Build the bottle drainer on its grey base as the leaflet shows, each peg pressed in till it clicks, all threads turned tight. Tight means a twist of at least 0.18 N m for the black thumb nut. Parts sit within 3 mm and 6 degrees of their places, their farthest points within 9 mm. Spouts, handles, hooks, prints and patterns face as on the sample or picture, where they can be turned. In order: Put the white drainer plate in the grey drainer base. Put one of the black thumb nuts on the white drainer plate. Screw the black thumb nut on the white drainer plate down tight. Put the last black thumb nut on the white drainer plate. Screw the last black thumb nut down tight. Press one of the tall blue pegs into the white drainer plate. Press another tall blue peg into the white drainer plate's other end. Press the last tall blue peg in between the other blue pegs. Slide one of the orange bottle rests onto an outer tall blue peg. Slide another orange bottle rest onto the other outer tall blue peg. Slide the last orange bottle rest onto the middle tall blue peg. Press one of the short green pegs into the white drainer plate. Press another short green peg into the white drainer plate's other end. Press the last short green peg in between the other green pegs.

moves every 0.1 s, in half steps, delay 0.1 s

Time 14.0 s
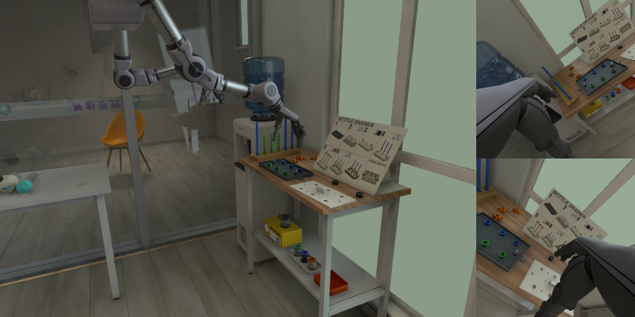C515 R549573590500600500593500538096t515488623i526605624m505606625r484606622l460602603e458497549 L465544684500600500407500462096t515512623i526395624m505394625r484394622l460398603e370507641

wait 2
Lr501511501l500502501
Lr504542494l505524507
Lr505563467l511553495
Lr504552447l512561467
Lr501524456l507540453
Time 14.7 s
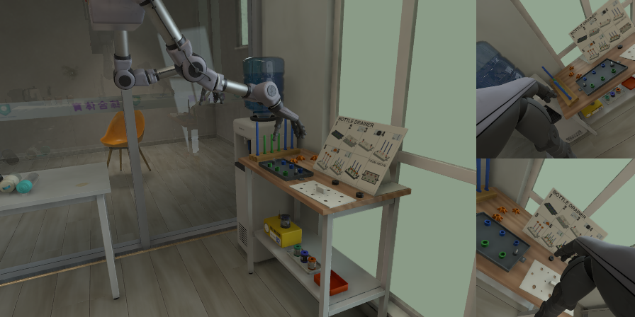C515 R549573590500600500593500538096t515488623i526605624m505606625r484606622l460602603e458497549 L465544684500600500407500462096t515512623i526395624m505394625r488436615l466424610e370507641

Lr500505478l502512465
Lr500501493l499499484
Lr500500495l500499494
R497506480500504500500 L502484500500496500500t500497501i500503501m500504500l500500496
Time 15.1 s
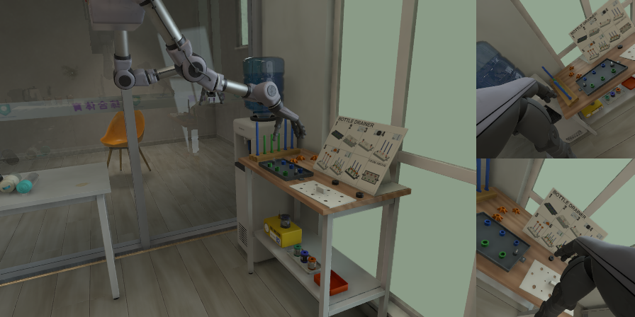C515 R549573590500600500593500538096t515488623i526605624m505606625r484606622l460602603e458497549 L465544684500600500407500462096t515512623i526395624m505394625r489461570l473463564e370507641

R490514449502508502500 L504462501500490500500t500493501i499507501m500507500
R482520424502512502500 L511448502500486500500t500490501i499510501m500510500
R477520408502512502500 L517444503500486500500t500489501i499510500m500511500
R469518398502514502500 L523444504500486500500t500489500i499510500m500511500
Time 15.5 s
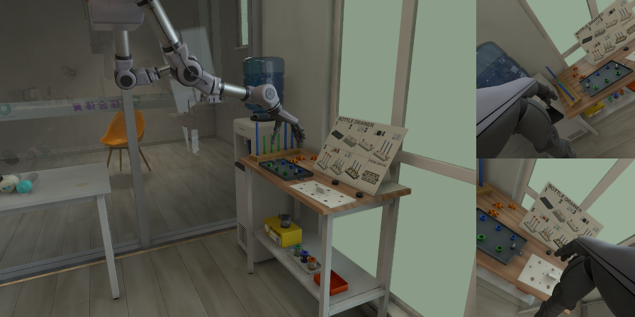C515 R546575581499600501595500533096t515488623i526605624m505606625r484606622l460602603e453502544 L466537684500600500410500457089t515506624i525402626m505401625r489460566l473463560e372507641

R462512391502514500500 L527448506500484500500t500489500i499510500m500511500
R454504390502512500500 L532450507500484500500t500489500i499511500m500511500
R448494389502508500500 L534452507500486502500t500489500i499510500m500511500
R440484394502506498500 L535452506500486502500t500489500i499510500m500511500
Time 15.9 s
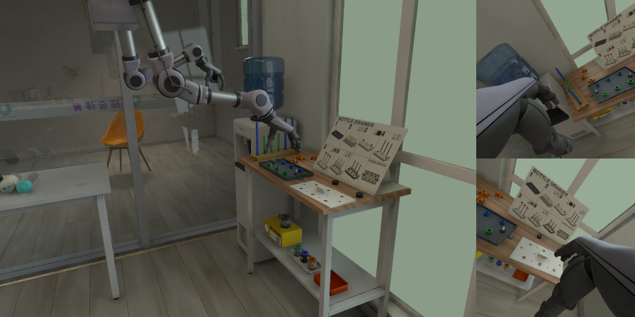C515 R538578558499600503597500523096t515488623i526605624m505606625r484606622l460602603e439510529 L472525685501600500416500446063t515492625i524415626m505414625r489460566l473463560e383508640

R433474397502504498500 L535452506500486500500t500490500i499510500m500511500
R428462408 L536454508502486500500t500491500i499511500m500511500
R426454421502498500500 L536454508502484500500t500491500i499506500m500505500
R422444432504494499500 L538452508500484500500t500497500i499506500m500505500
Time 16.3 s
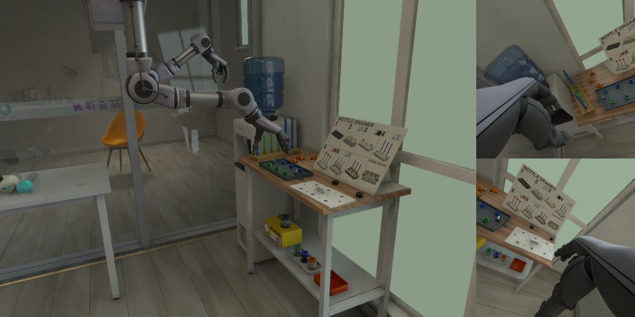C515 R523572536501600505598498520096t515488623i526605624m505606625r484606622l460602603e421512510 L479515687500600500422500438038t515480625i523428626m505428625r489460566l473463560e399508639

R420438446504490499500 L534454507500486502500t500496500m500503500
R421434460504488501500 L536452508500486500500t500496499i500504499m500503499
R420432470507486503500 L535452506500484500500t501485496i499508497m500507497r500500498l500499498
R426432482507486503500 L534454507502486500500t500498500i500500499m500501500r500500499l500499500
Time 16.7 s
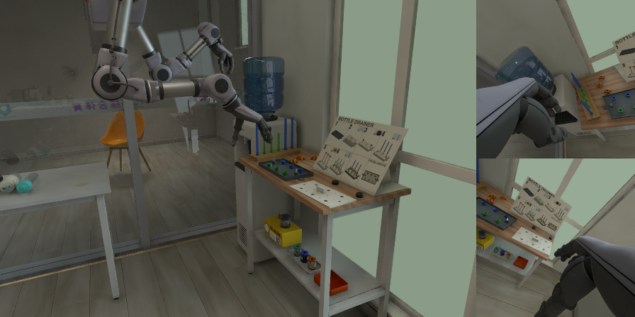C515 R505558524501600507596497526096t515488623i526605624m505606625r484606622l460602603e403506492 L487505688500600499430500429026t515474625i522434626m505433625r489460566l473463560e414504637

R429434489507486503500 L534454507502486500500i500498501m500499501
R437440498507486503500 L523468506500490502500r500500501l500500501
R444446503505486505500 L511486502
R462464502505490503500
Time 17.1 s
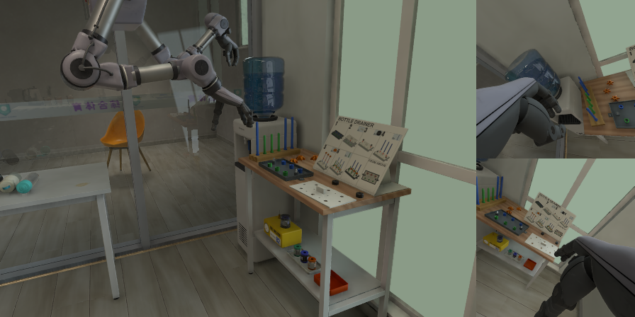C515 R489544522499599512593496536096t515488623i526605624m505606625r484606622l460602603e391497478 L494495689500600500437500422023t515472624i522434625m505434625r489460565l473462559e426498636

R484484501
hold
R500500502
hold
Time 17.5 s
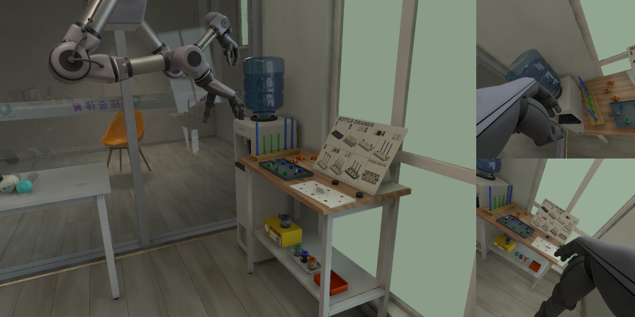C515 R484539523497599514591497540096t515488623i526605624m505606625r484606622l460602603e389493474 L494495689500600500437500422024t515472624i522434626m505434625r489460566l473462559e427498636

B501497496
B505488487
B509475475
B513463463
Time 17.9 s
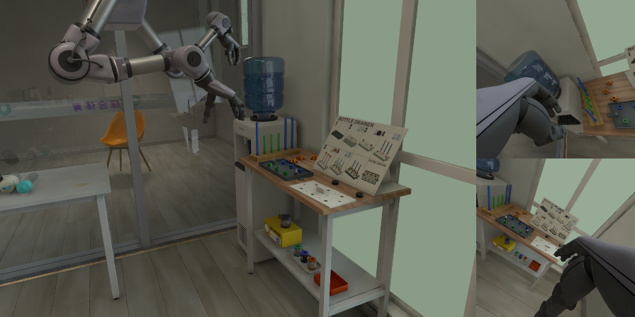C515 R485539520497599514592497539096t515488623i526605624m505606625r484606622l460602603e389493473 L497495687500600500436500423024t515472624i522434626m505434625r489460566l473462559e430498634

B516453452
B518447445
B519443441
B520440439
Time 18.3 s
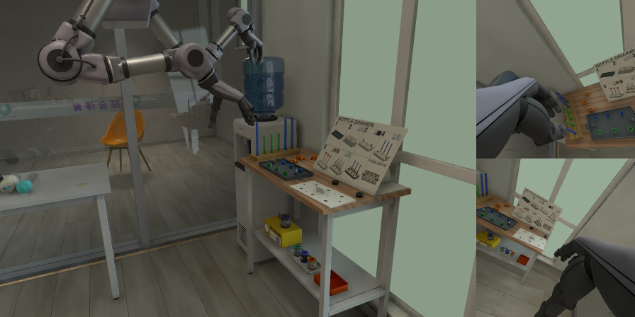C515 R492539493499599514597497526096t515488623i526605624m505606625r484606622l460602603e390493459 L527495656500600500426500433024t515472624i522434626m505434625r489460566l473462559e452498613

B519442441
B518446444
B515453451
B513461460
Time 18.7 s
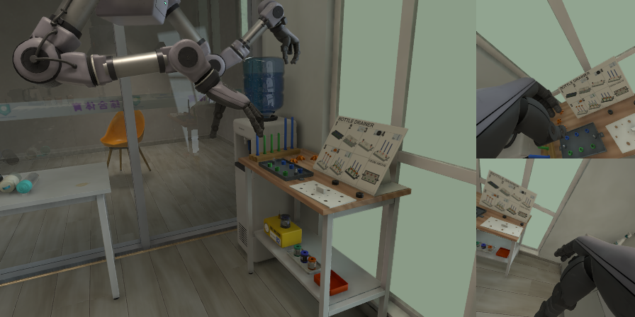C515 R495539455502599514600497508096t515488623i526605624m505606625r484606622l460602603e388493441 L559495609499600500415500447024t515472624i522434626m505434625r489460566l473462559e478498581

B510472471
B506485484
hold
hold
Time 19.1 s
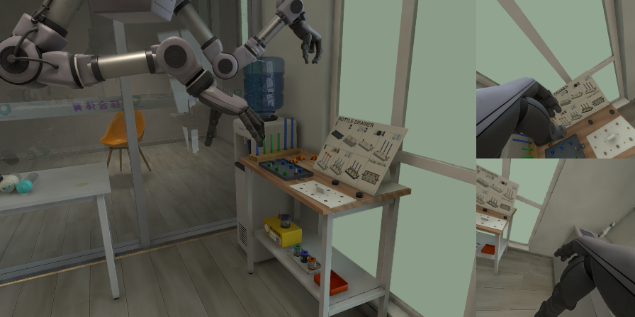C515 R493539436503599514600497499096t515488623i526605624m505606625r484606622l460602603e386493431 L572495583499600500410500456024t515472624i522434626m505434625r489460566l473462559e488498563

hold
hold
hold
hold
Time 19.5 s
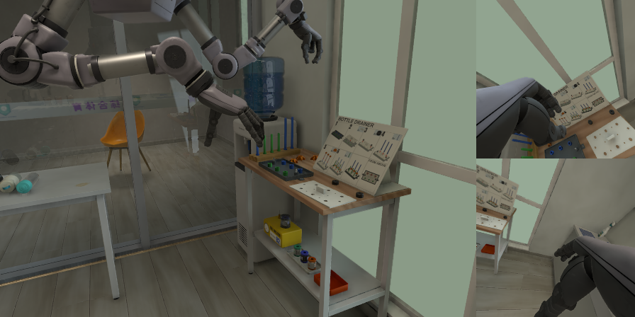C515 R493539436503599514600497499096t515488623i526605624m505606625r484606622l460602603e386493432 L571495584500600500410500456024t515472624i522434626m505434625r489460566l473462559e488498563

hold
R500504500 L500504500
R500512500e500512500 L500512500e500512500
R500518500e500520498 L500520500e502520500
R500524500e500526498 L500524500e502526500
R500530500e500530500 L500528500e502530500
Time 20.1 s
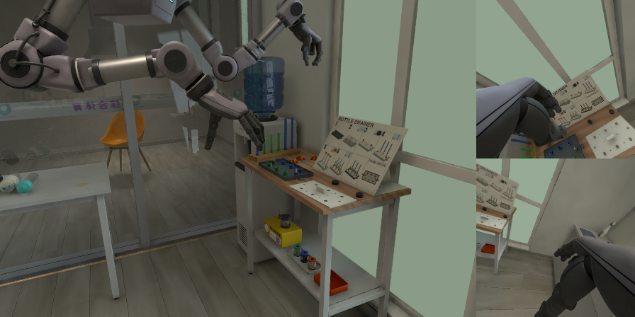C515 R493542436503599514600497499096t515488623i526605624m505606625r484606622l460602603e386496432 L571498584500600500410500456024t515472624i522434626m505434625r489460566l473462559e488500563

R500536500e500538500 L500536500e500538500
R500540500e500540500 L500542500e500542500
R500546500e500542502 L500548500e498544500
R500552500e499542506 L500550500e494544499
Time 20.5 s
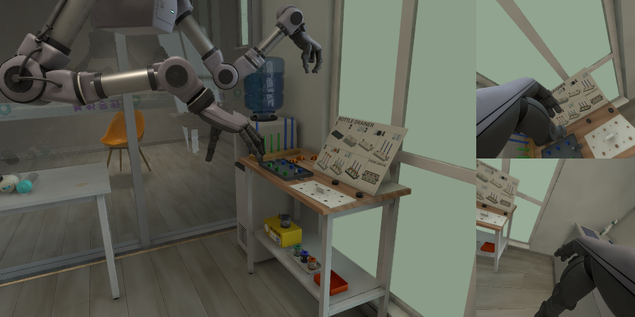C515 R493550436503599514600497499096t515488623i526605624m505606625r484606622l460602603e386504432 L571506584500600500410500456024t515472624i522434626m505434625r489460566l473462559e488508563

R500548500e501542504 L500546500e496542501
R500542500e500540500 L500542500e498540500
R500538500e500540500 L500540500e500540500
R500540500e500540500 L500540500e500542500
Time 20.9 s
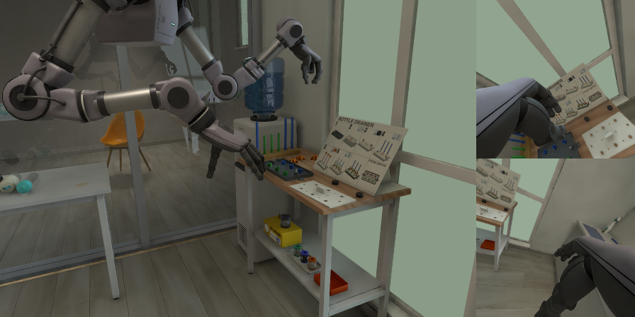C515 R493560436503599514600497499096t515488623i526605624m505606625r484606622l460602603e386513432 L571516584500600500410500456024t515472624i522434626m505434625r489460566l473462559e487518563

R500540500e500540500 L500540500e500540500
R500538500e500540498 L500538500e502540500
R500540500e500542498 L500540500e502542500
R500542500e500542500 L500542500e500542500
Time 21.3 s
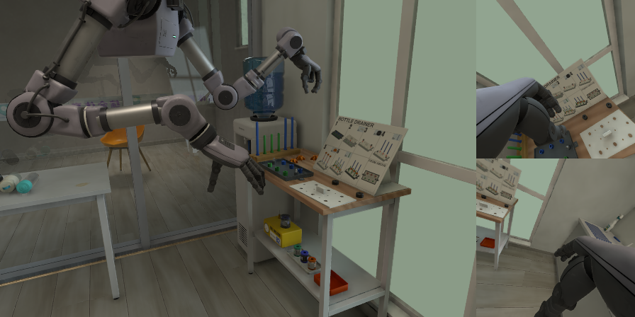C515 R493569436503599514600497499096t515488623i526605624m505606625r484606622l460602603e386521432 L571525584500600500410500456024t515472624i522434626m505434625r489460566l473462559e487527563

R500540500e500540500 L500540500e500540500
R500542500e500540500 L500542500e498540500
R500542500e500540500 L500542500e500542500
R500540500e500542500 L500540500e500542500
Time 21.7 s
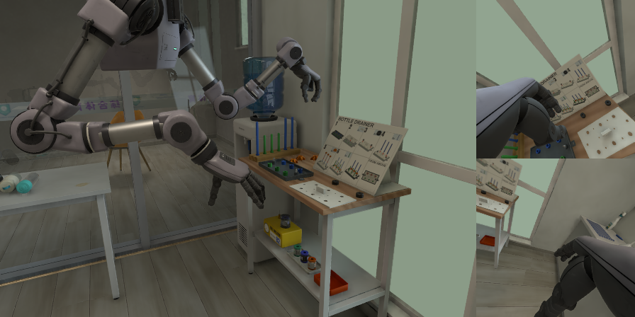C515 R493578436503599514600497499096t515488623i526605624m505606625r484606622l460602603e386530432 L571534584500600500410500456024t515472624i522434626m505434625r489460566l473462559e487535563

R500538500e500540498 L500538500e502540500
R500540500e500540498 L500538500e502540500
R500544500e500542500 L500542500e500542500
R500542500e500542500 L500542500e500542500
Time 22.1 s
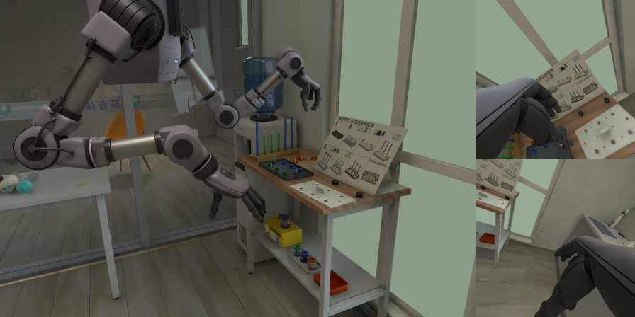C515 R493587436503599514600497499096t515488623i526605624m505606625r484606622l460602603e386539432 L571543584500600500410500456024t515472624i522434626m505434625r489460566l473462559e487544563

R500540500e500542500 L500542500e500542500
R500542500e500542500 L500544500e498542500
R500542500e500540500 L500540500e500540500
R500540500e500542500 L500540500e500540500
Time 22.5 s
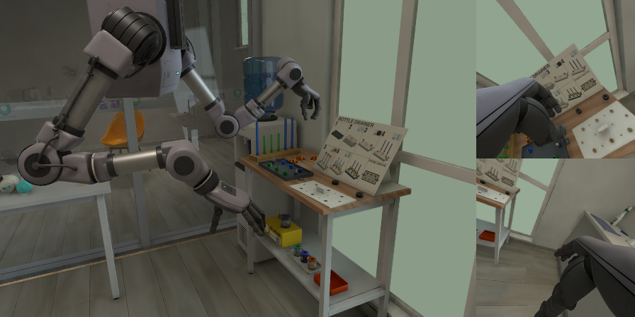C515 R493597436503599514600497499096t515488623i526605624m505606625r484606622l460602603e386551432 L571553584500600500410500456024t515472624i522434626m505434625r489460566l473462559e487556563

R500538500e500540498 L500538500e502540500
R500542500e500542500 L500542500e500542500
R500544500e500542502 L500544500e498542500
R500540500e500540500 L500540500e500540500
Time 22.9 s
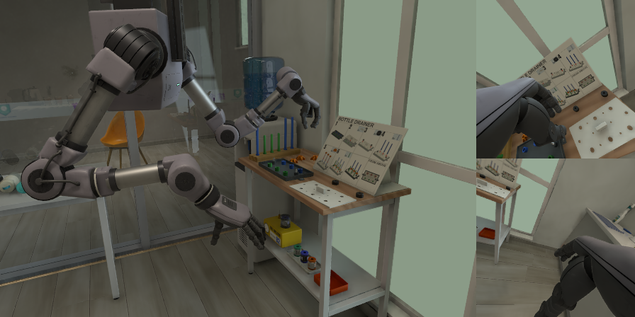C515 R493605436503599514600497499096t515488623i526605624m505606625r484606622l460602603e386558432 L571561584500600500410500456024t515472624i522434626m505434625r489460566l473462559e487563563

R500540500e500540500 L500540500e500542500
R500540500e500540500 L500540500e500540500
R500542500e500540500 L500542500e500542500
R500538500e500540500 L500538500e500540500
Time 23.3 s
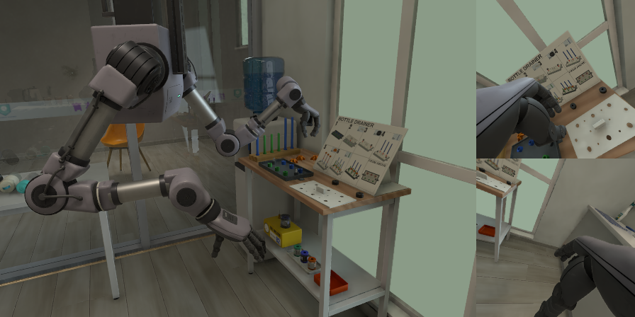C515 R493614436503599514600497499096t515488623i526605624m505606625r484606622l460602603e386567432 L571570584500600500410500456024t515472624i522434626m505434625r489460566l473462559e487572563

R500538500e500540498 L500538500e502540500
R500538500e500540498 L500538500e500540500
R500540500e500540500 L500540500e500540500
R500540500e500540500 L500540500e500540500
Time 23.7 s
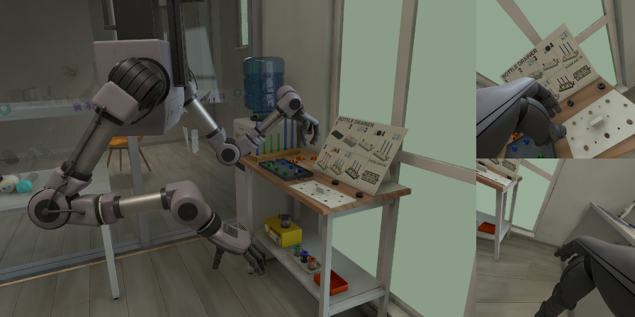C515 R493623436503599514600497499096t515488623i526605624m505606625r484606622l460602603e386575432 L571579584500600500410500456024t515472624i522434626m505434625r489460566l473462559e487580563

R500542500e500542502 L500544500e500542500
R500542500e500542500 L500542500e500542500
R500540500e500542498 L500538500e502540500
R500534500e499540496 L500532500e504538499
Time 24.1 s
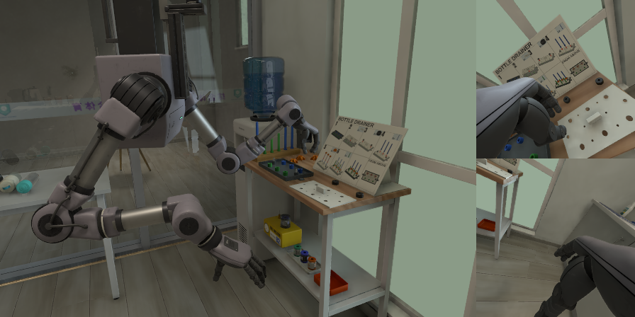C515 R493633436503599514600497499096t515488623i526605624m505606625r484606622l460602603e386587432 L571589584500600500410500456024t515472624i522434626m505434625r489460566l473462559e487591563

R500528500e499538494 L500530500e506536499
R500522500e499528496 L500522500e504528499
R500516500e500518500 L500516500e502518500
R500510500e500508502 L500508500e500508500
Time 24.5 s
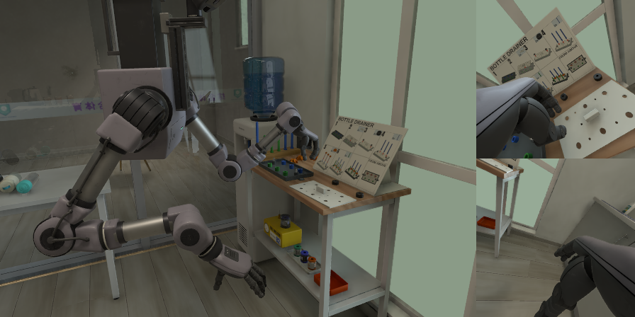C515 R493638436503599514600497499096t515488623i526605624m505606625r484606622l460602603e386592431 L571594584500600500410500456024t515472624i522434626m505434625r489460566l473462559e488597563

hold
L500502500
hold
hold
L515526490
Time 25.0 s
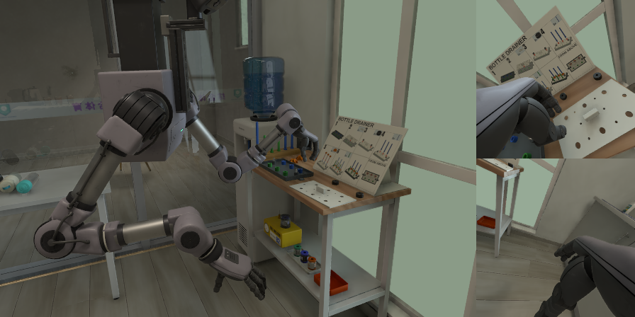C515 R493639436503599514600497499096t515488623i526605624m505606625r484606622l460602603e386593431 L571595584500600500410500456024t515472624i522434626m505434625r489460566l473462559e488598563

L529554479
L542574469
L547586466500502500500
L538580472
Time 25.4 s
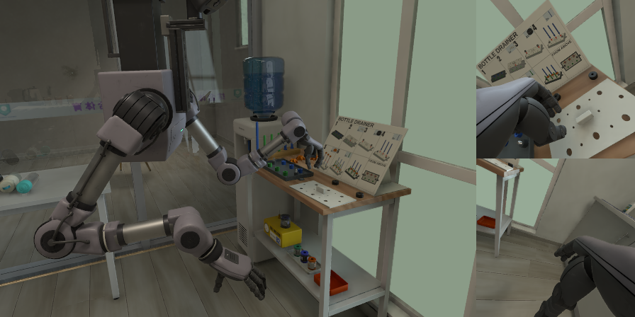C515 R493639436503599514600497499096t515488623i526605624m505606625r484606622l460602603e386593432 L578607579499600500410499456024t515472624i522434626m505434625r489460566l473462559e487599557

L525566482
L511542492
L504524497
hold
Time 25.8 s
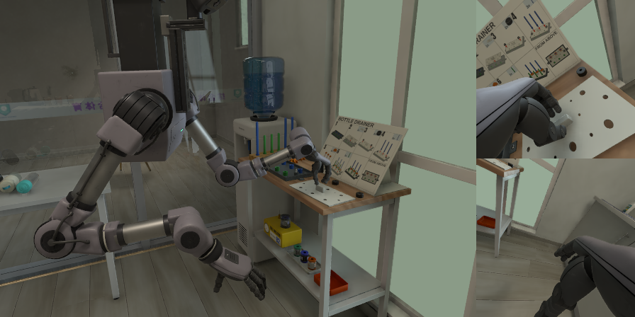C515 R493639436503599514600497499096t515488623i526605624m505606625r484606622l460602603e386593432 L583619575499600500410499456024t515472624i522434626m505434625r489460566l473462559e486599556

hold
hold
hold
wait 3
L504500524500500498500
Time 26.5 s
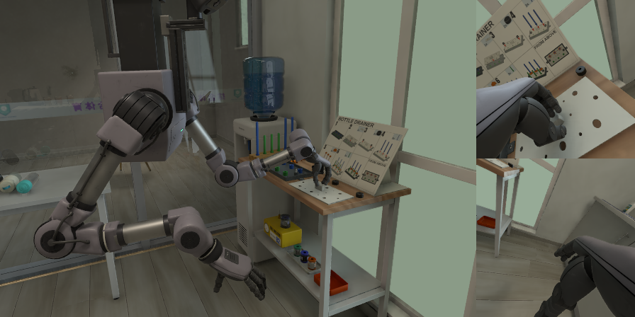C515 R493639436503599514600497499096t515488623i526605624m505606625r484606622l460602603e386593432 L583620575499600500410500456024t515472624i522434626m505434625r489460566l473462559e486599556

L507500543
L503498542
L498498525
hold
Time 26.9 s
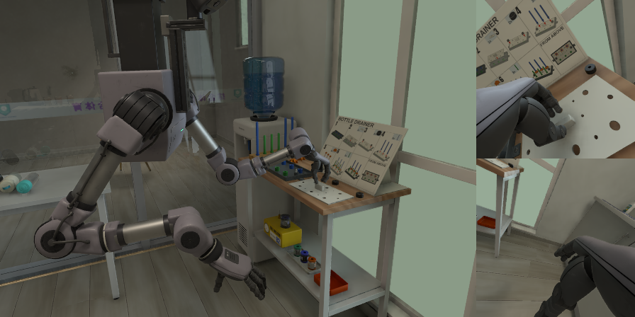C515 R493639436503599514600497499096t515488623i526605624m505606625r484606622l460602603e386593431 L584619583500600500410500456024t515472624i522434626m505434625r489460566l473462559e486599562

L498502500
hold
hold
L500522500
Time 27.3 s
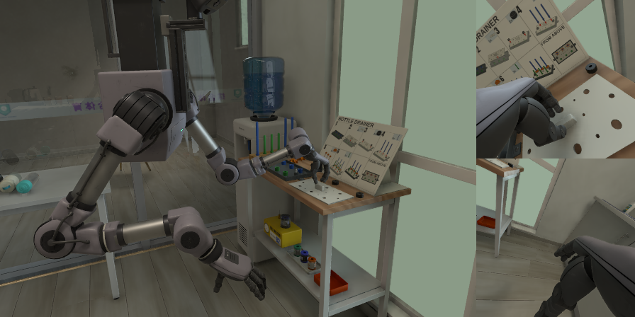C515 R493639436503599514600497499096t515488623i526605624m505606625r484606622l460602603e386593431 L584620583500600500410500456024t515472624i522434626m505434625r489460566l473462559e486599562

L500540500500498500500
L500536500
L500522500
L500508500
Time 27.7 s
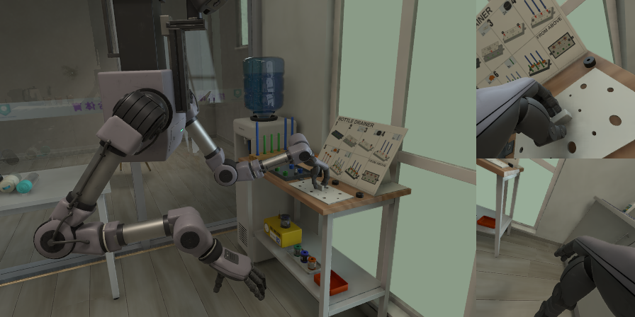C515 R493639436503599514600497499096t515488623i526605624m505606625r484606622l460602603e386593432 L584626583500600500410500455024t515472624i522434626m505434625r489460566l473462559e484600562

hold
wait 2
Lt500496500i500505500m500503500
Lt500494500i499506500m500505500
Li499506500m500505500
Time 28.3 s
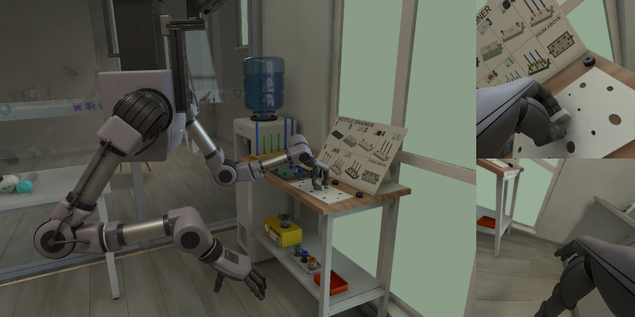C515 R493639436503599514600497499096t515488623i526605624m505606625r484606622l460602603e386593432 L584627583500600500410500455023t515472625i522434626m505434625r489460566l473462559e484601562

Lt500495500i499507500m500505500
Lt500495500i499506500m500505500
Li500502499m500505500
Lt500498500i500504499m500501500
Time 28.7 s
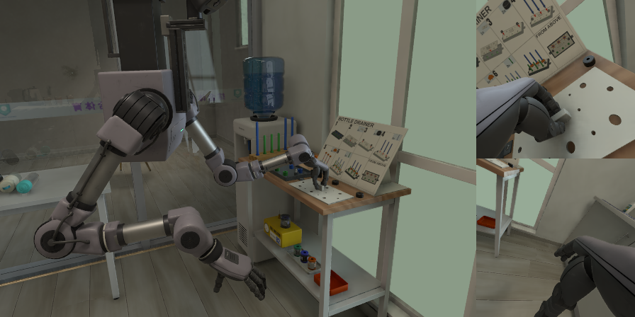C515 R493639436503599514600497499096t515488623i526605624m505606625r484606622l460602603e386593432 L584627583500600500410500455011t515466625i521441626m505440626r489460566l473462559e484601562

Lt502482493i499512496m500507496r500500499l500500499
Lt504467484i498520492m500515492r500500497l500500497
Lt506458475i498525488m500520488
L498482502t506459476i498525488r500500497
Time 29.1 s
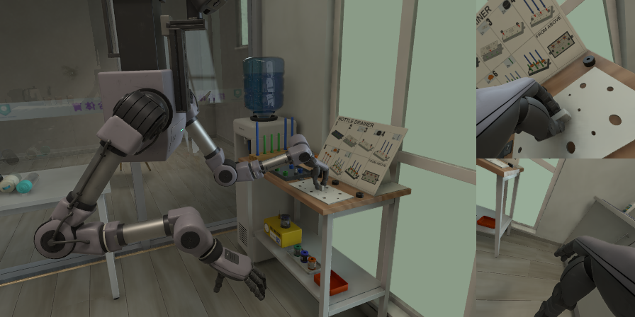C515 R493639436503599514600497499096t515488623i526605624m505606625r484606622l460602603e386593432 L584627583500600500410500455007t515464624i521442626m505442625r489460565l473462558e484601562

L497450507i498526487m500520488r500500497l500500498
L492424528502502500500l500500498
L480414562r500500497l500500498
L464432593500504500500r500499497l500500498
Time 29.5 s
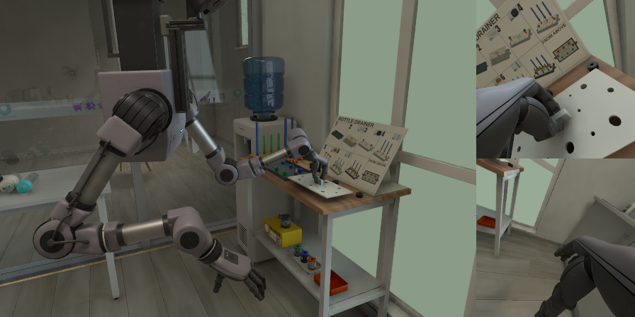C515 R493639436503599514600497499096t515488623i526605624m505606625r484606622l460602603e386593431 L582618585501600500410501456006t514463624i521442626m505442625r489460561l473462555e486600564

L454462615
L451486623500504502500r500499497l500499498
L451494625
L451496625500502500500
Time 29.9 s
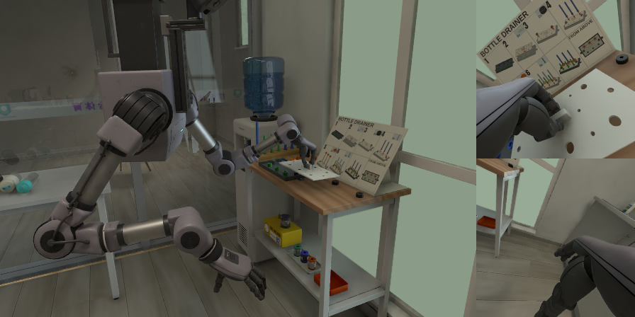C515 R493639436503599514600497499096t515488623i526605624m505606625r484606622l460602603e386593431 L574609608500600500409500458006t514463624i521442626m505442625r488459558l473462553e480598590

L451498625500502498500r500499499l500499498
L451498625500504500500
L451498623500504500500
L457502610
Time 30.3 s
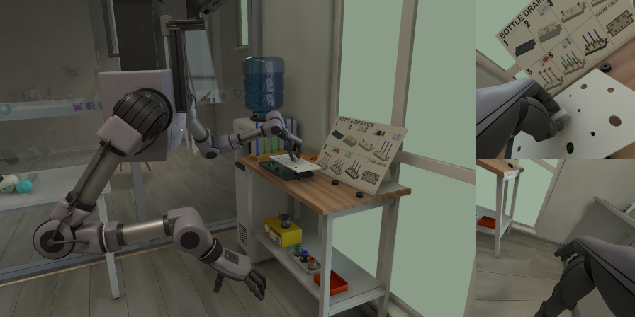C515 R493639436503599514600497499096t515488623i526605624m505606625r484606622l460602603e386593431 L564609636500600500408500461006t514463624i521442626m505442625r488458556l472460551e463585621

L466512591
L479516556
L492516524500502500500
L499510506t508460476r500499500l500499500
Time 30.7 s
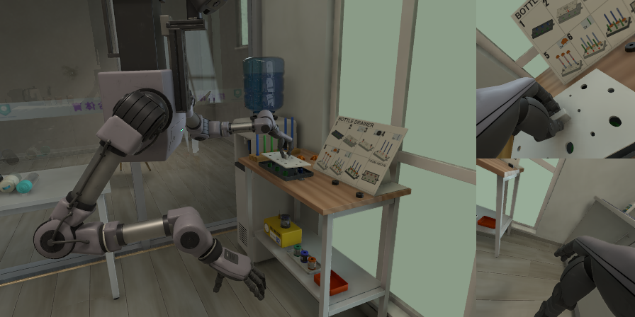C515 R493639436503599514600497499096t515488623i526605624m505606625r484606622l460602603e386593431 L556612655500600500408500462006t514463624i521442626m505442625r488458556l472460551e452569636

L502504500
hold
hold
hold
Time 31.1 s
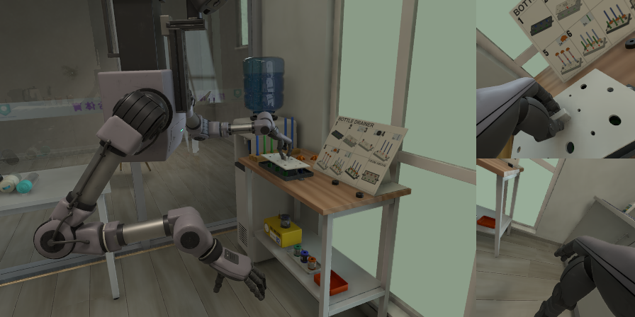C515 R493639436503599514600497499096t515488623i526605624m505606625r484606622l460602603e386593432 L557613655500600500407500462006t515463624i521442626m505442625r488457556l472459551e452570635

L499504504501498494500
L497510505500498488500
L496510503
L500508500
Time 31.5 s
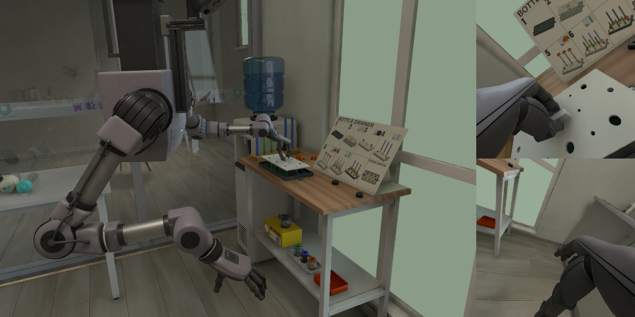C515 R493639436503599514600497499096t515488623i526605624m505606625r484606622l460602603e386593431 L556615656505600500408504462006t515463624i521442626m505442625r488457556l472459551e450569636

L502508500
L502512500
L500512502
L500512502
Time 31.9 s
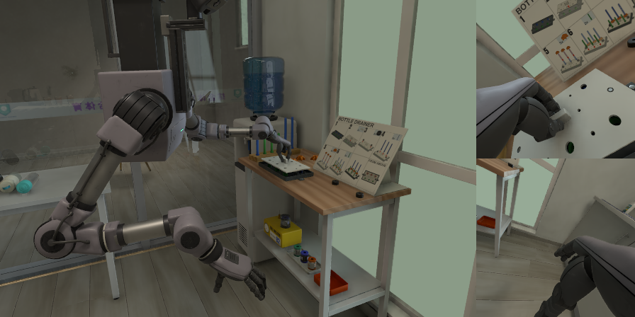C515 R493639436503599514600497499096t515488623i526605624m505606625r484606622l460602603e386593432 L556618656505600500408505462006t515463624i521442626m505442625r488457556l472459551e450571635

L500510500
L500510500
L500506500
hold
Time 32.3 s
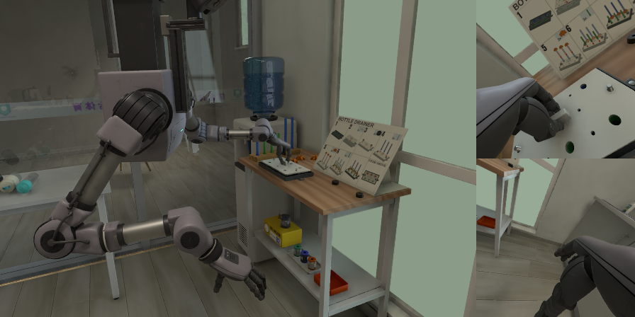C515 R493639436503599514600497499096t515488623i526605624m505606625r484606622l460602603e386593432 L556620656505600500408505462006t515463624i521442626m505442625r488457556l472459551e450573634

hold
L502498500
L504496499
hold
L500498502
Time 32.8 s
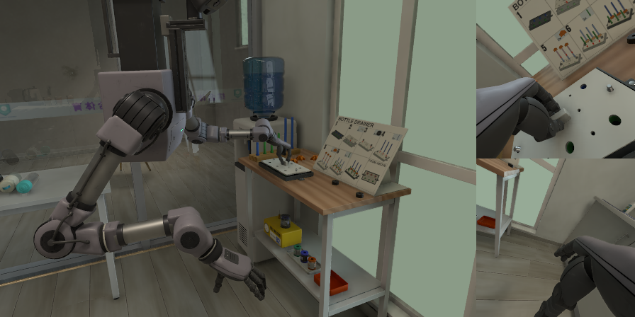C515 R493639436503599514600497499096t515488623i526605624m505606625r484606622l460602603e386593432 L557620656505600500408505462006t515463624i521442626m505442625r488457556l472459551e450574633

Lt508460477i498527487
hold
L502498500
hold
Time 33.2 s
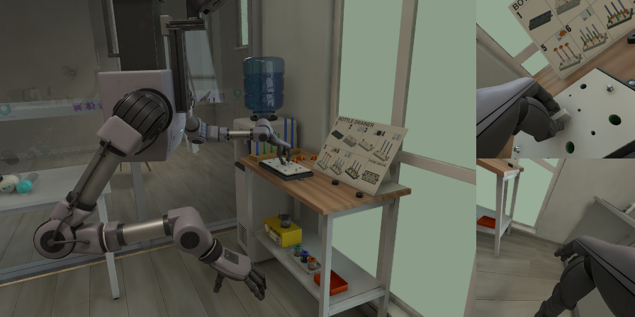C515 R493639436503599514600497499096t515488623i526605624m505606625r484606622l460602603e386593432 L557620656505600500408505462006t515463624i521442626m505442625r488457556l472459551e450573633

L500500500t506468485i498521491m500516492
Lt502489497i499507498m500506498
L500498502t500501500i500499500m500499500
L500498500
L500498500t500500499
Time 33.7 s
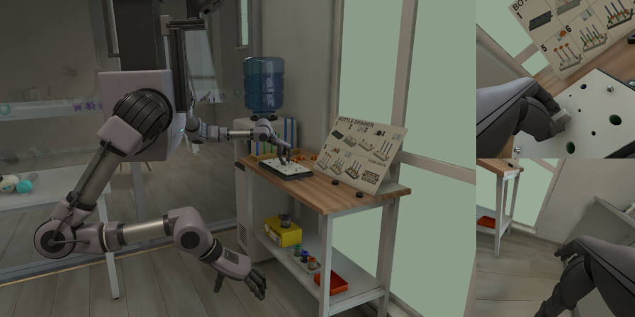C515 R493639436503599514600497499096t515488623i526605624m505606625r484606622l460602603e386593432 L557620656505600500408505462010t515466625i521441627m505441625r488457556l472459551e450574633

L500496500t500500499i500499499m500499499
L500490500t500502499i500497499m500497499
L504468497t500506500i501492499m500493500r500501503l500501502
L511448490500498498500t500509500i501491499m500491500r500501505l501502505
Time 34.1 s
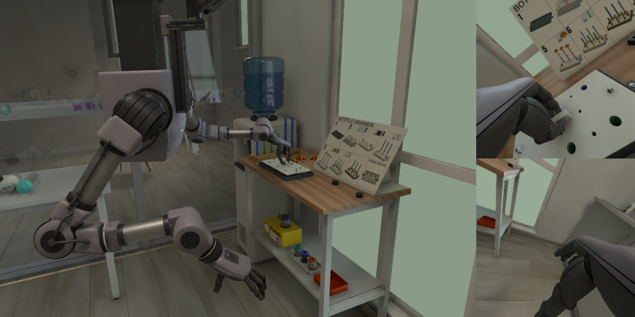C515 R493639436503599514600497499096t515488623i526605624m505606625r484606622l460602603e386593432 L557619656505600500408505462014t515467624i522439626m505438624r488457556l472459551e450573634

L536454462500494500500t500510501i501491500m500489501r500501505l501503505
L563476429500488502500t500509500i501492500m500490500r500501505l501502506
L582498406500480502500m500494500r500501505
L588510403500476502500t500503500m500499500r500501504l500500503
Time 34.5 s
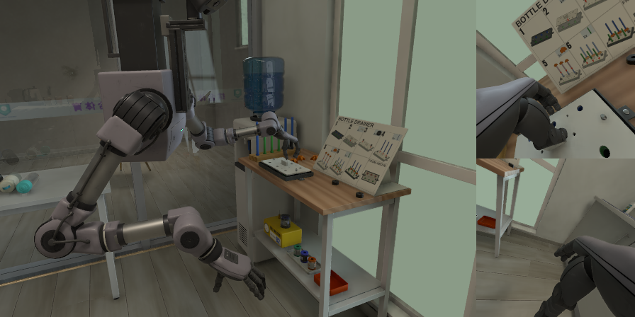C515 R493639436503599514600497499096t515488623i526605624m505606625r484606622l460602603e386593432 L566611646505600501411505456037t515478624i523428625m505426625r489459562l473463557e459579628

L588516405498474502500
L586516407499472504500r500501501
L588518405501472504500
L590518404501474504500
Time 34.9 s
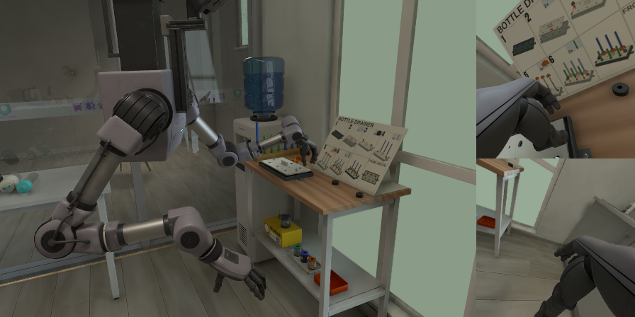C515 R493639436503599513600497499096t515488623i526605624m505606625r484606622l460602603e386593432 L584614625503600500421502438039t515480624i523426625m505426625r489460566l473462559e485592597

L590520408501474504500
L586520415500474502500
L568524430500478502500
L547526452500484500500
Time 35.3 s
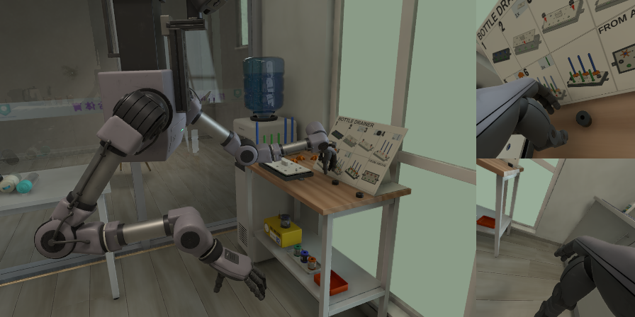C515 R493639436503599513600497499096t515488623i526605624m505606625r484606622l460602603e386593432 L602618606501600500435500424039t515480624i523426625m505426625r489460566l473462559e504583573

L524522474500492500500
L507516493
L500510500
hold
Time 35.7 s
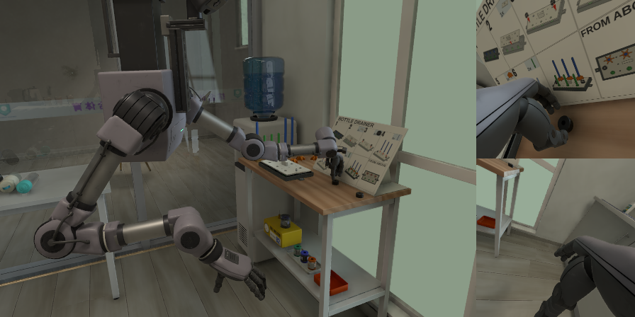C515 R493639436503599514600497499096t515488623i526605624m505606625r484606622l460602603e386593432 L607622601500600500439500421039t515480624i523426625m505426625r489460566l473462559e511576567

hold
hold
L500518500
L502534500
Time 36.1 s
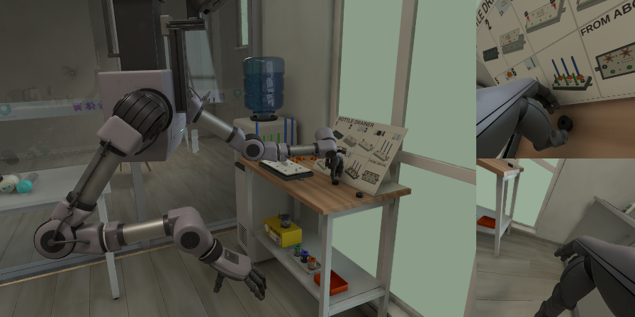C515 R493639436503599514600497499096t515488623i526605624m505606625r484606622l460602603e386593432 L607623601500600500439500421039t515480624i523426625m505426625r489460566l473462559e511577567

L502530498
L500516498
hold
hold
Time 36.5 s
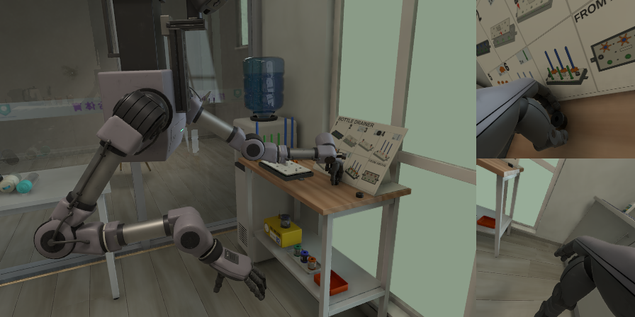C515 R493639436503599514600497499096t515488623i526605624m505606625r484606622l460602603e386593432 L606628601500600500439500421039t515480624i523426625m505426625r489460566l473462559e511576567

hold
Lt500497500i500503500m500503500
Lt500495500i500504500m500505500
Li500504500m500505500
Lt500496500i500504500m500505500
Lt500496500i500504500m500505500
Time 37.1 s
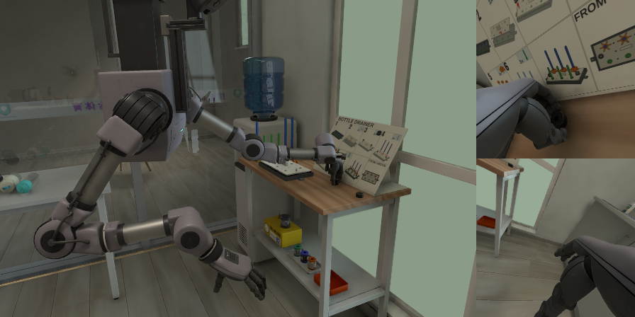C515 R493639436503599514600497499096t515488623i526605624m505606625r484606622l460602603e386593432 L606628601500600500439500421031t515476624i523429625m505430625r489460566l473462559e511576567

Li500504500m500505500
Lt500496500i500504500m500505500
Lt500501500i500504500m500501500
Lt500499500i500501500m500501500
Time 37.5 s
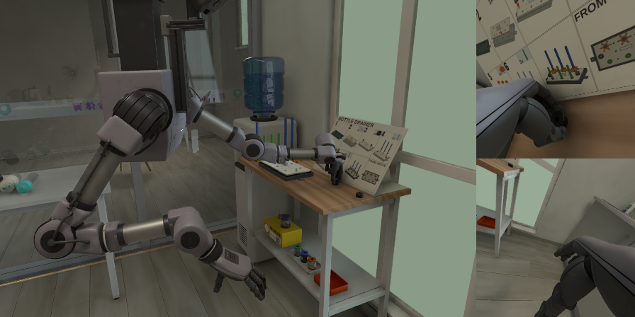C515 R493639436503599514600497499096t515488623i526605624m505606625r484606622l460602603e386593432 L606628601500600500439500421024t515474625i522434625m505436626r489460566l473462559e511576567

Lt502483495i499507498m500508497r500500499l500500499
Lt504466487i499514495m500515493r500500497l500500497
Lt504462483i499518493m500518491
L495488507500494500500t504464484i498519493m500518491r500500497
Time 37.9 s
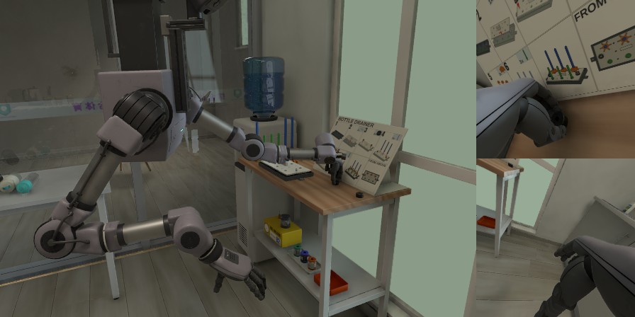C515 R493639436503599514600497499096t515488623i526605624m505606625r484606622l460602603e386593432 L606628601500600500439500421021t515471624i522435625m505437625r489460565l473462558e511576567

L487466518500486500500r500500497l500500498
L470456541500476500500l500500498
L448460567500464500500r500500497l500500498
L431468586500456500500t506461481i498521492m500520490r500499497l500499498
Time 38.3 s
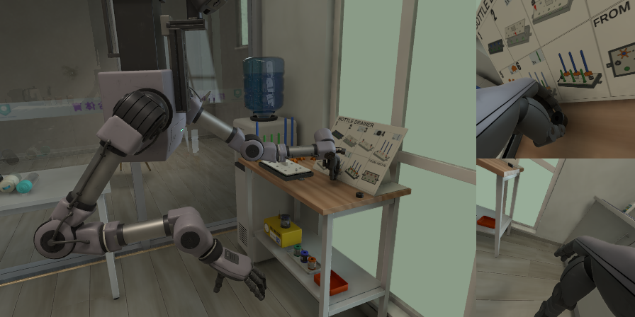C515 R493639436503599514600497499096t515488623i526605624m505606625r484606622l460602603e386593432 L603622605500600500447500415020t514470624i522435625m505437625r489460561l473462555e510578569

L426478593500454502500t507460479i498522491m500521489l500499498
L425482597500452502500r500499498l500499498
L425482597500452500500t507460480r500499498l500499498
L423486598500454500500
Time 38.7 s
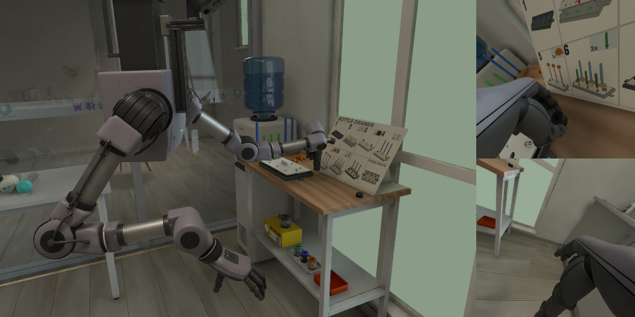C515 R493639436503599514600497499096t515488623i526605624m505606625r484606622l460602603e386593431 L588617625500600500479500402019t514470623i522435625m505437625r488459558l473461553e505582579

L424486595500454502500
L425486597500452502500r500498499l500499499
L426484595500454500500
L425484597500454500500
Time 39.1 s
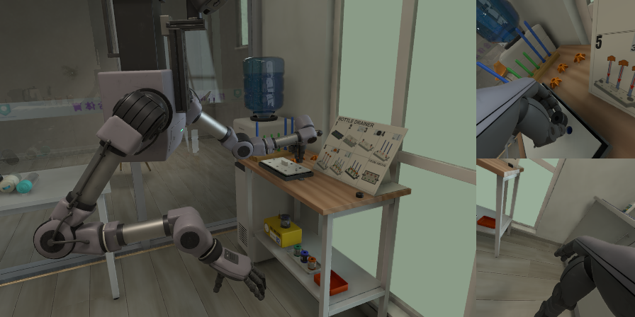C515 R493639436503599514600497499096t515488623i526605624m505606625r484606622l460602603e386593431 L572614647501600500514500401019t514470624i522435625m505437625r488458556l472461551e500581593

L424486595500454502500
L424490595500452502500
L428496593500456500500
L436510581500460500500
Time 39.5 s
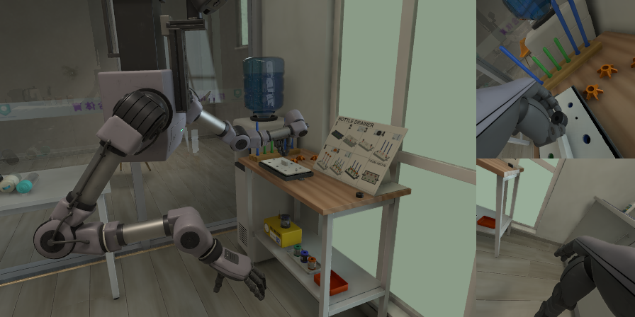C515 R493639436503599514600497499096t515488623i526605624m505606625r484606622l460602603e386593431 L554611671500600500551500414019t514470624i522435625m505437625r488457556l472460551e497573609

L454524556500468500500
L476528528500480502500
L493522509
L500512500
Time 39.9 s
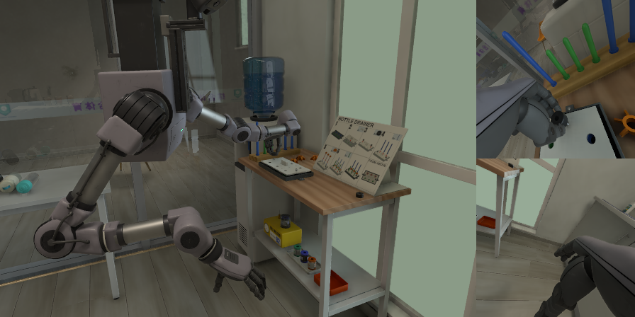C515 R493639436503599514600497499096t515488623i526605624m505606625r484606622l460602603e386593431 L546615682500600500568500426019t514470624i522435625m505437625r488457556l472460551e500566611

hold
L500502500
hold
hold
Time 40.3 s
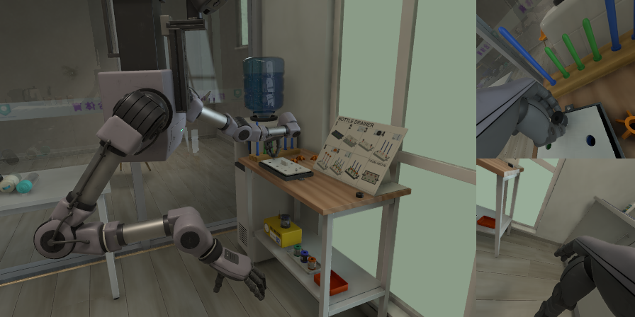C515 R493639436503599514600497499096t515488623i526605624m505606625r484606622l460602603e386593432 L546616682500600500567500426019t514470624i522435625m505437625r488457556l472460551e499567611

L502500500
L502502500
L502506500
L502508500
L500510500
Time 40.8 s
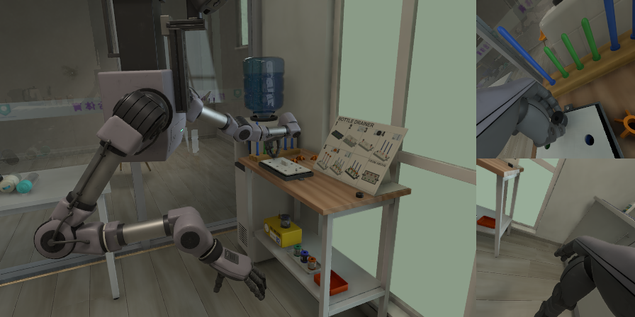C515 R493639436503599514600497499096t515488623i526605624m505606625r484606622l460602603e386593432 L546617682500600500567500426019t514470624i522435625m505437625r488457556l472460551e500566610

L500512500
L500508500
hold
hold
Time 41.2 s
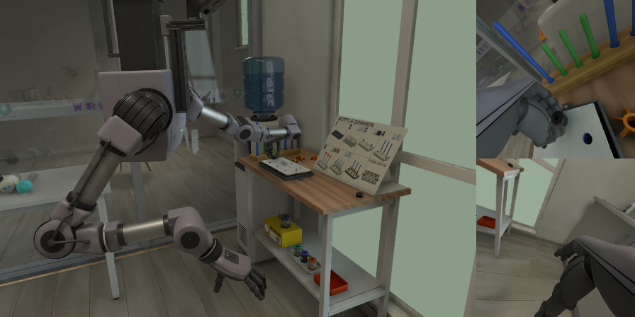C515 R493639436503599514600497499096t515488623i526605624m505606625r484606622l460602603e386593432 L546619682500600500567500426019t514470624i522435625m505437625r488457556l472460551e501566610

L500502502500528498500
L500504502500556498500
R498500500 L500502500502572500500
L500502502500584500500
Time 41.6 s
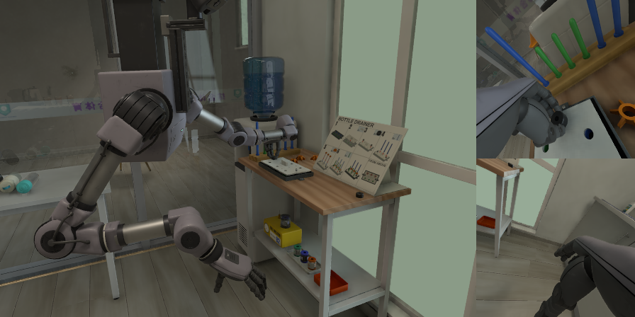C515 R493639436503599514600497499096t515488623i526605624m505606625r484606622l460602603e386593431 L546620682500600500551500414019t514470624i522435625m505437625r488457556l472460551e492574612

L500502502500594498500
L500500502500602498500
L500500502500600500500
L500500502500600500500
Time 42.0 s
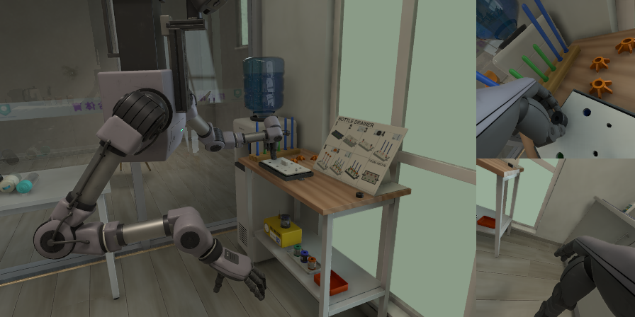C515 R493639436503599514600497499096t515488623i526605624m505606625r484606622l460602603e386593431 L546620682500600501486501401019t514471624i522436625m505437625r488457556l472460551e466580625

L500500502498600500500
L500500502498600500500
L502502502500594498500
L500502502500586498500
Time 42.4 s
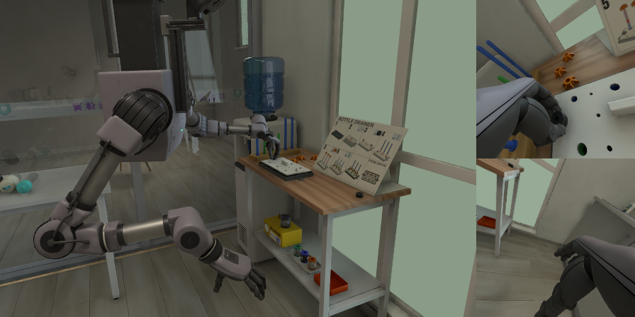C515 R493639436503599514600497499096t515488623i526605624m505606625r484606622l460602603e386593431 L546620682499600500417500444019t515471624i522436625m505437625r488457556l472460551e449561641

L500500502500578500500
L501500504500572500500
L501500504500576500500
L501500504500576500500
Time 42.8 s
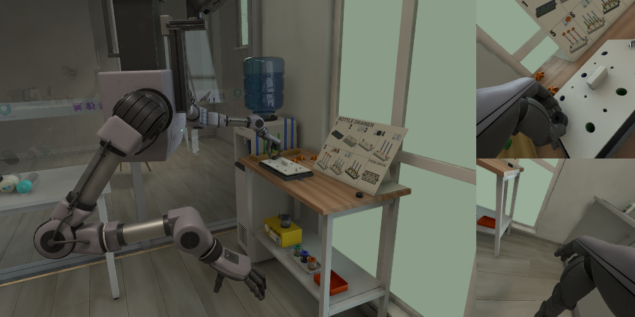C515 R493639436503599514600497499096t515488623i526605624m505606625r484606622l460602603e386593432 L546620682500600500400500491019t515471624i522436625m505438625r488457556l472460551e452558641

L502500500500556500500
L502500500500526500500m500519491
hold
hold
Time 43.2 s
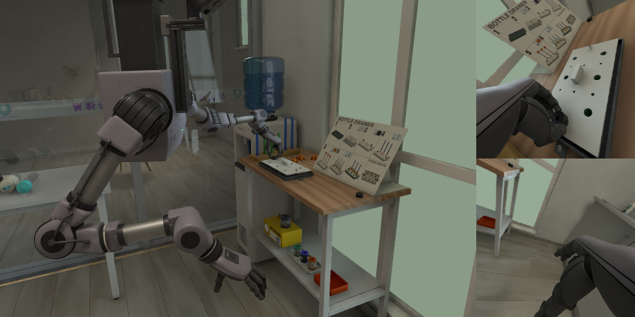C515 R493639436503599514600497499096t515488623i526605624m505606625r484606622l460602603e386593432 L546620682500600500405500530019t516471624i522435625m505438625r488457556l472460551e466561637

Lt505460481i498521492m500518491
L502500500500498500500t502480493i499510497m500509496
Lt500501500i500500501m500501500
L500500500500498500500i500499500m500499500
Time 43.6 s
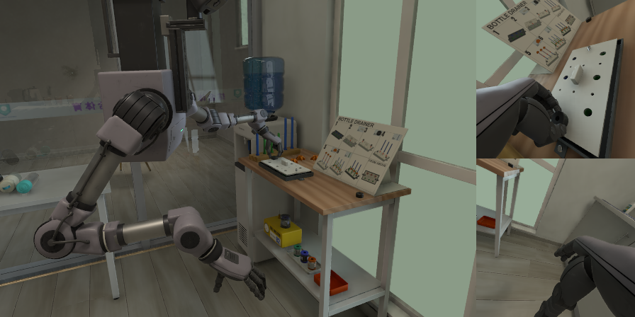C515 R493639436503599514600497499096t515488623i526605624m505606625r484606622l460602603e386593432 L546620682500600500405500530020t516471624i522435625m505438625r488457556l472460551e466561637

L500500500500496500500
L500500500500496500500t500499500i500499500m500499500
L500500500500496500500t500500499i500498500m500498500
L500500500500494500500t500504500i501494500m500494500r500501501l500500501
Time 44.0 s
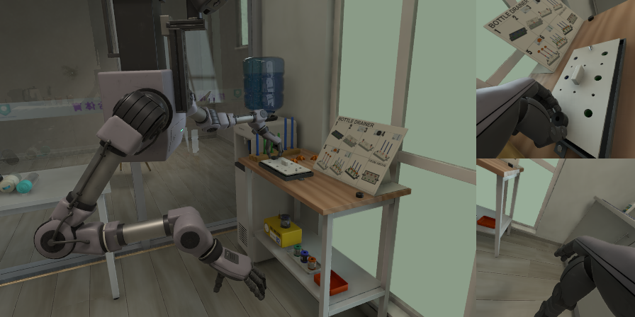C515 R493639436503599514600497499096t515488623i526605624m505606625r484606622l460602603e386593432 L546620682500600500404500528024t516474624i522433625m505436625r488457556l472460551e464561638

L500500500500488500500t500506500i501493500m500492500r500502505l500501504
L498500502500464500500m500494500r500501505
L498500502500440500500t499502500i500498500r500501505l500501504
L498500498500430498500i500501500r500501505l500501504
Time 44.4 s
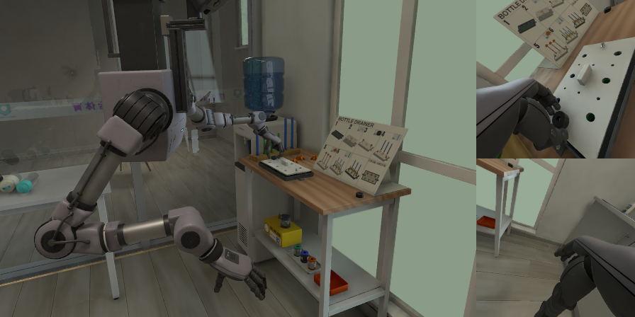C515 R493639436503599514600497499096t515488623i526605624m505606625r484606622l460602603e386593432 L546620682499600501400499508037t516479624i523427625m505429625r488458560l473461554e459560639

L501500496500428498500t499499500i500502500r500501505l500501504
L503500495500430498500r500501504l500501504
L504500497500428498500
L502502500500414498500
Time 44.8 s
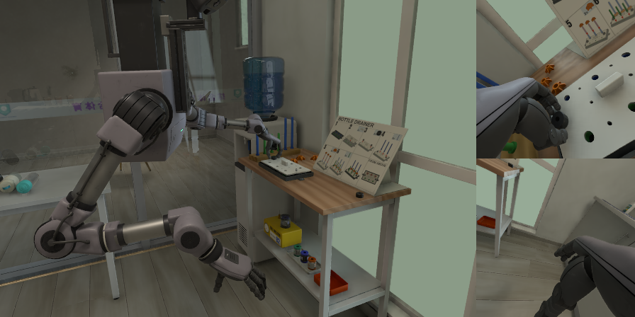C515 R493639436503599514600497499096t515488623i526605624m505606625r484606622l460602603e386593432 L546620682500600500410500456035t515479624i523428625m505428625r489459566l473462559e449559642

L502500500500396498500
L502500500500386498500
L502500500500388500500
L500500500500386502500
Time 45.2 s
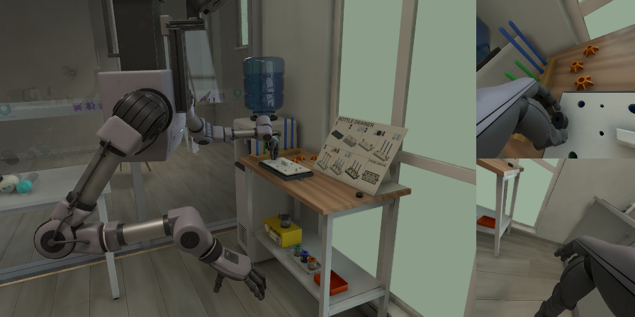C515 R493639436503599513600497499096t515488623i526605624m505606625r484606622l460602603e386593432 L546620682501600500466500406035t515478624i523428625m505428625r489460566l473462560e457574632

L502500498500388502500
L503500493498402502500
L503500495498420502500
L500500498500430502500
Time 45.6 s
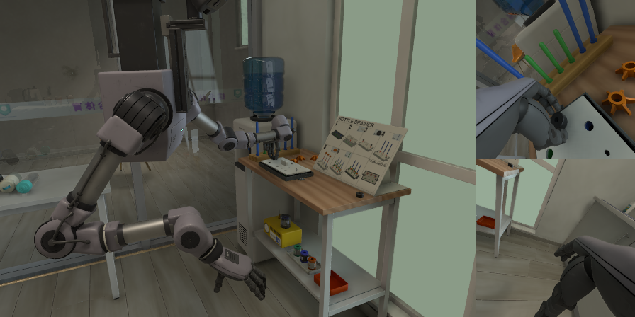C515 R493639436503599514600497499096t515488623i526605624m505606625r484606622l460602603e386593432 L547619682502600500546499411035t515478624i523428625m505428625r489460566l473462560e489576614

L500500498500444502500
L501500496498472502500
hold
hold
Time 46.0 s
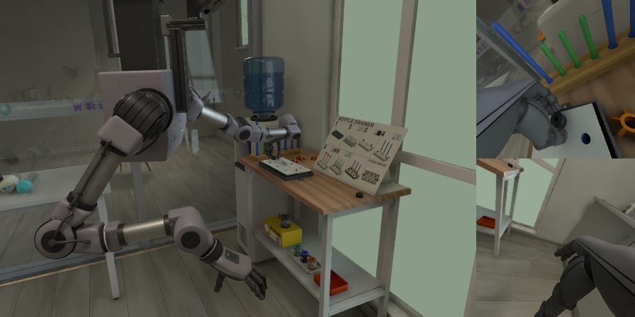C515 R493639436503599514600497499096t515488623i526605624m505606625r484606622l460602603e386593432 L547619682501600500567500426035t515478624i523428625m505428625r489460566l473462560e500567610

hold
hold
L502502502t500499500i500501500m500501500
L502502502500502500500t500495500i500504500m500505500
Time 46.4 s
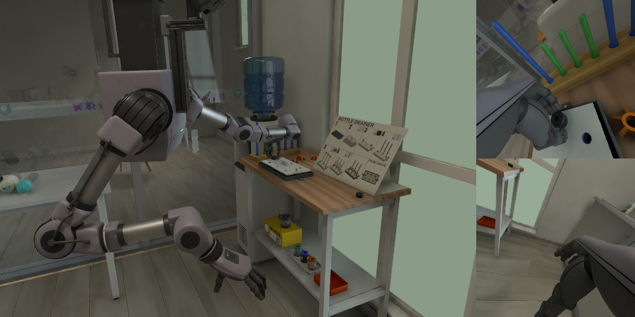C515 R493639436503599514600497499096t515488623i526605624m505606625r484606622l460602603e386593432 L547619682500600500567500426035t515478624i523428625m505428625r489460566l473462560e500567610

L500500502500506500500i500504500
L500500500500514500500t500496500i500505500m500505500
L500502500500540500500t500496499i500502499m500502499
L500502500500564500500t501485496i499507498m500507497r500500498l500500498
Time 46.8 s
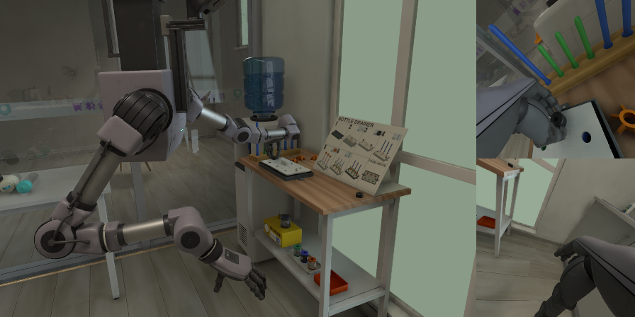C515 R493639436503599514600497499096t515488623i526605624m505606625r484606622l460602603e386593432 L547619682500600500560500420026t515474624i522433625m505433625r489460566l473462560e498568610

L498500498500578500500t502482495i499508498m500509497r500500497
L498500500500594500500t502479493i499509497m500510496l500500497
L498500502500608500500t502477492i499511497m500512496r500500497
L498500502500614500500t502476491m500512495r500500497l500500498
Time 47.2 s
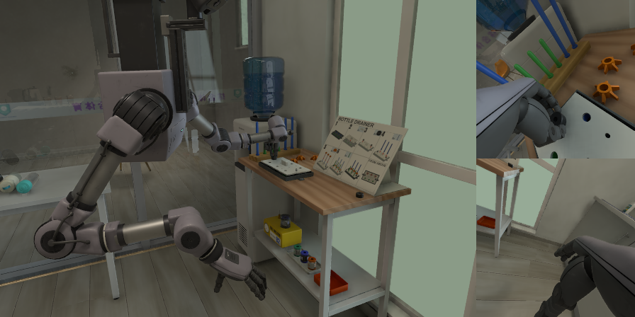C515 R493639436503599514600497499096t515488623i526605624m505606625r484606622l460602603e386593431 L547620681500600500499500400021t515471624i522436624m505434624r489460563l473462557e476580619

L498498502500614498500t502476492m500512496l500500498
L496500503498614498500t501479493i499508498m500510497r500500497l500500498
L496500503498608498500t501482494i499507498m500508497l500500498
L499498504500594498500t501486496i500505499m500506498r500499497l500499498
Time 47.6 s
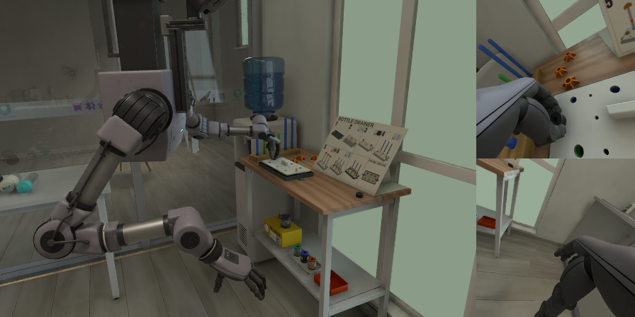C515 R493639436503599514600497499096t515488623i526605624m505606625r484606622l460602603e386593431 L546620681499600500418500443021t515471624i522436624m505435625r489460559l473462555e449563640

L499500504500578498500t500490497i500503499m500505498l500499498
L499500506500574500500t500493498i500502500m500503499r500499498l500499498
L499500508500574500500t500494499i500501500r500499498l500499498
L499498508498574500500t500492499i500502500r500499499
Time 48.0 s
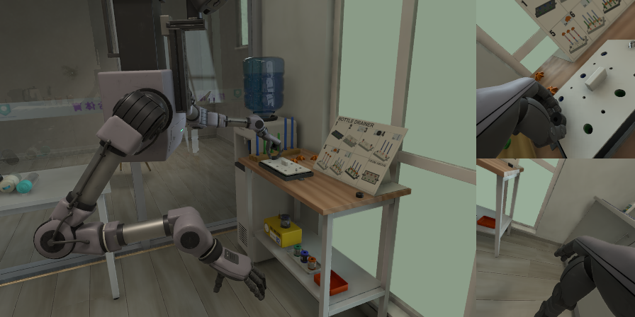C515 R493639436503599514600497499096t515488623i526605624m505606625r484606622l460602603e386593431 L546620681499600501401499490022t516472624i522435625m505435625r488459557l473461552e450558642

L501498506498570498500t499487497i500505499m500505499l500499499
L502500502500544498500r500499500
Lt498488497i500504499
L501500504500502500500t498491497i500502499m500503499
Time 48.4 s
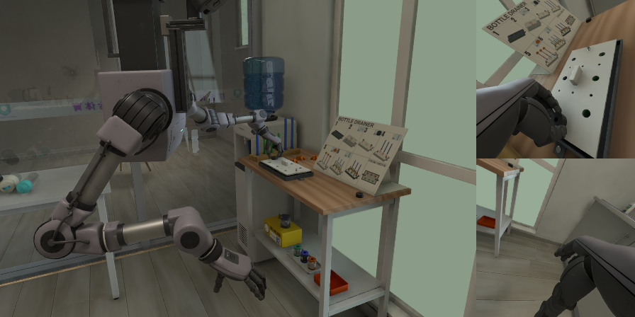C515 R493639436503599514600497499096t515488623i526605624m505606625r484606622l460602603e386593432 L546620681501600501405500531022t516472624i522436625m505435625r488457556l472460551e464561638

Lt498493498i500501499m500502499
Lt499495499i500501500m500501500
Lt499496499
Lt500498500i500501500m500501500
L503500504500496500500t500499500i500500499m500500499
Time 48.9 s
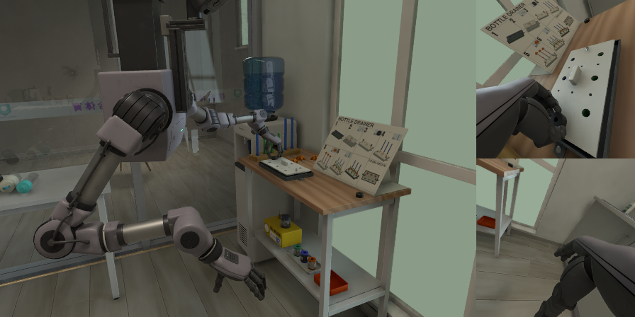C515 R493639436503599514600497499096t515488623i526605624m505606625r484606622l460602603e386593432 L546620681500600500405500531024t515473624i522435625m505434625r488457556l472460551e464561638

L503500504500492500500t500501500i500499500m500499500
L501500504500486500500
L501500504500462500500i500498500m500498500
L501500504500438500500t499502500i500497500m500497500
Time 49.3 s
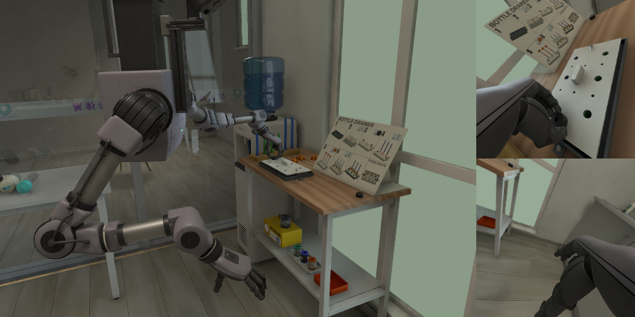C515 R493639436503599514600497499096t515488623i526605624m505606625r484606622l460602603e386593432 L546620682500600501403500523026t516475624i522434625m505433625r488457556l472460551e462561638

L500500500500426498500t499503500i500496500m500496500
L502500498498426498500t500503500
L504500497498424498500
L504500499500418498500i500499500m500499500r500502504l500501504
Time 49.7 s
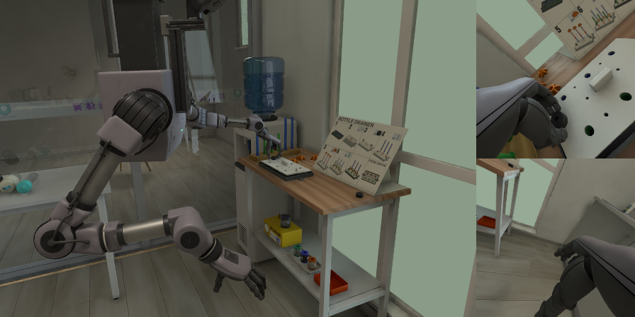C515 R493639436503599514600497499096t515488623i526605624m505606625r484606622l460602603e386593432 L546620682499600500405499469033t515477624i523430625m505430625r488457556l472460551e450558642

L502500500500410498500m500499500r500503506
L502500500500404498500i500499500r500503507l500501504
L502500502502398500500r500501506l500501504
L502500502500400500500r500500504l500501504
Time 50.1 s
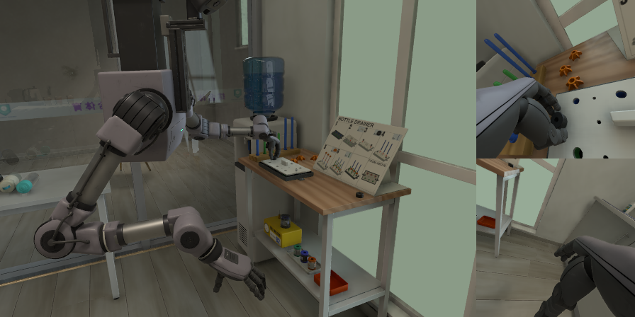C515 R493639436503599514600497499096t515488623i526605624m505606625r484606622l460602603e386593432 L547620682501600500446500416034t515478624i523429625m505429625r489460563l473461555e452570636

L502500500500402500500
L500502500498400502500r500500501
L502502498498400502500
L503502495498414502500
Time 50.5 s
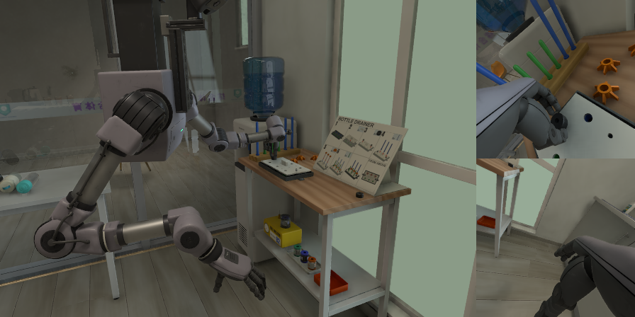C515 R493639436503599514600497499096t515488623i526605624m505606625r484606622l460602603e386593432 L547620682502600500525500403034t515478624i523429625m505428625r489460566l473462559e480579617

L502502498498428502500
L498502498498436502500
L499500496500454502500
L501498496500480502500
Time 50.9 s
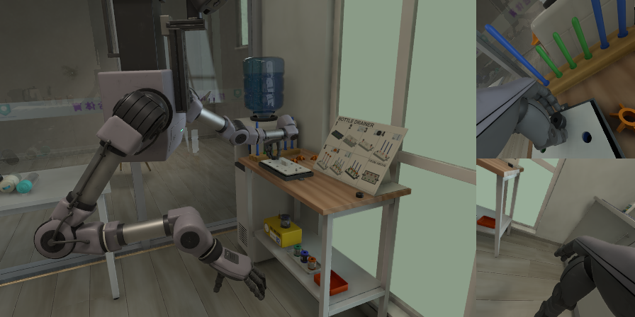C515 R493639436503599514600497499096t515488623i526605624m505606625r484606622l460602603e386593432 L547620682502600500564499423034t515478624i523429625m505428625r489460566l473462559e496570611

L499502496498496502500
L498502498
L500500500
Li500499500
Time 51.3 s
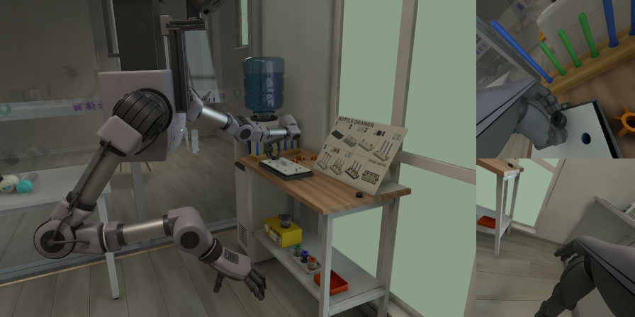C515 R493639436503599514600497499096t515488623i526605624m505606625r484606622l460602603e386593432 L547620682500600500567500426034t515478624i523429625m505428625r489460566l473462559e501566610

Lt500496500i500502500m500504500
L500500500500502500500t500495500i500504500m500505500
L500500500500506500500m500505500
L500500500500508500500t500497500i500503500
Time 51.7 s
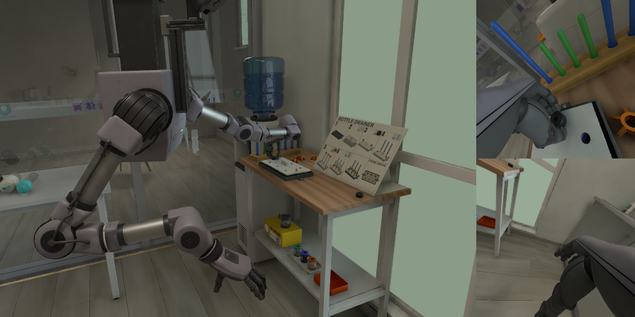C515 R493639436503599514600497499096t515488623i526605624m505606625r484606622l460602603e386593432 L547620682500600500566500425028t515474624i522431625m505432625r489460566l473462559e501566610

L500500500500526500500t500497499i500501500m500502499
L500502500500554500500t501487497i500505499m500506498r500499498l500500499
L498502498500572500500t501486496m500507497r500500497l500500497
L498500500500586500500t501490497i500503499m500506498
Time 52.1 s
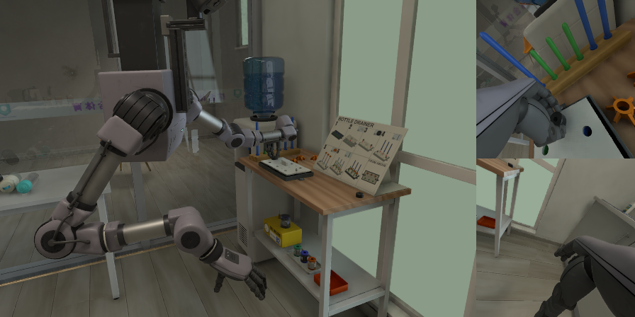C515 R493639436503599514600497499096t515488623i526605624m505606625r484606622l460602603e386593432 L547620682500600500542500409022t516470624i522434625m505433625r489460565l473462558e492574612

L498500502500600500500t500489497i500503499m500506498r500500497
L498500502500610500500t500488497m500507498r500500497l500500498
L498498502500616498500t500486496i500504499l500500498
L498500502498616498500t500484495m500507497r500500497l500500498
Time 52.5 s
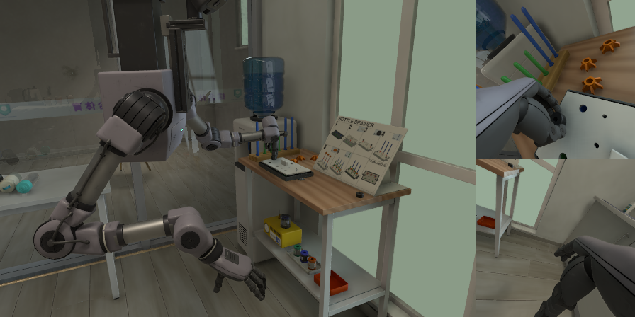C515 R493639436503599514600497499096t515488623i526605624m505606625r484606622l460602603e386593431 L547620681500600501468501405021t516471624i522435624m505434625r489460561l473462555e465579625

L498500502498614500500t500483495i500504499l500499498
L498498502500602498500i500506499m500509497r500499497l500499498
L499498504499586496500l500499498
L499498506498576498500t500485496i500505499r500499498l500499498
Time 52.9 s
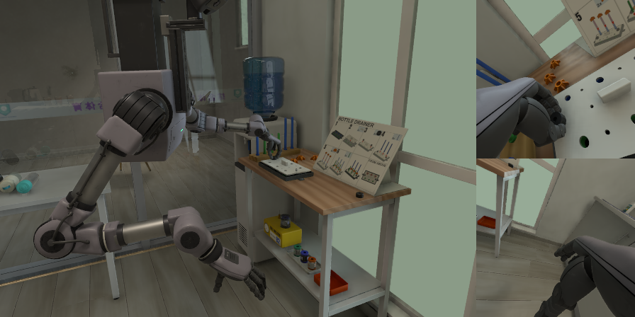C515 R493639436503599514600497499096t515488623i526605624m505606625r484606622l460602603e386593431 L546620681499600501410500456020t516470624i522435624m505434625r488459558l473461553e449562640

L499498508500574500500t500487496i500504499m500508498r500499499
L499500508500574500500t500488497i500503499m500506498r500499499l500499499
L499498508500574498500t499490498i500502500m500505499r500498499
L503498504500558498500t498492498i500501500m500504499
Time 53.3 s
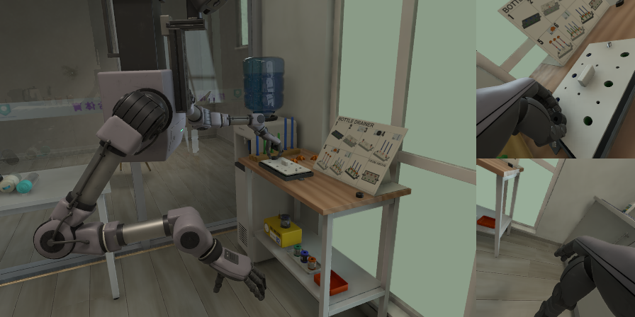C515 R493639436503599514600497499096t515488623i526605624m505606625r484606622l460602603e386593432 L546620681500600501401499511021t517471624i522435624m505435625r488458556l472460551e455559641

L502500502500530498500t497493498
L503500504t497494499i500500499m500503499
Lt498496499i500499500m500502499r500501501l500500501
Lt498497499m500501499r500501502l500501502
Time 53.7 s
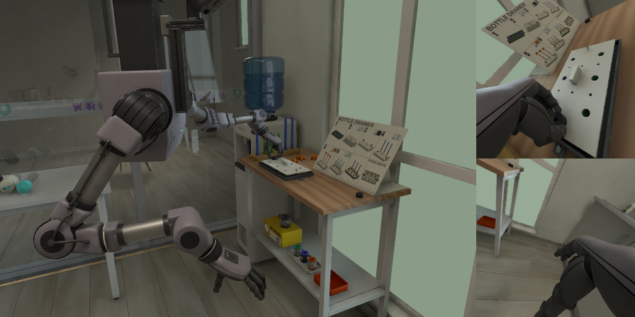C515 R493639436503599514600497499096t515488623i526605624m505606625r484606622l460602603e386593432 L546620681501600500405501531022t516472624i522435624m505435625r488457556l472460551e464561638

Lt499498500m500501500r500501501l500500501
Lt500499500i500501500m500501500r500499499l500500499
L502500502500496500500t500499500i500501500m500499500
L502500502498492500500t500500499i500499500
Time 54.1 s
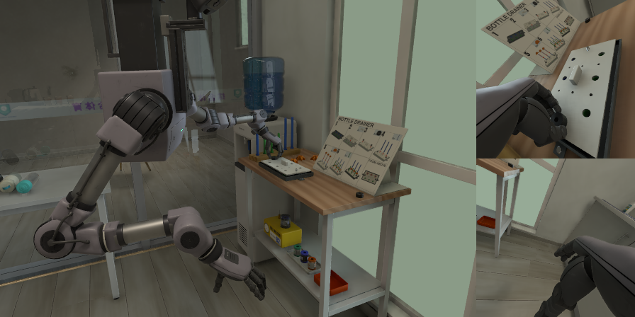C515 R493639436503599514600497499096t515488623i526605624m505606625r484606622l460602603e386593432 L546620681501600501405500531024t516473625i522435625m505434625r488457556l472460551e464561638

L501500504498474500500m500498500
L501500504500448500500t500501500i500498500m500498500
L498500502500430500500t500503500i500496500m500496500
L500500500500428500500t500504500i500496500
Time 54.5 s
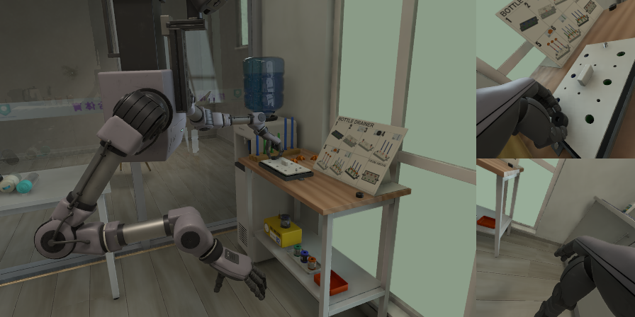C515 R493639436503599514600497499096t515488623i526605624m505606625r484606622l460602603e386593432 L546620682499600500400499504027t516474624i522433625m505432625r488456555l472460551e457560640

L504500497500426498500t500503500
L506500497499422496500m500498500r500502504l500501503
L502502498500412498500t499500500r500503506l501502505
L500502500500404500500t499500500r500502507l501502506
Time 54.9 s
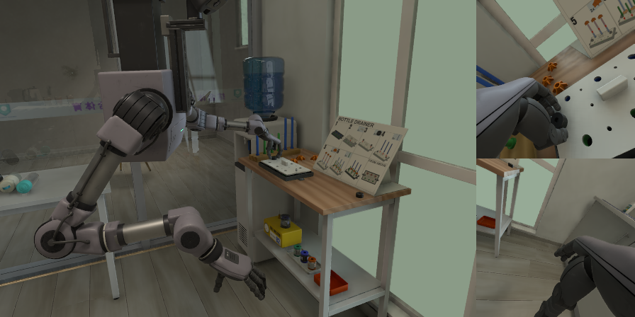C515 R493639436503599514600497499096t515488623i526605624m505606625r484606622l460602603e386593432 L546620681500600500414500449034t516478624i523429625m505429625r488458557l472461552e449560641

L502500502500400498500r500501506l500501505
L502500502500400500500i500499500r500501505l500500504
L502500502500400502500
L502500500500400502500
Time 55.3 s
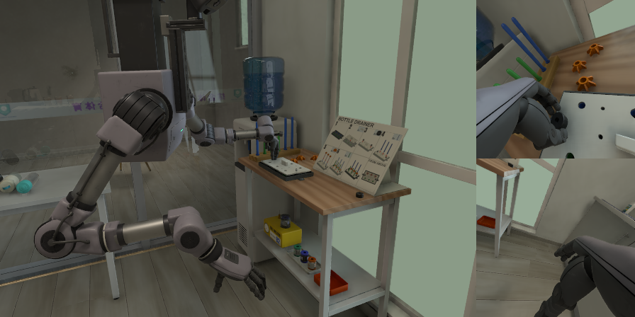C515 R493639436503599514600497499096t515488623i526605624m505606625r484606622l460602603e386593432 L547620682501600500471500404035t515478624i523429625m505428625r489460565l473462559e459576630

L502502498500400502500
L502502498498408502500
L502500498498420502500
L502500498498432502500
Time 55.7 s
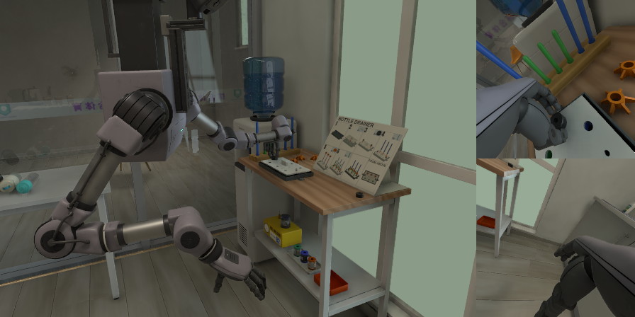C515 R493639436503599514600497499096t515488623i526605624m505606625r484606622l460602603e386593432 L547620682501600500545500411035t515478624i523428625m505428625r489460566l473462559e489576613

L499502496498444502500
L499500496500468502500
L499500496500490502500
hold
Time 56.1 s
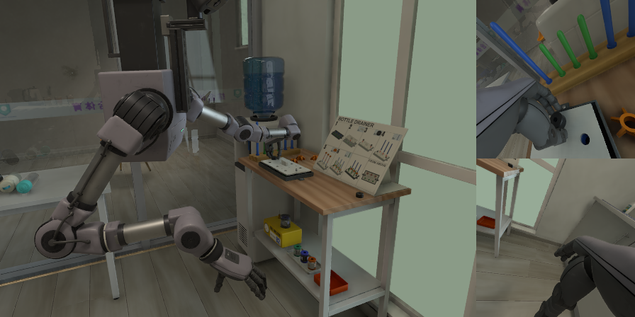C515 R493639436503599514600497499096t515488623i526605624m505606625r484606622l460602603e386593432 L547620682501600501567500426035t515478624i523428625m505428625r489460566l473462559e500566610

hold
L502500500500502500500t500499500i500501500m500502500
L502500500500504500500t500496500i500504500m500505500
L500500500500506500500
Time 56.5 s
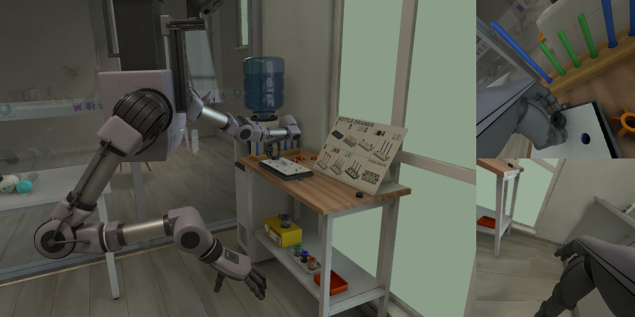C515 R493639436503599514600497499096t515488623i526605624m505606625r484606622l460602603e386593432 L547620682500600500566500425034t515477624i523429625m505429625r489460566l473462559e501566610

L498500500500514500500t500496500i500504500m500504500
L500500500500538500500t500501500i500499500m500501500
L500502500500560500500t501491498i500503499m500505498r500500499l500500499
L498502498500576500500t502478493i499509497m500510495r500500497l500500497
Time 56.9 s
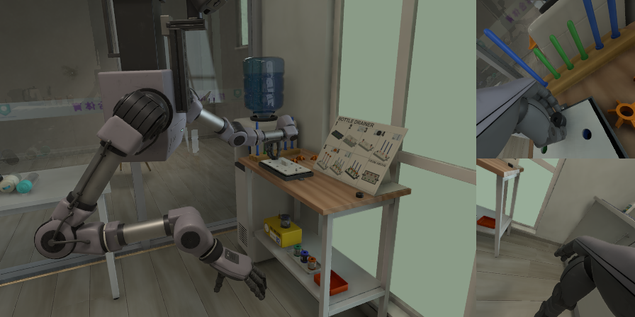C515 R493639436503599514600497499096t515488623i526605624m505606625r484606622l460602603e386593432 L547620682500600501544501410026t515473624i522432625m505433625r489460566l473462559e489576613

L498500500500592500500t504466486i499517495m500517493
L498498502500606500500r500500497
L498498502498612500500t502470488r500500497l500500498
L498498502498612500500t502473489i499511497m500514494l500500498
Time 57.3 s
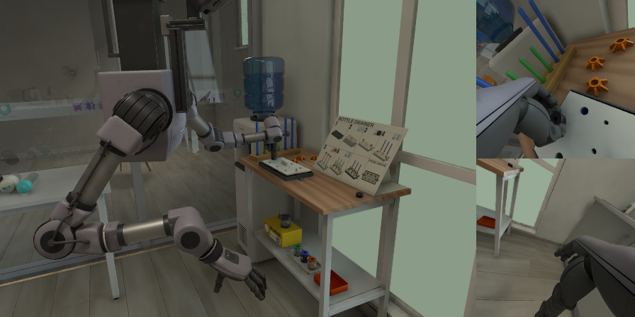C515 R493639436503599514600497499096t515488623i526605624m505606625r484606622l460602603e386593431 L547620681500600501481501402019t516469623i522436624m505435624r489460562l473462556e469581623

L498498502498614498500t501478492i499509498m500511496r500500497l500500498
L498498502498610498500t500483495i500505499m500508498r500499497l500499498
L499498504500596498500t499489497i500503499m500506498l500499498
L499498504500580498500t499493498i500501500m500504499r500499497l500499498
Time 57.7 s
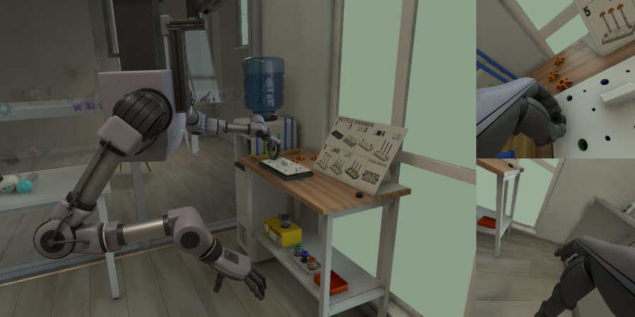C515 R493639436503599514600497499096t515488623i526605624m505606625r484606622l460602603e386593431 L546620681499600500414499449020t516470624i522436624m505434625r489460559l473461554e449564639

L499500506498572498500t499496499i500499500m500502499r500499498l500499498
L499498508498570498500t499497499r500499499
L499498506500572500500t499495499m500503499r500499500
L501498506500572500500t499490498i500503500m500505499
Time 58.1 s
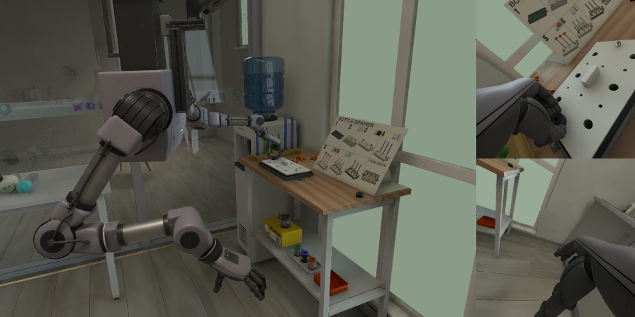C515 R493639436503599514600497499096t515488623i526605624m505606625r484606622l460602603e386593432 L546620681500600500400500503023t516472624i522434624m505434625r488458557l472460552e453558641

L503498504500548498500t500485496i500506499m500508498
L502498502t499483495i500507498m500508497
Lt499485496i500504499m500506498r500499499
Lt498489497i500502499m500504498l500499499
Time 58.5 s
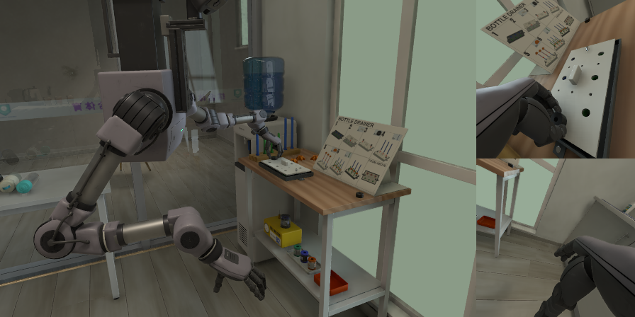C515 R493639436503599514600497499096t515488623i526605624m505606625r484606622l460602603e386593432 L546620681501600501405501531021t516471624i522436624m505435625r488458557l472460551e464561638

Lt499493498i500501500m500503499
Lt500497500m500501500l500501500
L503498504498496500500t501500500i500501500m500501500r500501501l500501501
L503500504498494500500i500499500m500499500
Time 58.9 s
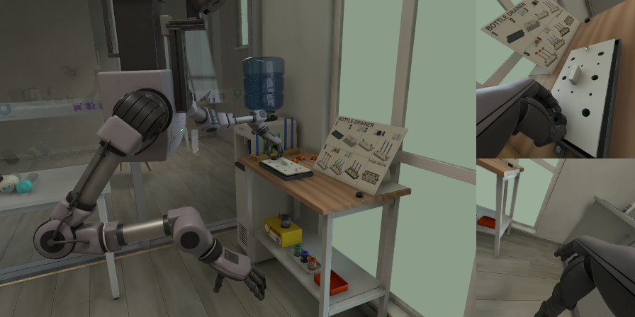C515 R493639436503599514600497499096t515488623i526605624m505606625r484606622l460602603e386593432 L546620681501600501405500531023t516472624i522435625m505434625r488457556l472460551e464561638

L503500504500488500500t500500499
L501500504500464500500t499500500i500498500m500498500
L498500502500438500500t499502500i500497500m500497500
L500500500500428500500t499503500i500496500m500496500
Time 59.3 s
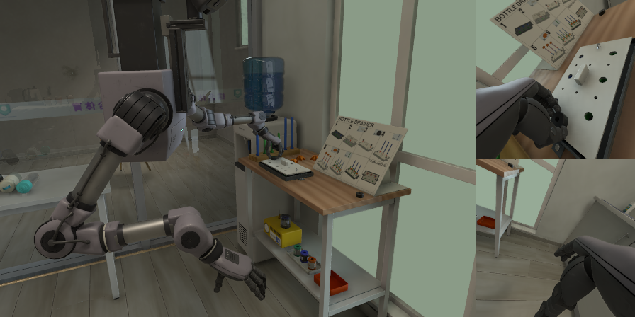C515 R493639436503599514600497499096t515488623i526605624m505606625r484606622l460602603e386593432 L546620682500600500401500512026t516474624i522433625m505433625r488458557l472461552e460560639

L502500498500426498500i500497500
L504498497500424498500
L504500497498418498500m500499500r500501504l500501503
L502502500500408498500t500501500i500499500m500499500r500502506l500501505
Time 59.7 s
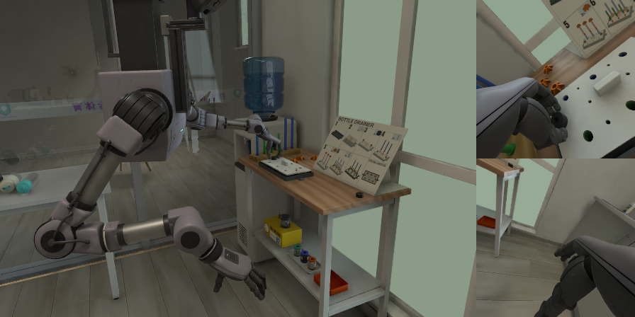C515 R493639436503599514600497499096t515488623i526605624m505606625r484606622l460602603e386593432 L546620681499600500410500457032t516477624i523430625m505430625r488458557l472461552e449559642

L502500502500402498500m500499500r500502506
L502500502500402500500r500501505l500501504
L502500502500400500500l500501503
L502502500500400500500r500500502
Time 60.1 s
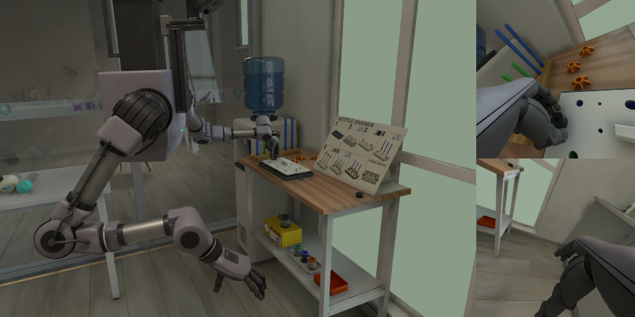C515 R493639436503599514600497499096t515488623i526605624m505606625r484606622l460602603e386593432 L547620682501600500460500408034t515478624i523429625m505429625r489460564l473462557e456574632

L502502500500402502500
L502502498498400502500i500499500r500500501l500500501
L502500498498412502500
L502500498498430502500
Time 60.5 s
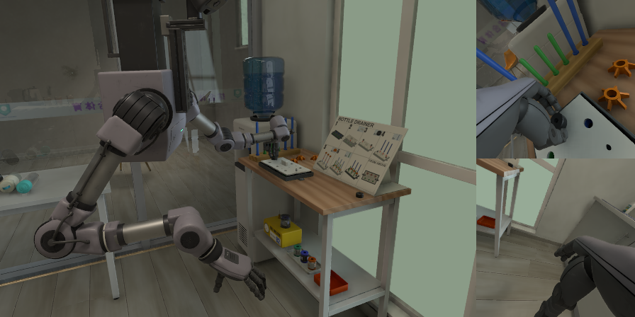C515 R493639436503599514600497499096t515488623i526605624m505606625r484606622l460602603e386593432 L547620682502600500531499405034t515478624i523429625m505429625r489460566l473462559e480579617

L500502498498436502500
L499502496498452502500
hold
L499500496500494502500
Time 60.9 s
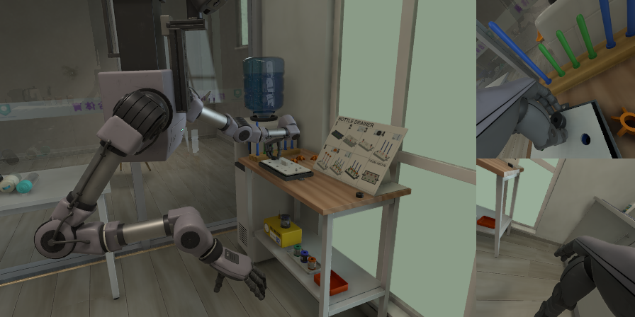C515 R493639436503599514600497499096t515488623i526605624m505606625r484606622l460602603e386593432 L547620682501600500567499426035t515478624i523428625m505429625r489460566l473462560e501566610

hold
hold
L502500500500502500500t500497500i500502500m500503500
L500500500500504500500t500496500i500503500m500505500
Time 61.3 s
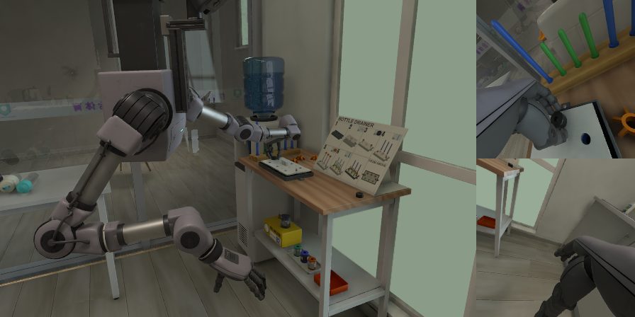C515 R493639436503599514600497499096t515488623i526605624m505606625r484606622l460602603e386593432 L547620682501600501567500426034t515477624i523428625m505429625r489460566l473462560e501566610

L500502500500506500500i500503500
L500500500500514500500t499496500i500503500m500503500
L500500502500538500500i500503500m500500501
L500502500500562500500t500497499i500501500m500502499
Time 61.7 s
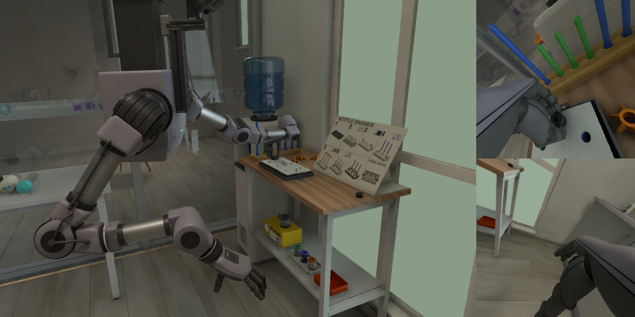C515 R493639436503599514600497499096t515488623i526605624m505606625r484606622l460602603e386593432 L547620682500600501560500420026t515473624i522432625m505432625r489460566l473462560e498569610

L498502498498576500500t501488497i500504499m500507497r500499498l500500498
L498500498498592500500t502479493i499508498m500511495r500500497
L498500500500606500500t501477492i499510497m500512495l500500497
L496498503500614500500t501477492i499509498m500513496r500500497
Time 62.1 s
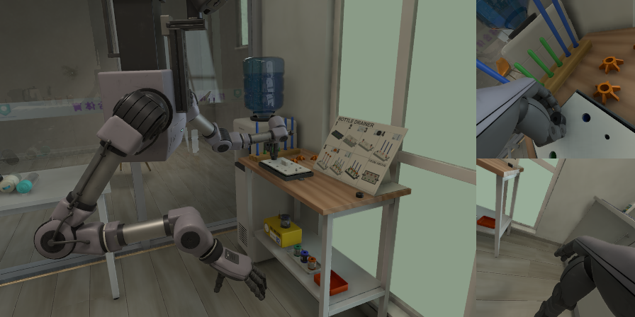C515 R493639436503599514600497499096t515488623i526605624m505606625r484606622l460602603e386593431 L547620681500600500502500400021t516470623i522435624m505434625r489460564l473462558e477580618

L496498503500614500500t501478493r500500497l500500498
L496498503500616498500t501480493i499507498m500511496l500500498
L496500503498612498500t500484495i500504499m500509497r500500497l500500498
L499498504498596498500t499489497i500502500m500507498l500500498
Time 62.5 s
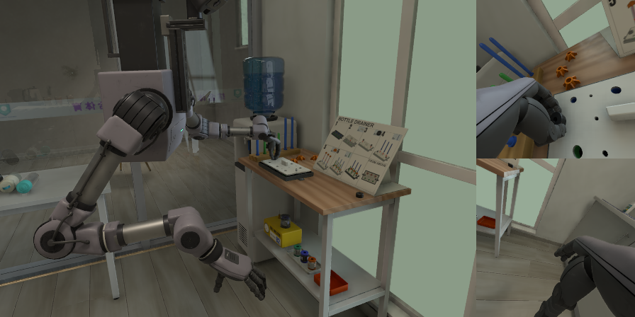C515 R493639436503599514600497499096t515488623i526605624m505606625r484606622l460602603e386593431 L546620681500600501425500433020t516470624i522436624m505434625r489460561l473462555e452569636

L499498506500580498500t499493498i500501500m500505499r500499497l500499498
L499500506500574500500t498496499i500499500m500503499l500499498
L499500508500572500500t498497499i500498500m500502499r500499499
L499498508500574498500t498498499l500499500
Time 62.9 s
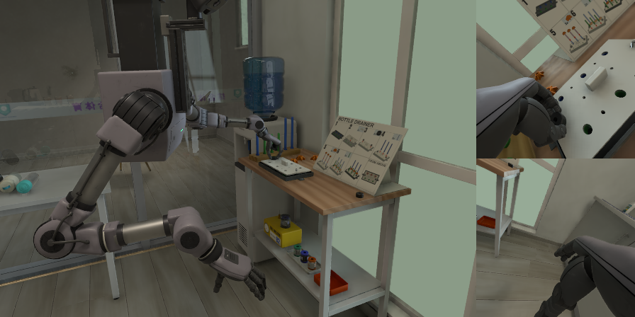C515 R493639436503599514600497499096t515488623i526605624m505606625r484606622l460602603e386593431 L546620681499600501401499489022t516472624i522435625m505435625r488459557l473462553e451558642

L499498506500572498500t498494499i500499500r500499501
L502498502498548498500t499490498i500503500m500505499
L502498502498520500500t499484495i499507498m500508497r500499500
Lt500482494m500508497r500499499l500499499
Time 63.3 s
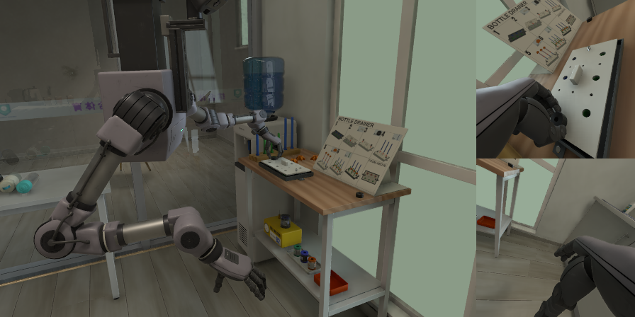C515 R493639436503599514600497499096t515488623i526605624m505606625r484606622l460602603e386593432 L546620681501600500405501530022t516472624i522434625m505435625r488458558l472461553e464561638

Lt500485496r500499498l500499498
Lt500489497i500503499m500506498r500500499
L502498502500496500500t500496499i500501500m500502499l500501500
Lt500501500i500499500m500499500r500501501l500501502
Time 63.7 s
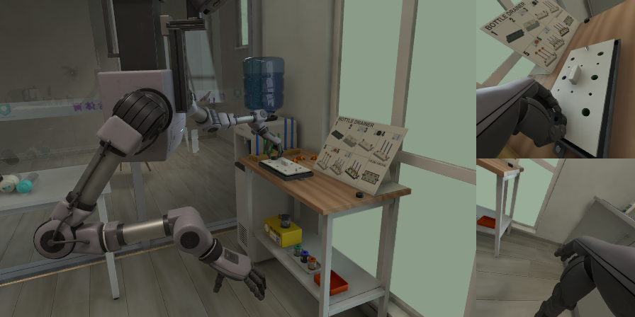C515 R493639436503599514600497499096t515488623i526605624m505606625r484606622l460602603e386593432 L546620681500600500405500531021t515471624i522435624m505435625r488457557l472460551e465561637

L502498502500494498500r500500501
L502498502500488498500i500499500m500499500l500500501
L501500504500466500500t500500499i500499500m500499500
L501500504500442502500t500501500i500497500m500497500
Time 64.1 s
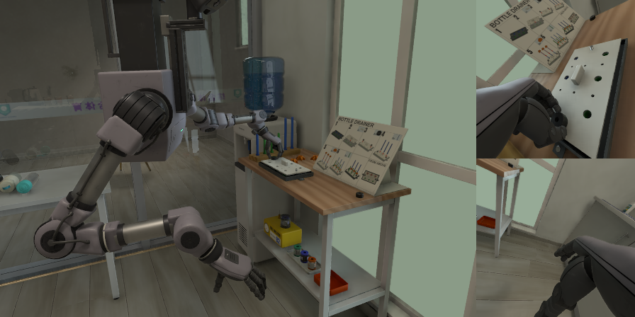C515 R493639436503599514600497499096t515488623i526605624m505606625r484606622l460602603e386593432 L546620682501600500403500523025t516474624i522434624m505434625r488457558l472461553e462561638

L500500500500432500500t500503500i500496500m500496500
L502500498500428498500i500496500
L502500498500428498500i500498500m500497500r500501503l500501502
L504500497500424498500r500501505l500501504
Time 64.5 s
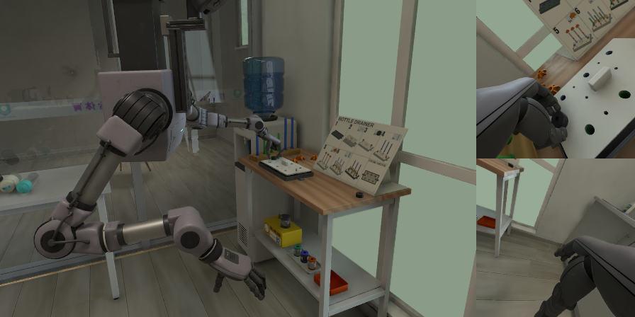C515 R493639436503599514600497499096t515488623i526605624m505606625r484606622l460602603e386593432 L546620682500600501406500466032t515477624i523429625m505429625r488458558l473461553e449559642

L504502499500412498500t500501500r500501505l500501504
L502502500500398498500i500499501r500501505l500501504
L502500502500390498500r500501504
L503500504500390500500
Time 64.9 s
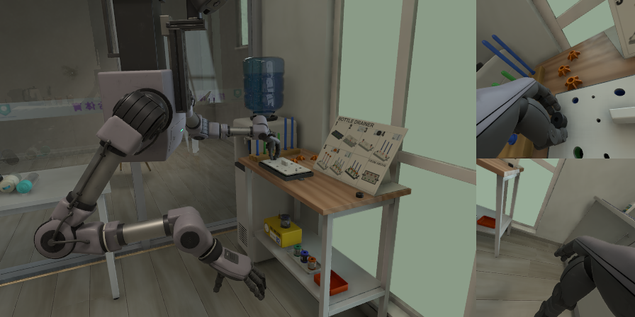C515 R493639436503599514600497499096t515488623i526605624m505606625r484606622l460602603e386593432 L547620682501600500443500418034t515477624i523429625m505428625r489459564l473462558e452569636

L502500502500388502500l500500501
L502502498498390502500t500501500
L501502496498402502500
L501500496498412502500
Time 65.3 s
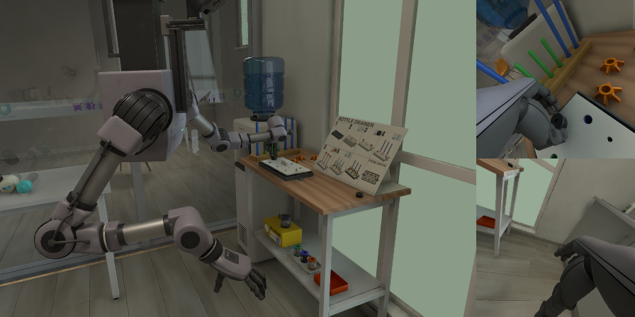C515 R493639436503599513600497499096t515488623i526605624m505606625r484606622l460602603e386593432 L547620682502600500521499402035t515478624i523428626m505428625r489459566l473462559e476580619

L501500496500428502500
L501500496500458502500
L499502496498488502500
L495502497498498502500
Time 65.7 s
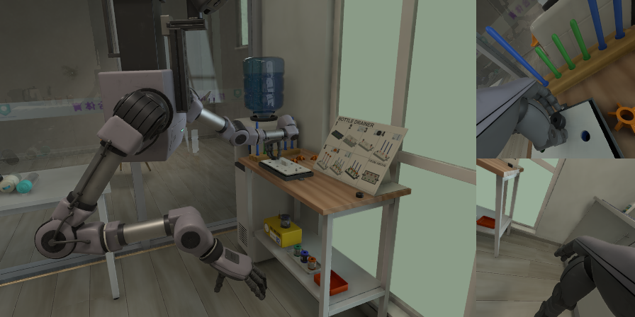C515 R493639436503599514600497499096t515488623i526605624m505606625r484606622l460602603e386593432 L547620682501600501559500420035t515478624i523428626m505428625r489459566l473462559e496571611

hold
hold
L502502500
Li500501500
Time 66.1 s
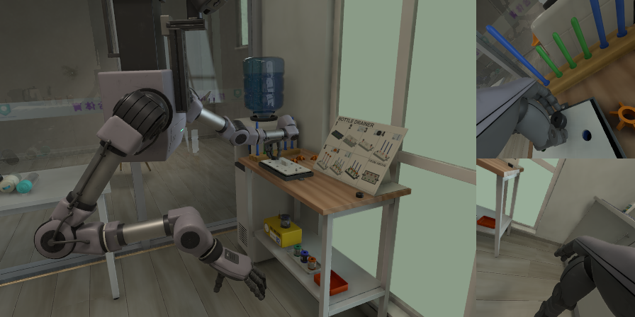C515 R493639436503599514600497499096t515488623i526605624m505606625r484606622l460602603e386593432 L547620682501600500560500420035t515478624i523428626m505428625r489459566l473462559e496571611

Lt500497500i500505500m500504500
L500500500500502500500t500496500i499506500m500505500
L500500500500506500500
L500500500500510500500t500497501m500503500
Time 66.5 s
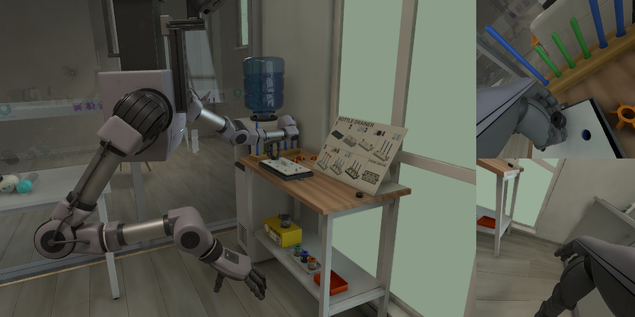C515 R493639436503599514600497499096t515488623i526605624m505606625r484606622l460602603e386593432 L547620682500600500559500419028t515475624i522433626m505432625r489459566l473462559e496571611

L500500500500534500500t499500500i500502499m500501499
L500500500500566500500t500492498i500506498m500505498r500500499l500500499
L498500500500588500500t501483495i499510497m500509497r500500497l500500497
L498500500500600500500t502479493i499511497m500510496
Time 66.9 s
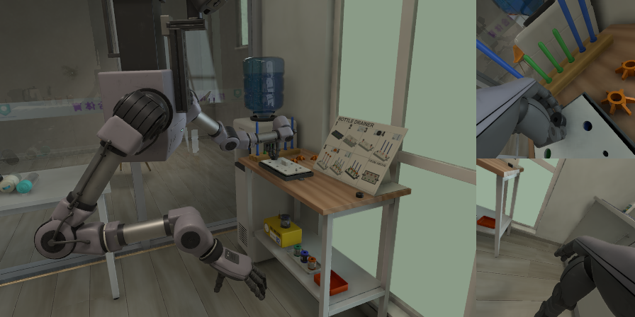C515 R493639436503599514600497499096t515488623i526605624m505606625r484606622l460602603e386593431 L547620682500600500527500404023t515472624i522436625m505434624r489459565l473462559e485578615

L498500500500606500500m500509497r500500497
L498498500500610500500t501481494i499510497m500509497r500500497l500500498
L498498500498610500500t501483495i499509498m500508498l500500498
L498500500498610498500t500486496i499508498m500507498r500500497l500500498
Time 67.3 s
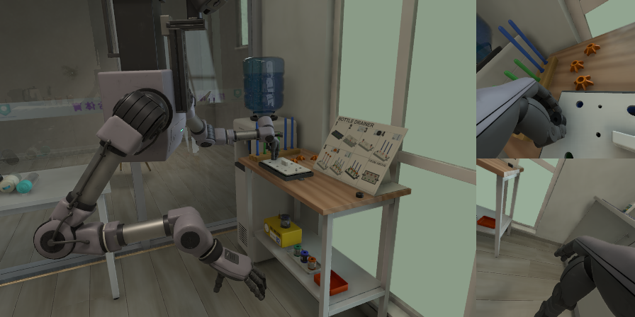C515 R493639436503599514600497499096t515488623i526605624m505606625r484606622l460602603e386593431 L547620681499600501441500419020t515471624i522437625m505435625r489459561l473462555e454572634

L496500503498604498500t500489497i500506498m500505498r500499497l500499498
L496498503498592498500t500493498i500504499m500503499l500499498
L497500505500576500500t500496499i500503499m500502499r500499497l500499498
L497500507500574500500t500497500i500502500r500499498
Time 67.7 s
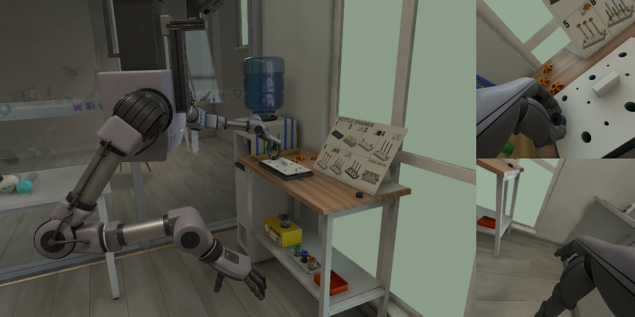C515 R493639436503599514600497499096t515488623i526605624m505606625r484606622l460602603e386593431 L546620681500600500405500470021t515472624i522437625m505435625r488459558l473462553e449559641

L497498509498574500500t500496499r500499499l500499499
L497498509500574500500t499492498i500504499m500503499
L501500504500558498500l500499499
L500500502498528498500t498494499r500500499
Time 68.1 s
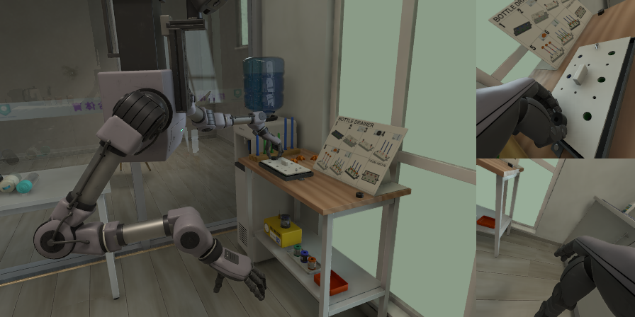C515 R493639436503599514600497499096t515488623i526605624m505606625r484606622l460602603e386593432 L546620681500600501403500524022t517473624i522436625m505435624r488458557l472461552e459560639

Lt498492498
Lt499490498i500505499
hold
Lt500495499i500502500m500502500
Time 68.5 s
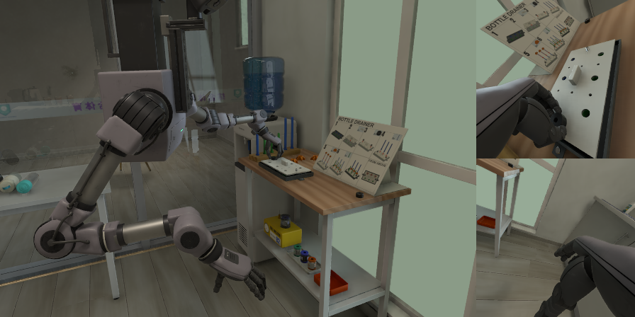C515 R493639436503599514600497499096t515488623i526605624m505606625r484606622l460602603e386593432 L546620681501600500405501531022t515473624i522437625m505435624r488458556l472460551e465561637

Lt500501500i500500499m500501500
L501498504500494500500i500499500m500499500
L501500504500492500500t500501500
L499500506500476500500t500501500i500499500m500498500
L501500506500448502500i500499500
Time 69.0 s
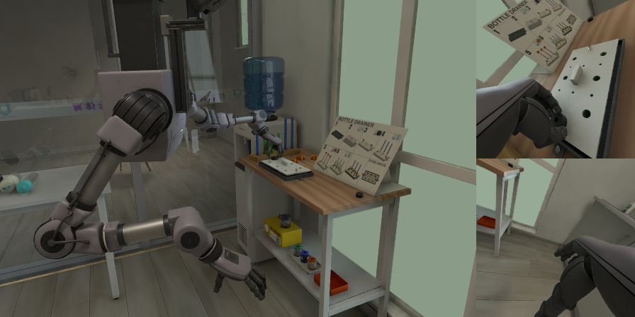C515 R493639436503599514600497499096t515488623i526605624m505606625r484606622l460602603e386593432 L546620681501600500404501526025t516475624i522435625m505434625r488458556l472460551e464561638

L500500502500430502500t499504500i500496500m500496500
L500500498500426498500i500496500
L502500498500426498500t500502500
L504500497500424498500
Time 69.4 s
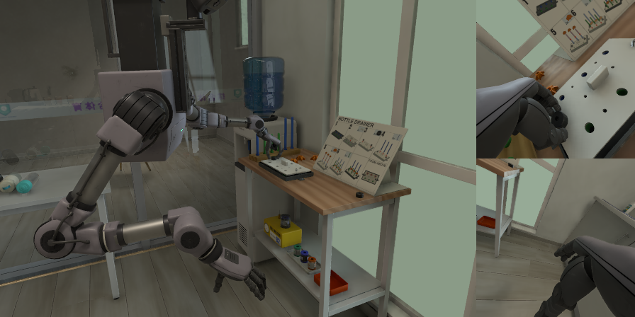C515 R493639436503599514600497499096t515488623i526605624m505606625r484606622l460602603e386593432 L546620682499600500403499476032t515478624i522431625m505431625r488458556l472460551e451558642

L504500497500414498500i500498500m500499500r500501503l500501503
L502500500500400498500r500502506l500502505
L502500502500390498500t499500500m500499500r500503507l501502505
L503500504500386500500i500499500r500501506l500501505
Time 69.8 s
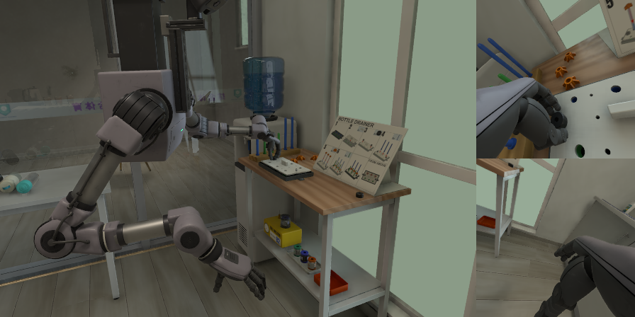C515 R493639436503599514600497499096t515488623i526605624m505606625r484606622l460602603e386593432 L546620682501600500439500421034t516478624i523429625m505430625r489459560l473462555e451568637

L502500502500390502500r500500504
L502502500500388502500m500499500r500500503
L501502496500398502500r500500502l500500501
L501502496498408502500
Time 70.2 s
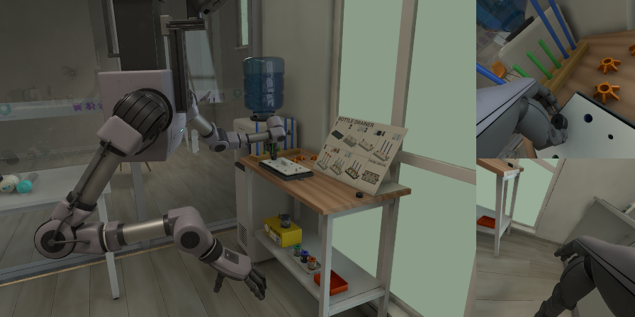C515 R493639436503599513600497499096t515488623i526605624m505606625r484606622l460602603e386593432 L547620682502600500516500401035t515478624i523428625m505429625r489460565l473462559e474580620

L501502496498420502500
L501500496498454502500
hold
L497502496
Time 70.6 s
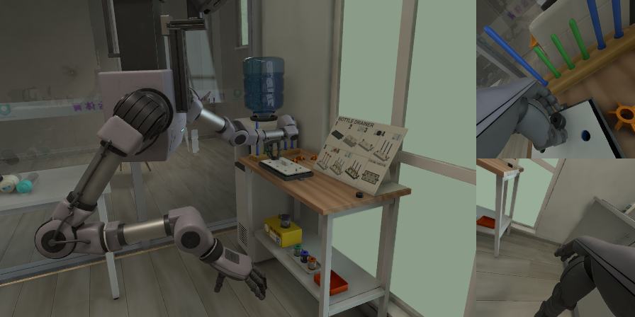C515 R494639436503599514600497499096t515488623i526605624m505606625r484606622l460602603e386593432 L547620682501600500559500419035t515478624i523428625m505428625r489460566l473462559e495571611

hold
hold
hold
hold
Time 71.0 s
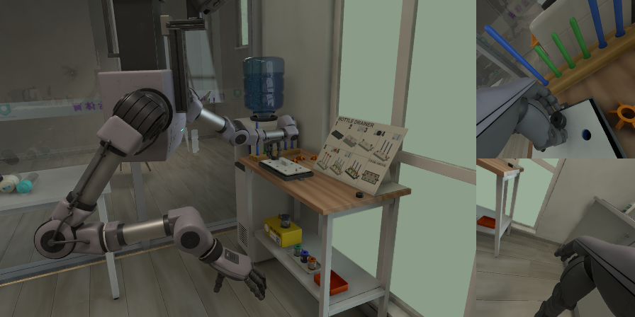C515 R493639436503599514600497499096t515488623i526605624m505606625r484606622l460602603e386593432 L547620682501600500559500419035t515478624i523428625m505428625r489460566l473462559e496571611

hold
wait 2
Lt500497500i500503500m500503500
L500500500500502500500t500496500i500505500m500504500
L502500498500506500500t500496500
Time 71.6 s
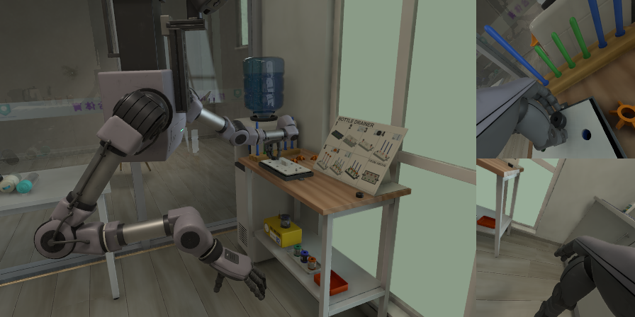C515 R493639436503599514600497499096t515488623i526605624m505606625r484606622l460602603e386593432 L547620682501600500558500419034t515478624i523429625m505429625r489460566l473462559e496571611

L500500500500516500500t500496500i500504500m500504500
L498500502500546500500t501491498i500504499m500504499r500500499
L500500500500576500500t502478493i499511497m500510496r500500497l500500498
L498500500500596500500
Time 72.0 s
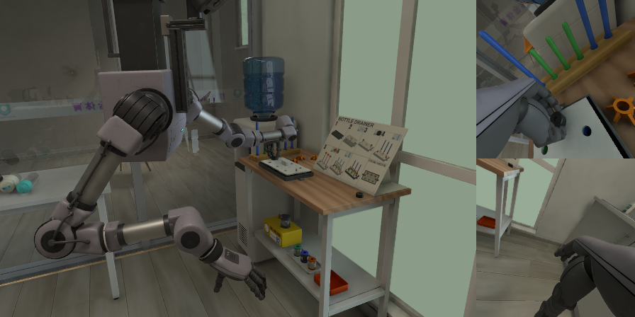C515 R493639436503599514600497499096t515488623i526605624m505606625r484606622l460602603e386593432 L547620682500600500544500410025t515473624i522434625m505433625r489460566l473462559e489576613

L498500502500604500500t502478492i499510497m500510496r500500497l500500497
L498500500502610500500t502479493r500500497
L498498500500610498500t502480493i499508497m500508497l500500498
L498498502498612500500t502482494i499507498r500500497l500500498
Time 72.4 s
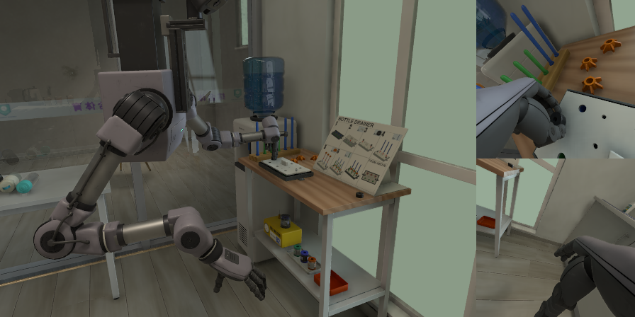C515 R493639436503599514600497499096t515488623i526605624m505606625r484606622l460602603e386593431 L547621681500600501470501404021t515471623i522436625m505434624r489460562l473462556e463579627

L498500502498608500500t501484495i500506498m500507498r500499497l500500498
L499498504500600498500t501485495m500506498l500499498
L499498504500584498500t501485496r500499497l500499498
L501498506500574498500r500499498l500499498
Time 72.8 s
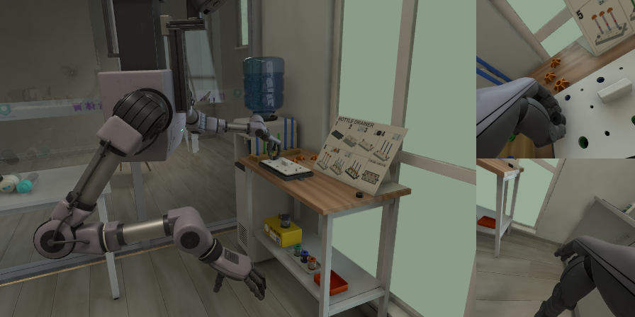C515 R493639436503599514600497499096t515488623i526605624m505606625r484606622l460602603e386593431 L546621681499600500411499455022t515471623i522435624m505434624r488459558l473462554e449561640

L501498508498574498500t501484495m500507498l500499498
L501498508500574498500
L501498506500572498500t501482494r500499499l500499499
L503498504500548498500t500481494l500499499
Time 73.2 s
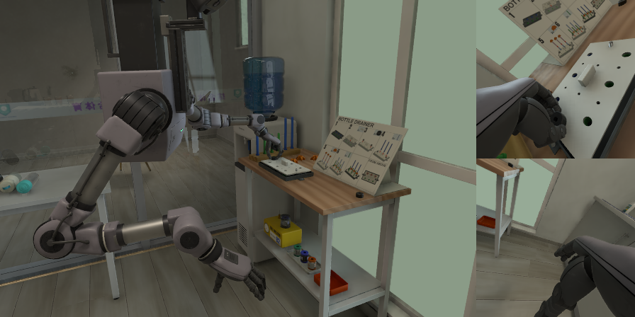C515 R493639436503599514600497499096t515488623i526605624m505606625r484606622l460602603e386593432 L546621681500600500400500510022t516472624i522435624m505435624r488458557l472461552e457560640

L504498501t500481494i499508498
L504498501500504500500
Lm500507497
L505498503
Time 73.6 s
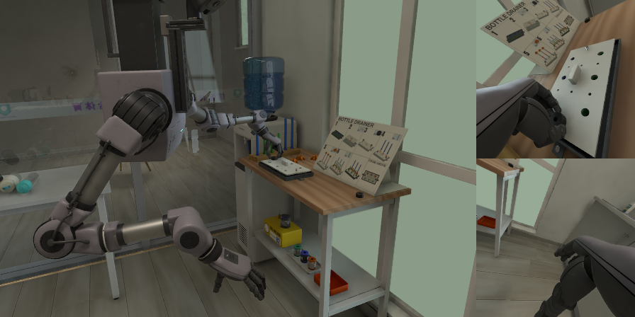C515 R493639436503599514600497499096t515488623i526605624m505606625r484606622l460602603e386593432 L546621681500600500405500531022t516471623i522435624m505434624r488457556l472460551e465561637

Lt500485496i500505499m500505498
L505498503500496500500t500494499i500502500m500502500
Lt500501500i500499500m500499500
L505498503500494498500
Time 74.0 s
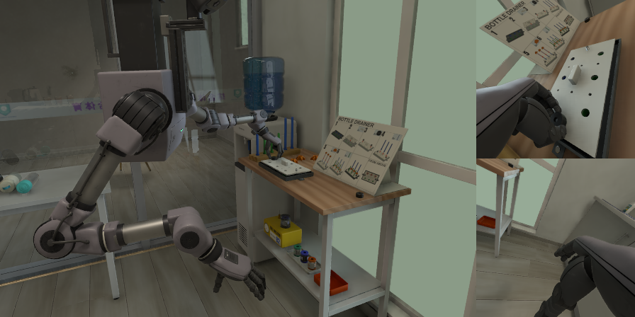C515 R493639436503599514600497499096t515488623i526605624m505606625r484606622l460602603e386593432 L546620681500600500405500531023t516473624i522435625m505434624r488457556l472460551e465561637

L503500504500488498500i500499500m500499500
L501500504500464500500t500499499i500498500m500498500
L500500502500440500500t499501499i500497500m500497500
L500500500500428500500i500497500m500497500
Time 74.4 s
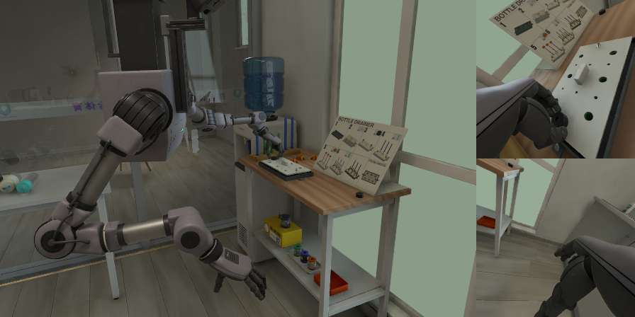C515 R493639436503599514600497499096t515488623i526605624m505606625r484606622l460602603e386593432 L546620682500600501401500511027t516475624i522434625m505433624r488457556l472460551e460560639

L502500498498426498500
L504500497500426498500
L504500497500422498500t500501501i500499501m500499501r500502504l500501503
L502500500500408498500t500502501i500498501m500498501r500501505l501502505
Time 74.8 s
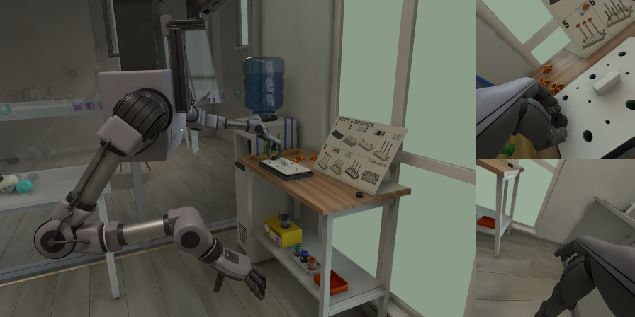C515 R493639436503599514600497499096t515488623i526605624m505606625r484606622l460602603e386593432 L547620681500600500413500451031t515476623i522431625m505430624r488458556l472460551e449562640

L502502502500394498500r500501505l501503506
L502500502500386500500i500498500r500501506l500501505
L502500502500386500500r500501505l500500504
L502500500500386500500r500501504
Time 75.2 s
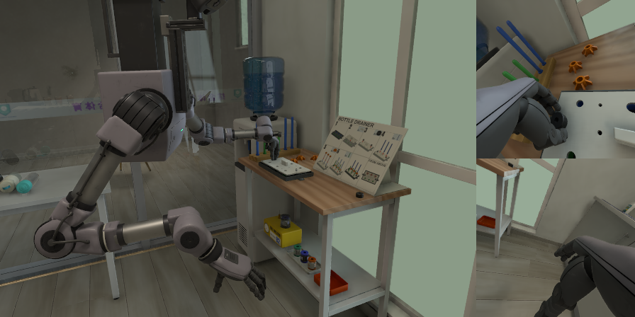C515 R493639436503599513600497499096t515488623i526605624m505606625r484606622l460602603e386593432 L547620682501600500466500406034t515478624i523429626m505429625r489460563l473462557e457575631

L502502498500388502500
L502502498499404504500r500500501
L504500497498424502500
L500500498498434502500
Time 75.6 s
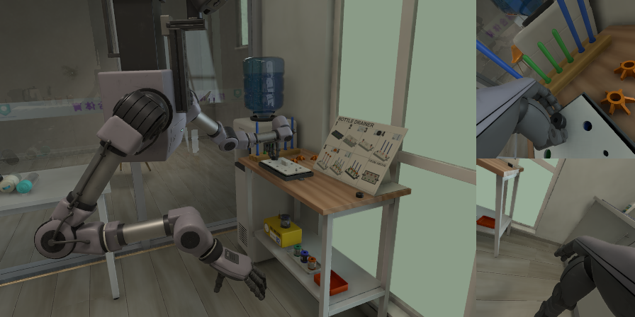C515 R493639436503599514600497499096t515488623i526605624m505606625r484606622l460602603e386593432 L547620682502600500540499408035t515478624i523428625m505429625r489460566l473462559e484578615

L497502496498448502500
L501500496500474502500
hold
L498502498
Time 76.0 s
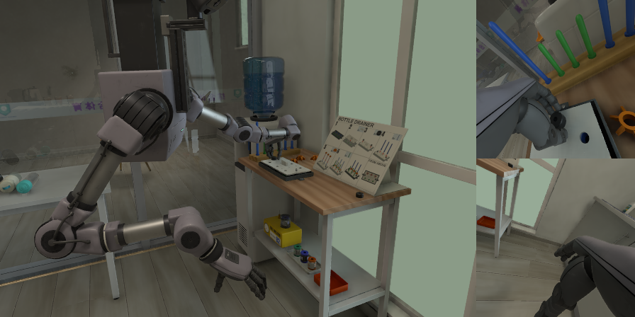C515 R493639436503599514600497499096t515488623i526605624m505606625r484606622l460602603e386593432 L547620682501600500565500424035t515478624i523428625m505429625r489460566l473462559e500567610

hold
hold
Li500502500m500501500
L500500500500504500500t500496500i500505500m500505500
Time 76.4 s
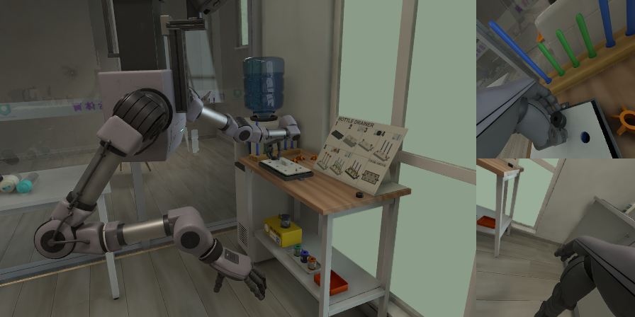C515 R493639436503599514600497499096t515488623i526605624m505606625r484606622l460602603e386593432 L547620682500600500565500424034t515478624i523429625m505429625r489460566l473462559e500567610

L500500500500508500500i499505500
L498500500500514500500t500496500i500504500m500504500
L500500500500538500500t500501500i500501500m500501500
L500502500500566500500t500493499i500504499m500504499r500500499l500500499
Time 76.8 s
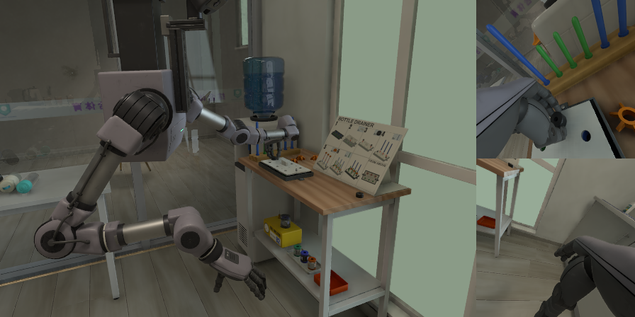C515 R493639436503599514600497499096t515488623i526605624m505606625r484606622l460602603e386593432 L547620682501600500558500419026t515474624i522433626m505433626r489460566l473462559e497570611

L498502498500582500500t501483495i499509497m500509496r500500497l500500498
L500500498500596500500t502475492i499512496m500512495
L500500500500610500500t501480493i499510497m500510496r500500497l500500498
L498498500498612500500i499510497m500511496r500500497l500500498
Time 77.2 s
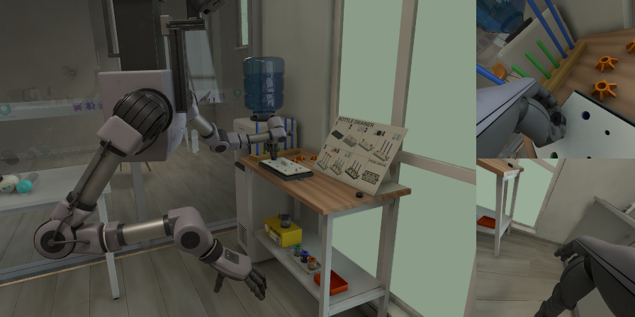C515 R493639436503599514600497499096t515488623i526605624m505606625r484606622l460602603e386593431 L547621681500600501496501400021t515471623i522436625m505435625r489460563l473462557e475581619

L498498502498612500500t502482495i499509498m500510497l500500498
L498500502498614498500t501484495i499509498m500509497r500500497l500500498
L498498500498608498500t501485496i499507499m500507498r500499497l500500498
L498498502500592498500t501488497i500505499m500505498l500499498
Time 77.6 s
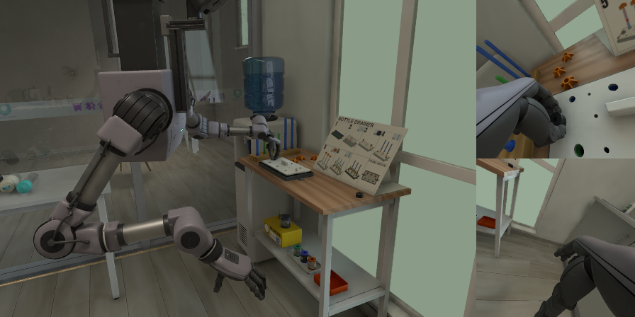C515 R493639436503599514600497499096t515488623i526605624m505606625r484606622l460602603e386593431 L547621681499600500422500438021t515471624i522436625m505435625r489460560l473462555e451568637

L499500504500578498500t501493499i500503499m500504499r500499497l500499498
L499500506498574498500t500495499i500501499m500502499r500499498l500499498
L499500506498574500500t500497500m500501500r500499499
L499500506500574500500i500501500r500499501
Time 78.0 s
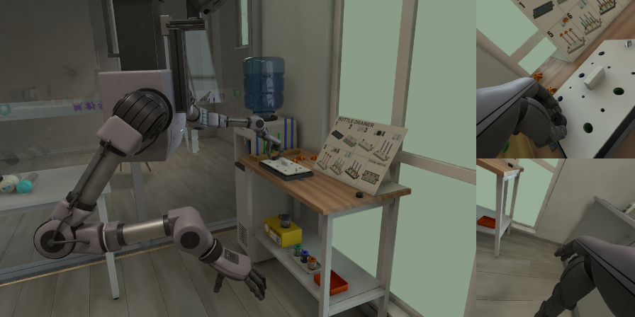C515 R493639436503599514600497499096t515488623i526605624m505606625r484606622l460602603e386593431 L546621681500600500400500494023t516473624i522436625m505435625r488458557l473461552e451558641

L501498504500564498500t499494499i500502500m500502500l500500501
L502498502498538498500t498492498i500503500m500503499l500499500
Lt498493498m500502499r500500499
L500500502t498495499i500501500m500501500r500500499
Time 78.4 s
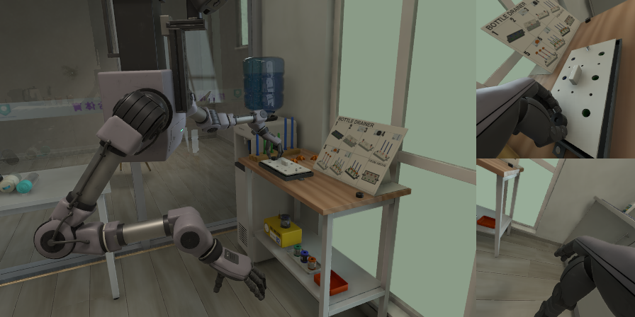C515 R493639436503599514600497499096t515488623i526605624m505606625r484606622l460602603e386593432 L546620681501600500405501532023t516473624i522436625m505435625r488457557l472460552e465561637

Lt498497499m500500499r500501500
L503500504500498500500i500500499m500500499r500501502l500501501
Lt499498500m500500499r500501503l500501502
Lt499495499m500501500r500501503
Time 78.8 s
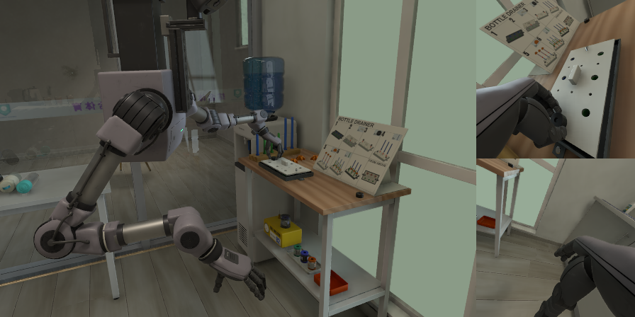C515 R493639436503599514600497499096t515488623i526605624m505606625r484606622l460602603e386593432 L546621681500600500405500532024t515474624i522436625m505435624r488458558l472460553e465561637

Lt500496499i500501500r500500501
L502500502500496500500t500499499m500501500r500500499l500500499
L502500502500494500500t500501500i500500501m500499500r500499498
L500500502500492500500t500501500i500499500
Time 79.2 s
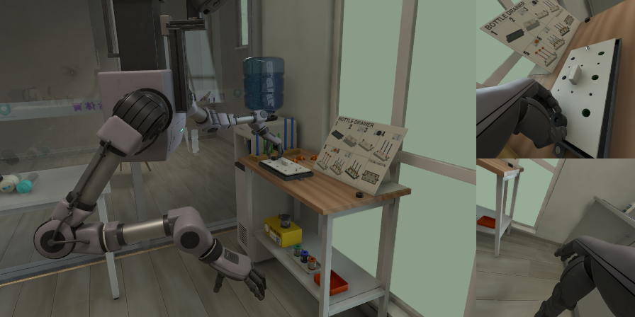C515 R493639436503599514600497499096t515488623i526605624m505606625r484606622l460602603e386593432 L546621681500600501405500530024t515475624i522436625m505435625r488459559l473461553e465561637

L501498504500484500500t500501500i500498500m500498500r500500499
L501500504500458500500t500501500i500498500m500498500
L500500502500434500500t499503500i500496500m500496500
L500500498500426500500m500497500
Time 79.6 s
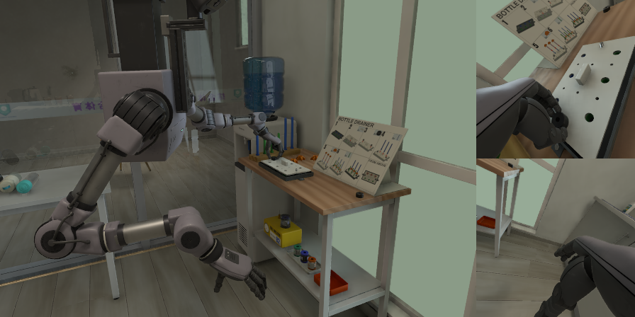C515 R493639436503599514600497499096t515488623i526605624m505606625r484606622l460602603e386593432 L546620682499600501400499501029t516476624i522433625m505432625r488458558l473461553e455559640

L502500498500428498500t500502500
L504500497499426496500i500498500m500499500r500500501l500500501
L504500497497420496500i500498500m500499500r500501504l500501503
L502502500498406498500i500498500r500501506l500501505
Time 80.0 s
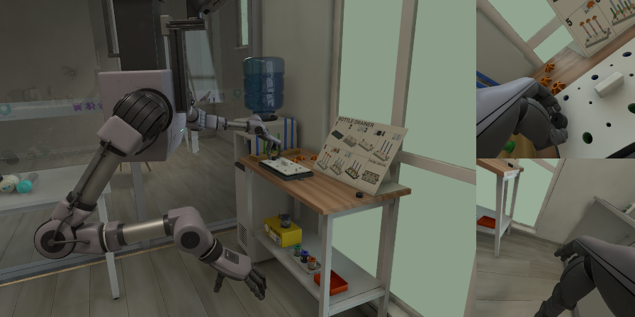C515 R493639436503599514600497499096t515488623i526605624m505606625r484606622l460602603e386593432 L547620681500600500411500454033t515478624i523430625m505430625r488459558l473461553e449560641

L502500502500394500500m500499500r500501506
L502500502502388500500l500501503
L502500500500386500500r500500502l500501502
L502500500500386500500r500500501
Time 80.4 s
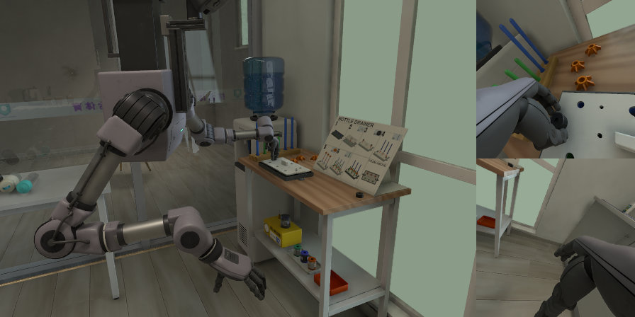C515 R493639436503599513600497499096t515488623i526605624m505606625r484606622l460602603e386593432 L547620682501600500469500405035t515478624i523429625m505429625r489460565l473462558e458576630

L502500500500390502500r500500501l500500501
L501502496499406504500
L501502496498422502500
L500502498498434502500
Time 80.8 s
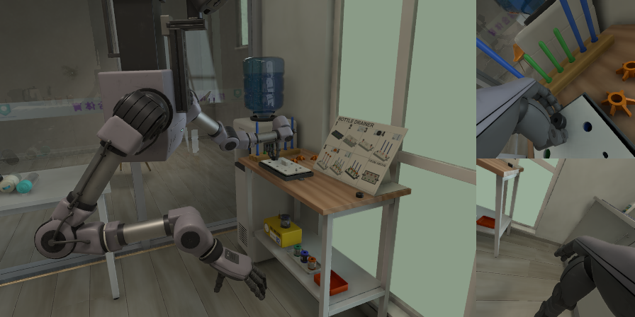C515 R493639436503599514600497499096t515488623i526605624m505606625r484606622l460602603e386593432 L547620682502600500549500413035t515478624i523429625m505429625r489460566l473463559e491575613

L501500496498462502500
hold
L498502498500498502500
hold
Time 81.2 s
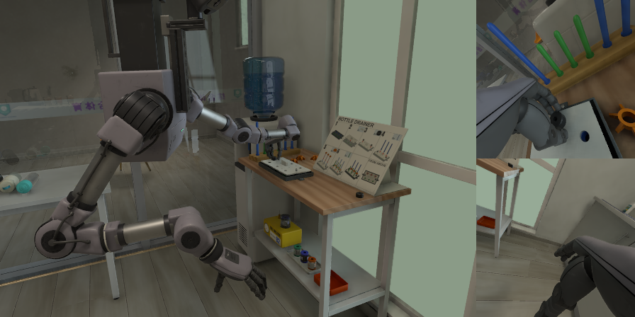C515 R493639436503599514600497499096t515488623i526605624m505606625r484606622l460602603e386593432 L547620682501600500563500422035t515478624i523429625m505429625r489460566l473463559e499569610

hold
L502500500500502500500t500498500i500501500m500501500
L500500500500504500500t500496500i500504500m500504500
hold
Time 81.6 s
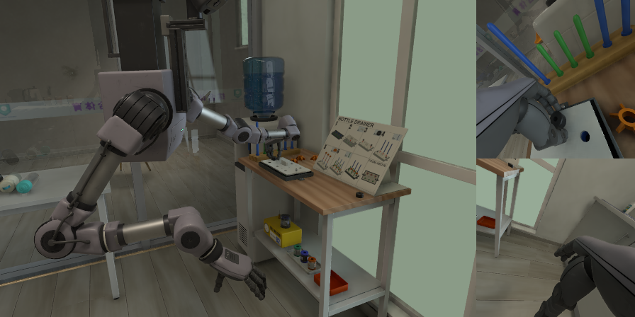C515 R493639436503599514600497499096t515488623i526605624m505606625r484606622l460602603e386593432 L547620682500600500563500422033t516478624i523429625m505429625r489460566l473463559e499568610

L498500500500504500500t499496500i500504500m500504500
L500500500t499497500i500504500m500504500
L500500498500504500500t500497500i500504500m500499500
Lt500497500i500504500
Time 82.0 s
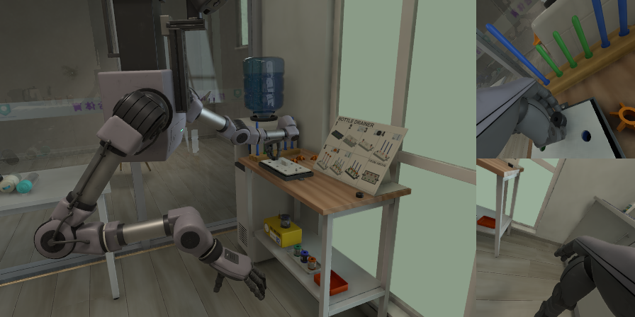C515 R493639436503599514600497499096t515488623i526605624m505606625r484606622l460602603e386593432 L547620682500600500561500421025t515473624i522434625m505433625r489460566l473463559e497570610

L502500500500508500500t500496500i500499500
L500502500500536500500t501494499i500504499m500504499
L500502500500566500500t502478492i499513496m500512496r500500498l500500498
L496502501500584500500t504465483i498521492m500520492r500500497
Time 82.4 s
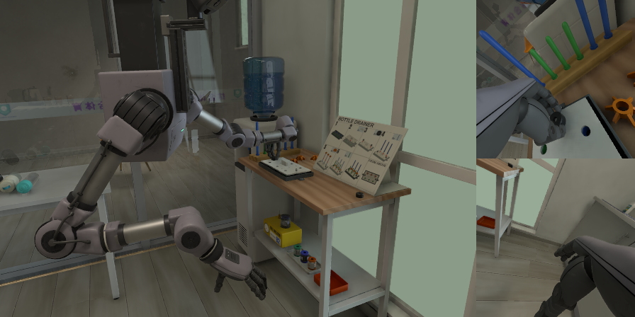C515 R493639436503599514600497499096t515488623i526605624m505606625r484606622l460602603e386593432 L547620682500600501544500410022t515470624i522435625m505432625r489460566l473463559e492574612

L498500500500598500500t505461480i498522491m500520491l500500497
L496500501500606500500t505460480r500500497
L496498503500612500500t505461480m500520491r500500497l500500498
L496500503498612500500l500500498
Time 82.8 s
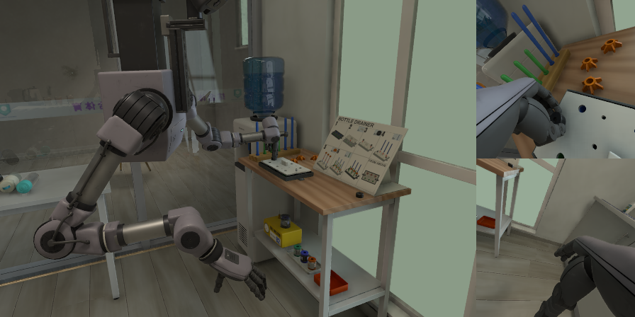C515 R493639436503599514600497499096t515488623i526605624m505606625r484606622l460602603e386593431 L547621681500600501472501404018t516469624i522437625m505435624r489460562l473463556e466580624

L496500503498612500500r500500497l500500498
L497498505500608500500
L499500504500590498500r500499497l500499498
L499500506500580498500
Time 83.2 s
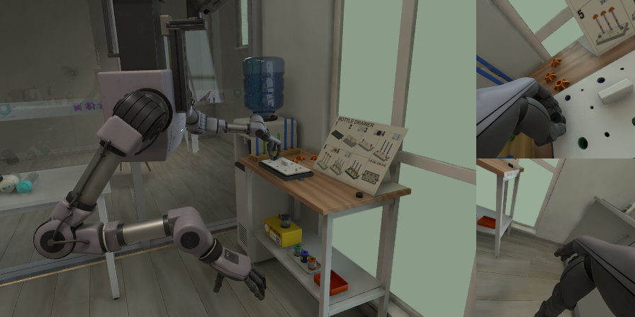C515 R493639436503599514600497499096t515488623i526605624m505606625r484606622l460602603e386593431 L546621681499600500411499454018t517469624i522437625m505435624r489460559l473463554e449563639

L499500506500576498500
L499500506500576500500t500460479m500518492r500499499l500499498
L499498506500576500500
L500498502500564498500
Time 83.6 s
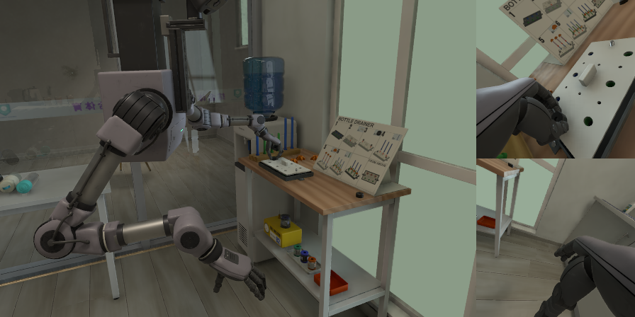C515 R493639436503599514600497499096t515488623i526605624m505606625r484606622l460602603e386593432 L546621681499600501400499508018t522469624i522436625m505436624r488458557l473461552e455559640

L502500500500536498500t495461480i498523491m500517492r500499499l500499499
hold
Lt492461479
hold
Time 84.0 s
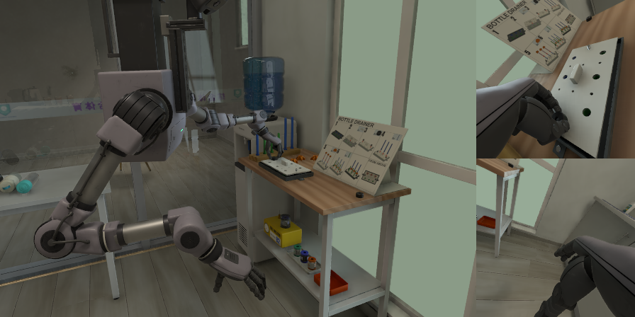C515 R493639436503599514600497499096t515488623i526605624m505606625r484606622l460602603e386593432 L546621682501600501404500529017t524469623i522436625m505437624r488457556l472460551e464561637

L502500500498508500500t491461479m500516492
L500500500498520500500
L502500500500522500500t490461479
L502500498500514500500
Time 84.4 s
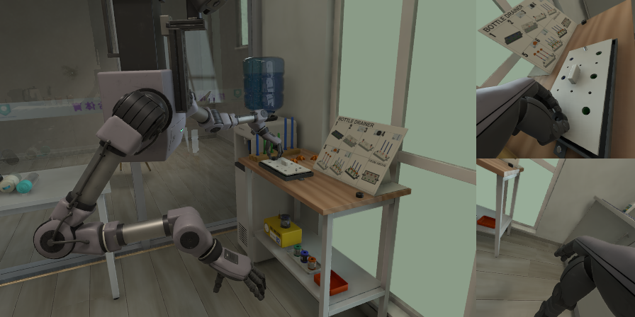C515 R493639436503599514600497499096t515488623i526605624m505606625r484606622l460602603e386593432 L546621682501600500407501536017t524469623i522436625m505437624r488457556l472460551e468561636

Lt488461479
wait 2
Lt492477491i499513496m500509496
L502500498500502502500t499498500i500501500m500501500
L502498500500500502500t500501500i500499500m500499500
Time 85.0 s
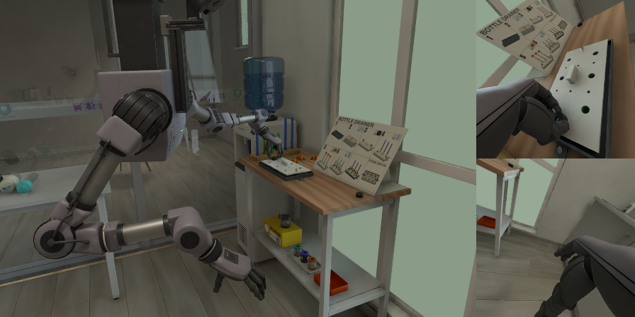C515 R493639436503599514600497499096t515488623i526605624m505606625r484606622l460602603e386593432 L546621682501600500408501539018t524469623i522436625m505437624r488457556l472460551e470561636

L502498500498500500500
L500498498t499500500i500499500m500498500
Li500499500m500498500
L500496500t499503499i500496500m500495500
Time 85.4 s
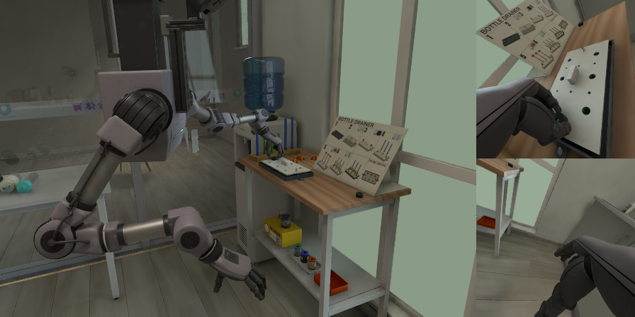C515 R493639436503599514600497499096t515488623i526605624m505606625r484606622l460602603e386593432 L546620681500600500408500538022t525472624i522434625m505436624r488457556l472460551e470561636

L502492500t494509500i501492500m500490500r500502504l500501504
L507470493500498500500t491511500m500490500r500501505l501502505
L515450477500496500500t492507500i500496500m500495500r500501505l501502507
L535458444500492500500t496502500r500501506
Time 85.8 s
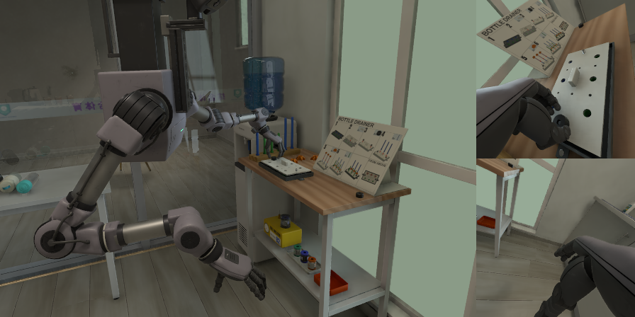C515 R493639436503599514600497499096t515488623i526605624m505606625r484606622l460602603e386593432 L547617681500600500407501538037t520479624i523427625m505427625r488459559l473461554e468560637

L558476408500488500500t498499500m500501500l500500503
L569494388500486500500m500501501r500501504l500500502
L572502385500486498500
L573506387498486498500
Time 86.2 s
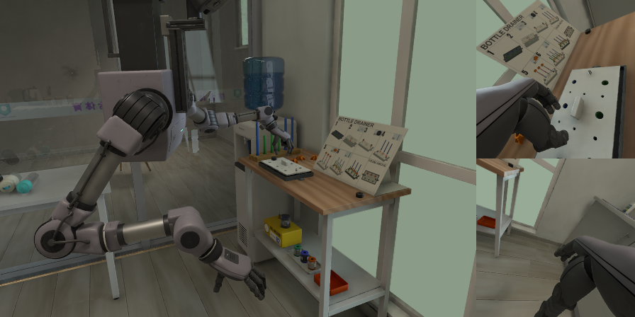C515 R493639436503599514600497499096t515488623i526605624m505606625r484606622l460602603e386593432 L557611663500600501405499530040t515481624i523426625m505426625r489460565l473462559e462563637

L571506391498486498500
L571508391500488500500
L573508389500488500500
L573508389500486500500
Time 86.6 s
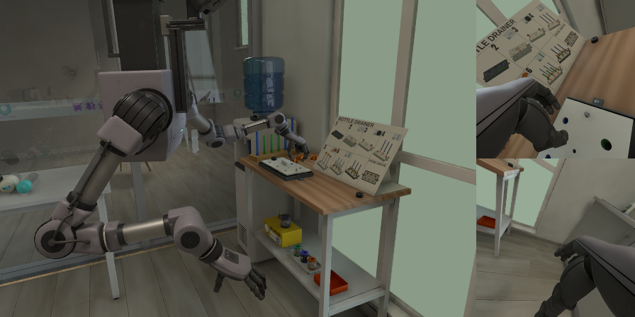C515 R493639436503599514600497499096t515488623i526605624m505606625r484606622l460602603e386593432 L572613638500600500402500520039t515480624i523426625m505426625r489460566l473462559e472578623

L573508389502486500500
L571508391502486500500
L571508389500486500500
L573508389500486500500
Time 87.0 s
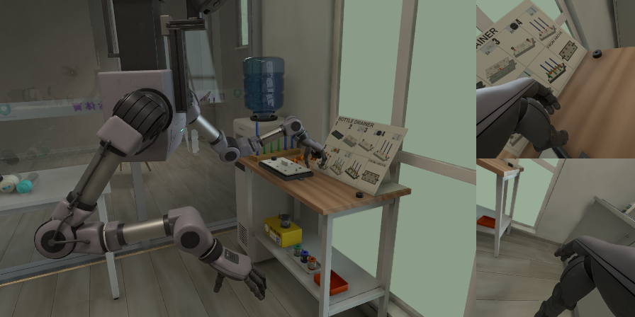C515 R493639436503599513600497499096t515488623i526605624m505606625r484606622l460602603e386593432 L588614614500600500400500510039t515480624i523426625m505426625r489460566l473462559e488588599

L571510391502488500500
L571510391502488500500
L571510391500486500500
L573510391500486500500
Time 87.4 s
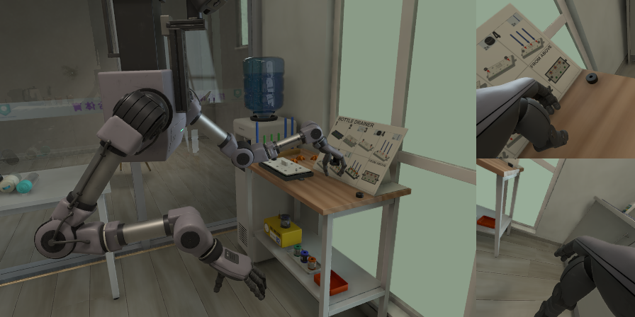C515 R493639436503599514600497499096t515488623i526605624m505606625r484606622l460602603e386593432 L605616586500600500400500498039t515480624i523426625m505426625r489460566l473462559e505583569

L568514398502486498500
L555518416502490498500
L542522434500492500500
L523520466500494500500
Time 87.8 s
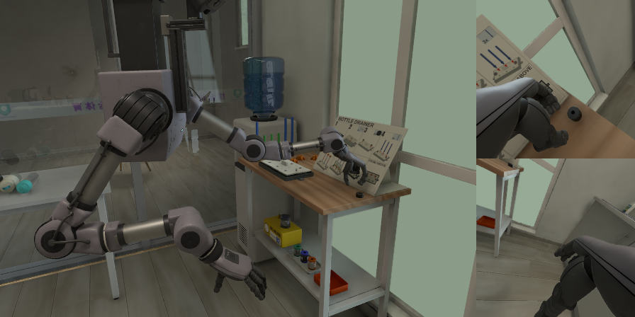C515 R493639436503599514600497499096t515488623i526605624m505606625r484606622l460602603e386593432 L617619567500600500400500490039t515480624i523426625m505426625r489460566l473462559e512574557

L507516493
L498512502
hold
hold
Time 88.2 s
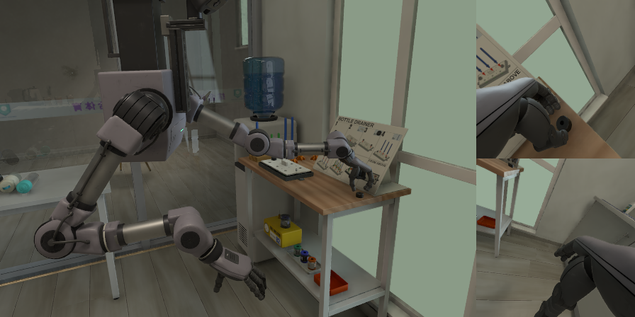C515 R493639436503599514600497499096t515488623i526605624m505606625r484606622l460602603e386593432 L620622562500600500401500488039t515480624i523426625m505426625r489460566l473462559e515569554

hold
hold
hold
L500502502
hold
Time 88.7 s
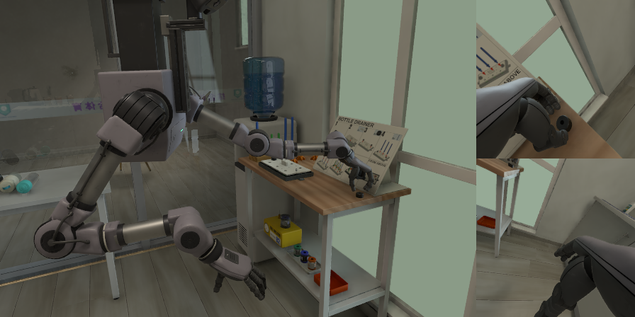C515 R493639436503599514600497499096t515488623i526605624m505606625r484606622l460602603e386593432 L620622562500600500401500488039t515480624i523426625m505426625r489460566l473462559e515569554

hold
hold
L500516500
L500532502
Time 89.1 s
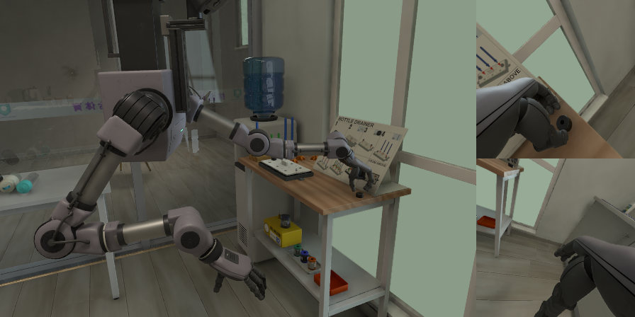C515 R493639436503599514600497499096t515488623i526605624m505606625r484606622l460602603e386593432 L620623562500600500401500488039t515480624i523426625m505426625r489460566l473462559e515569554

L498528502
L500514500
L500508500
hold
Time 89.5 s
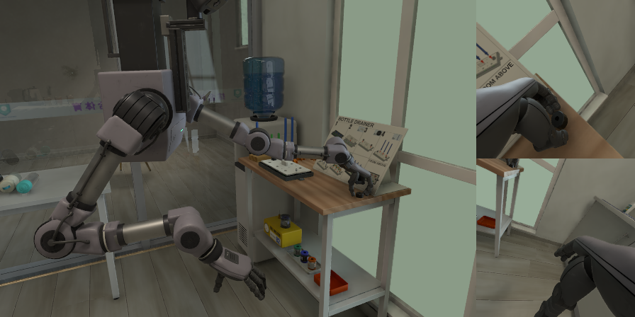C515 R493639436503599514600497499096t515488623i526605624m505606625r484606622l460602603e386593432 L620628563500600500401500488039t515480624i523426625m505426625r489460566l473462559e516568555

hold
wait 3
L502498500
hold
hold
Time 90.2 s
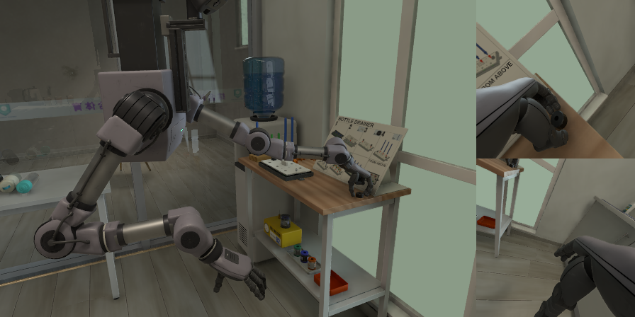C515 R493639436503599514600497499096t515488623i526605624m505606625r484606622l460602603e386593432 L620628563500600500401500488039t515480624i523426625m505426625r489460566l473462559e516568555

hold
Lt500499500i500501500m500502500
Lt500496500i500504500m500505500
Li500504500m500505500
Lt500496500i500504500m500505500
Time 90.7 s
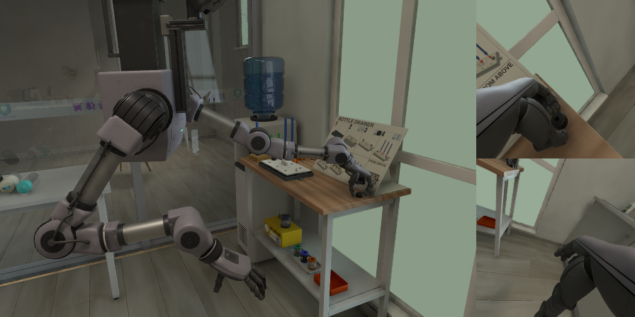C515 R493639436503599514600497499096t515488623i526605624m505606625r484606622l460602603e386593432 L620628563500600500401500488037t515479624i523427625m505428625r489460566l473462559e516568555

Lt500497500i500504500m500505500
Lt500497500i500504500m500505500
Lt500497500i500504500m500506500
Lt500497500i500504500m500506500
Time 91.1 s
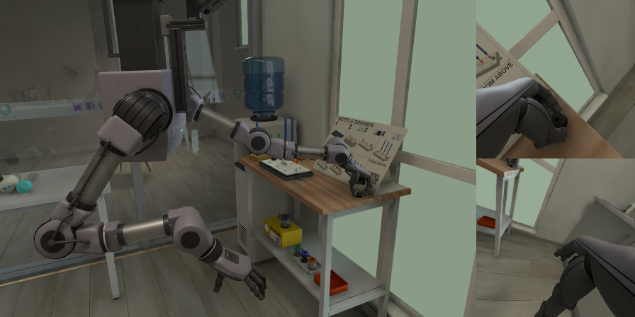C515 R493639436503599514600497499096t515488623i526605624m505606625r484606622l460602603e386593432 L620628563500600500401500488027t515475624i522433625m505435626r489460566l473462559e516568555

Lt500501500i500505500m500501499
Li500505500
Lt500492499i500503499m500505498
Lt502475493i499509497m500513496r500500498l500500498
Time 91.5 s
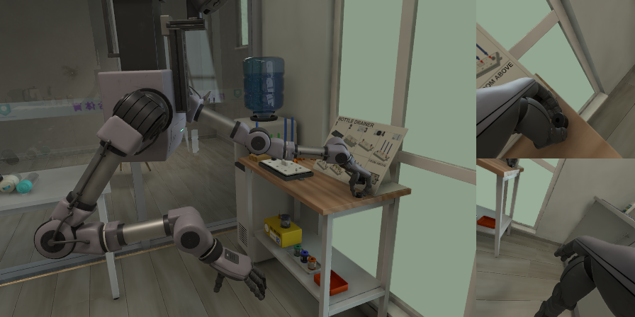C515 R493639436503599514600497499096t515488623i526605624m505606625r484606622l460602603e386593432 L620628563500600500401500488025t515477624i522437626m505437625r489460566l473462559e516568555

L498498502500498500500t503471491i499510496m500514495r500500497
L486484516500484500500t503470489i499513495m500515493l500500497
L469470535500468500500t503469488i499515494m500516492r500500497
L451472559500450500500t503468487i499516494m500517491r500500497l500500498
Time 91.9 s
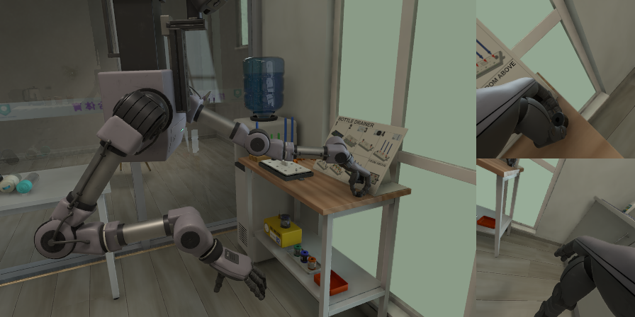C515 R493639436503599514600497499096t515488623i526605624m505606625r484606622l460602603e386593432 L619626564500600500402500482020t515473624i522437625m505439625r489460563l473462557e514570555

L438478577500436500500t504464484i499518493m500519490l500500498
L431480584500430500500t505461482i498520492m500521489r500500497l500500498
L429482588500428500500t505459480i498521491m500522488l500500498
L431484586500428502500r500499497l500499498
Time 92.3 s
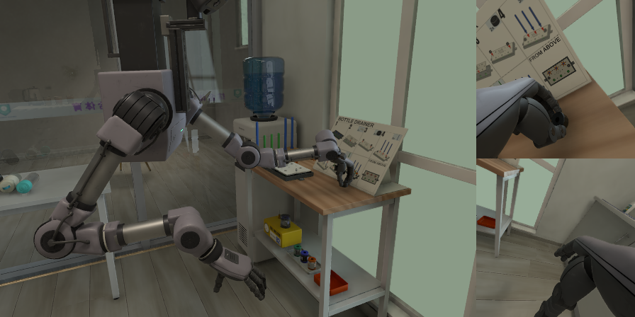C515 R493639436503599514600497499096t515488623i526605624m505606625r484606622l460602603e386593431 L607621579501600500419500442019t515472624i522437625m505439625r489460560l473462555e506583558

L429484588500426502500l500499498
L431484586500430502500
L429484588500428502500r500499499l500499498
L429484588500428502500
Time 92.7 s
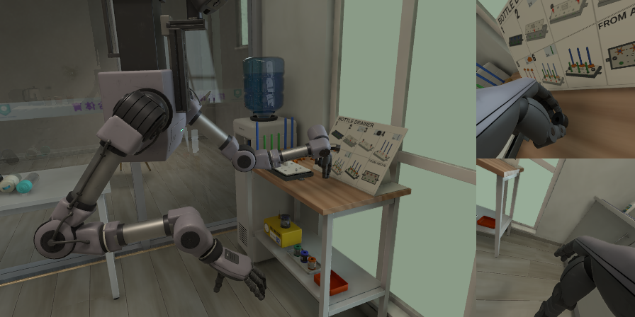C515 R493639436503599514600497499096t515488623i526605624m505606625r484606622l460602603e386593431 L592617598501600499459500409019t514472624i522437625m505439625r488459557l473462552e502587564

L429484588500428502500
L429486588500428502500r500499499l500499499
L431490586500430502500
L443500572500440502500
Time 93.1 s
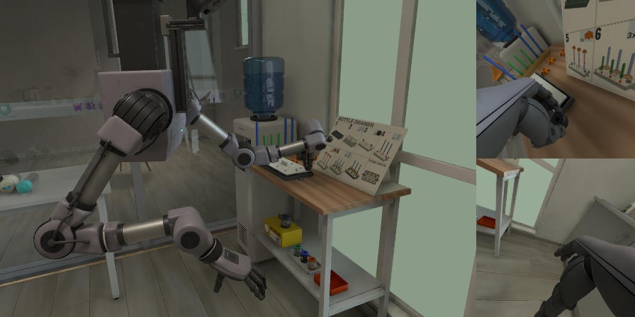C515 R493639436503599514600497499096t515488623i526605624m505606625r484606622l460602603e386593431 L577614618501600500512500401019t514472624i522437625m505439625r488458556l472461551e502586575

L454508556500452502500
L475512530500472502500
L491512509
L500508500
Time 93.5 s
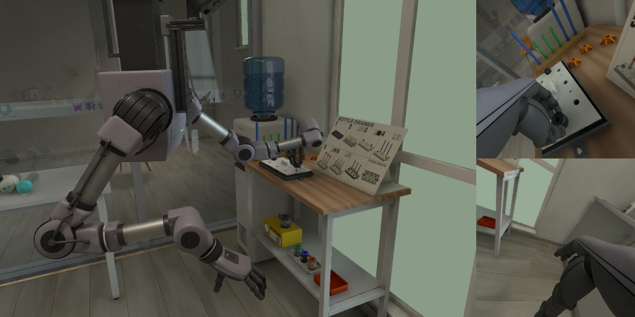C515 R493639436503599514600497499096t515488623i526605624m505606625r484606622l460602603e386593431 L567615630501600500545500411019t514472624i522437625m505439625r488457556l472460550e502583583

hold
hold
Lt507460480
hold
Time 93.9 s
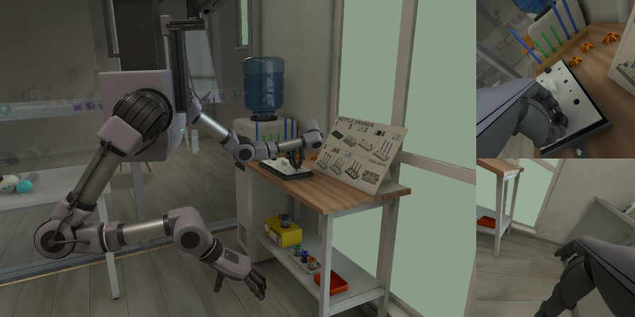C515 R493639436503599514600497499096t515488623i526605624m505606625r484606622l460602603e386593432 L567616630500600500546500411019t514472624i522437625m505439625r488457556l472460550e502583583

L500500500
L498502502
L498504502498500500500
L498508502t504467486i499518493m500519490
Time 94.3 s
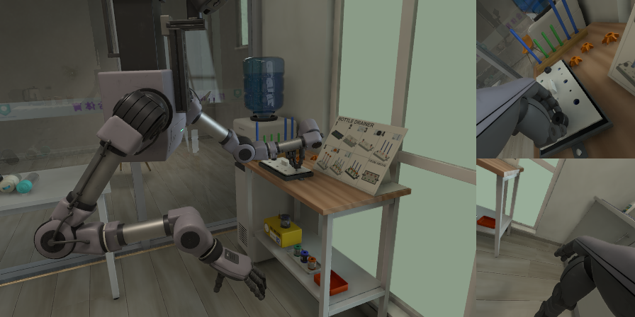C515 R493639436503599514600497499096t515488623i526605624m505606625r484606622l460602603e386593432 L567617630500600500546500411019t516472624i522436625m505439625r488457556l472460550e502583583

L500510500t503472489i499515494m500517491
L500512500
Li499515495
L502504500t502469488i499516495m500517491
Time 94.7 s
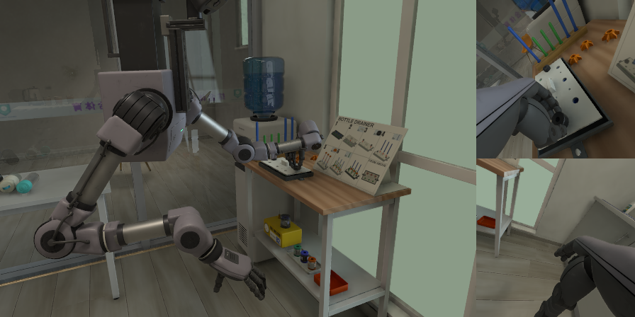C515 R493639436503599514600497499096t515488623i526605624m505606625r484606622l460602603e386593432 L567619630500600499546499411020t516473624i522437625m505439625r488457556l472460550e502583583

hold
Lt503467487i499517494m500518491
hold
hold
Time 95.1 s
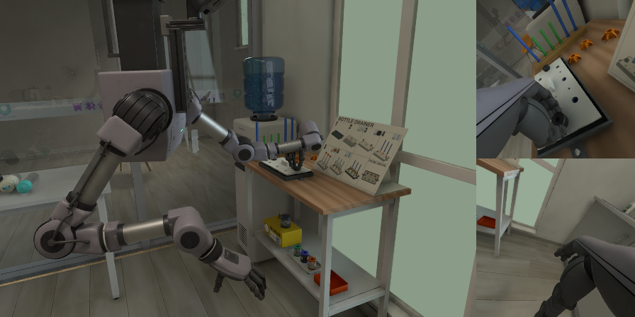C515 R493639436503599514600497499096t515488623i526605624m505606625r484606622l460602603e386593432 L567619630500600499546500411020t516472624i522437625m505439625r488457556l472460550e502583583

L502502500500544500500t504463484i498519493m500520489
L502504502500588498500
L500504500500606498500t505460481i498521491m500523487
L502502500500606500500
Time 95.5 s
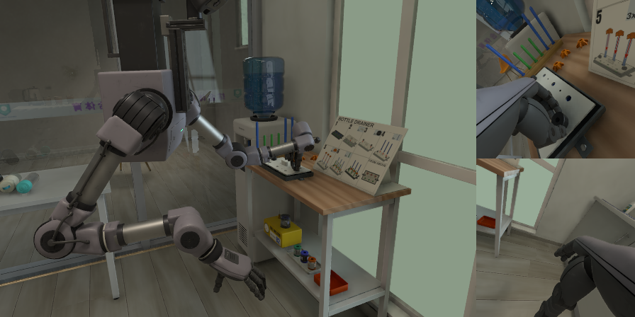C515 R493639436503599514600497499096t515488623i526605624m505606625r484606622l460602603e386593431 L567619630500600499495499400020t515473624i522437625m505439625r488457556l472460550e489593587

L502502500500606500500
L500502500500606498500i498520492
L500502500500608498500
L500502500500606500500
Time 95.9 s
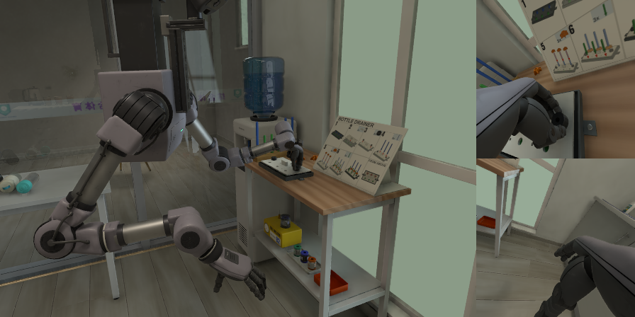C515 R493639436503599514600497499096t515488623i526605624m505606625r484606622l460602603e386593431 L568619630500600500432500426019t514473624i522438625m505439625r488457556l472460550e476596597

L500502500498604500500
L500502500498604500500
L500502500498606498500
L500502500498606500500
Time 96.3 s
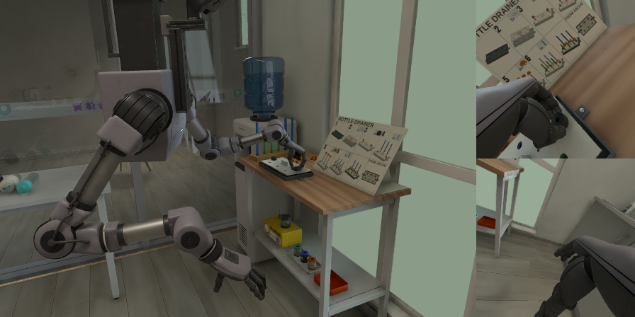C515 R493639436503599514600497499096t515488623i526605624m505606625r484606622l460602603e386593431 L568620630500600501400500498019t514473624i522438625m505439625r488457556l472460550e465589616

L498502502498602500500
L498502502498604500500
L499502504498606500500
L500502502500602502500
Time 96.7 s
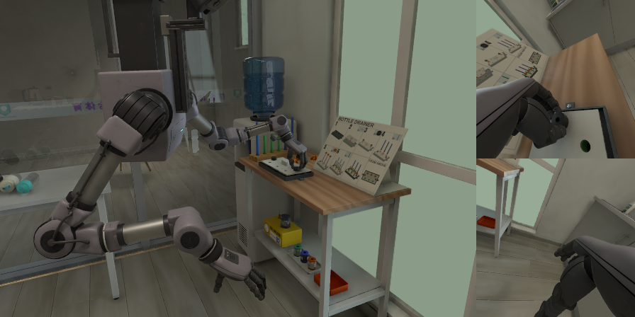C515 R493639436503599514600497499096t515488623i526605624m505606625r484606622l460602603e386593432 L568620630501600500428500569019t515472624i522437625m505439625r488457556l472460550e474579622

L500500500500574502500
L500500500498548502500
L500500502500532502500
L500500502500528502500
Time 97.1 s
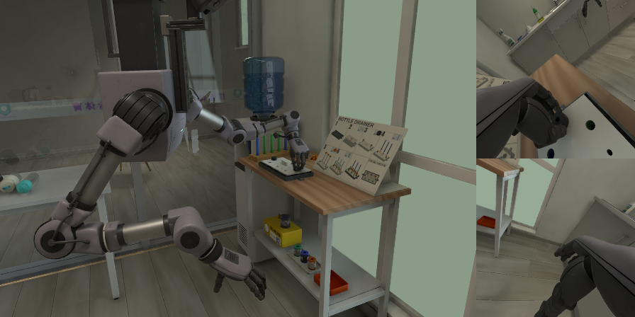C515 R493639436503599514600497499096t515488623i526605624m505606625r484606622l460602603e386593432 L568620630501600499469501595019t516472624i522437625m505440625r488457556l472460550e493570614

L500500502500530502500
L500500502500530502500
L500502502502528500500
L500500500502518500500e547438480
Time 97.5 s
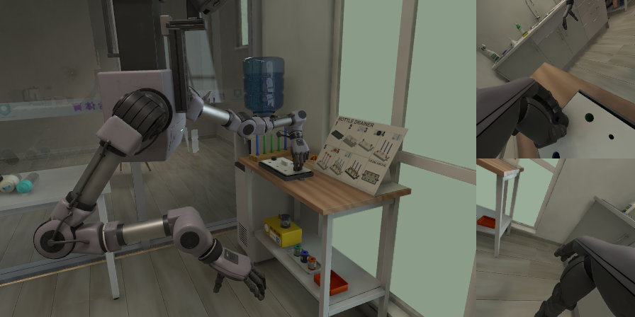C515 R493639436503599514600497499096t515488623i526605624m505606625r484606622l460602603e386593432 L568620630501600499491501600019t516472624i522437625m505440625r488457556l472460550e504561609

L498500500500508502500
hold
hold
L500500500500498502500t503465485i499518493m500519489e496512501
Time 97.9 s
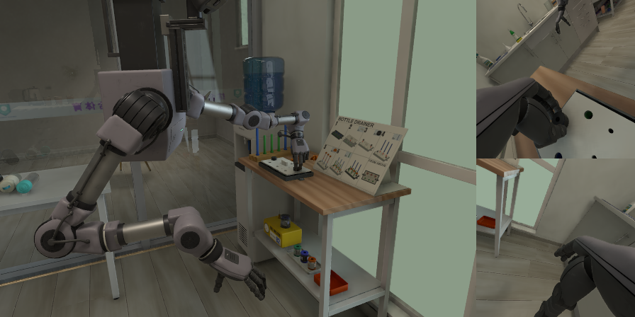C515 R493639436503599514600497499096t515488623i526605624m505606625r484606622l460602603e386593432 L568620630501600499497501600019t516472624i522437625m505440625r488457556l472460550e510553607

Lt501485496i499508498m500509496e490520502
L500500500500496502500t501500500i500499500m500500501
Lt500501500m500499500
L500502500500496500500i500499500
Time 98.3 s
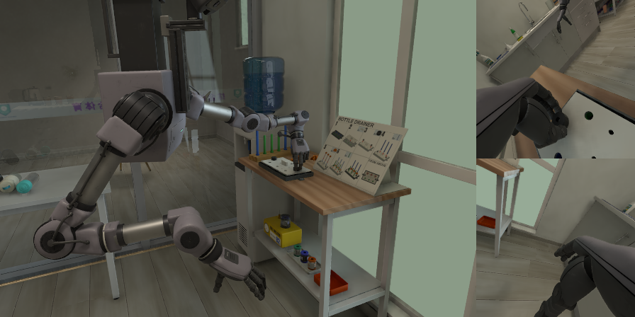C515 R493639436503599514600497499096t515488623i526605624m505606625r484606622l460602603e386594431 L568619630500600499495501600022t516474624i522435625m505438626r488457556l472460550e508556607

L500502500500496500500t500500499m500499499
L498500500500494500500t500501500i500498500m500498500
L500500502500488500500t500505500i501494500m500493500r500501502l500501502
L500502502500470500500t499505500i501491500m500491500r500501505l500501504
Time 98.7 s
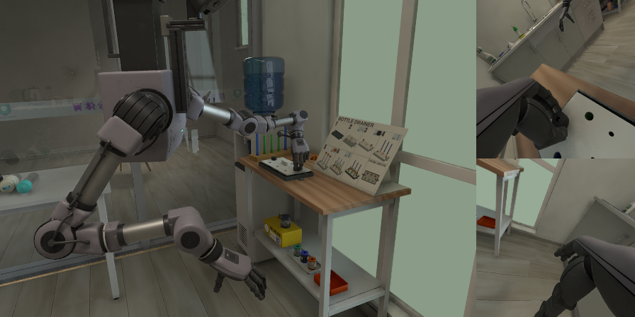C515 R493639436503599514600497499096t515488623i526605624m505606625r484606622l460602603e386593431 L568619630501600500491500600026t516475624i522434625m505436625r488457556l472460550e506559608

L500502502500450500500t499503500i501495500m500493500r500501506l500501505
L498502500500440500500t499500500i500499500r500501505l500501505
L498500500500432500500r500501505l500501504
L500500502500412500500r500501504l500501504
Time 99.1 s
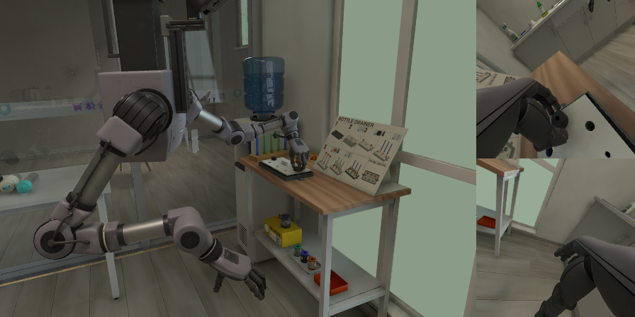C515 R493639436503599514600497499096t515488623i526605624m505606625r484606622l460602603e386593431 L568620630500600501455499589036t515479624i523428625m505428625r489459562l473462556e491572615

L500500500498396498500r500501503
L498500498497394496500
L500500498500394498500
L502500498500392498500
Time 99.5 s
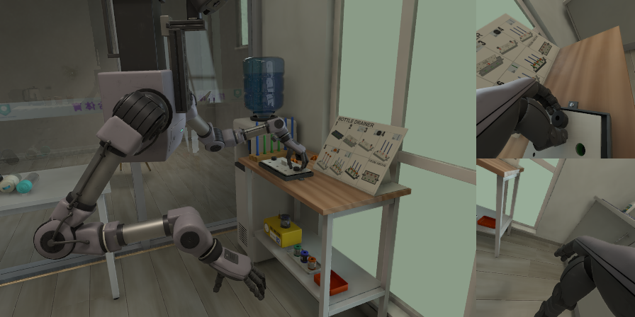C515 R493639436503599514600497499096t515488623i526605624m505606625r484606622l460602603e386593431 L567620630499600500406499534035t515478624i523428625m505428625r489460566l473462559e469581623

L502500500500394498500
L502500502502390498500
L502500502502392500500
L502500500502390500500
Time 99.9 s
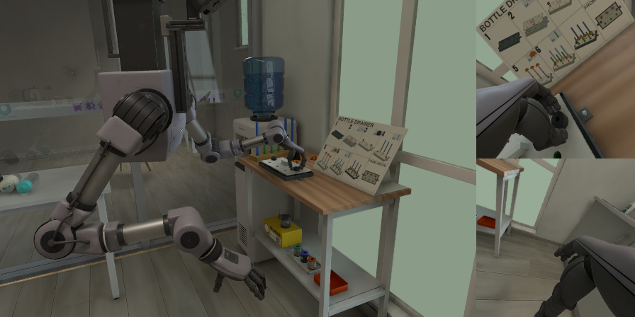C515 R493639436503599514600497499096t515488623i526605624m505606625r484606622l460602603e386594432 L567620630500600499410500456035t515478624i523428625m505428625r489460566l473462559e466591613

L500500500502390502500
L500500500502390502500
L500500500502390502500
L500500498501392504500
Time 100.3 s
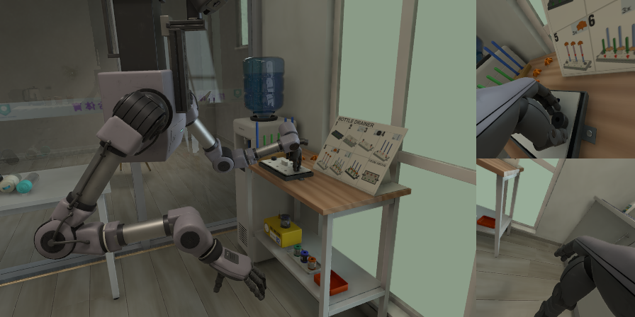C515 R493639436503599514600497499096t515488623i526605624m505606625r484606622l460602603e386594432 L567620630501600499470499405035t515478624i523428625m505428625r489460566l473462559e480596593

L500500498501392504500
L502498498501392504500
L500496498500412502500
L500496498502452502500
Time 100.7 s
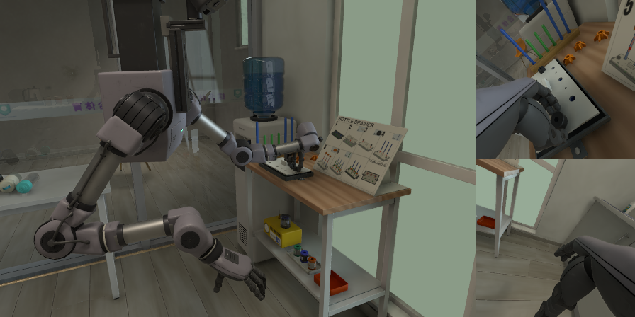C515 R493639436503599514600497499096t515488623i526605624m505606625r484606622l460602603e386593432 L567620630501600499547499412035t515478624i523428625m505428625r489460566l473462559e499586584

hold
hold
hold
L504500501500502500500t500498500i500503500m500503500
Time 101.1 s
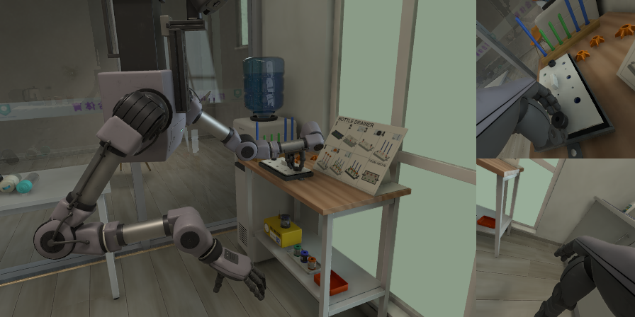C515 R493639436503599514600497499096t515488623i526605624m505606625r484606622l460602603e386593431 L567620630500600500557500418035t515478624i523428625m505428625r489460566l473462559e505581583

L504500501500504500500t500496500i500505500m500505500
L502500500500506500500i500505500m500505500
L500500500500516500500t500497501m500504500
L500500500500552500500t500497501i500502500m500502500
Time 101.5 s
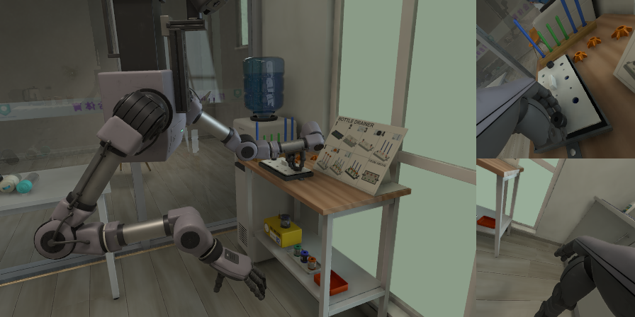C515 R493639436503599514600497499096t515488623i526605624m505606625r484606622l460602603e386593431 L568620630500600500554500416027t515475624i522433625m505433625r489460566l473462559e505581582

L500500500500588500500t500498499i500502499m500502499
L498502498500602500500t501490497i500506499m500505498r500499498l500500498
L498502498500608500500t499498500i500500501m500501500r500500501l500501500
L498500500500608500500t499499500i500499500r500500501
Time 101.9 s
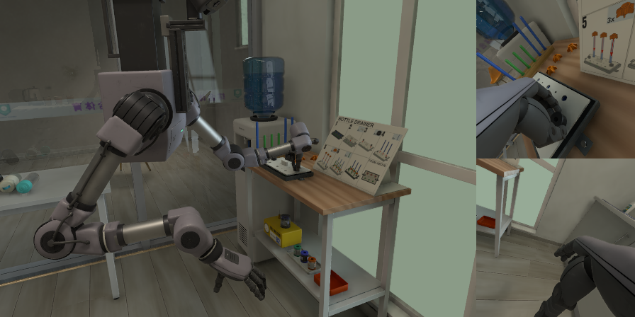C515 R493639436503599514600497499096t515488623i526605624m505606625r484606622l460602603e386593431 L568620630500600500493500400023t516472624i522435625m505434625r489460565l473462558e491592586

L498500500500610500500t500492498i500503499m500504499r500500499l500500499
L498502500498608498500t501485495i499507497m500507497r500500497l500500497
L498500502498608498500t500489497i500505499m500505498
L498500502498610498500m500505498r500500497l500500498
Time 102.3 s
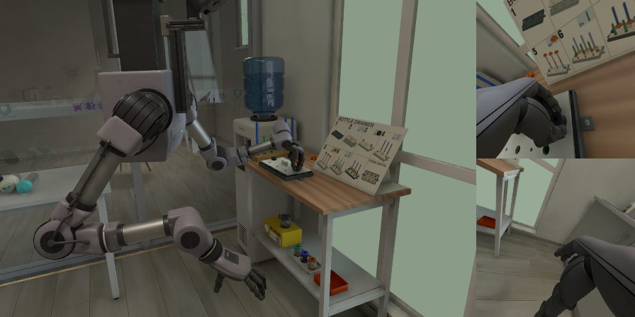C515 R493639436503599514600497499096t515488623i526605624m505606625r484606622l460602603e386593431 L567620629500600500422500437021t516472624i522436625m505435625r489460564l473463557e473597600

L498500502498608498500t500489497i500505499m500506498r500500497l500500498
L499500504498608500500t500488497l500500498
L499500504498608500500t500489498r500500497l500500498
L499500504498606498500t500490498m500505499l500499498
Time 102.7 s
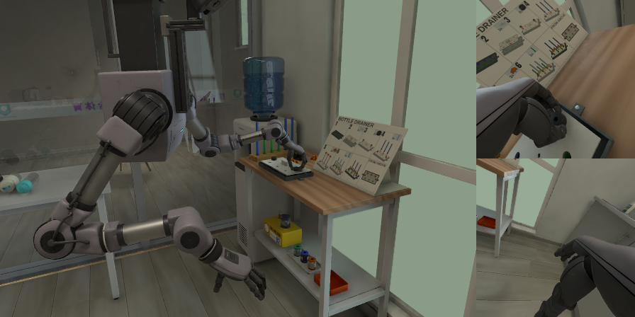C515 R493639436503599514600497499096t515488623i526605624m505606625r484606622l460602603e386593431 L567620629499600501401499514022t516472624i522436625m505435625r489460561l473463554e464586619

L499500506498608500500i500504499r500499497l500499498
L501500506498606500500t499492498i500503499m500504499
L503500506498602500500t498495499i500503500m500503499l500499499
L503500504498574500500t498497499i500502499m500502499r500499500
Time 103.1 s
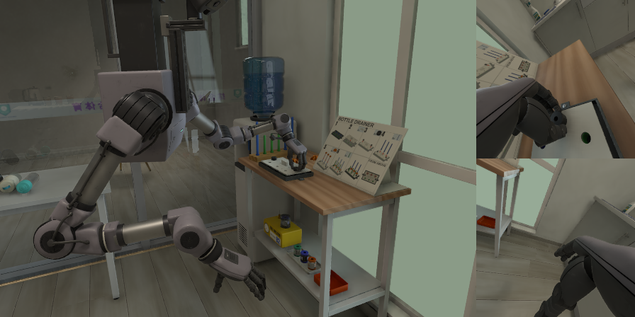C515 R493639436503599514600497499096t515488623i526605624m505606625r484606622l460602603e386593432 L567620630501600501442500581022t517471624i522434625m505435625r488459557l473462552e479577620

L502498500498546502500t497498499r500499501l500499501
L502500502500534502500t497499500i500502500r500500502l500500502
L502500502500532502500t498497499i500503499m500503499r500501503
L502498502500530502500t499492498i500505499m500505498r500500502
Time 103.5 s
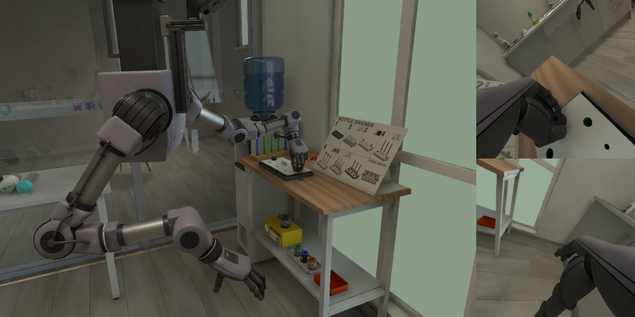C515 R493639436503599514600497499096t515488623i526605624m505606625r484606622l460602603e386593432 L567620630501600500477500597023t516472624i522434625m505434625r488459559l473461554e498568612

L502500502500530500500t499489497i499507498m500507498r500499499l500499499
L502498502500528500500l500499498
L502498498500518502500t499488497i499508498m500508498r500499497e547432480
Lt499489497l500499498
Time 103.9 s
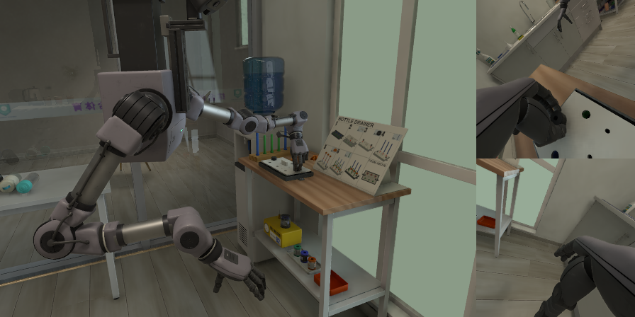C515 R493639436503599514600497499096t515488623i526605624m505606625r484606622l460602603e386593432 L567620630501600499495501600022t516471624i522434625m505434625r488458558l472460552e506558608

Lt499490497r500499498
Lt498491498i500505499m500506498
L502498500t499494499i500503500m500504499
L502498500500498500500t500498500i500501500m500501500e498508500
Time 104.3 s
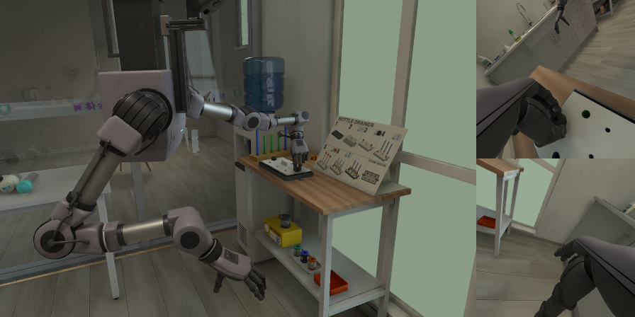C515 R493639436503599514600497499096t515488623i526605624m505606625r484606622l460602603e386593432 L567620630501600500497500600022t516472624i522435625m505435625r488457556l472460551e509554607

L502498500500496500500t501500500i500500499m500499500r500501501e490520504
L502500500500492500500i500499500
L502500500498488500500t500501500i500499500m500499500
L502500500498472502500i500499500
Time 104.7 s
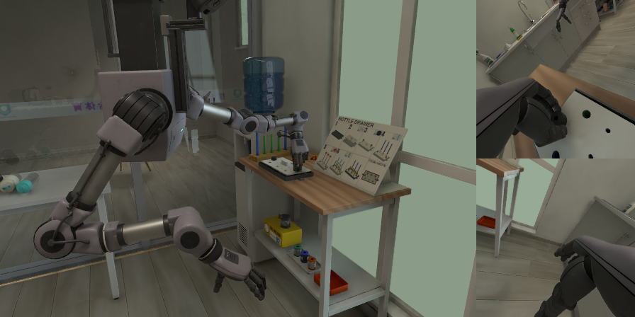C515 R493639436503599514600497499096t515488623i526605624m505606625r484606622l460602603e386593432 L567620630501600500492500600025t517473624i522433625m505433625r488458557l472460551e505560609

L500500500500456502500t499503500i500497500m500497500
L498500498500448500500t499504500i500496500m500496500
L498500498498446498500t500503500
L500500500498426498500t500502500m500498500r500501503l500502503
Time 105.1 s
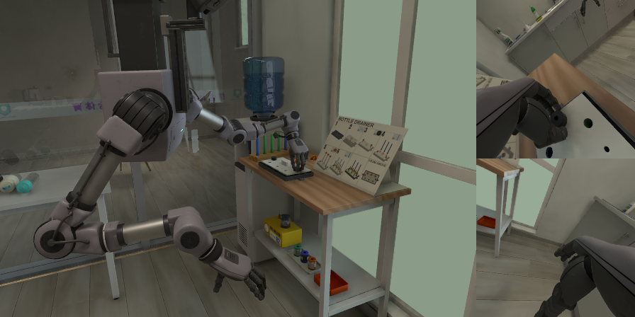C515 R493639436503599514600497499096t515488623i526605624m505606625r484606622l460602603e386593431 L567620630500600501462499593031t516476624i523429625m505430625r488458557l472460551e494570614

L500500500500404500500t499501500r500501505l500501504
L498502498498392500500t499501500r500502506l500501504
L499500496498392498500t499501500r500501505l500501505
L504498497499390496500r500501504
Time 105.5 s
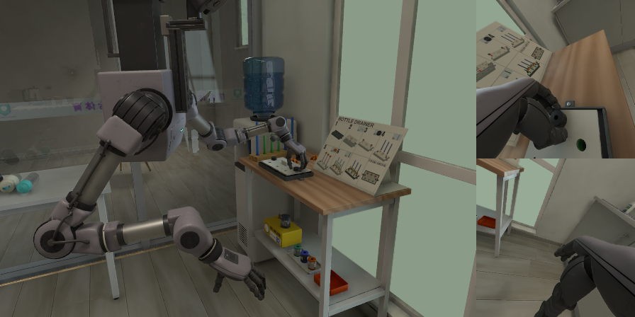C515 R493639436503599514600497499096t515488623i526605624m505606625r484606622l460602603e386593431 L567620630498600500411498546034t515477624i523428625m505429626r489459563l473461555e472580622

L506500497499390496500t500501500l500501504
L504500499500388498500
L502500502500386500500
L504500501502388500500
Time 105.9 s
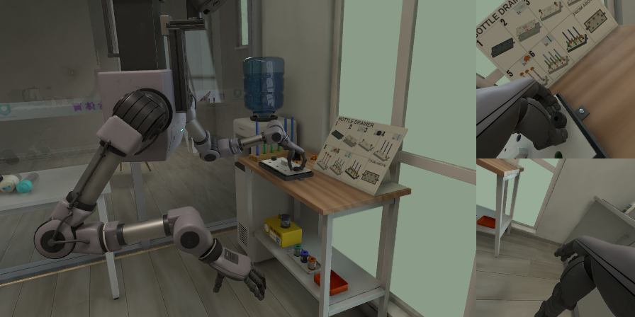C515 R493639436503599514600497499096t515488623i526605624m505606625r484606622l460602603e386593432 L567620630500600499406500467034t515478624i523428625m505429626r489460566l473462559e464590615

L504500501502388502500
L502500500500388502500
L502500500500388502500
L502500502503388504500
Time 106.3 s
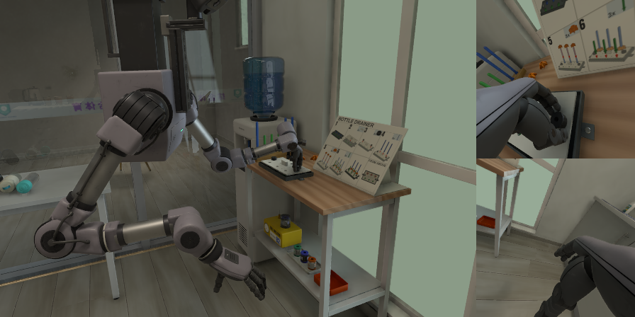C515 R493639436503599513600497499096t515488623i526605624m505606625r484606622l460602603e386593432 L568620630501600498461499408035t515478624i523428625m505429626r489460566l473462560e478597595

L502500500503386504500
L502498500501390504500
L500498500501392504500
L500496500501428504500
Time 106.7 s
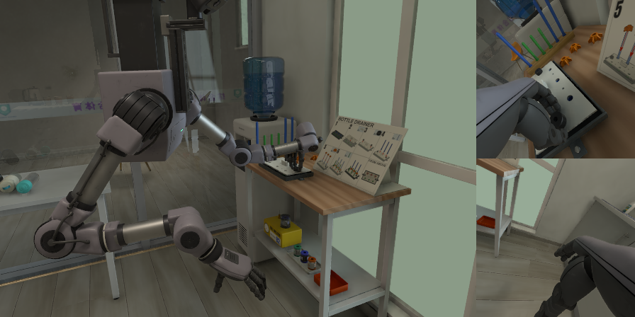C515 R493639436503599514600497499096t515488623i526605624m505606625r484606622l460602603e386593432 L568620630501600499543499410035t515478624i523428625m505429626r489460566l473462560e498587584

L500496500500472502500
hold
L496502499
hold
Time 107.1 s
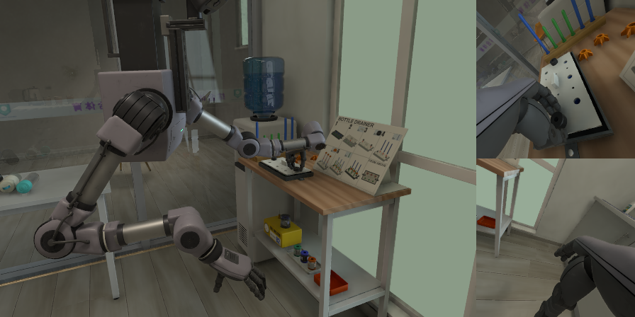C515 R493639436503599514600497499096t515488623i526605624m505606625r484606622l460602603e386593432 L568620630500600499562499421035t515478624i523428625m505429626r489460566l473462560e507578582

L502500500t500499500i500501500m500502500
L502500500500502500500t500496500i500505500m500505500
L500500500500504500500t500495500m500505500
L500500500500506500500i500505500
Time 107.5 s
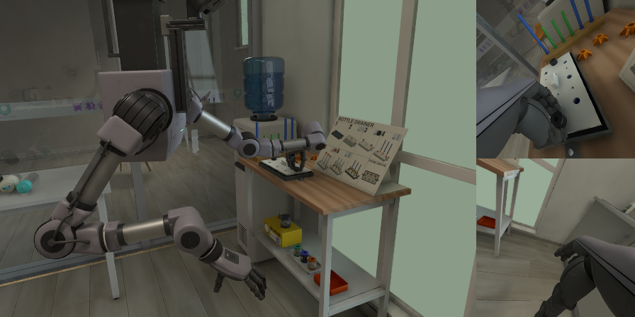C515 R493639436503599514600497499096t515488623i526605624m505606625r484606622l460602603e386593432 L568620630500600500561499421030t515476624i522431625m505432626r489460566l473462560e507578582

L500500500500510500500t500494499i500503499m500504499
L500500500500544500500t501485496i499508498m500508497r500500497l500500497
L500500500500584500500t501487496i500506498m500507497
L498500498500602500500r500500497
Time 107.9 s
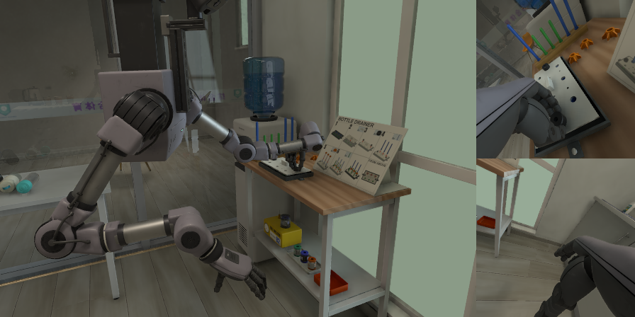C515 R493639436503599514600497499096t515488623i526605624m505606625r484606622l460602603e386593432 L568620630500600499540499408023t515472624i522434625m505434625r489460564l473462558e503583583

L500500500500610500500i500506498r500500497l500500498
L500500500500610498500t501486496i499508498m500507497l500500498
L498500500500608498500t501483495i499509498m500509497r500500497l500500498
L498500500500610498500t501481494m500509496r500499497l500500498
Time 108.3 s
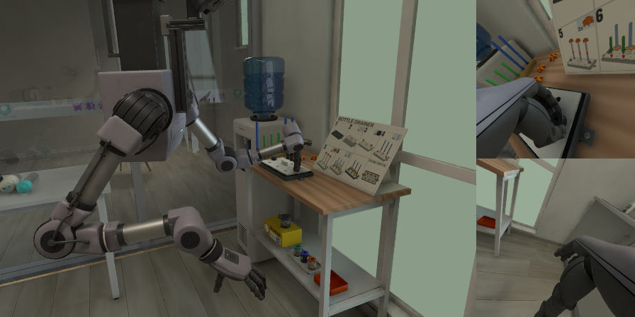C515 R493639436503599514600497499096t515488623i526605624m505606625r484606622l460602603e386593431 L567620630500600500451500413022t516471623i522434625m505435625r489460560l473462555e478597594

L500500502500608498500t501480494i499511497m500510496l500499498
L500500502500610498500t501482495i499510498m500509497r500499498l500499498
L498500502498610500500t501483495i499508497r500499498l500499498
L498500502498608500500t501485496i499507498m500507498l500499498
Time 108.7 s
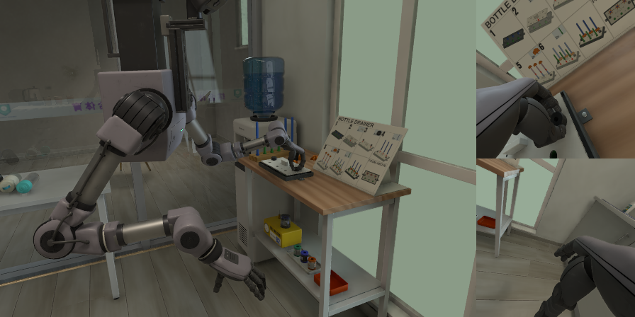C515 R493639436503599514600497499096t515488623i526605624m505606625r484606622l460602603e386593431 L567620630500600501406500467022t515471624i522435625m505435625r488459558l473461553e467593609

L498500502498608498500t500489497i500506498m500506498r500499499
L499500504496608501500t500491498i500505499m500505499r500499499l500499499
L501502504496608501500
L501502506498610500500t500492498i500505499m500505498
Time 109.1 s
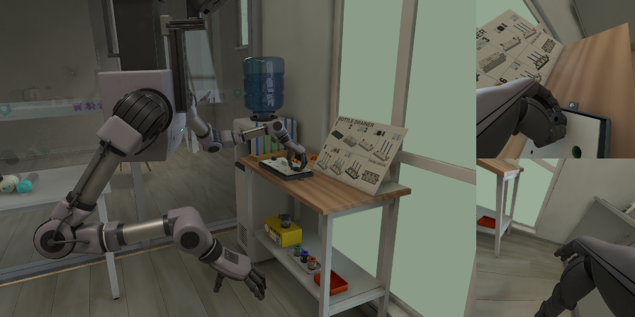C515 R493639436503599514600497499096t515488623i526605624m505606625r484606622l460602603e386593431 L567620630499600501412499547022t516472624i522434625m505435625r488458556l472460551e467582622

L501500504498606500500t499492498m500504498
L500500502498584500500t498493499
L500500502498552500500
L500500502500536502500t498490498i500506499m500505499
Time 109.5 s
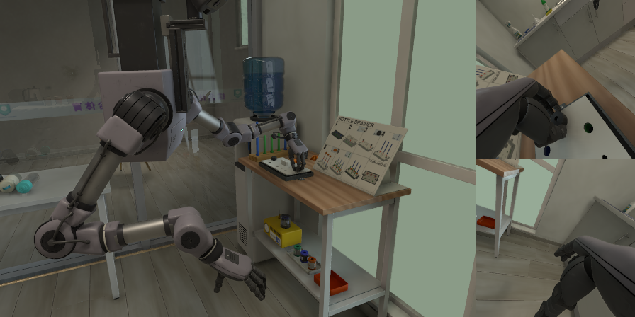C515 R493639436503599514600497499096t515488623i526605624m505606625r484606622l460602603e386593432 L567620630501600500461501592022t516472624i522434625m505435625r488457556l472460551e488573617

L500500502500530502500t499491498
L502500502500528502500t499494498i500505499m500505499
L502500500500528502500t499496499i500504499m500504499
L502500502500530502500t498498499i500503499m500503499r500500501
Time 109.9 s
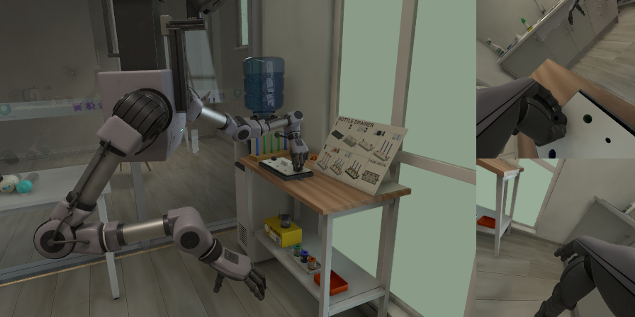C515 R493639436503599514600497499096t515488623i526605624m505606625r484606622l460602603e386593432 L567620630501600500483500599022t516471624i522433626m505434626r488457556l472460551e499566612

L500500500500524502500t498499500m500502499r500501502l500501502
Li500504499r500501503
L498500498500502502500t499495499i500506499m500504499e515482493
Lt500493499r500499500l500500499
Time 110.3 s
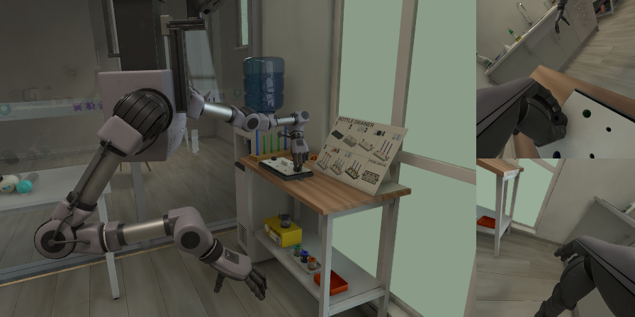C515 R493639436503599514600497499096t515488623i526605624m505606625r484606622l460602603e386593432 L567620630501600500497500600024t515472624i522433625m505434625r488458558l472461553e508555607

Lt500494498r500499498l500499499
Lt500495499i500504499m500503499
L500500500t500498499i500502499m500502499r500501500
L500500500500498500500t500500501i500499500m500500499r500501502l500501501e492514503
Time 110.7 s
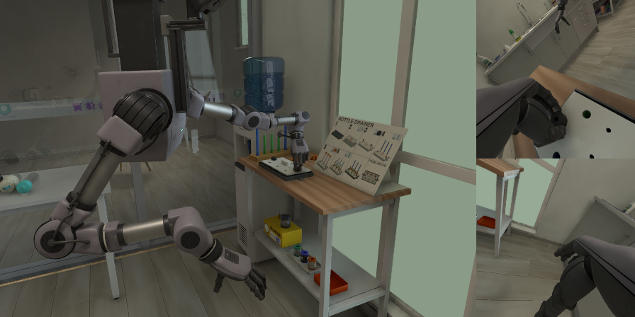C515 R493639436503599514600497499096t515488623i526605624m505606625r484606622l460602603e386593432 L567620630500600500497500600023t514472624i522434625m505435625r488457557l472460552e509553607

L500500500500496500500t500501500m500499500e483528507
L500500500500492500500i500499500r500500501e481534507
L500500502500482500500t500501499i500499500m500499500
L500500502500466500500t500501500i500499500m500498500
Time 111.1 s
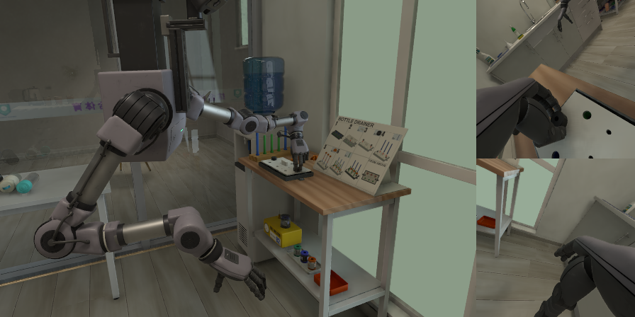C515 R493639436503599514600497499096t515488623i526605624m505606625r484606622l460602603e386593432 L567620630500600500492500600026t514473624i522432625m505434625r488458559l473461553e506558608

L498502500500454500500t500504500i500496500m500495500
L498502498498448500500i500496500m500496500
L500500500498440498500i500497500m500497500r500500501l500500501
L500500502500418498500r500501504l500501504
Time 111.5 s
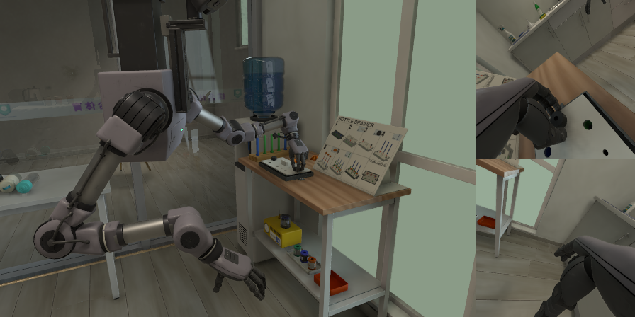C515 R493639436503599514600497499096t515488623i526605624m505606625r484606622l460602603e386593431 L567620630500600500458500591033t514477624i523428625m505429625r488458559l473461553e492571615

L500500498500402500500t501501500m500499500r500501505l500501505
L499500496498396498500r500501505
L502500498499398496500r500501504l500500503
L502500498500396498500
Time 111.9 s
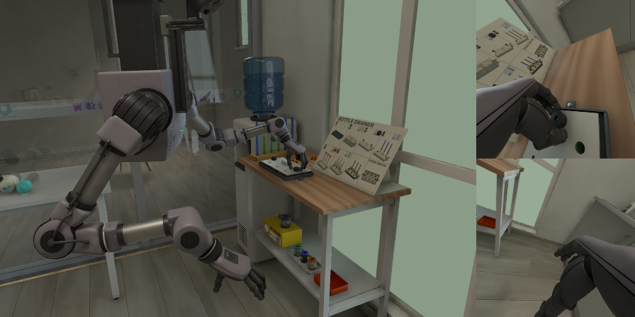C515 R493639436503599514600497499096t515488623i526605624m505606625r484606622l460602603e386593431 L567620630499600500409499541035t515478624i523428625m505428625r489459564l473462558e470580623

L504500497500396498500
L504500499502396498500
L504500501502396500500
L502500502502396500500
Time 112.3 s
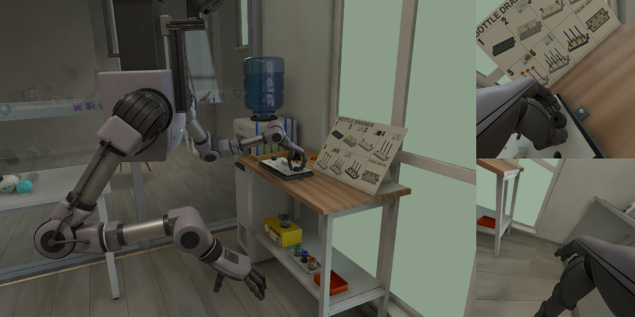C515 R493639436503599514600497499096t515488623i526605624m505606625r484606622l460602603e386593432 L567620629500600499406500466035t515478624i523428625m505428625r489460566l473462559e464590614

L502500502502394502500
L502500502502394502500
L504500501502396502500
L502500500501396504500
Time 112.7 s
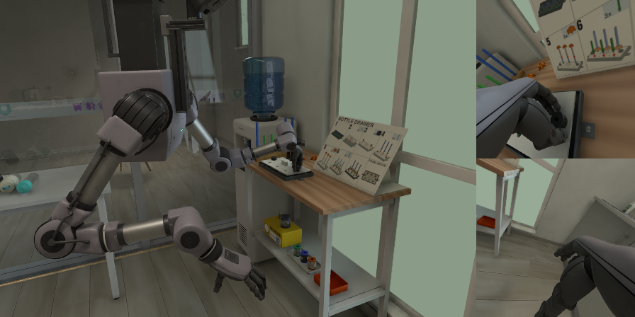C515 R493639436503599514600497499096t515488623i526605624m505606625r484606622l460602603e386593432 L567620630501600499458499409035t515478624i523428625m505428625r489460566l473462559e477597595

L502500500501396504500
L502498500501396504500
L502498500501396504500
L502498500500398502500
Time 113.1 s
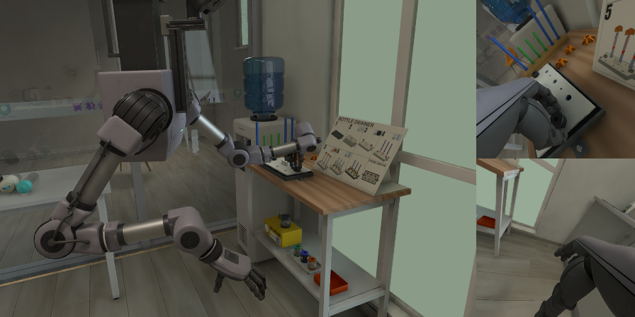C515 R493639436503599514600497499096t515488623i526605624m505606625r484606622l460602603e386593432 L568620630501600499543498410035t515478624i523428625m505428625r489460566l473462559e501584583

L500498500502418502500
L498496500502456502500
hold
hold
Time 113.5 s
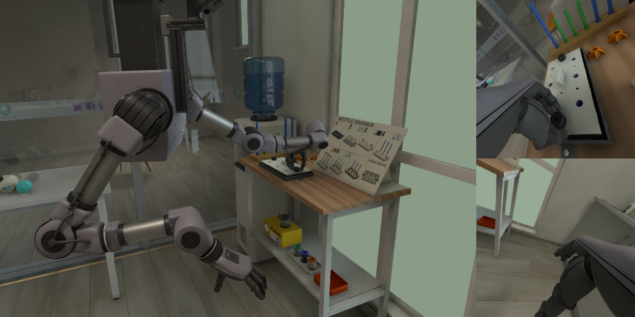C515 R493639436503599514600497499096t515488623i526605624m505606625r484606622l460602603e386593432 L568620630501600500574500433035t515478624i523428625m505428625r489460566l473462559e510573582

hold
L502500500500502500500t500498500i500503500m500503500
L500500500498504500500t500496500i500505500m500505500
L500502500498508500500i500505500m500505500
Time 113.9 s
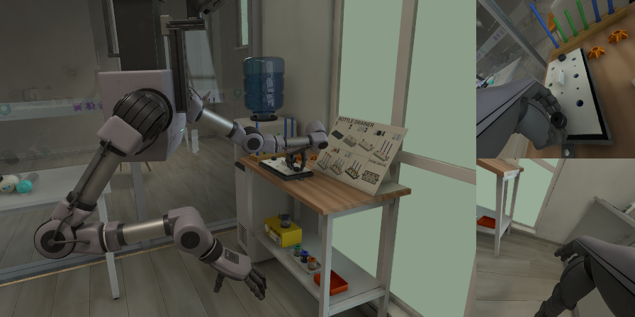C515 R493639436503599514600497499096t515488623i526605624m505606625r484606622l460602603e386593432 L568620630501600500574500432033t515477624i523429625m505429625r489460566l473462559e511573582

L500500500500516500500t500496500i500504500m500504500
L502500500500548500500t500497499i500502499m500502499
L500502500500582500500t501487497i499507498m500507497r500500498l500500499
L498502498502602500500t502480494i499511497m500511496r500500497l500500497
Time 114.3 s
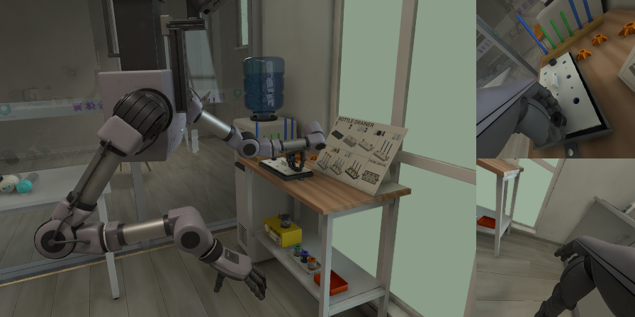C515 R493639436503599514600497499096t515488623i526605624m505606625r484606622l460602603e386593432 L568620630500600499545499411023t515472624i522434625m505433625r489460566l473462559e502583583

L500500498502604500500t502476492i499512497m500512495
L500500500500604500500r500500497
L498500500500602498500t501478493m500512496r500500497l500500498
L498500500500604498500t501481494i499510497m500510496l500500498
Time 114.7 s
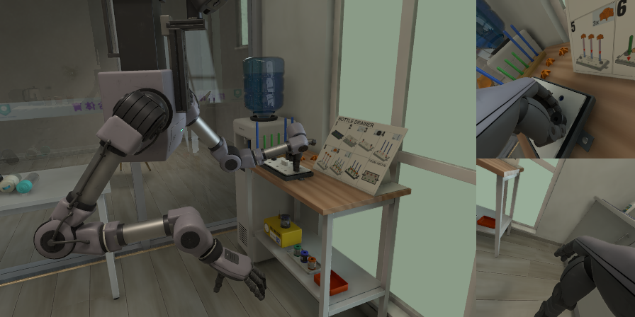C515 R493639436503599514600497499096t515488623i526605624m505606625r484606622l460602603e386593431 L568620630500600500479500402021t516470624i522435625m505434625r489460562l473462556e488594587

L498500502500604500500t500485496i499508498m500508498r500500497l500500498
L498500502500604500500t500489497i500506499m500506498l500499498
L498500502498604500500t499493498i500504499m500505499r500499497l500499498
L498500502498602500500t499495499i500502499m500503499l500499498
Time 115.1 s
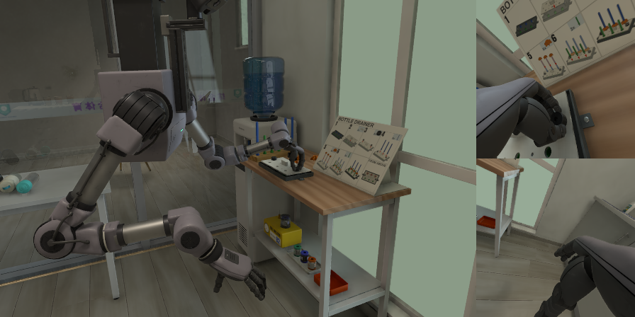C515 R493639436503599514600497499096t515488623i526605624m505606625r484606622l460602603e386593431 L567620629500600501416500446022t516471624i522435625m505434625r489460559l473461554e471596603

L498500502498602498500t499497499r500499499
L499502504498602498500t499498500i500501500m500502500r500499500
L499502504496602501500t499497499m500503499r500499501l500500501
L499500504496600501500t499493498i500504499m500504498
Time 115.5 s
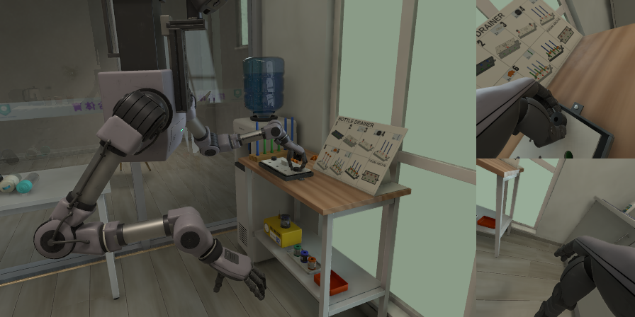C515 R493639436503599514600497499096t515488623i526605624m505606625r484606622l460602603e386593431 L567620630500600501402500520023t516472624i522434625m505434625r488459557l472461552e464585620

L501500506498602500500r500499500l500499500
L501500506498604500500t499492498m500504499r500499499l500499499
L501500504498596500500t499489498i500506499m500507499r500499498
L500498502498572500500t500484496i499509498m500509498l500500499
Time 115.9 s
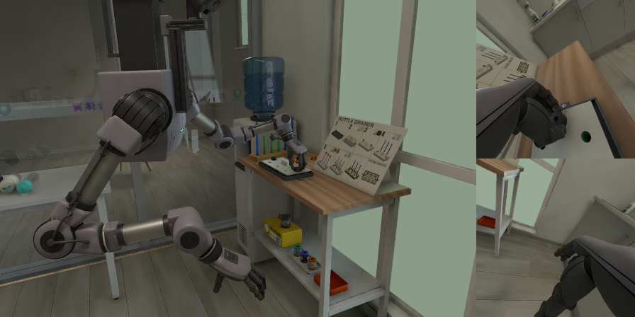C515 R493639436503599514600497499096t515488623i526605624m505606625r484606622l460602603e386593432 L567620630501600500443500582022t516471624i522434625m505434625r488457557l472460552e479577620

L502498502498544502500m500509497
L502500502500530502500t499488496i499508498m500508497l500500499
L502500500500526502500t498492498i500506499m500506498
L502500502500526502500t498495499i500504499m500504499
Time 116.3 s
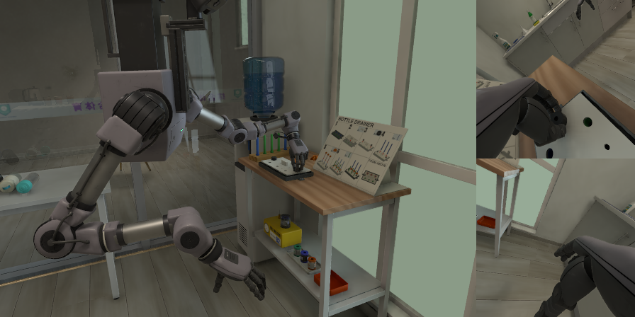C515 R493639436503599514600497499096t515488623i526605624m505606625r484606622l460602603e386593432 L567620630501600500474500597021t516471624i522435625m505434625r488457556l472460551e495570614

L502500502500526502500t498497499i500503499m500503499
L503500504500526502500t497498499i500503499r500501502l500501502
L500500500500520502500t498499500i500502500m500503499r500501503l500501503e559422476
L500498498500512502500i500504499r500501504l500501503
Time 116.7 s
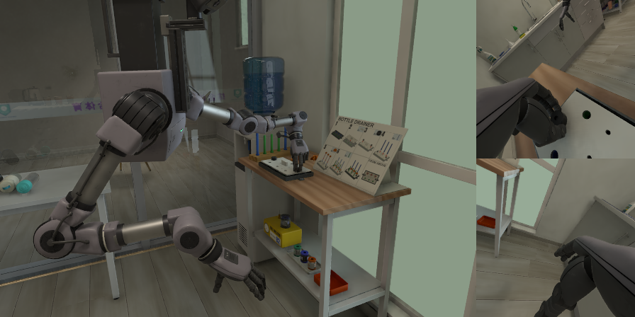C515 R493639436503599514600497499096t515488623i526605624m505606625r484606622l460602603e386593432 L567620630501600500493501600023t516471624i522433625m505433626r488458557l472461552e506559609

Lt498494499i500506499m500505499r500501502
Lr500500499l500500499
Lt499495499i500504499m500504499
Lt500497499i500502499m500502499r500500499l500500499
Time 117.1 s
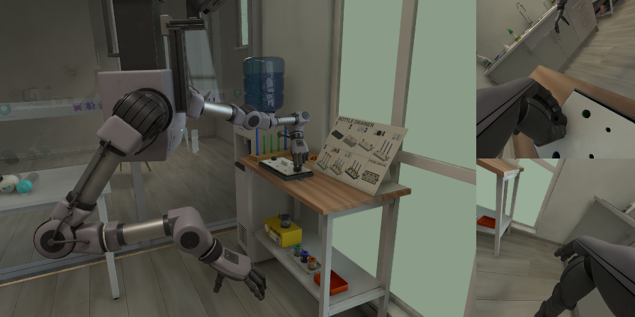C515 R493639436503599514600497499096t515488623i526605624m505606625r484606622l460602603e386593432 L567620630501600500497500600023t515472624i522434625m505434626r488458559l473461553e510553607

Lt500499500i500501500m500501500r500500501l500500501e494504503
L500500500498496500500t500501500i500499500m500499500e490518504
L500500500498492500500e479532507
L500500500500482502500t500501500i500499500m500499500r500500501e464554514
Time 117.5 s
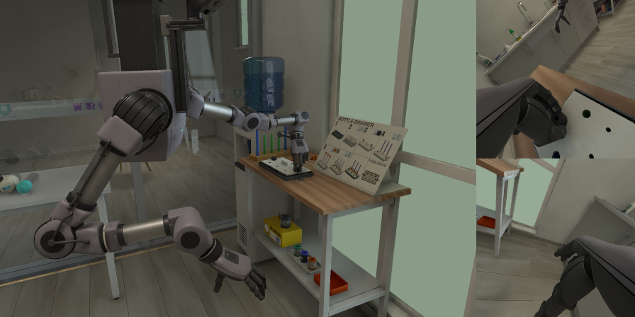C515 R493639436503599514600497499096t515488623i526605624m505606625r484606622l460602603e386593432 L567620630501600500494500600025t515473624i522433626m505433626r488458559l473461554e507557608

L500500500500468502500t500502500i500499500m500499500
L500500500500456500500t500504500i500496500m500496500
L498500500498450498500t500504500i500495500m500496500
L500500500498444498500
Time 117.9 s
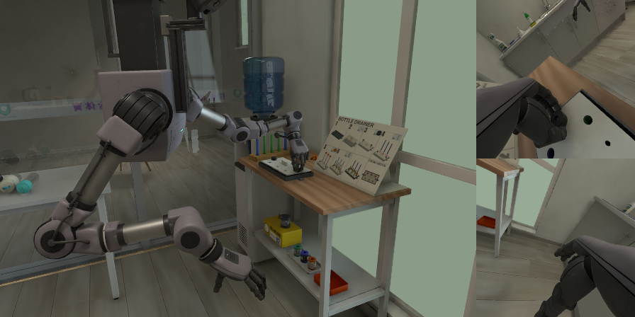C515 R493639436503599514600497499096t515488623i526605624m505606625r484606622l460602603e386593431 L567620630500600501470499595030t515475624i523430626m505430626r488458560l473461554e497568612

L500500500500424500500t500502500i500499500r500501502l500501502
L500500498500402500500r500501504l500501504
L497500496498394498500r500501505l500501504
L501500496497394496500l500501503
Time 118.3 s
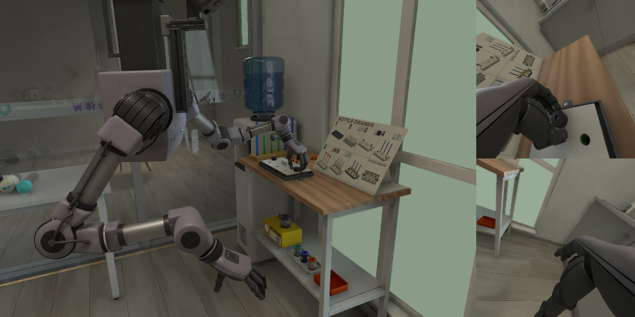C515 R493639436503599514600497499096t515488623i526605624m505606625r484606622l460602603e386593431 L567620630499600501415499553035t515478624i523428626m505428626r489459564l473462557e471580622

L504500497498392498500l500500502
L504498497500390498500m500500499
L504500499500390498500r500500501l500500501
L504500501502390498500
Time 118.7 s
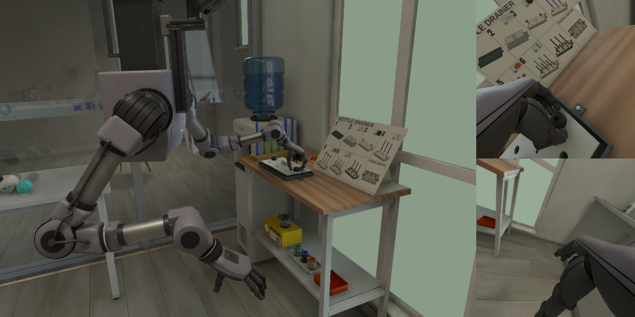C515 R493639436503599514600497499096t515488623i526605624m505606625r484606622l460602603e386593432 L567620630500600499401500485035t515478624i523428626m505428625r489460565l473462559e464587618

L504500501502392500500
L502500502500392502500
L502500502500392502500
L502500502503392504500
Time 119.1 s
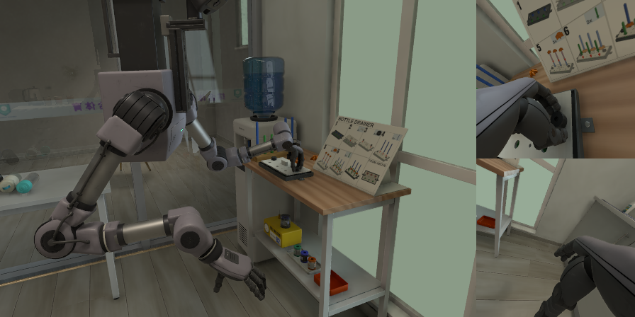C515 R493639436503599513600497499096t515488623i526605624m505606625r484606622l460602603e386593432 L567620630501600498443499418035t515478624i523428626m505428625r489460566l473462560e473597599

L502500500503392504500
L504498499500392502500
L502498500500392502500
L500498500501394504500
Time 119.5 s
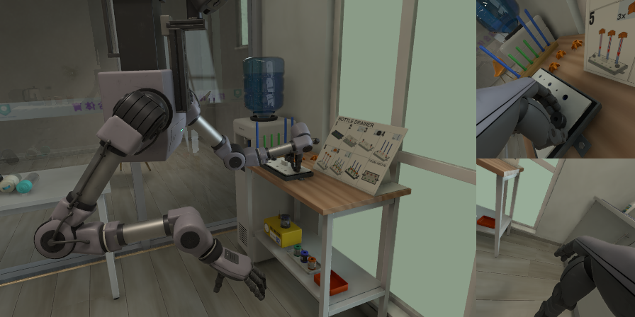C515 R493639436503599514600497499096t515488623i526605624m505606625r484606622l460602603e386593432 L568621630502600499520498402035t515478624i523428626m505428625r489460566l473462560e492591585

L500498500501404504500
L502496502500416502500
L500498500500430502500
L498498500500462502500
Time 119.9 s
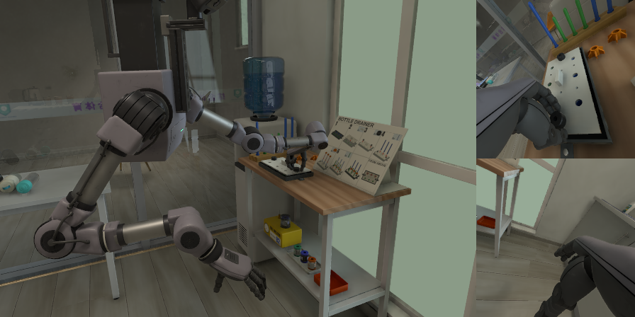C515 R493639436503599514600497499096t515488623i526605624m505606625r484606622l460602603e386593432 L568620630501600500578499437035t515478624i523428626m505428625r489460566l473462560e511572582

hold
hold
hold
L502498500500502500500t500498500i500503500m500502500
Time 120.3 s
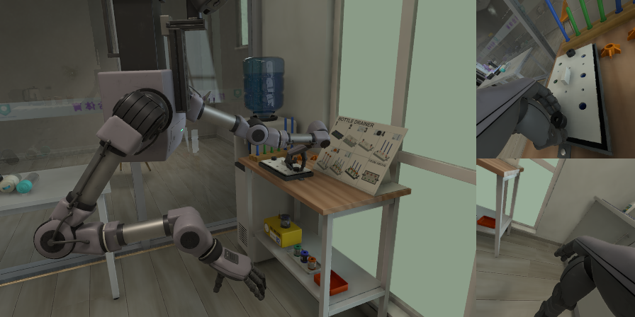C515 R493639436503599514600497499096t515488623i526605624m505606625r484606622l460602603e386593432 L568620630500600500584500446035t515478624i523428626m505428625r489460566l473462560e515564583

L502498500500504500500t500495500i499506500m500504500
L500500500500506500500
L498502500500514500500t500496500m500504500
L500502500500544500500t501491498i500505499m500504499r500500499l500500499
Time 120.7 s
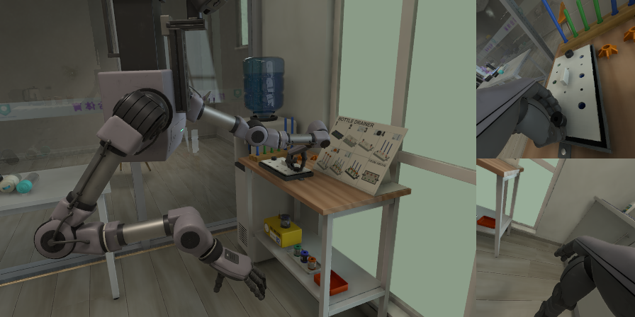C515 R493639436503599514600497499096t515488623i526605624m505606625r484606622l460602603e386593432 L568620630500600500582500442026t515474624i522433626m505432625r489460566l473462560e515566583

L500500498500574500500t502481494i499510497m500509497r500500497l500500497
L498502498500592500500t502480493i499511496m500510496
L498502498500600500500t501483495i499510497m500509497r500500497
L498500500500606500500t500486496i499508498m500507498r500500497l500500498
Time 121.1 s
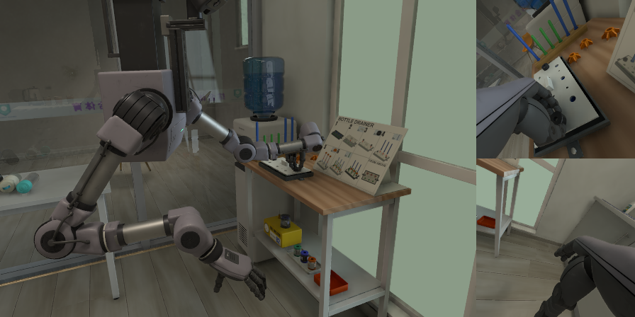C515 R493639436503599514600497499096t515488623i526605624m505606625r484606622l460602603e386593432 L568620630500600499538499407020t516470623i522436625m505434624r489460563l473462557e503582583

L498500500500606500500l500500498
L498500500500610498500t499488497i500506499m500505499r500500497l500500498
L496500501500610498500t499491498i500505499m500504499r500500497l500500498
L496502503500610498500t499494498i500503499m500503499l500499498
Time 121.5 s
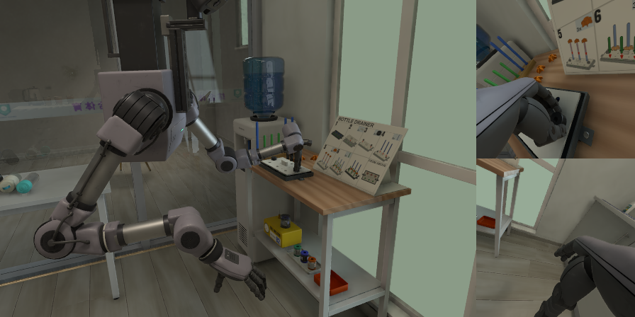C515 R493639436503599514600497499096t515488623i526605624m505606625r484606622l460602603e386593431 L568620629500600499460499409021t516471624i522436625m505434625r489459560l473462555e483596590

L498502502500608500500t499496499i500502499m500502499r500499498l500499498
L498502502500608500500t499497500i500501500m500501500
L499500504498608498500t499497500r500499500l500499500
L497500505498608498500t499494499i500502500
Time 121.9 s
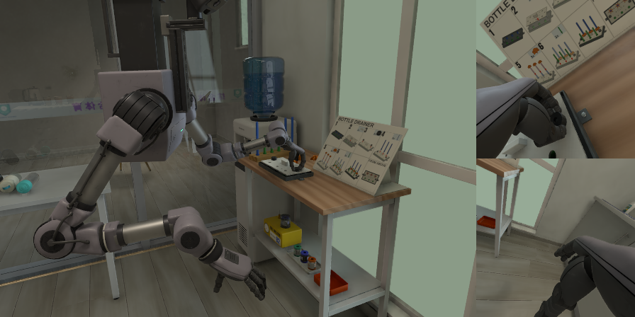C515 R493639436503599514600497499096t515488623i526605624m505606625r484606622l460602603e386593431 L567620629499600501406500466023t515472624i522435625m505434625r488459558l473461553e467594609

L499502504498608498500t499495498
L499502506498608500500t499497499i500501499r500500501
L499502506498608500500t499498499m500501499r500500502l500500501
L501500508498608500500i500501500l500501502
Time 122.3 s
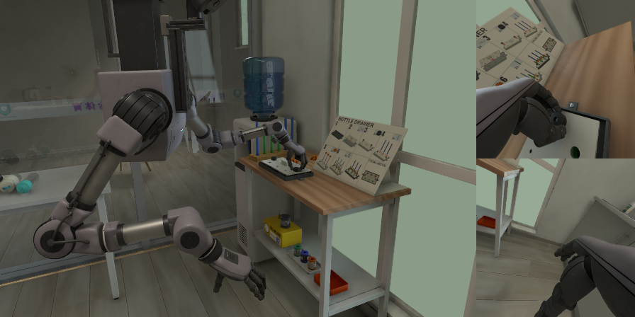C515 R493639436503599514600497499096t515488623i526605624m505606625r484606622l460602603e386593431 L567621630499600501411499545022t516472624i522435625m505434625r488458559l472461553e467582622

L503500508498606500500t499494499i500503500m500502499
L503500504496588501500t498490498i500507499m500505499r500500499l500500499
L502498500498558500500t499485496i499510497m500508498r500500498
L502498500500536500500t499486496m500507498r500499497
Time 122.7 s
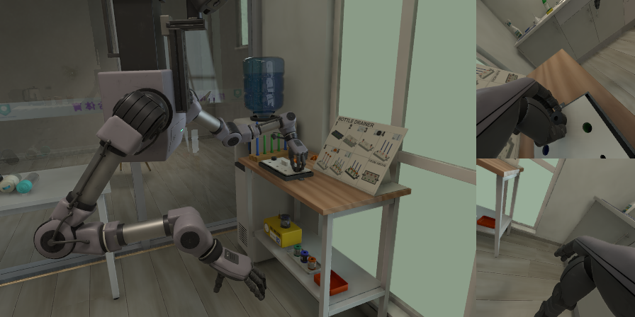C515 R493639436503599514600497499096t515488623i526605624m505606625r484606622l460602603e386593432 L567621630500600500460500592022t516471624i522435626m505434625r488458559l473461554e488573617

L502500502500530502500t499489497i500507498m500506498l500499498
L504500501500528502500t499492498i500505499m500504499r500499498
L504500501500528500500t499495499i500504499m500503499
L505500503500526500500t499496499m500502499
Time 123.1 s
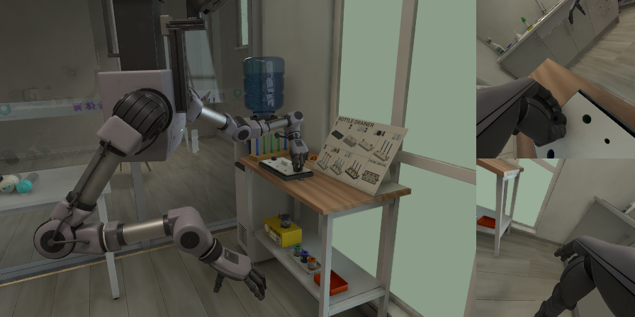C515 R493639436503599514600497499096t515488623i526605624m505606625r484606622l460602603e386593432 L567621630501600500482500598022t515471624i522435625m505434625r488457557l472460552e499567612

L502498500500524502500t498497499i500503499r500501501l500500501
L502498498500516502500t498498500r500501502e540438483
Lt498496499i500505499
L502498498t499493498i500506499m500504499
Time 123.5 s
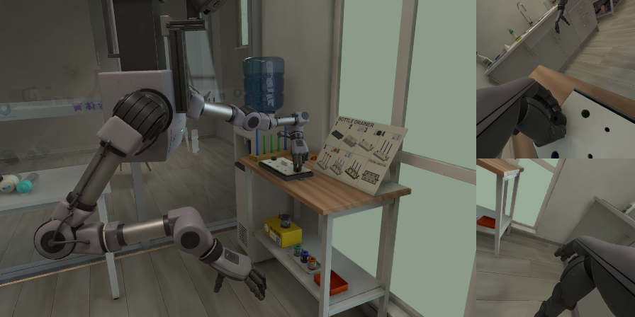C515 R493639436503599514600497499096t515488623i526605624m505606625r484606622l460602603e386593432 L567621630500600500497500600023t515472624i522434625m505433625r488458558l472460552e509554607

Lt499492498r500499499l500500499
Lt500495499i500504499m500503499
L502500500500498500500t500498500i500501500m500501500r500500499l500500499
L502500500500496500500t500501500i500499500m500499500r500501501l500500501e494512503
L502498500500492500500i500499500l500500501e483530507
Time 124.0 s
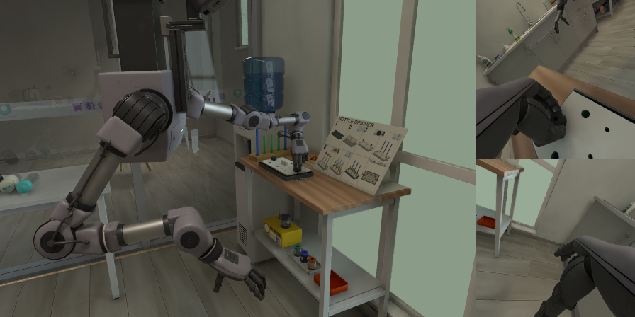C515 R493639436503599514600497499096t515488623i526605624m505606625r484606622l460602603e386593431 L567621630500600500497500600023t515472624i522434626m505433625r488458557l472460552e509554607

L502500500498486500500t500501500i500499500m500499500e468546513
L502500500498472500500t500501500i500498500m500499500
L502500500500458500500t500504500i500496500m500496500
L500500500500452498500i500496500
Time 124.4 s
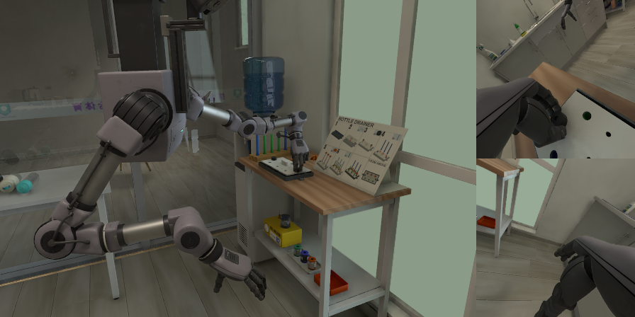C515 R493639436503599514600497499096t515488623i526605624m505606625r484606622l460602603e386594431 L567621630500600500485500599026t515473624i522432626m505432625r488458558l472460553e502563610

L500500500500452498500i500496499
L500500500500436500500t500502500i500498500r500501503l500501503
L500500500500412500500r500501505l500501504
L498500498498396498500r500501506l500502505
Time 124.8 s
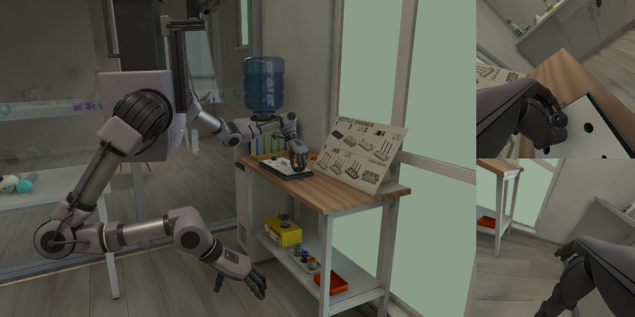C515 R493639436503599514600497499096t515488623i526605624m505606625r484606622l460602603e386593431 L567621630499600501448499585034t515477624i523428625m505428625r488459559l472460553e485575617

L500500498497392496500t500501500i500501500r500501505l500501504
L502500498499394496500
L504500497500394498500
L504500497500392498500l500500501
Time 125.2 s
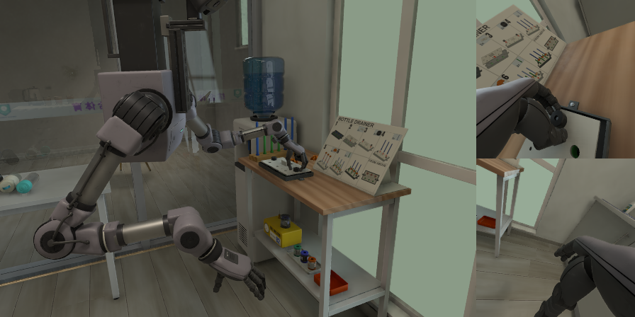C515 R493639436503599514600497499096t515488623i526605624m505606625r484606622l460602603e386594431 L567621630499600500403499523035t515478624i523428626m505428625r489460565l473462559e465583622

L504500501502388500500
L504500501502388500500
L504498501502392500500
L502500502502392502500
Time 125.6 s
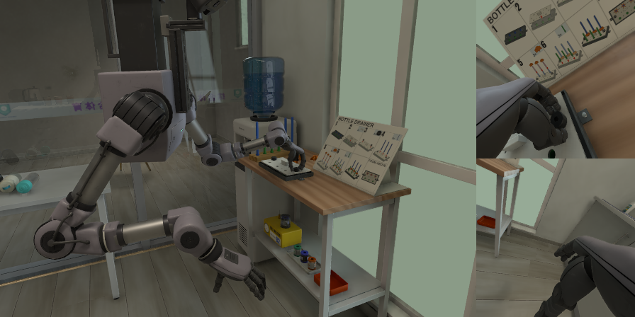C515 R493639436503599514600497499096t515488623i526605624m505606625r484606622l460602603e386594432 L567621630501600498416500445035t515478624i523428625m505428625r489460566l473462559e468595607

L502500502503390504500
L502500500501392504500
L502498500501388504500
L502498500501392504500
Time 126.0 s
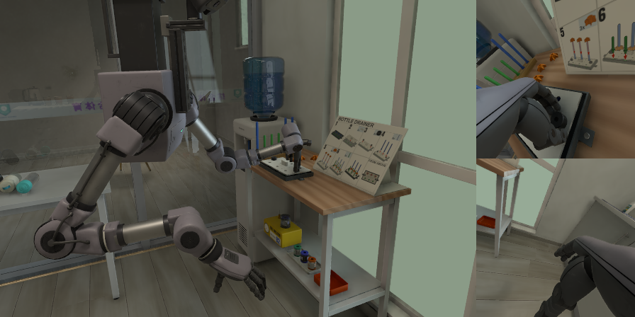C515 R493639436503599514600497499096t515488623i526605624m505606625r484606622l460602603e386594432 L568621630501600498482499402035t515478624i523428625m505428625r489460566l473462559e485595589

L502498500503390504500
L502498500503398504500
L500496500500416502500
L498498502500424502500
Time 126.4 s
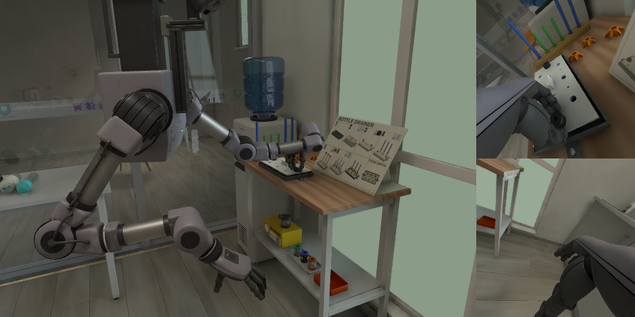C515 R493639436503599514600497499096t515488623i526605624m505606625r484606622l460602603e386594432 L568621630501600500557499418035t515478624i523428625m505428625r489460566l473462559e505580582

L498498502500448502500
hold
L498500498500496500500
hold
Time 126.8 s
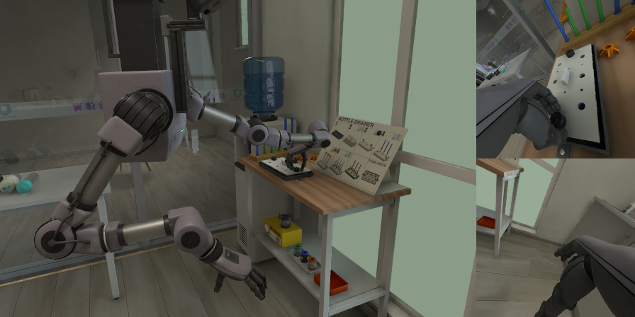C515 R493639436503599514600497499096t515488623i526605624m505606625r484606622l460602603e386593431 L568620631500600500584500446035t515478624i523428625m505428625r489460566l473462559e515565583

Li500501500
L502498500500502500500t500496500i500505500m500504500
hold
L500502500500504500500t500496500i499506500m500504500
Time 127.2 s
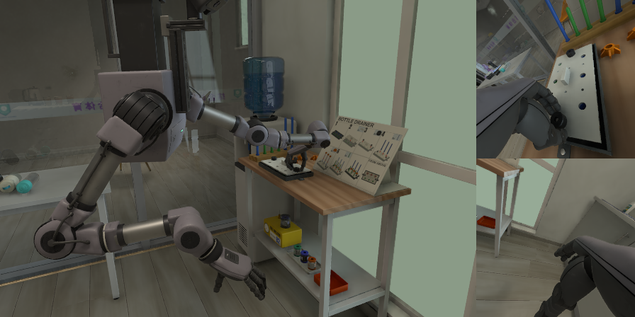C515 R493639436503599514600497499096t515488623i526605624m505606625r484606622l460602603e386593431 L568620630500600500584500445033t515477624i523430625m505429625r489460566l473462559e515565583

Lt500496500i499506500m500504500
L500500500500504500500i499506500m500504500
L500500500500504500500t500496500i500500499m500505500
L502500498500504500500t501490497i499507497m500504498l500500499
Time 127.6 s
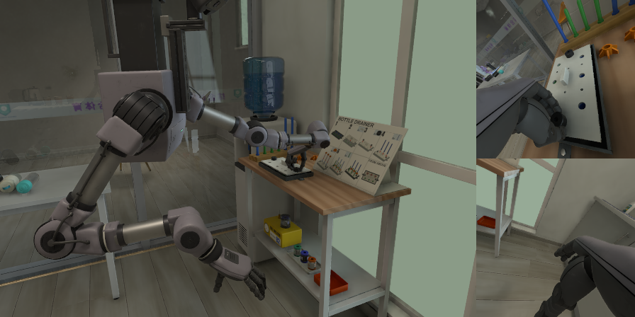C515 R493639436503599514600497499096t515488623i526605624m505606625r484606622l460602603e386594431 L568620630500600500582500443024t515473624i522435626m505434625r489460566l473462559e514567583

L502500498500504500500t503473491i499515495m500511495r500499498l500500498
L502500500500528500500t504465484i498520493m500516492r500500497
L502500500500562500500t503472489i499517495m500514494l500500498
L500500498500582500500t503472489i499518494m500515494r500500497l500500498
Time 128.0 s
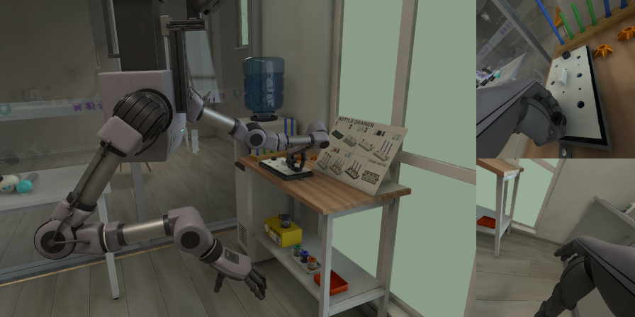C515 R493639436503599514600497499096t515488623i526605624m505606625r484606622l460602603e386594431 L568621630500600500576500435020t515470624i522436625m505434625r489460564l473462558e512571582

L498500498500592500500t503470488i498519494m500516493r500500497l500500498
L500500500500594500500t504466485i498521492m500518492l500500498
L498500498500598500500t505462481i498523491m500520491r500500497l500500498
L498500500500596500500t505460479i498523490m500520490l500500498
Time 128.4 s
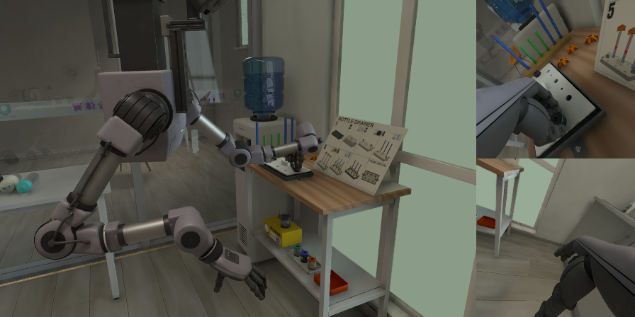C515 R493639436503599514600497499096t515488623i526605624m505606625r484606622l460602603e386594431 L568621630500600500520500402019t515470624i522437626m505435625r489460560l473462556e495589584

L498500500498600500500t505460480r500499497l500499498
L498500500498600498500l500499498
L498500502500600498500
L498500502500598500500r500499499l500499498
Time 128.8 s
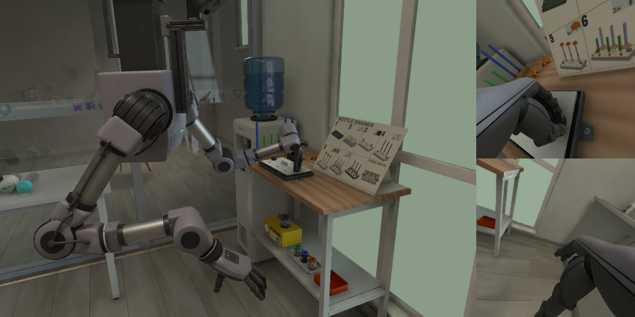C515 R493639436503599514600497499096t515488623i526605624m505606625r484606622l460602603e386593431 L568621630500600500449500414019t515470624i522437625m505435625r488459557l473461553e478597594

L498500502498598500500
L499500504498598498500
L499500504498598498500r500499499l500499499
L499500504498580498500
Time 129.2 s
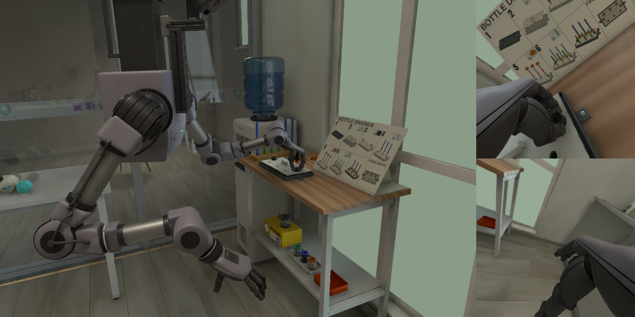C515 R493639436503599514600497499096t515488623i526605624m505606625r484606622l460602603e386593431 L567621629500600500404500471019t515470624i522437625m505435625r488458556l472460551e465592613

L501500504498542498500
hold
hold
hold
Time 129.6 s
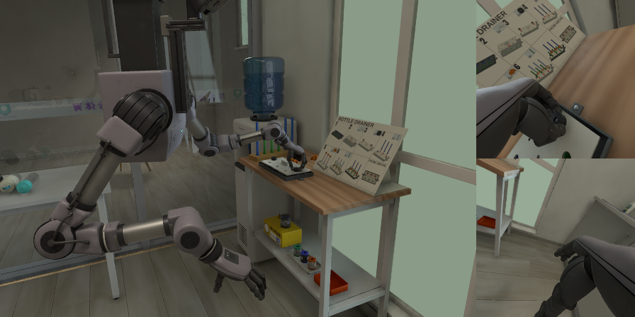C515 R493639436503599514600497499096t515488623i526605624m505606625r484606622l460602603e386593431 L567621629501600500400501508019t515470624i522437625m505435625r488457556l472460550e463586620

L501500504500542502500
L501500506500586502500
L501500506500602500500
L501500506500596500500
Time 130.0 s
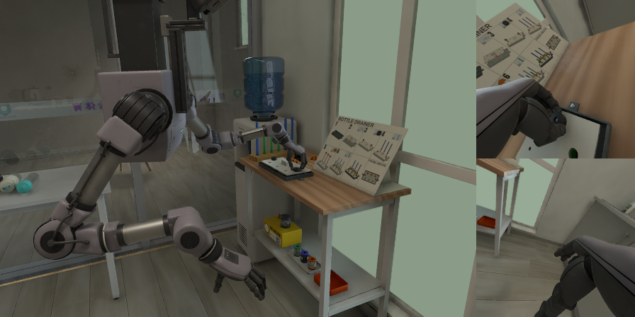C515 R493639436503599514600497499096t515488623i526605624m505606625r484606622l460602603e386593431 L567621629499600500408499538019t516470624i522437625m505436624r488457556l472460550e468582623

L501500504498562498500
hold
L500500500t498460479i498524490m500517491
hold
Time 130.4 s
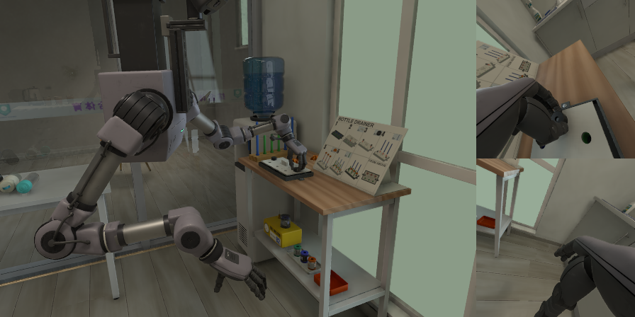C515 R493639436503599514600497499096t515488623i526605624m505606625r484606622l460602603e386594431 L567621630501600500434501575018t520470624i522436625m505437624r488457556l472460550e478577621

L500500500500506502500
L500500502500524500500
L500500502500544500500t497461480
L500500502500556500500
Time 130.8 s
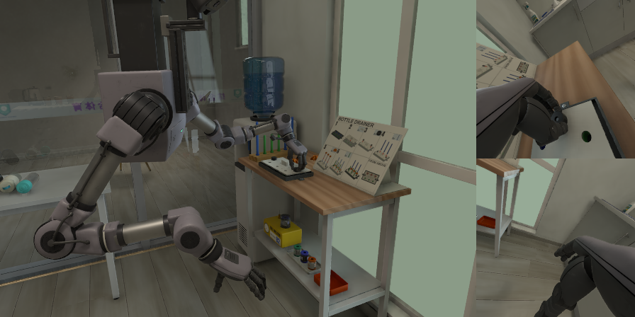C515 R493639436503599514600497499096t515488623i526605624m505606625r484606622l460602603e386593431 L567621630500600500439500579018t520470624i522436625m505437624r488457556l472460550e481577619

L500500502500558500500
L500500502500556500500
L500500502502554500500t495462480
L498500498502536502500
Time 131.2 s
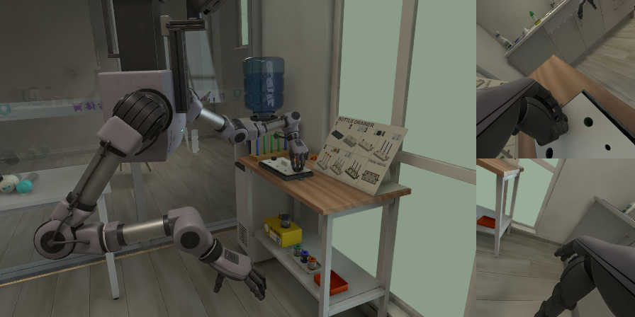C515 R493639436503599514600497499096t515488623i526605624m505606625r484606622l460602603e386594432 L567621630501600499475501597018t522469624i522435626m505437624r488457556l472460550e497568612

Lt491462481i498526490m500517492
hold
L496500499500504500500t490462481
Lt489462480
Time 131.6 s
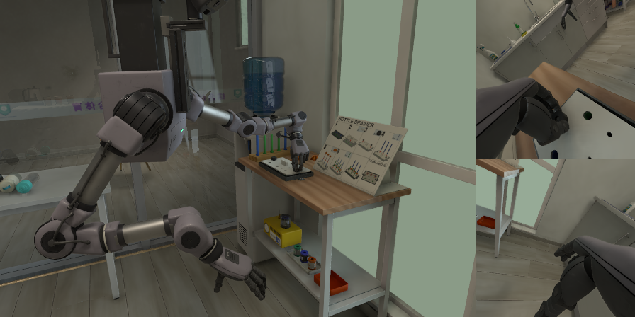C515 R493639436503599514600497499096t515488623i526605624m505606625r484606622l460602603e386594431 L568621630500600500489500599018t523469623i522435626m505437624r488457556l472460550e504562609

hold
Lt494469487i499520493m500513494
L498500500t496489497i500507498m500505498
L498500498500502502500t501500500i500499500m500499500
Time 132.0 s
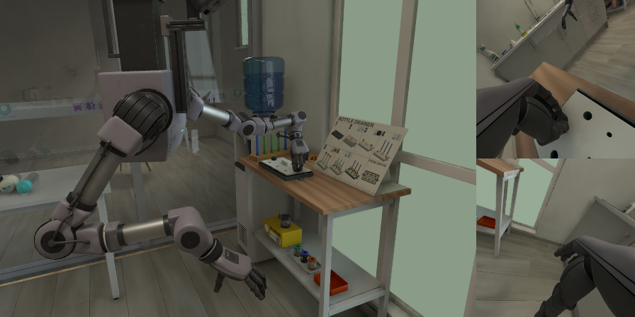C515 R493639436503599514600497499096t515488623i526605624m505606625r484606622l460602603e386593431 L567621630501600499488501599018t523469623i522435626m505437625r488457556l472460550e504562609

Lt500501500
L496498501500500500500i500499500
Lt499501500m500499500
L498498500t499503500i500497500m500497500
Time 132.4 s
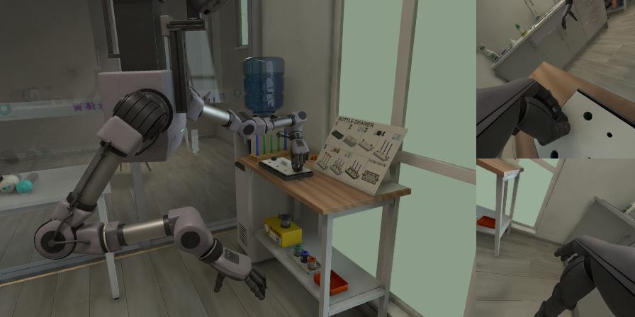C515 R493639436503599514600497499096t515488623i526605624m505606625r484606622l460602603e386594431 L567620630500600499488501599022t524471624i522433626m505436625r488457556l472460550e504562609

L500496500t496508500i501494500m500493500r500501503l500501502
L500492500500498500500t494510500i501493499m500489499r500501505l501502505
L500468500500488500500t494507500m500492500r500501505l501502506
L500444502500474500500t495503500m500497500r500501506l501502506
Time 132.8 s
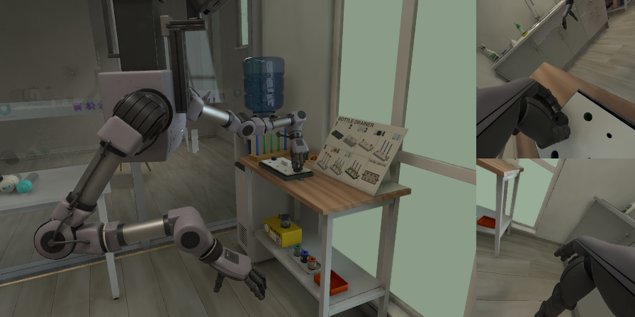C515 R493639436503599514600497499096t515488623i526605624m505606625r484606622l460602603e386594431 L567619630500600499486501599037t520479624i523427625m505427624r488458559l473461554e501564611

L498428502500454500500i500500501m500501501r500501505l500501504
L498422500500438500500i500501500r500501504l500500503
L498420500498430500500i500501500
L500420502498430498500r500500501l500500501
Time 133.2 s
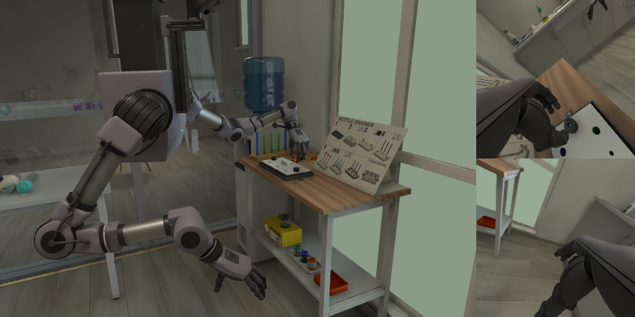C515 R493639436503599514600497499096t515488623i526605624m505606625r484606622l460602603e386593431 L567605631500600501457499590040t516481624i523426626m505426625r489459565l473463559e488570620

L499418508498428498500r500500501
L494422515498428498500
L492428528498428500500
L490436540498430500500t499500500
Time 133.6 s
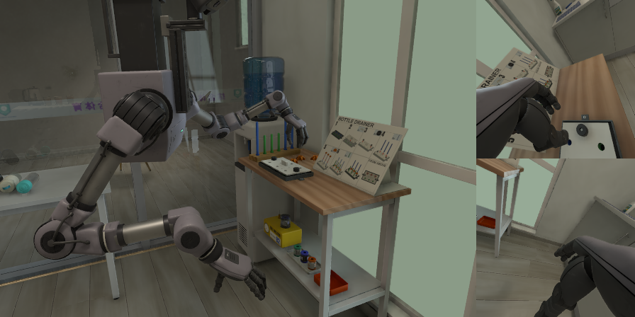C515 R493639436503599514600497499096t515488623i526605624m505606625r484606622l460602603e386593431 L566588632500600501417500555039t516481624i523426625m505426625r489460566l473462560e473566632

L486444553498430498500
L482456562500430498500
L479468570500430500500
L480478574500428500500
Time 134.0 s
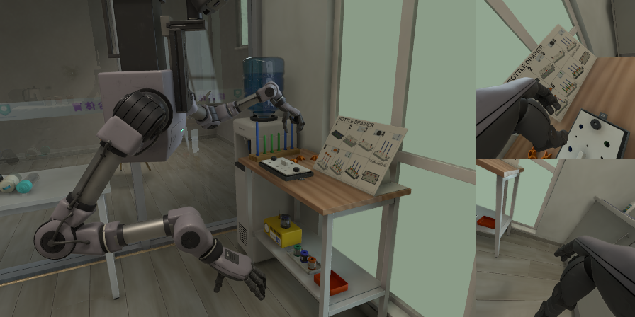C515 R493639436503599514600497499096t515488623i526605624m505606625r484606622l460602603e386593431 L564575643500600500400500506039t515480624i523426625m505426625r489460566l473462560e463556640

L480488574500430500500
L478492577500428500500
L474496575500430500500
L471496574500430500500
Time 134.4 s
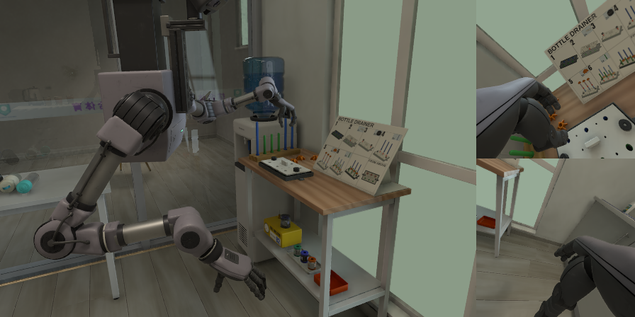C515 R493639436503599514600497499096t515488623i526605624m505606625r484606622l460602603e386593431 L559572660500600500411500454039t515480624i523426625m505426625r489460566l473462560e460552642

L468494576500428502500
L467496574500428502500
L465496569500428502500
L460496567500428502500
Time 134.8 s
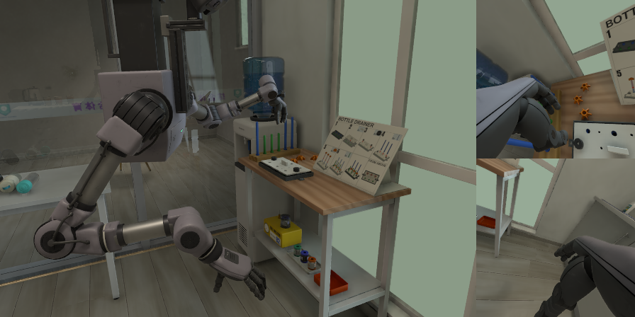C515 R493639436503599514600497499096t515488623i526605624m505606625r484606622l460602603e386593432 L553570677501600500447500415039t515480624i523426625m505426625r489460566l473462560e467558638

L456496566500430502500
L451496563500428502500
L449496559500428502500
L446496557500428502500
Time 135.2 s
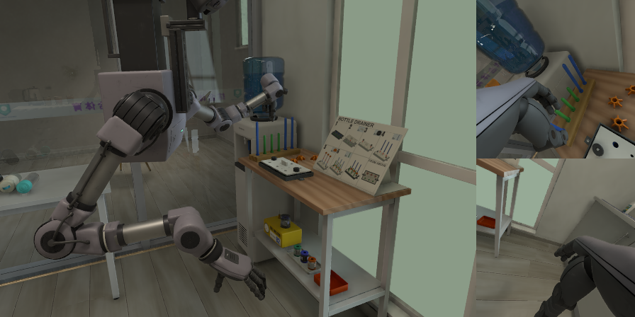C515 R493639436503599514600497499096t515488623i526605624m505606625r484606622l460602603e386593432 L544569692501600500498500400039t515480624i523426625m505426625r489460566l473462560e478559633

L446498555498430502500
L446500553498434502500
L451508546500450502500
L461514537500472502500
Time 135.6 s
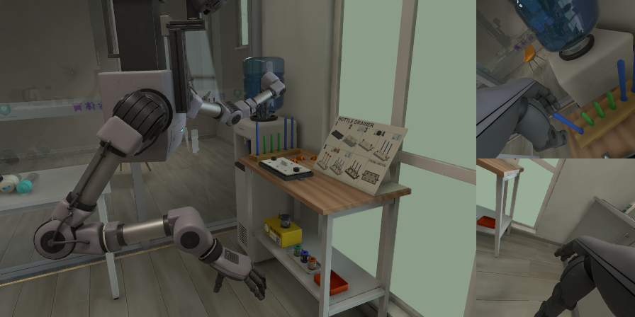C515 R493639436503599514600497499096t515488623i526605624m505606625r484606622l460602603e386593431 L532568705501600499549499413039t515480624i523426625m505426625r489460566l473462560e491550629

L477518520500488502500
L493514505500496502500
L500510500
hold
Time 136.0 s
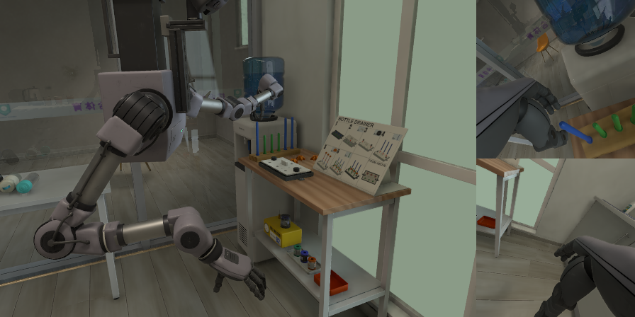C515 R493639436503599514600497499096t515488623i526605624m505606625r484606622l460602603e386593431 L527570710500600500560500420039t515480624i523426625m505426625r489460566l473462560e492546629

hold
hold
L497502496t500497500i500503500m500504500
L495508495t500496500i500505500m500505500
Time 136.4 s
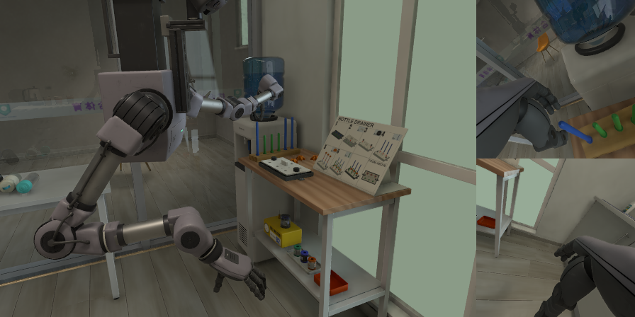C515 R493639436503599514600497499096t515488623i526605624m505606625r484606622l460602603e386594431 L527571710500600500560500420039t515480624i523426625m505426625r489460566l473462560e492546629

L495528497m500505500
L498546500t500497501i500504500m500504500
L500542500t500497500
L500526498t500497500
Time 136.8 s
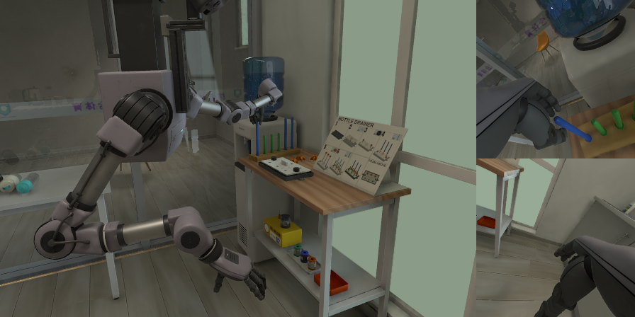C515 R493639436503599514600497499096t515488623i526605624m505606625r484606622l460602603e386594431 L526578710500600500560500420029t515476624i522432625m505432625r489460566l473462560e489550629

L500510500t501493499i500504500m500504499r500500499l500500499
Lt500499500i500501500m500500499r500501500l500500499
Lt500498500i500502500m500501500
Lt500502501i500498500m500498501r500500501l500500501
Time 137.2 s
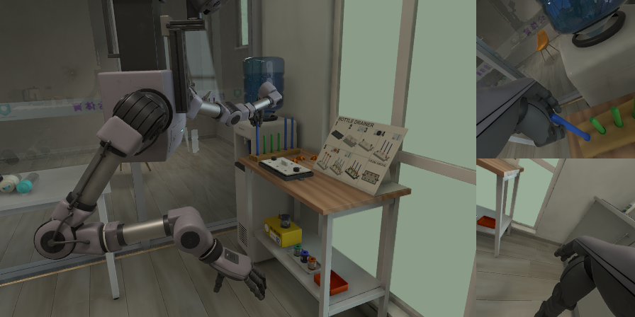C515 R493639436503599514600497499096t515488623i526605624m505606625r484606622l460602603e386594431 L526580710500600500560500420022t515472624i522435625m505435625r489460566l473462559e488552629

Lt500500501i500501500m500500501l500500501
Lt500496500i500505500m500504500
Lt500494500i500505500m500506500
Lt500494500i500505500
Lt500495500i500505500m500505500
Lt500495500i500505500m500506500
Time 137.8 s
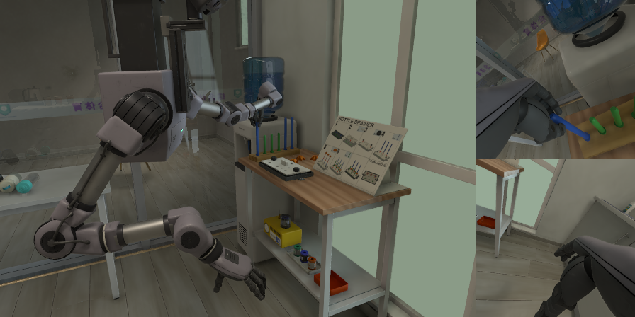C515 R493639436503599514600497499096t515488623i526605624m505606625r484606622l460602603e386594431 L526580710500600500560500420014t515468625i522439625m505439626r489460566l473462560e488552629

Lt500495500i499505500
Lt500498499i500501499m500501499
Lt502482493i499508497m500507496r500500498l500500499
Lt504467484i499516493m500515492r500500497l500500497
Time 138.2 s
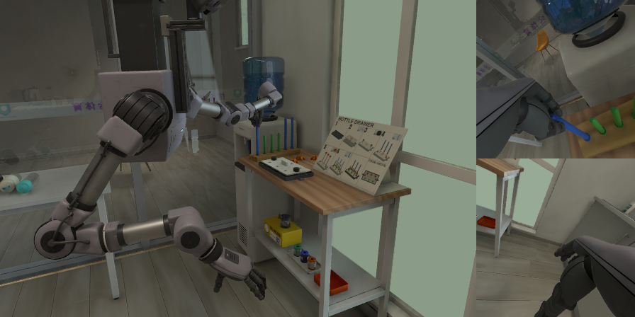C515 R493639436503599514600497499096t515488623i526605624m505606625r484606622l460602603e386593431 L526580710500600500560500420009t515466625i521442626m505442626r489460566l473462560e488552629

L500496500t506458475i498522489m500520488
L500468500500504500500t505460477i498523489m500520488r500500497
L506442497500512500500r500500497l500500498
L527436477502536500500m500521488l500500498
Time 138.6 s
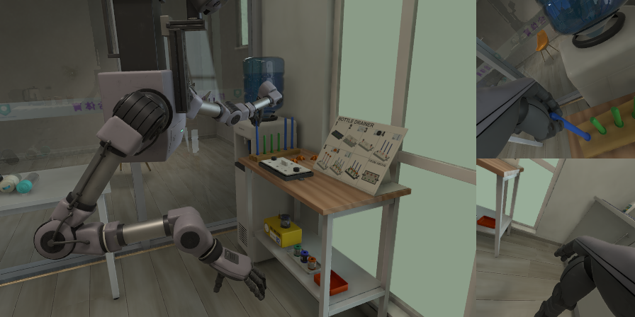C515 R493639436503599514600497499096t515488623i526605624m505606625r484606622l460602603e386594431 L526577710500600500559500420005t515462624i521443625m505442625r489460563l473462557e489551630

L550450455502558502500r500500497l500500498
L563470437503570504500l500500498
L572486432502574502500
L574496431502572502500t507462478m500522487r500499497l500499498
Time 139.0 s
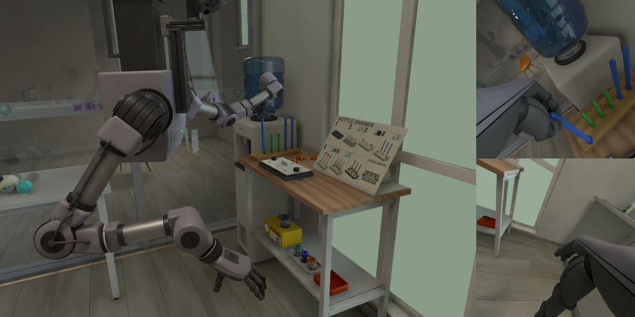C515 R493639436503599514600497499096t515488623i526605624m505606625r484606622l460602603e386594431 L535566701499600502526503403005t514462623i521443625m505442625r489460560l473462555e483555632

L572496434502570500500
L574498431502572500500
L570504434502572500500r500499499l500499498
L556524448502564498500
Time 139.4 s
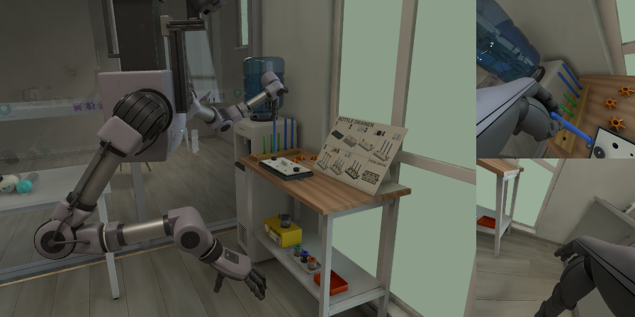C515 R493639436503599514600497499096t515488623i526605624m505606625r484606622l460602603e386594431 L550565686500600506473505404005t515462623i521443625m505442625r488459557l473462553e478560632

L539540465502552498500
L517536483500530498500
L505522495
L502510502500502498500r500499499l500499500
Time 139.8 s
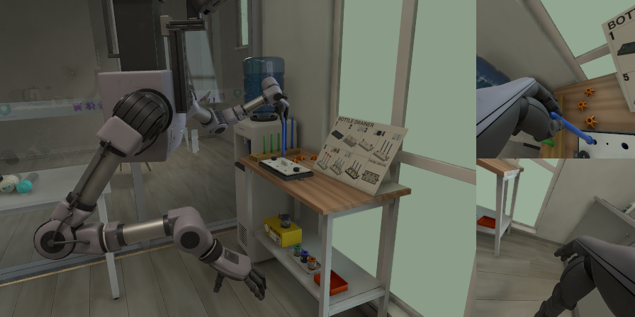C515 R493639436503599514600497499096t515488623i526605624m505606625r484606622l460602603e386593431 L559572678503600507439507421005t515462623i521443625m505442625r488458556l472461551e471562635

hold
hold
hold
L500502498
L500506498
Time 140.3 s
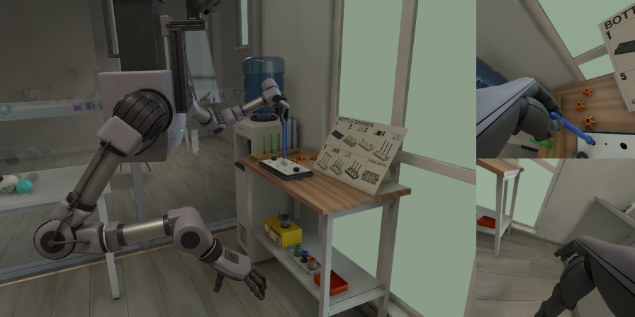C515 R493639436503599514600497499096t515488623i526605624m505606625r484606622l460602603e386593431 L559573678503600507439507421005t515462623i521443625m505442625r488457555l472460551e471562635

L498508498
L500510500
L500512500
L500514500
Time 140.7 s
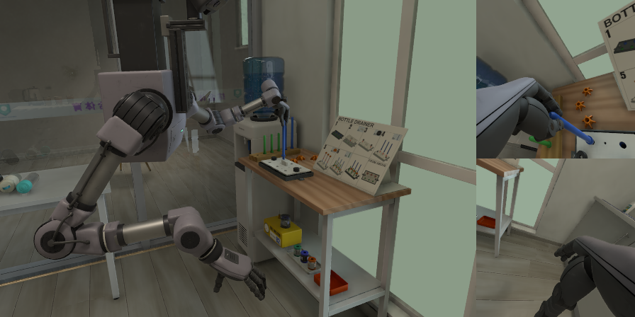C515 R493639436503599514600497499096t515488623i526605624m505606625r484606622l460602603e386594431 L559575678503600507439507421005t515462623i521443625m505442625r488457555l472460551e469563635

L500510500
hold
hold
hold
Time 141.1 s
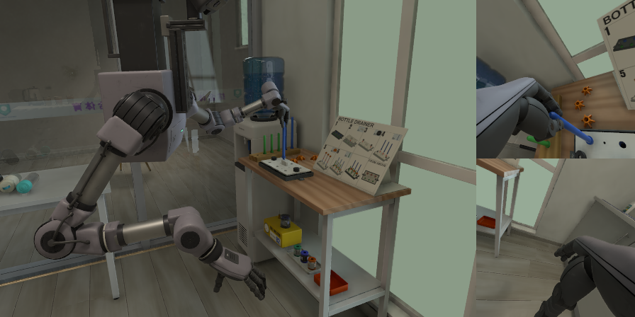C515 R493639436503599514600497499096t515488623i526605624m505606625r484606622l460602603e386593431 L559576678503600507439507421005t515462623i521443625m505442625r488457555l472460551e469563635

L500510500
L500518500
L498524498
L495528495
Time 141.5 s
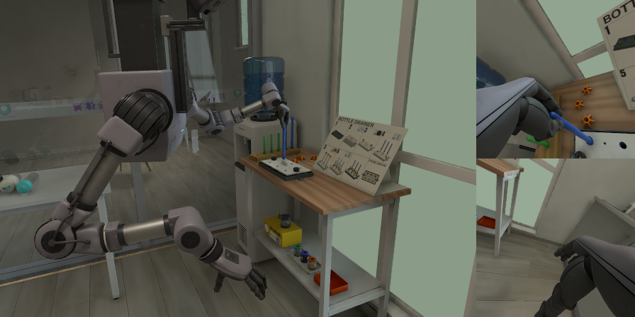C515 R493639436503599514600497499096t515488623i526605624m505606625r484606622l460602603e386593431 L559578678503600507439507421005t515462623i521443625m505442625r488457555l472460551e469563635

L495526495
L495534493
L494534491t506461477i498522490m500521488
L495526493
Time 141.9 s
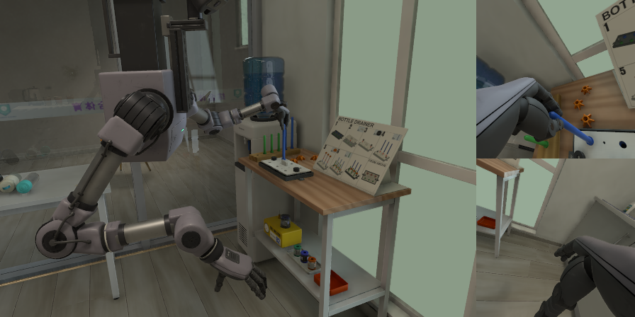C515 R494639437503599514600497499096t515488623i526605624m505606625r484606622l460602603e386593431 L559580677504600508439508421004t515462623i521442625m505442625r488457555l472460551e466564636

L498510498
L500500502
L502498500
L502496500
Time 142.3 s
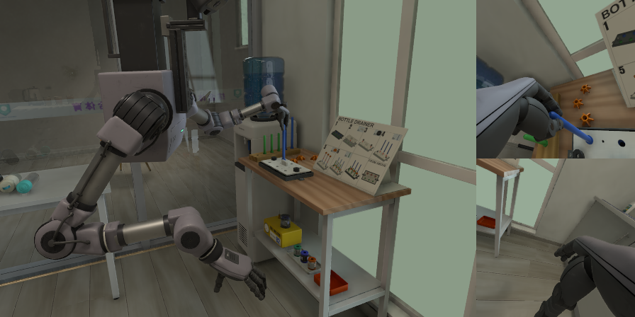C515 R493639436503599514600497499096t515488623i526605624m505606625r484606622l460602603e386594431 L559580677503600507439507421005t515461623i521442625m505442626r488457555l472460551e468564635

L500496502
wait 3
L500498500t503479491i499512495m500511494
L500500500t500499500i500501500m500501500
Lt500501500i500499500m500499500
L500502500
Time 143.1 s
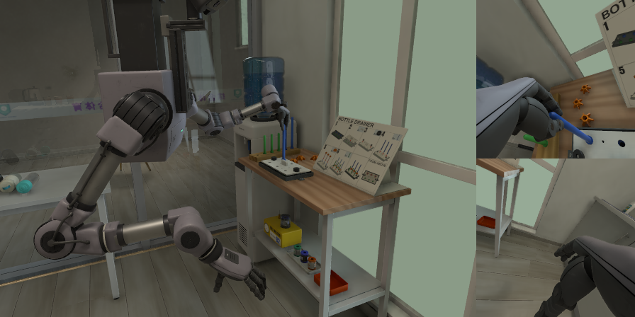C515 R493639436503599514600497499096t515488623i526605624m505606625r484606622l460602603e386593431 L559580677503600507439507421007t515463624i521441626m505441626r488457555l472460551e468564635

L500502500t500500499i500499499m500499499
L500500500i500499500m500499500
L500498500t500504500i500495500m500495500r500500501
L500490500t500509500i501491500m500491500r500502505l500501504
L502466500500496500500i501491499m500491499r500503506l501502505
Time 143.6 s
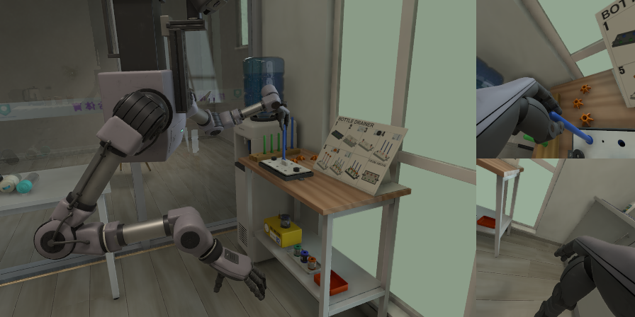C515 R493639436503599514600497499096t515488623i526605624m505606625r484606622l460602603e386594431 L559580677503600507439507421014t515466623i522437626m505438626r488457556l472460551e468564635

L506442501498488500500t500506501i500497500m500496500r500503507l501502506
L522440500496468501500t500502501m500501500r500501506l500501504
L542454495496450501500l500501503
L555462487496444501500l500500502
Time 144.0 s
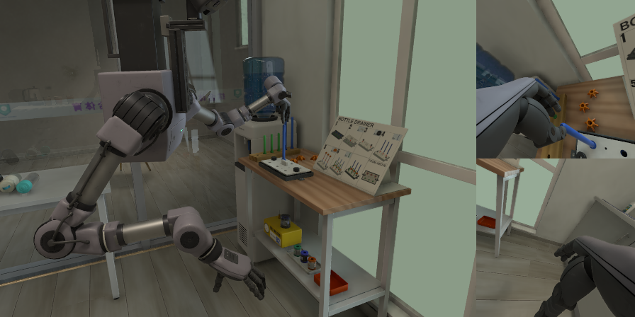C515 R493639436503599514600497499096t515488623i526605624m505606625r484606622l460602603e386594432 L562569678503600505453505412027t515474624i522432625m505432625r489460564l473462558e480564629

L559462486494442503500
L545472489497456505500l500500501
L523486492500478502500
Lr500500501
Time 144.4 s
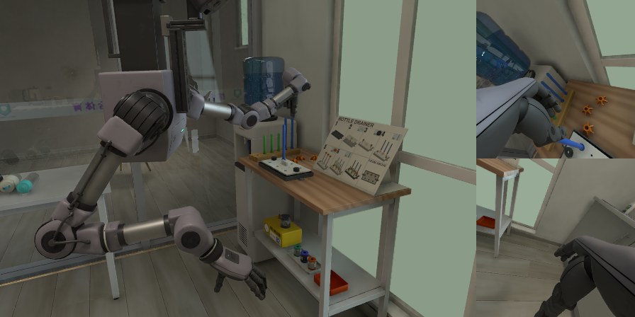C515 R494639436503599514600497499096t515488623i526605624m505606625r484606622l460602603e386594432 L572562675500600501488501401026t515473624i522433625m505433625r489460565l473462559e508552610

hold
L500500500
B499502500
B496507497
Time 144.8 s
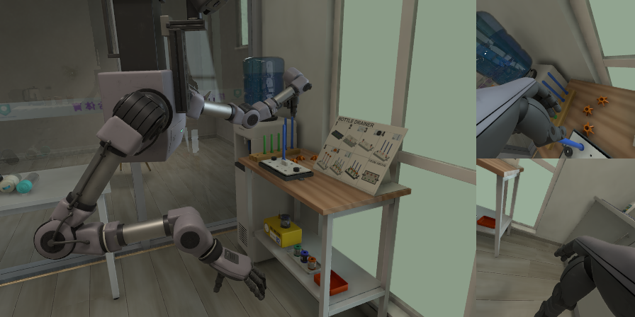C515 R493639436503599514600497499096t515488623i526605624m505606625r484606622l460602603e386593431 L572562675500600502488502401026t515473624i522433625m505433625r489460566l473463559e508552610

B491513494
B486520491
B482526489
B478533486
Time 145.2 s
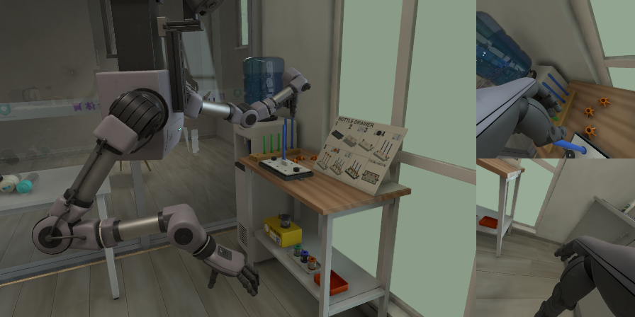C515 R486639443503599514600497496096t515488623i526605624m505606625r484606622l460602603e379593441 L571562680500600502485502401026t515473624i522433625m505433625r489460566l473463559e505552616

B474539483
B471544480
B468548478
B466552477
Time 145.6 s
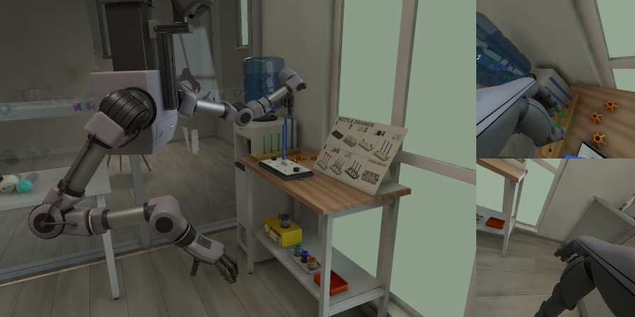C515 R473639456504599513600497491096t515488623i526605624m505606625r484606622l460602603e368593456 L570562689500600502480502402026t515473624i522433625m505433625r489460566l473463559e502552627

B464554476
B463557475
B462558474
B462558474
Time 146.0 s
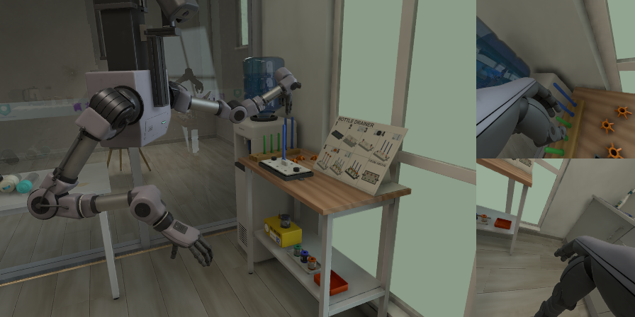C515 R454639478505599513599497484096t515488623i526605624m505606625r484606622l460602603e350593486 L568562703500600502473502404026t515473624i522433625m505433625r489460566l473463559e496552646

B462558474
B462558474
B463556475
B465554476
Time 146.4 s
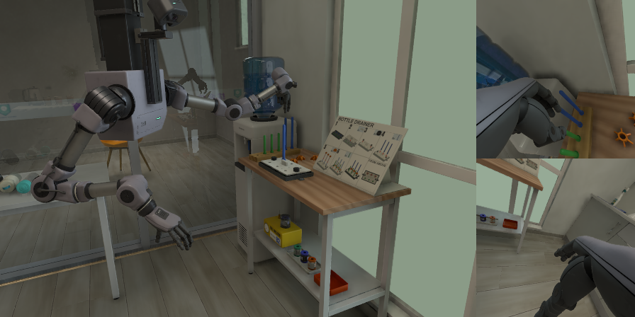C515 R437639503506599513597497476096t515488623i526605624m505606625r484606622l460602603e334593518 L568562718500600502466502406026t515473624i522433625m505433625r489460566l473463559e491552666

B467550478
B470546480
B473541482
B476535484
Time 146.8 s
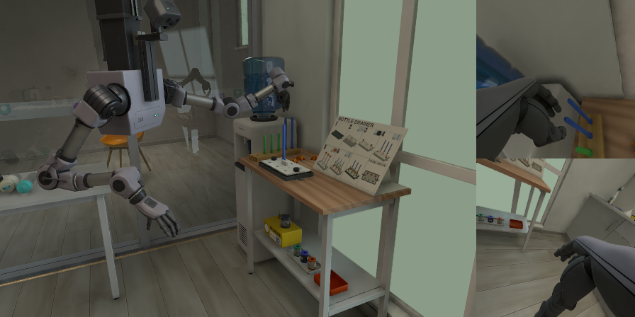C515 R424639525507599512595497470096t515488623i526605624m505606625r484606622l460602603e321593548 L569562731501600502460502409026t515473624i522433625m505433625r489460566l473463559e489552685

B480530487
B484523490
B489517492
B493510495
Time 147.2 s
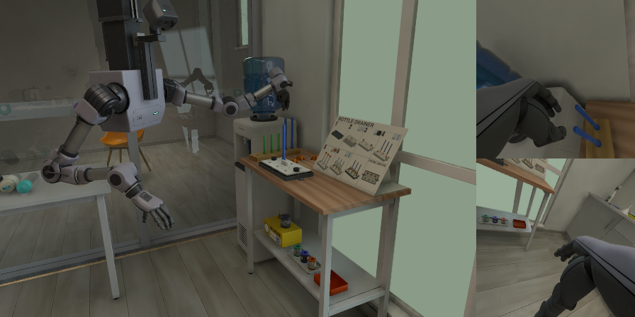C515 R417639538508599512594497466096t515488623i526605624m505606625r484606622l460602603e315593566 L569562738501600502456502410026t515473624i522433625m505433625r489460566l473463559e488552696

hold
hold
hold
hold
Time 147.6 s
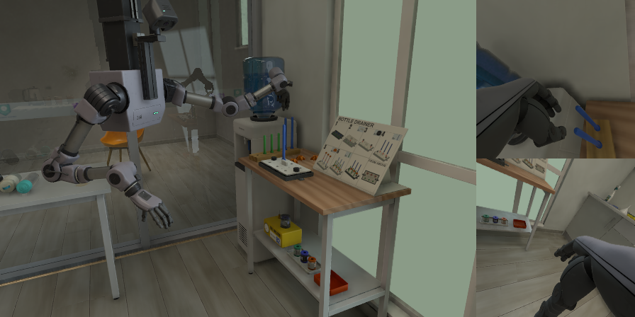C515 R416639539508599512594497466096t515488623i526605624m505606625r484606622l460602603e313594570 L570562738501600502456502410026t515473624i522433625m505433625r489460566l473463559e488552698

hold
hold
hold
L504512487498480500500
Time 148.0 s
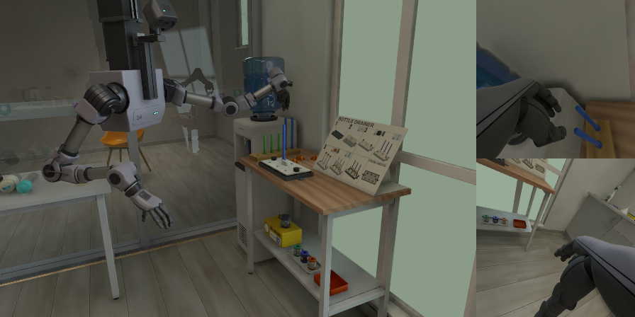C515 R416639539508599512594497466096t515488623i526605624m505606625r484606622l460602603e314594570 L570562738501600502456502410026t515473624i522433625m505433625r489460566l473463559e488552698

L508524476498460500500
L507532479498456500500
L503536491498464500500
L500528500500480500500
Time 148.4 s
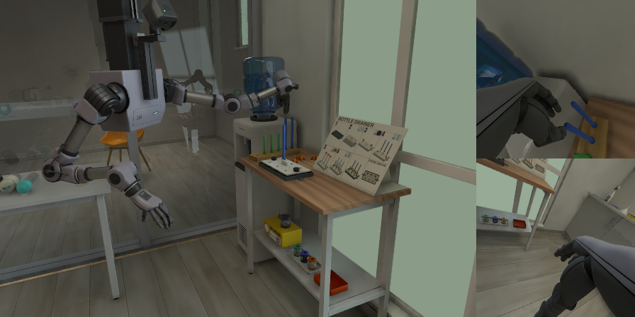C515 R416639539508599512594497466096t515488623i526605624m505606625r484606622l460602603e314594570 L571567734500600500481500402026t515473624i522433625m505433625r489460566l473463559e491548691

L498514502500492500500
L500506500
hold
hold
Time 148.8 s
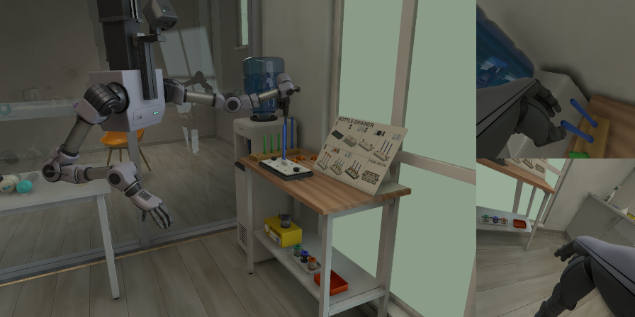C515 R416639539508599512594497466096t515488623i526605624m505606625r484606622l460602603e313594570 L571570735500600500487500401026t515473624i522433625m505433625r489460566l473463559e491546690

hold
hold
hold
L500502498
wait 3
L498526500
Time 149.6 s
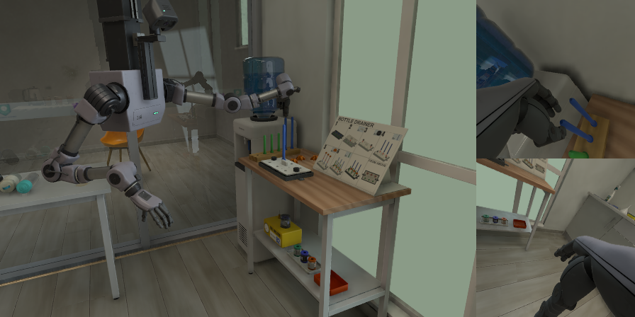C515 R416639539508599512594497466096t515488623i526605624m505606625r484606622l460602603e314594570 L570571734500600500487500401026t515473624i522433625m505433625r489460566l473463559e491546690

L496552503
L496550503
L500528502500502500500
L502510500
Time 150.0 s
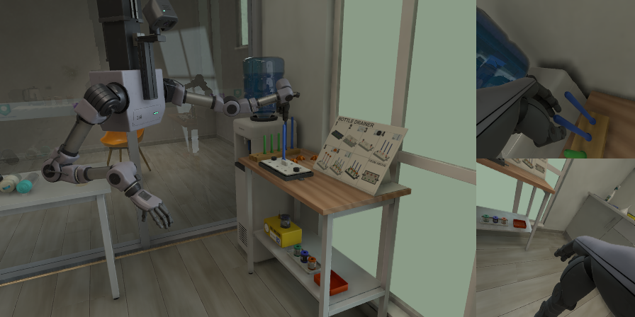C515 R416639539507599512594497466096t515488623i526605624m505606625r484606622l460602603e314594570 L570579735500600500487500401026t515473624i522433625m505433625r489460566l473463559e489552691

hold
hold
Lt500498500i500502500m500502500
Lt500495500i499505500m500505500
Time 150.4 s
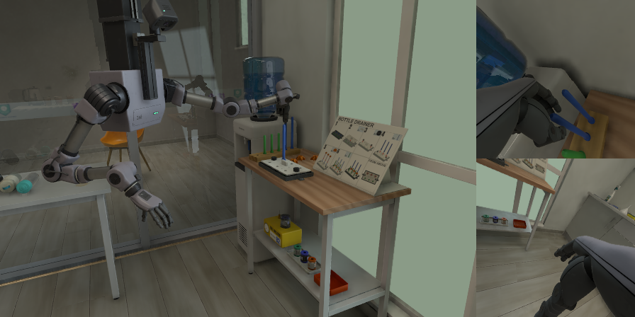C515 R416639539508599512594497466096t515488623i526605624m505606625r484606622l460602603e314594570 L570580735500600500486500401026t515473624i522433625m505433625r489460566l473463559e489552691

Lt500495500i499505500m500505500
Lt500495500i499506500m500505500
Lt500495500i499506500m500505500
Lt500495500i499506500m500505500
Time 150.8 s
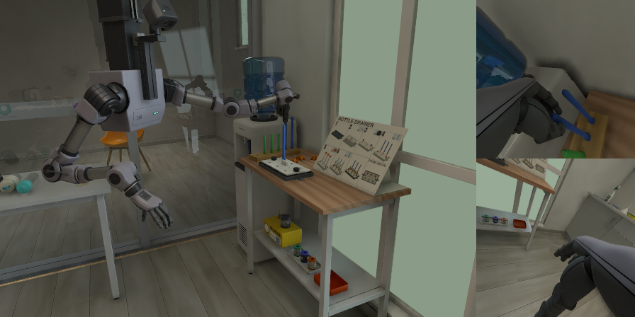C515 R416639539508599512594497466096t515488623i526605624m505606625r484606622l460602603e314594570 L570580735500600500486500401014t515468625i522439626m505439625r489460566l473463559e489552691

Lt500495500i499506500m500505500
Lt501500500i500501500m500505500
Lt501491497i499506498m500504498r500500499
Lt503474489i499514494m500510494r500500497l500500498
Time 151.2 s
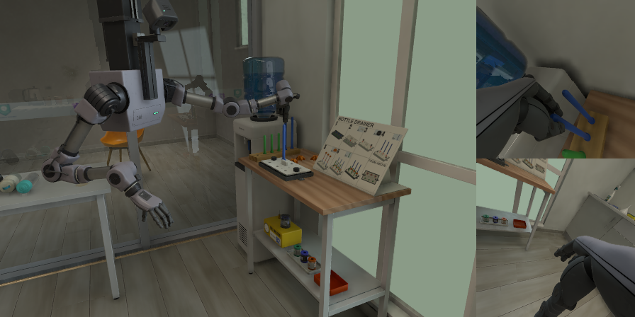C515 R416639539508599512594497466096t515488623i526605624m505606625r484606622l460602603e314593570 L570580735500600500486500401010t514467625i521442626m505444626r489460566l473463559e489552691

Lt505460480i498521491m500516490
Lt504468485i499517492m500513492r500500497l500500497
L500494500t505469486r500500497
L501470494r500500497l500500498
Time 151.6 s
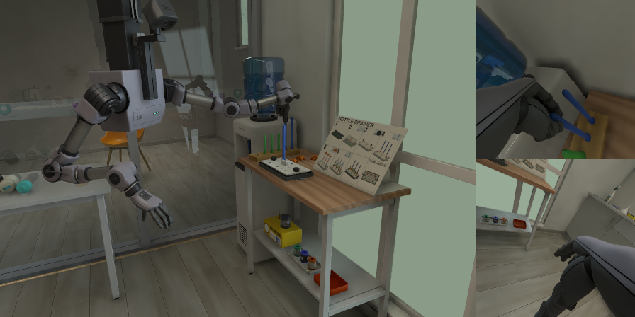C515 R416639539508599512594497466096t515488623i526605624m505606625r484606622l460602603e314594570 L570580735500600500486500401005t513464624i521443626m505444625r489460563l473462557e489552691

L503448481500504500500r500500497l500500498
L506454440502516500500
L507472395502526500500m500514493r500499497l500500498
L505490369502530502500t506468484i499518492m500515492l500499498
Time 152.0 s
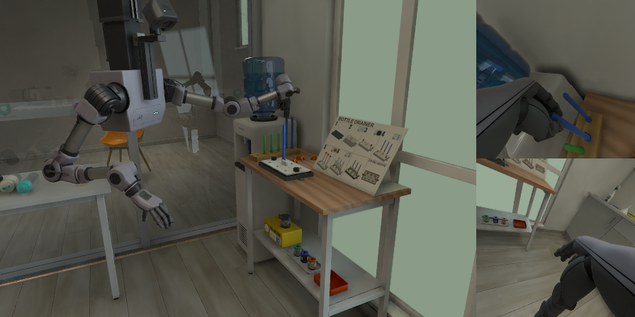C515 R416639539508599512594497466096t515488623i526605624m505606625r484606622l460602603e314593570 L571571726500600501478501402006t513464624i521443625m505444625r489460560l473462555e490551688

L505496369502530502500t507464481i498520491m500517490r500499498l500499498
L509496369502532500500t508461478i498522490m500519489r500499498l500499498
L509498371502530500500t508460477i498524489m500520488
L507498371502530500500t507463479i498522489m500519489r500499499l500499499
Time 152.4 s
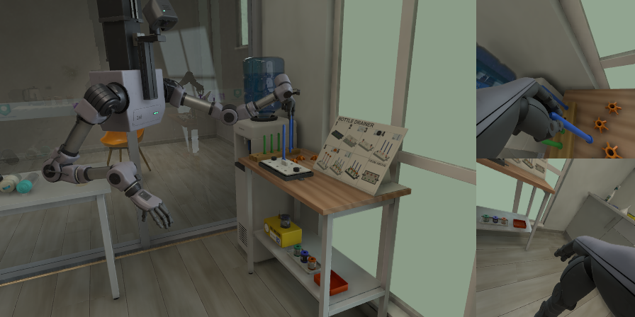C515 R416639539507599512594497466096t515488623i526605624m505606625r484606622l460602603e314594570 L572570697501600503456503410005t514463624i521443626m505444625r488458557l473461552e488560675

L507498369502532500500t506470486i498519492m500516492r500499499l500499499
L507496371502532500500t506471487i499518492m500515492
L507496371502530500500l500499499
L509500371502530498500
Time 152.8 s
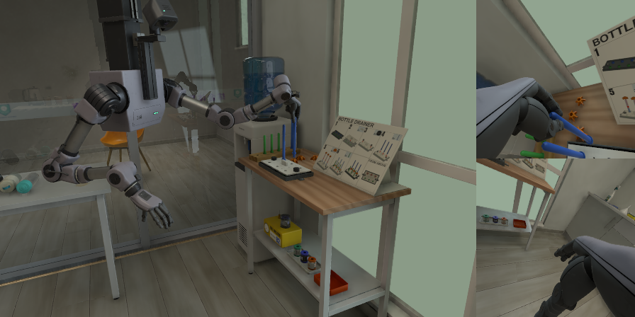C515 R416639539507599512594497466096t515488623i526605624m505606625r484606622l460602603e314594570 L573569669502600505436505423005t514463624i521443626m505444625r488457556l472460551e485562658

L508502375502530498500
L506508398502524500500t506468485i498519492
L504516424500518500500t506470486i499518492
L504518461500512498500
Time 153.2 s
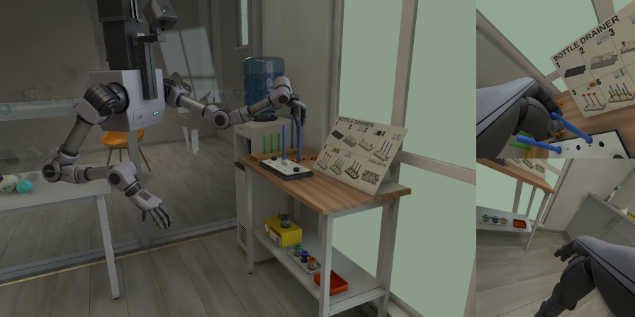C515 R416639539507599512594497466096t515488623i526605624m505606625r484606622l460602603e314594570 L574570644504600506422507437005t514463624i521443626m505444625r488457555l472460551e482560644

L500516490
hold
L500502500
hold
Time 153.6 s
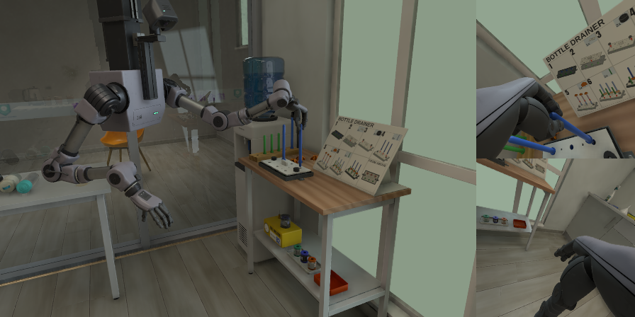C515 R416639539508599512594497466096t515488623i526605624m505606625r484606622l460602603e313594570 L574573641505600506420508440005t514463624i521443626m505444625r488457555l472460551e480561642

hold
L500500502498500502500
L502502502496500503500
L502502502
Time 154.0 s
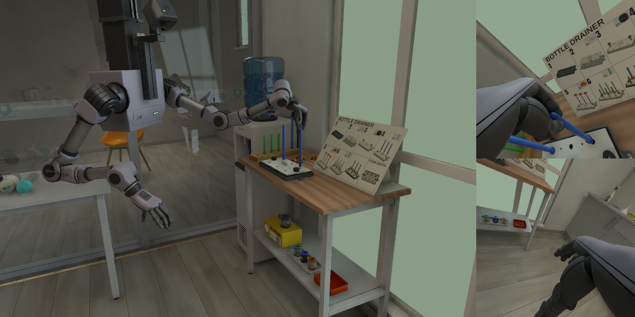C515 R416639539508599512594497466096t515488623i526605624m505606625r484606622l460602603e313593570 L574573641504600504420506440005t514463624i521443626m505444625r488457555l472460551e480561642

L500504500496500503500
L500506500
L500508502
L500512502
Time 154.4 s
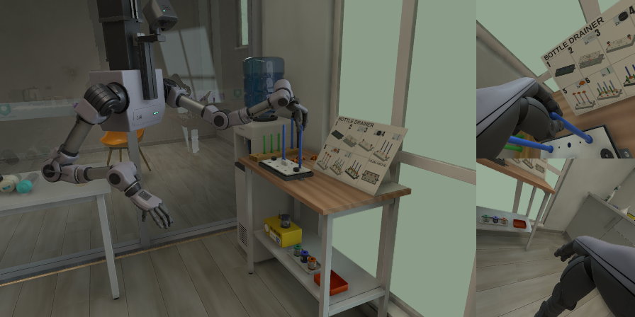C515 R416639539508599512594497466096t515488623i526605624m505606625r484606622l460602603e313593570 L574574641503600503420504440005t514463624i521443626m505444625r488457555l472460551e481560642

L500514500
L500510500
hold
Lt506469485i498519492m500515491
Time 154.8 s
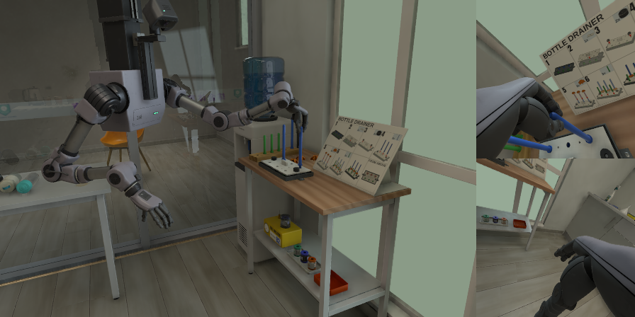C515 R416639539508599512594497466096t515488623i526605624m505606625r484606622l460602603e314593570 L574576641503600503420504440005t514463624i521443626m505444625r488457555l472460551e480562643

Lt506465482i498521490m500517490
L500504498t507460477i498524488m500520488
L500512498
L498520498t508460477
L496524499500500500500
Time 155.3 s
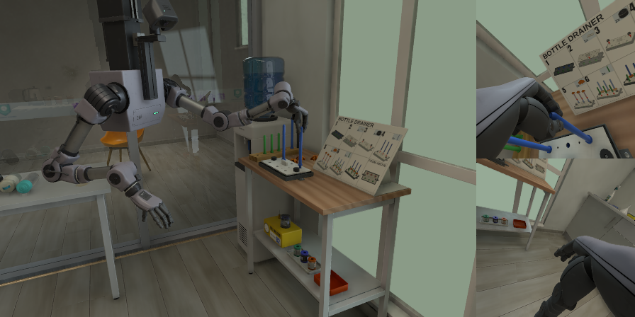C515 R416639539508599512594497466096t515488623i526605624m505606625r484606622l460602603e313593570 L574576641503600503420504440005t514463624i521443625m505444625r488457555l472460551e480562643

L495526497
L493528497
L491536495
hold
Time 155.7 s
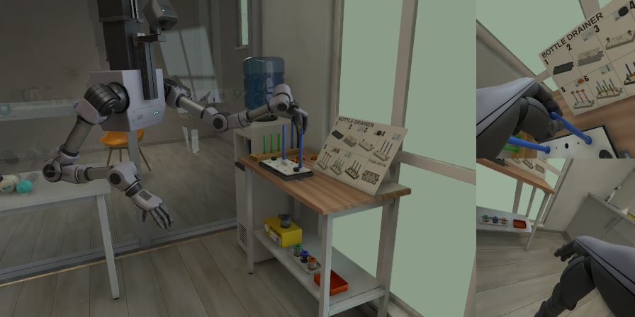C515 R417639539508599512594497466096t515488623i526605624m505606625r484606622l460602603e314593570 L574579641505600503420506440005t514463624i521443626m505444625r488457555l472460551e479564643

hold
L496512501
L500500502
L500498502
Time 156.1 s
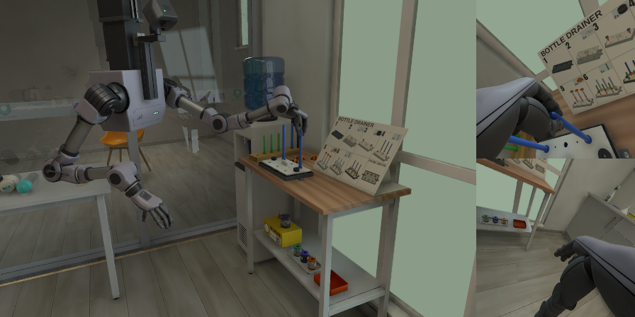C515 R416639539508599512594497466096t515488623i526605624m505606625r484606622l460602603e314594570 L574580641504600503420505440005t514463624i521443626m505444625r488457555l472460551e479564643

L500498502
Lt506466482i498520491m500517490r500499500
Lt505471486i499517493m500514492
hold
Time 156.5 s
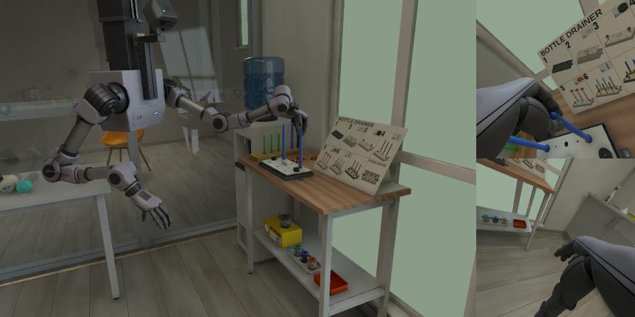C515 R416639539508599512594497466096t515488623i526605624m505606625r484606622l460602603e313594570 L574580641503600503420504440005t514463624i521443626m505444625r488457555l472460551e479564643

L500498500
hold
hold
hold
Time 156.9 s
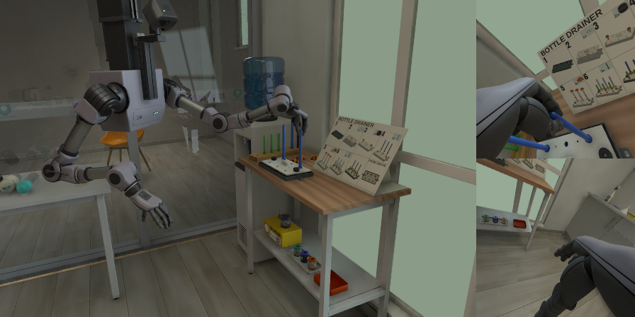C515 R416639539508599512594497466096t515488623i526605624m505606625r484606622l460602603e313594570 L574580641503600503420504440005t514463624i521442626m505444625r488456555l472460551e479564643

Lt505467483i498520491m500516491
Lt506463480i498522490m500518489
Lt507460477i498524489m500520488
hold
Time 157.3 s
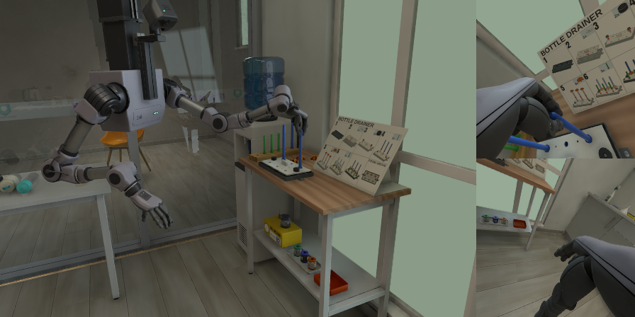C515 R416639539508599512594497466096t515488623i526605624m505606625r484606622l460602603e314594570 L574580641503600503420504440005t514463624i521442626m505444625r488456555l472460551e479564643

hold
Lt503478491i499513495m500511495
L500500500t501500500i500500499m500501500
Lt500501500i500499500m500499500
L500502500
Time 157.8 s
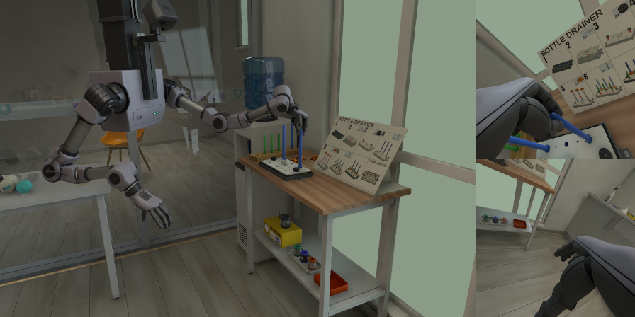C515 R416639539508599512594497466096t515488623i526605624m505606625r484606622l460602603e314593570 L574580641503600503420505440008t514465624i521441626m505443626r488456555l472460551e479564643

Lt500500499i500499500m500499499
L500500500m500499500
L500498500t500504500i500495500m500495500
L500492500t501508500i501491499m500490500r500502504l500501504
L500468502m500489499r500503506l501503505
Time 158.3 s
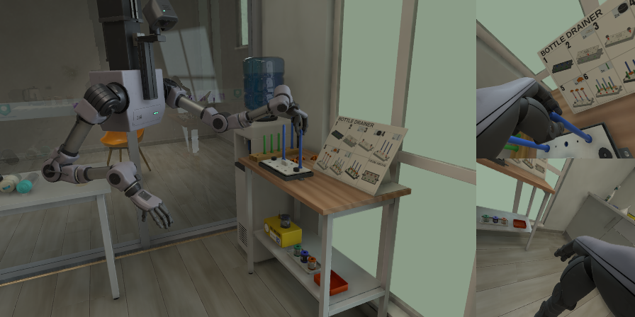C515 R416639539508599512594497466096t515488623i526605624m505606625r484606622l460602603e314594570 L574579641503600503420504440014t514467624i522438626m505439625r488456556l472460551e479564643

L502446512i500496500m500495500r500501506l501502506
L504452552r500501506l500501505
L505472594t500500501i500501501m500502501r500501505
L505488619498500502500i500501500l500500502
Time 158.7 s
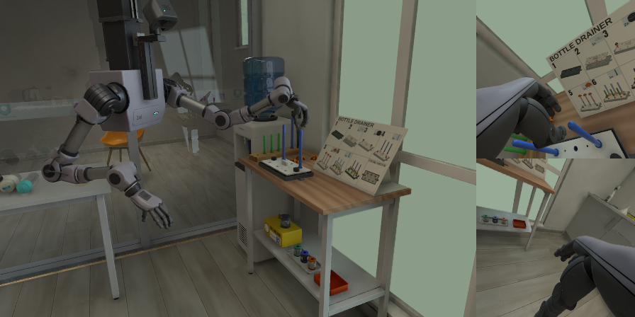C515 R416639539508599512594497466096t515488623i526605624m505606625r484606622l460602603e313593570 L575570648503600503420504440027t515473624i522432626m505432625r489459563l473462558e482560645

L506492625m500501500l500500501
L508494622
L506496623498500502500
L506496623
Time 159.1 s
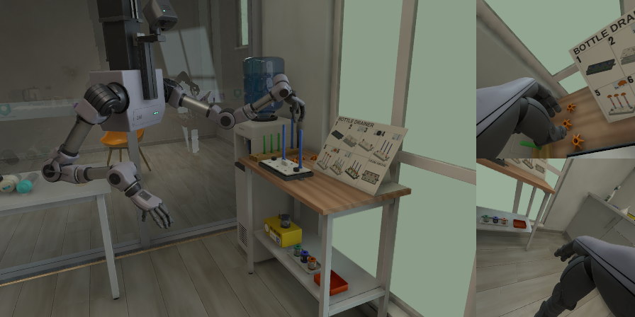C515 R416639539508599512594497466096t515488623i526605624m505606625r484606622l460602603e313593570 L577569675502600502420503440025t515473625i522433626m505433625r489460566l473462559e486563662

L506494625
L506496623
L505496621498498500500
L506496623
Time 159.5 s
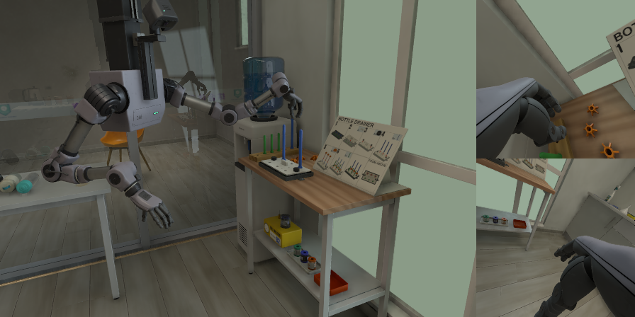C515 R416639539508599512594497466096t515488623i526605624m505606625r484606622l460602603e313593570 L578568702501600501420501440025t515473625i522433626m505433625r489460566l473462559e487561680

L506494623500500502500
L505498621500500502500
L506502612
L505508592
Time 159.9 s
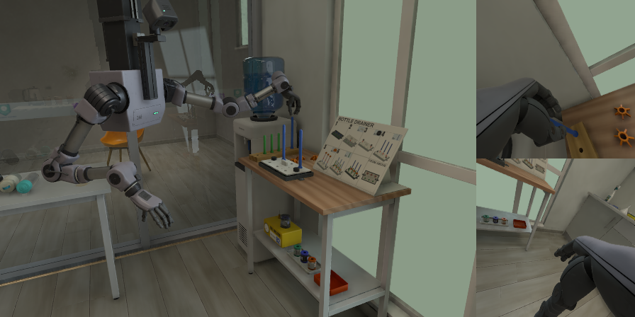C515 R416639539508599512594497466096t515488623i526605624m505606625r484606622l460602603e313593570 L580567729499600500420499439025t515473625i522433626m505433625r489460566l473462559e488553695

L503514566500500500500
L501516532
L502514510
hold
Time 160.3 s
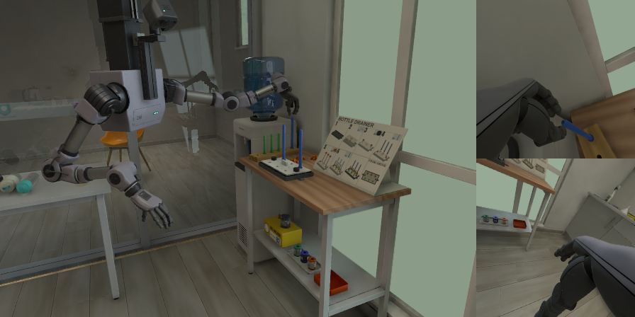C515 R416639539508599512594497466096t515488623i526605624m505606625r484606622l460602603e313593570 L581570741499600500420499440025t515473625i522433626m505433625r489460566l473462559e489546701

hold
hold
hold
L502528498500500498500
L502554500
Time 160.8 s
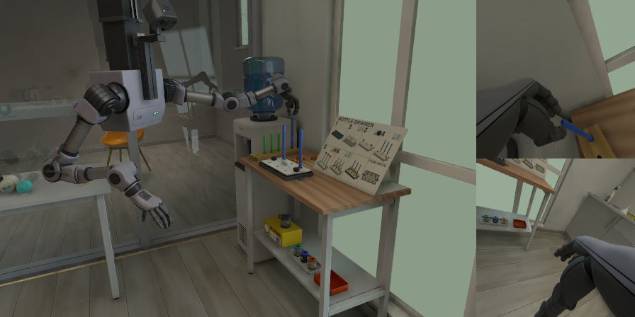C515 R416639539508599512594497466096t515488623i526605624m505606625r484606622l460602603e314594570 L581571741499600500420499440025t515473625i522433626m505433625r489460566l473462559e489546701

L500548500
L500526500
L502510500
L500504500
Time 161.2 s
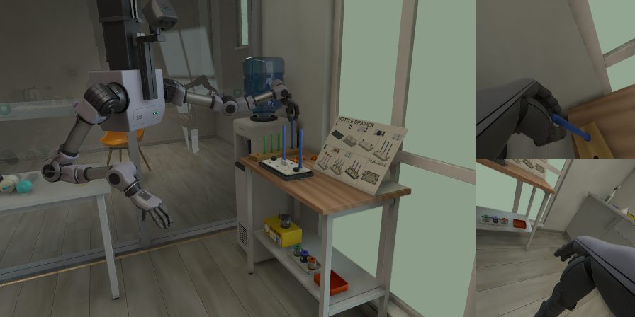C515 R416639539508599512594497466096t515488623i526605624m505606625r484606622l460602603e313594570 L581580741500600500420500439025t515473625i522433626m505433625r489460566l473462559e487551701

hold
hold
Lt500498500i500502500m500502500
Lt500494500i499506500m500505500
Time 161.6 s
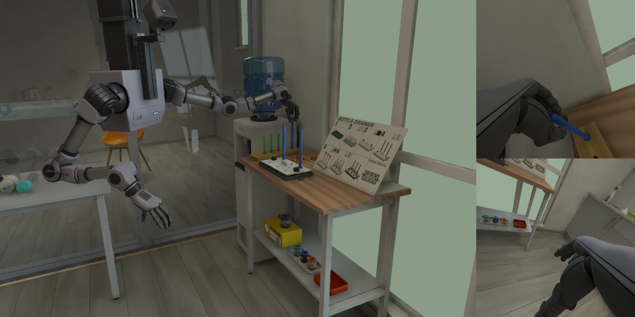C515 R416639539508599512594497466096t515488623i526605624m505606625r484606622l460602603e313594570 L581580741500600500420500440025t515473625i522433626m505433625r489460566l473462559e487552701

Lm500505500
Lt500495500i499506500m500505500
Lt500495500i499506500m500505500
Lt500495500i499506500m500505500
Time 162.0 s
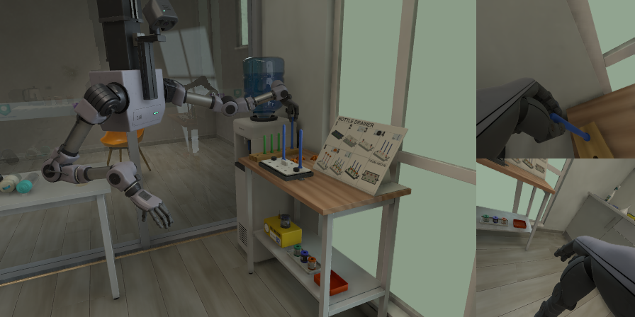C515 R416639539508599512594497466096t515488623i526605624m505606625r484606622l460602603e314594570 L581580741500600500420500440013t515467625i522439626m505439625r489460566l473462559e487552701

Lt500495500i499506500m500505500
Lt500497499i500503499m500501499
Lt502481493i499510496m500507496r500500499l500500499
Lt505465483i499517492m500514492r500500497l500500497
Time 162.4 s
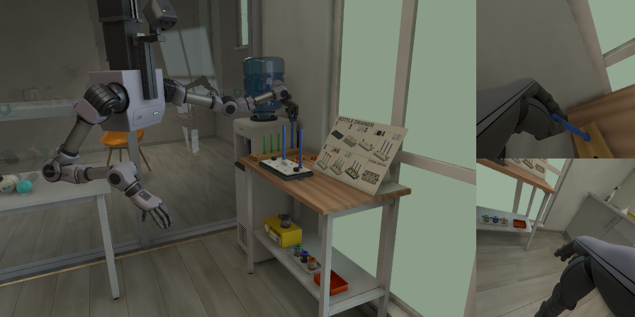C515 R416639539508599512594497466096t515488623i526605624m505606625r484606622l460602603e314593570 L581580741500600500420500439009t514466625i521443626m505442626r489460566l473462559e487552701

L500496500t507457475i498523489m500520489
L500472498r500500497
L498450490i498523489m500521488r500500497l500500498
L494452452502500498500l500500498
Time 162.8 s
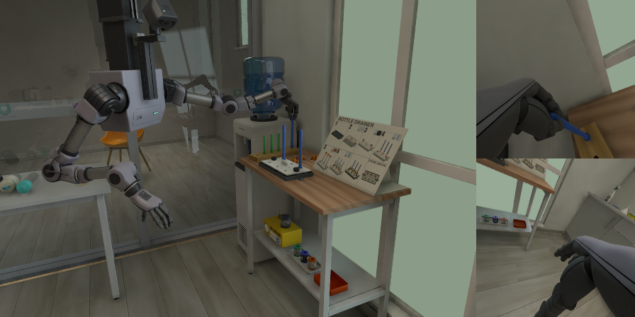C515 R416639539508599512594497466096t515488623i526605624m505606625r484606622l460602603e314594570 L581576740500600500420500439005t514462624i521444626m505442625r489460562l473462556e487551701

L487470409t507460477r500500497l500500498
L479490384502500500500r500499497l500499498
L480494378
L483496381502500500500r500499498l500499498
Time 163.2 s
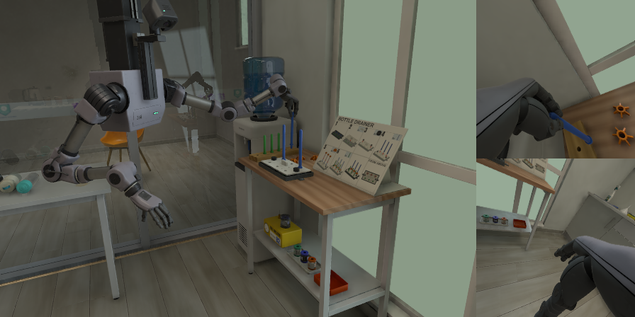C515 R416639539507599512594497466096t515488623i526605624m505606625r484606622l460602603e314594570 L578570721502600502420503439005t514462624i521444626m505442625r488459559l473462554e486558696

L483496381
L480498378502500498500r500499498l500499498
L480498380
L480498380502500500500
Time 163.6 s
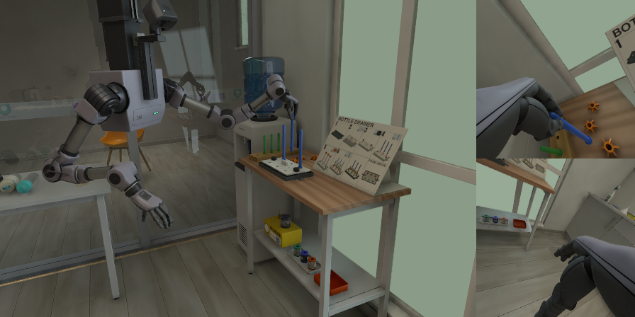C515 R416639539507599512594497466096t515488623i526605624m505606625r484606622l460602603e314594570 L573569696504600503421505439004t514462624i521444626m505442625r488458556l472461551e484567682

L482496379
L483498383502500500500
L482502391
L486512415500500500500
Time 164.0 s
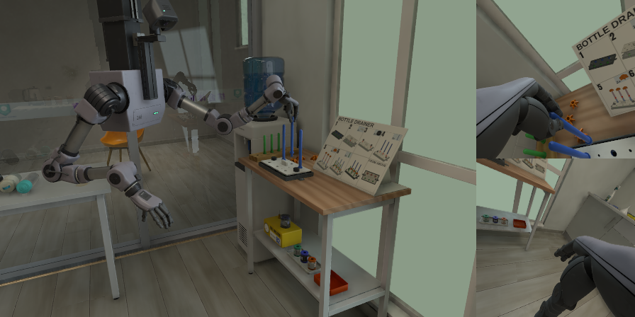C515 R416639539507599512594497466096t515488623i526605624m505606625r484606622l460602603e314594570 L569569670505600505421507439004t514462624i521444626m505442625r488458556l472460551e482570663

L490518441
L496518472500500500500
L499514492
hold
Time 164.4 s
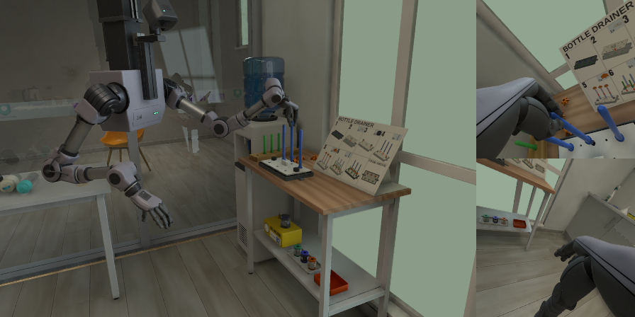C515 R416639539507599512594497466096t515488623i526605624m505606625r484606622l460602603e314594570 L566572659505600505421507439004t514462624i521444626m505442625r488458556l472460551e479571653

L502502500
hold
hold
L498502500
L498506500498500500500
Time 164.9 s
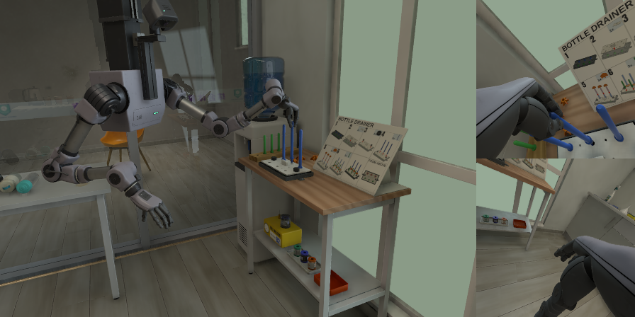C515 R416639539508599512594497466096t515488623i526605624m505606625r484606622l460602603e314593570 L567573659505600505421507439004t514462624i521444626m505442625r488458556l472460551e478572653

L498508498
L500510500
L500512500i498524488m500522487r500499500l500499500
L500514500
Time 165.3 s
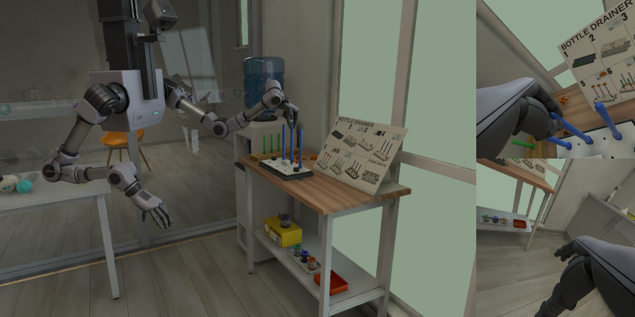C515 R416639539508599512594497466096t515488623i526605624m505606625r484606622l460602603e314593570 L566574659505600504421506439004t514462624i521444626m505442625r488458556l472460551e478573653

L500508500
hold
hold
L500510500
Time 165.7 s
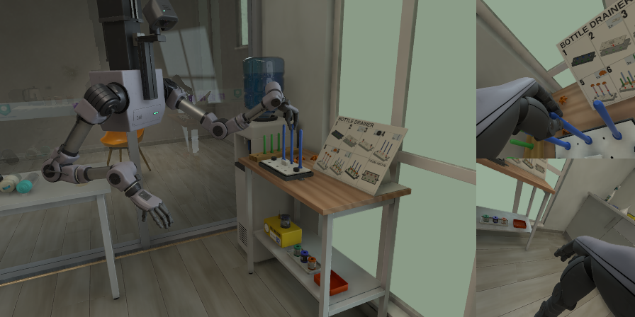C515 R416639539508599512594497466096t515488623i526605624m505606625r484606622l460602603e314593570 L566576659505600504421506439004t514462624i521444626m505442625r488457556l472459551e477574654

L500518500
L498524498
L493528497
L493528497
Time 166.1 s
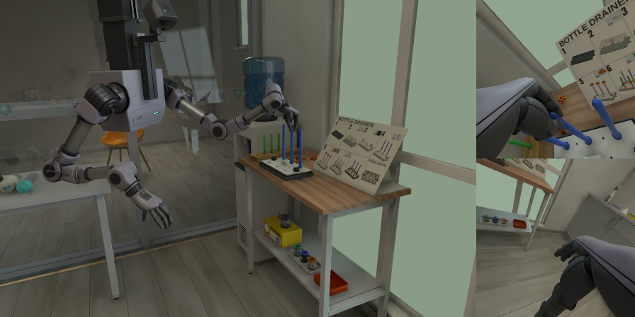C515 R416639539508599512594497466096t515488623i526605624m505606625r484606622l460602603e314593570 L567578659505600504421507439004t514462624i521444625m505442625r488457556l472459551e477575654

L493534497
L493534495t507460476i498523489m500521488
L491530497
L494518499
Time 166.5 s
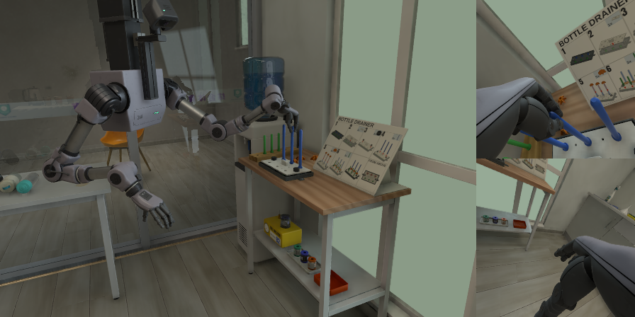C515 R417639539508599512594497466096t515488623i526605624m505606625r484606622l460602603e314593570 L567580659506600504421507439004t514462624i521444625m505442625r488457556l472459551e476576654

L498500502
L501496504
L500496502
hold
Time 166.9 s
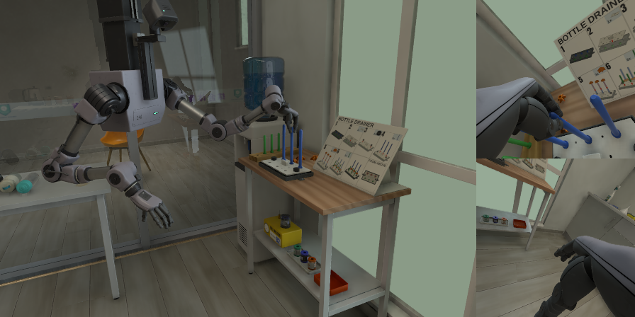C515 R416639539508599512594497466096t515488623i526605624m505606625r484606622l460602603e313594570 L566580659504600504421506439004t514462624i521443626m505441625r488457556l472459551e476576654

L502496500
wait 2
L500498500t503478491i499512495m500512495
L500500500t499500500i500501500m500501500
Lt500501500i500499500m500499500
L500502500
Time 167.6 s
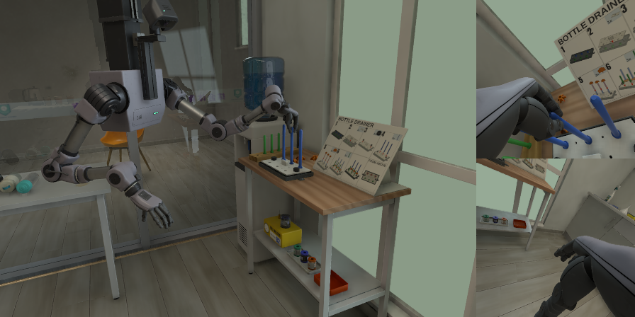C515 R416639539508599512594497466096t515488623i526605624m505606625r484606622l460602603e313593570 L566580659505600504421506439007t514464624i521442626m505441626r488457556l472459551e476576654

Lt500499499i500500499m500499499
L500500500t500500499i500499499
L500498500t500504500i500495500m500495500
L500492500t501509500i501491500m500491500r500502504l500502504
L500466500t501512501i501489500m500487500r500503506l500501504
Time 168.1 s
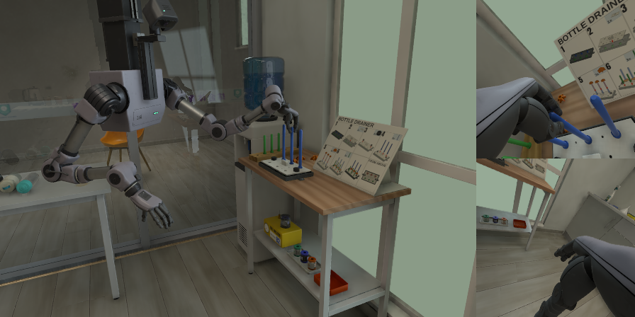C515 R416639539508599512594497466096t515488623i526605624m505606625r484606622l460602603e314594570 L566580659505600504421506439012t514466624i522440625m505438625r488457556l472459551e476575654

L500442500t501512501i501490500m500489500r500502507l500501504
L505434503500502498500t500510500i501491500m500491500r500501506l500501504
L505444505t500506500m500496500r500500504l500501504
L503466504m500499500l500501503
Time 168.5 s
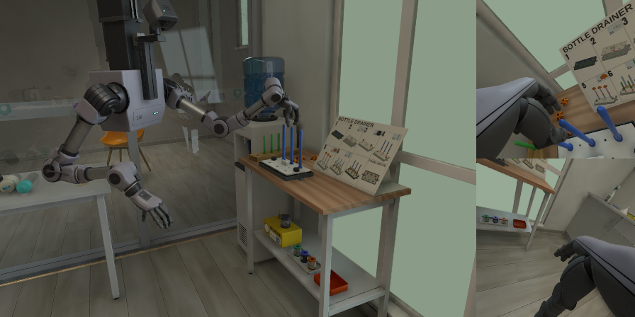C515 R416639539508599512594497466096t515488623i526605624m505606625r484606622l460602603e313593570 L567570659505600504420507440038t515479625i523427626m505425625r489460563l473461556e479570653

Lm500501500r500500501l500501502
L500500500r500500501
Li500501500m500501500
hold
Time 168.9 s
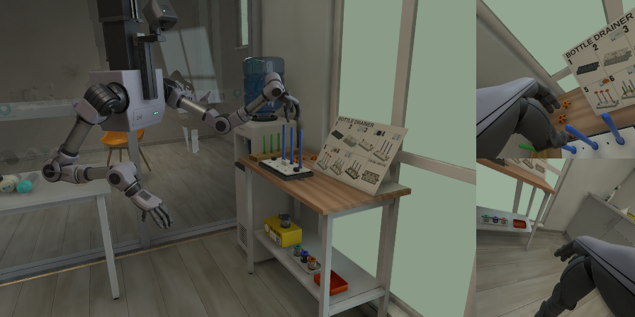C515 R416639539508599512594497466096t515488623i526605624m505606625r484606622l460602603e313593570 L567565660506600504420507440043t515482624i523425626m505424625r489460566l473463559e481568653

Lt500503501i500496501m500505498
Lt500512502i501486502m500520487
Lt500522500i502477500m500527471
Lt500525498i502477498m500526456
Lt501519497i502484497m500514467
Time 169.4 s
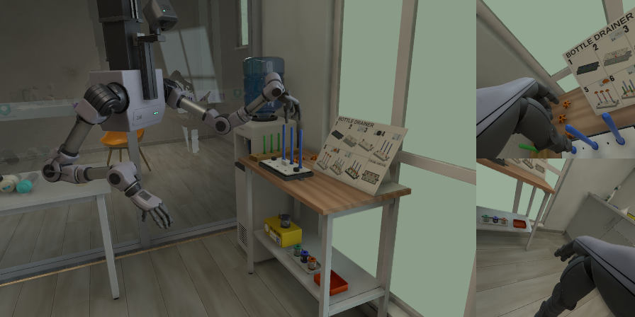C515 R416639539508599512594497466096t515488623i526605624m505606625r484606622l460602603e314594570 L567565660506600504420507440055t515498626i525407627m505448604r489460566l473463559e481568653

hold
Lt500504499m500501494
Lm500500495
L501498504t500499500i500506501m500499496
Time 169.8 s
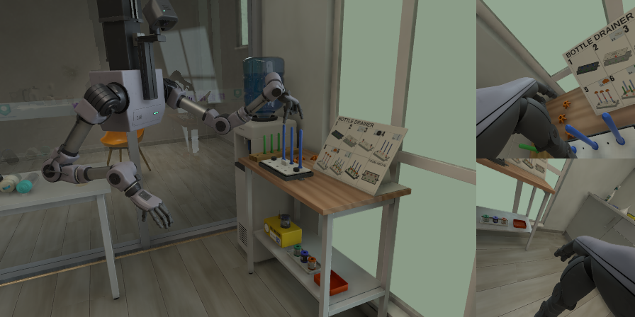C515 R416639539508599512594497466096t515488623i526605624m505606625r484606622l460602603e314594570 L567565660506600504420507440071t515512623i526395624m505457578r489460566l473463559e481568653

L509488519496504499500t500495501i499509501
L520484537491510497500t500492501i499511501
L537514563489514496500t500490501i499511500
L545552580489516494500t500489500i499511500
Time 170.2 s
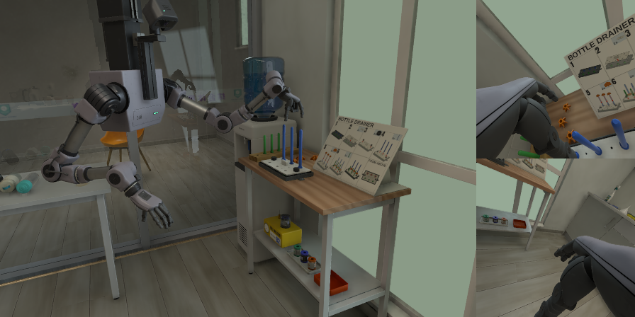C515 R416639539508599512594497466096t515488623i526605624m505606625r484606622l460602603e313593570 L570564665507600499417505444060t515506624i525406626m505456574r489460566l473463559e483567657

L543576588487518494500t500489500i499511500
L538582587485518494500t500489500i499511500
L536588585485518494500t500489500i499511500
L530592584485518494500t500489500i500505500
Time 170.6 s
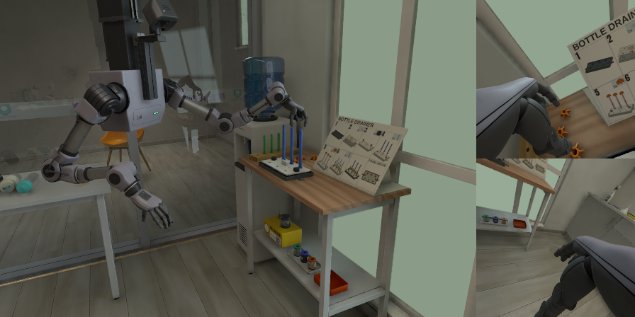C515 R416639539508599512594497466096t515488623i526605624m505606625r484606622l460602603e313593570 L581582685509599487410503456037t515491624i523422626m505456574r489460566l473463559e481572682

L523598581485518496500t499500500i500501500
L516600576485518496500t500491499i499511498m500500498r500500499l500500499
L512608563483518497500t500502500i500502500m500500499r500501500l500500501
L508608547485516496500t500498500m500500501r500501500l500500501
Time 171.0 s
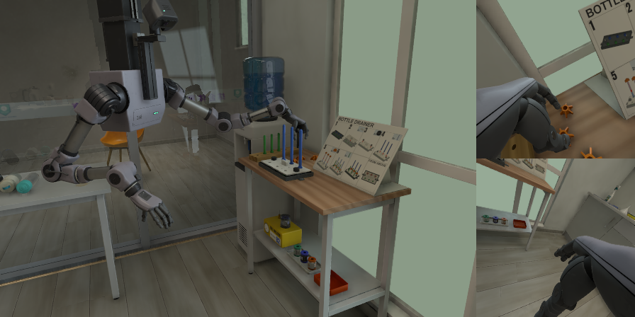C515 R416639539508599512594497466096t515488623i526605624m505606625r484606622l460602603e313593570 L586601699508597476405500468027t515484624i523429625m505456574r489460566l473463559e479572693

L504596528491510497500t500500501i500497501m500500501r500500501l500500501
L502576512t500496500i500498500
L500550502t500497500
L500524500
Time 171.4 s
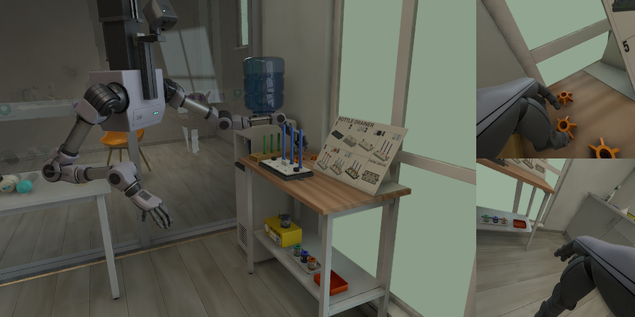C515 R416639539508599512594497466096t515488623i526605624m505606625r484606622l460602603e313593570 L586619704507595470403499474027t515483625i523426626m505456574r489460566l473463560e479571696

hold
L500502500500500500500
hold
hold
L500520500
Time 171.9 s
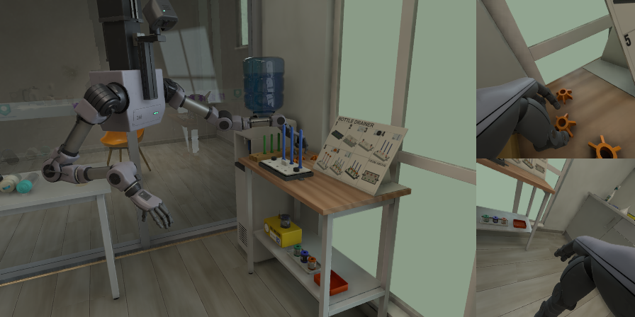C515 R416639539508599512594497466096t515488623i526605624m505606625r484606622l460602603e314594570 L586621704508595470404499474027t515482624i523425625m505456574r489460567l473463560e480571695

L502538500
L502534500500500498500
L500520500
hold
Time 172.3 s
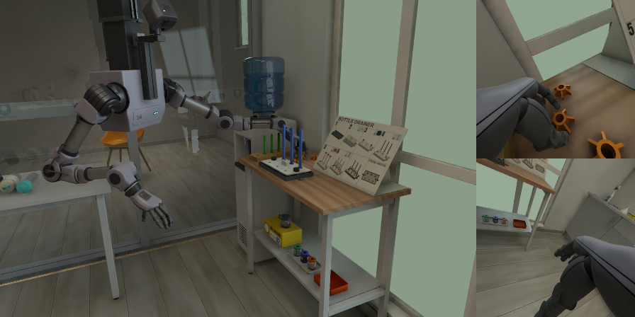C515 R416639539508599512594497466096t515488623i526605624m505606625r484606622l460602603e314594570 L587627704508595470403500474027t515482624i523425625m505456574r489460567l473463560e481569694

L500504500
hold
hold
Lt500498500i500501500
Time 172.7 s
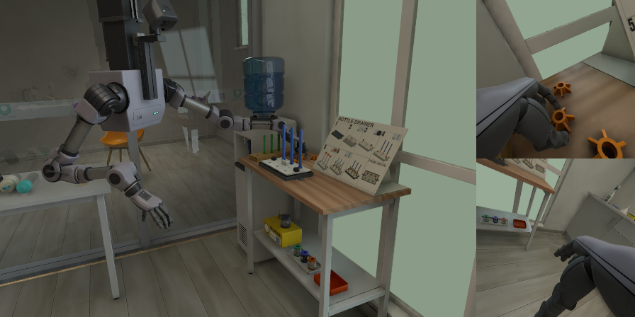C515 R416639539508599512594497466096t515488623i526605624m505606625r484606622l460602603e313594570 L587628704508595470403500474027t515482624i523425625m505456574r489460567l473463560e481569693

Lt500495500i500504500
hold
Lt500495500i500504500
Lt500496500i500504500
Lt500496500i500504500
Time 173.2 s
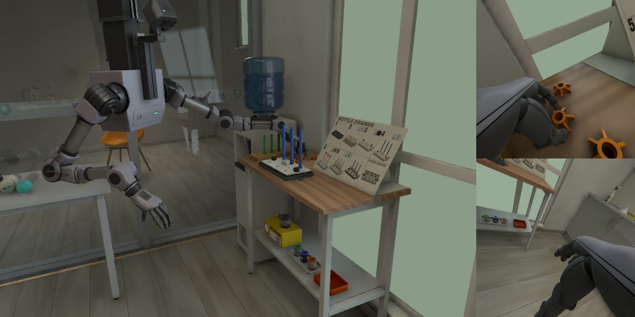C515 R416639539508599512594497466096t515488623i526605624m505606625r484606622l460602603e314594570 L587628704508595470404500474020t515478624i523429625m505456574r489460567l473463560e481569693

Lt500496500i500504500
Lt500496500i500504500
Lt500495500i500504500
Lt500495500i500504500
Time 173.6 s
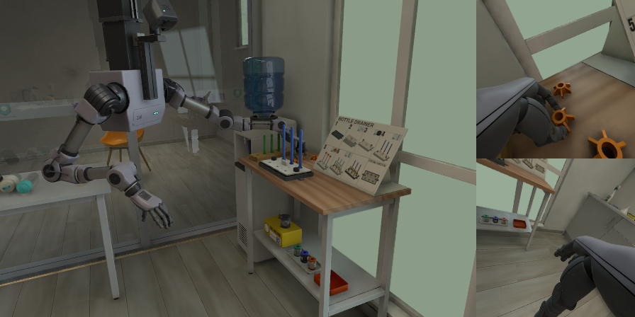C515 R416639539508599512594497466096t515488623i526605624m505606625r484606622l460602603e314594570 L587628704508595470404500474013t515473625i522434625m505456574r489460567l473463560e481569693

Lt500498500i500500501
Lt500494498i499506498m500500499r500500499l500500499
Lt501488496i499513495m500500497r500500497l500500497
Lt502484494i499518493
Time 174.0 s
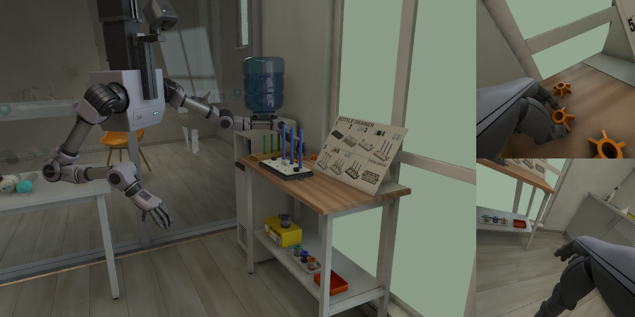C515 R416639539508599512594497466096t515488623i526605624m505606625r484606622l460602603e314593570 L587628704508595470404500474010t515471625i522435626m505456574r489460566l473463560e481569693

L500494500i499516494m500500497r500500497
L500468498500492500500t503483495i499515495m500500497r500500497l500500498
L499436494500482500500t503489497i499510497m500500497r500500497l500500498
L495406483500468500500t503491498i499509498m500500497r500500497l500500498
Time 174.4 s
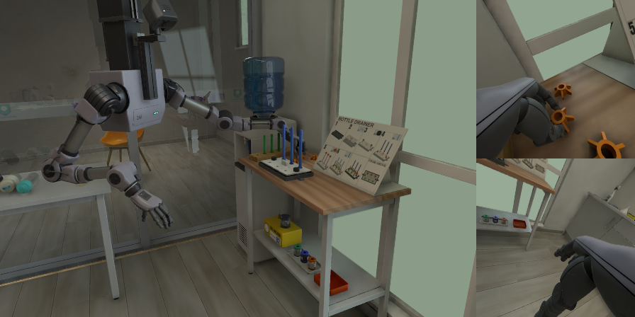C515 R416639539508599512594497466096t515488623i526605624m505606625r484606622l460602603e314594570 L587625704509595470404500471008t514470624i522437625m505456570r489460563l473463557e480571694

L493386469500454500500t503489498i499511497m500500497r500500497l500500498
L488388449500450502500t503488497i499513496m500500497l500500498
L485392430500448502500t503485496i499514495m500500497r500499497l500499498
L483404410500448500500t503484495i499516494m500500497l500499498
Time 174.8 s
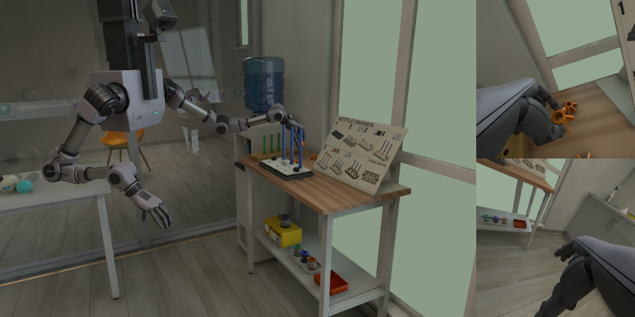C515 R416639539507599512594497466096t515488623i526605624m505606625r484606622l460602603e314594570 L585603698517595474417500444009t514470624i522437625m505456567r489460559l473463554e476577692

L481414396500448500500l500499498
L478420392500448502500t503483495i499516494m500499498r500499499
L478420390500448502500l500499499
L480420390500448502500
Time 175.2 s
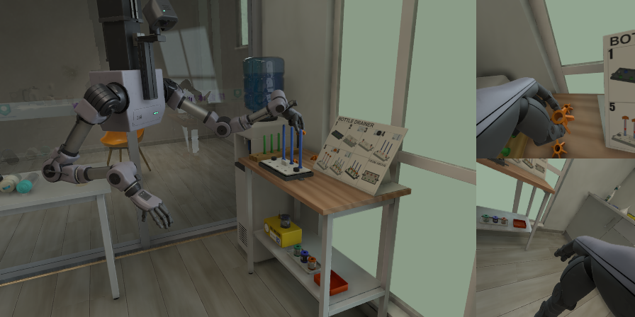C515 R416639539507599512594497466096t515488623i526605624m505606625r484606622l460602603e314594570 L580584678526595483445500416008t514470624i522437625m505456564r488459557l473461552e480574670

L480422390500448502500t504483495r500499499l500499499
L479428386500450502500
L480444392500452502500
L484482413500460500500
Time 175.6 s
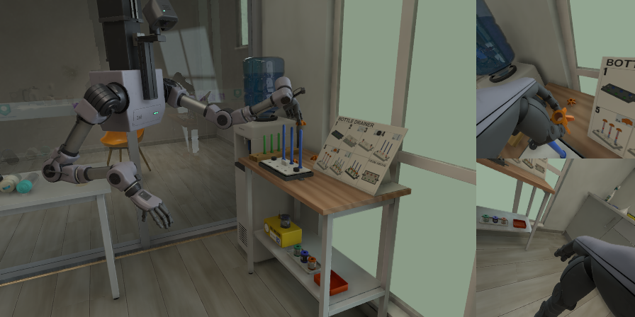C515 R416639539508599512594497466096t515488623i526605624m505606625r484606622l460602603e314594570 L575567655531595494481500402009t514470624i522437625m505455563r488457556l472460551e484558647

L489522445500470500500
L494534475500482502500
L499520494
L502508500t504488497i499511497l500499500
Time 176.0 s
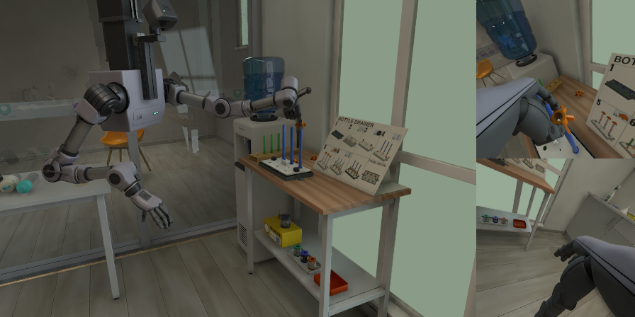C515 R416639539507599512594497466096t515488623i526605624m505606625r484606622l460602603e314594570 L572568642531595502505500400009t514470624i522437625m505455563r488457556l472460551e484545637

Lt503492498i499507498
hold
Lt502492498r500500501
L500502500m500500501
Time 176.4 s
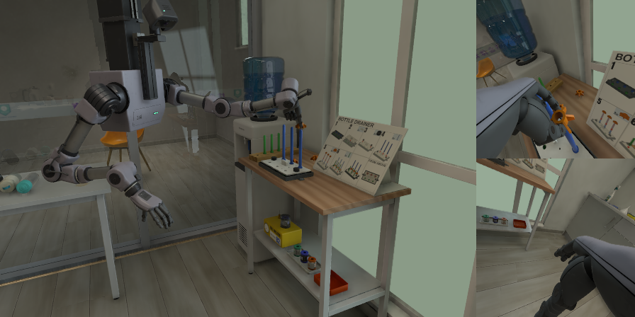C515 R416639539508599512594497466096t515488623i526605624m505606625r484606622l460602603e313593570 L573569642531595502505500400009t515470624i522436626m505455563r488457556l472459551e484545637

L502504498498502500500
L501506494
L501508496500502498500
L500510498
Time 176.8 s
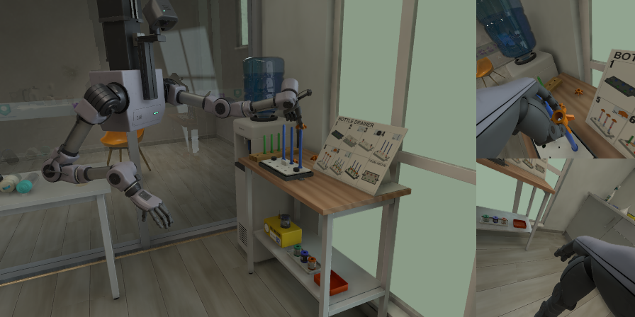C515 R416639539508599512594497466096t515488623i526605624m505606625r484606622l460602603e314593570 L573570641531595501504499400010t515470624i522436626m505455564r488457556l472459551e484545637

L500514500
L500518500
L500526500
L500532500500500498500
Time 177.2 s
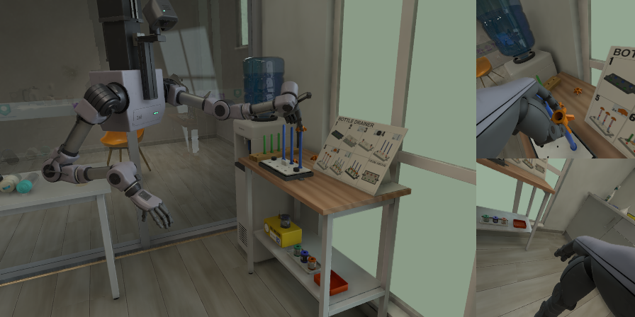C515 R416639539508599512594497466096t515488623i526605624m505606625r484606622l460602603e314593570 L573574641531595501504499400010t515470624i522436626m505455564r488457556l472459551e483548637

L498528498501500484500
L496524499501500469500
L494540499500500478500i499509497l500501501
L496558501
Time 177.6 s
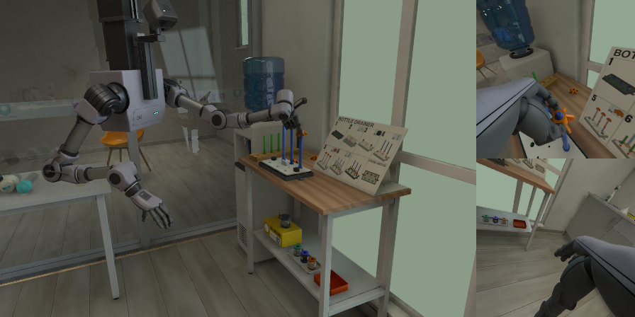C515 R416639539507599512594497466096t515488623i526605624m505606625r484606622l460602603e314594570 L573580641544590500504499400010t515470624i522436626m505455564r488457556l472459551e479559637

L502566502
L502568500i499508498
L498570500
L498568500
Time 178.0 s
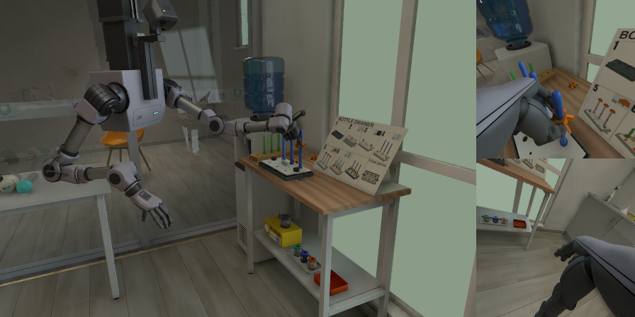C515 R416639539508599512594497466096t515488623i526605624m505606625r484606622l460602603e314594570 L573594641545589501504499400010t515470624i522436625m505455564r488457556l472460552e476566638

L500568500
L500568500
L500566500
L500564500
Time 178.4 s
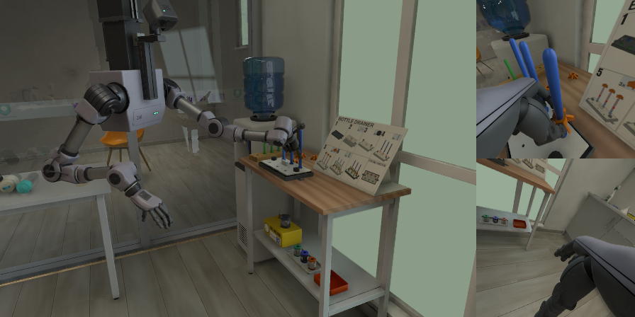C515 R416639539508599512594497466096t515488623i526605624m505606625r484606622l460602603e313594570 L573609641545589501504499400010t515470624i522436626m505455564r488457556l472460552e474569639

L500546500
L502528500i499510497
L502516500t501491498m500500499
L500508500r500500499l500499499
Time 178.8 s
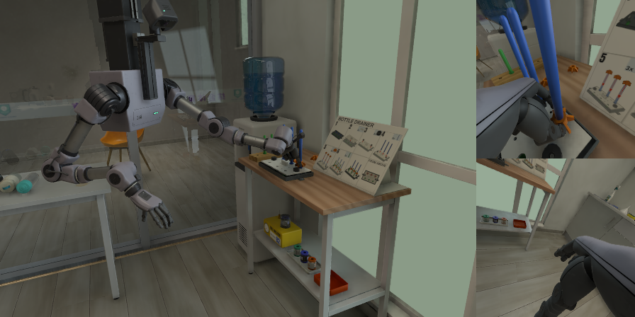C515 R416639539508599512594497466096t515488623i526605624m505606625r484606622l460602603e313593570 L573619641545589501504499400010t515470624i522436626m505455564r488457556l472460552e475568640

Lt501492498i499508497
Lt502492498
Lr500500501
Li499508498m500500501l500501501
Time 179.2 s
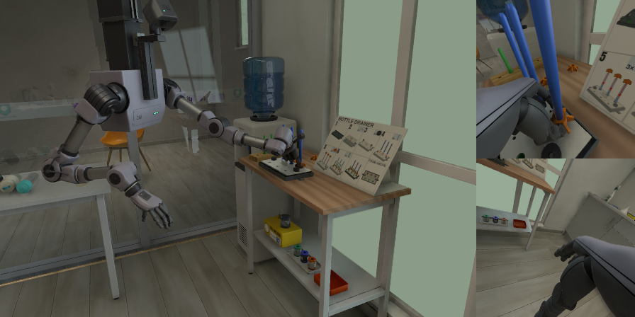C515 R416639539508599512594497466096t515488623i526605624m505606625r484606622l460602603e313593570 L573619641545589501504499400010t515470624i522437625m505455563r488457556l472459551e475568640

hold
Lt501494499i499506499
Lt501498499i500502499m500500499l500499499
L500500500t500501500i500500499m500500499r500500499
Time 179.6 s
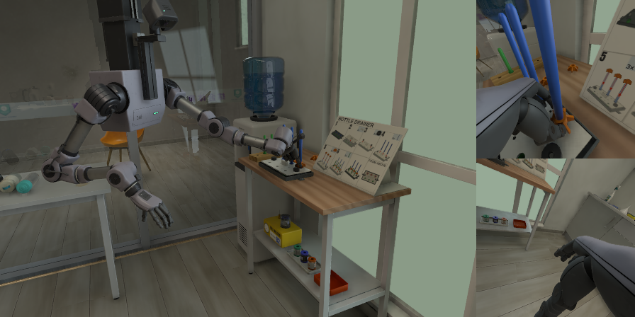C515 R416639539508599512594497466096t515488623i526605624m505606625r484606622l460602603e314594570 L573619641545589501504499400010t515470624i522436626m505455564r488457557l472460552e475568640

hold
Lt500501500i500499500
Lt500501500i500499500
L500498498t500504500i500497500
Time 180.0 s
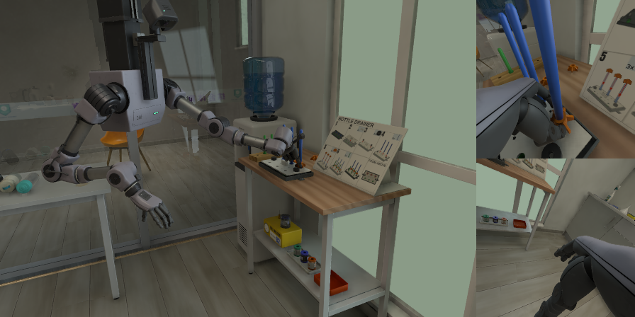C515 R416639539508599512594497466096t515488623i526605624m505606625r484606622l460602603e314594570 L573619641545589501504499400012t515472624i522435625m505455563r488457556l472459550e475568640

Lt500509500i501492500m500501503r500501503l500501503
Lt500510500i501491500m500501506r500501505l500501504
Lt500507500i501494501r500501505l500501504
Lt500503500m500500506r500501506l500501504
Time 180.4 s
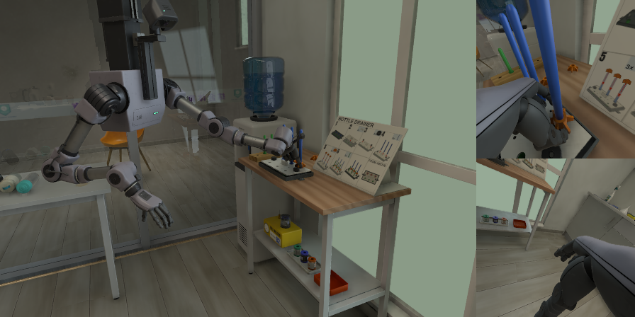C515 R416639539508599512594497466096t515488623i526605624m505606625r484606622l460602603e314594570 L573619641545589501504499400024t515480624i523427625m505456567r488458559l472460554e475568640

Lm500500506r500501505l500501504
L500498502r500501504l500501504
L500478502m500500503l500501503
L500448500
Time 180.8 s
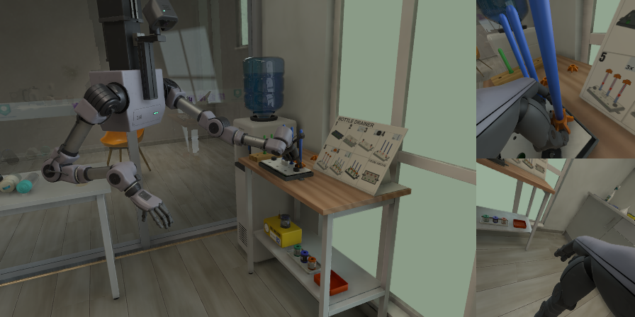C515 R416639539508599512594497466096t515488623i526605624m505606625r484606622l460602603e314594570 L573618641545589501504499400026t515482624i523426626m505456573r489460565l473461558e475568640

L502416498r500500501l500501501
L502390500
L500374502500504500500
L500366502500510500500
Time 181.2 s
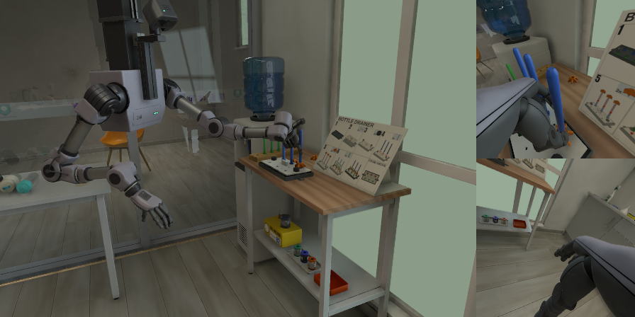C515 R416639539508599512594497466096t515488623i526605624m505606625r484606622l460602603e314594570 L573598641545589500503499400026t515482624i523426626m505456574r489460566l473462560e475568639

L501372506501528504500
L502374512501552508500
L500394538504568510500
L496424576506574509500
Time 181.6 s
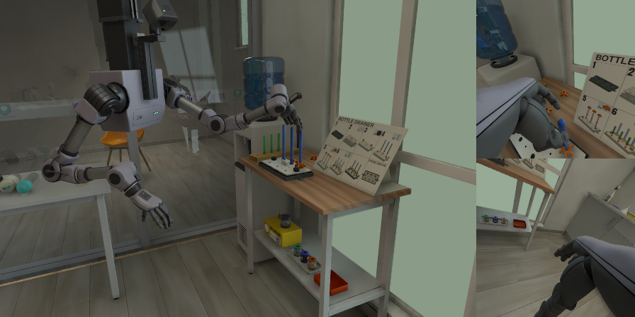C515 R416639539508599512594497466096t515488623i526605624m505606625r484606622l460602603e313593570 L573570643540591488475498403026t515482624i523426626m505456574r489460566l473463560e477565640

L495470604506574511500
L497510616508574509500
L501536621507574507500
L505548617509574507500
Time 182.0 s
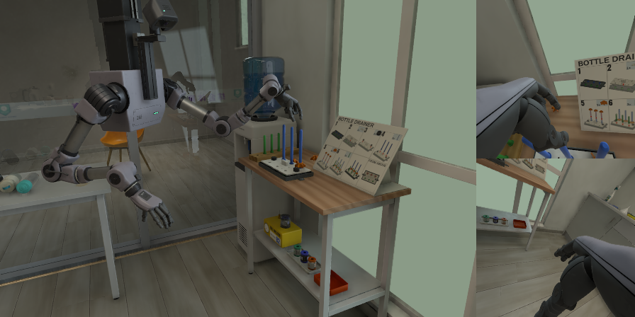C515 R416639539508599512594497466096t515488623i526605624m505606625r484606622l460602603e313593570 L572566665524594475428500431026t515482624i523426626m505456574r489460566l473463560e480572662

L509562606509574505500
L512580587509574505500
L510602561509574503500
L508618535508572501500
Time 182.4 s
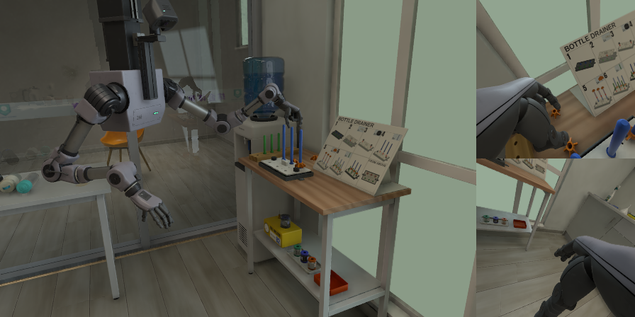C515 R416639539508599512594497466096t515488623i526605624m505606625r484606622l460602603e313593570 L574581686504597475402500481026t515482624i523426626m505456574r489460566l473463560e477575694

L506626513510570498500
L505632503510574496500
L502618498508566497500
L502600498508552497500
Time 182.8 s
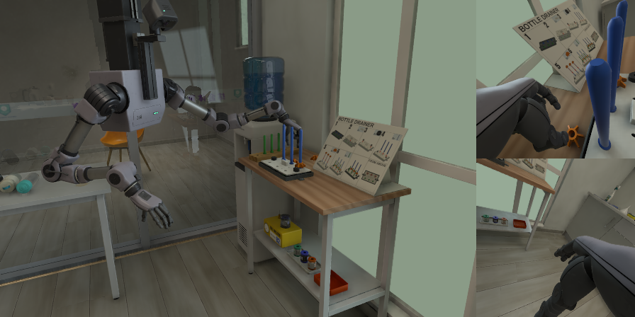C515 R416639539508599512594497466096t515488623i526605624m505606625r484606622l460602603e313593570 L574607689494598482406500535026t515482624i523426626m505456574r489460566l473463560e475574701

L502572498506534497500
L500542498
L500518498
L500508500
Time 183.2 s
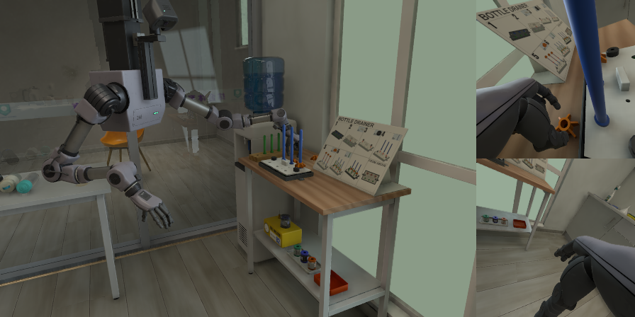C515 R416639539508599512594497466096t515488623i526605624m505606625r484606622l460602603e314593570 L575620689492599486415500553026t515482624i523426626m505456574r489460566l473463560e480570696

L500502500500500500500
hold
hold
L500522502502504500500
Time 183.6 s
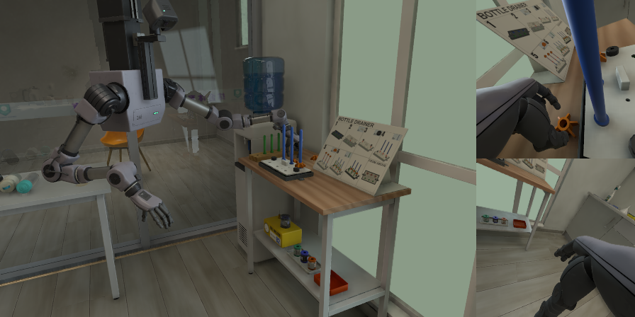C515 R416639539508599512594497466096t515488623i526605624m505606625r484606622l460602603e313594570 L575621689492599486415500553026t515482624i523426626m505456574r489460566l473463560e480570696

L501540504502506500500
L500534500
L500518500
L500508500
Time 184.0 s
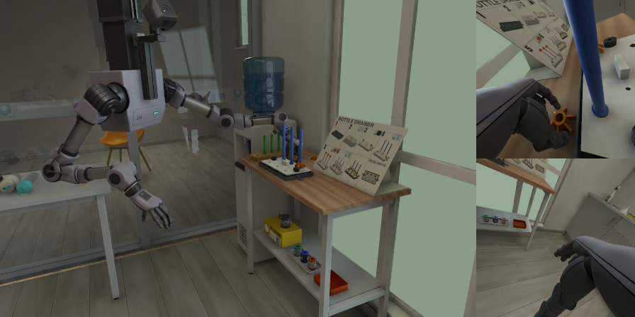C515 R416639539508599512594497466096t515488623i526605624m505606625r484606622l460602603e313594570 L575627689492599487417500556026t515482624i523426626m505456574r489460566l473463560e482567694

hold
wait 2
Lt500498500i500503500
Lt500495500i499506500
Li499506500
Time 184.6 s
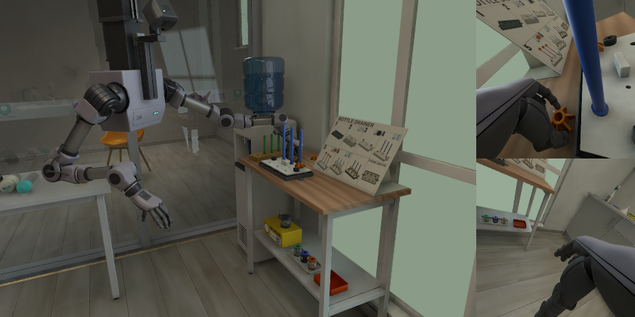C515 R416639539508599512594497466096t515488623i526605624m505606625r484606622l460602603e314594570 L575628689492599487417500556026t515482624i523426626m505456574r489460566l473463560e482567693

Lt500495500i499506500
Lt500496500i499507500
Lt500496500i499507500
Lt500496500i499507499
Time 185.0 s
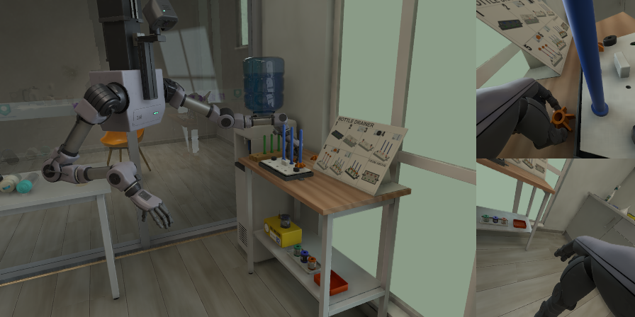C515 R416639539508599512594497466096t515488623i526605624m505606625r484606622l460602603e314594570 L575628689492599487417500556016t515476624i522434626m505456574r489460566l473463560e482567693

Lt500496500i499507499
Lt500499500i500503499
Lt501493498i499508497m500500499r500500499l500500499
Lt502486496i499514495m500500497r500500497l500500497
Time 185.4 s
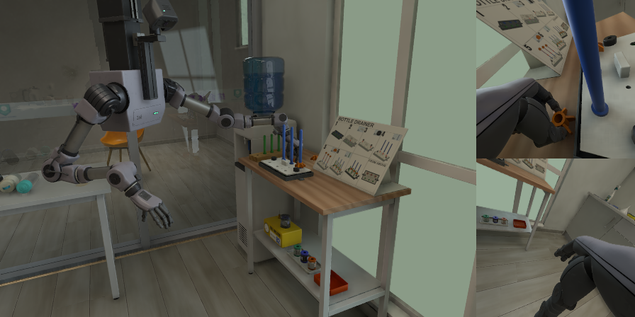C515 R416639539508599512594497466096t515488623i526605624m505606625r484606622l460602603e314593570 L575628689492599487417500556012t515475625i522439626m505456574r489460566l473463560e482567693

Lt502482495i499517494
L500494500500498500500m500500497r500500497
L502466502500488500500t502485497i499514495m500500497r500500497l500500498
L500434502500474500500t502491498i499509497m500500497l500500498
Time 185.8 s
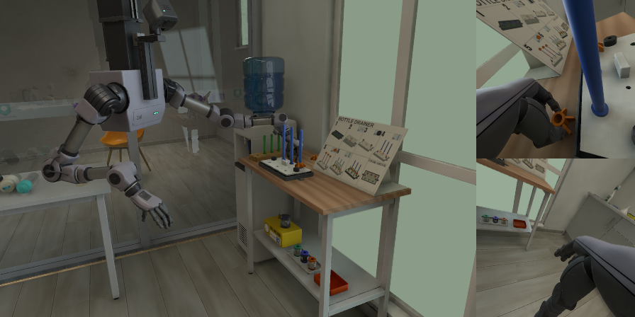C515 R416639539508599512594497466096t515488623i526605624m505606625r484606622l460602603e314594570 L575627689492599487417500555010t514473624i522441626m505456571r489460563l473463557e482568694

L498402500500458500500t503492498i499508497m500500497r500500497l500500498
L496380499500446500500t503489498i499510497m500500497r500500497l500500498
L498368498498442500500t503487497i499512496m500500497l500499498
L498368498498440500500t503485496i499513495m500500497r500499497l500499498
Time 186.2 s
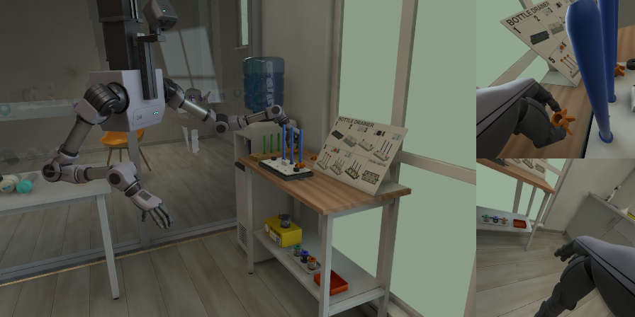C515 R416639539507599512594497466096t515488623i526605624m505606625r484606622l460602603e314594570 L574607689496599486404500529011t514474624i522440626m505456567r489460560l473462555e474576699

L495366497500438500500t503484496i499516494m500500497l500499498
L487368492500438502500t503483495i499517493m500499498l500499498
L464386476500440502500m500499498r500499499
L441410461500440500500l500499499
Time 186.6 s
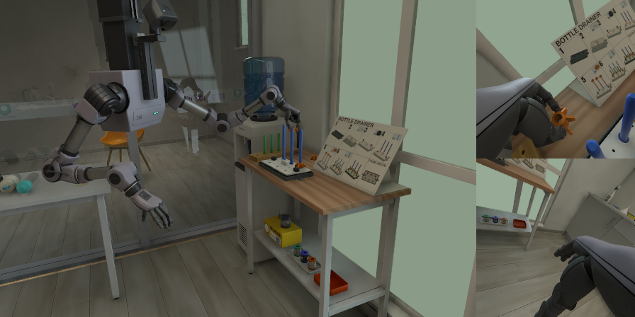C515 R416639539507599512594497466096t515488623i526605624m505606625r484606622l460602603e314594570 L573579688503599485401501484010t514473624i522440626m505456564r488459557l473461552e478574695

L434458458500450502500r500498499l500499499
L441492463500462502500
L466510477500478502500
L489516492
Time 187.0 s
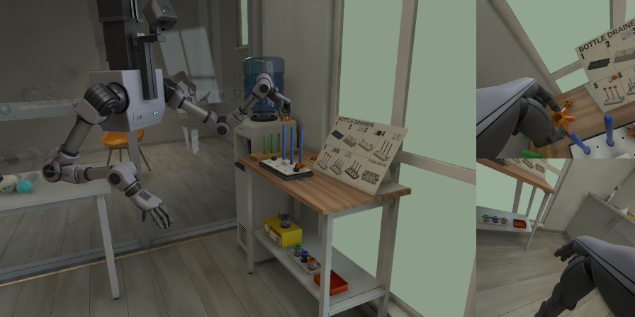C515 R416639539507599512594497466096t515488623i526605624m505606625r484606622l460602603e314594570 L559567680510599487416501446010t514473624i522441626m505455563r488457556l472460551e477579681

Lt504486496i499514494
Lt503491498i499509497
Lt503492499i499507498
L500502500500500502500m500500501r500501501
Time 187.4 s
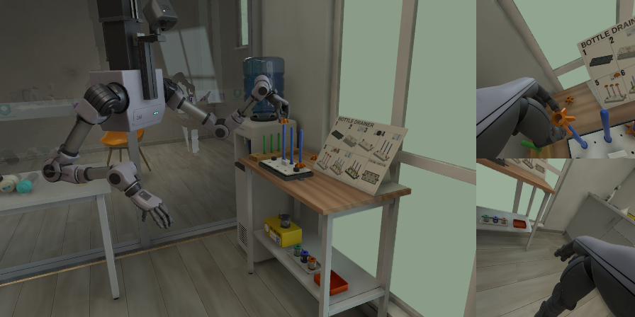C515 R416639539508599512594497466096t515488623i526605624m505606625r484606622l460602603e314594570 L559569680509599487416501445011t515473624i522440625m505455563r488457556l472460551e476579681

Ll500500501
Li499509497
L502502500500502502500
L504506499498502502500
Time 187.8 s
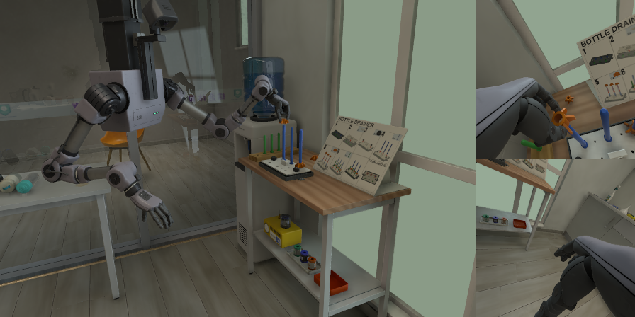C515 R416639539508599512594497466096t515488623i526605624m505606625r484606622l460602603e314593570 L559569680509599487416500445011t515473625i522439626m505455563r488457556l472460551e476579680

L502508500
L500510502
L500514502
L500520500
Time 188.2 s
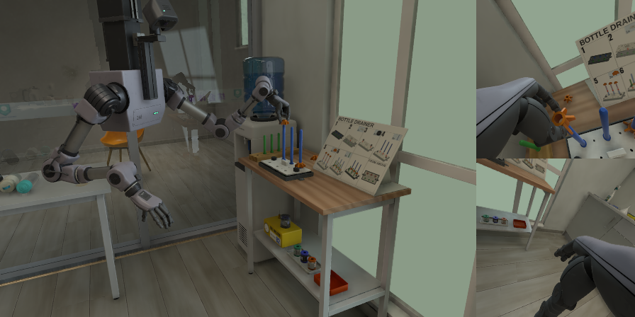C515 R416639539508599512594497466096t515488623i526605624m505606625r484606622l460602603e314593570 L559571680507599486416499446011t515474625i522440626m505455563r488457556l472460552e476580681

L500526500
L500530500498500498500
L499528504486500490500
L497518507472500480500
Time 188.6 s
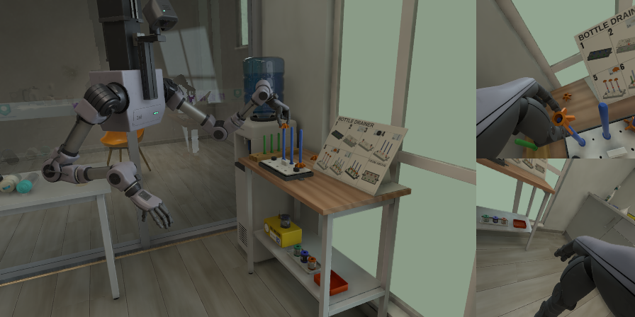C515 R416639539508599512594497466096t515488623i526605624m505606625r484606622l460602603e314594570 L559576680508599486416499446011t515474625i522440626m505455563r488457556l472460552e474582682

L495514507466500477500t501491498
L495520505468500479500t501489497i499511496
L496544503480500487500t501487497i499512496l500500499
L498568500491500495500t502486496i499514495m500500499
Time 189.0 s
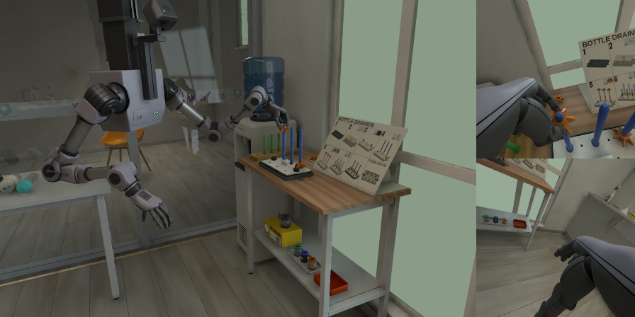C515 R416639539508599512594497466096t515488623i526605624m505606625r484606622l460602603e313593570 L559580680522591465416499446011t515473625i522440626m505455563r488458556l472460552e464587699

L498582498t502488497i499512496r500499499
L498582498t503490497i499511496
L500582500t502493498i499508497
L500584500
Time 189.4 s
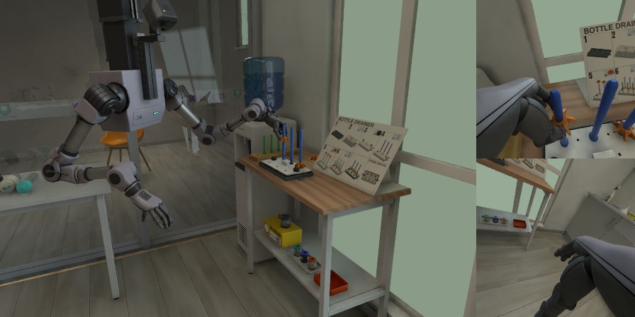C515 R416639539507599512594497466096t515488623i526605624m505606625r484606622l460602603e313593570 L559596680523589462416499446010t514473624i522440626m505455563r488457556l472460551e456593702

L498584500m500500501r500501501l500500501
L498580500
L498556500t502491498i499509497
L498534500t502490498i499511497
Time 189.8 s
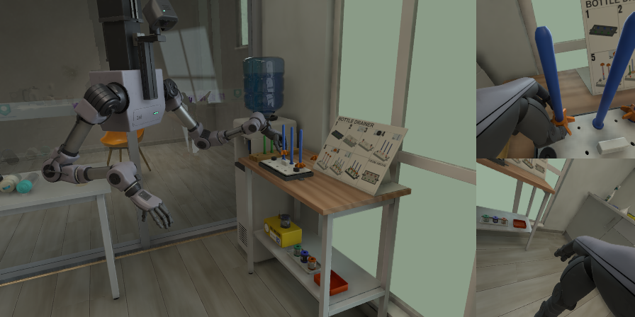C515 R416639539508599512594497466096t515488623i526605624m505606625r484606622l460602603e314594570 L559614680523589461416499446011t515473624i522440626m505455563r488457556l472460551e450598701

L500514502t502488498i499513496l500500499
L500508500t502488497i499514495m500500499r500499499
L500504500
Lt502487497
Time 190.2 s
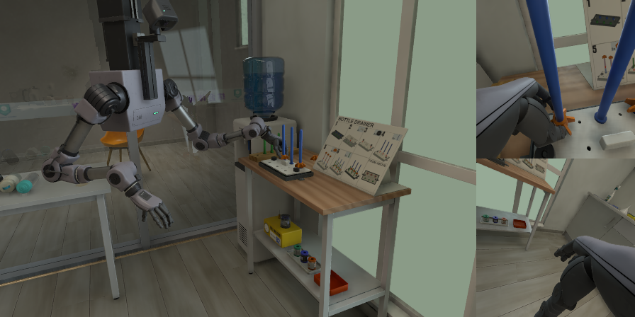C515 R416639539508599512594497466096t515488623i526605624m505606625r484606622l460602603e314593570 L559619680524589462416499446011t515473624i522440626m505455563r488457556l472460551e448599700

Lt502485496i499515494
Lt502483496i499516494
Lt502487497i499513496
Lt501496499i500504499
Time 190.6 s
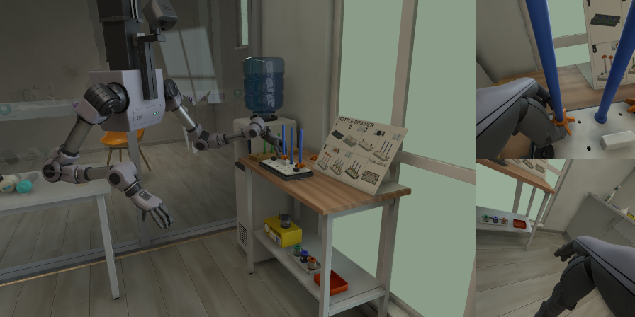C515 R416639539508599512594497466096t515488623i526605624m505606625r484606622l460602603e313594570 L559619680523589462416499446010t515473624i522440626m505455563r488457556l472460551e448599700

L498500500t500501500i500499500
hold
Lt500501500
Lt500501500i500500499
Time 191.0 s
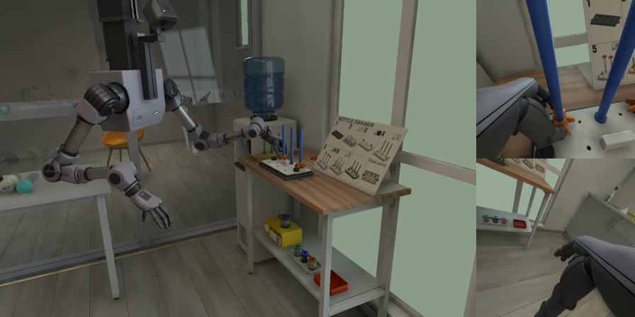C515 R416639539508599512594497466096t515488623i526605624m505606625r484606622l460602603e314594570 L559619680523589462416499446013t515474624i522438626m505455563r488457556l472460551e448599700

Lt500504500i500498500
Lt500508500i501491500m500501503r500501503l500501502
Lt500511500i501486500m500501506r500501505l500501504
Lt500507500i501489500r500501505l500501504
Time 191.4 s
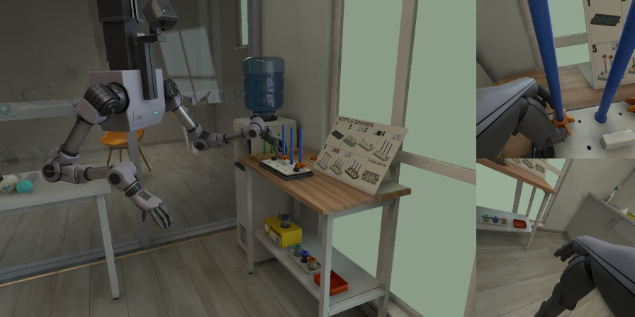C515 R416639539508599512594497466096t515488623i526605624m505606625r484606622l460602603e314594570 L559619680523589462416499446017t515478624i522435626m505456563r488457556l472460551e448599700

Lt500502500i500495500m500500506r500501505l500501505
L500498500t500498500m500500506r500501505l500501505
L500496500m500500505r500501504
L500488500t500498500r500501503
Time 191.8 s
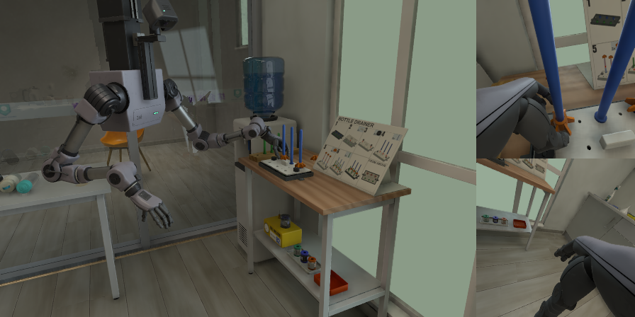C515 R416639539508599512594497466096t515488623i526605624m505606625r484606622l460602603e314594570 L559619680523589462416499446028t515484624i523425626m505456571r488458563l473462557e448599700

L502460500r500501502
L502428500m500500501
L502398502
L502384500500498500500l500500501
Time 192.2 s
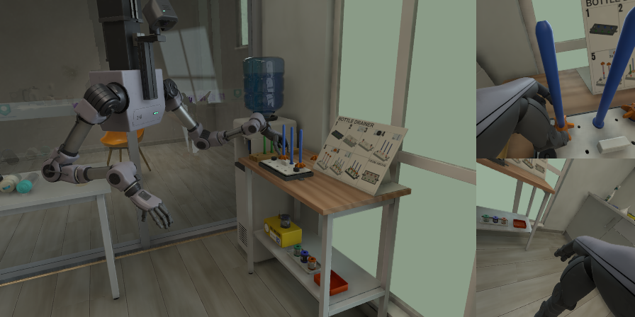C515 R416639539508599512594497466096t515488623i526605624m505606625r484606622l460602603e313593570 L559610680524589462416499446026t515482624i523425626m505456574r489460566l473462559e451597701

L502372500500496500500
L502372500500496500500
L502370502500496500500
L511382506
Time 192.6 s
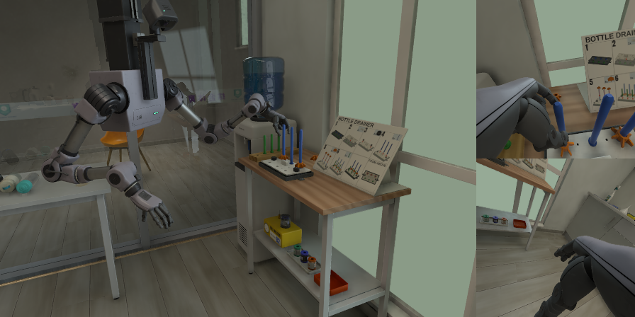C515 R416639539508599512594497466096t515488623i526605624m505606625r484606622l460602603e313593570 L559584680525589462417500444026t515482624i523425626m505456574r489460566l473462560e461589702

L531400517500496502500
L551432528
L567504536500496500500
L576564544
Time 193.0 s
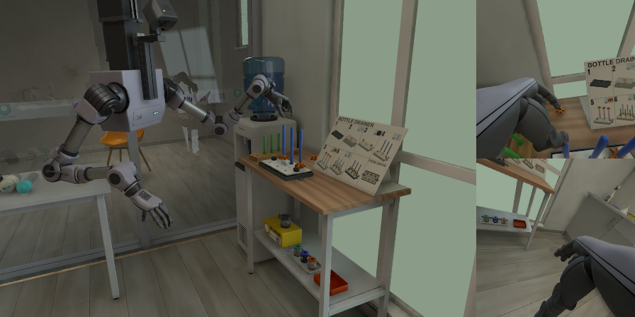C515 R416639539508599512594497466096t515488623i526605624m505606625r484606622l460602603e313593570 L565562683525589463419499442026t515482624i523425626m505456574r489460566l473462560e475577697

L576588544500496498500
L572582541502496498500
L558566531502496498500
L540550522
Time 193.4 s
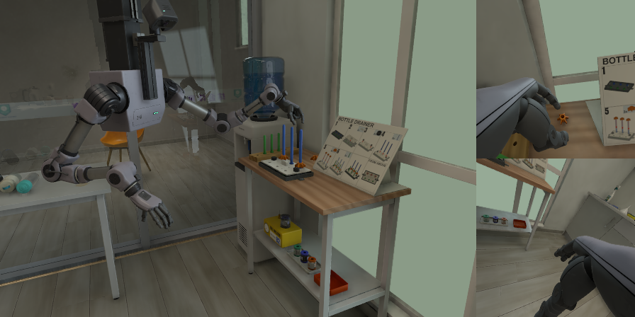C515 R416639539508599512594497466096t515488623i526605624m505606625r484606622l460602603e313593570 L582577692526589463420498440026t515482624i523425626m505456574r489460566l473462560e477574696

L520528511
hold
hold
hold
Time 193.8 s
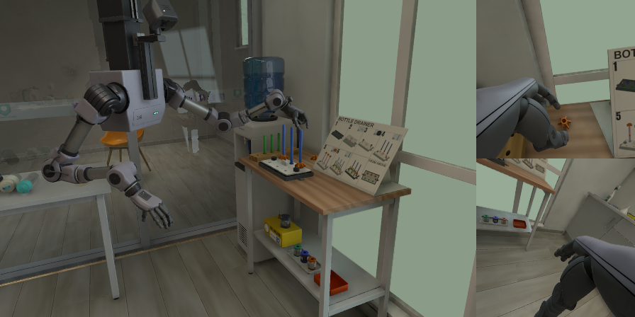C515 R416639539508599512594497466096t515488623i526605624m505606625r484606622l460602603e313593570 L587584695526589463421499439026t515482624i523425626m505456574r489460566l473462560e479573694

B500500494
B500500482
B500500466
B500500451
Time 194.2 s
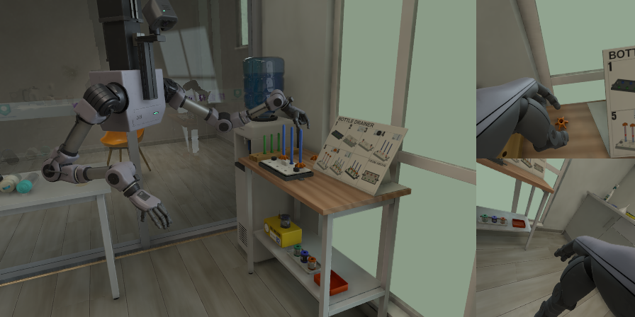C515 R414639538508599512593497464096t515488623i526605624m505606625r484606622l460602603e312594571 L589584691526589463419499441026t515482624i523425626m505456574r489460566l473462560e480573692

B500500439
B500500433
B500501431
B500501432
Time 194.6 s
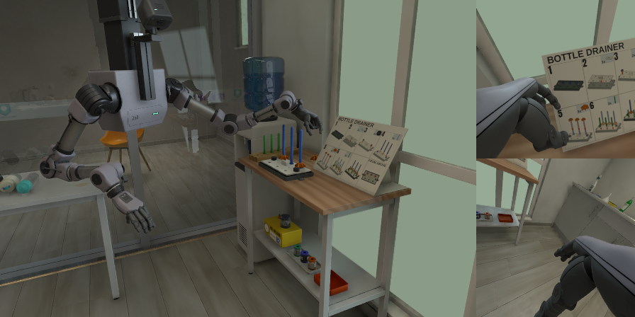C515 R398639533510599510586497448096t515488623i526605624m505606625r484606622l460602603e304593583 L597584654519589459410499455026t515482624i523425626m505456574r489460566l473462560e490573673

B500500441
B500500452
B500500465
B500500481
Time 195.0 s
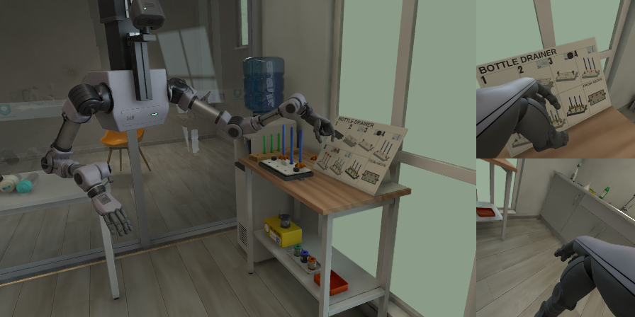C515 R381639531512599508575497433096t515488623i526605624m505606625r484606622l460602603e297593598 L598584613511589457404499473026t515482624i523425626m505456574r489460566l473462560e496573652

hold
hold
hold
hold
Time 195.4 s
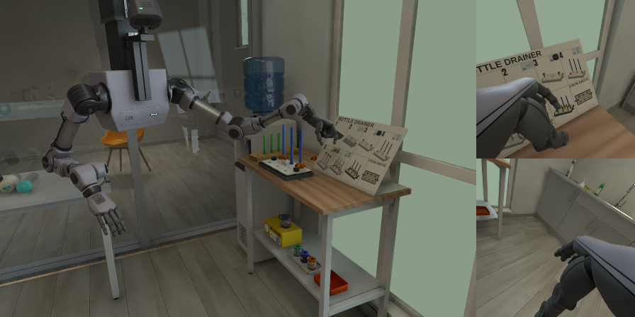C515 R378639532512599508572497431096t515488623i526605624m505606625r484606622l460602603e296593601 L597584606510589456403499476026t515482624i523425626m505456574r489460566l473462560e497573649

hold
R500502500 L500502500
R500510500e500510500 L500510500e500510500
R500526500e500528500 L500526500e500528500
R500540500e500540500 L500542500e500540500
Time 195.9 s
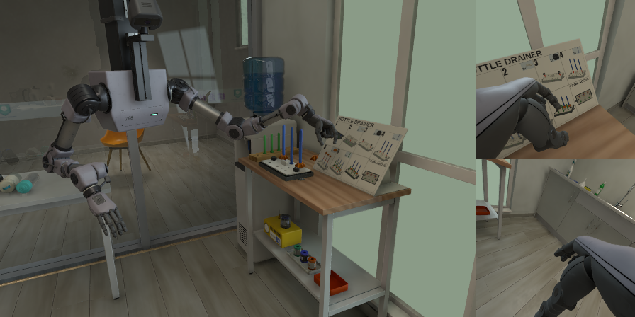C515 R378640531512599508572497431096t515488623i526605624m505606625r484606622l460602603e296594601 L597585606510589456403499476026t515482624i523425626m505456574r489460566l473462560e497574649

R500544500e500542500 L500544500e500542500
R500540500e500540500 L500538500e500540500
R500526500e498530498 L500526500e502530500
hold
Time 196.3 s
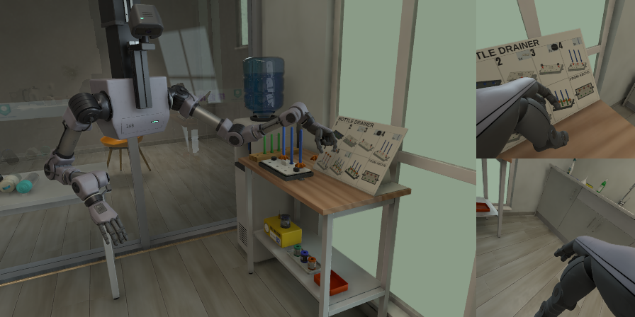C515 R378649531512599508572497431096t515488623i526605624m505606625r484606622l460602603e297603601 L597594606510589456403499476026t515482624i523425626m505456574r489460566l473462560e497582649

hold
hold
hold
hold
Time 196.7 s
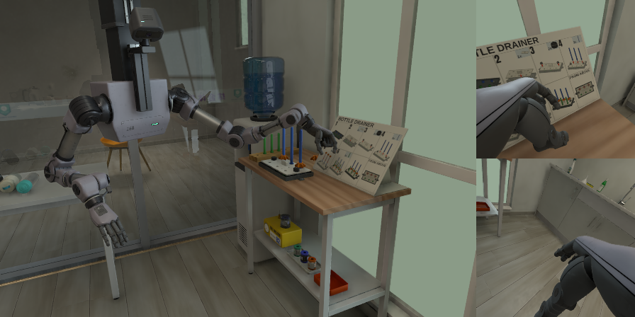C515 R378650531512599508572497431096t515488623i526605624m505606625r484606622l460602603e296605601 L597595606510589456403499476026t515482624i523425626m505456574r489460566l473462560e497584649

L500470500
L500436500
L502404500
L500388500
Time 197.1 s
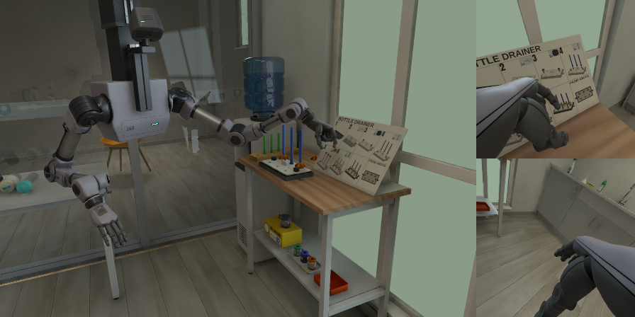C515 R378650531512599508572497431096t515488623i526605624m505606625r484606622l460602603e296605601 L597586606510589456403499476026t515482624i523425626m505456574r489460566l473462560e499581648

L500376500
L501380504
L504400522
L508426547
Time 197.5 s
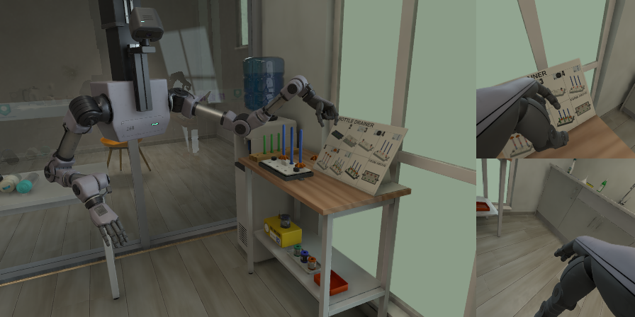C515 R378650531512599508572497431096t515488623i526605624m505606625r484606622l460602603e296605601 L597560607510589456403499476026t515482624i523425626m505456574r489460566l473462560e504568642

L511482581500494500500
L513526605500488500500
L515550615500484500500
L515552617500482500500
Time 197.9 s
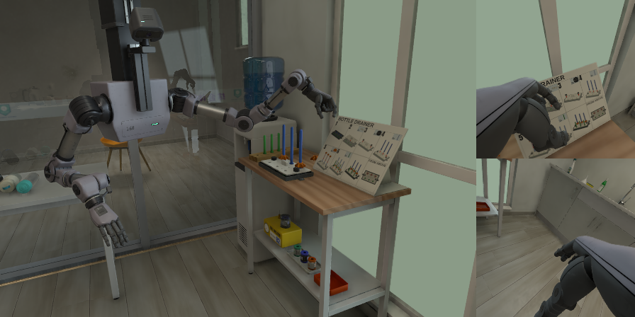C515 R378650531512599508572497431096t515488623i526605624m505606625r484606622l460602603e296605601 L601558626513589457405499470026t515482624i523425626m505456574r489460566l473462560e507564651

L515550615500482500500
L515550615500482498500
L514554613500482498500
L512556613500482500500
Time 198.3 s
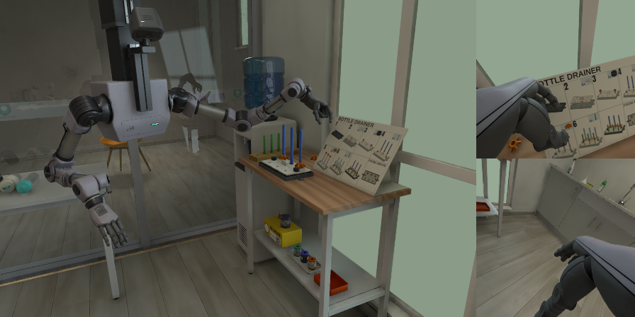C515 R378650531512599508572497431096t515488623i526605624m505606625r484606622l460602603e296605601 L605569651519589459409500458026t515482624i523425626m505456574r489460566l473462560e504569674

L512560612500482500500
L511562608500482500500
L507570604500482500500
L504578599502484498500
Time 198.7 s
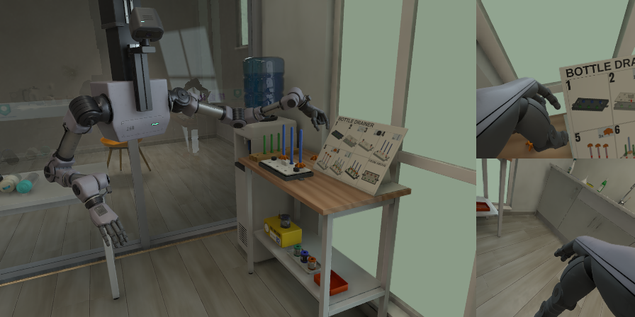C515 R378650531512599508572497431096t515488623i526605624m505606625r484606622l460602603e296605601 L608582675524589461416499446026t515482624i523425626m505456574r489460566l473462560e499567693

L498588589
L493596582
L491600570
L489602558
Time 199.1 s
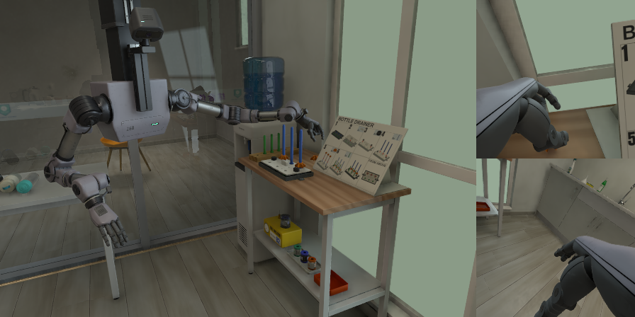C515 R378650532512599508572497431096t515488623i526605624m505606625r484606622l460602603e296605601 L608602694527589463419500442026t515482624i523425626m505456574r489460566l473462560e493566705

L490588540
L494568523
L498546511500498500500
L500522502
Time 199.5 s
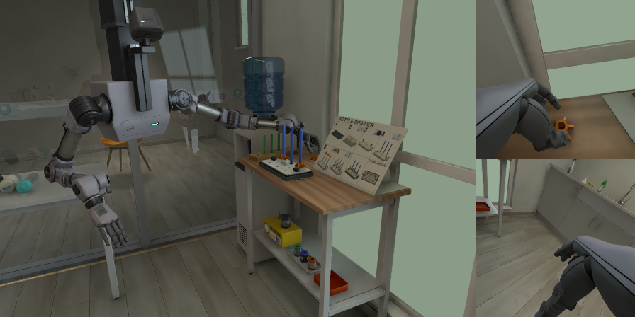C515 R378650531512599508572497431096t515488623i526605624m505606625r484606622l460602603e296605601 L606620702527589463419500442026t515482624i523425626m505456574r489460566l473462560e490571705

hold
L500502500
hold
hold
L500520498
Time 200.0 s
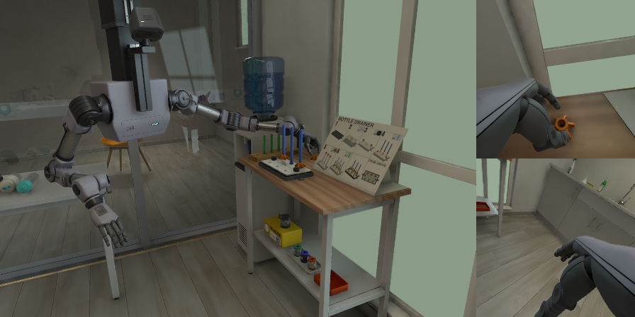C515 R378650531512599508572497431096t515488623i526605624m505606625r484606622l460602603e296605601 L606621702527589463419500441026t515482624i523425626m505456574r489460566l473462560e491573703

L502538498500498500500
L499536496
L500520498
hold
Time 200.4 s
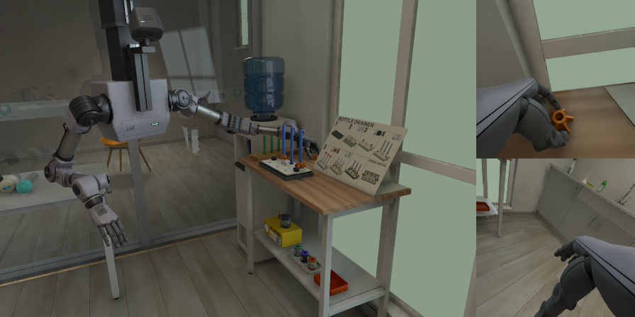C515 R378650531512599508572497431096t515488623i526605624m505606625r484606622l460602603e296605601 L606628701527589463420500440026t515482624i523425626m505456574r489460566l473462560e491577699

hold
hold
L500502500
hold
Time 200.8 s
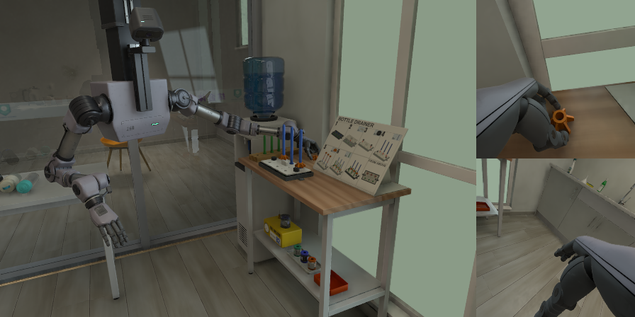C515 R378650531512599508572497431096t515488623i526605624m505606625r484606622l460602603e296605601 L607628702527589464420500440026t515482624i523425626m505456574r489460566l473462560e491577699

L500500500
Lt500499500i500503500
Lt500495500i499506500
Li499506500
Li499506500
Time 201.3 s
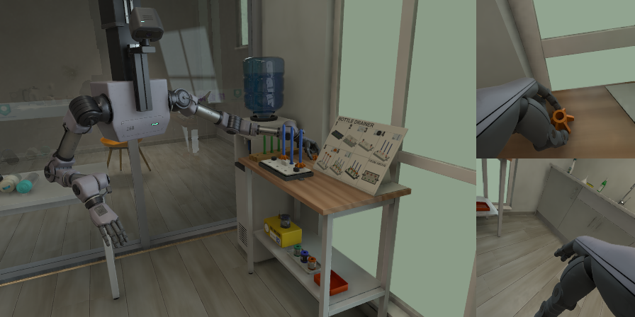C515 R378650531512599508572497431096t515488623i526605624m505606625r484606622l460602603e296605601 L607628702527589464420500440022t515479624i523429626m505456574r489460566l473462560e491577698

Lt500496500i499506500
Lt500496500i499506500
Lt500496500i499507499
Lt500496500i499507499
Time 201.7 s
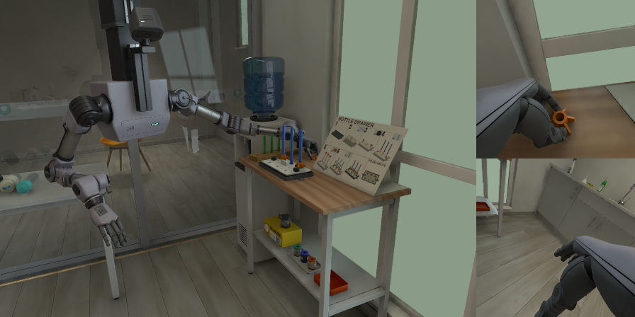C515 R378650531512599508572497431096t515488623i526605624m505606625r484606622l460602603e296605601 L607628702527589464420500440014t515475624i522436626m505456574r489460566l473462560e491577698

Lt500497500i499504499
Lt501490498i499509497m500500498r500500498l500500498
Lt502484495i499515494m500500497r500500497
Lt502482495i499517494m500500497l500500497
L500496500t502482495i498517494m500500497r500500497
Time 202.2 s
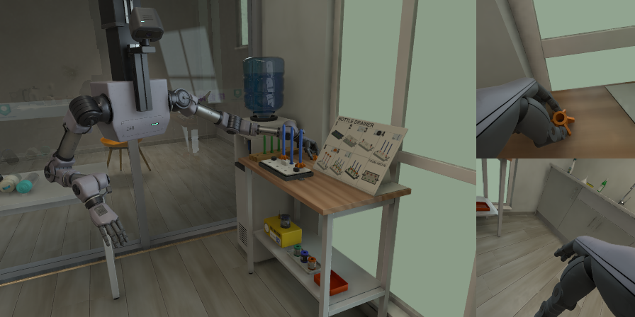C515 R378650531512599508572497431096t515488623i526605624m505606625r484606622l460602603e296605601 L607628702527589464420500440011t515474624i522439626m505456573r489460565l473462558e491577698

L500470500m500500497r500500497l500500498
L502438498m500500497l500500498
L507408491t505482495m500500497r500500497l500500498
L511390478
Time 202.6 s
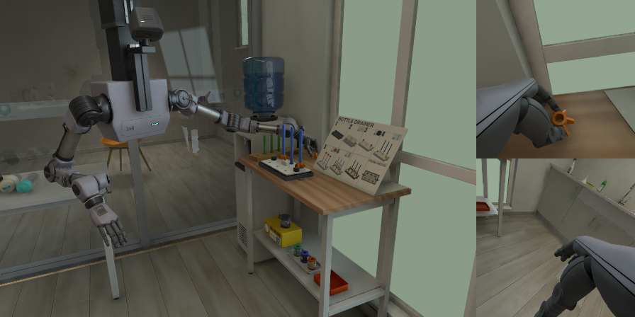C515 R378650531512599508572497431096t515488623i526605624m505606625r484606622l460602603e296605601 L607622701527589464420500440010t513473624i522439626m505456569r489460561l473462556e491574702

L516384461m500500497r500499497l500499498
L520388446
L515402431m500500497r500499498l500499498
L509412416
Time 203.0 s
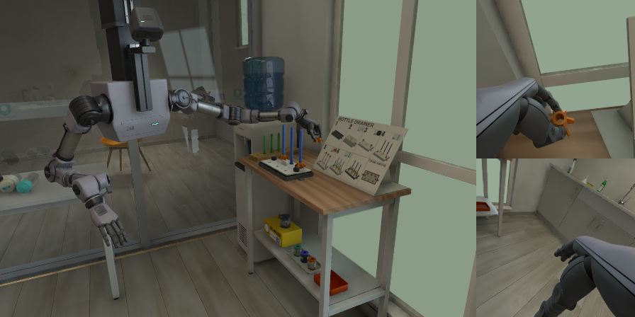C515 R378650532512599508572497431096t515488623i526605624m505606625r484606622l460602603e296605601 L610598694527589464420500440011t514473624i522439626m505456566r488459558l473461553e494566703

L493426406m500499498r500499498l500499498
L477436396
L465448396
L456452392
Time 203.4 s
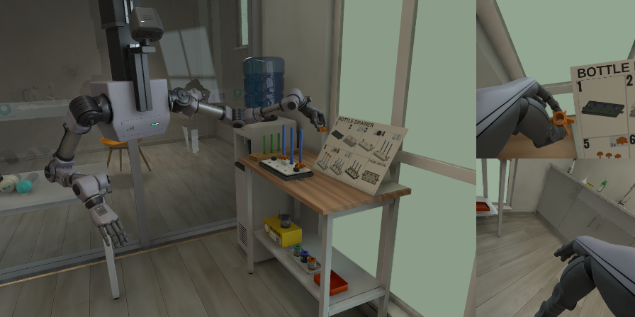C515 R378650531512599508572497431096t515488623i526605624m505606625r484606622l460602603e296605601 L607579671528589464420501440011t514473624i522439626m505455563r488458556l472460551e499569691

L452458392500498502500
L450462393500494502500
L446464389498486502500
L444468390498478500500
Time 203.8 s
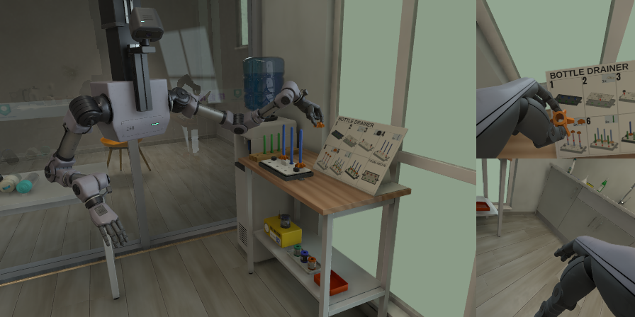C515 R378650532512599508572497431096t515488623i526605624m505606625r484606622l460602603e296605601 L597570651528589465421501438011t514473624i522439626m505455563r488458556l472460551e501575679

L442470390500474500500
L439470388500474502500
L442472390500484502500
L441472388
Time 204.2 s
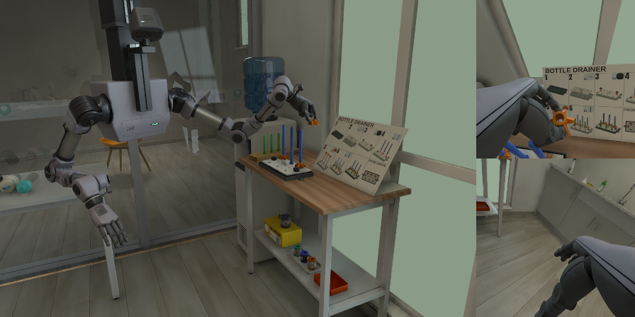C515 R378650531511599508572497431096t515488623i526605624m505606625r484606622l460602603e296605601 L584563628534589470434500425011t514473624i522439626m505455563r488458556l472460551e500580649

L442472390
L442476392
L445492398
L448512407
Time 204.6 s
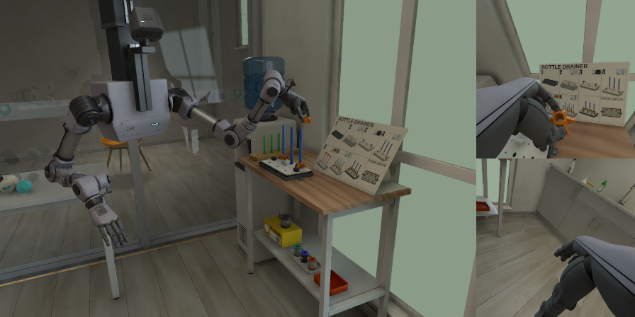C515 R378650531511599508572497431096t515488623i526605624m505606625r484606622l460602603e296605601 L571556605535589471436500423011t514473624i522439626m505455563r488458556l472460551e492577622

L465536437
L483548468
L494534491
L500510498
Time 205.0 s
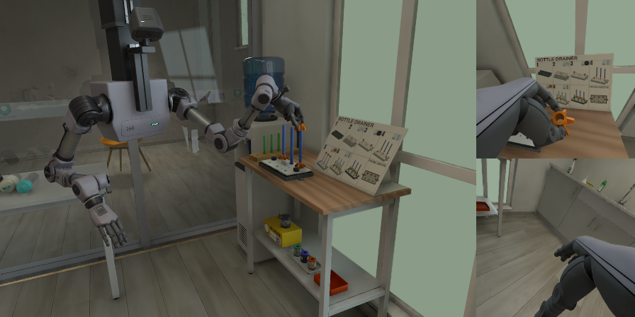C515 R378650531512599508572497431096t515488623i526605624m505606625r484606622l460602603e296605601 L562562590535589471436500423011t514473624i522439626m505455563r488458556l472460551e483581612

hold
hold
Lt505482495i498518493r500499500 B500500501
B503497506
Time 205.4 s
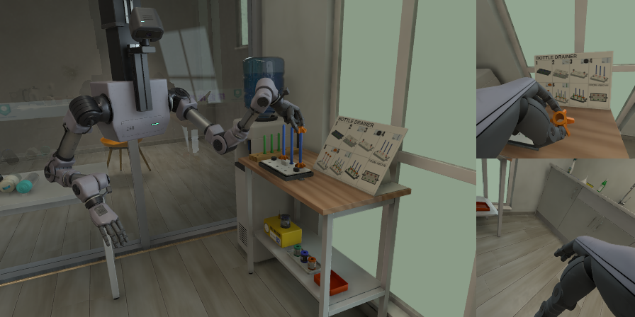C515 R378650531512599508572497431096t515488623i526605624m505606625r484606622l460602603e296605601 L562564590535589471436500423011t514473624i522439626m505455563r488458556l472460551e482582612

B507493516
B513488529
B518484540
B523480551
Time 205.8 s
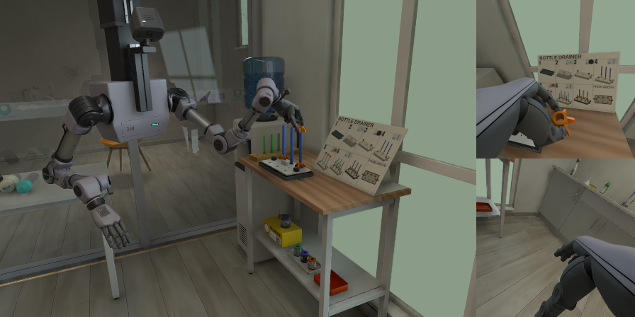C515 R382650528511599508575497434096t515488623i526605624m505606625r484606622l460602603e298605593 L564564595536589472439500421011t515473624i522439626m505455563r488457556l472460551e483582613

B527477558
B531474566
B533472571
B536471576
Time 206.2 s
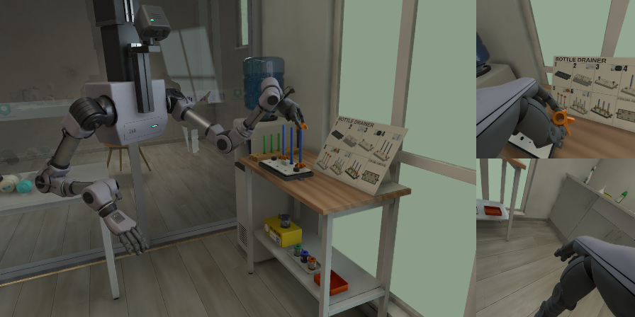C515 R401650515510599510586497448096t515488623i526605624m505606625r484606622l460602603e306605565 L568564612540589479454500411011t515473624i522439626m505455563r488457556l472460551e486582616

B536471577
B537470578
B535470576
B532473570
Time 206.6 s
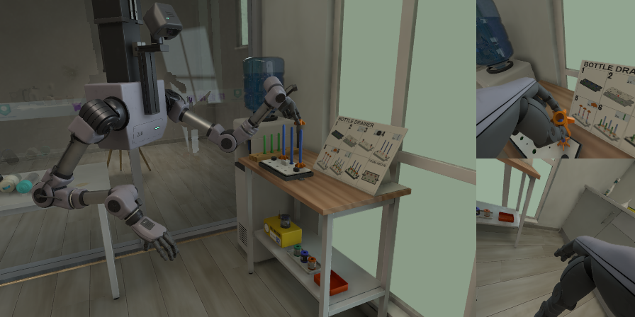C515 R430650503507599512595497470096t515488623i526605624m505606625r484606622l460602603e326605529 L569564637544589489476500403011t515473624i522439626m505455563r488457556l472460551e488582622

B530475565
B527478557
B522481549
B517484539
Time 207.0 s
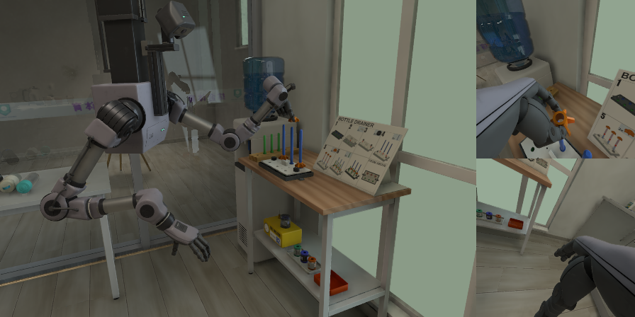C515 R456650498504599513599497489096t515488623i526605624m505606625r484606622l460602603e349605504 L566564657546589498496500400011t515473624i522439626m505455563r488457556l472460551e489582626

B512489527
B507494516
hold
hold
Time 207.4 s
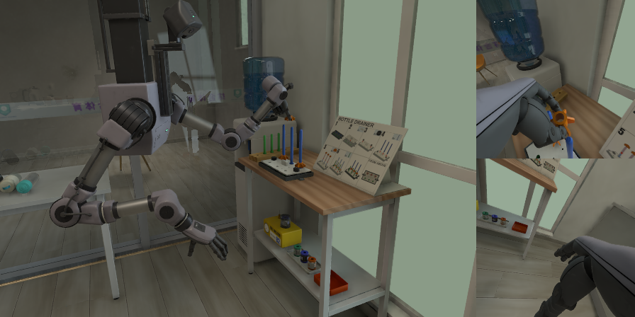C515 R467650498503599514600497498096t515488623i526605624m505606625r484606622l460602603e360605493 L563564666545589502505500400011t515473624i522439626m505455563r488457556l472460551e489582628

hold
hold
R502500500
hold
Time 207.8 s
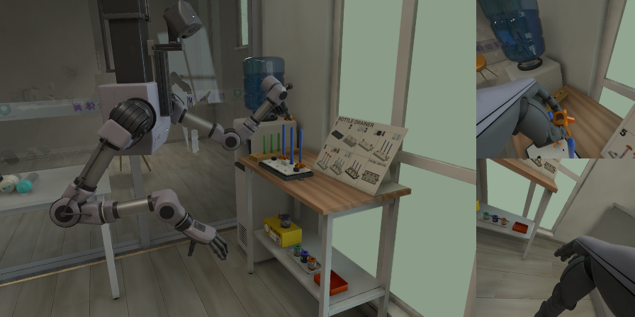C515 R467650498503599514600497498096t515488623i526605624m505606625r484606622l460602603e360605494 L563564666545589502505500400011t515473624i522439626m505455563r488457556l472460551e489582628

hold
hold
hold
L509502480
L517506465
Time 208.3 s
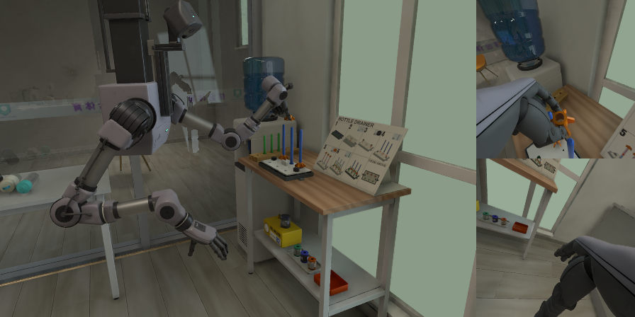C515 R467650498503599514600497498096t515488623i526605624m505606625r484606622l460602603e360605494 L563564666545589502505500400011t515473624i522439626m505455563r488457556l472460551e489582628

L515520469500498500500
L508530485
L501528496
L500516500
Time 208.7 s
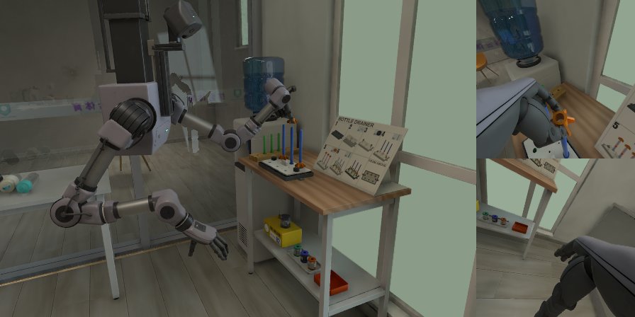C515 R467650498503599514600497498096t515488623i526605624m505606625r484606622l460602603e360605494 L565567660545589502506500400011t515473624i522439626m505455563r488457556l472460551e489583623

hold
hold
hold
hold
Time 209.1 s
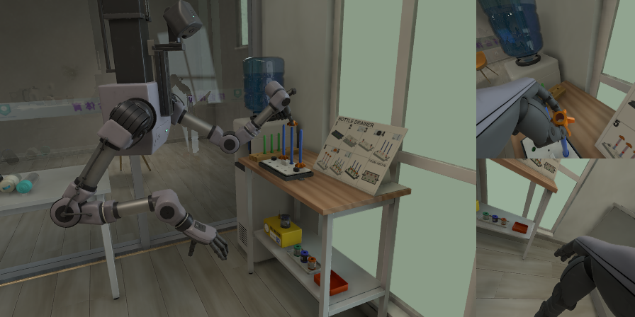C515 R467650498503599514600497498096t515488623i526605624m505606625r484606622l460602603e360605494 L565570660545589502506500400011t515473624i522439626m505455563r488457556l472460551e488584623

L498502500500498500500
L498506502500494500500
L500508502
L500510500
L500514500
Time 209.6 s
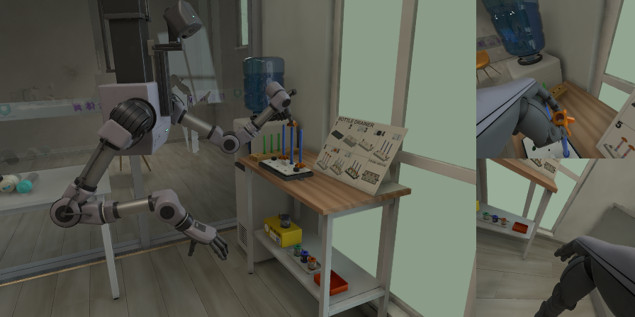C515 R467650498503599514600497498096t515488623i526605624m505606625r484606622l460602603e360605494 L565571661545589504508500400011t515473624i522439626m505455563r488457556l472460551e488584623

L500518500
L500526500
L500536500
L500552500
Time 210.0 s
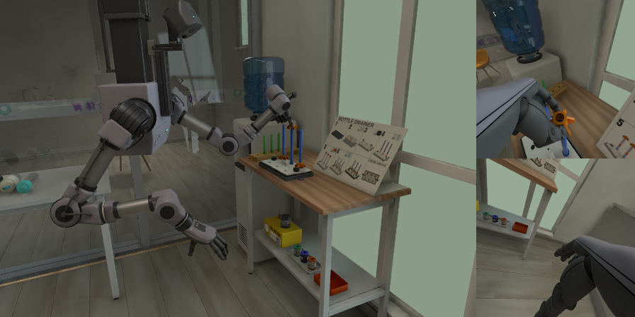C515 R467650498503599514600497498096t515488623i526605624m505606625r484606622l460602603e360605494 L565575661545589504508500400011t515473624i522439626m505455563r488457556l472460551e486587623

L500564500
L498570500
L500570500
L500570500
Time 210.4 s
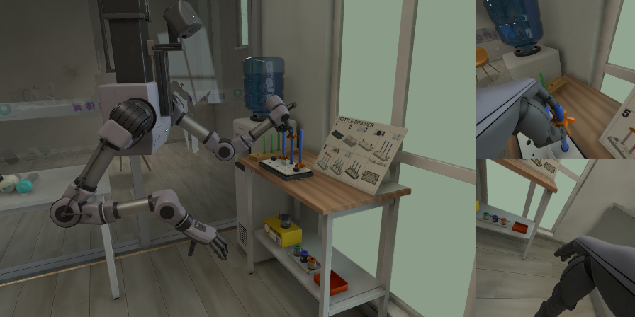C515 R467650498503599514600497498096t515488623i526605624m505606625r484606622l460602603e360605494 L565588661545589504508500400011t515473624i522439626m505455563r488457556l472460551e481594623

L500570500
L500570500
L500570500
L500570500
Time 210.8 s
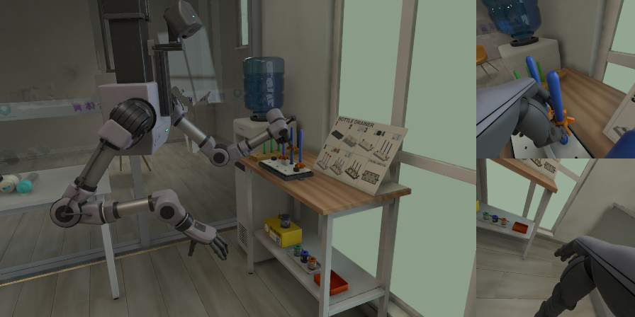C515 R467650498503599514600497498096t515488623i526605624m505606625r484606622l460602603e360605494 L565603661545589504508500400011t515473624i522439626m505455563r488457556l472460551e475600623

L498566500
L498548500
L500528500
L502514500
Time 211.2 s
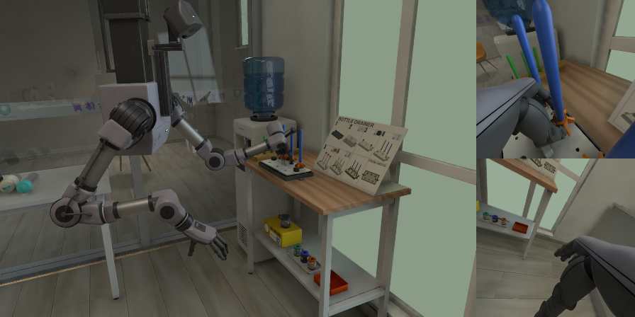C515 R467650498503599514600497498096t515488623i526605624m505606625r484606622l460602603e360605494 L565617661545589504508500400011t515473624i522439626m505455563r488457556l472460551e470604623

L500508500
hold
hold
hold
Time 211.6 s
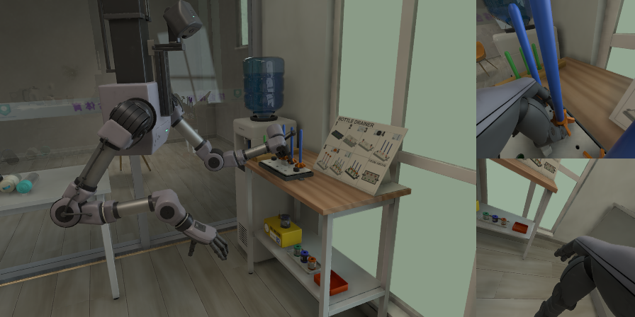C515 R467650498503599514600497498096t515488623i526605624m505606625r484606622l460602603e360605494 L565619661545589504508500400011t515473624i522439626m505455563r488457556l472460551e469605623

L502500500
hold
L500500500t502491498i499509497
L500498500t499500500i500501500
Lt500501500i500499500
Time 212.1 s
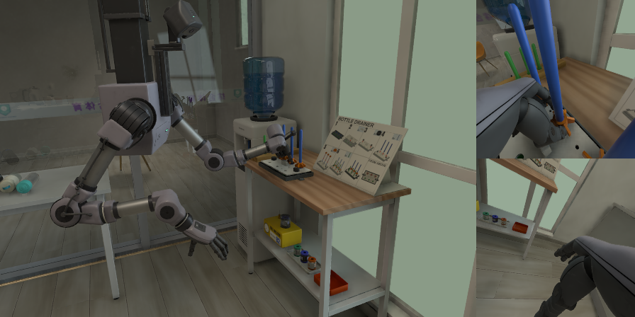C515 R467650498503599514600497498096t515488623i526605624m505606625r484606622l460602603e360605494 L565619661545589504508500400011t515473624i522439626m505455563r488457556l472460551e469605623

L500498500
Lt501500500i500499500
Lt500501500i500499500
Lt500505500i500495500m500500501
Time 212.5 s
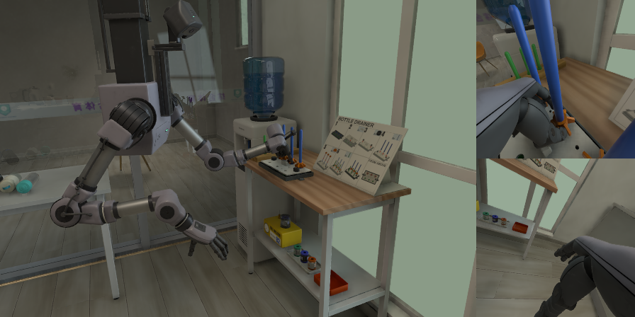C515 R467650498503599514600497498096t515488623i526605624m505606625r484606622l460602603e360605494 L565619661545589504508500400014t515475624i522437626m505455563r488457556l472460551e469604623

Lt500509499i501489499m500501505r500502505l500501504
Lt500508500i501489500m500502507r500501505l501502505
Lt501504500i501493500m500501507r500501505l501502506
Lt500500501m500500506r500501505l500501504
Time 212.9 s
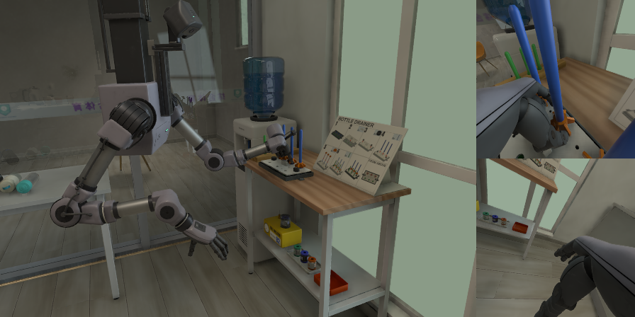C515 R467650498503599514600497498096t515488623i526605624m505606625r484606622l460602603e360605494 L565619661545589504508500400027t515483624i523426626m505457569r488458560l473462555e469605623

Lt500498500r500501505l500500503
L500498500t500498500r500501504l500500502
L500484500m500500501
L500458500m500500501
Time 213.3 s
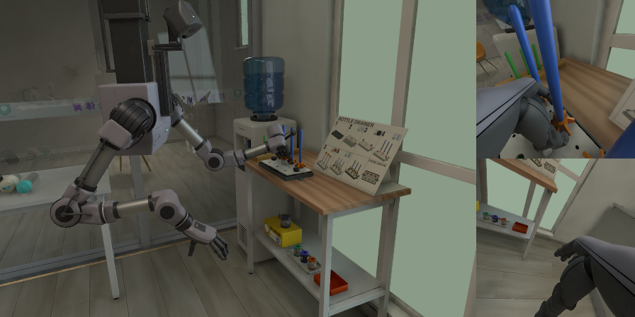C515 R467650498503599514600497498096t515488623i526605624m505606625r484606622l460602603e360605494 L565619661545589504508500400026t515482624i523426626m505457573r489459565l473462559e469604623

L484440503
L453436508
L431446525499502506500
L426460555499508518500
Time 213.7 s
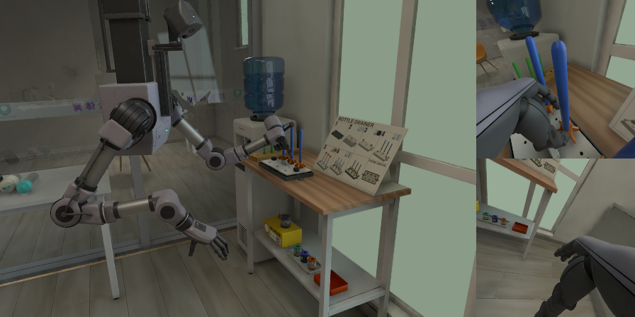C515 R468650498503599514600497498096t515488623i526605624m505606625r484606622l460602603e360605494 L561607661546589504508500400026t515482624i523426626m505457574r489460565l473462559e470604624

L442474580498512527500
L465478599499514529500
L483482596498512525500
L490488577499506516500
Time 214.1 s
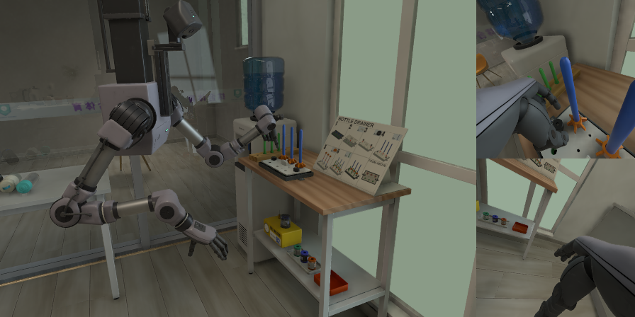C515 R467650498503599514600497498096t515488623i526605624m505606625r484606622l460602603e360605493 L548601677531595500500500400026t515482624i523426626m505457574r489460565l473462559e468603641

L494492550
L497498521
hold
L500500500502500500500
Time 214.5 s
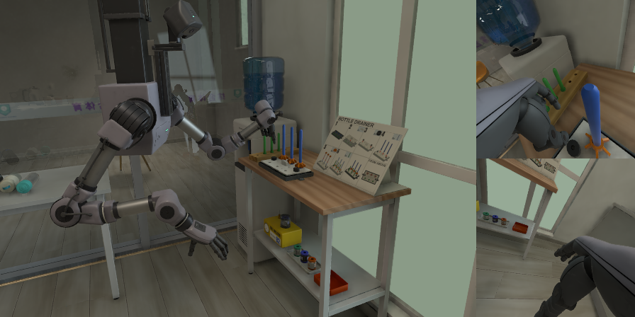C515 R467650498503599514600497498096t515488623i526605624m505606625r484606622l460602603e360605494 L547599689524597499498499400026t515482624i523426626m505457574r489460565l473462559e469599652

hold
hold
L500500498i500499500
Lt500506501i501492501m500499510
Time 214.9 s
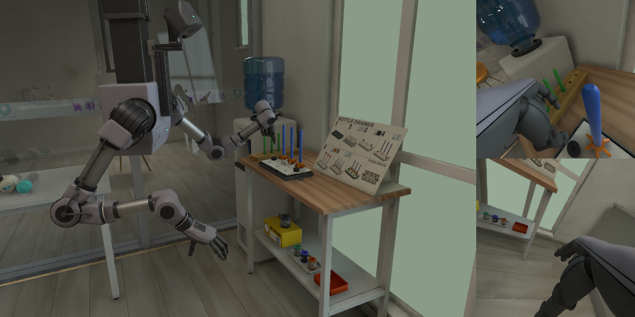C515 R467650498503599514600497498096t515488623i526605624m505606625r484606622l460602603e360605494 L547599689524597499498500400026t515482624i523426626m505457574r489460565l473462559e469599652

Lt500517501i502481501m500488532
Lt500525499i503474499m500460547
Lt500524498m500447540
Li501487498m500454519
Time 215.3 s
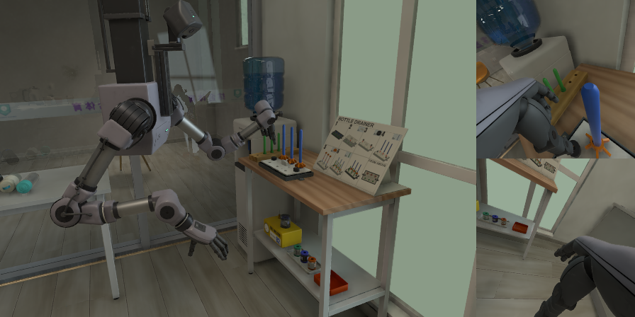C515 R467650498503599514600497498096t515488623i526605624m505606625r484606622l460602603e360605494 L547599689524597499498500400067t515501625i525403626m505435616r489460565l473462559e469599651

Lm500470503
hold
hold
Lm500498500
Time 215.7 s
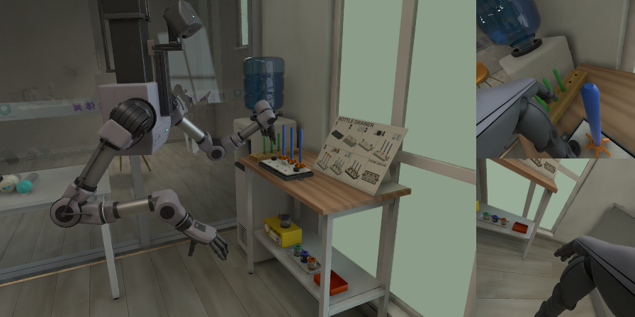C515 R467650498503599514600497498096t515488623i526605624m505606625r484606622l460602603e360605494 L547599689524597499498500400096t515512623i526396625m505395625r489460565l473462559e469599651

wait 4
L501480520499502506500t500493501i500503500m500503500
L503460544500506512500t500490501i499506500m500507500
L505452578500508514500t500487501i499509500m500510500
L504458601501508518500t500489500i499507499m500511500
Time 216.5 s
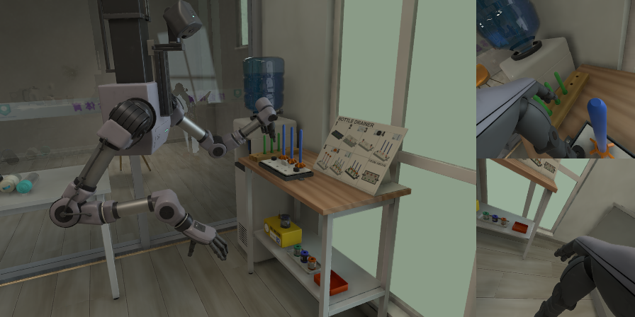C515 R467650498503599514600497498096t515488623i526605624m505606625r484606622l460602603e360605494 L547595693519598499496500400092t515506624i525400626m505397625r489460565l473462559e471595655

L504462611501508520500t500489500i499508499m500511500
L503470607503510520500t500489500i499508500m500511500
L503498581503508516500t500489500i499510500m500511500
L501526546502506510500t500488500i499511500m500511500
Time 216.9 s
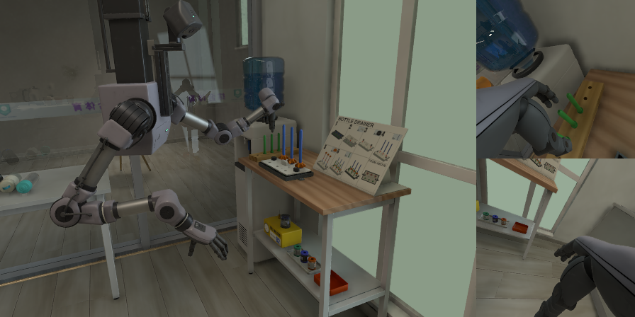C515 R467650498503599514600497498096t515488623i526605624m505606625r484606622l460602603e360605494 L548587716505600499489499401066t515492624i524411625m505411625r489460565l473462559e477581666

L499530518503504506500t500489500i499511500m500511500
L501520504t500491500i499511500m500511500
L502508500t500492500i499511500m500511500
Lt500500499i500501500m500501500
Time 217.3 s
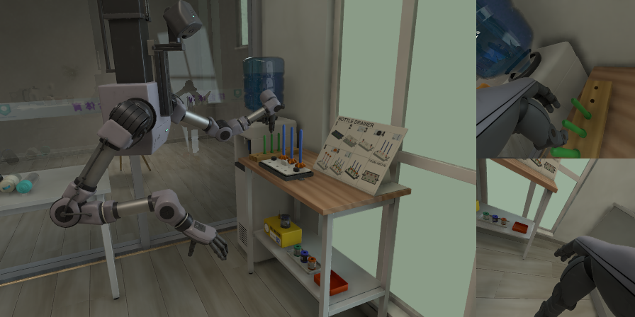C515 R467650498503599514600497498096t515488623i526605624m505606625r484606622l460602603e360605494 L548591722500600500486500401040t515479624i523424625m505424625r489460565l473462559e477579667

Lt501493498i500504499m500503499r500500499l500500499
Lt500499500i500503500m500502500r500500501l500500501
Lt500498501m500505500
Lt500503501i500499500m500499500l500500501
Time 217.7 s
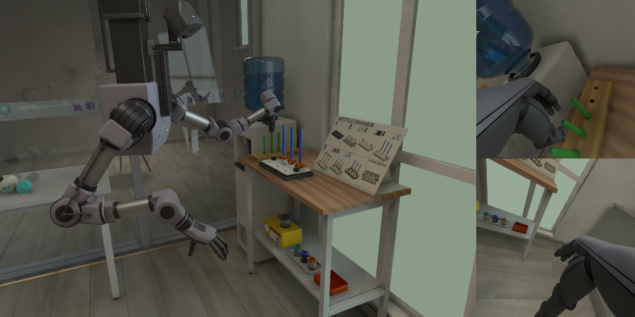C515 R467650498503599514600497498096t515488623i526605624m505606625r484606622l460602603e360605494 L548592722500600500486500401028t516473623i522431625m505430625r489460565l473462559e477579667

Lt500494499i500503499m500503499r500500499l500500499
L500508500t500499500i500501500m500502500r500501500l500500499
L500534500t500495499i500503500m500503500r500500499
L500554502500498498500t501491498i500505499m500504499r500500497l500500498
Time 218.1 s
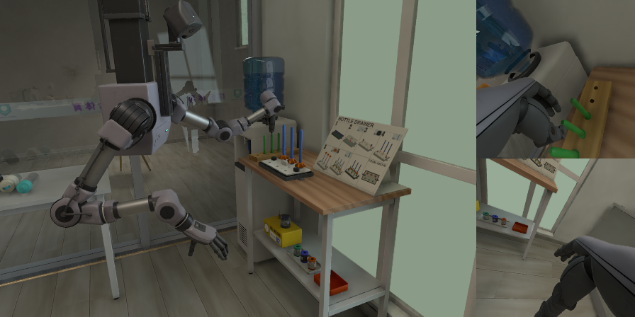C515 R467650498503599514600497498096t515488623i526605624m505606625r484606622l460602603e360605494 L548592722500600500486500401024t515471624i522433625m505433625r489460566l473462559e477580667

L500546500t500502500i500500501m500500501r500500501l500500501
L500524500i500498501m500499501r500500501l500500501
L502510502i500497501
hold
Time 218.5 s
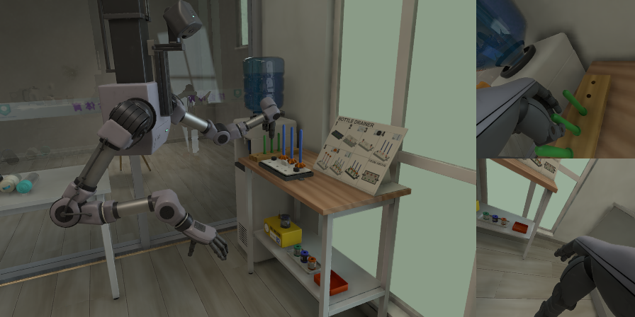C515 R467650498503599514600497498096t515488623i526605624m505606625r484606622l460602603e360605494 L548601722501600500487500401022t515471623i522434626m505434625r489460566l473462559e475583667

hold
Li500502500m500501500
Lt500497501i500505500m500504500
Lt500496501i499506500m500505500
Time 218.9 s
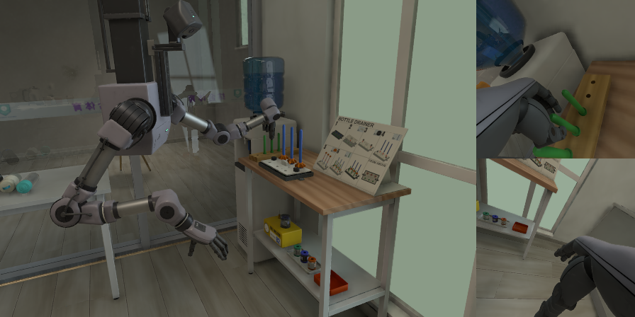C515 R467650498503599514600497498096t515488623i526605624m505606625r484606622l460602603e360605494 L548602722501600500487500401025t515473624i522434626m505434626r489460566l473462560e475583667

Li499506500m500506500
Lt500494500i499506500m500506500
Lt500494500i499506500m500506500
Lt500494500i499507500m500506500
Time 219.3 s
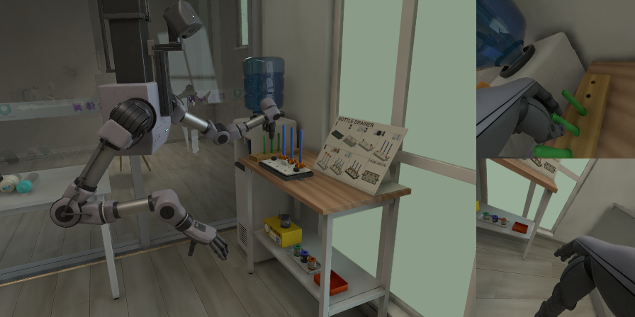C515 R467650498503599514600497498096t515488623i526605624m505606625r484606622l460602603e360605494 L548602722501600500487500401012t515468625i521441626m505441626r489460566l473462560e475583667

Lt500499499i500502499m500506499
Lt501489496i499507497m500505497
Lt503471488i499514493m500511493r500500497l500500498
Lt505459479i498520491m500516490
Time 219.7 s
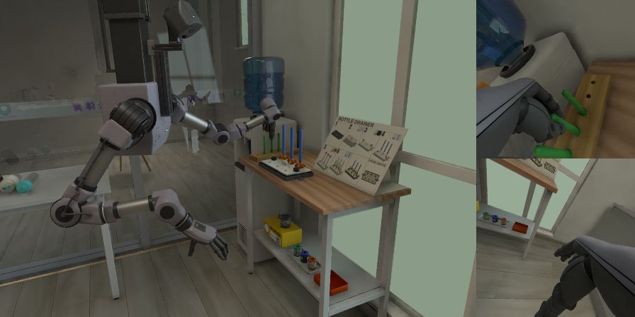C515 R467650498503599514600497498096t515488623i526605624m505606625r484606622l460602603e360605494 L548602722501600500487500401007t515466624i521445625m505445625r489460565l473462559e475583667

L500482500500502500500t504467485i499516493m500513493r500500497l500500497
L500454498i499517493m500514493r500500497
L495432481500516500500t505469486l500500498
L488428451502538502500r500500497l500500498
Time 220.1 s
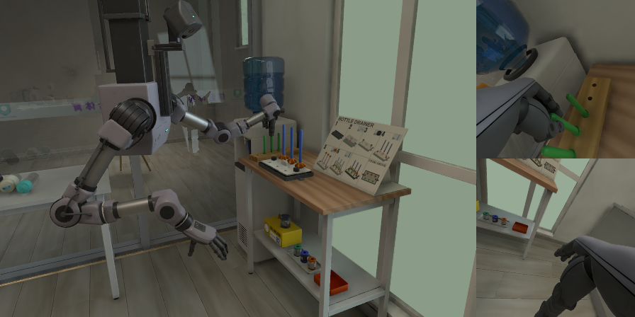C515 R467650498503599514600497498096t515488623i526605624m505606625r484606622l460602603e360605494 L548595722501600500484500401005t514464624i521444626m505444625r489460562l473462557e475582667

L477450423502552502500t505467485i498519492m500516491r500500497l500500498
L471480395502560500500t506464482i498521491m500518490l500500498
L473502383502560500500t507460478i498523489m500519488r500499497l500499498
L482510377502560500500t507459477i498524488m500520488l500499498
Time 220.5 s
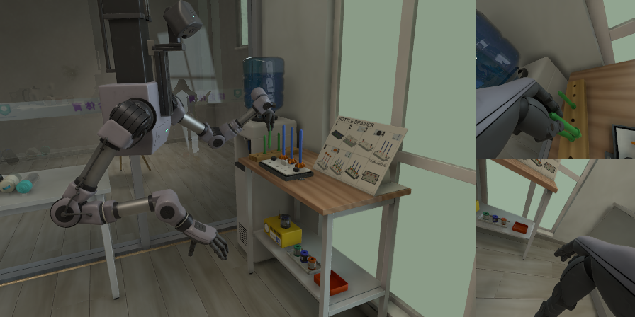C515 R467650498503599514600497498096t515488623i526605624m505606625r484606622l460602603e360605494 L542586701502600503443504418005t514464624i521444626m505444625r488459558l473462554e465591669

L498510377500558500500l500499498
L510508377500558500500r500499499l500499498
L519506379500560498500
L527506380500560498500
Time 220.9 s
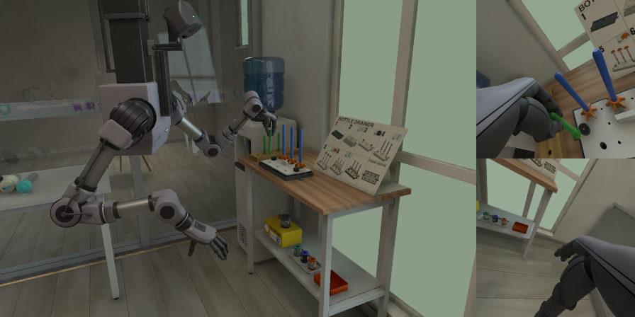C515 R467650498503599514600497498096t515488623i526605624m505606625r484606622l460602603e360605494 L542588678504600504417505444005t514464624i521445626m505444625r488458556l472461552e463598662

L533506379500558498500
L538506382500554498500
L538506386500540498500
L535506391500518498500
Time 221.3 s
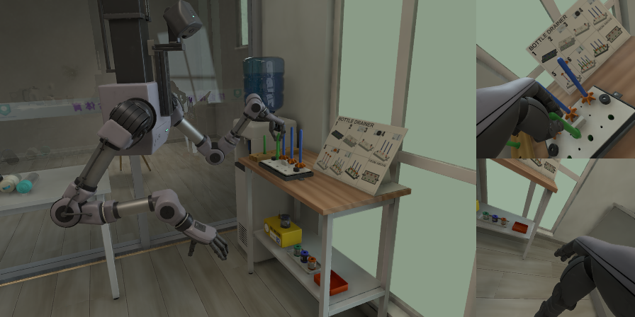C515 R467650498503599513600497498096t515488623i526605624m505606625r484606622l460602603e360605494 L549589652506600503402507483005t514464624i521445626m505444625r488458556l472461551e468603644

L531512406t508462480i498522489m500519489r500499499l500499499
L521522432t507469486i499518492m500516491
L512522464t507470486m500515491
L504518487m500515492
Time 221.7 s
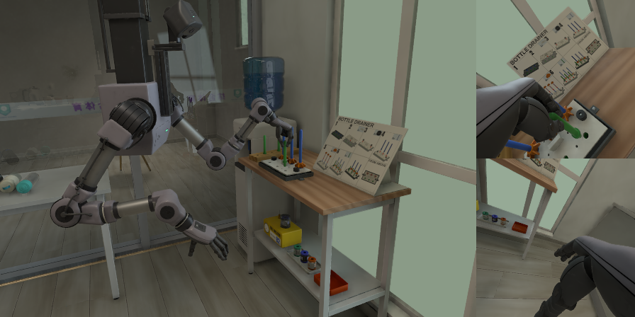C515 R467650498503599513600497498096t515488623i526605624m505606625r484606622l460602603e360605494 L554592634507600502401507487005t515464624i521444626m505444625r488457555l472460550e472603621

L502510498
L500504502
hold
hold
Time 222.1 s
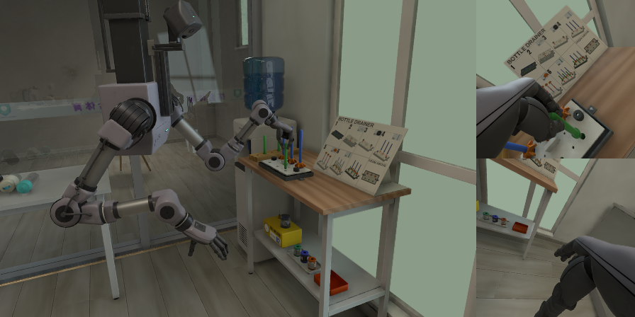C515 R467650498503599514600497498096t515488623i526605624m505606625r484606622l460602603e360605494 L554594633507600502401508487005t515464624i521444626m505444625r488457555l472460550e470603619

hold
L500502500498500500500
L498504498494500501500
L498504498494500501500
L498504500494500501500
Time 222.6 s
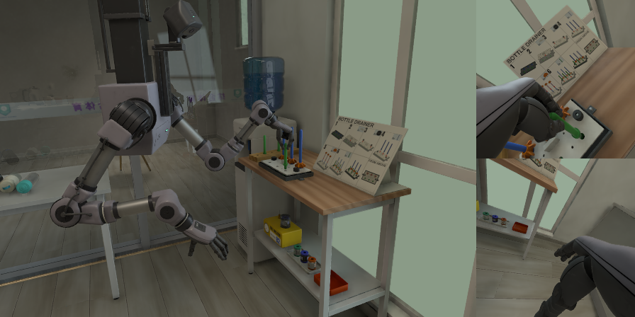C515 R467650498503599514600497498096t515488623i526605624m505606625r484606622l460602603e360605494 L554595633507600500401507487005t515464624i521444626m505444625r488457555l472460550e470604620

L500506500
L500508502
L500512500
L500512500
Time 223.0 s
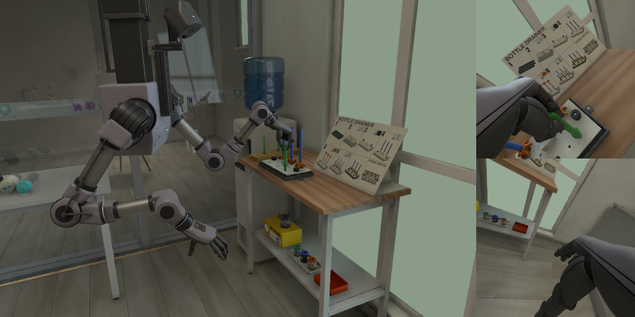C515 R467650498503599514600497498096t515488623i526605624m505606625r484606622l460602603e360605494 L554596633506600498401506487005t515464624i521444626m505444625r488457555l472460550e470604621

L500508500
hold
hold
L500510500
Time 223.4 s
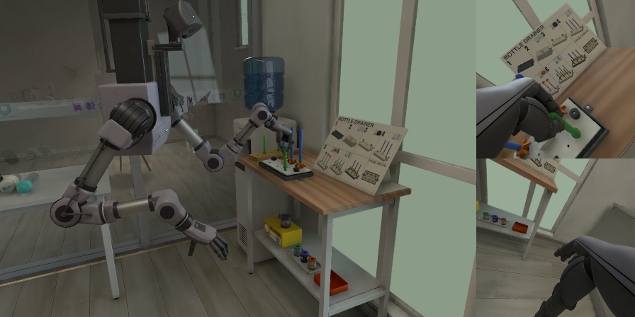C515 R467650498503599514600497498096t515488623i526605624m505606625r484606622l460602603e360605494 L554598633507600498401506487005t515464624i521444626m505444625r488457555l472460550e469605621

L498518500
L496524499t506468485i498519491m500515491
L494526499t506464482i498521490m500517490
L493526497t507461479i498524488m500519489
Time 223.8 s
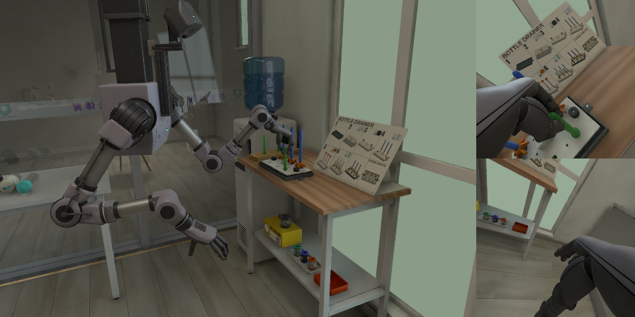C515 R467650498503599514600497498096t515488623i526605624m505606625r484606622l460602603e360605494 L554600633507600498401507487005t515464624i521444626m505444625r488457555l472460550e467606621

L493532497t507459477m500520488
L491532497t506459476
L491528497
L498510498
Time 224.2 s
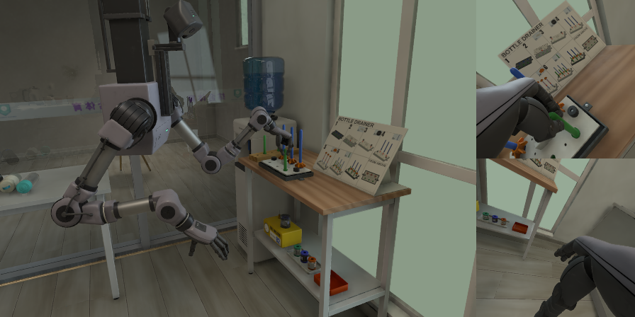C515 R468650498503599514600497498096t515488623i526605624m505606625r484606622l460602603e360605494 L554602633508600498401508487005t515464624i521444626m505444625r488457555l472460550e465607621

L500498498
L500496498
L502496500
hold
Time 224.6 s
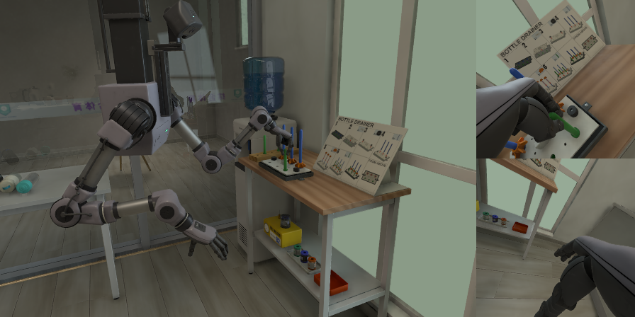C515 R467650498503599514600497498096t515488623i526605624m505606625r484606622l460602603e360605494 L554601633507600498401506487005t514464624i521444626m505444625r488457555l472460550e467607621

L500496500
hold
hold
hold
hold
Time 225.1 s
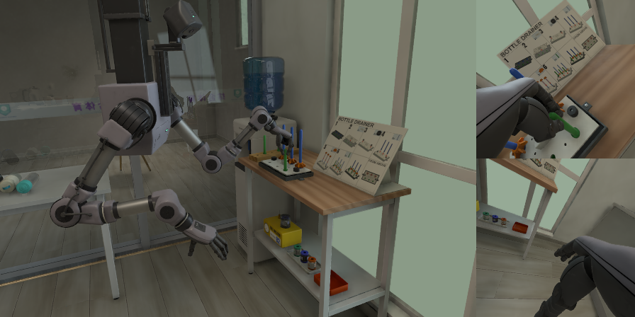C515 R467650498503599514600497498096t515488623i526605624m505606625r484606622l460602603e360605494 L554601633507600498401506487005t514464624i521444626m505444625r488457555l472460550e467607621

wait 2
L500498500t503478491i499512495m500511494
L500500500t501500500i500501500m500501500
L500502500t500501500i500499500m500499500
hold
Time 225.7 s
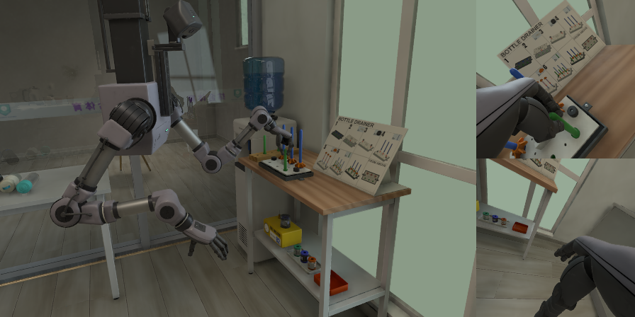C515 R467650498503599514600497498096t515488623i526605624m505606625r484606622l460602603e360605494 L554601633507600498401507487008t515466624i521443626m505443626r488457555l472460550e466607621

Lt500499500i500499500m500499500
L500500500t500500499m500499500
L500498500t500504499i500495499m500495499r500500501
L500492500t500507500i501490499m500491500r500502505l500501504
L500468500t500508500i501488498m500489499r500501505
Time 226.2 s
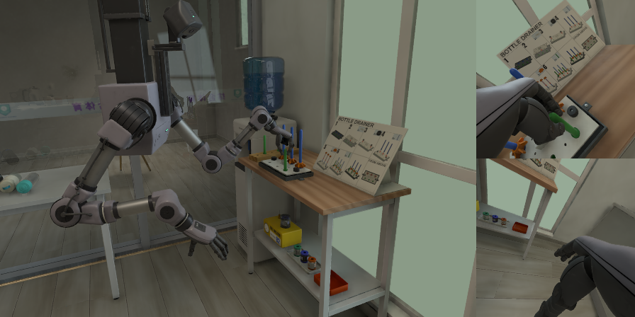C515 R467650498503599514600497498096t515488623i526605624m505606625r484606622l460602603e360605494 L554601633506600498401506487014t514468624i522440626m505440625r488457556l472460550e467607621

L497444509t501504501i501494500m500495501r500501505l500501504
L484438541i500499500m500499500r500501505l500501505
L466450578r500501505
L456472604500498502500t500499500r500501504l500501504
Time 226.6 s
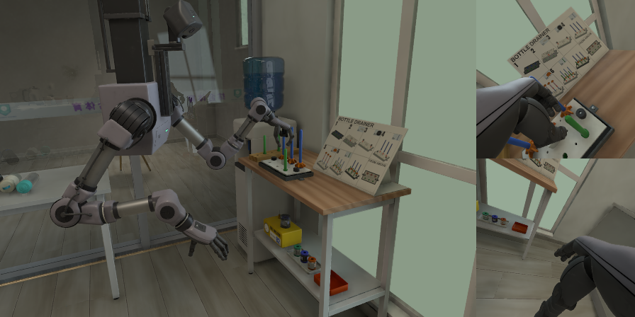C515 R468650497503599514600497498096t515488623i526605624m505606625r484606622l460602603e360605494 L552590639507600498401507487027t515474624i522432625m505432625r489459563l473461556e471603625

L453490613500492502500l500501502
L460498616500478502500
L467500619500464502500
L475500618499456504500
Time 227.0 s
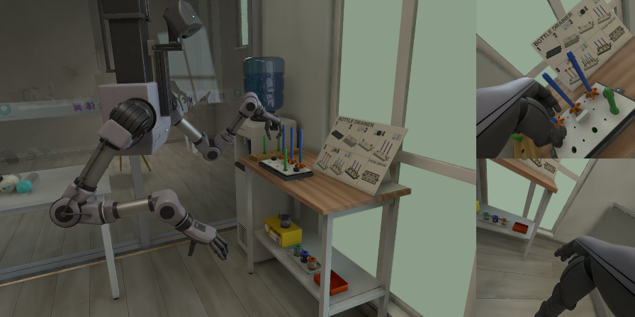C515 R467650498503599514600497498096t515488623i526605624m505606625r484606622l460602603e360605493 L543588664505600499403505475026t515473624i522433625m505433625r489460566l473462559e463601656

L479498621499454504500
L484498624501454504500
L486500624501454504500
L487504622501456504500
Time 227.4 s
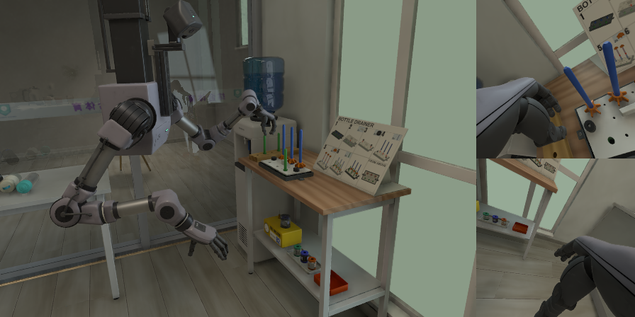C515 R467650498503599514600497498096t515488623i526605624m505606625r484606622l460602603e360605493 L539588691502600500417502444026t515473624i522433625m505433625r489460566l473462559e455593677

L488506613501458504500
L490512591500466502500
L494516564500476502500
L498518535
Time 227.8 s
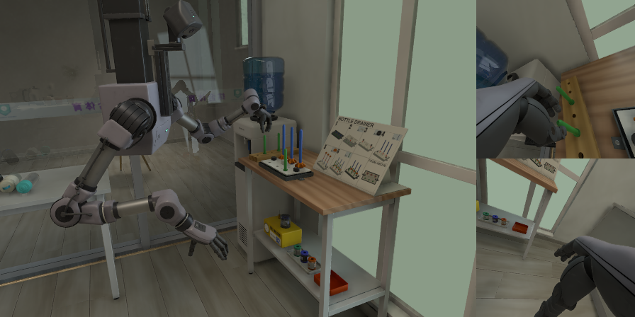C515 R467650498503599514600497498096t515488623i526605624m505606625r484606622l460602603e360605494 L537589713500600499436499423026t515473624i522433625m505433625r489460566l473462559e452585685

L500514510502498500500
L500510500
hold
hold
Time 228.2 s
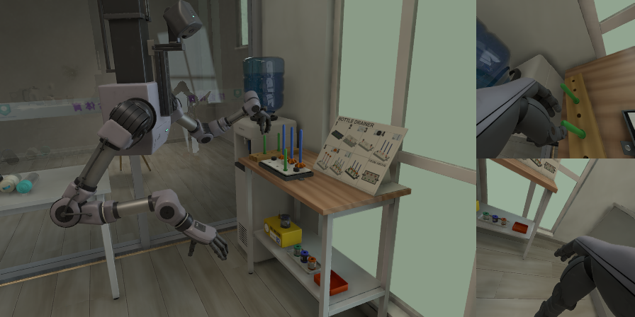C515 R467650498503599514600497498096t515488623i526605624m505606625r484606622l460602603e360605494 L537592716500600500438500421026t515473624i522433625m505433625r489460566l473462559e452585686

hold
L500528498500498500500
L500554498
L498548498
L498526500
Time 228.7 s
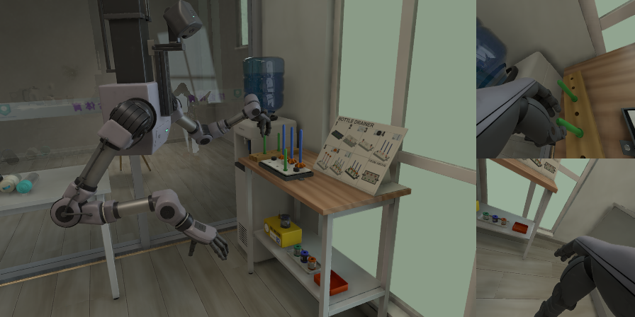C515 R467650498503599514600497498096t515488623i526605624m505606625r484606622l460602603e360605494 L537598716500600500439499421026t515473624i522433625m505433625r489460566l473462559e450588685

L500510502
hold
hold
hold
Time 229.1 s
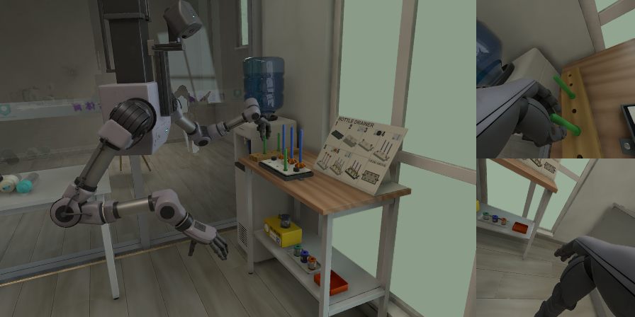C515 R467650498503599514600497498096t515488623i526605624m505606625r484606622l460602603e360605494 L537601716500600500439500421026t515473624i522433625m505433625r489460566l473462559e449589685

Lt500496500i500502500m500503500
Lt500495500i500504500m500505500
Lt500495500
Lt500496500i500504500m500505500
Lt500496500i500504500m500505500
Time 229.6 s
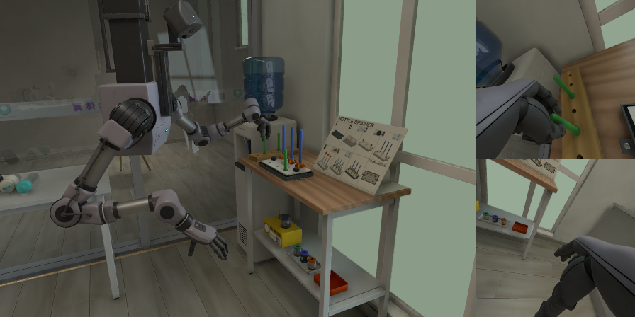C515 R467650498503599514600497498096t515488623i526605624m505606625r484606622l460602603e360605494 L537601716500600500439500421018t515469624i522436625m505437625r489460566l473462559e449589685

Lt500496500i500504500m500505500
Lt500496500i500504500m500505500
Lt499500500i500504500m500501500
Li500504500
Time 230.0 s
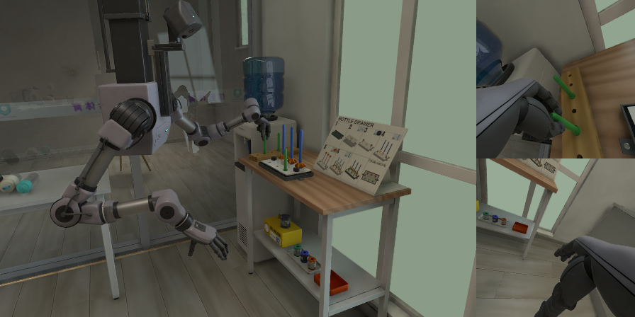C515 R467650498503599514600497498096t515488623i526605624m505606625r484606622l460602603e360605494 L537601716500600500439500421010t515466625i522440625m505442626r489460566l473462559e449589685

Lt501490497i500503499m500505498
Lt503474490i499509496m500512494r500500498l500500498
Lt505466485i499513494m500516492r500500497
L500484498t504469486i499514494l500500497
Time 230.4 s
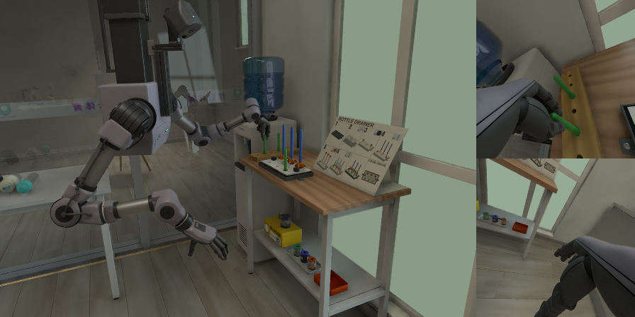C515 R467650498503599514600497498096t515488623i526605624m505606625r484606622l460602603e360605494 L537601716500600500439500421007t515464624i521442625m505443625r489460565l473462559e449589685

L500454498502502500500m500516492r500500497
L504440473502512500500t504471486r500500497l500500498
L507450430502526498500l500500498
L507472392504536497500i499515494r500500497l500500498
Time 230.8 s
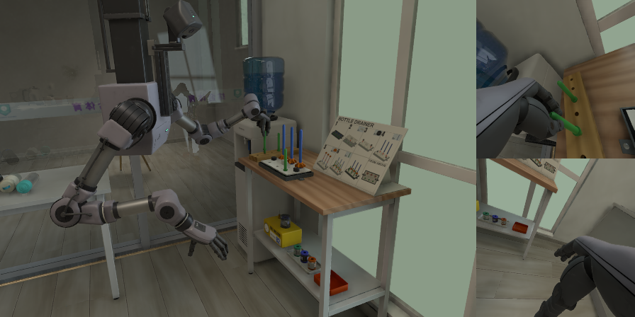C515 R467650498503599514600497498096t515488623i526605624m505606625r484606622l460602603e360605494 L537593714500600501436501423005t515462624i521442625m505443625r489460561l473462556e451587685

L506490375504538497500t505470485i499516493m500517491l500499498
L508500375504538497500t505466482i499518492m500519489r500499497l500499498
L510502377504538497500t506463479i498520491m500521488l500499498
L509508391502534498500t506461477i498521490m500522487l500499498
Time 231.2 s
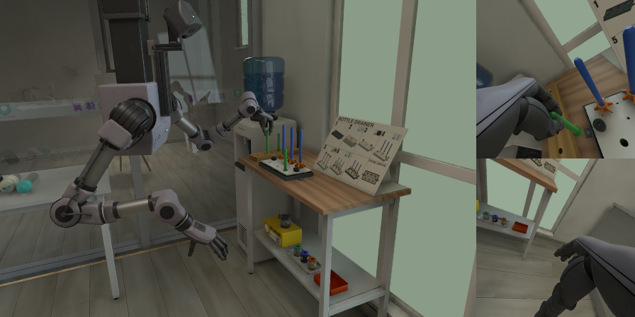C515 R467650498503599514600497498096t515488623i526605624m505606625r484606622l460602603e360605494 L538590689503600504418505443005t515462624i521442625m505443625r488459558l473462553e453595676

L505518416502528498500r500499499
L502522449500518500500t506464480i498520491m500521488l500499499
L501518482t505471486i499516493m500518490r500499499l500499499
L502512498t505473487i499515494m500517491r500499499
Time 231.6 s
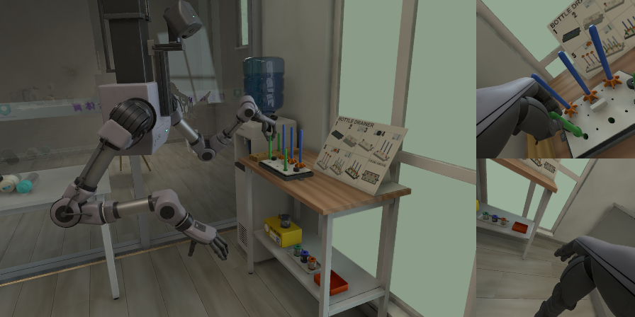C515 R467650498503599514600497498096t515488623i526605624m505606625r484606622l460602603e360605494 L539593670506600505408507461005t515462624i521442625m505443626r488458556l472461551e456603662

hold
hold
hold
L498502498
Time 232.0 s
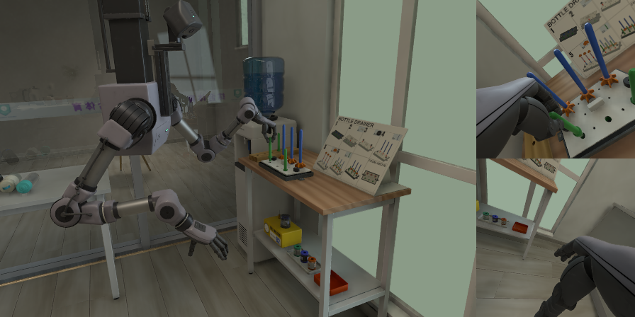C515 R467650498503599514600497498096t515488623i526605624m505606625r484606622l460602603e360605494 L539594670505600504408507462005t515462624i521441625m505443625r488457556l472460551e455604661

L496506499
L498508498
L500510500
L500512500
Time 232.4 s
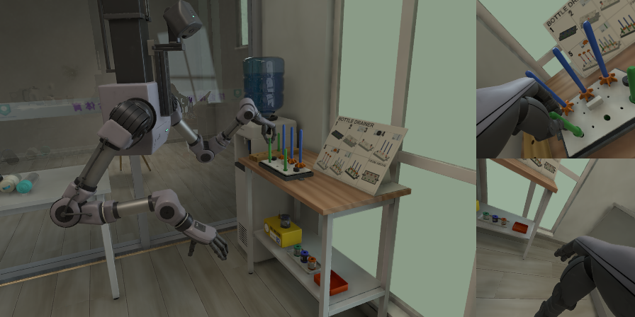C515 R467650498503599514600497498096t515488623i526605624m505606625r484606622l460602603e360605494 L539596670506600504408507462005t515462624i521441625m505443625r488457556l472460551e454605661

L500514500
hold
hold
Lt504469484i499518492m500518489
Lt504473487i499516493m500516491
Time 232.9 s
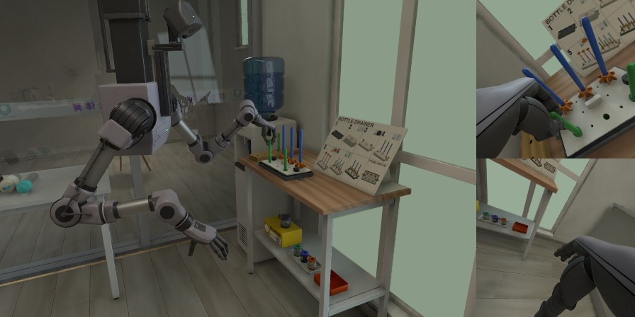C515 R467650498503599514600497498096t515488623i526605624m505606625r484606622l460602603e360605494 L539597670506600504408507462005t515462624i521441625m505443625r488457556l472460551e453605661

L500504500
L500510500
L498520500t504470486m500517491
L496524499t505466483i499518492m500519489
L495524497t506463480i498520491m500521488
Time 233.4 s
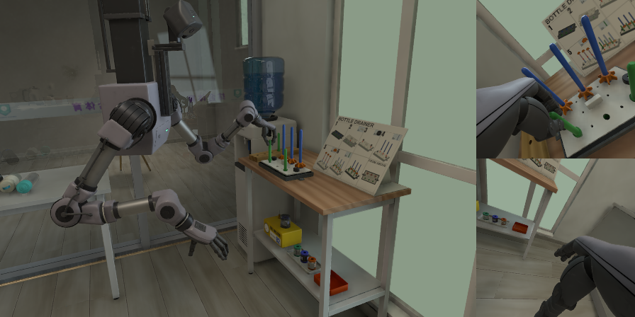C515 R467650498503599514600497498096t515488623i526605624m505606625r484606622l460602603e360605494 L539599670506600504408507462005t515462624i521442625m505443625r488457556l472460551e452606661

L495528497t506461478i498521490m500522487
L491534495
L489534496t506461477i498520491m500521488
L493522497
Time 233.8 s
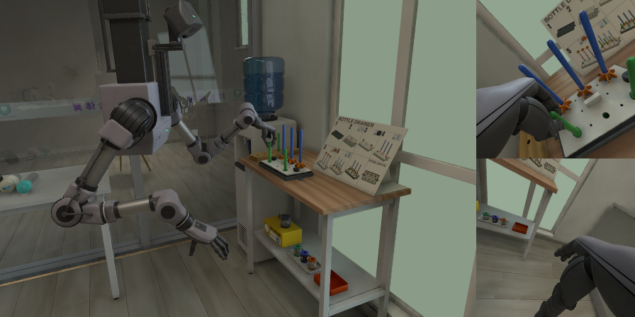C515 R468650498503599514600497498096t515488623i526605624m505606625r484606622l460602603e360605494 L539601670507600505408508462005t515462624i521442625m505443625r488457556l472460551e450607661

L498512498
L500500498
L500498500
L502498500
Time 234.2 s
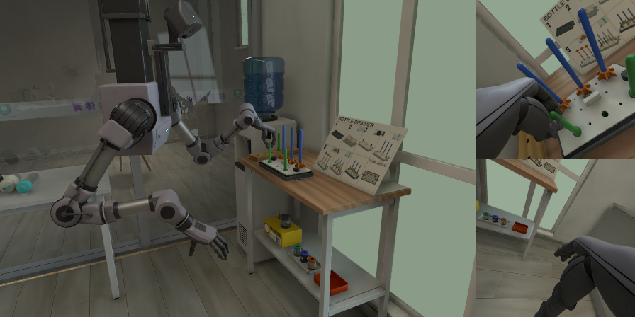C515 R467650498503599514600497498096t515488623i526605624m505606625r484606622l460602603e360605494 L539601670506600504408507462005t515461623i521441625m505442626r488457556l472460551e451607661

Lt506464480i498519492m500520489
L500498500t504470486i499515494m500517491
Lt504472486i499514494m500516491
L500498500i499515494
Lt503478491i499511496m500512494
Lt501492498i500504499m500504498
L500500500t500501500i500499500m500499500
L500502500
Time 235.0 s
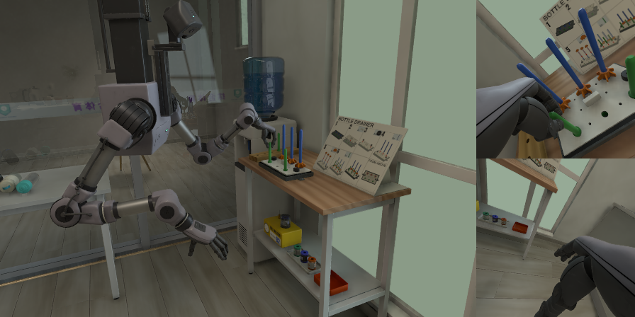C515 R467650498503599514600497498096t515488623i526605624m505606625r484606622l460602603e360605494 L539601670506600504408507462006t515463624i522441625m505442626r488457556l472460551e451607660

Li500499500m500499500
Lt500500499i500499500
L500500500t500502500i500497500m500497500
L500498500t500507500i501493500m500493500r500501503l500501502
L500492500t500510500i501491499m500490499r500501505l500501504
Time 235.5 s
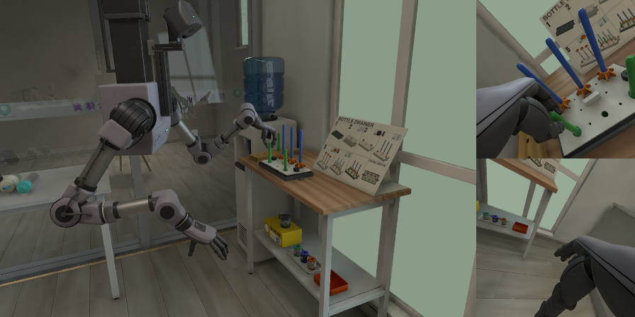C515 R467650498503599514600497498096t515488623i526605624m505606625r484606622l460602603e360605494 L539601670505600504408507462011t515465624i522439625m505440626r488457556l472460551e451607661

L500468502t500507500i501495500m500494499r500501505l500501504
L504444513500496500500m500498500r500501505l500501505
L519448554498486502500t500500501i500502501r500501505l500501504
L533468594498476502500m500501500r500501504l500501504
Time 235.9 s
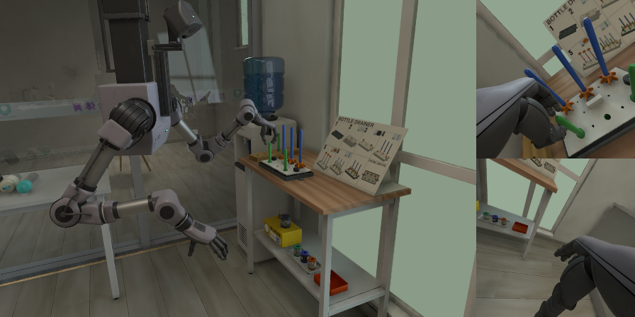C515 R467650498503599514600497498096t515488623i526605624m505606625r484606622l460602603e360605494 L539595671506600504408507461027t515473624i522431625m505432625r488458561l473461555e455604662

L539482615498472502500m500501500r500501503
L540490619498472502500
L540492619498470500500
L540492619498470500500
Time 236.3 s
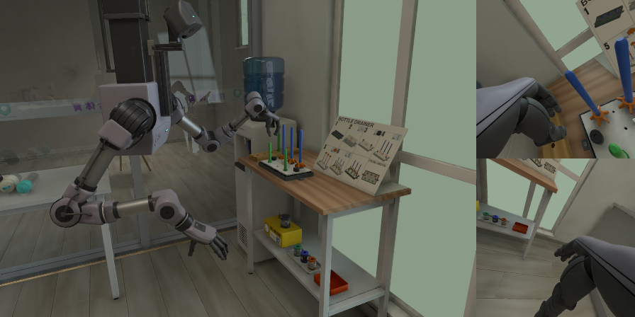C515 R467650498503599514600497498096t515488623i526605624m505606625r484606622l460602603e360605494 L547590694502600503417503444025t515473625i522433626m505433625r489460565l473462559e462592671

L540494619498470500500
L539498615498472500500
L531506592500476500500
L523514567502482500500
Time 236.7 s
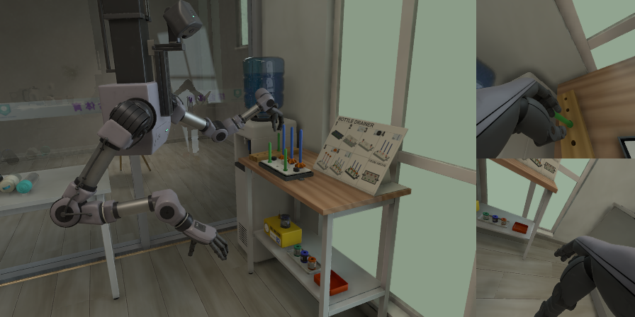C515 R467650498503599514600497498096t515488623i526605624m505606625r484606622l460602603e360605494 L556588719501600499432500427025t515473625i522433626m505433625r489460566l473462559e473579673

L514520536502490500500
L506516509
L502510500
hold
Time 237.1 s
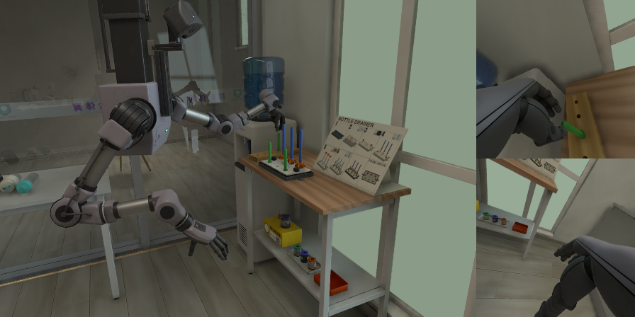C515 R467650498503599514600497498096t515488623i526605624m505606625r484606622l460602603e360605494 L560591728500600499438500421025t515473625i522433626m505433625r489460566l473462559e478573672

hold
hold
L498530502500498502500
L496556503
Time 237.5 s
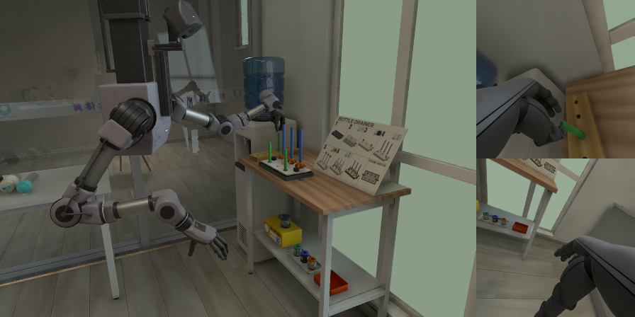C515 R467650498503599514600497498096t515488623i526605624m505606625r484606622l460602603e360605494 L560592728501600500438500421025t515473625i522433626m505433625r489460566l473462559e478573672

L496550501
L498528500
L500510502
hold
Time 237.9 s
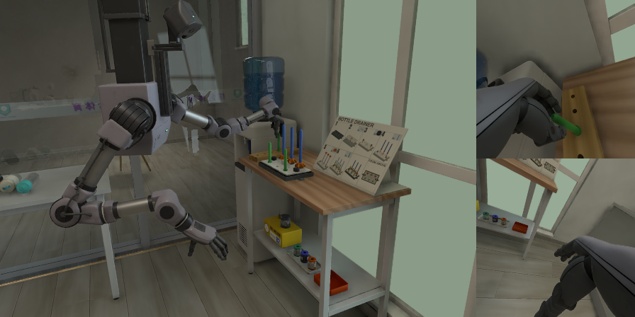C515 R467650498503599514600497498096t515488623i526605624m505606625r484606622l460602603e360605494 L559601729500600500439500421025t515473625i522433626m505433625r489460566l473462559e476577671

L500500500
hold
Lt500498500i500503500m500502500
Lt500494500i499506500m500505500
Li499506500m500505500
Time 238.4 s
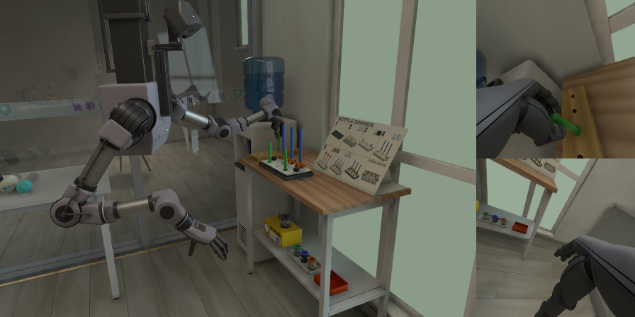C515 R467650498503599514600497498096t515488623i526605624m505606625r484606622l460602603e360605494 L559601729500600500439500421023t515472625i522434626m505434625r489460566l473462559e476577671

Lt500494500i499507500m500505500
Lt500495500i499507500m500505500
Lt500495500i499507500m500505500
Lt500499500i500502499m500505500
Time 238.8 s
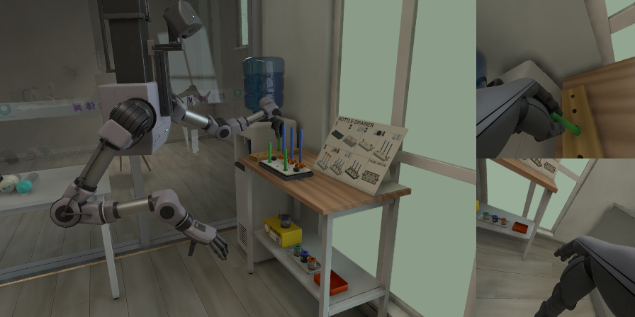C515 R467650498503599514600497498096t515488623i526605624m505606625r484606622l460602603e360605494 L559601729500600500439500421011t514467625i521441626m505441625r489460566l473462559e476577671

Lm500505500
Lt501499499m500506500
Lt502487496i499508498m500503498
Lt503471489i499516495m500509494r500500498l500500498
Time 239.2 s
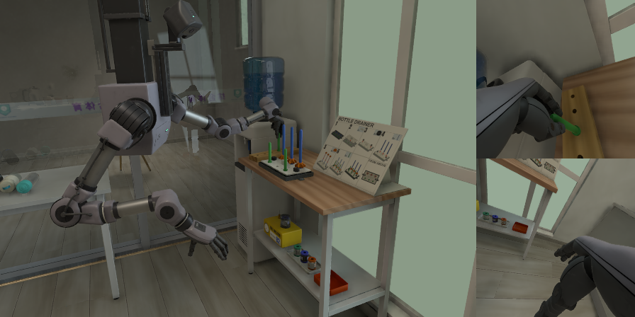C515 R467650498503599514600497498096t515488623i526605624m505606625r484606622l460602603e360605494 L559601729500600500439500421009t515468625i521442626m505445626r489460566l473462559e476577671

Lt504464484i498519493m500513492r500500497
L500496500t504466485i498519492m500514492l500500497
L500470500i498520492r500500497
L500438500t505466484i498520491m500515491r500500497l500500498
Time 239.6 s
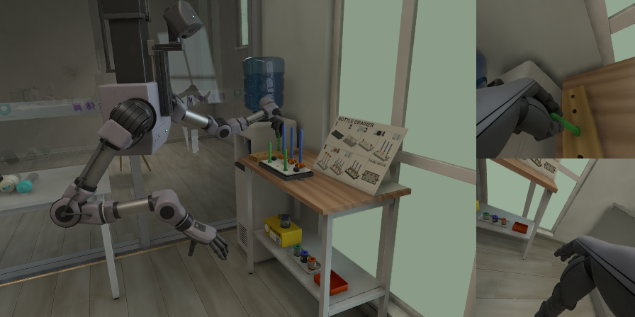C515 R467650498503599514600497498096t515488623i526605624m505606625r484606622l460602603e360605494 L559599728500600500439500421005t514464625i521443626m505444625r489460563l473462556e476576671

L502406500t506466483i498521491l500500498
L502390498t506465483m500516491r500500497l500500498
L498382486t506464482i498521490m500516490l500499498
L495390466502504502500i498522490m500517490r500499497l500499498
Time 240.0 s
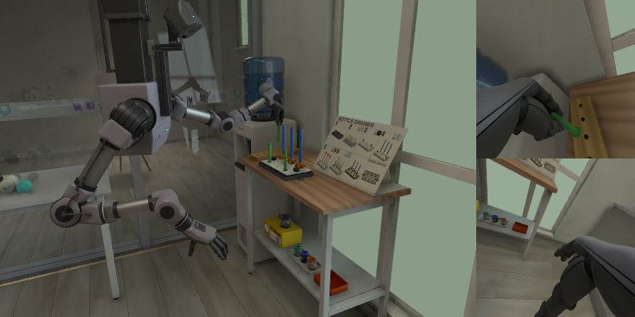C515 R467650498503599514600497498096t515488623i526605624m505606625r484606622l460602603e360605494 L559579728500600500439500421005t514464625i521443626m505444625r489460559l473462554e480569671

L491412433504512499500t507462480i498523489m500518489l500499498
L486442403504522497500t508458476i498525488m500520488l500499498
L481484384506526497500i498525487m500520487r500499499
L480512378506526497500l500499499
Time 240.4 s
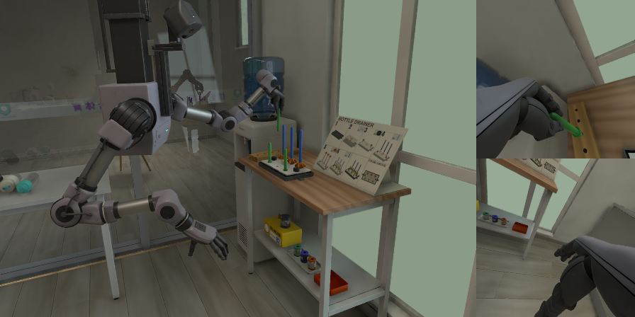C515 R467650498503599514600497498096t515488623i526605624m505606625r484606622l460602603e360605494 L557563712502600504431504428005t514464624i521443626m505444625r488459557l472461552e483567669

L482528377504522499500i498526487r500499499
L482534377502516500500
L484536379
L484538379498504500500
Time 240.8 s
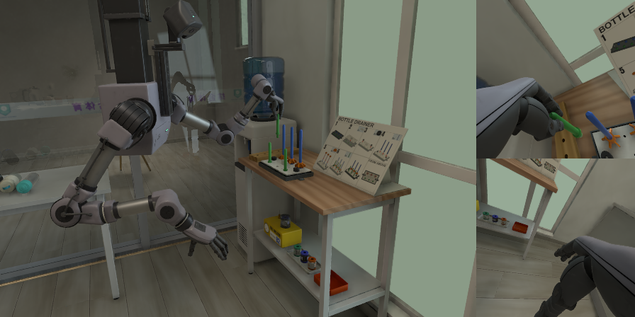C515 R467650498503599514600497498096t515488623i526605624m505606625r484606622l460602603e360605494 L552568686505600507421508439005t514463624i521443626m505444625r488458556l472460551e480582660

L487542381
L487548383
L490564398
L493580418
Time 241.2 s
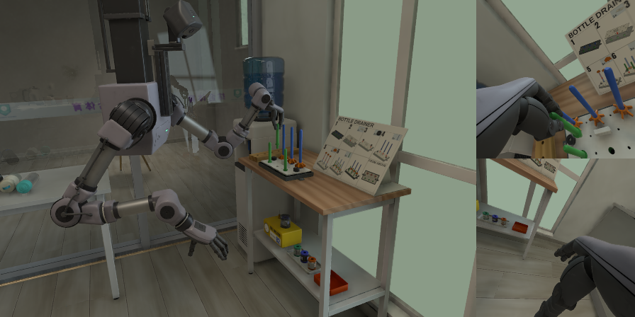C515 R467650498503599513600497498096t515488623i526605624m505606625r484606622l460602603e360605494 L548577661505600507421508439005t514463624i521443626m505444625r488458556l472460551e479594638

L494578450
L496566478
L499542494
L502522500
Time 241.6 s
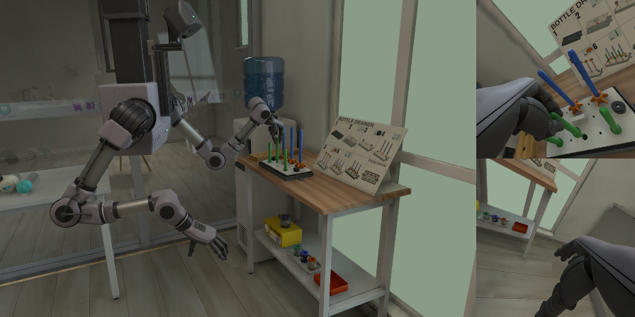C515 R467650498503599514600497498096t515488623i526605624m505606625r484606622l460602603e360605494 L547593652504600506421507439005t514463624i521443626m505444625r488458556l472460551e471603624

L502508500
hold
hold
hold
L498502502496500501500
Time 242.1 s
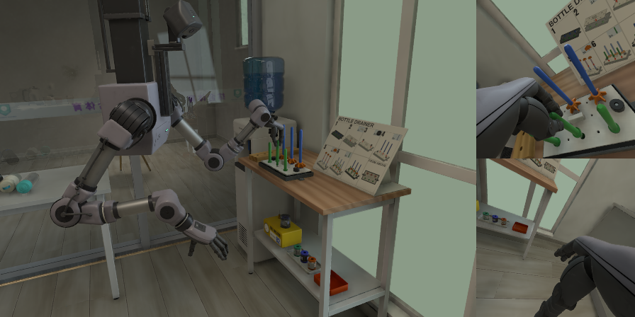C515 R467650498503599514600497498096t515488623i526605624m505606625r484606622l460602603e360605494 L547595651505600506421507439005t514463624i521443626m505444625r488458556l472460551e469605624

L498502502494500499500
L498506500
L498508500
L500512500
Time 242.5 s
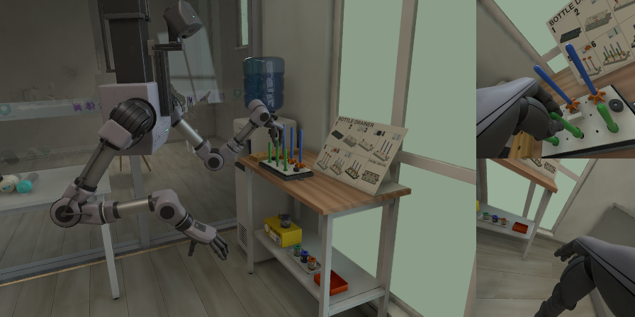C515 R467650498503599514600497498096t515488623i526605624m505606625r484606622l460602603e360605494 L547595652505600503421506439005t514463624i521443626m505444625r488458556l472460551e468605626

L500514500
L500510500
hold
hold
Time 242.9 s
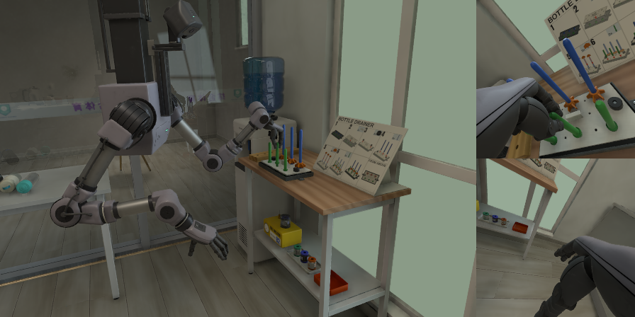C515 R467650498503599514600497498096t515488623i526605624m505606625r484606622l460602603e360605494 L547597652505600503421506439005t514463624i521443626m505444625r488458556l472460551e467606626

L500512500
L498520500
L496524499
L495524497
L495528495
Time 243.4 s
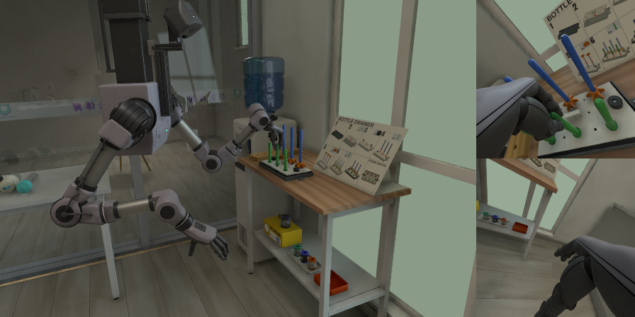C515 R467650498503599514600497498096t515488623i526605624m505606625r484606622l460602603e360605494 L547600652505600504421507439005t514463624i521443626m505444625r488458556l472460551e466607626

L493534493
L491534493t507458475i498525487m500520488r500499500
L493528495
L498512498
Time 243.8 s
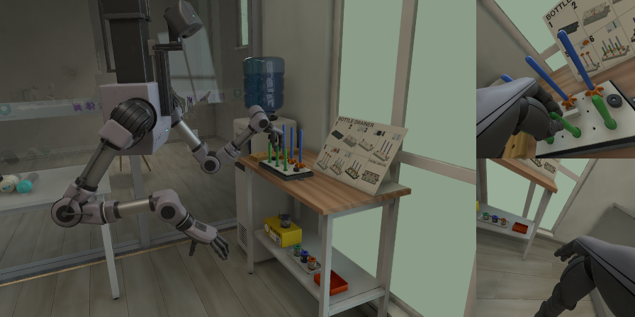C515 R468650498503599514600497498096t515488623i526605624m505606625r484606622l460602603e360605494 L547601651506600504421508439005t514463624i521443626m505444625r488458556l472460551e464609625

L500502500
L500498500
hold
L500498502
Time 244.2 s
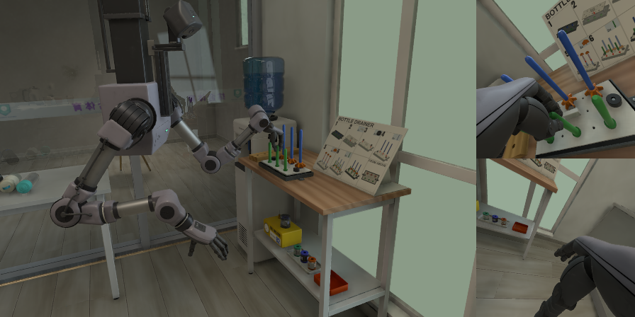C515 R467650498503599514600497498096t515488623i526605624m505606625r484606622l460602603e360605494 L546601651505600504421506439005t513462624i521442626m505443625r488457556l472460551e465608626

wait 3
L502498500
Lt504477491i499514495m500511495
L500500500t501500500i500501500m500501500
Lt500501500i500499500m500499500
L500502500
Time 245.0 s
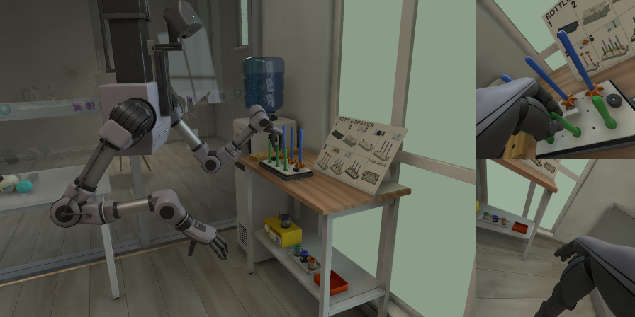C515 R467650498503599514600497498096t515488623i526605624m505606625r484606622l460602603e360605494 L547601651505600503421506439006t514464624i521442626m505443626r488457556l472460551e465608626

Lt500499499i500499499m500499499
Lt500500499m500499500
L500498500t500504500i500495500m500495500
L500496500t501508500i501492500m500490500r500502504l500501504
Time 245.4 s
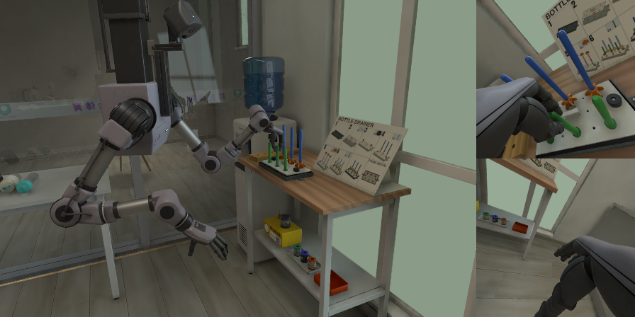C515 R467650498503599514600497498096t515488623i526605624m505606625r484606622l460602603e360605494 L547601651505600503421506439010t514465624i522440626m505442625r488457556l472460551e465608626

L500478500t501510500i501490499m500487499r500503506
L500450498t501510500i501491499m500489500r500503507l500501504
L494430475t501510500i501491500m500490500r500501506l500501504
L484422438t500510500i501491500m500491500r500500504l500501504
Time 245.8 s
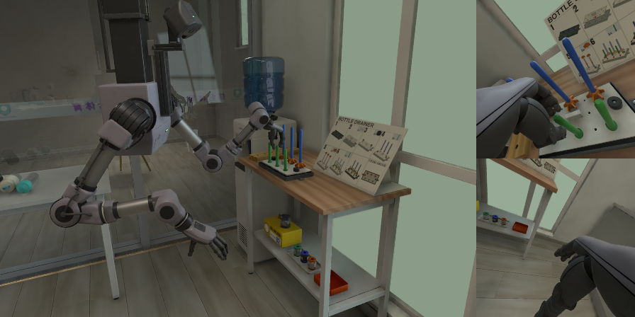C515 R467650498503599514600497498096t515488623i526605624m505606625r484606622l460602603e360605494 L546596651505600503421506439031t515475624i523430625m505429625r489460562l473461555e468606626

L477430419t500511500i501490500m500490500
L478446425t500512500i501490500m500489500r500500501
L483464446t500512500i501489500m500489500
L491478471t500512500i501489500m500489500
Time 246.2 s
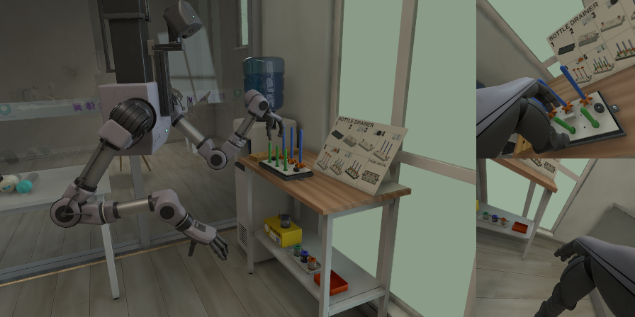C515 R467650498503599513600497498096t515488623i526605624m505606625r484606622l460602603e360605494 L542581637505600503421506439055t515488624i524418625m505417625r489460565l473462559e474598608

L496490488t500511500i501489500m500489500
L499498496t500511500i501489500m500489500
Lt500511499m500489500
Lt500510499i501491499m500490500
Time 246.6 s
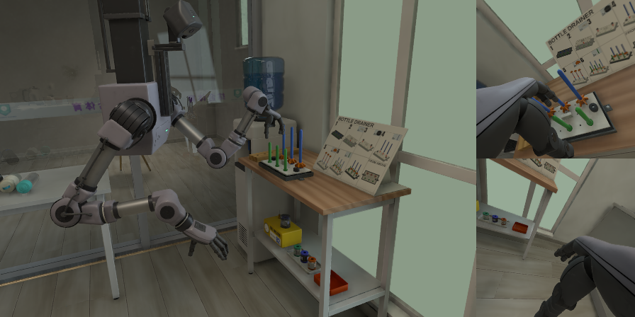C515 R467650498503599514600497498096t515488623i526605624m505606625r484606622l460602603e360605494 L541578633505600503421506439087t515504624i525402625m505402625r489460566l473462559e475596603

Lm500494500
hold
Li500499500
hold
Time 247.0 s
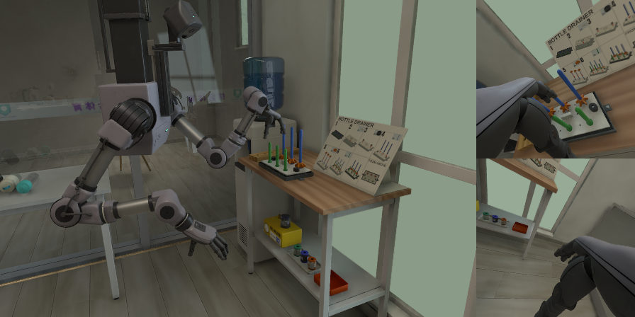C515 R467650498503599514600497498096t515488623i526605624m505606625r484606622l460602603e360605494 L541578633505600503421506439096t515512623i526395624m505394625r489460566l473462559e475596603

hold
hold
hold
hold
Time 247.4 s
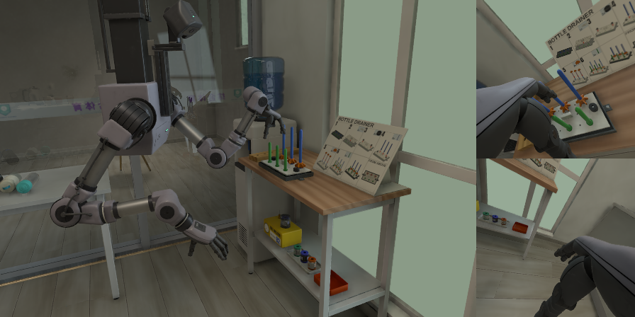C515 R467650498503599514600497498096t515488623i526605624m505606625r484606622l460602603e360605494 L541578633505600503421506439096t515512623i526395625m505394625r489460566l473462559e475596603

hold
hold
hold
hold
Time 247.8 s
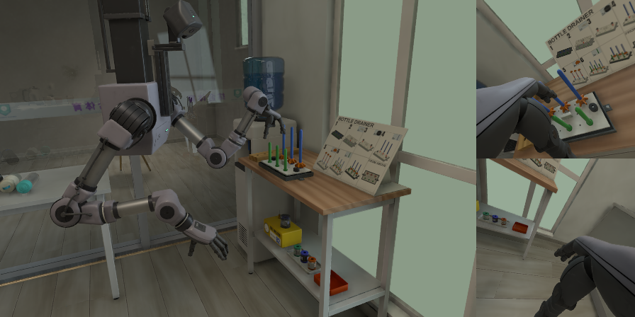C515 R467650498503599514600497498096t515488623i526605624m505606625r484606622l460602603e360605494 L541578633505600503421506439096t515512623i526395625m505394625r489460566l473462559e475596603

done
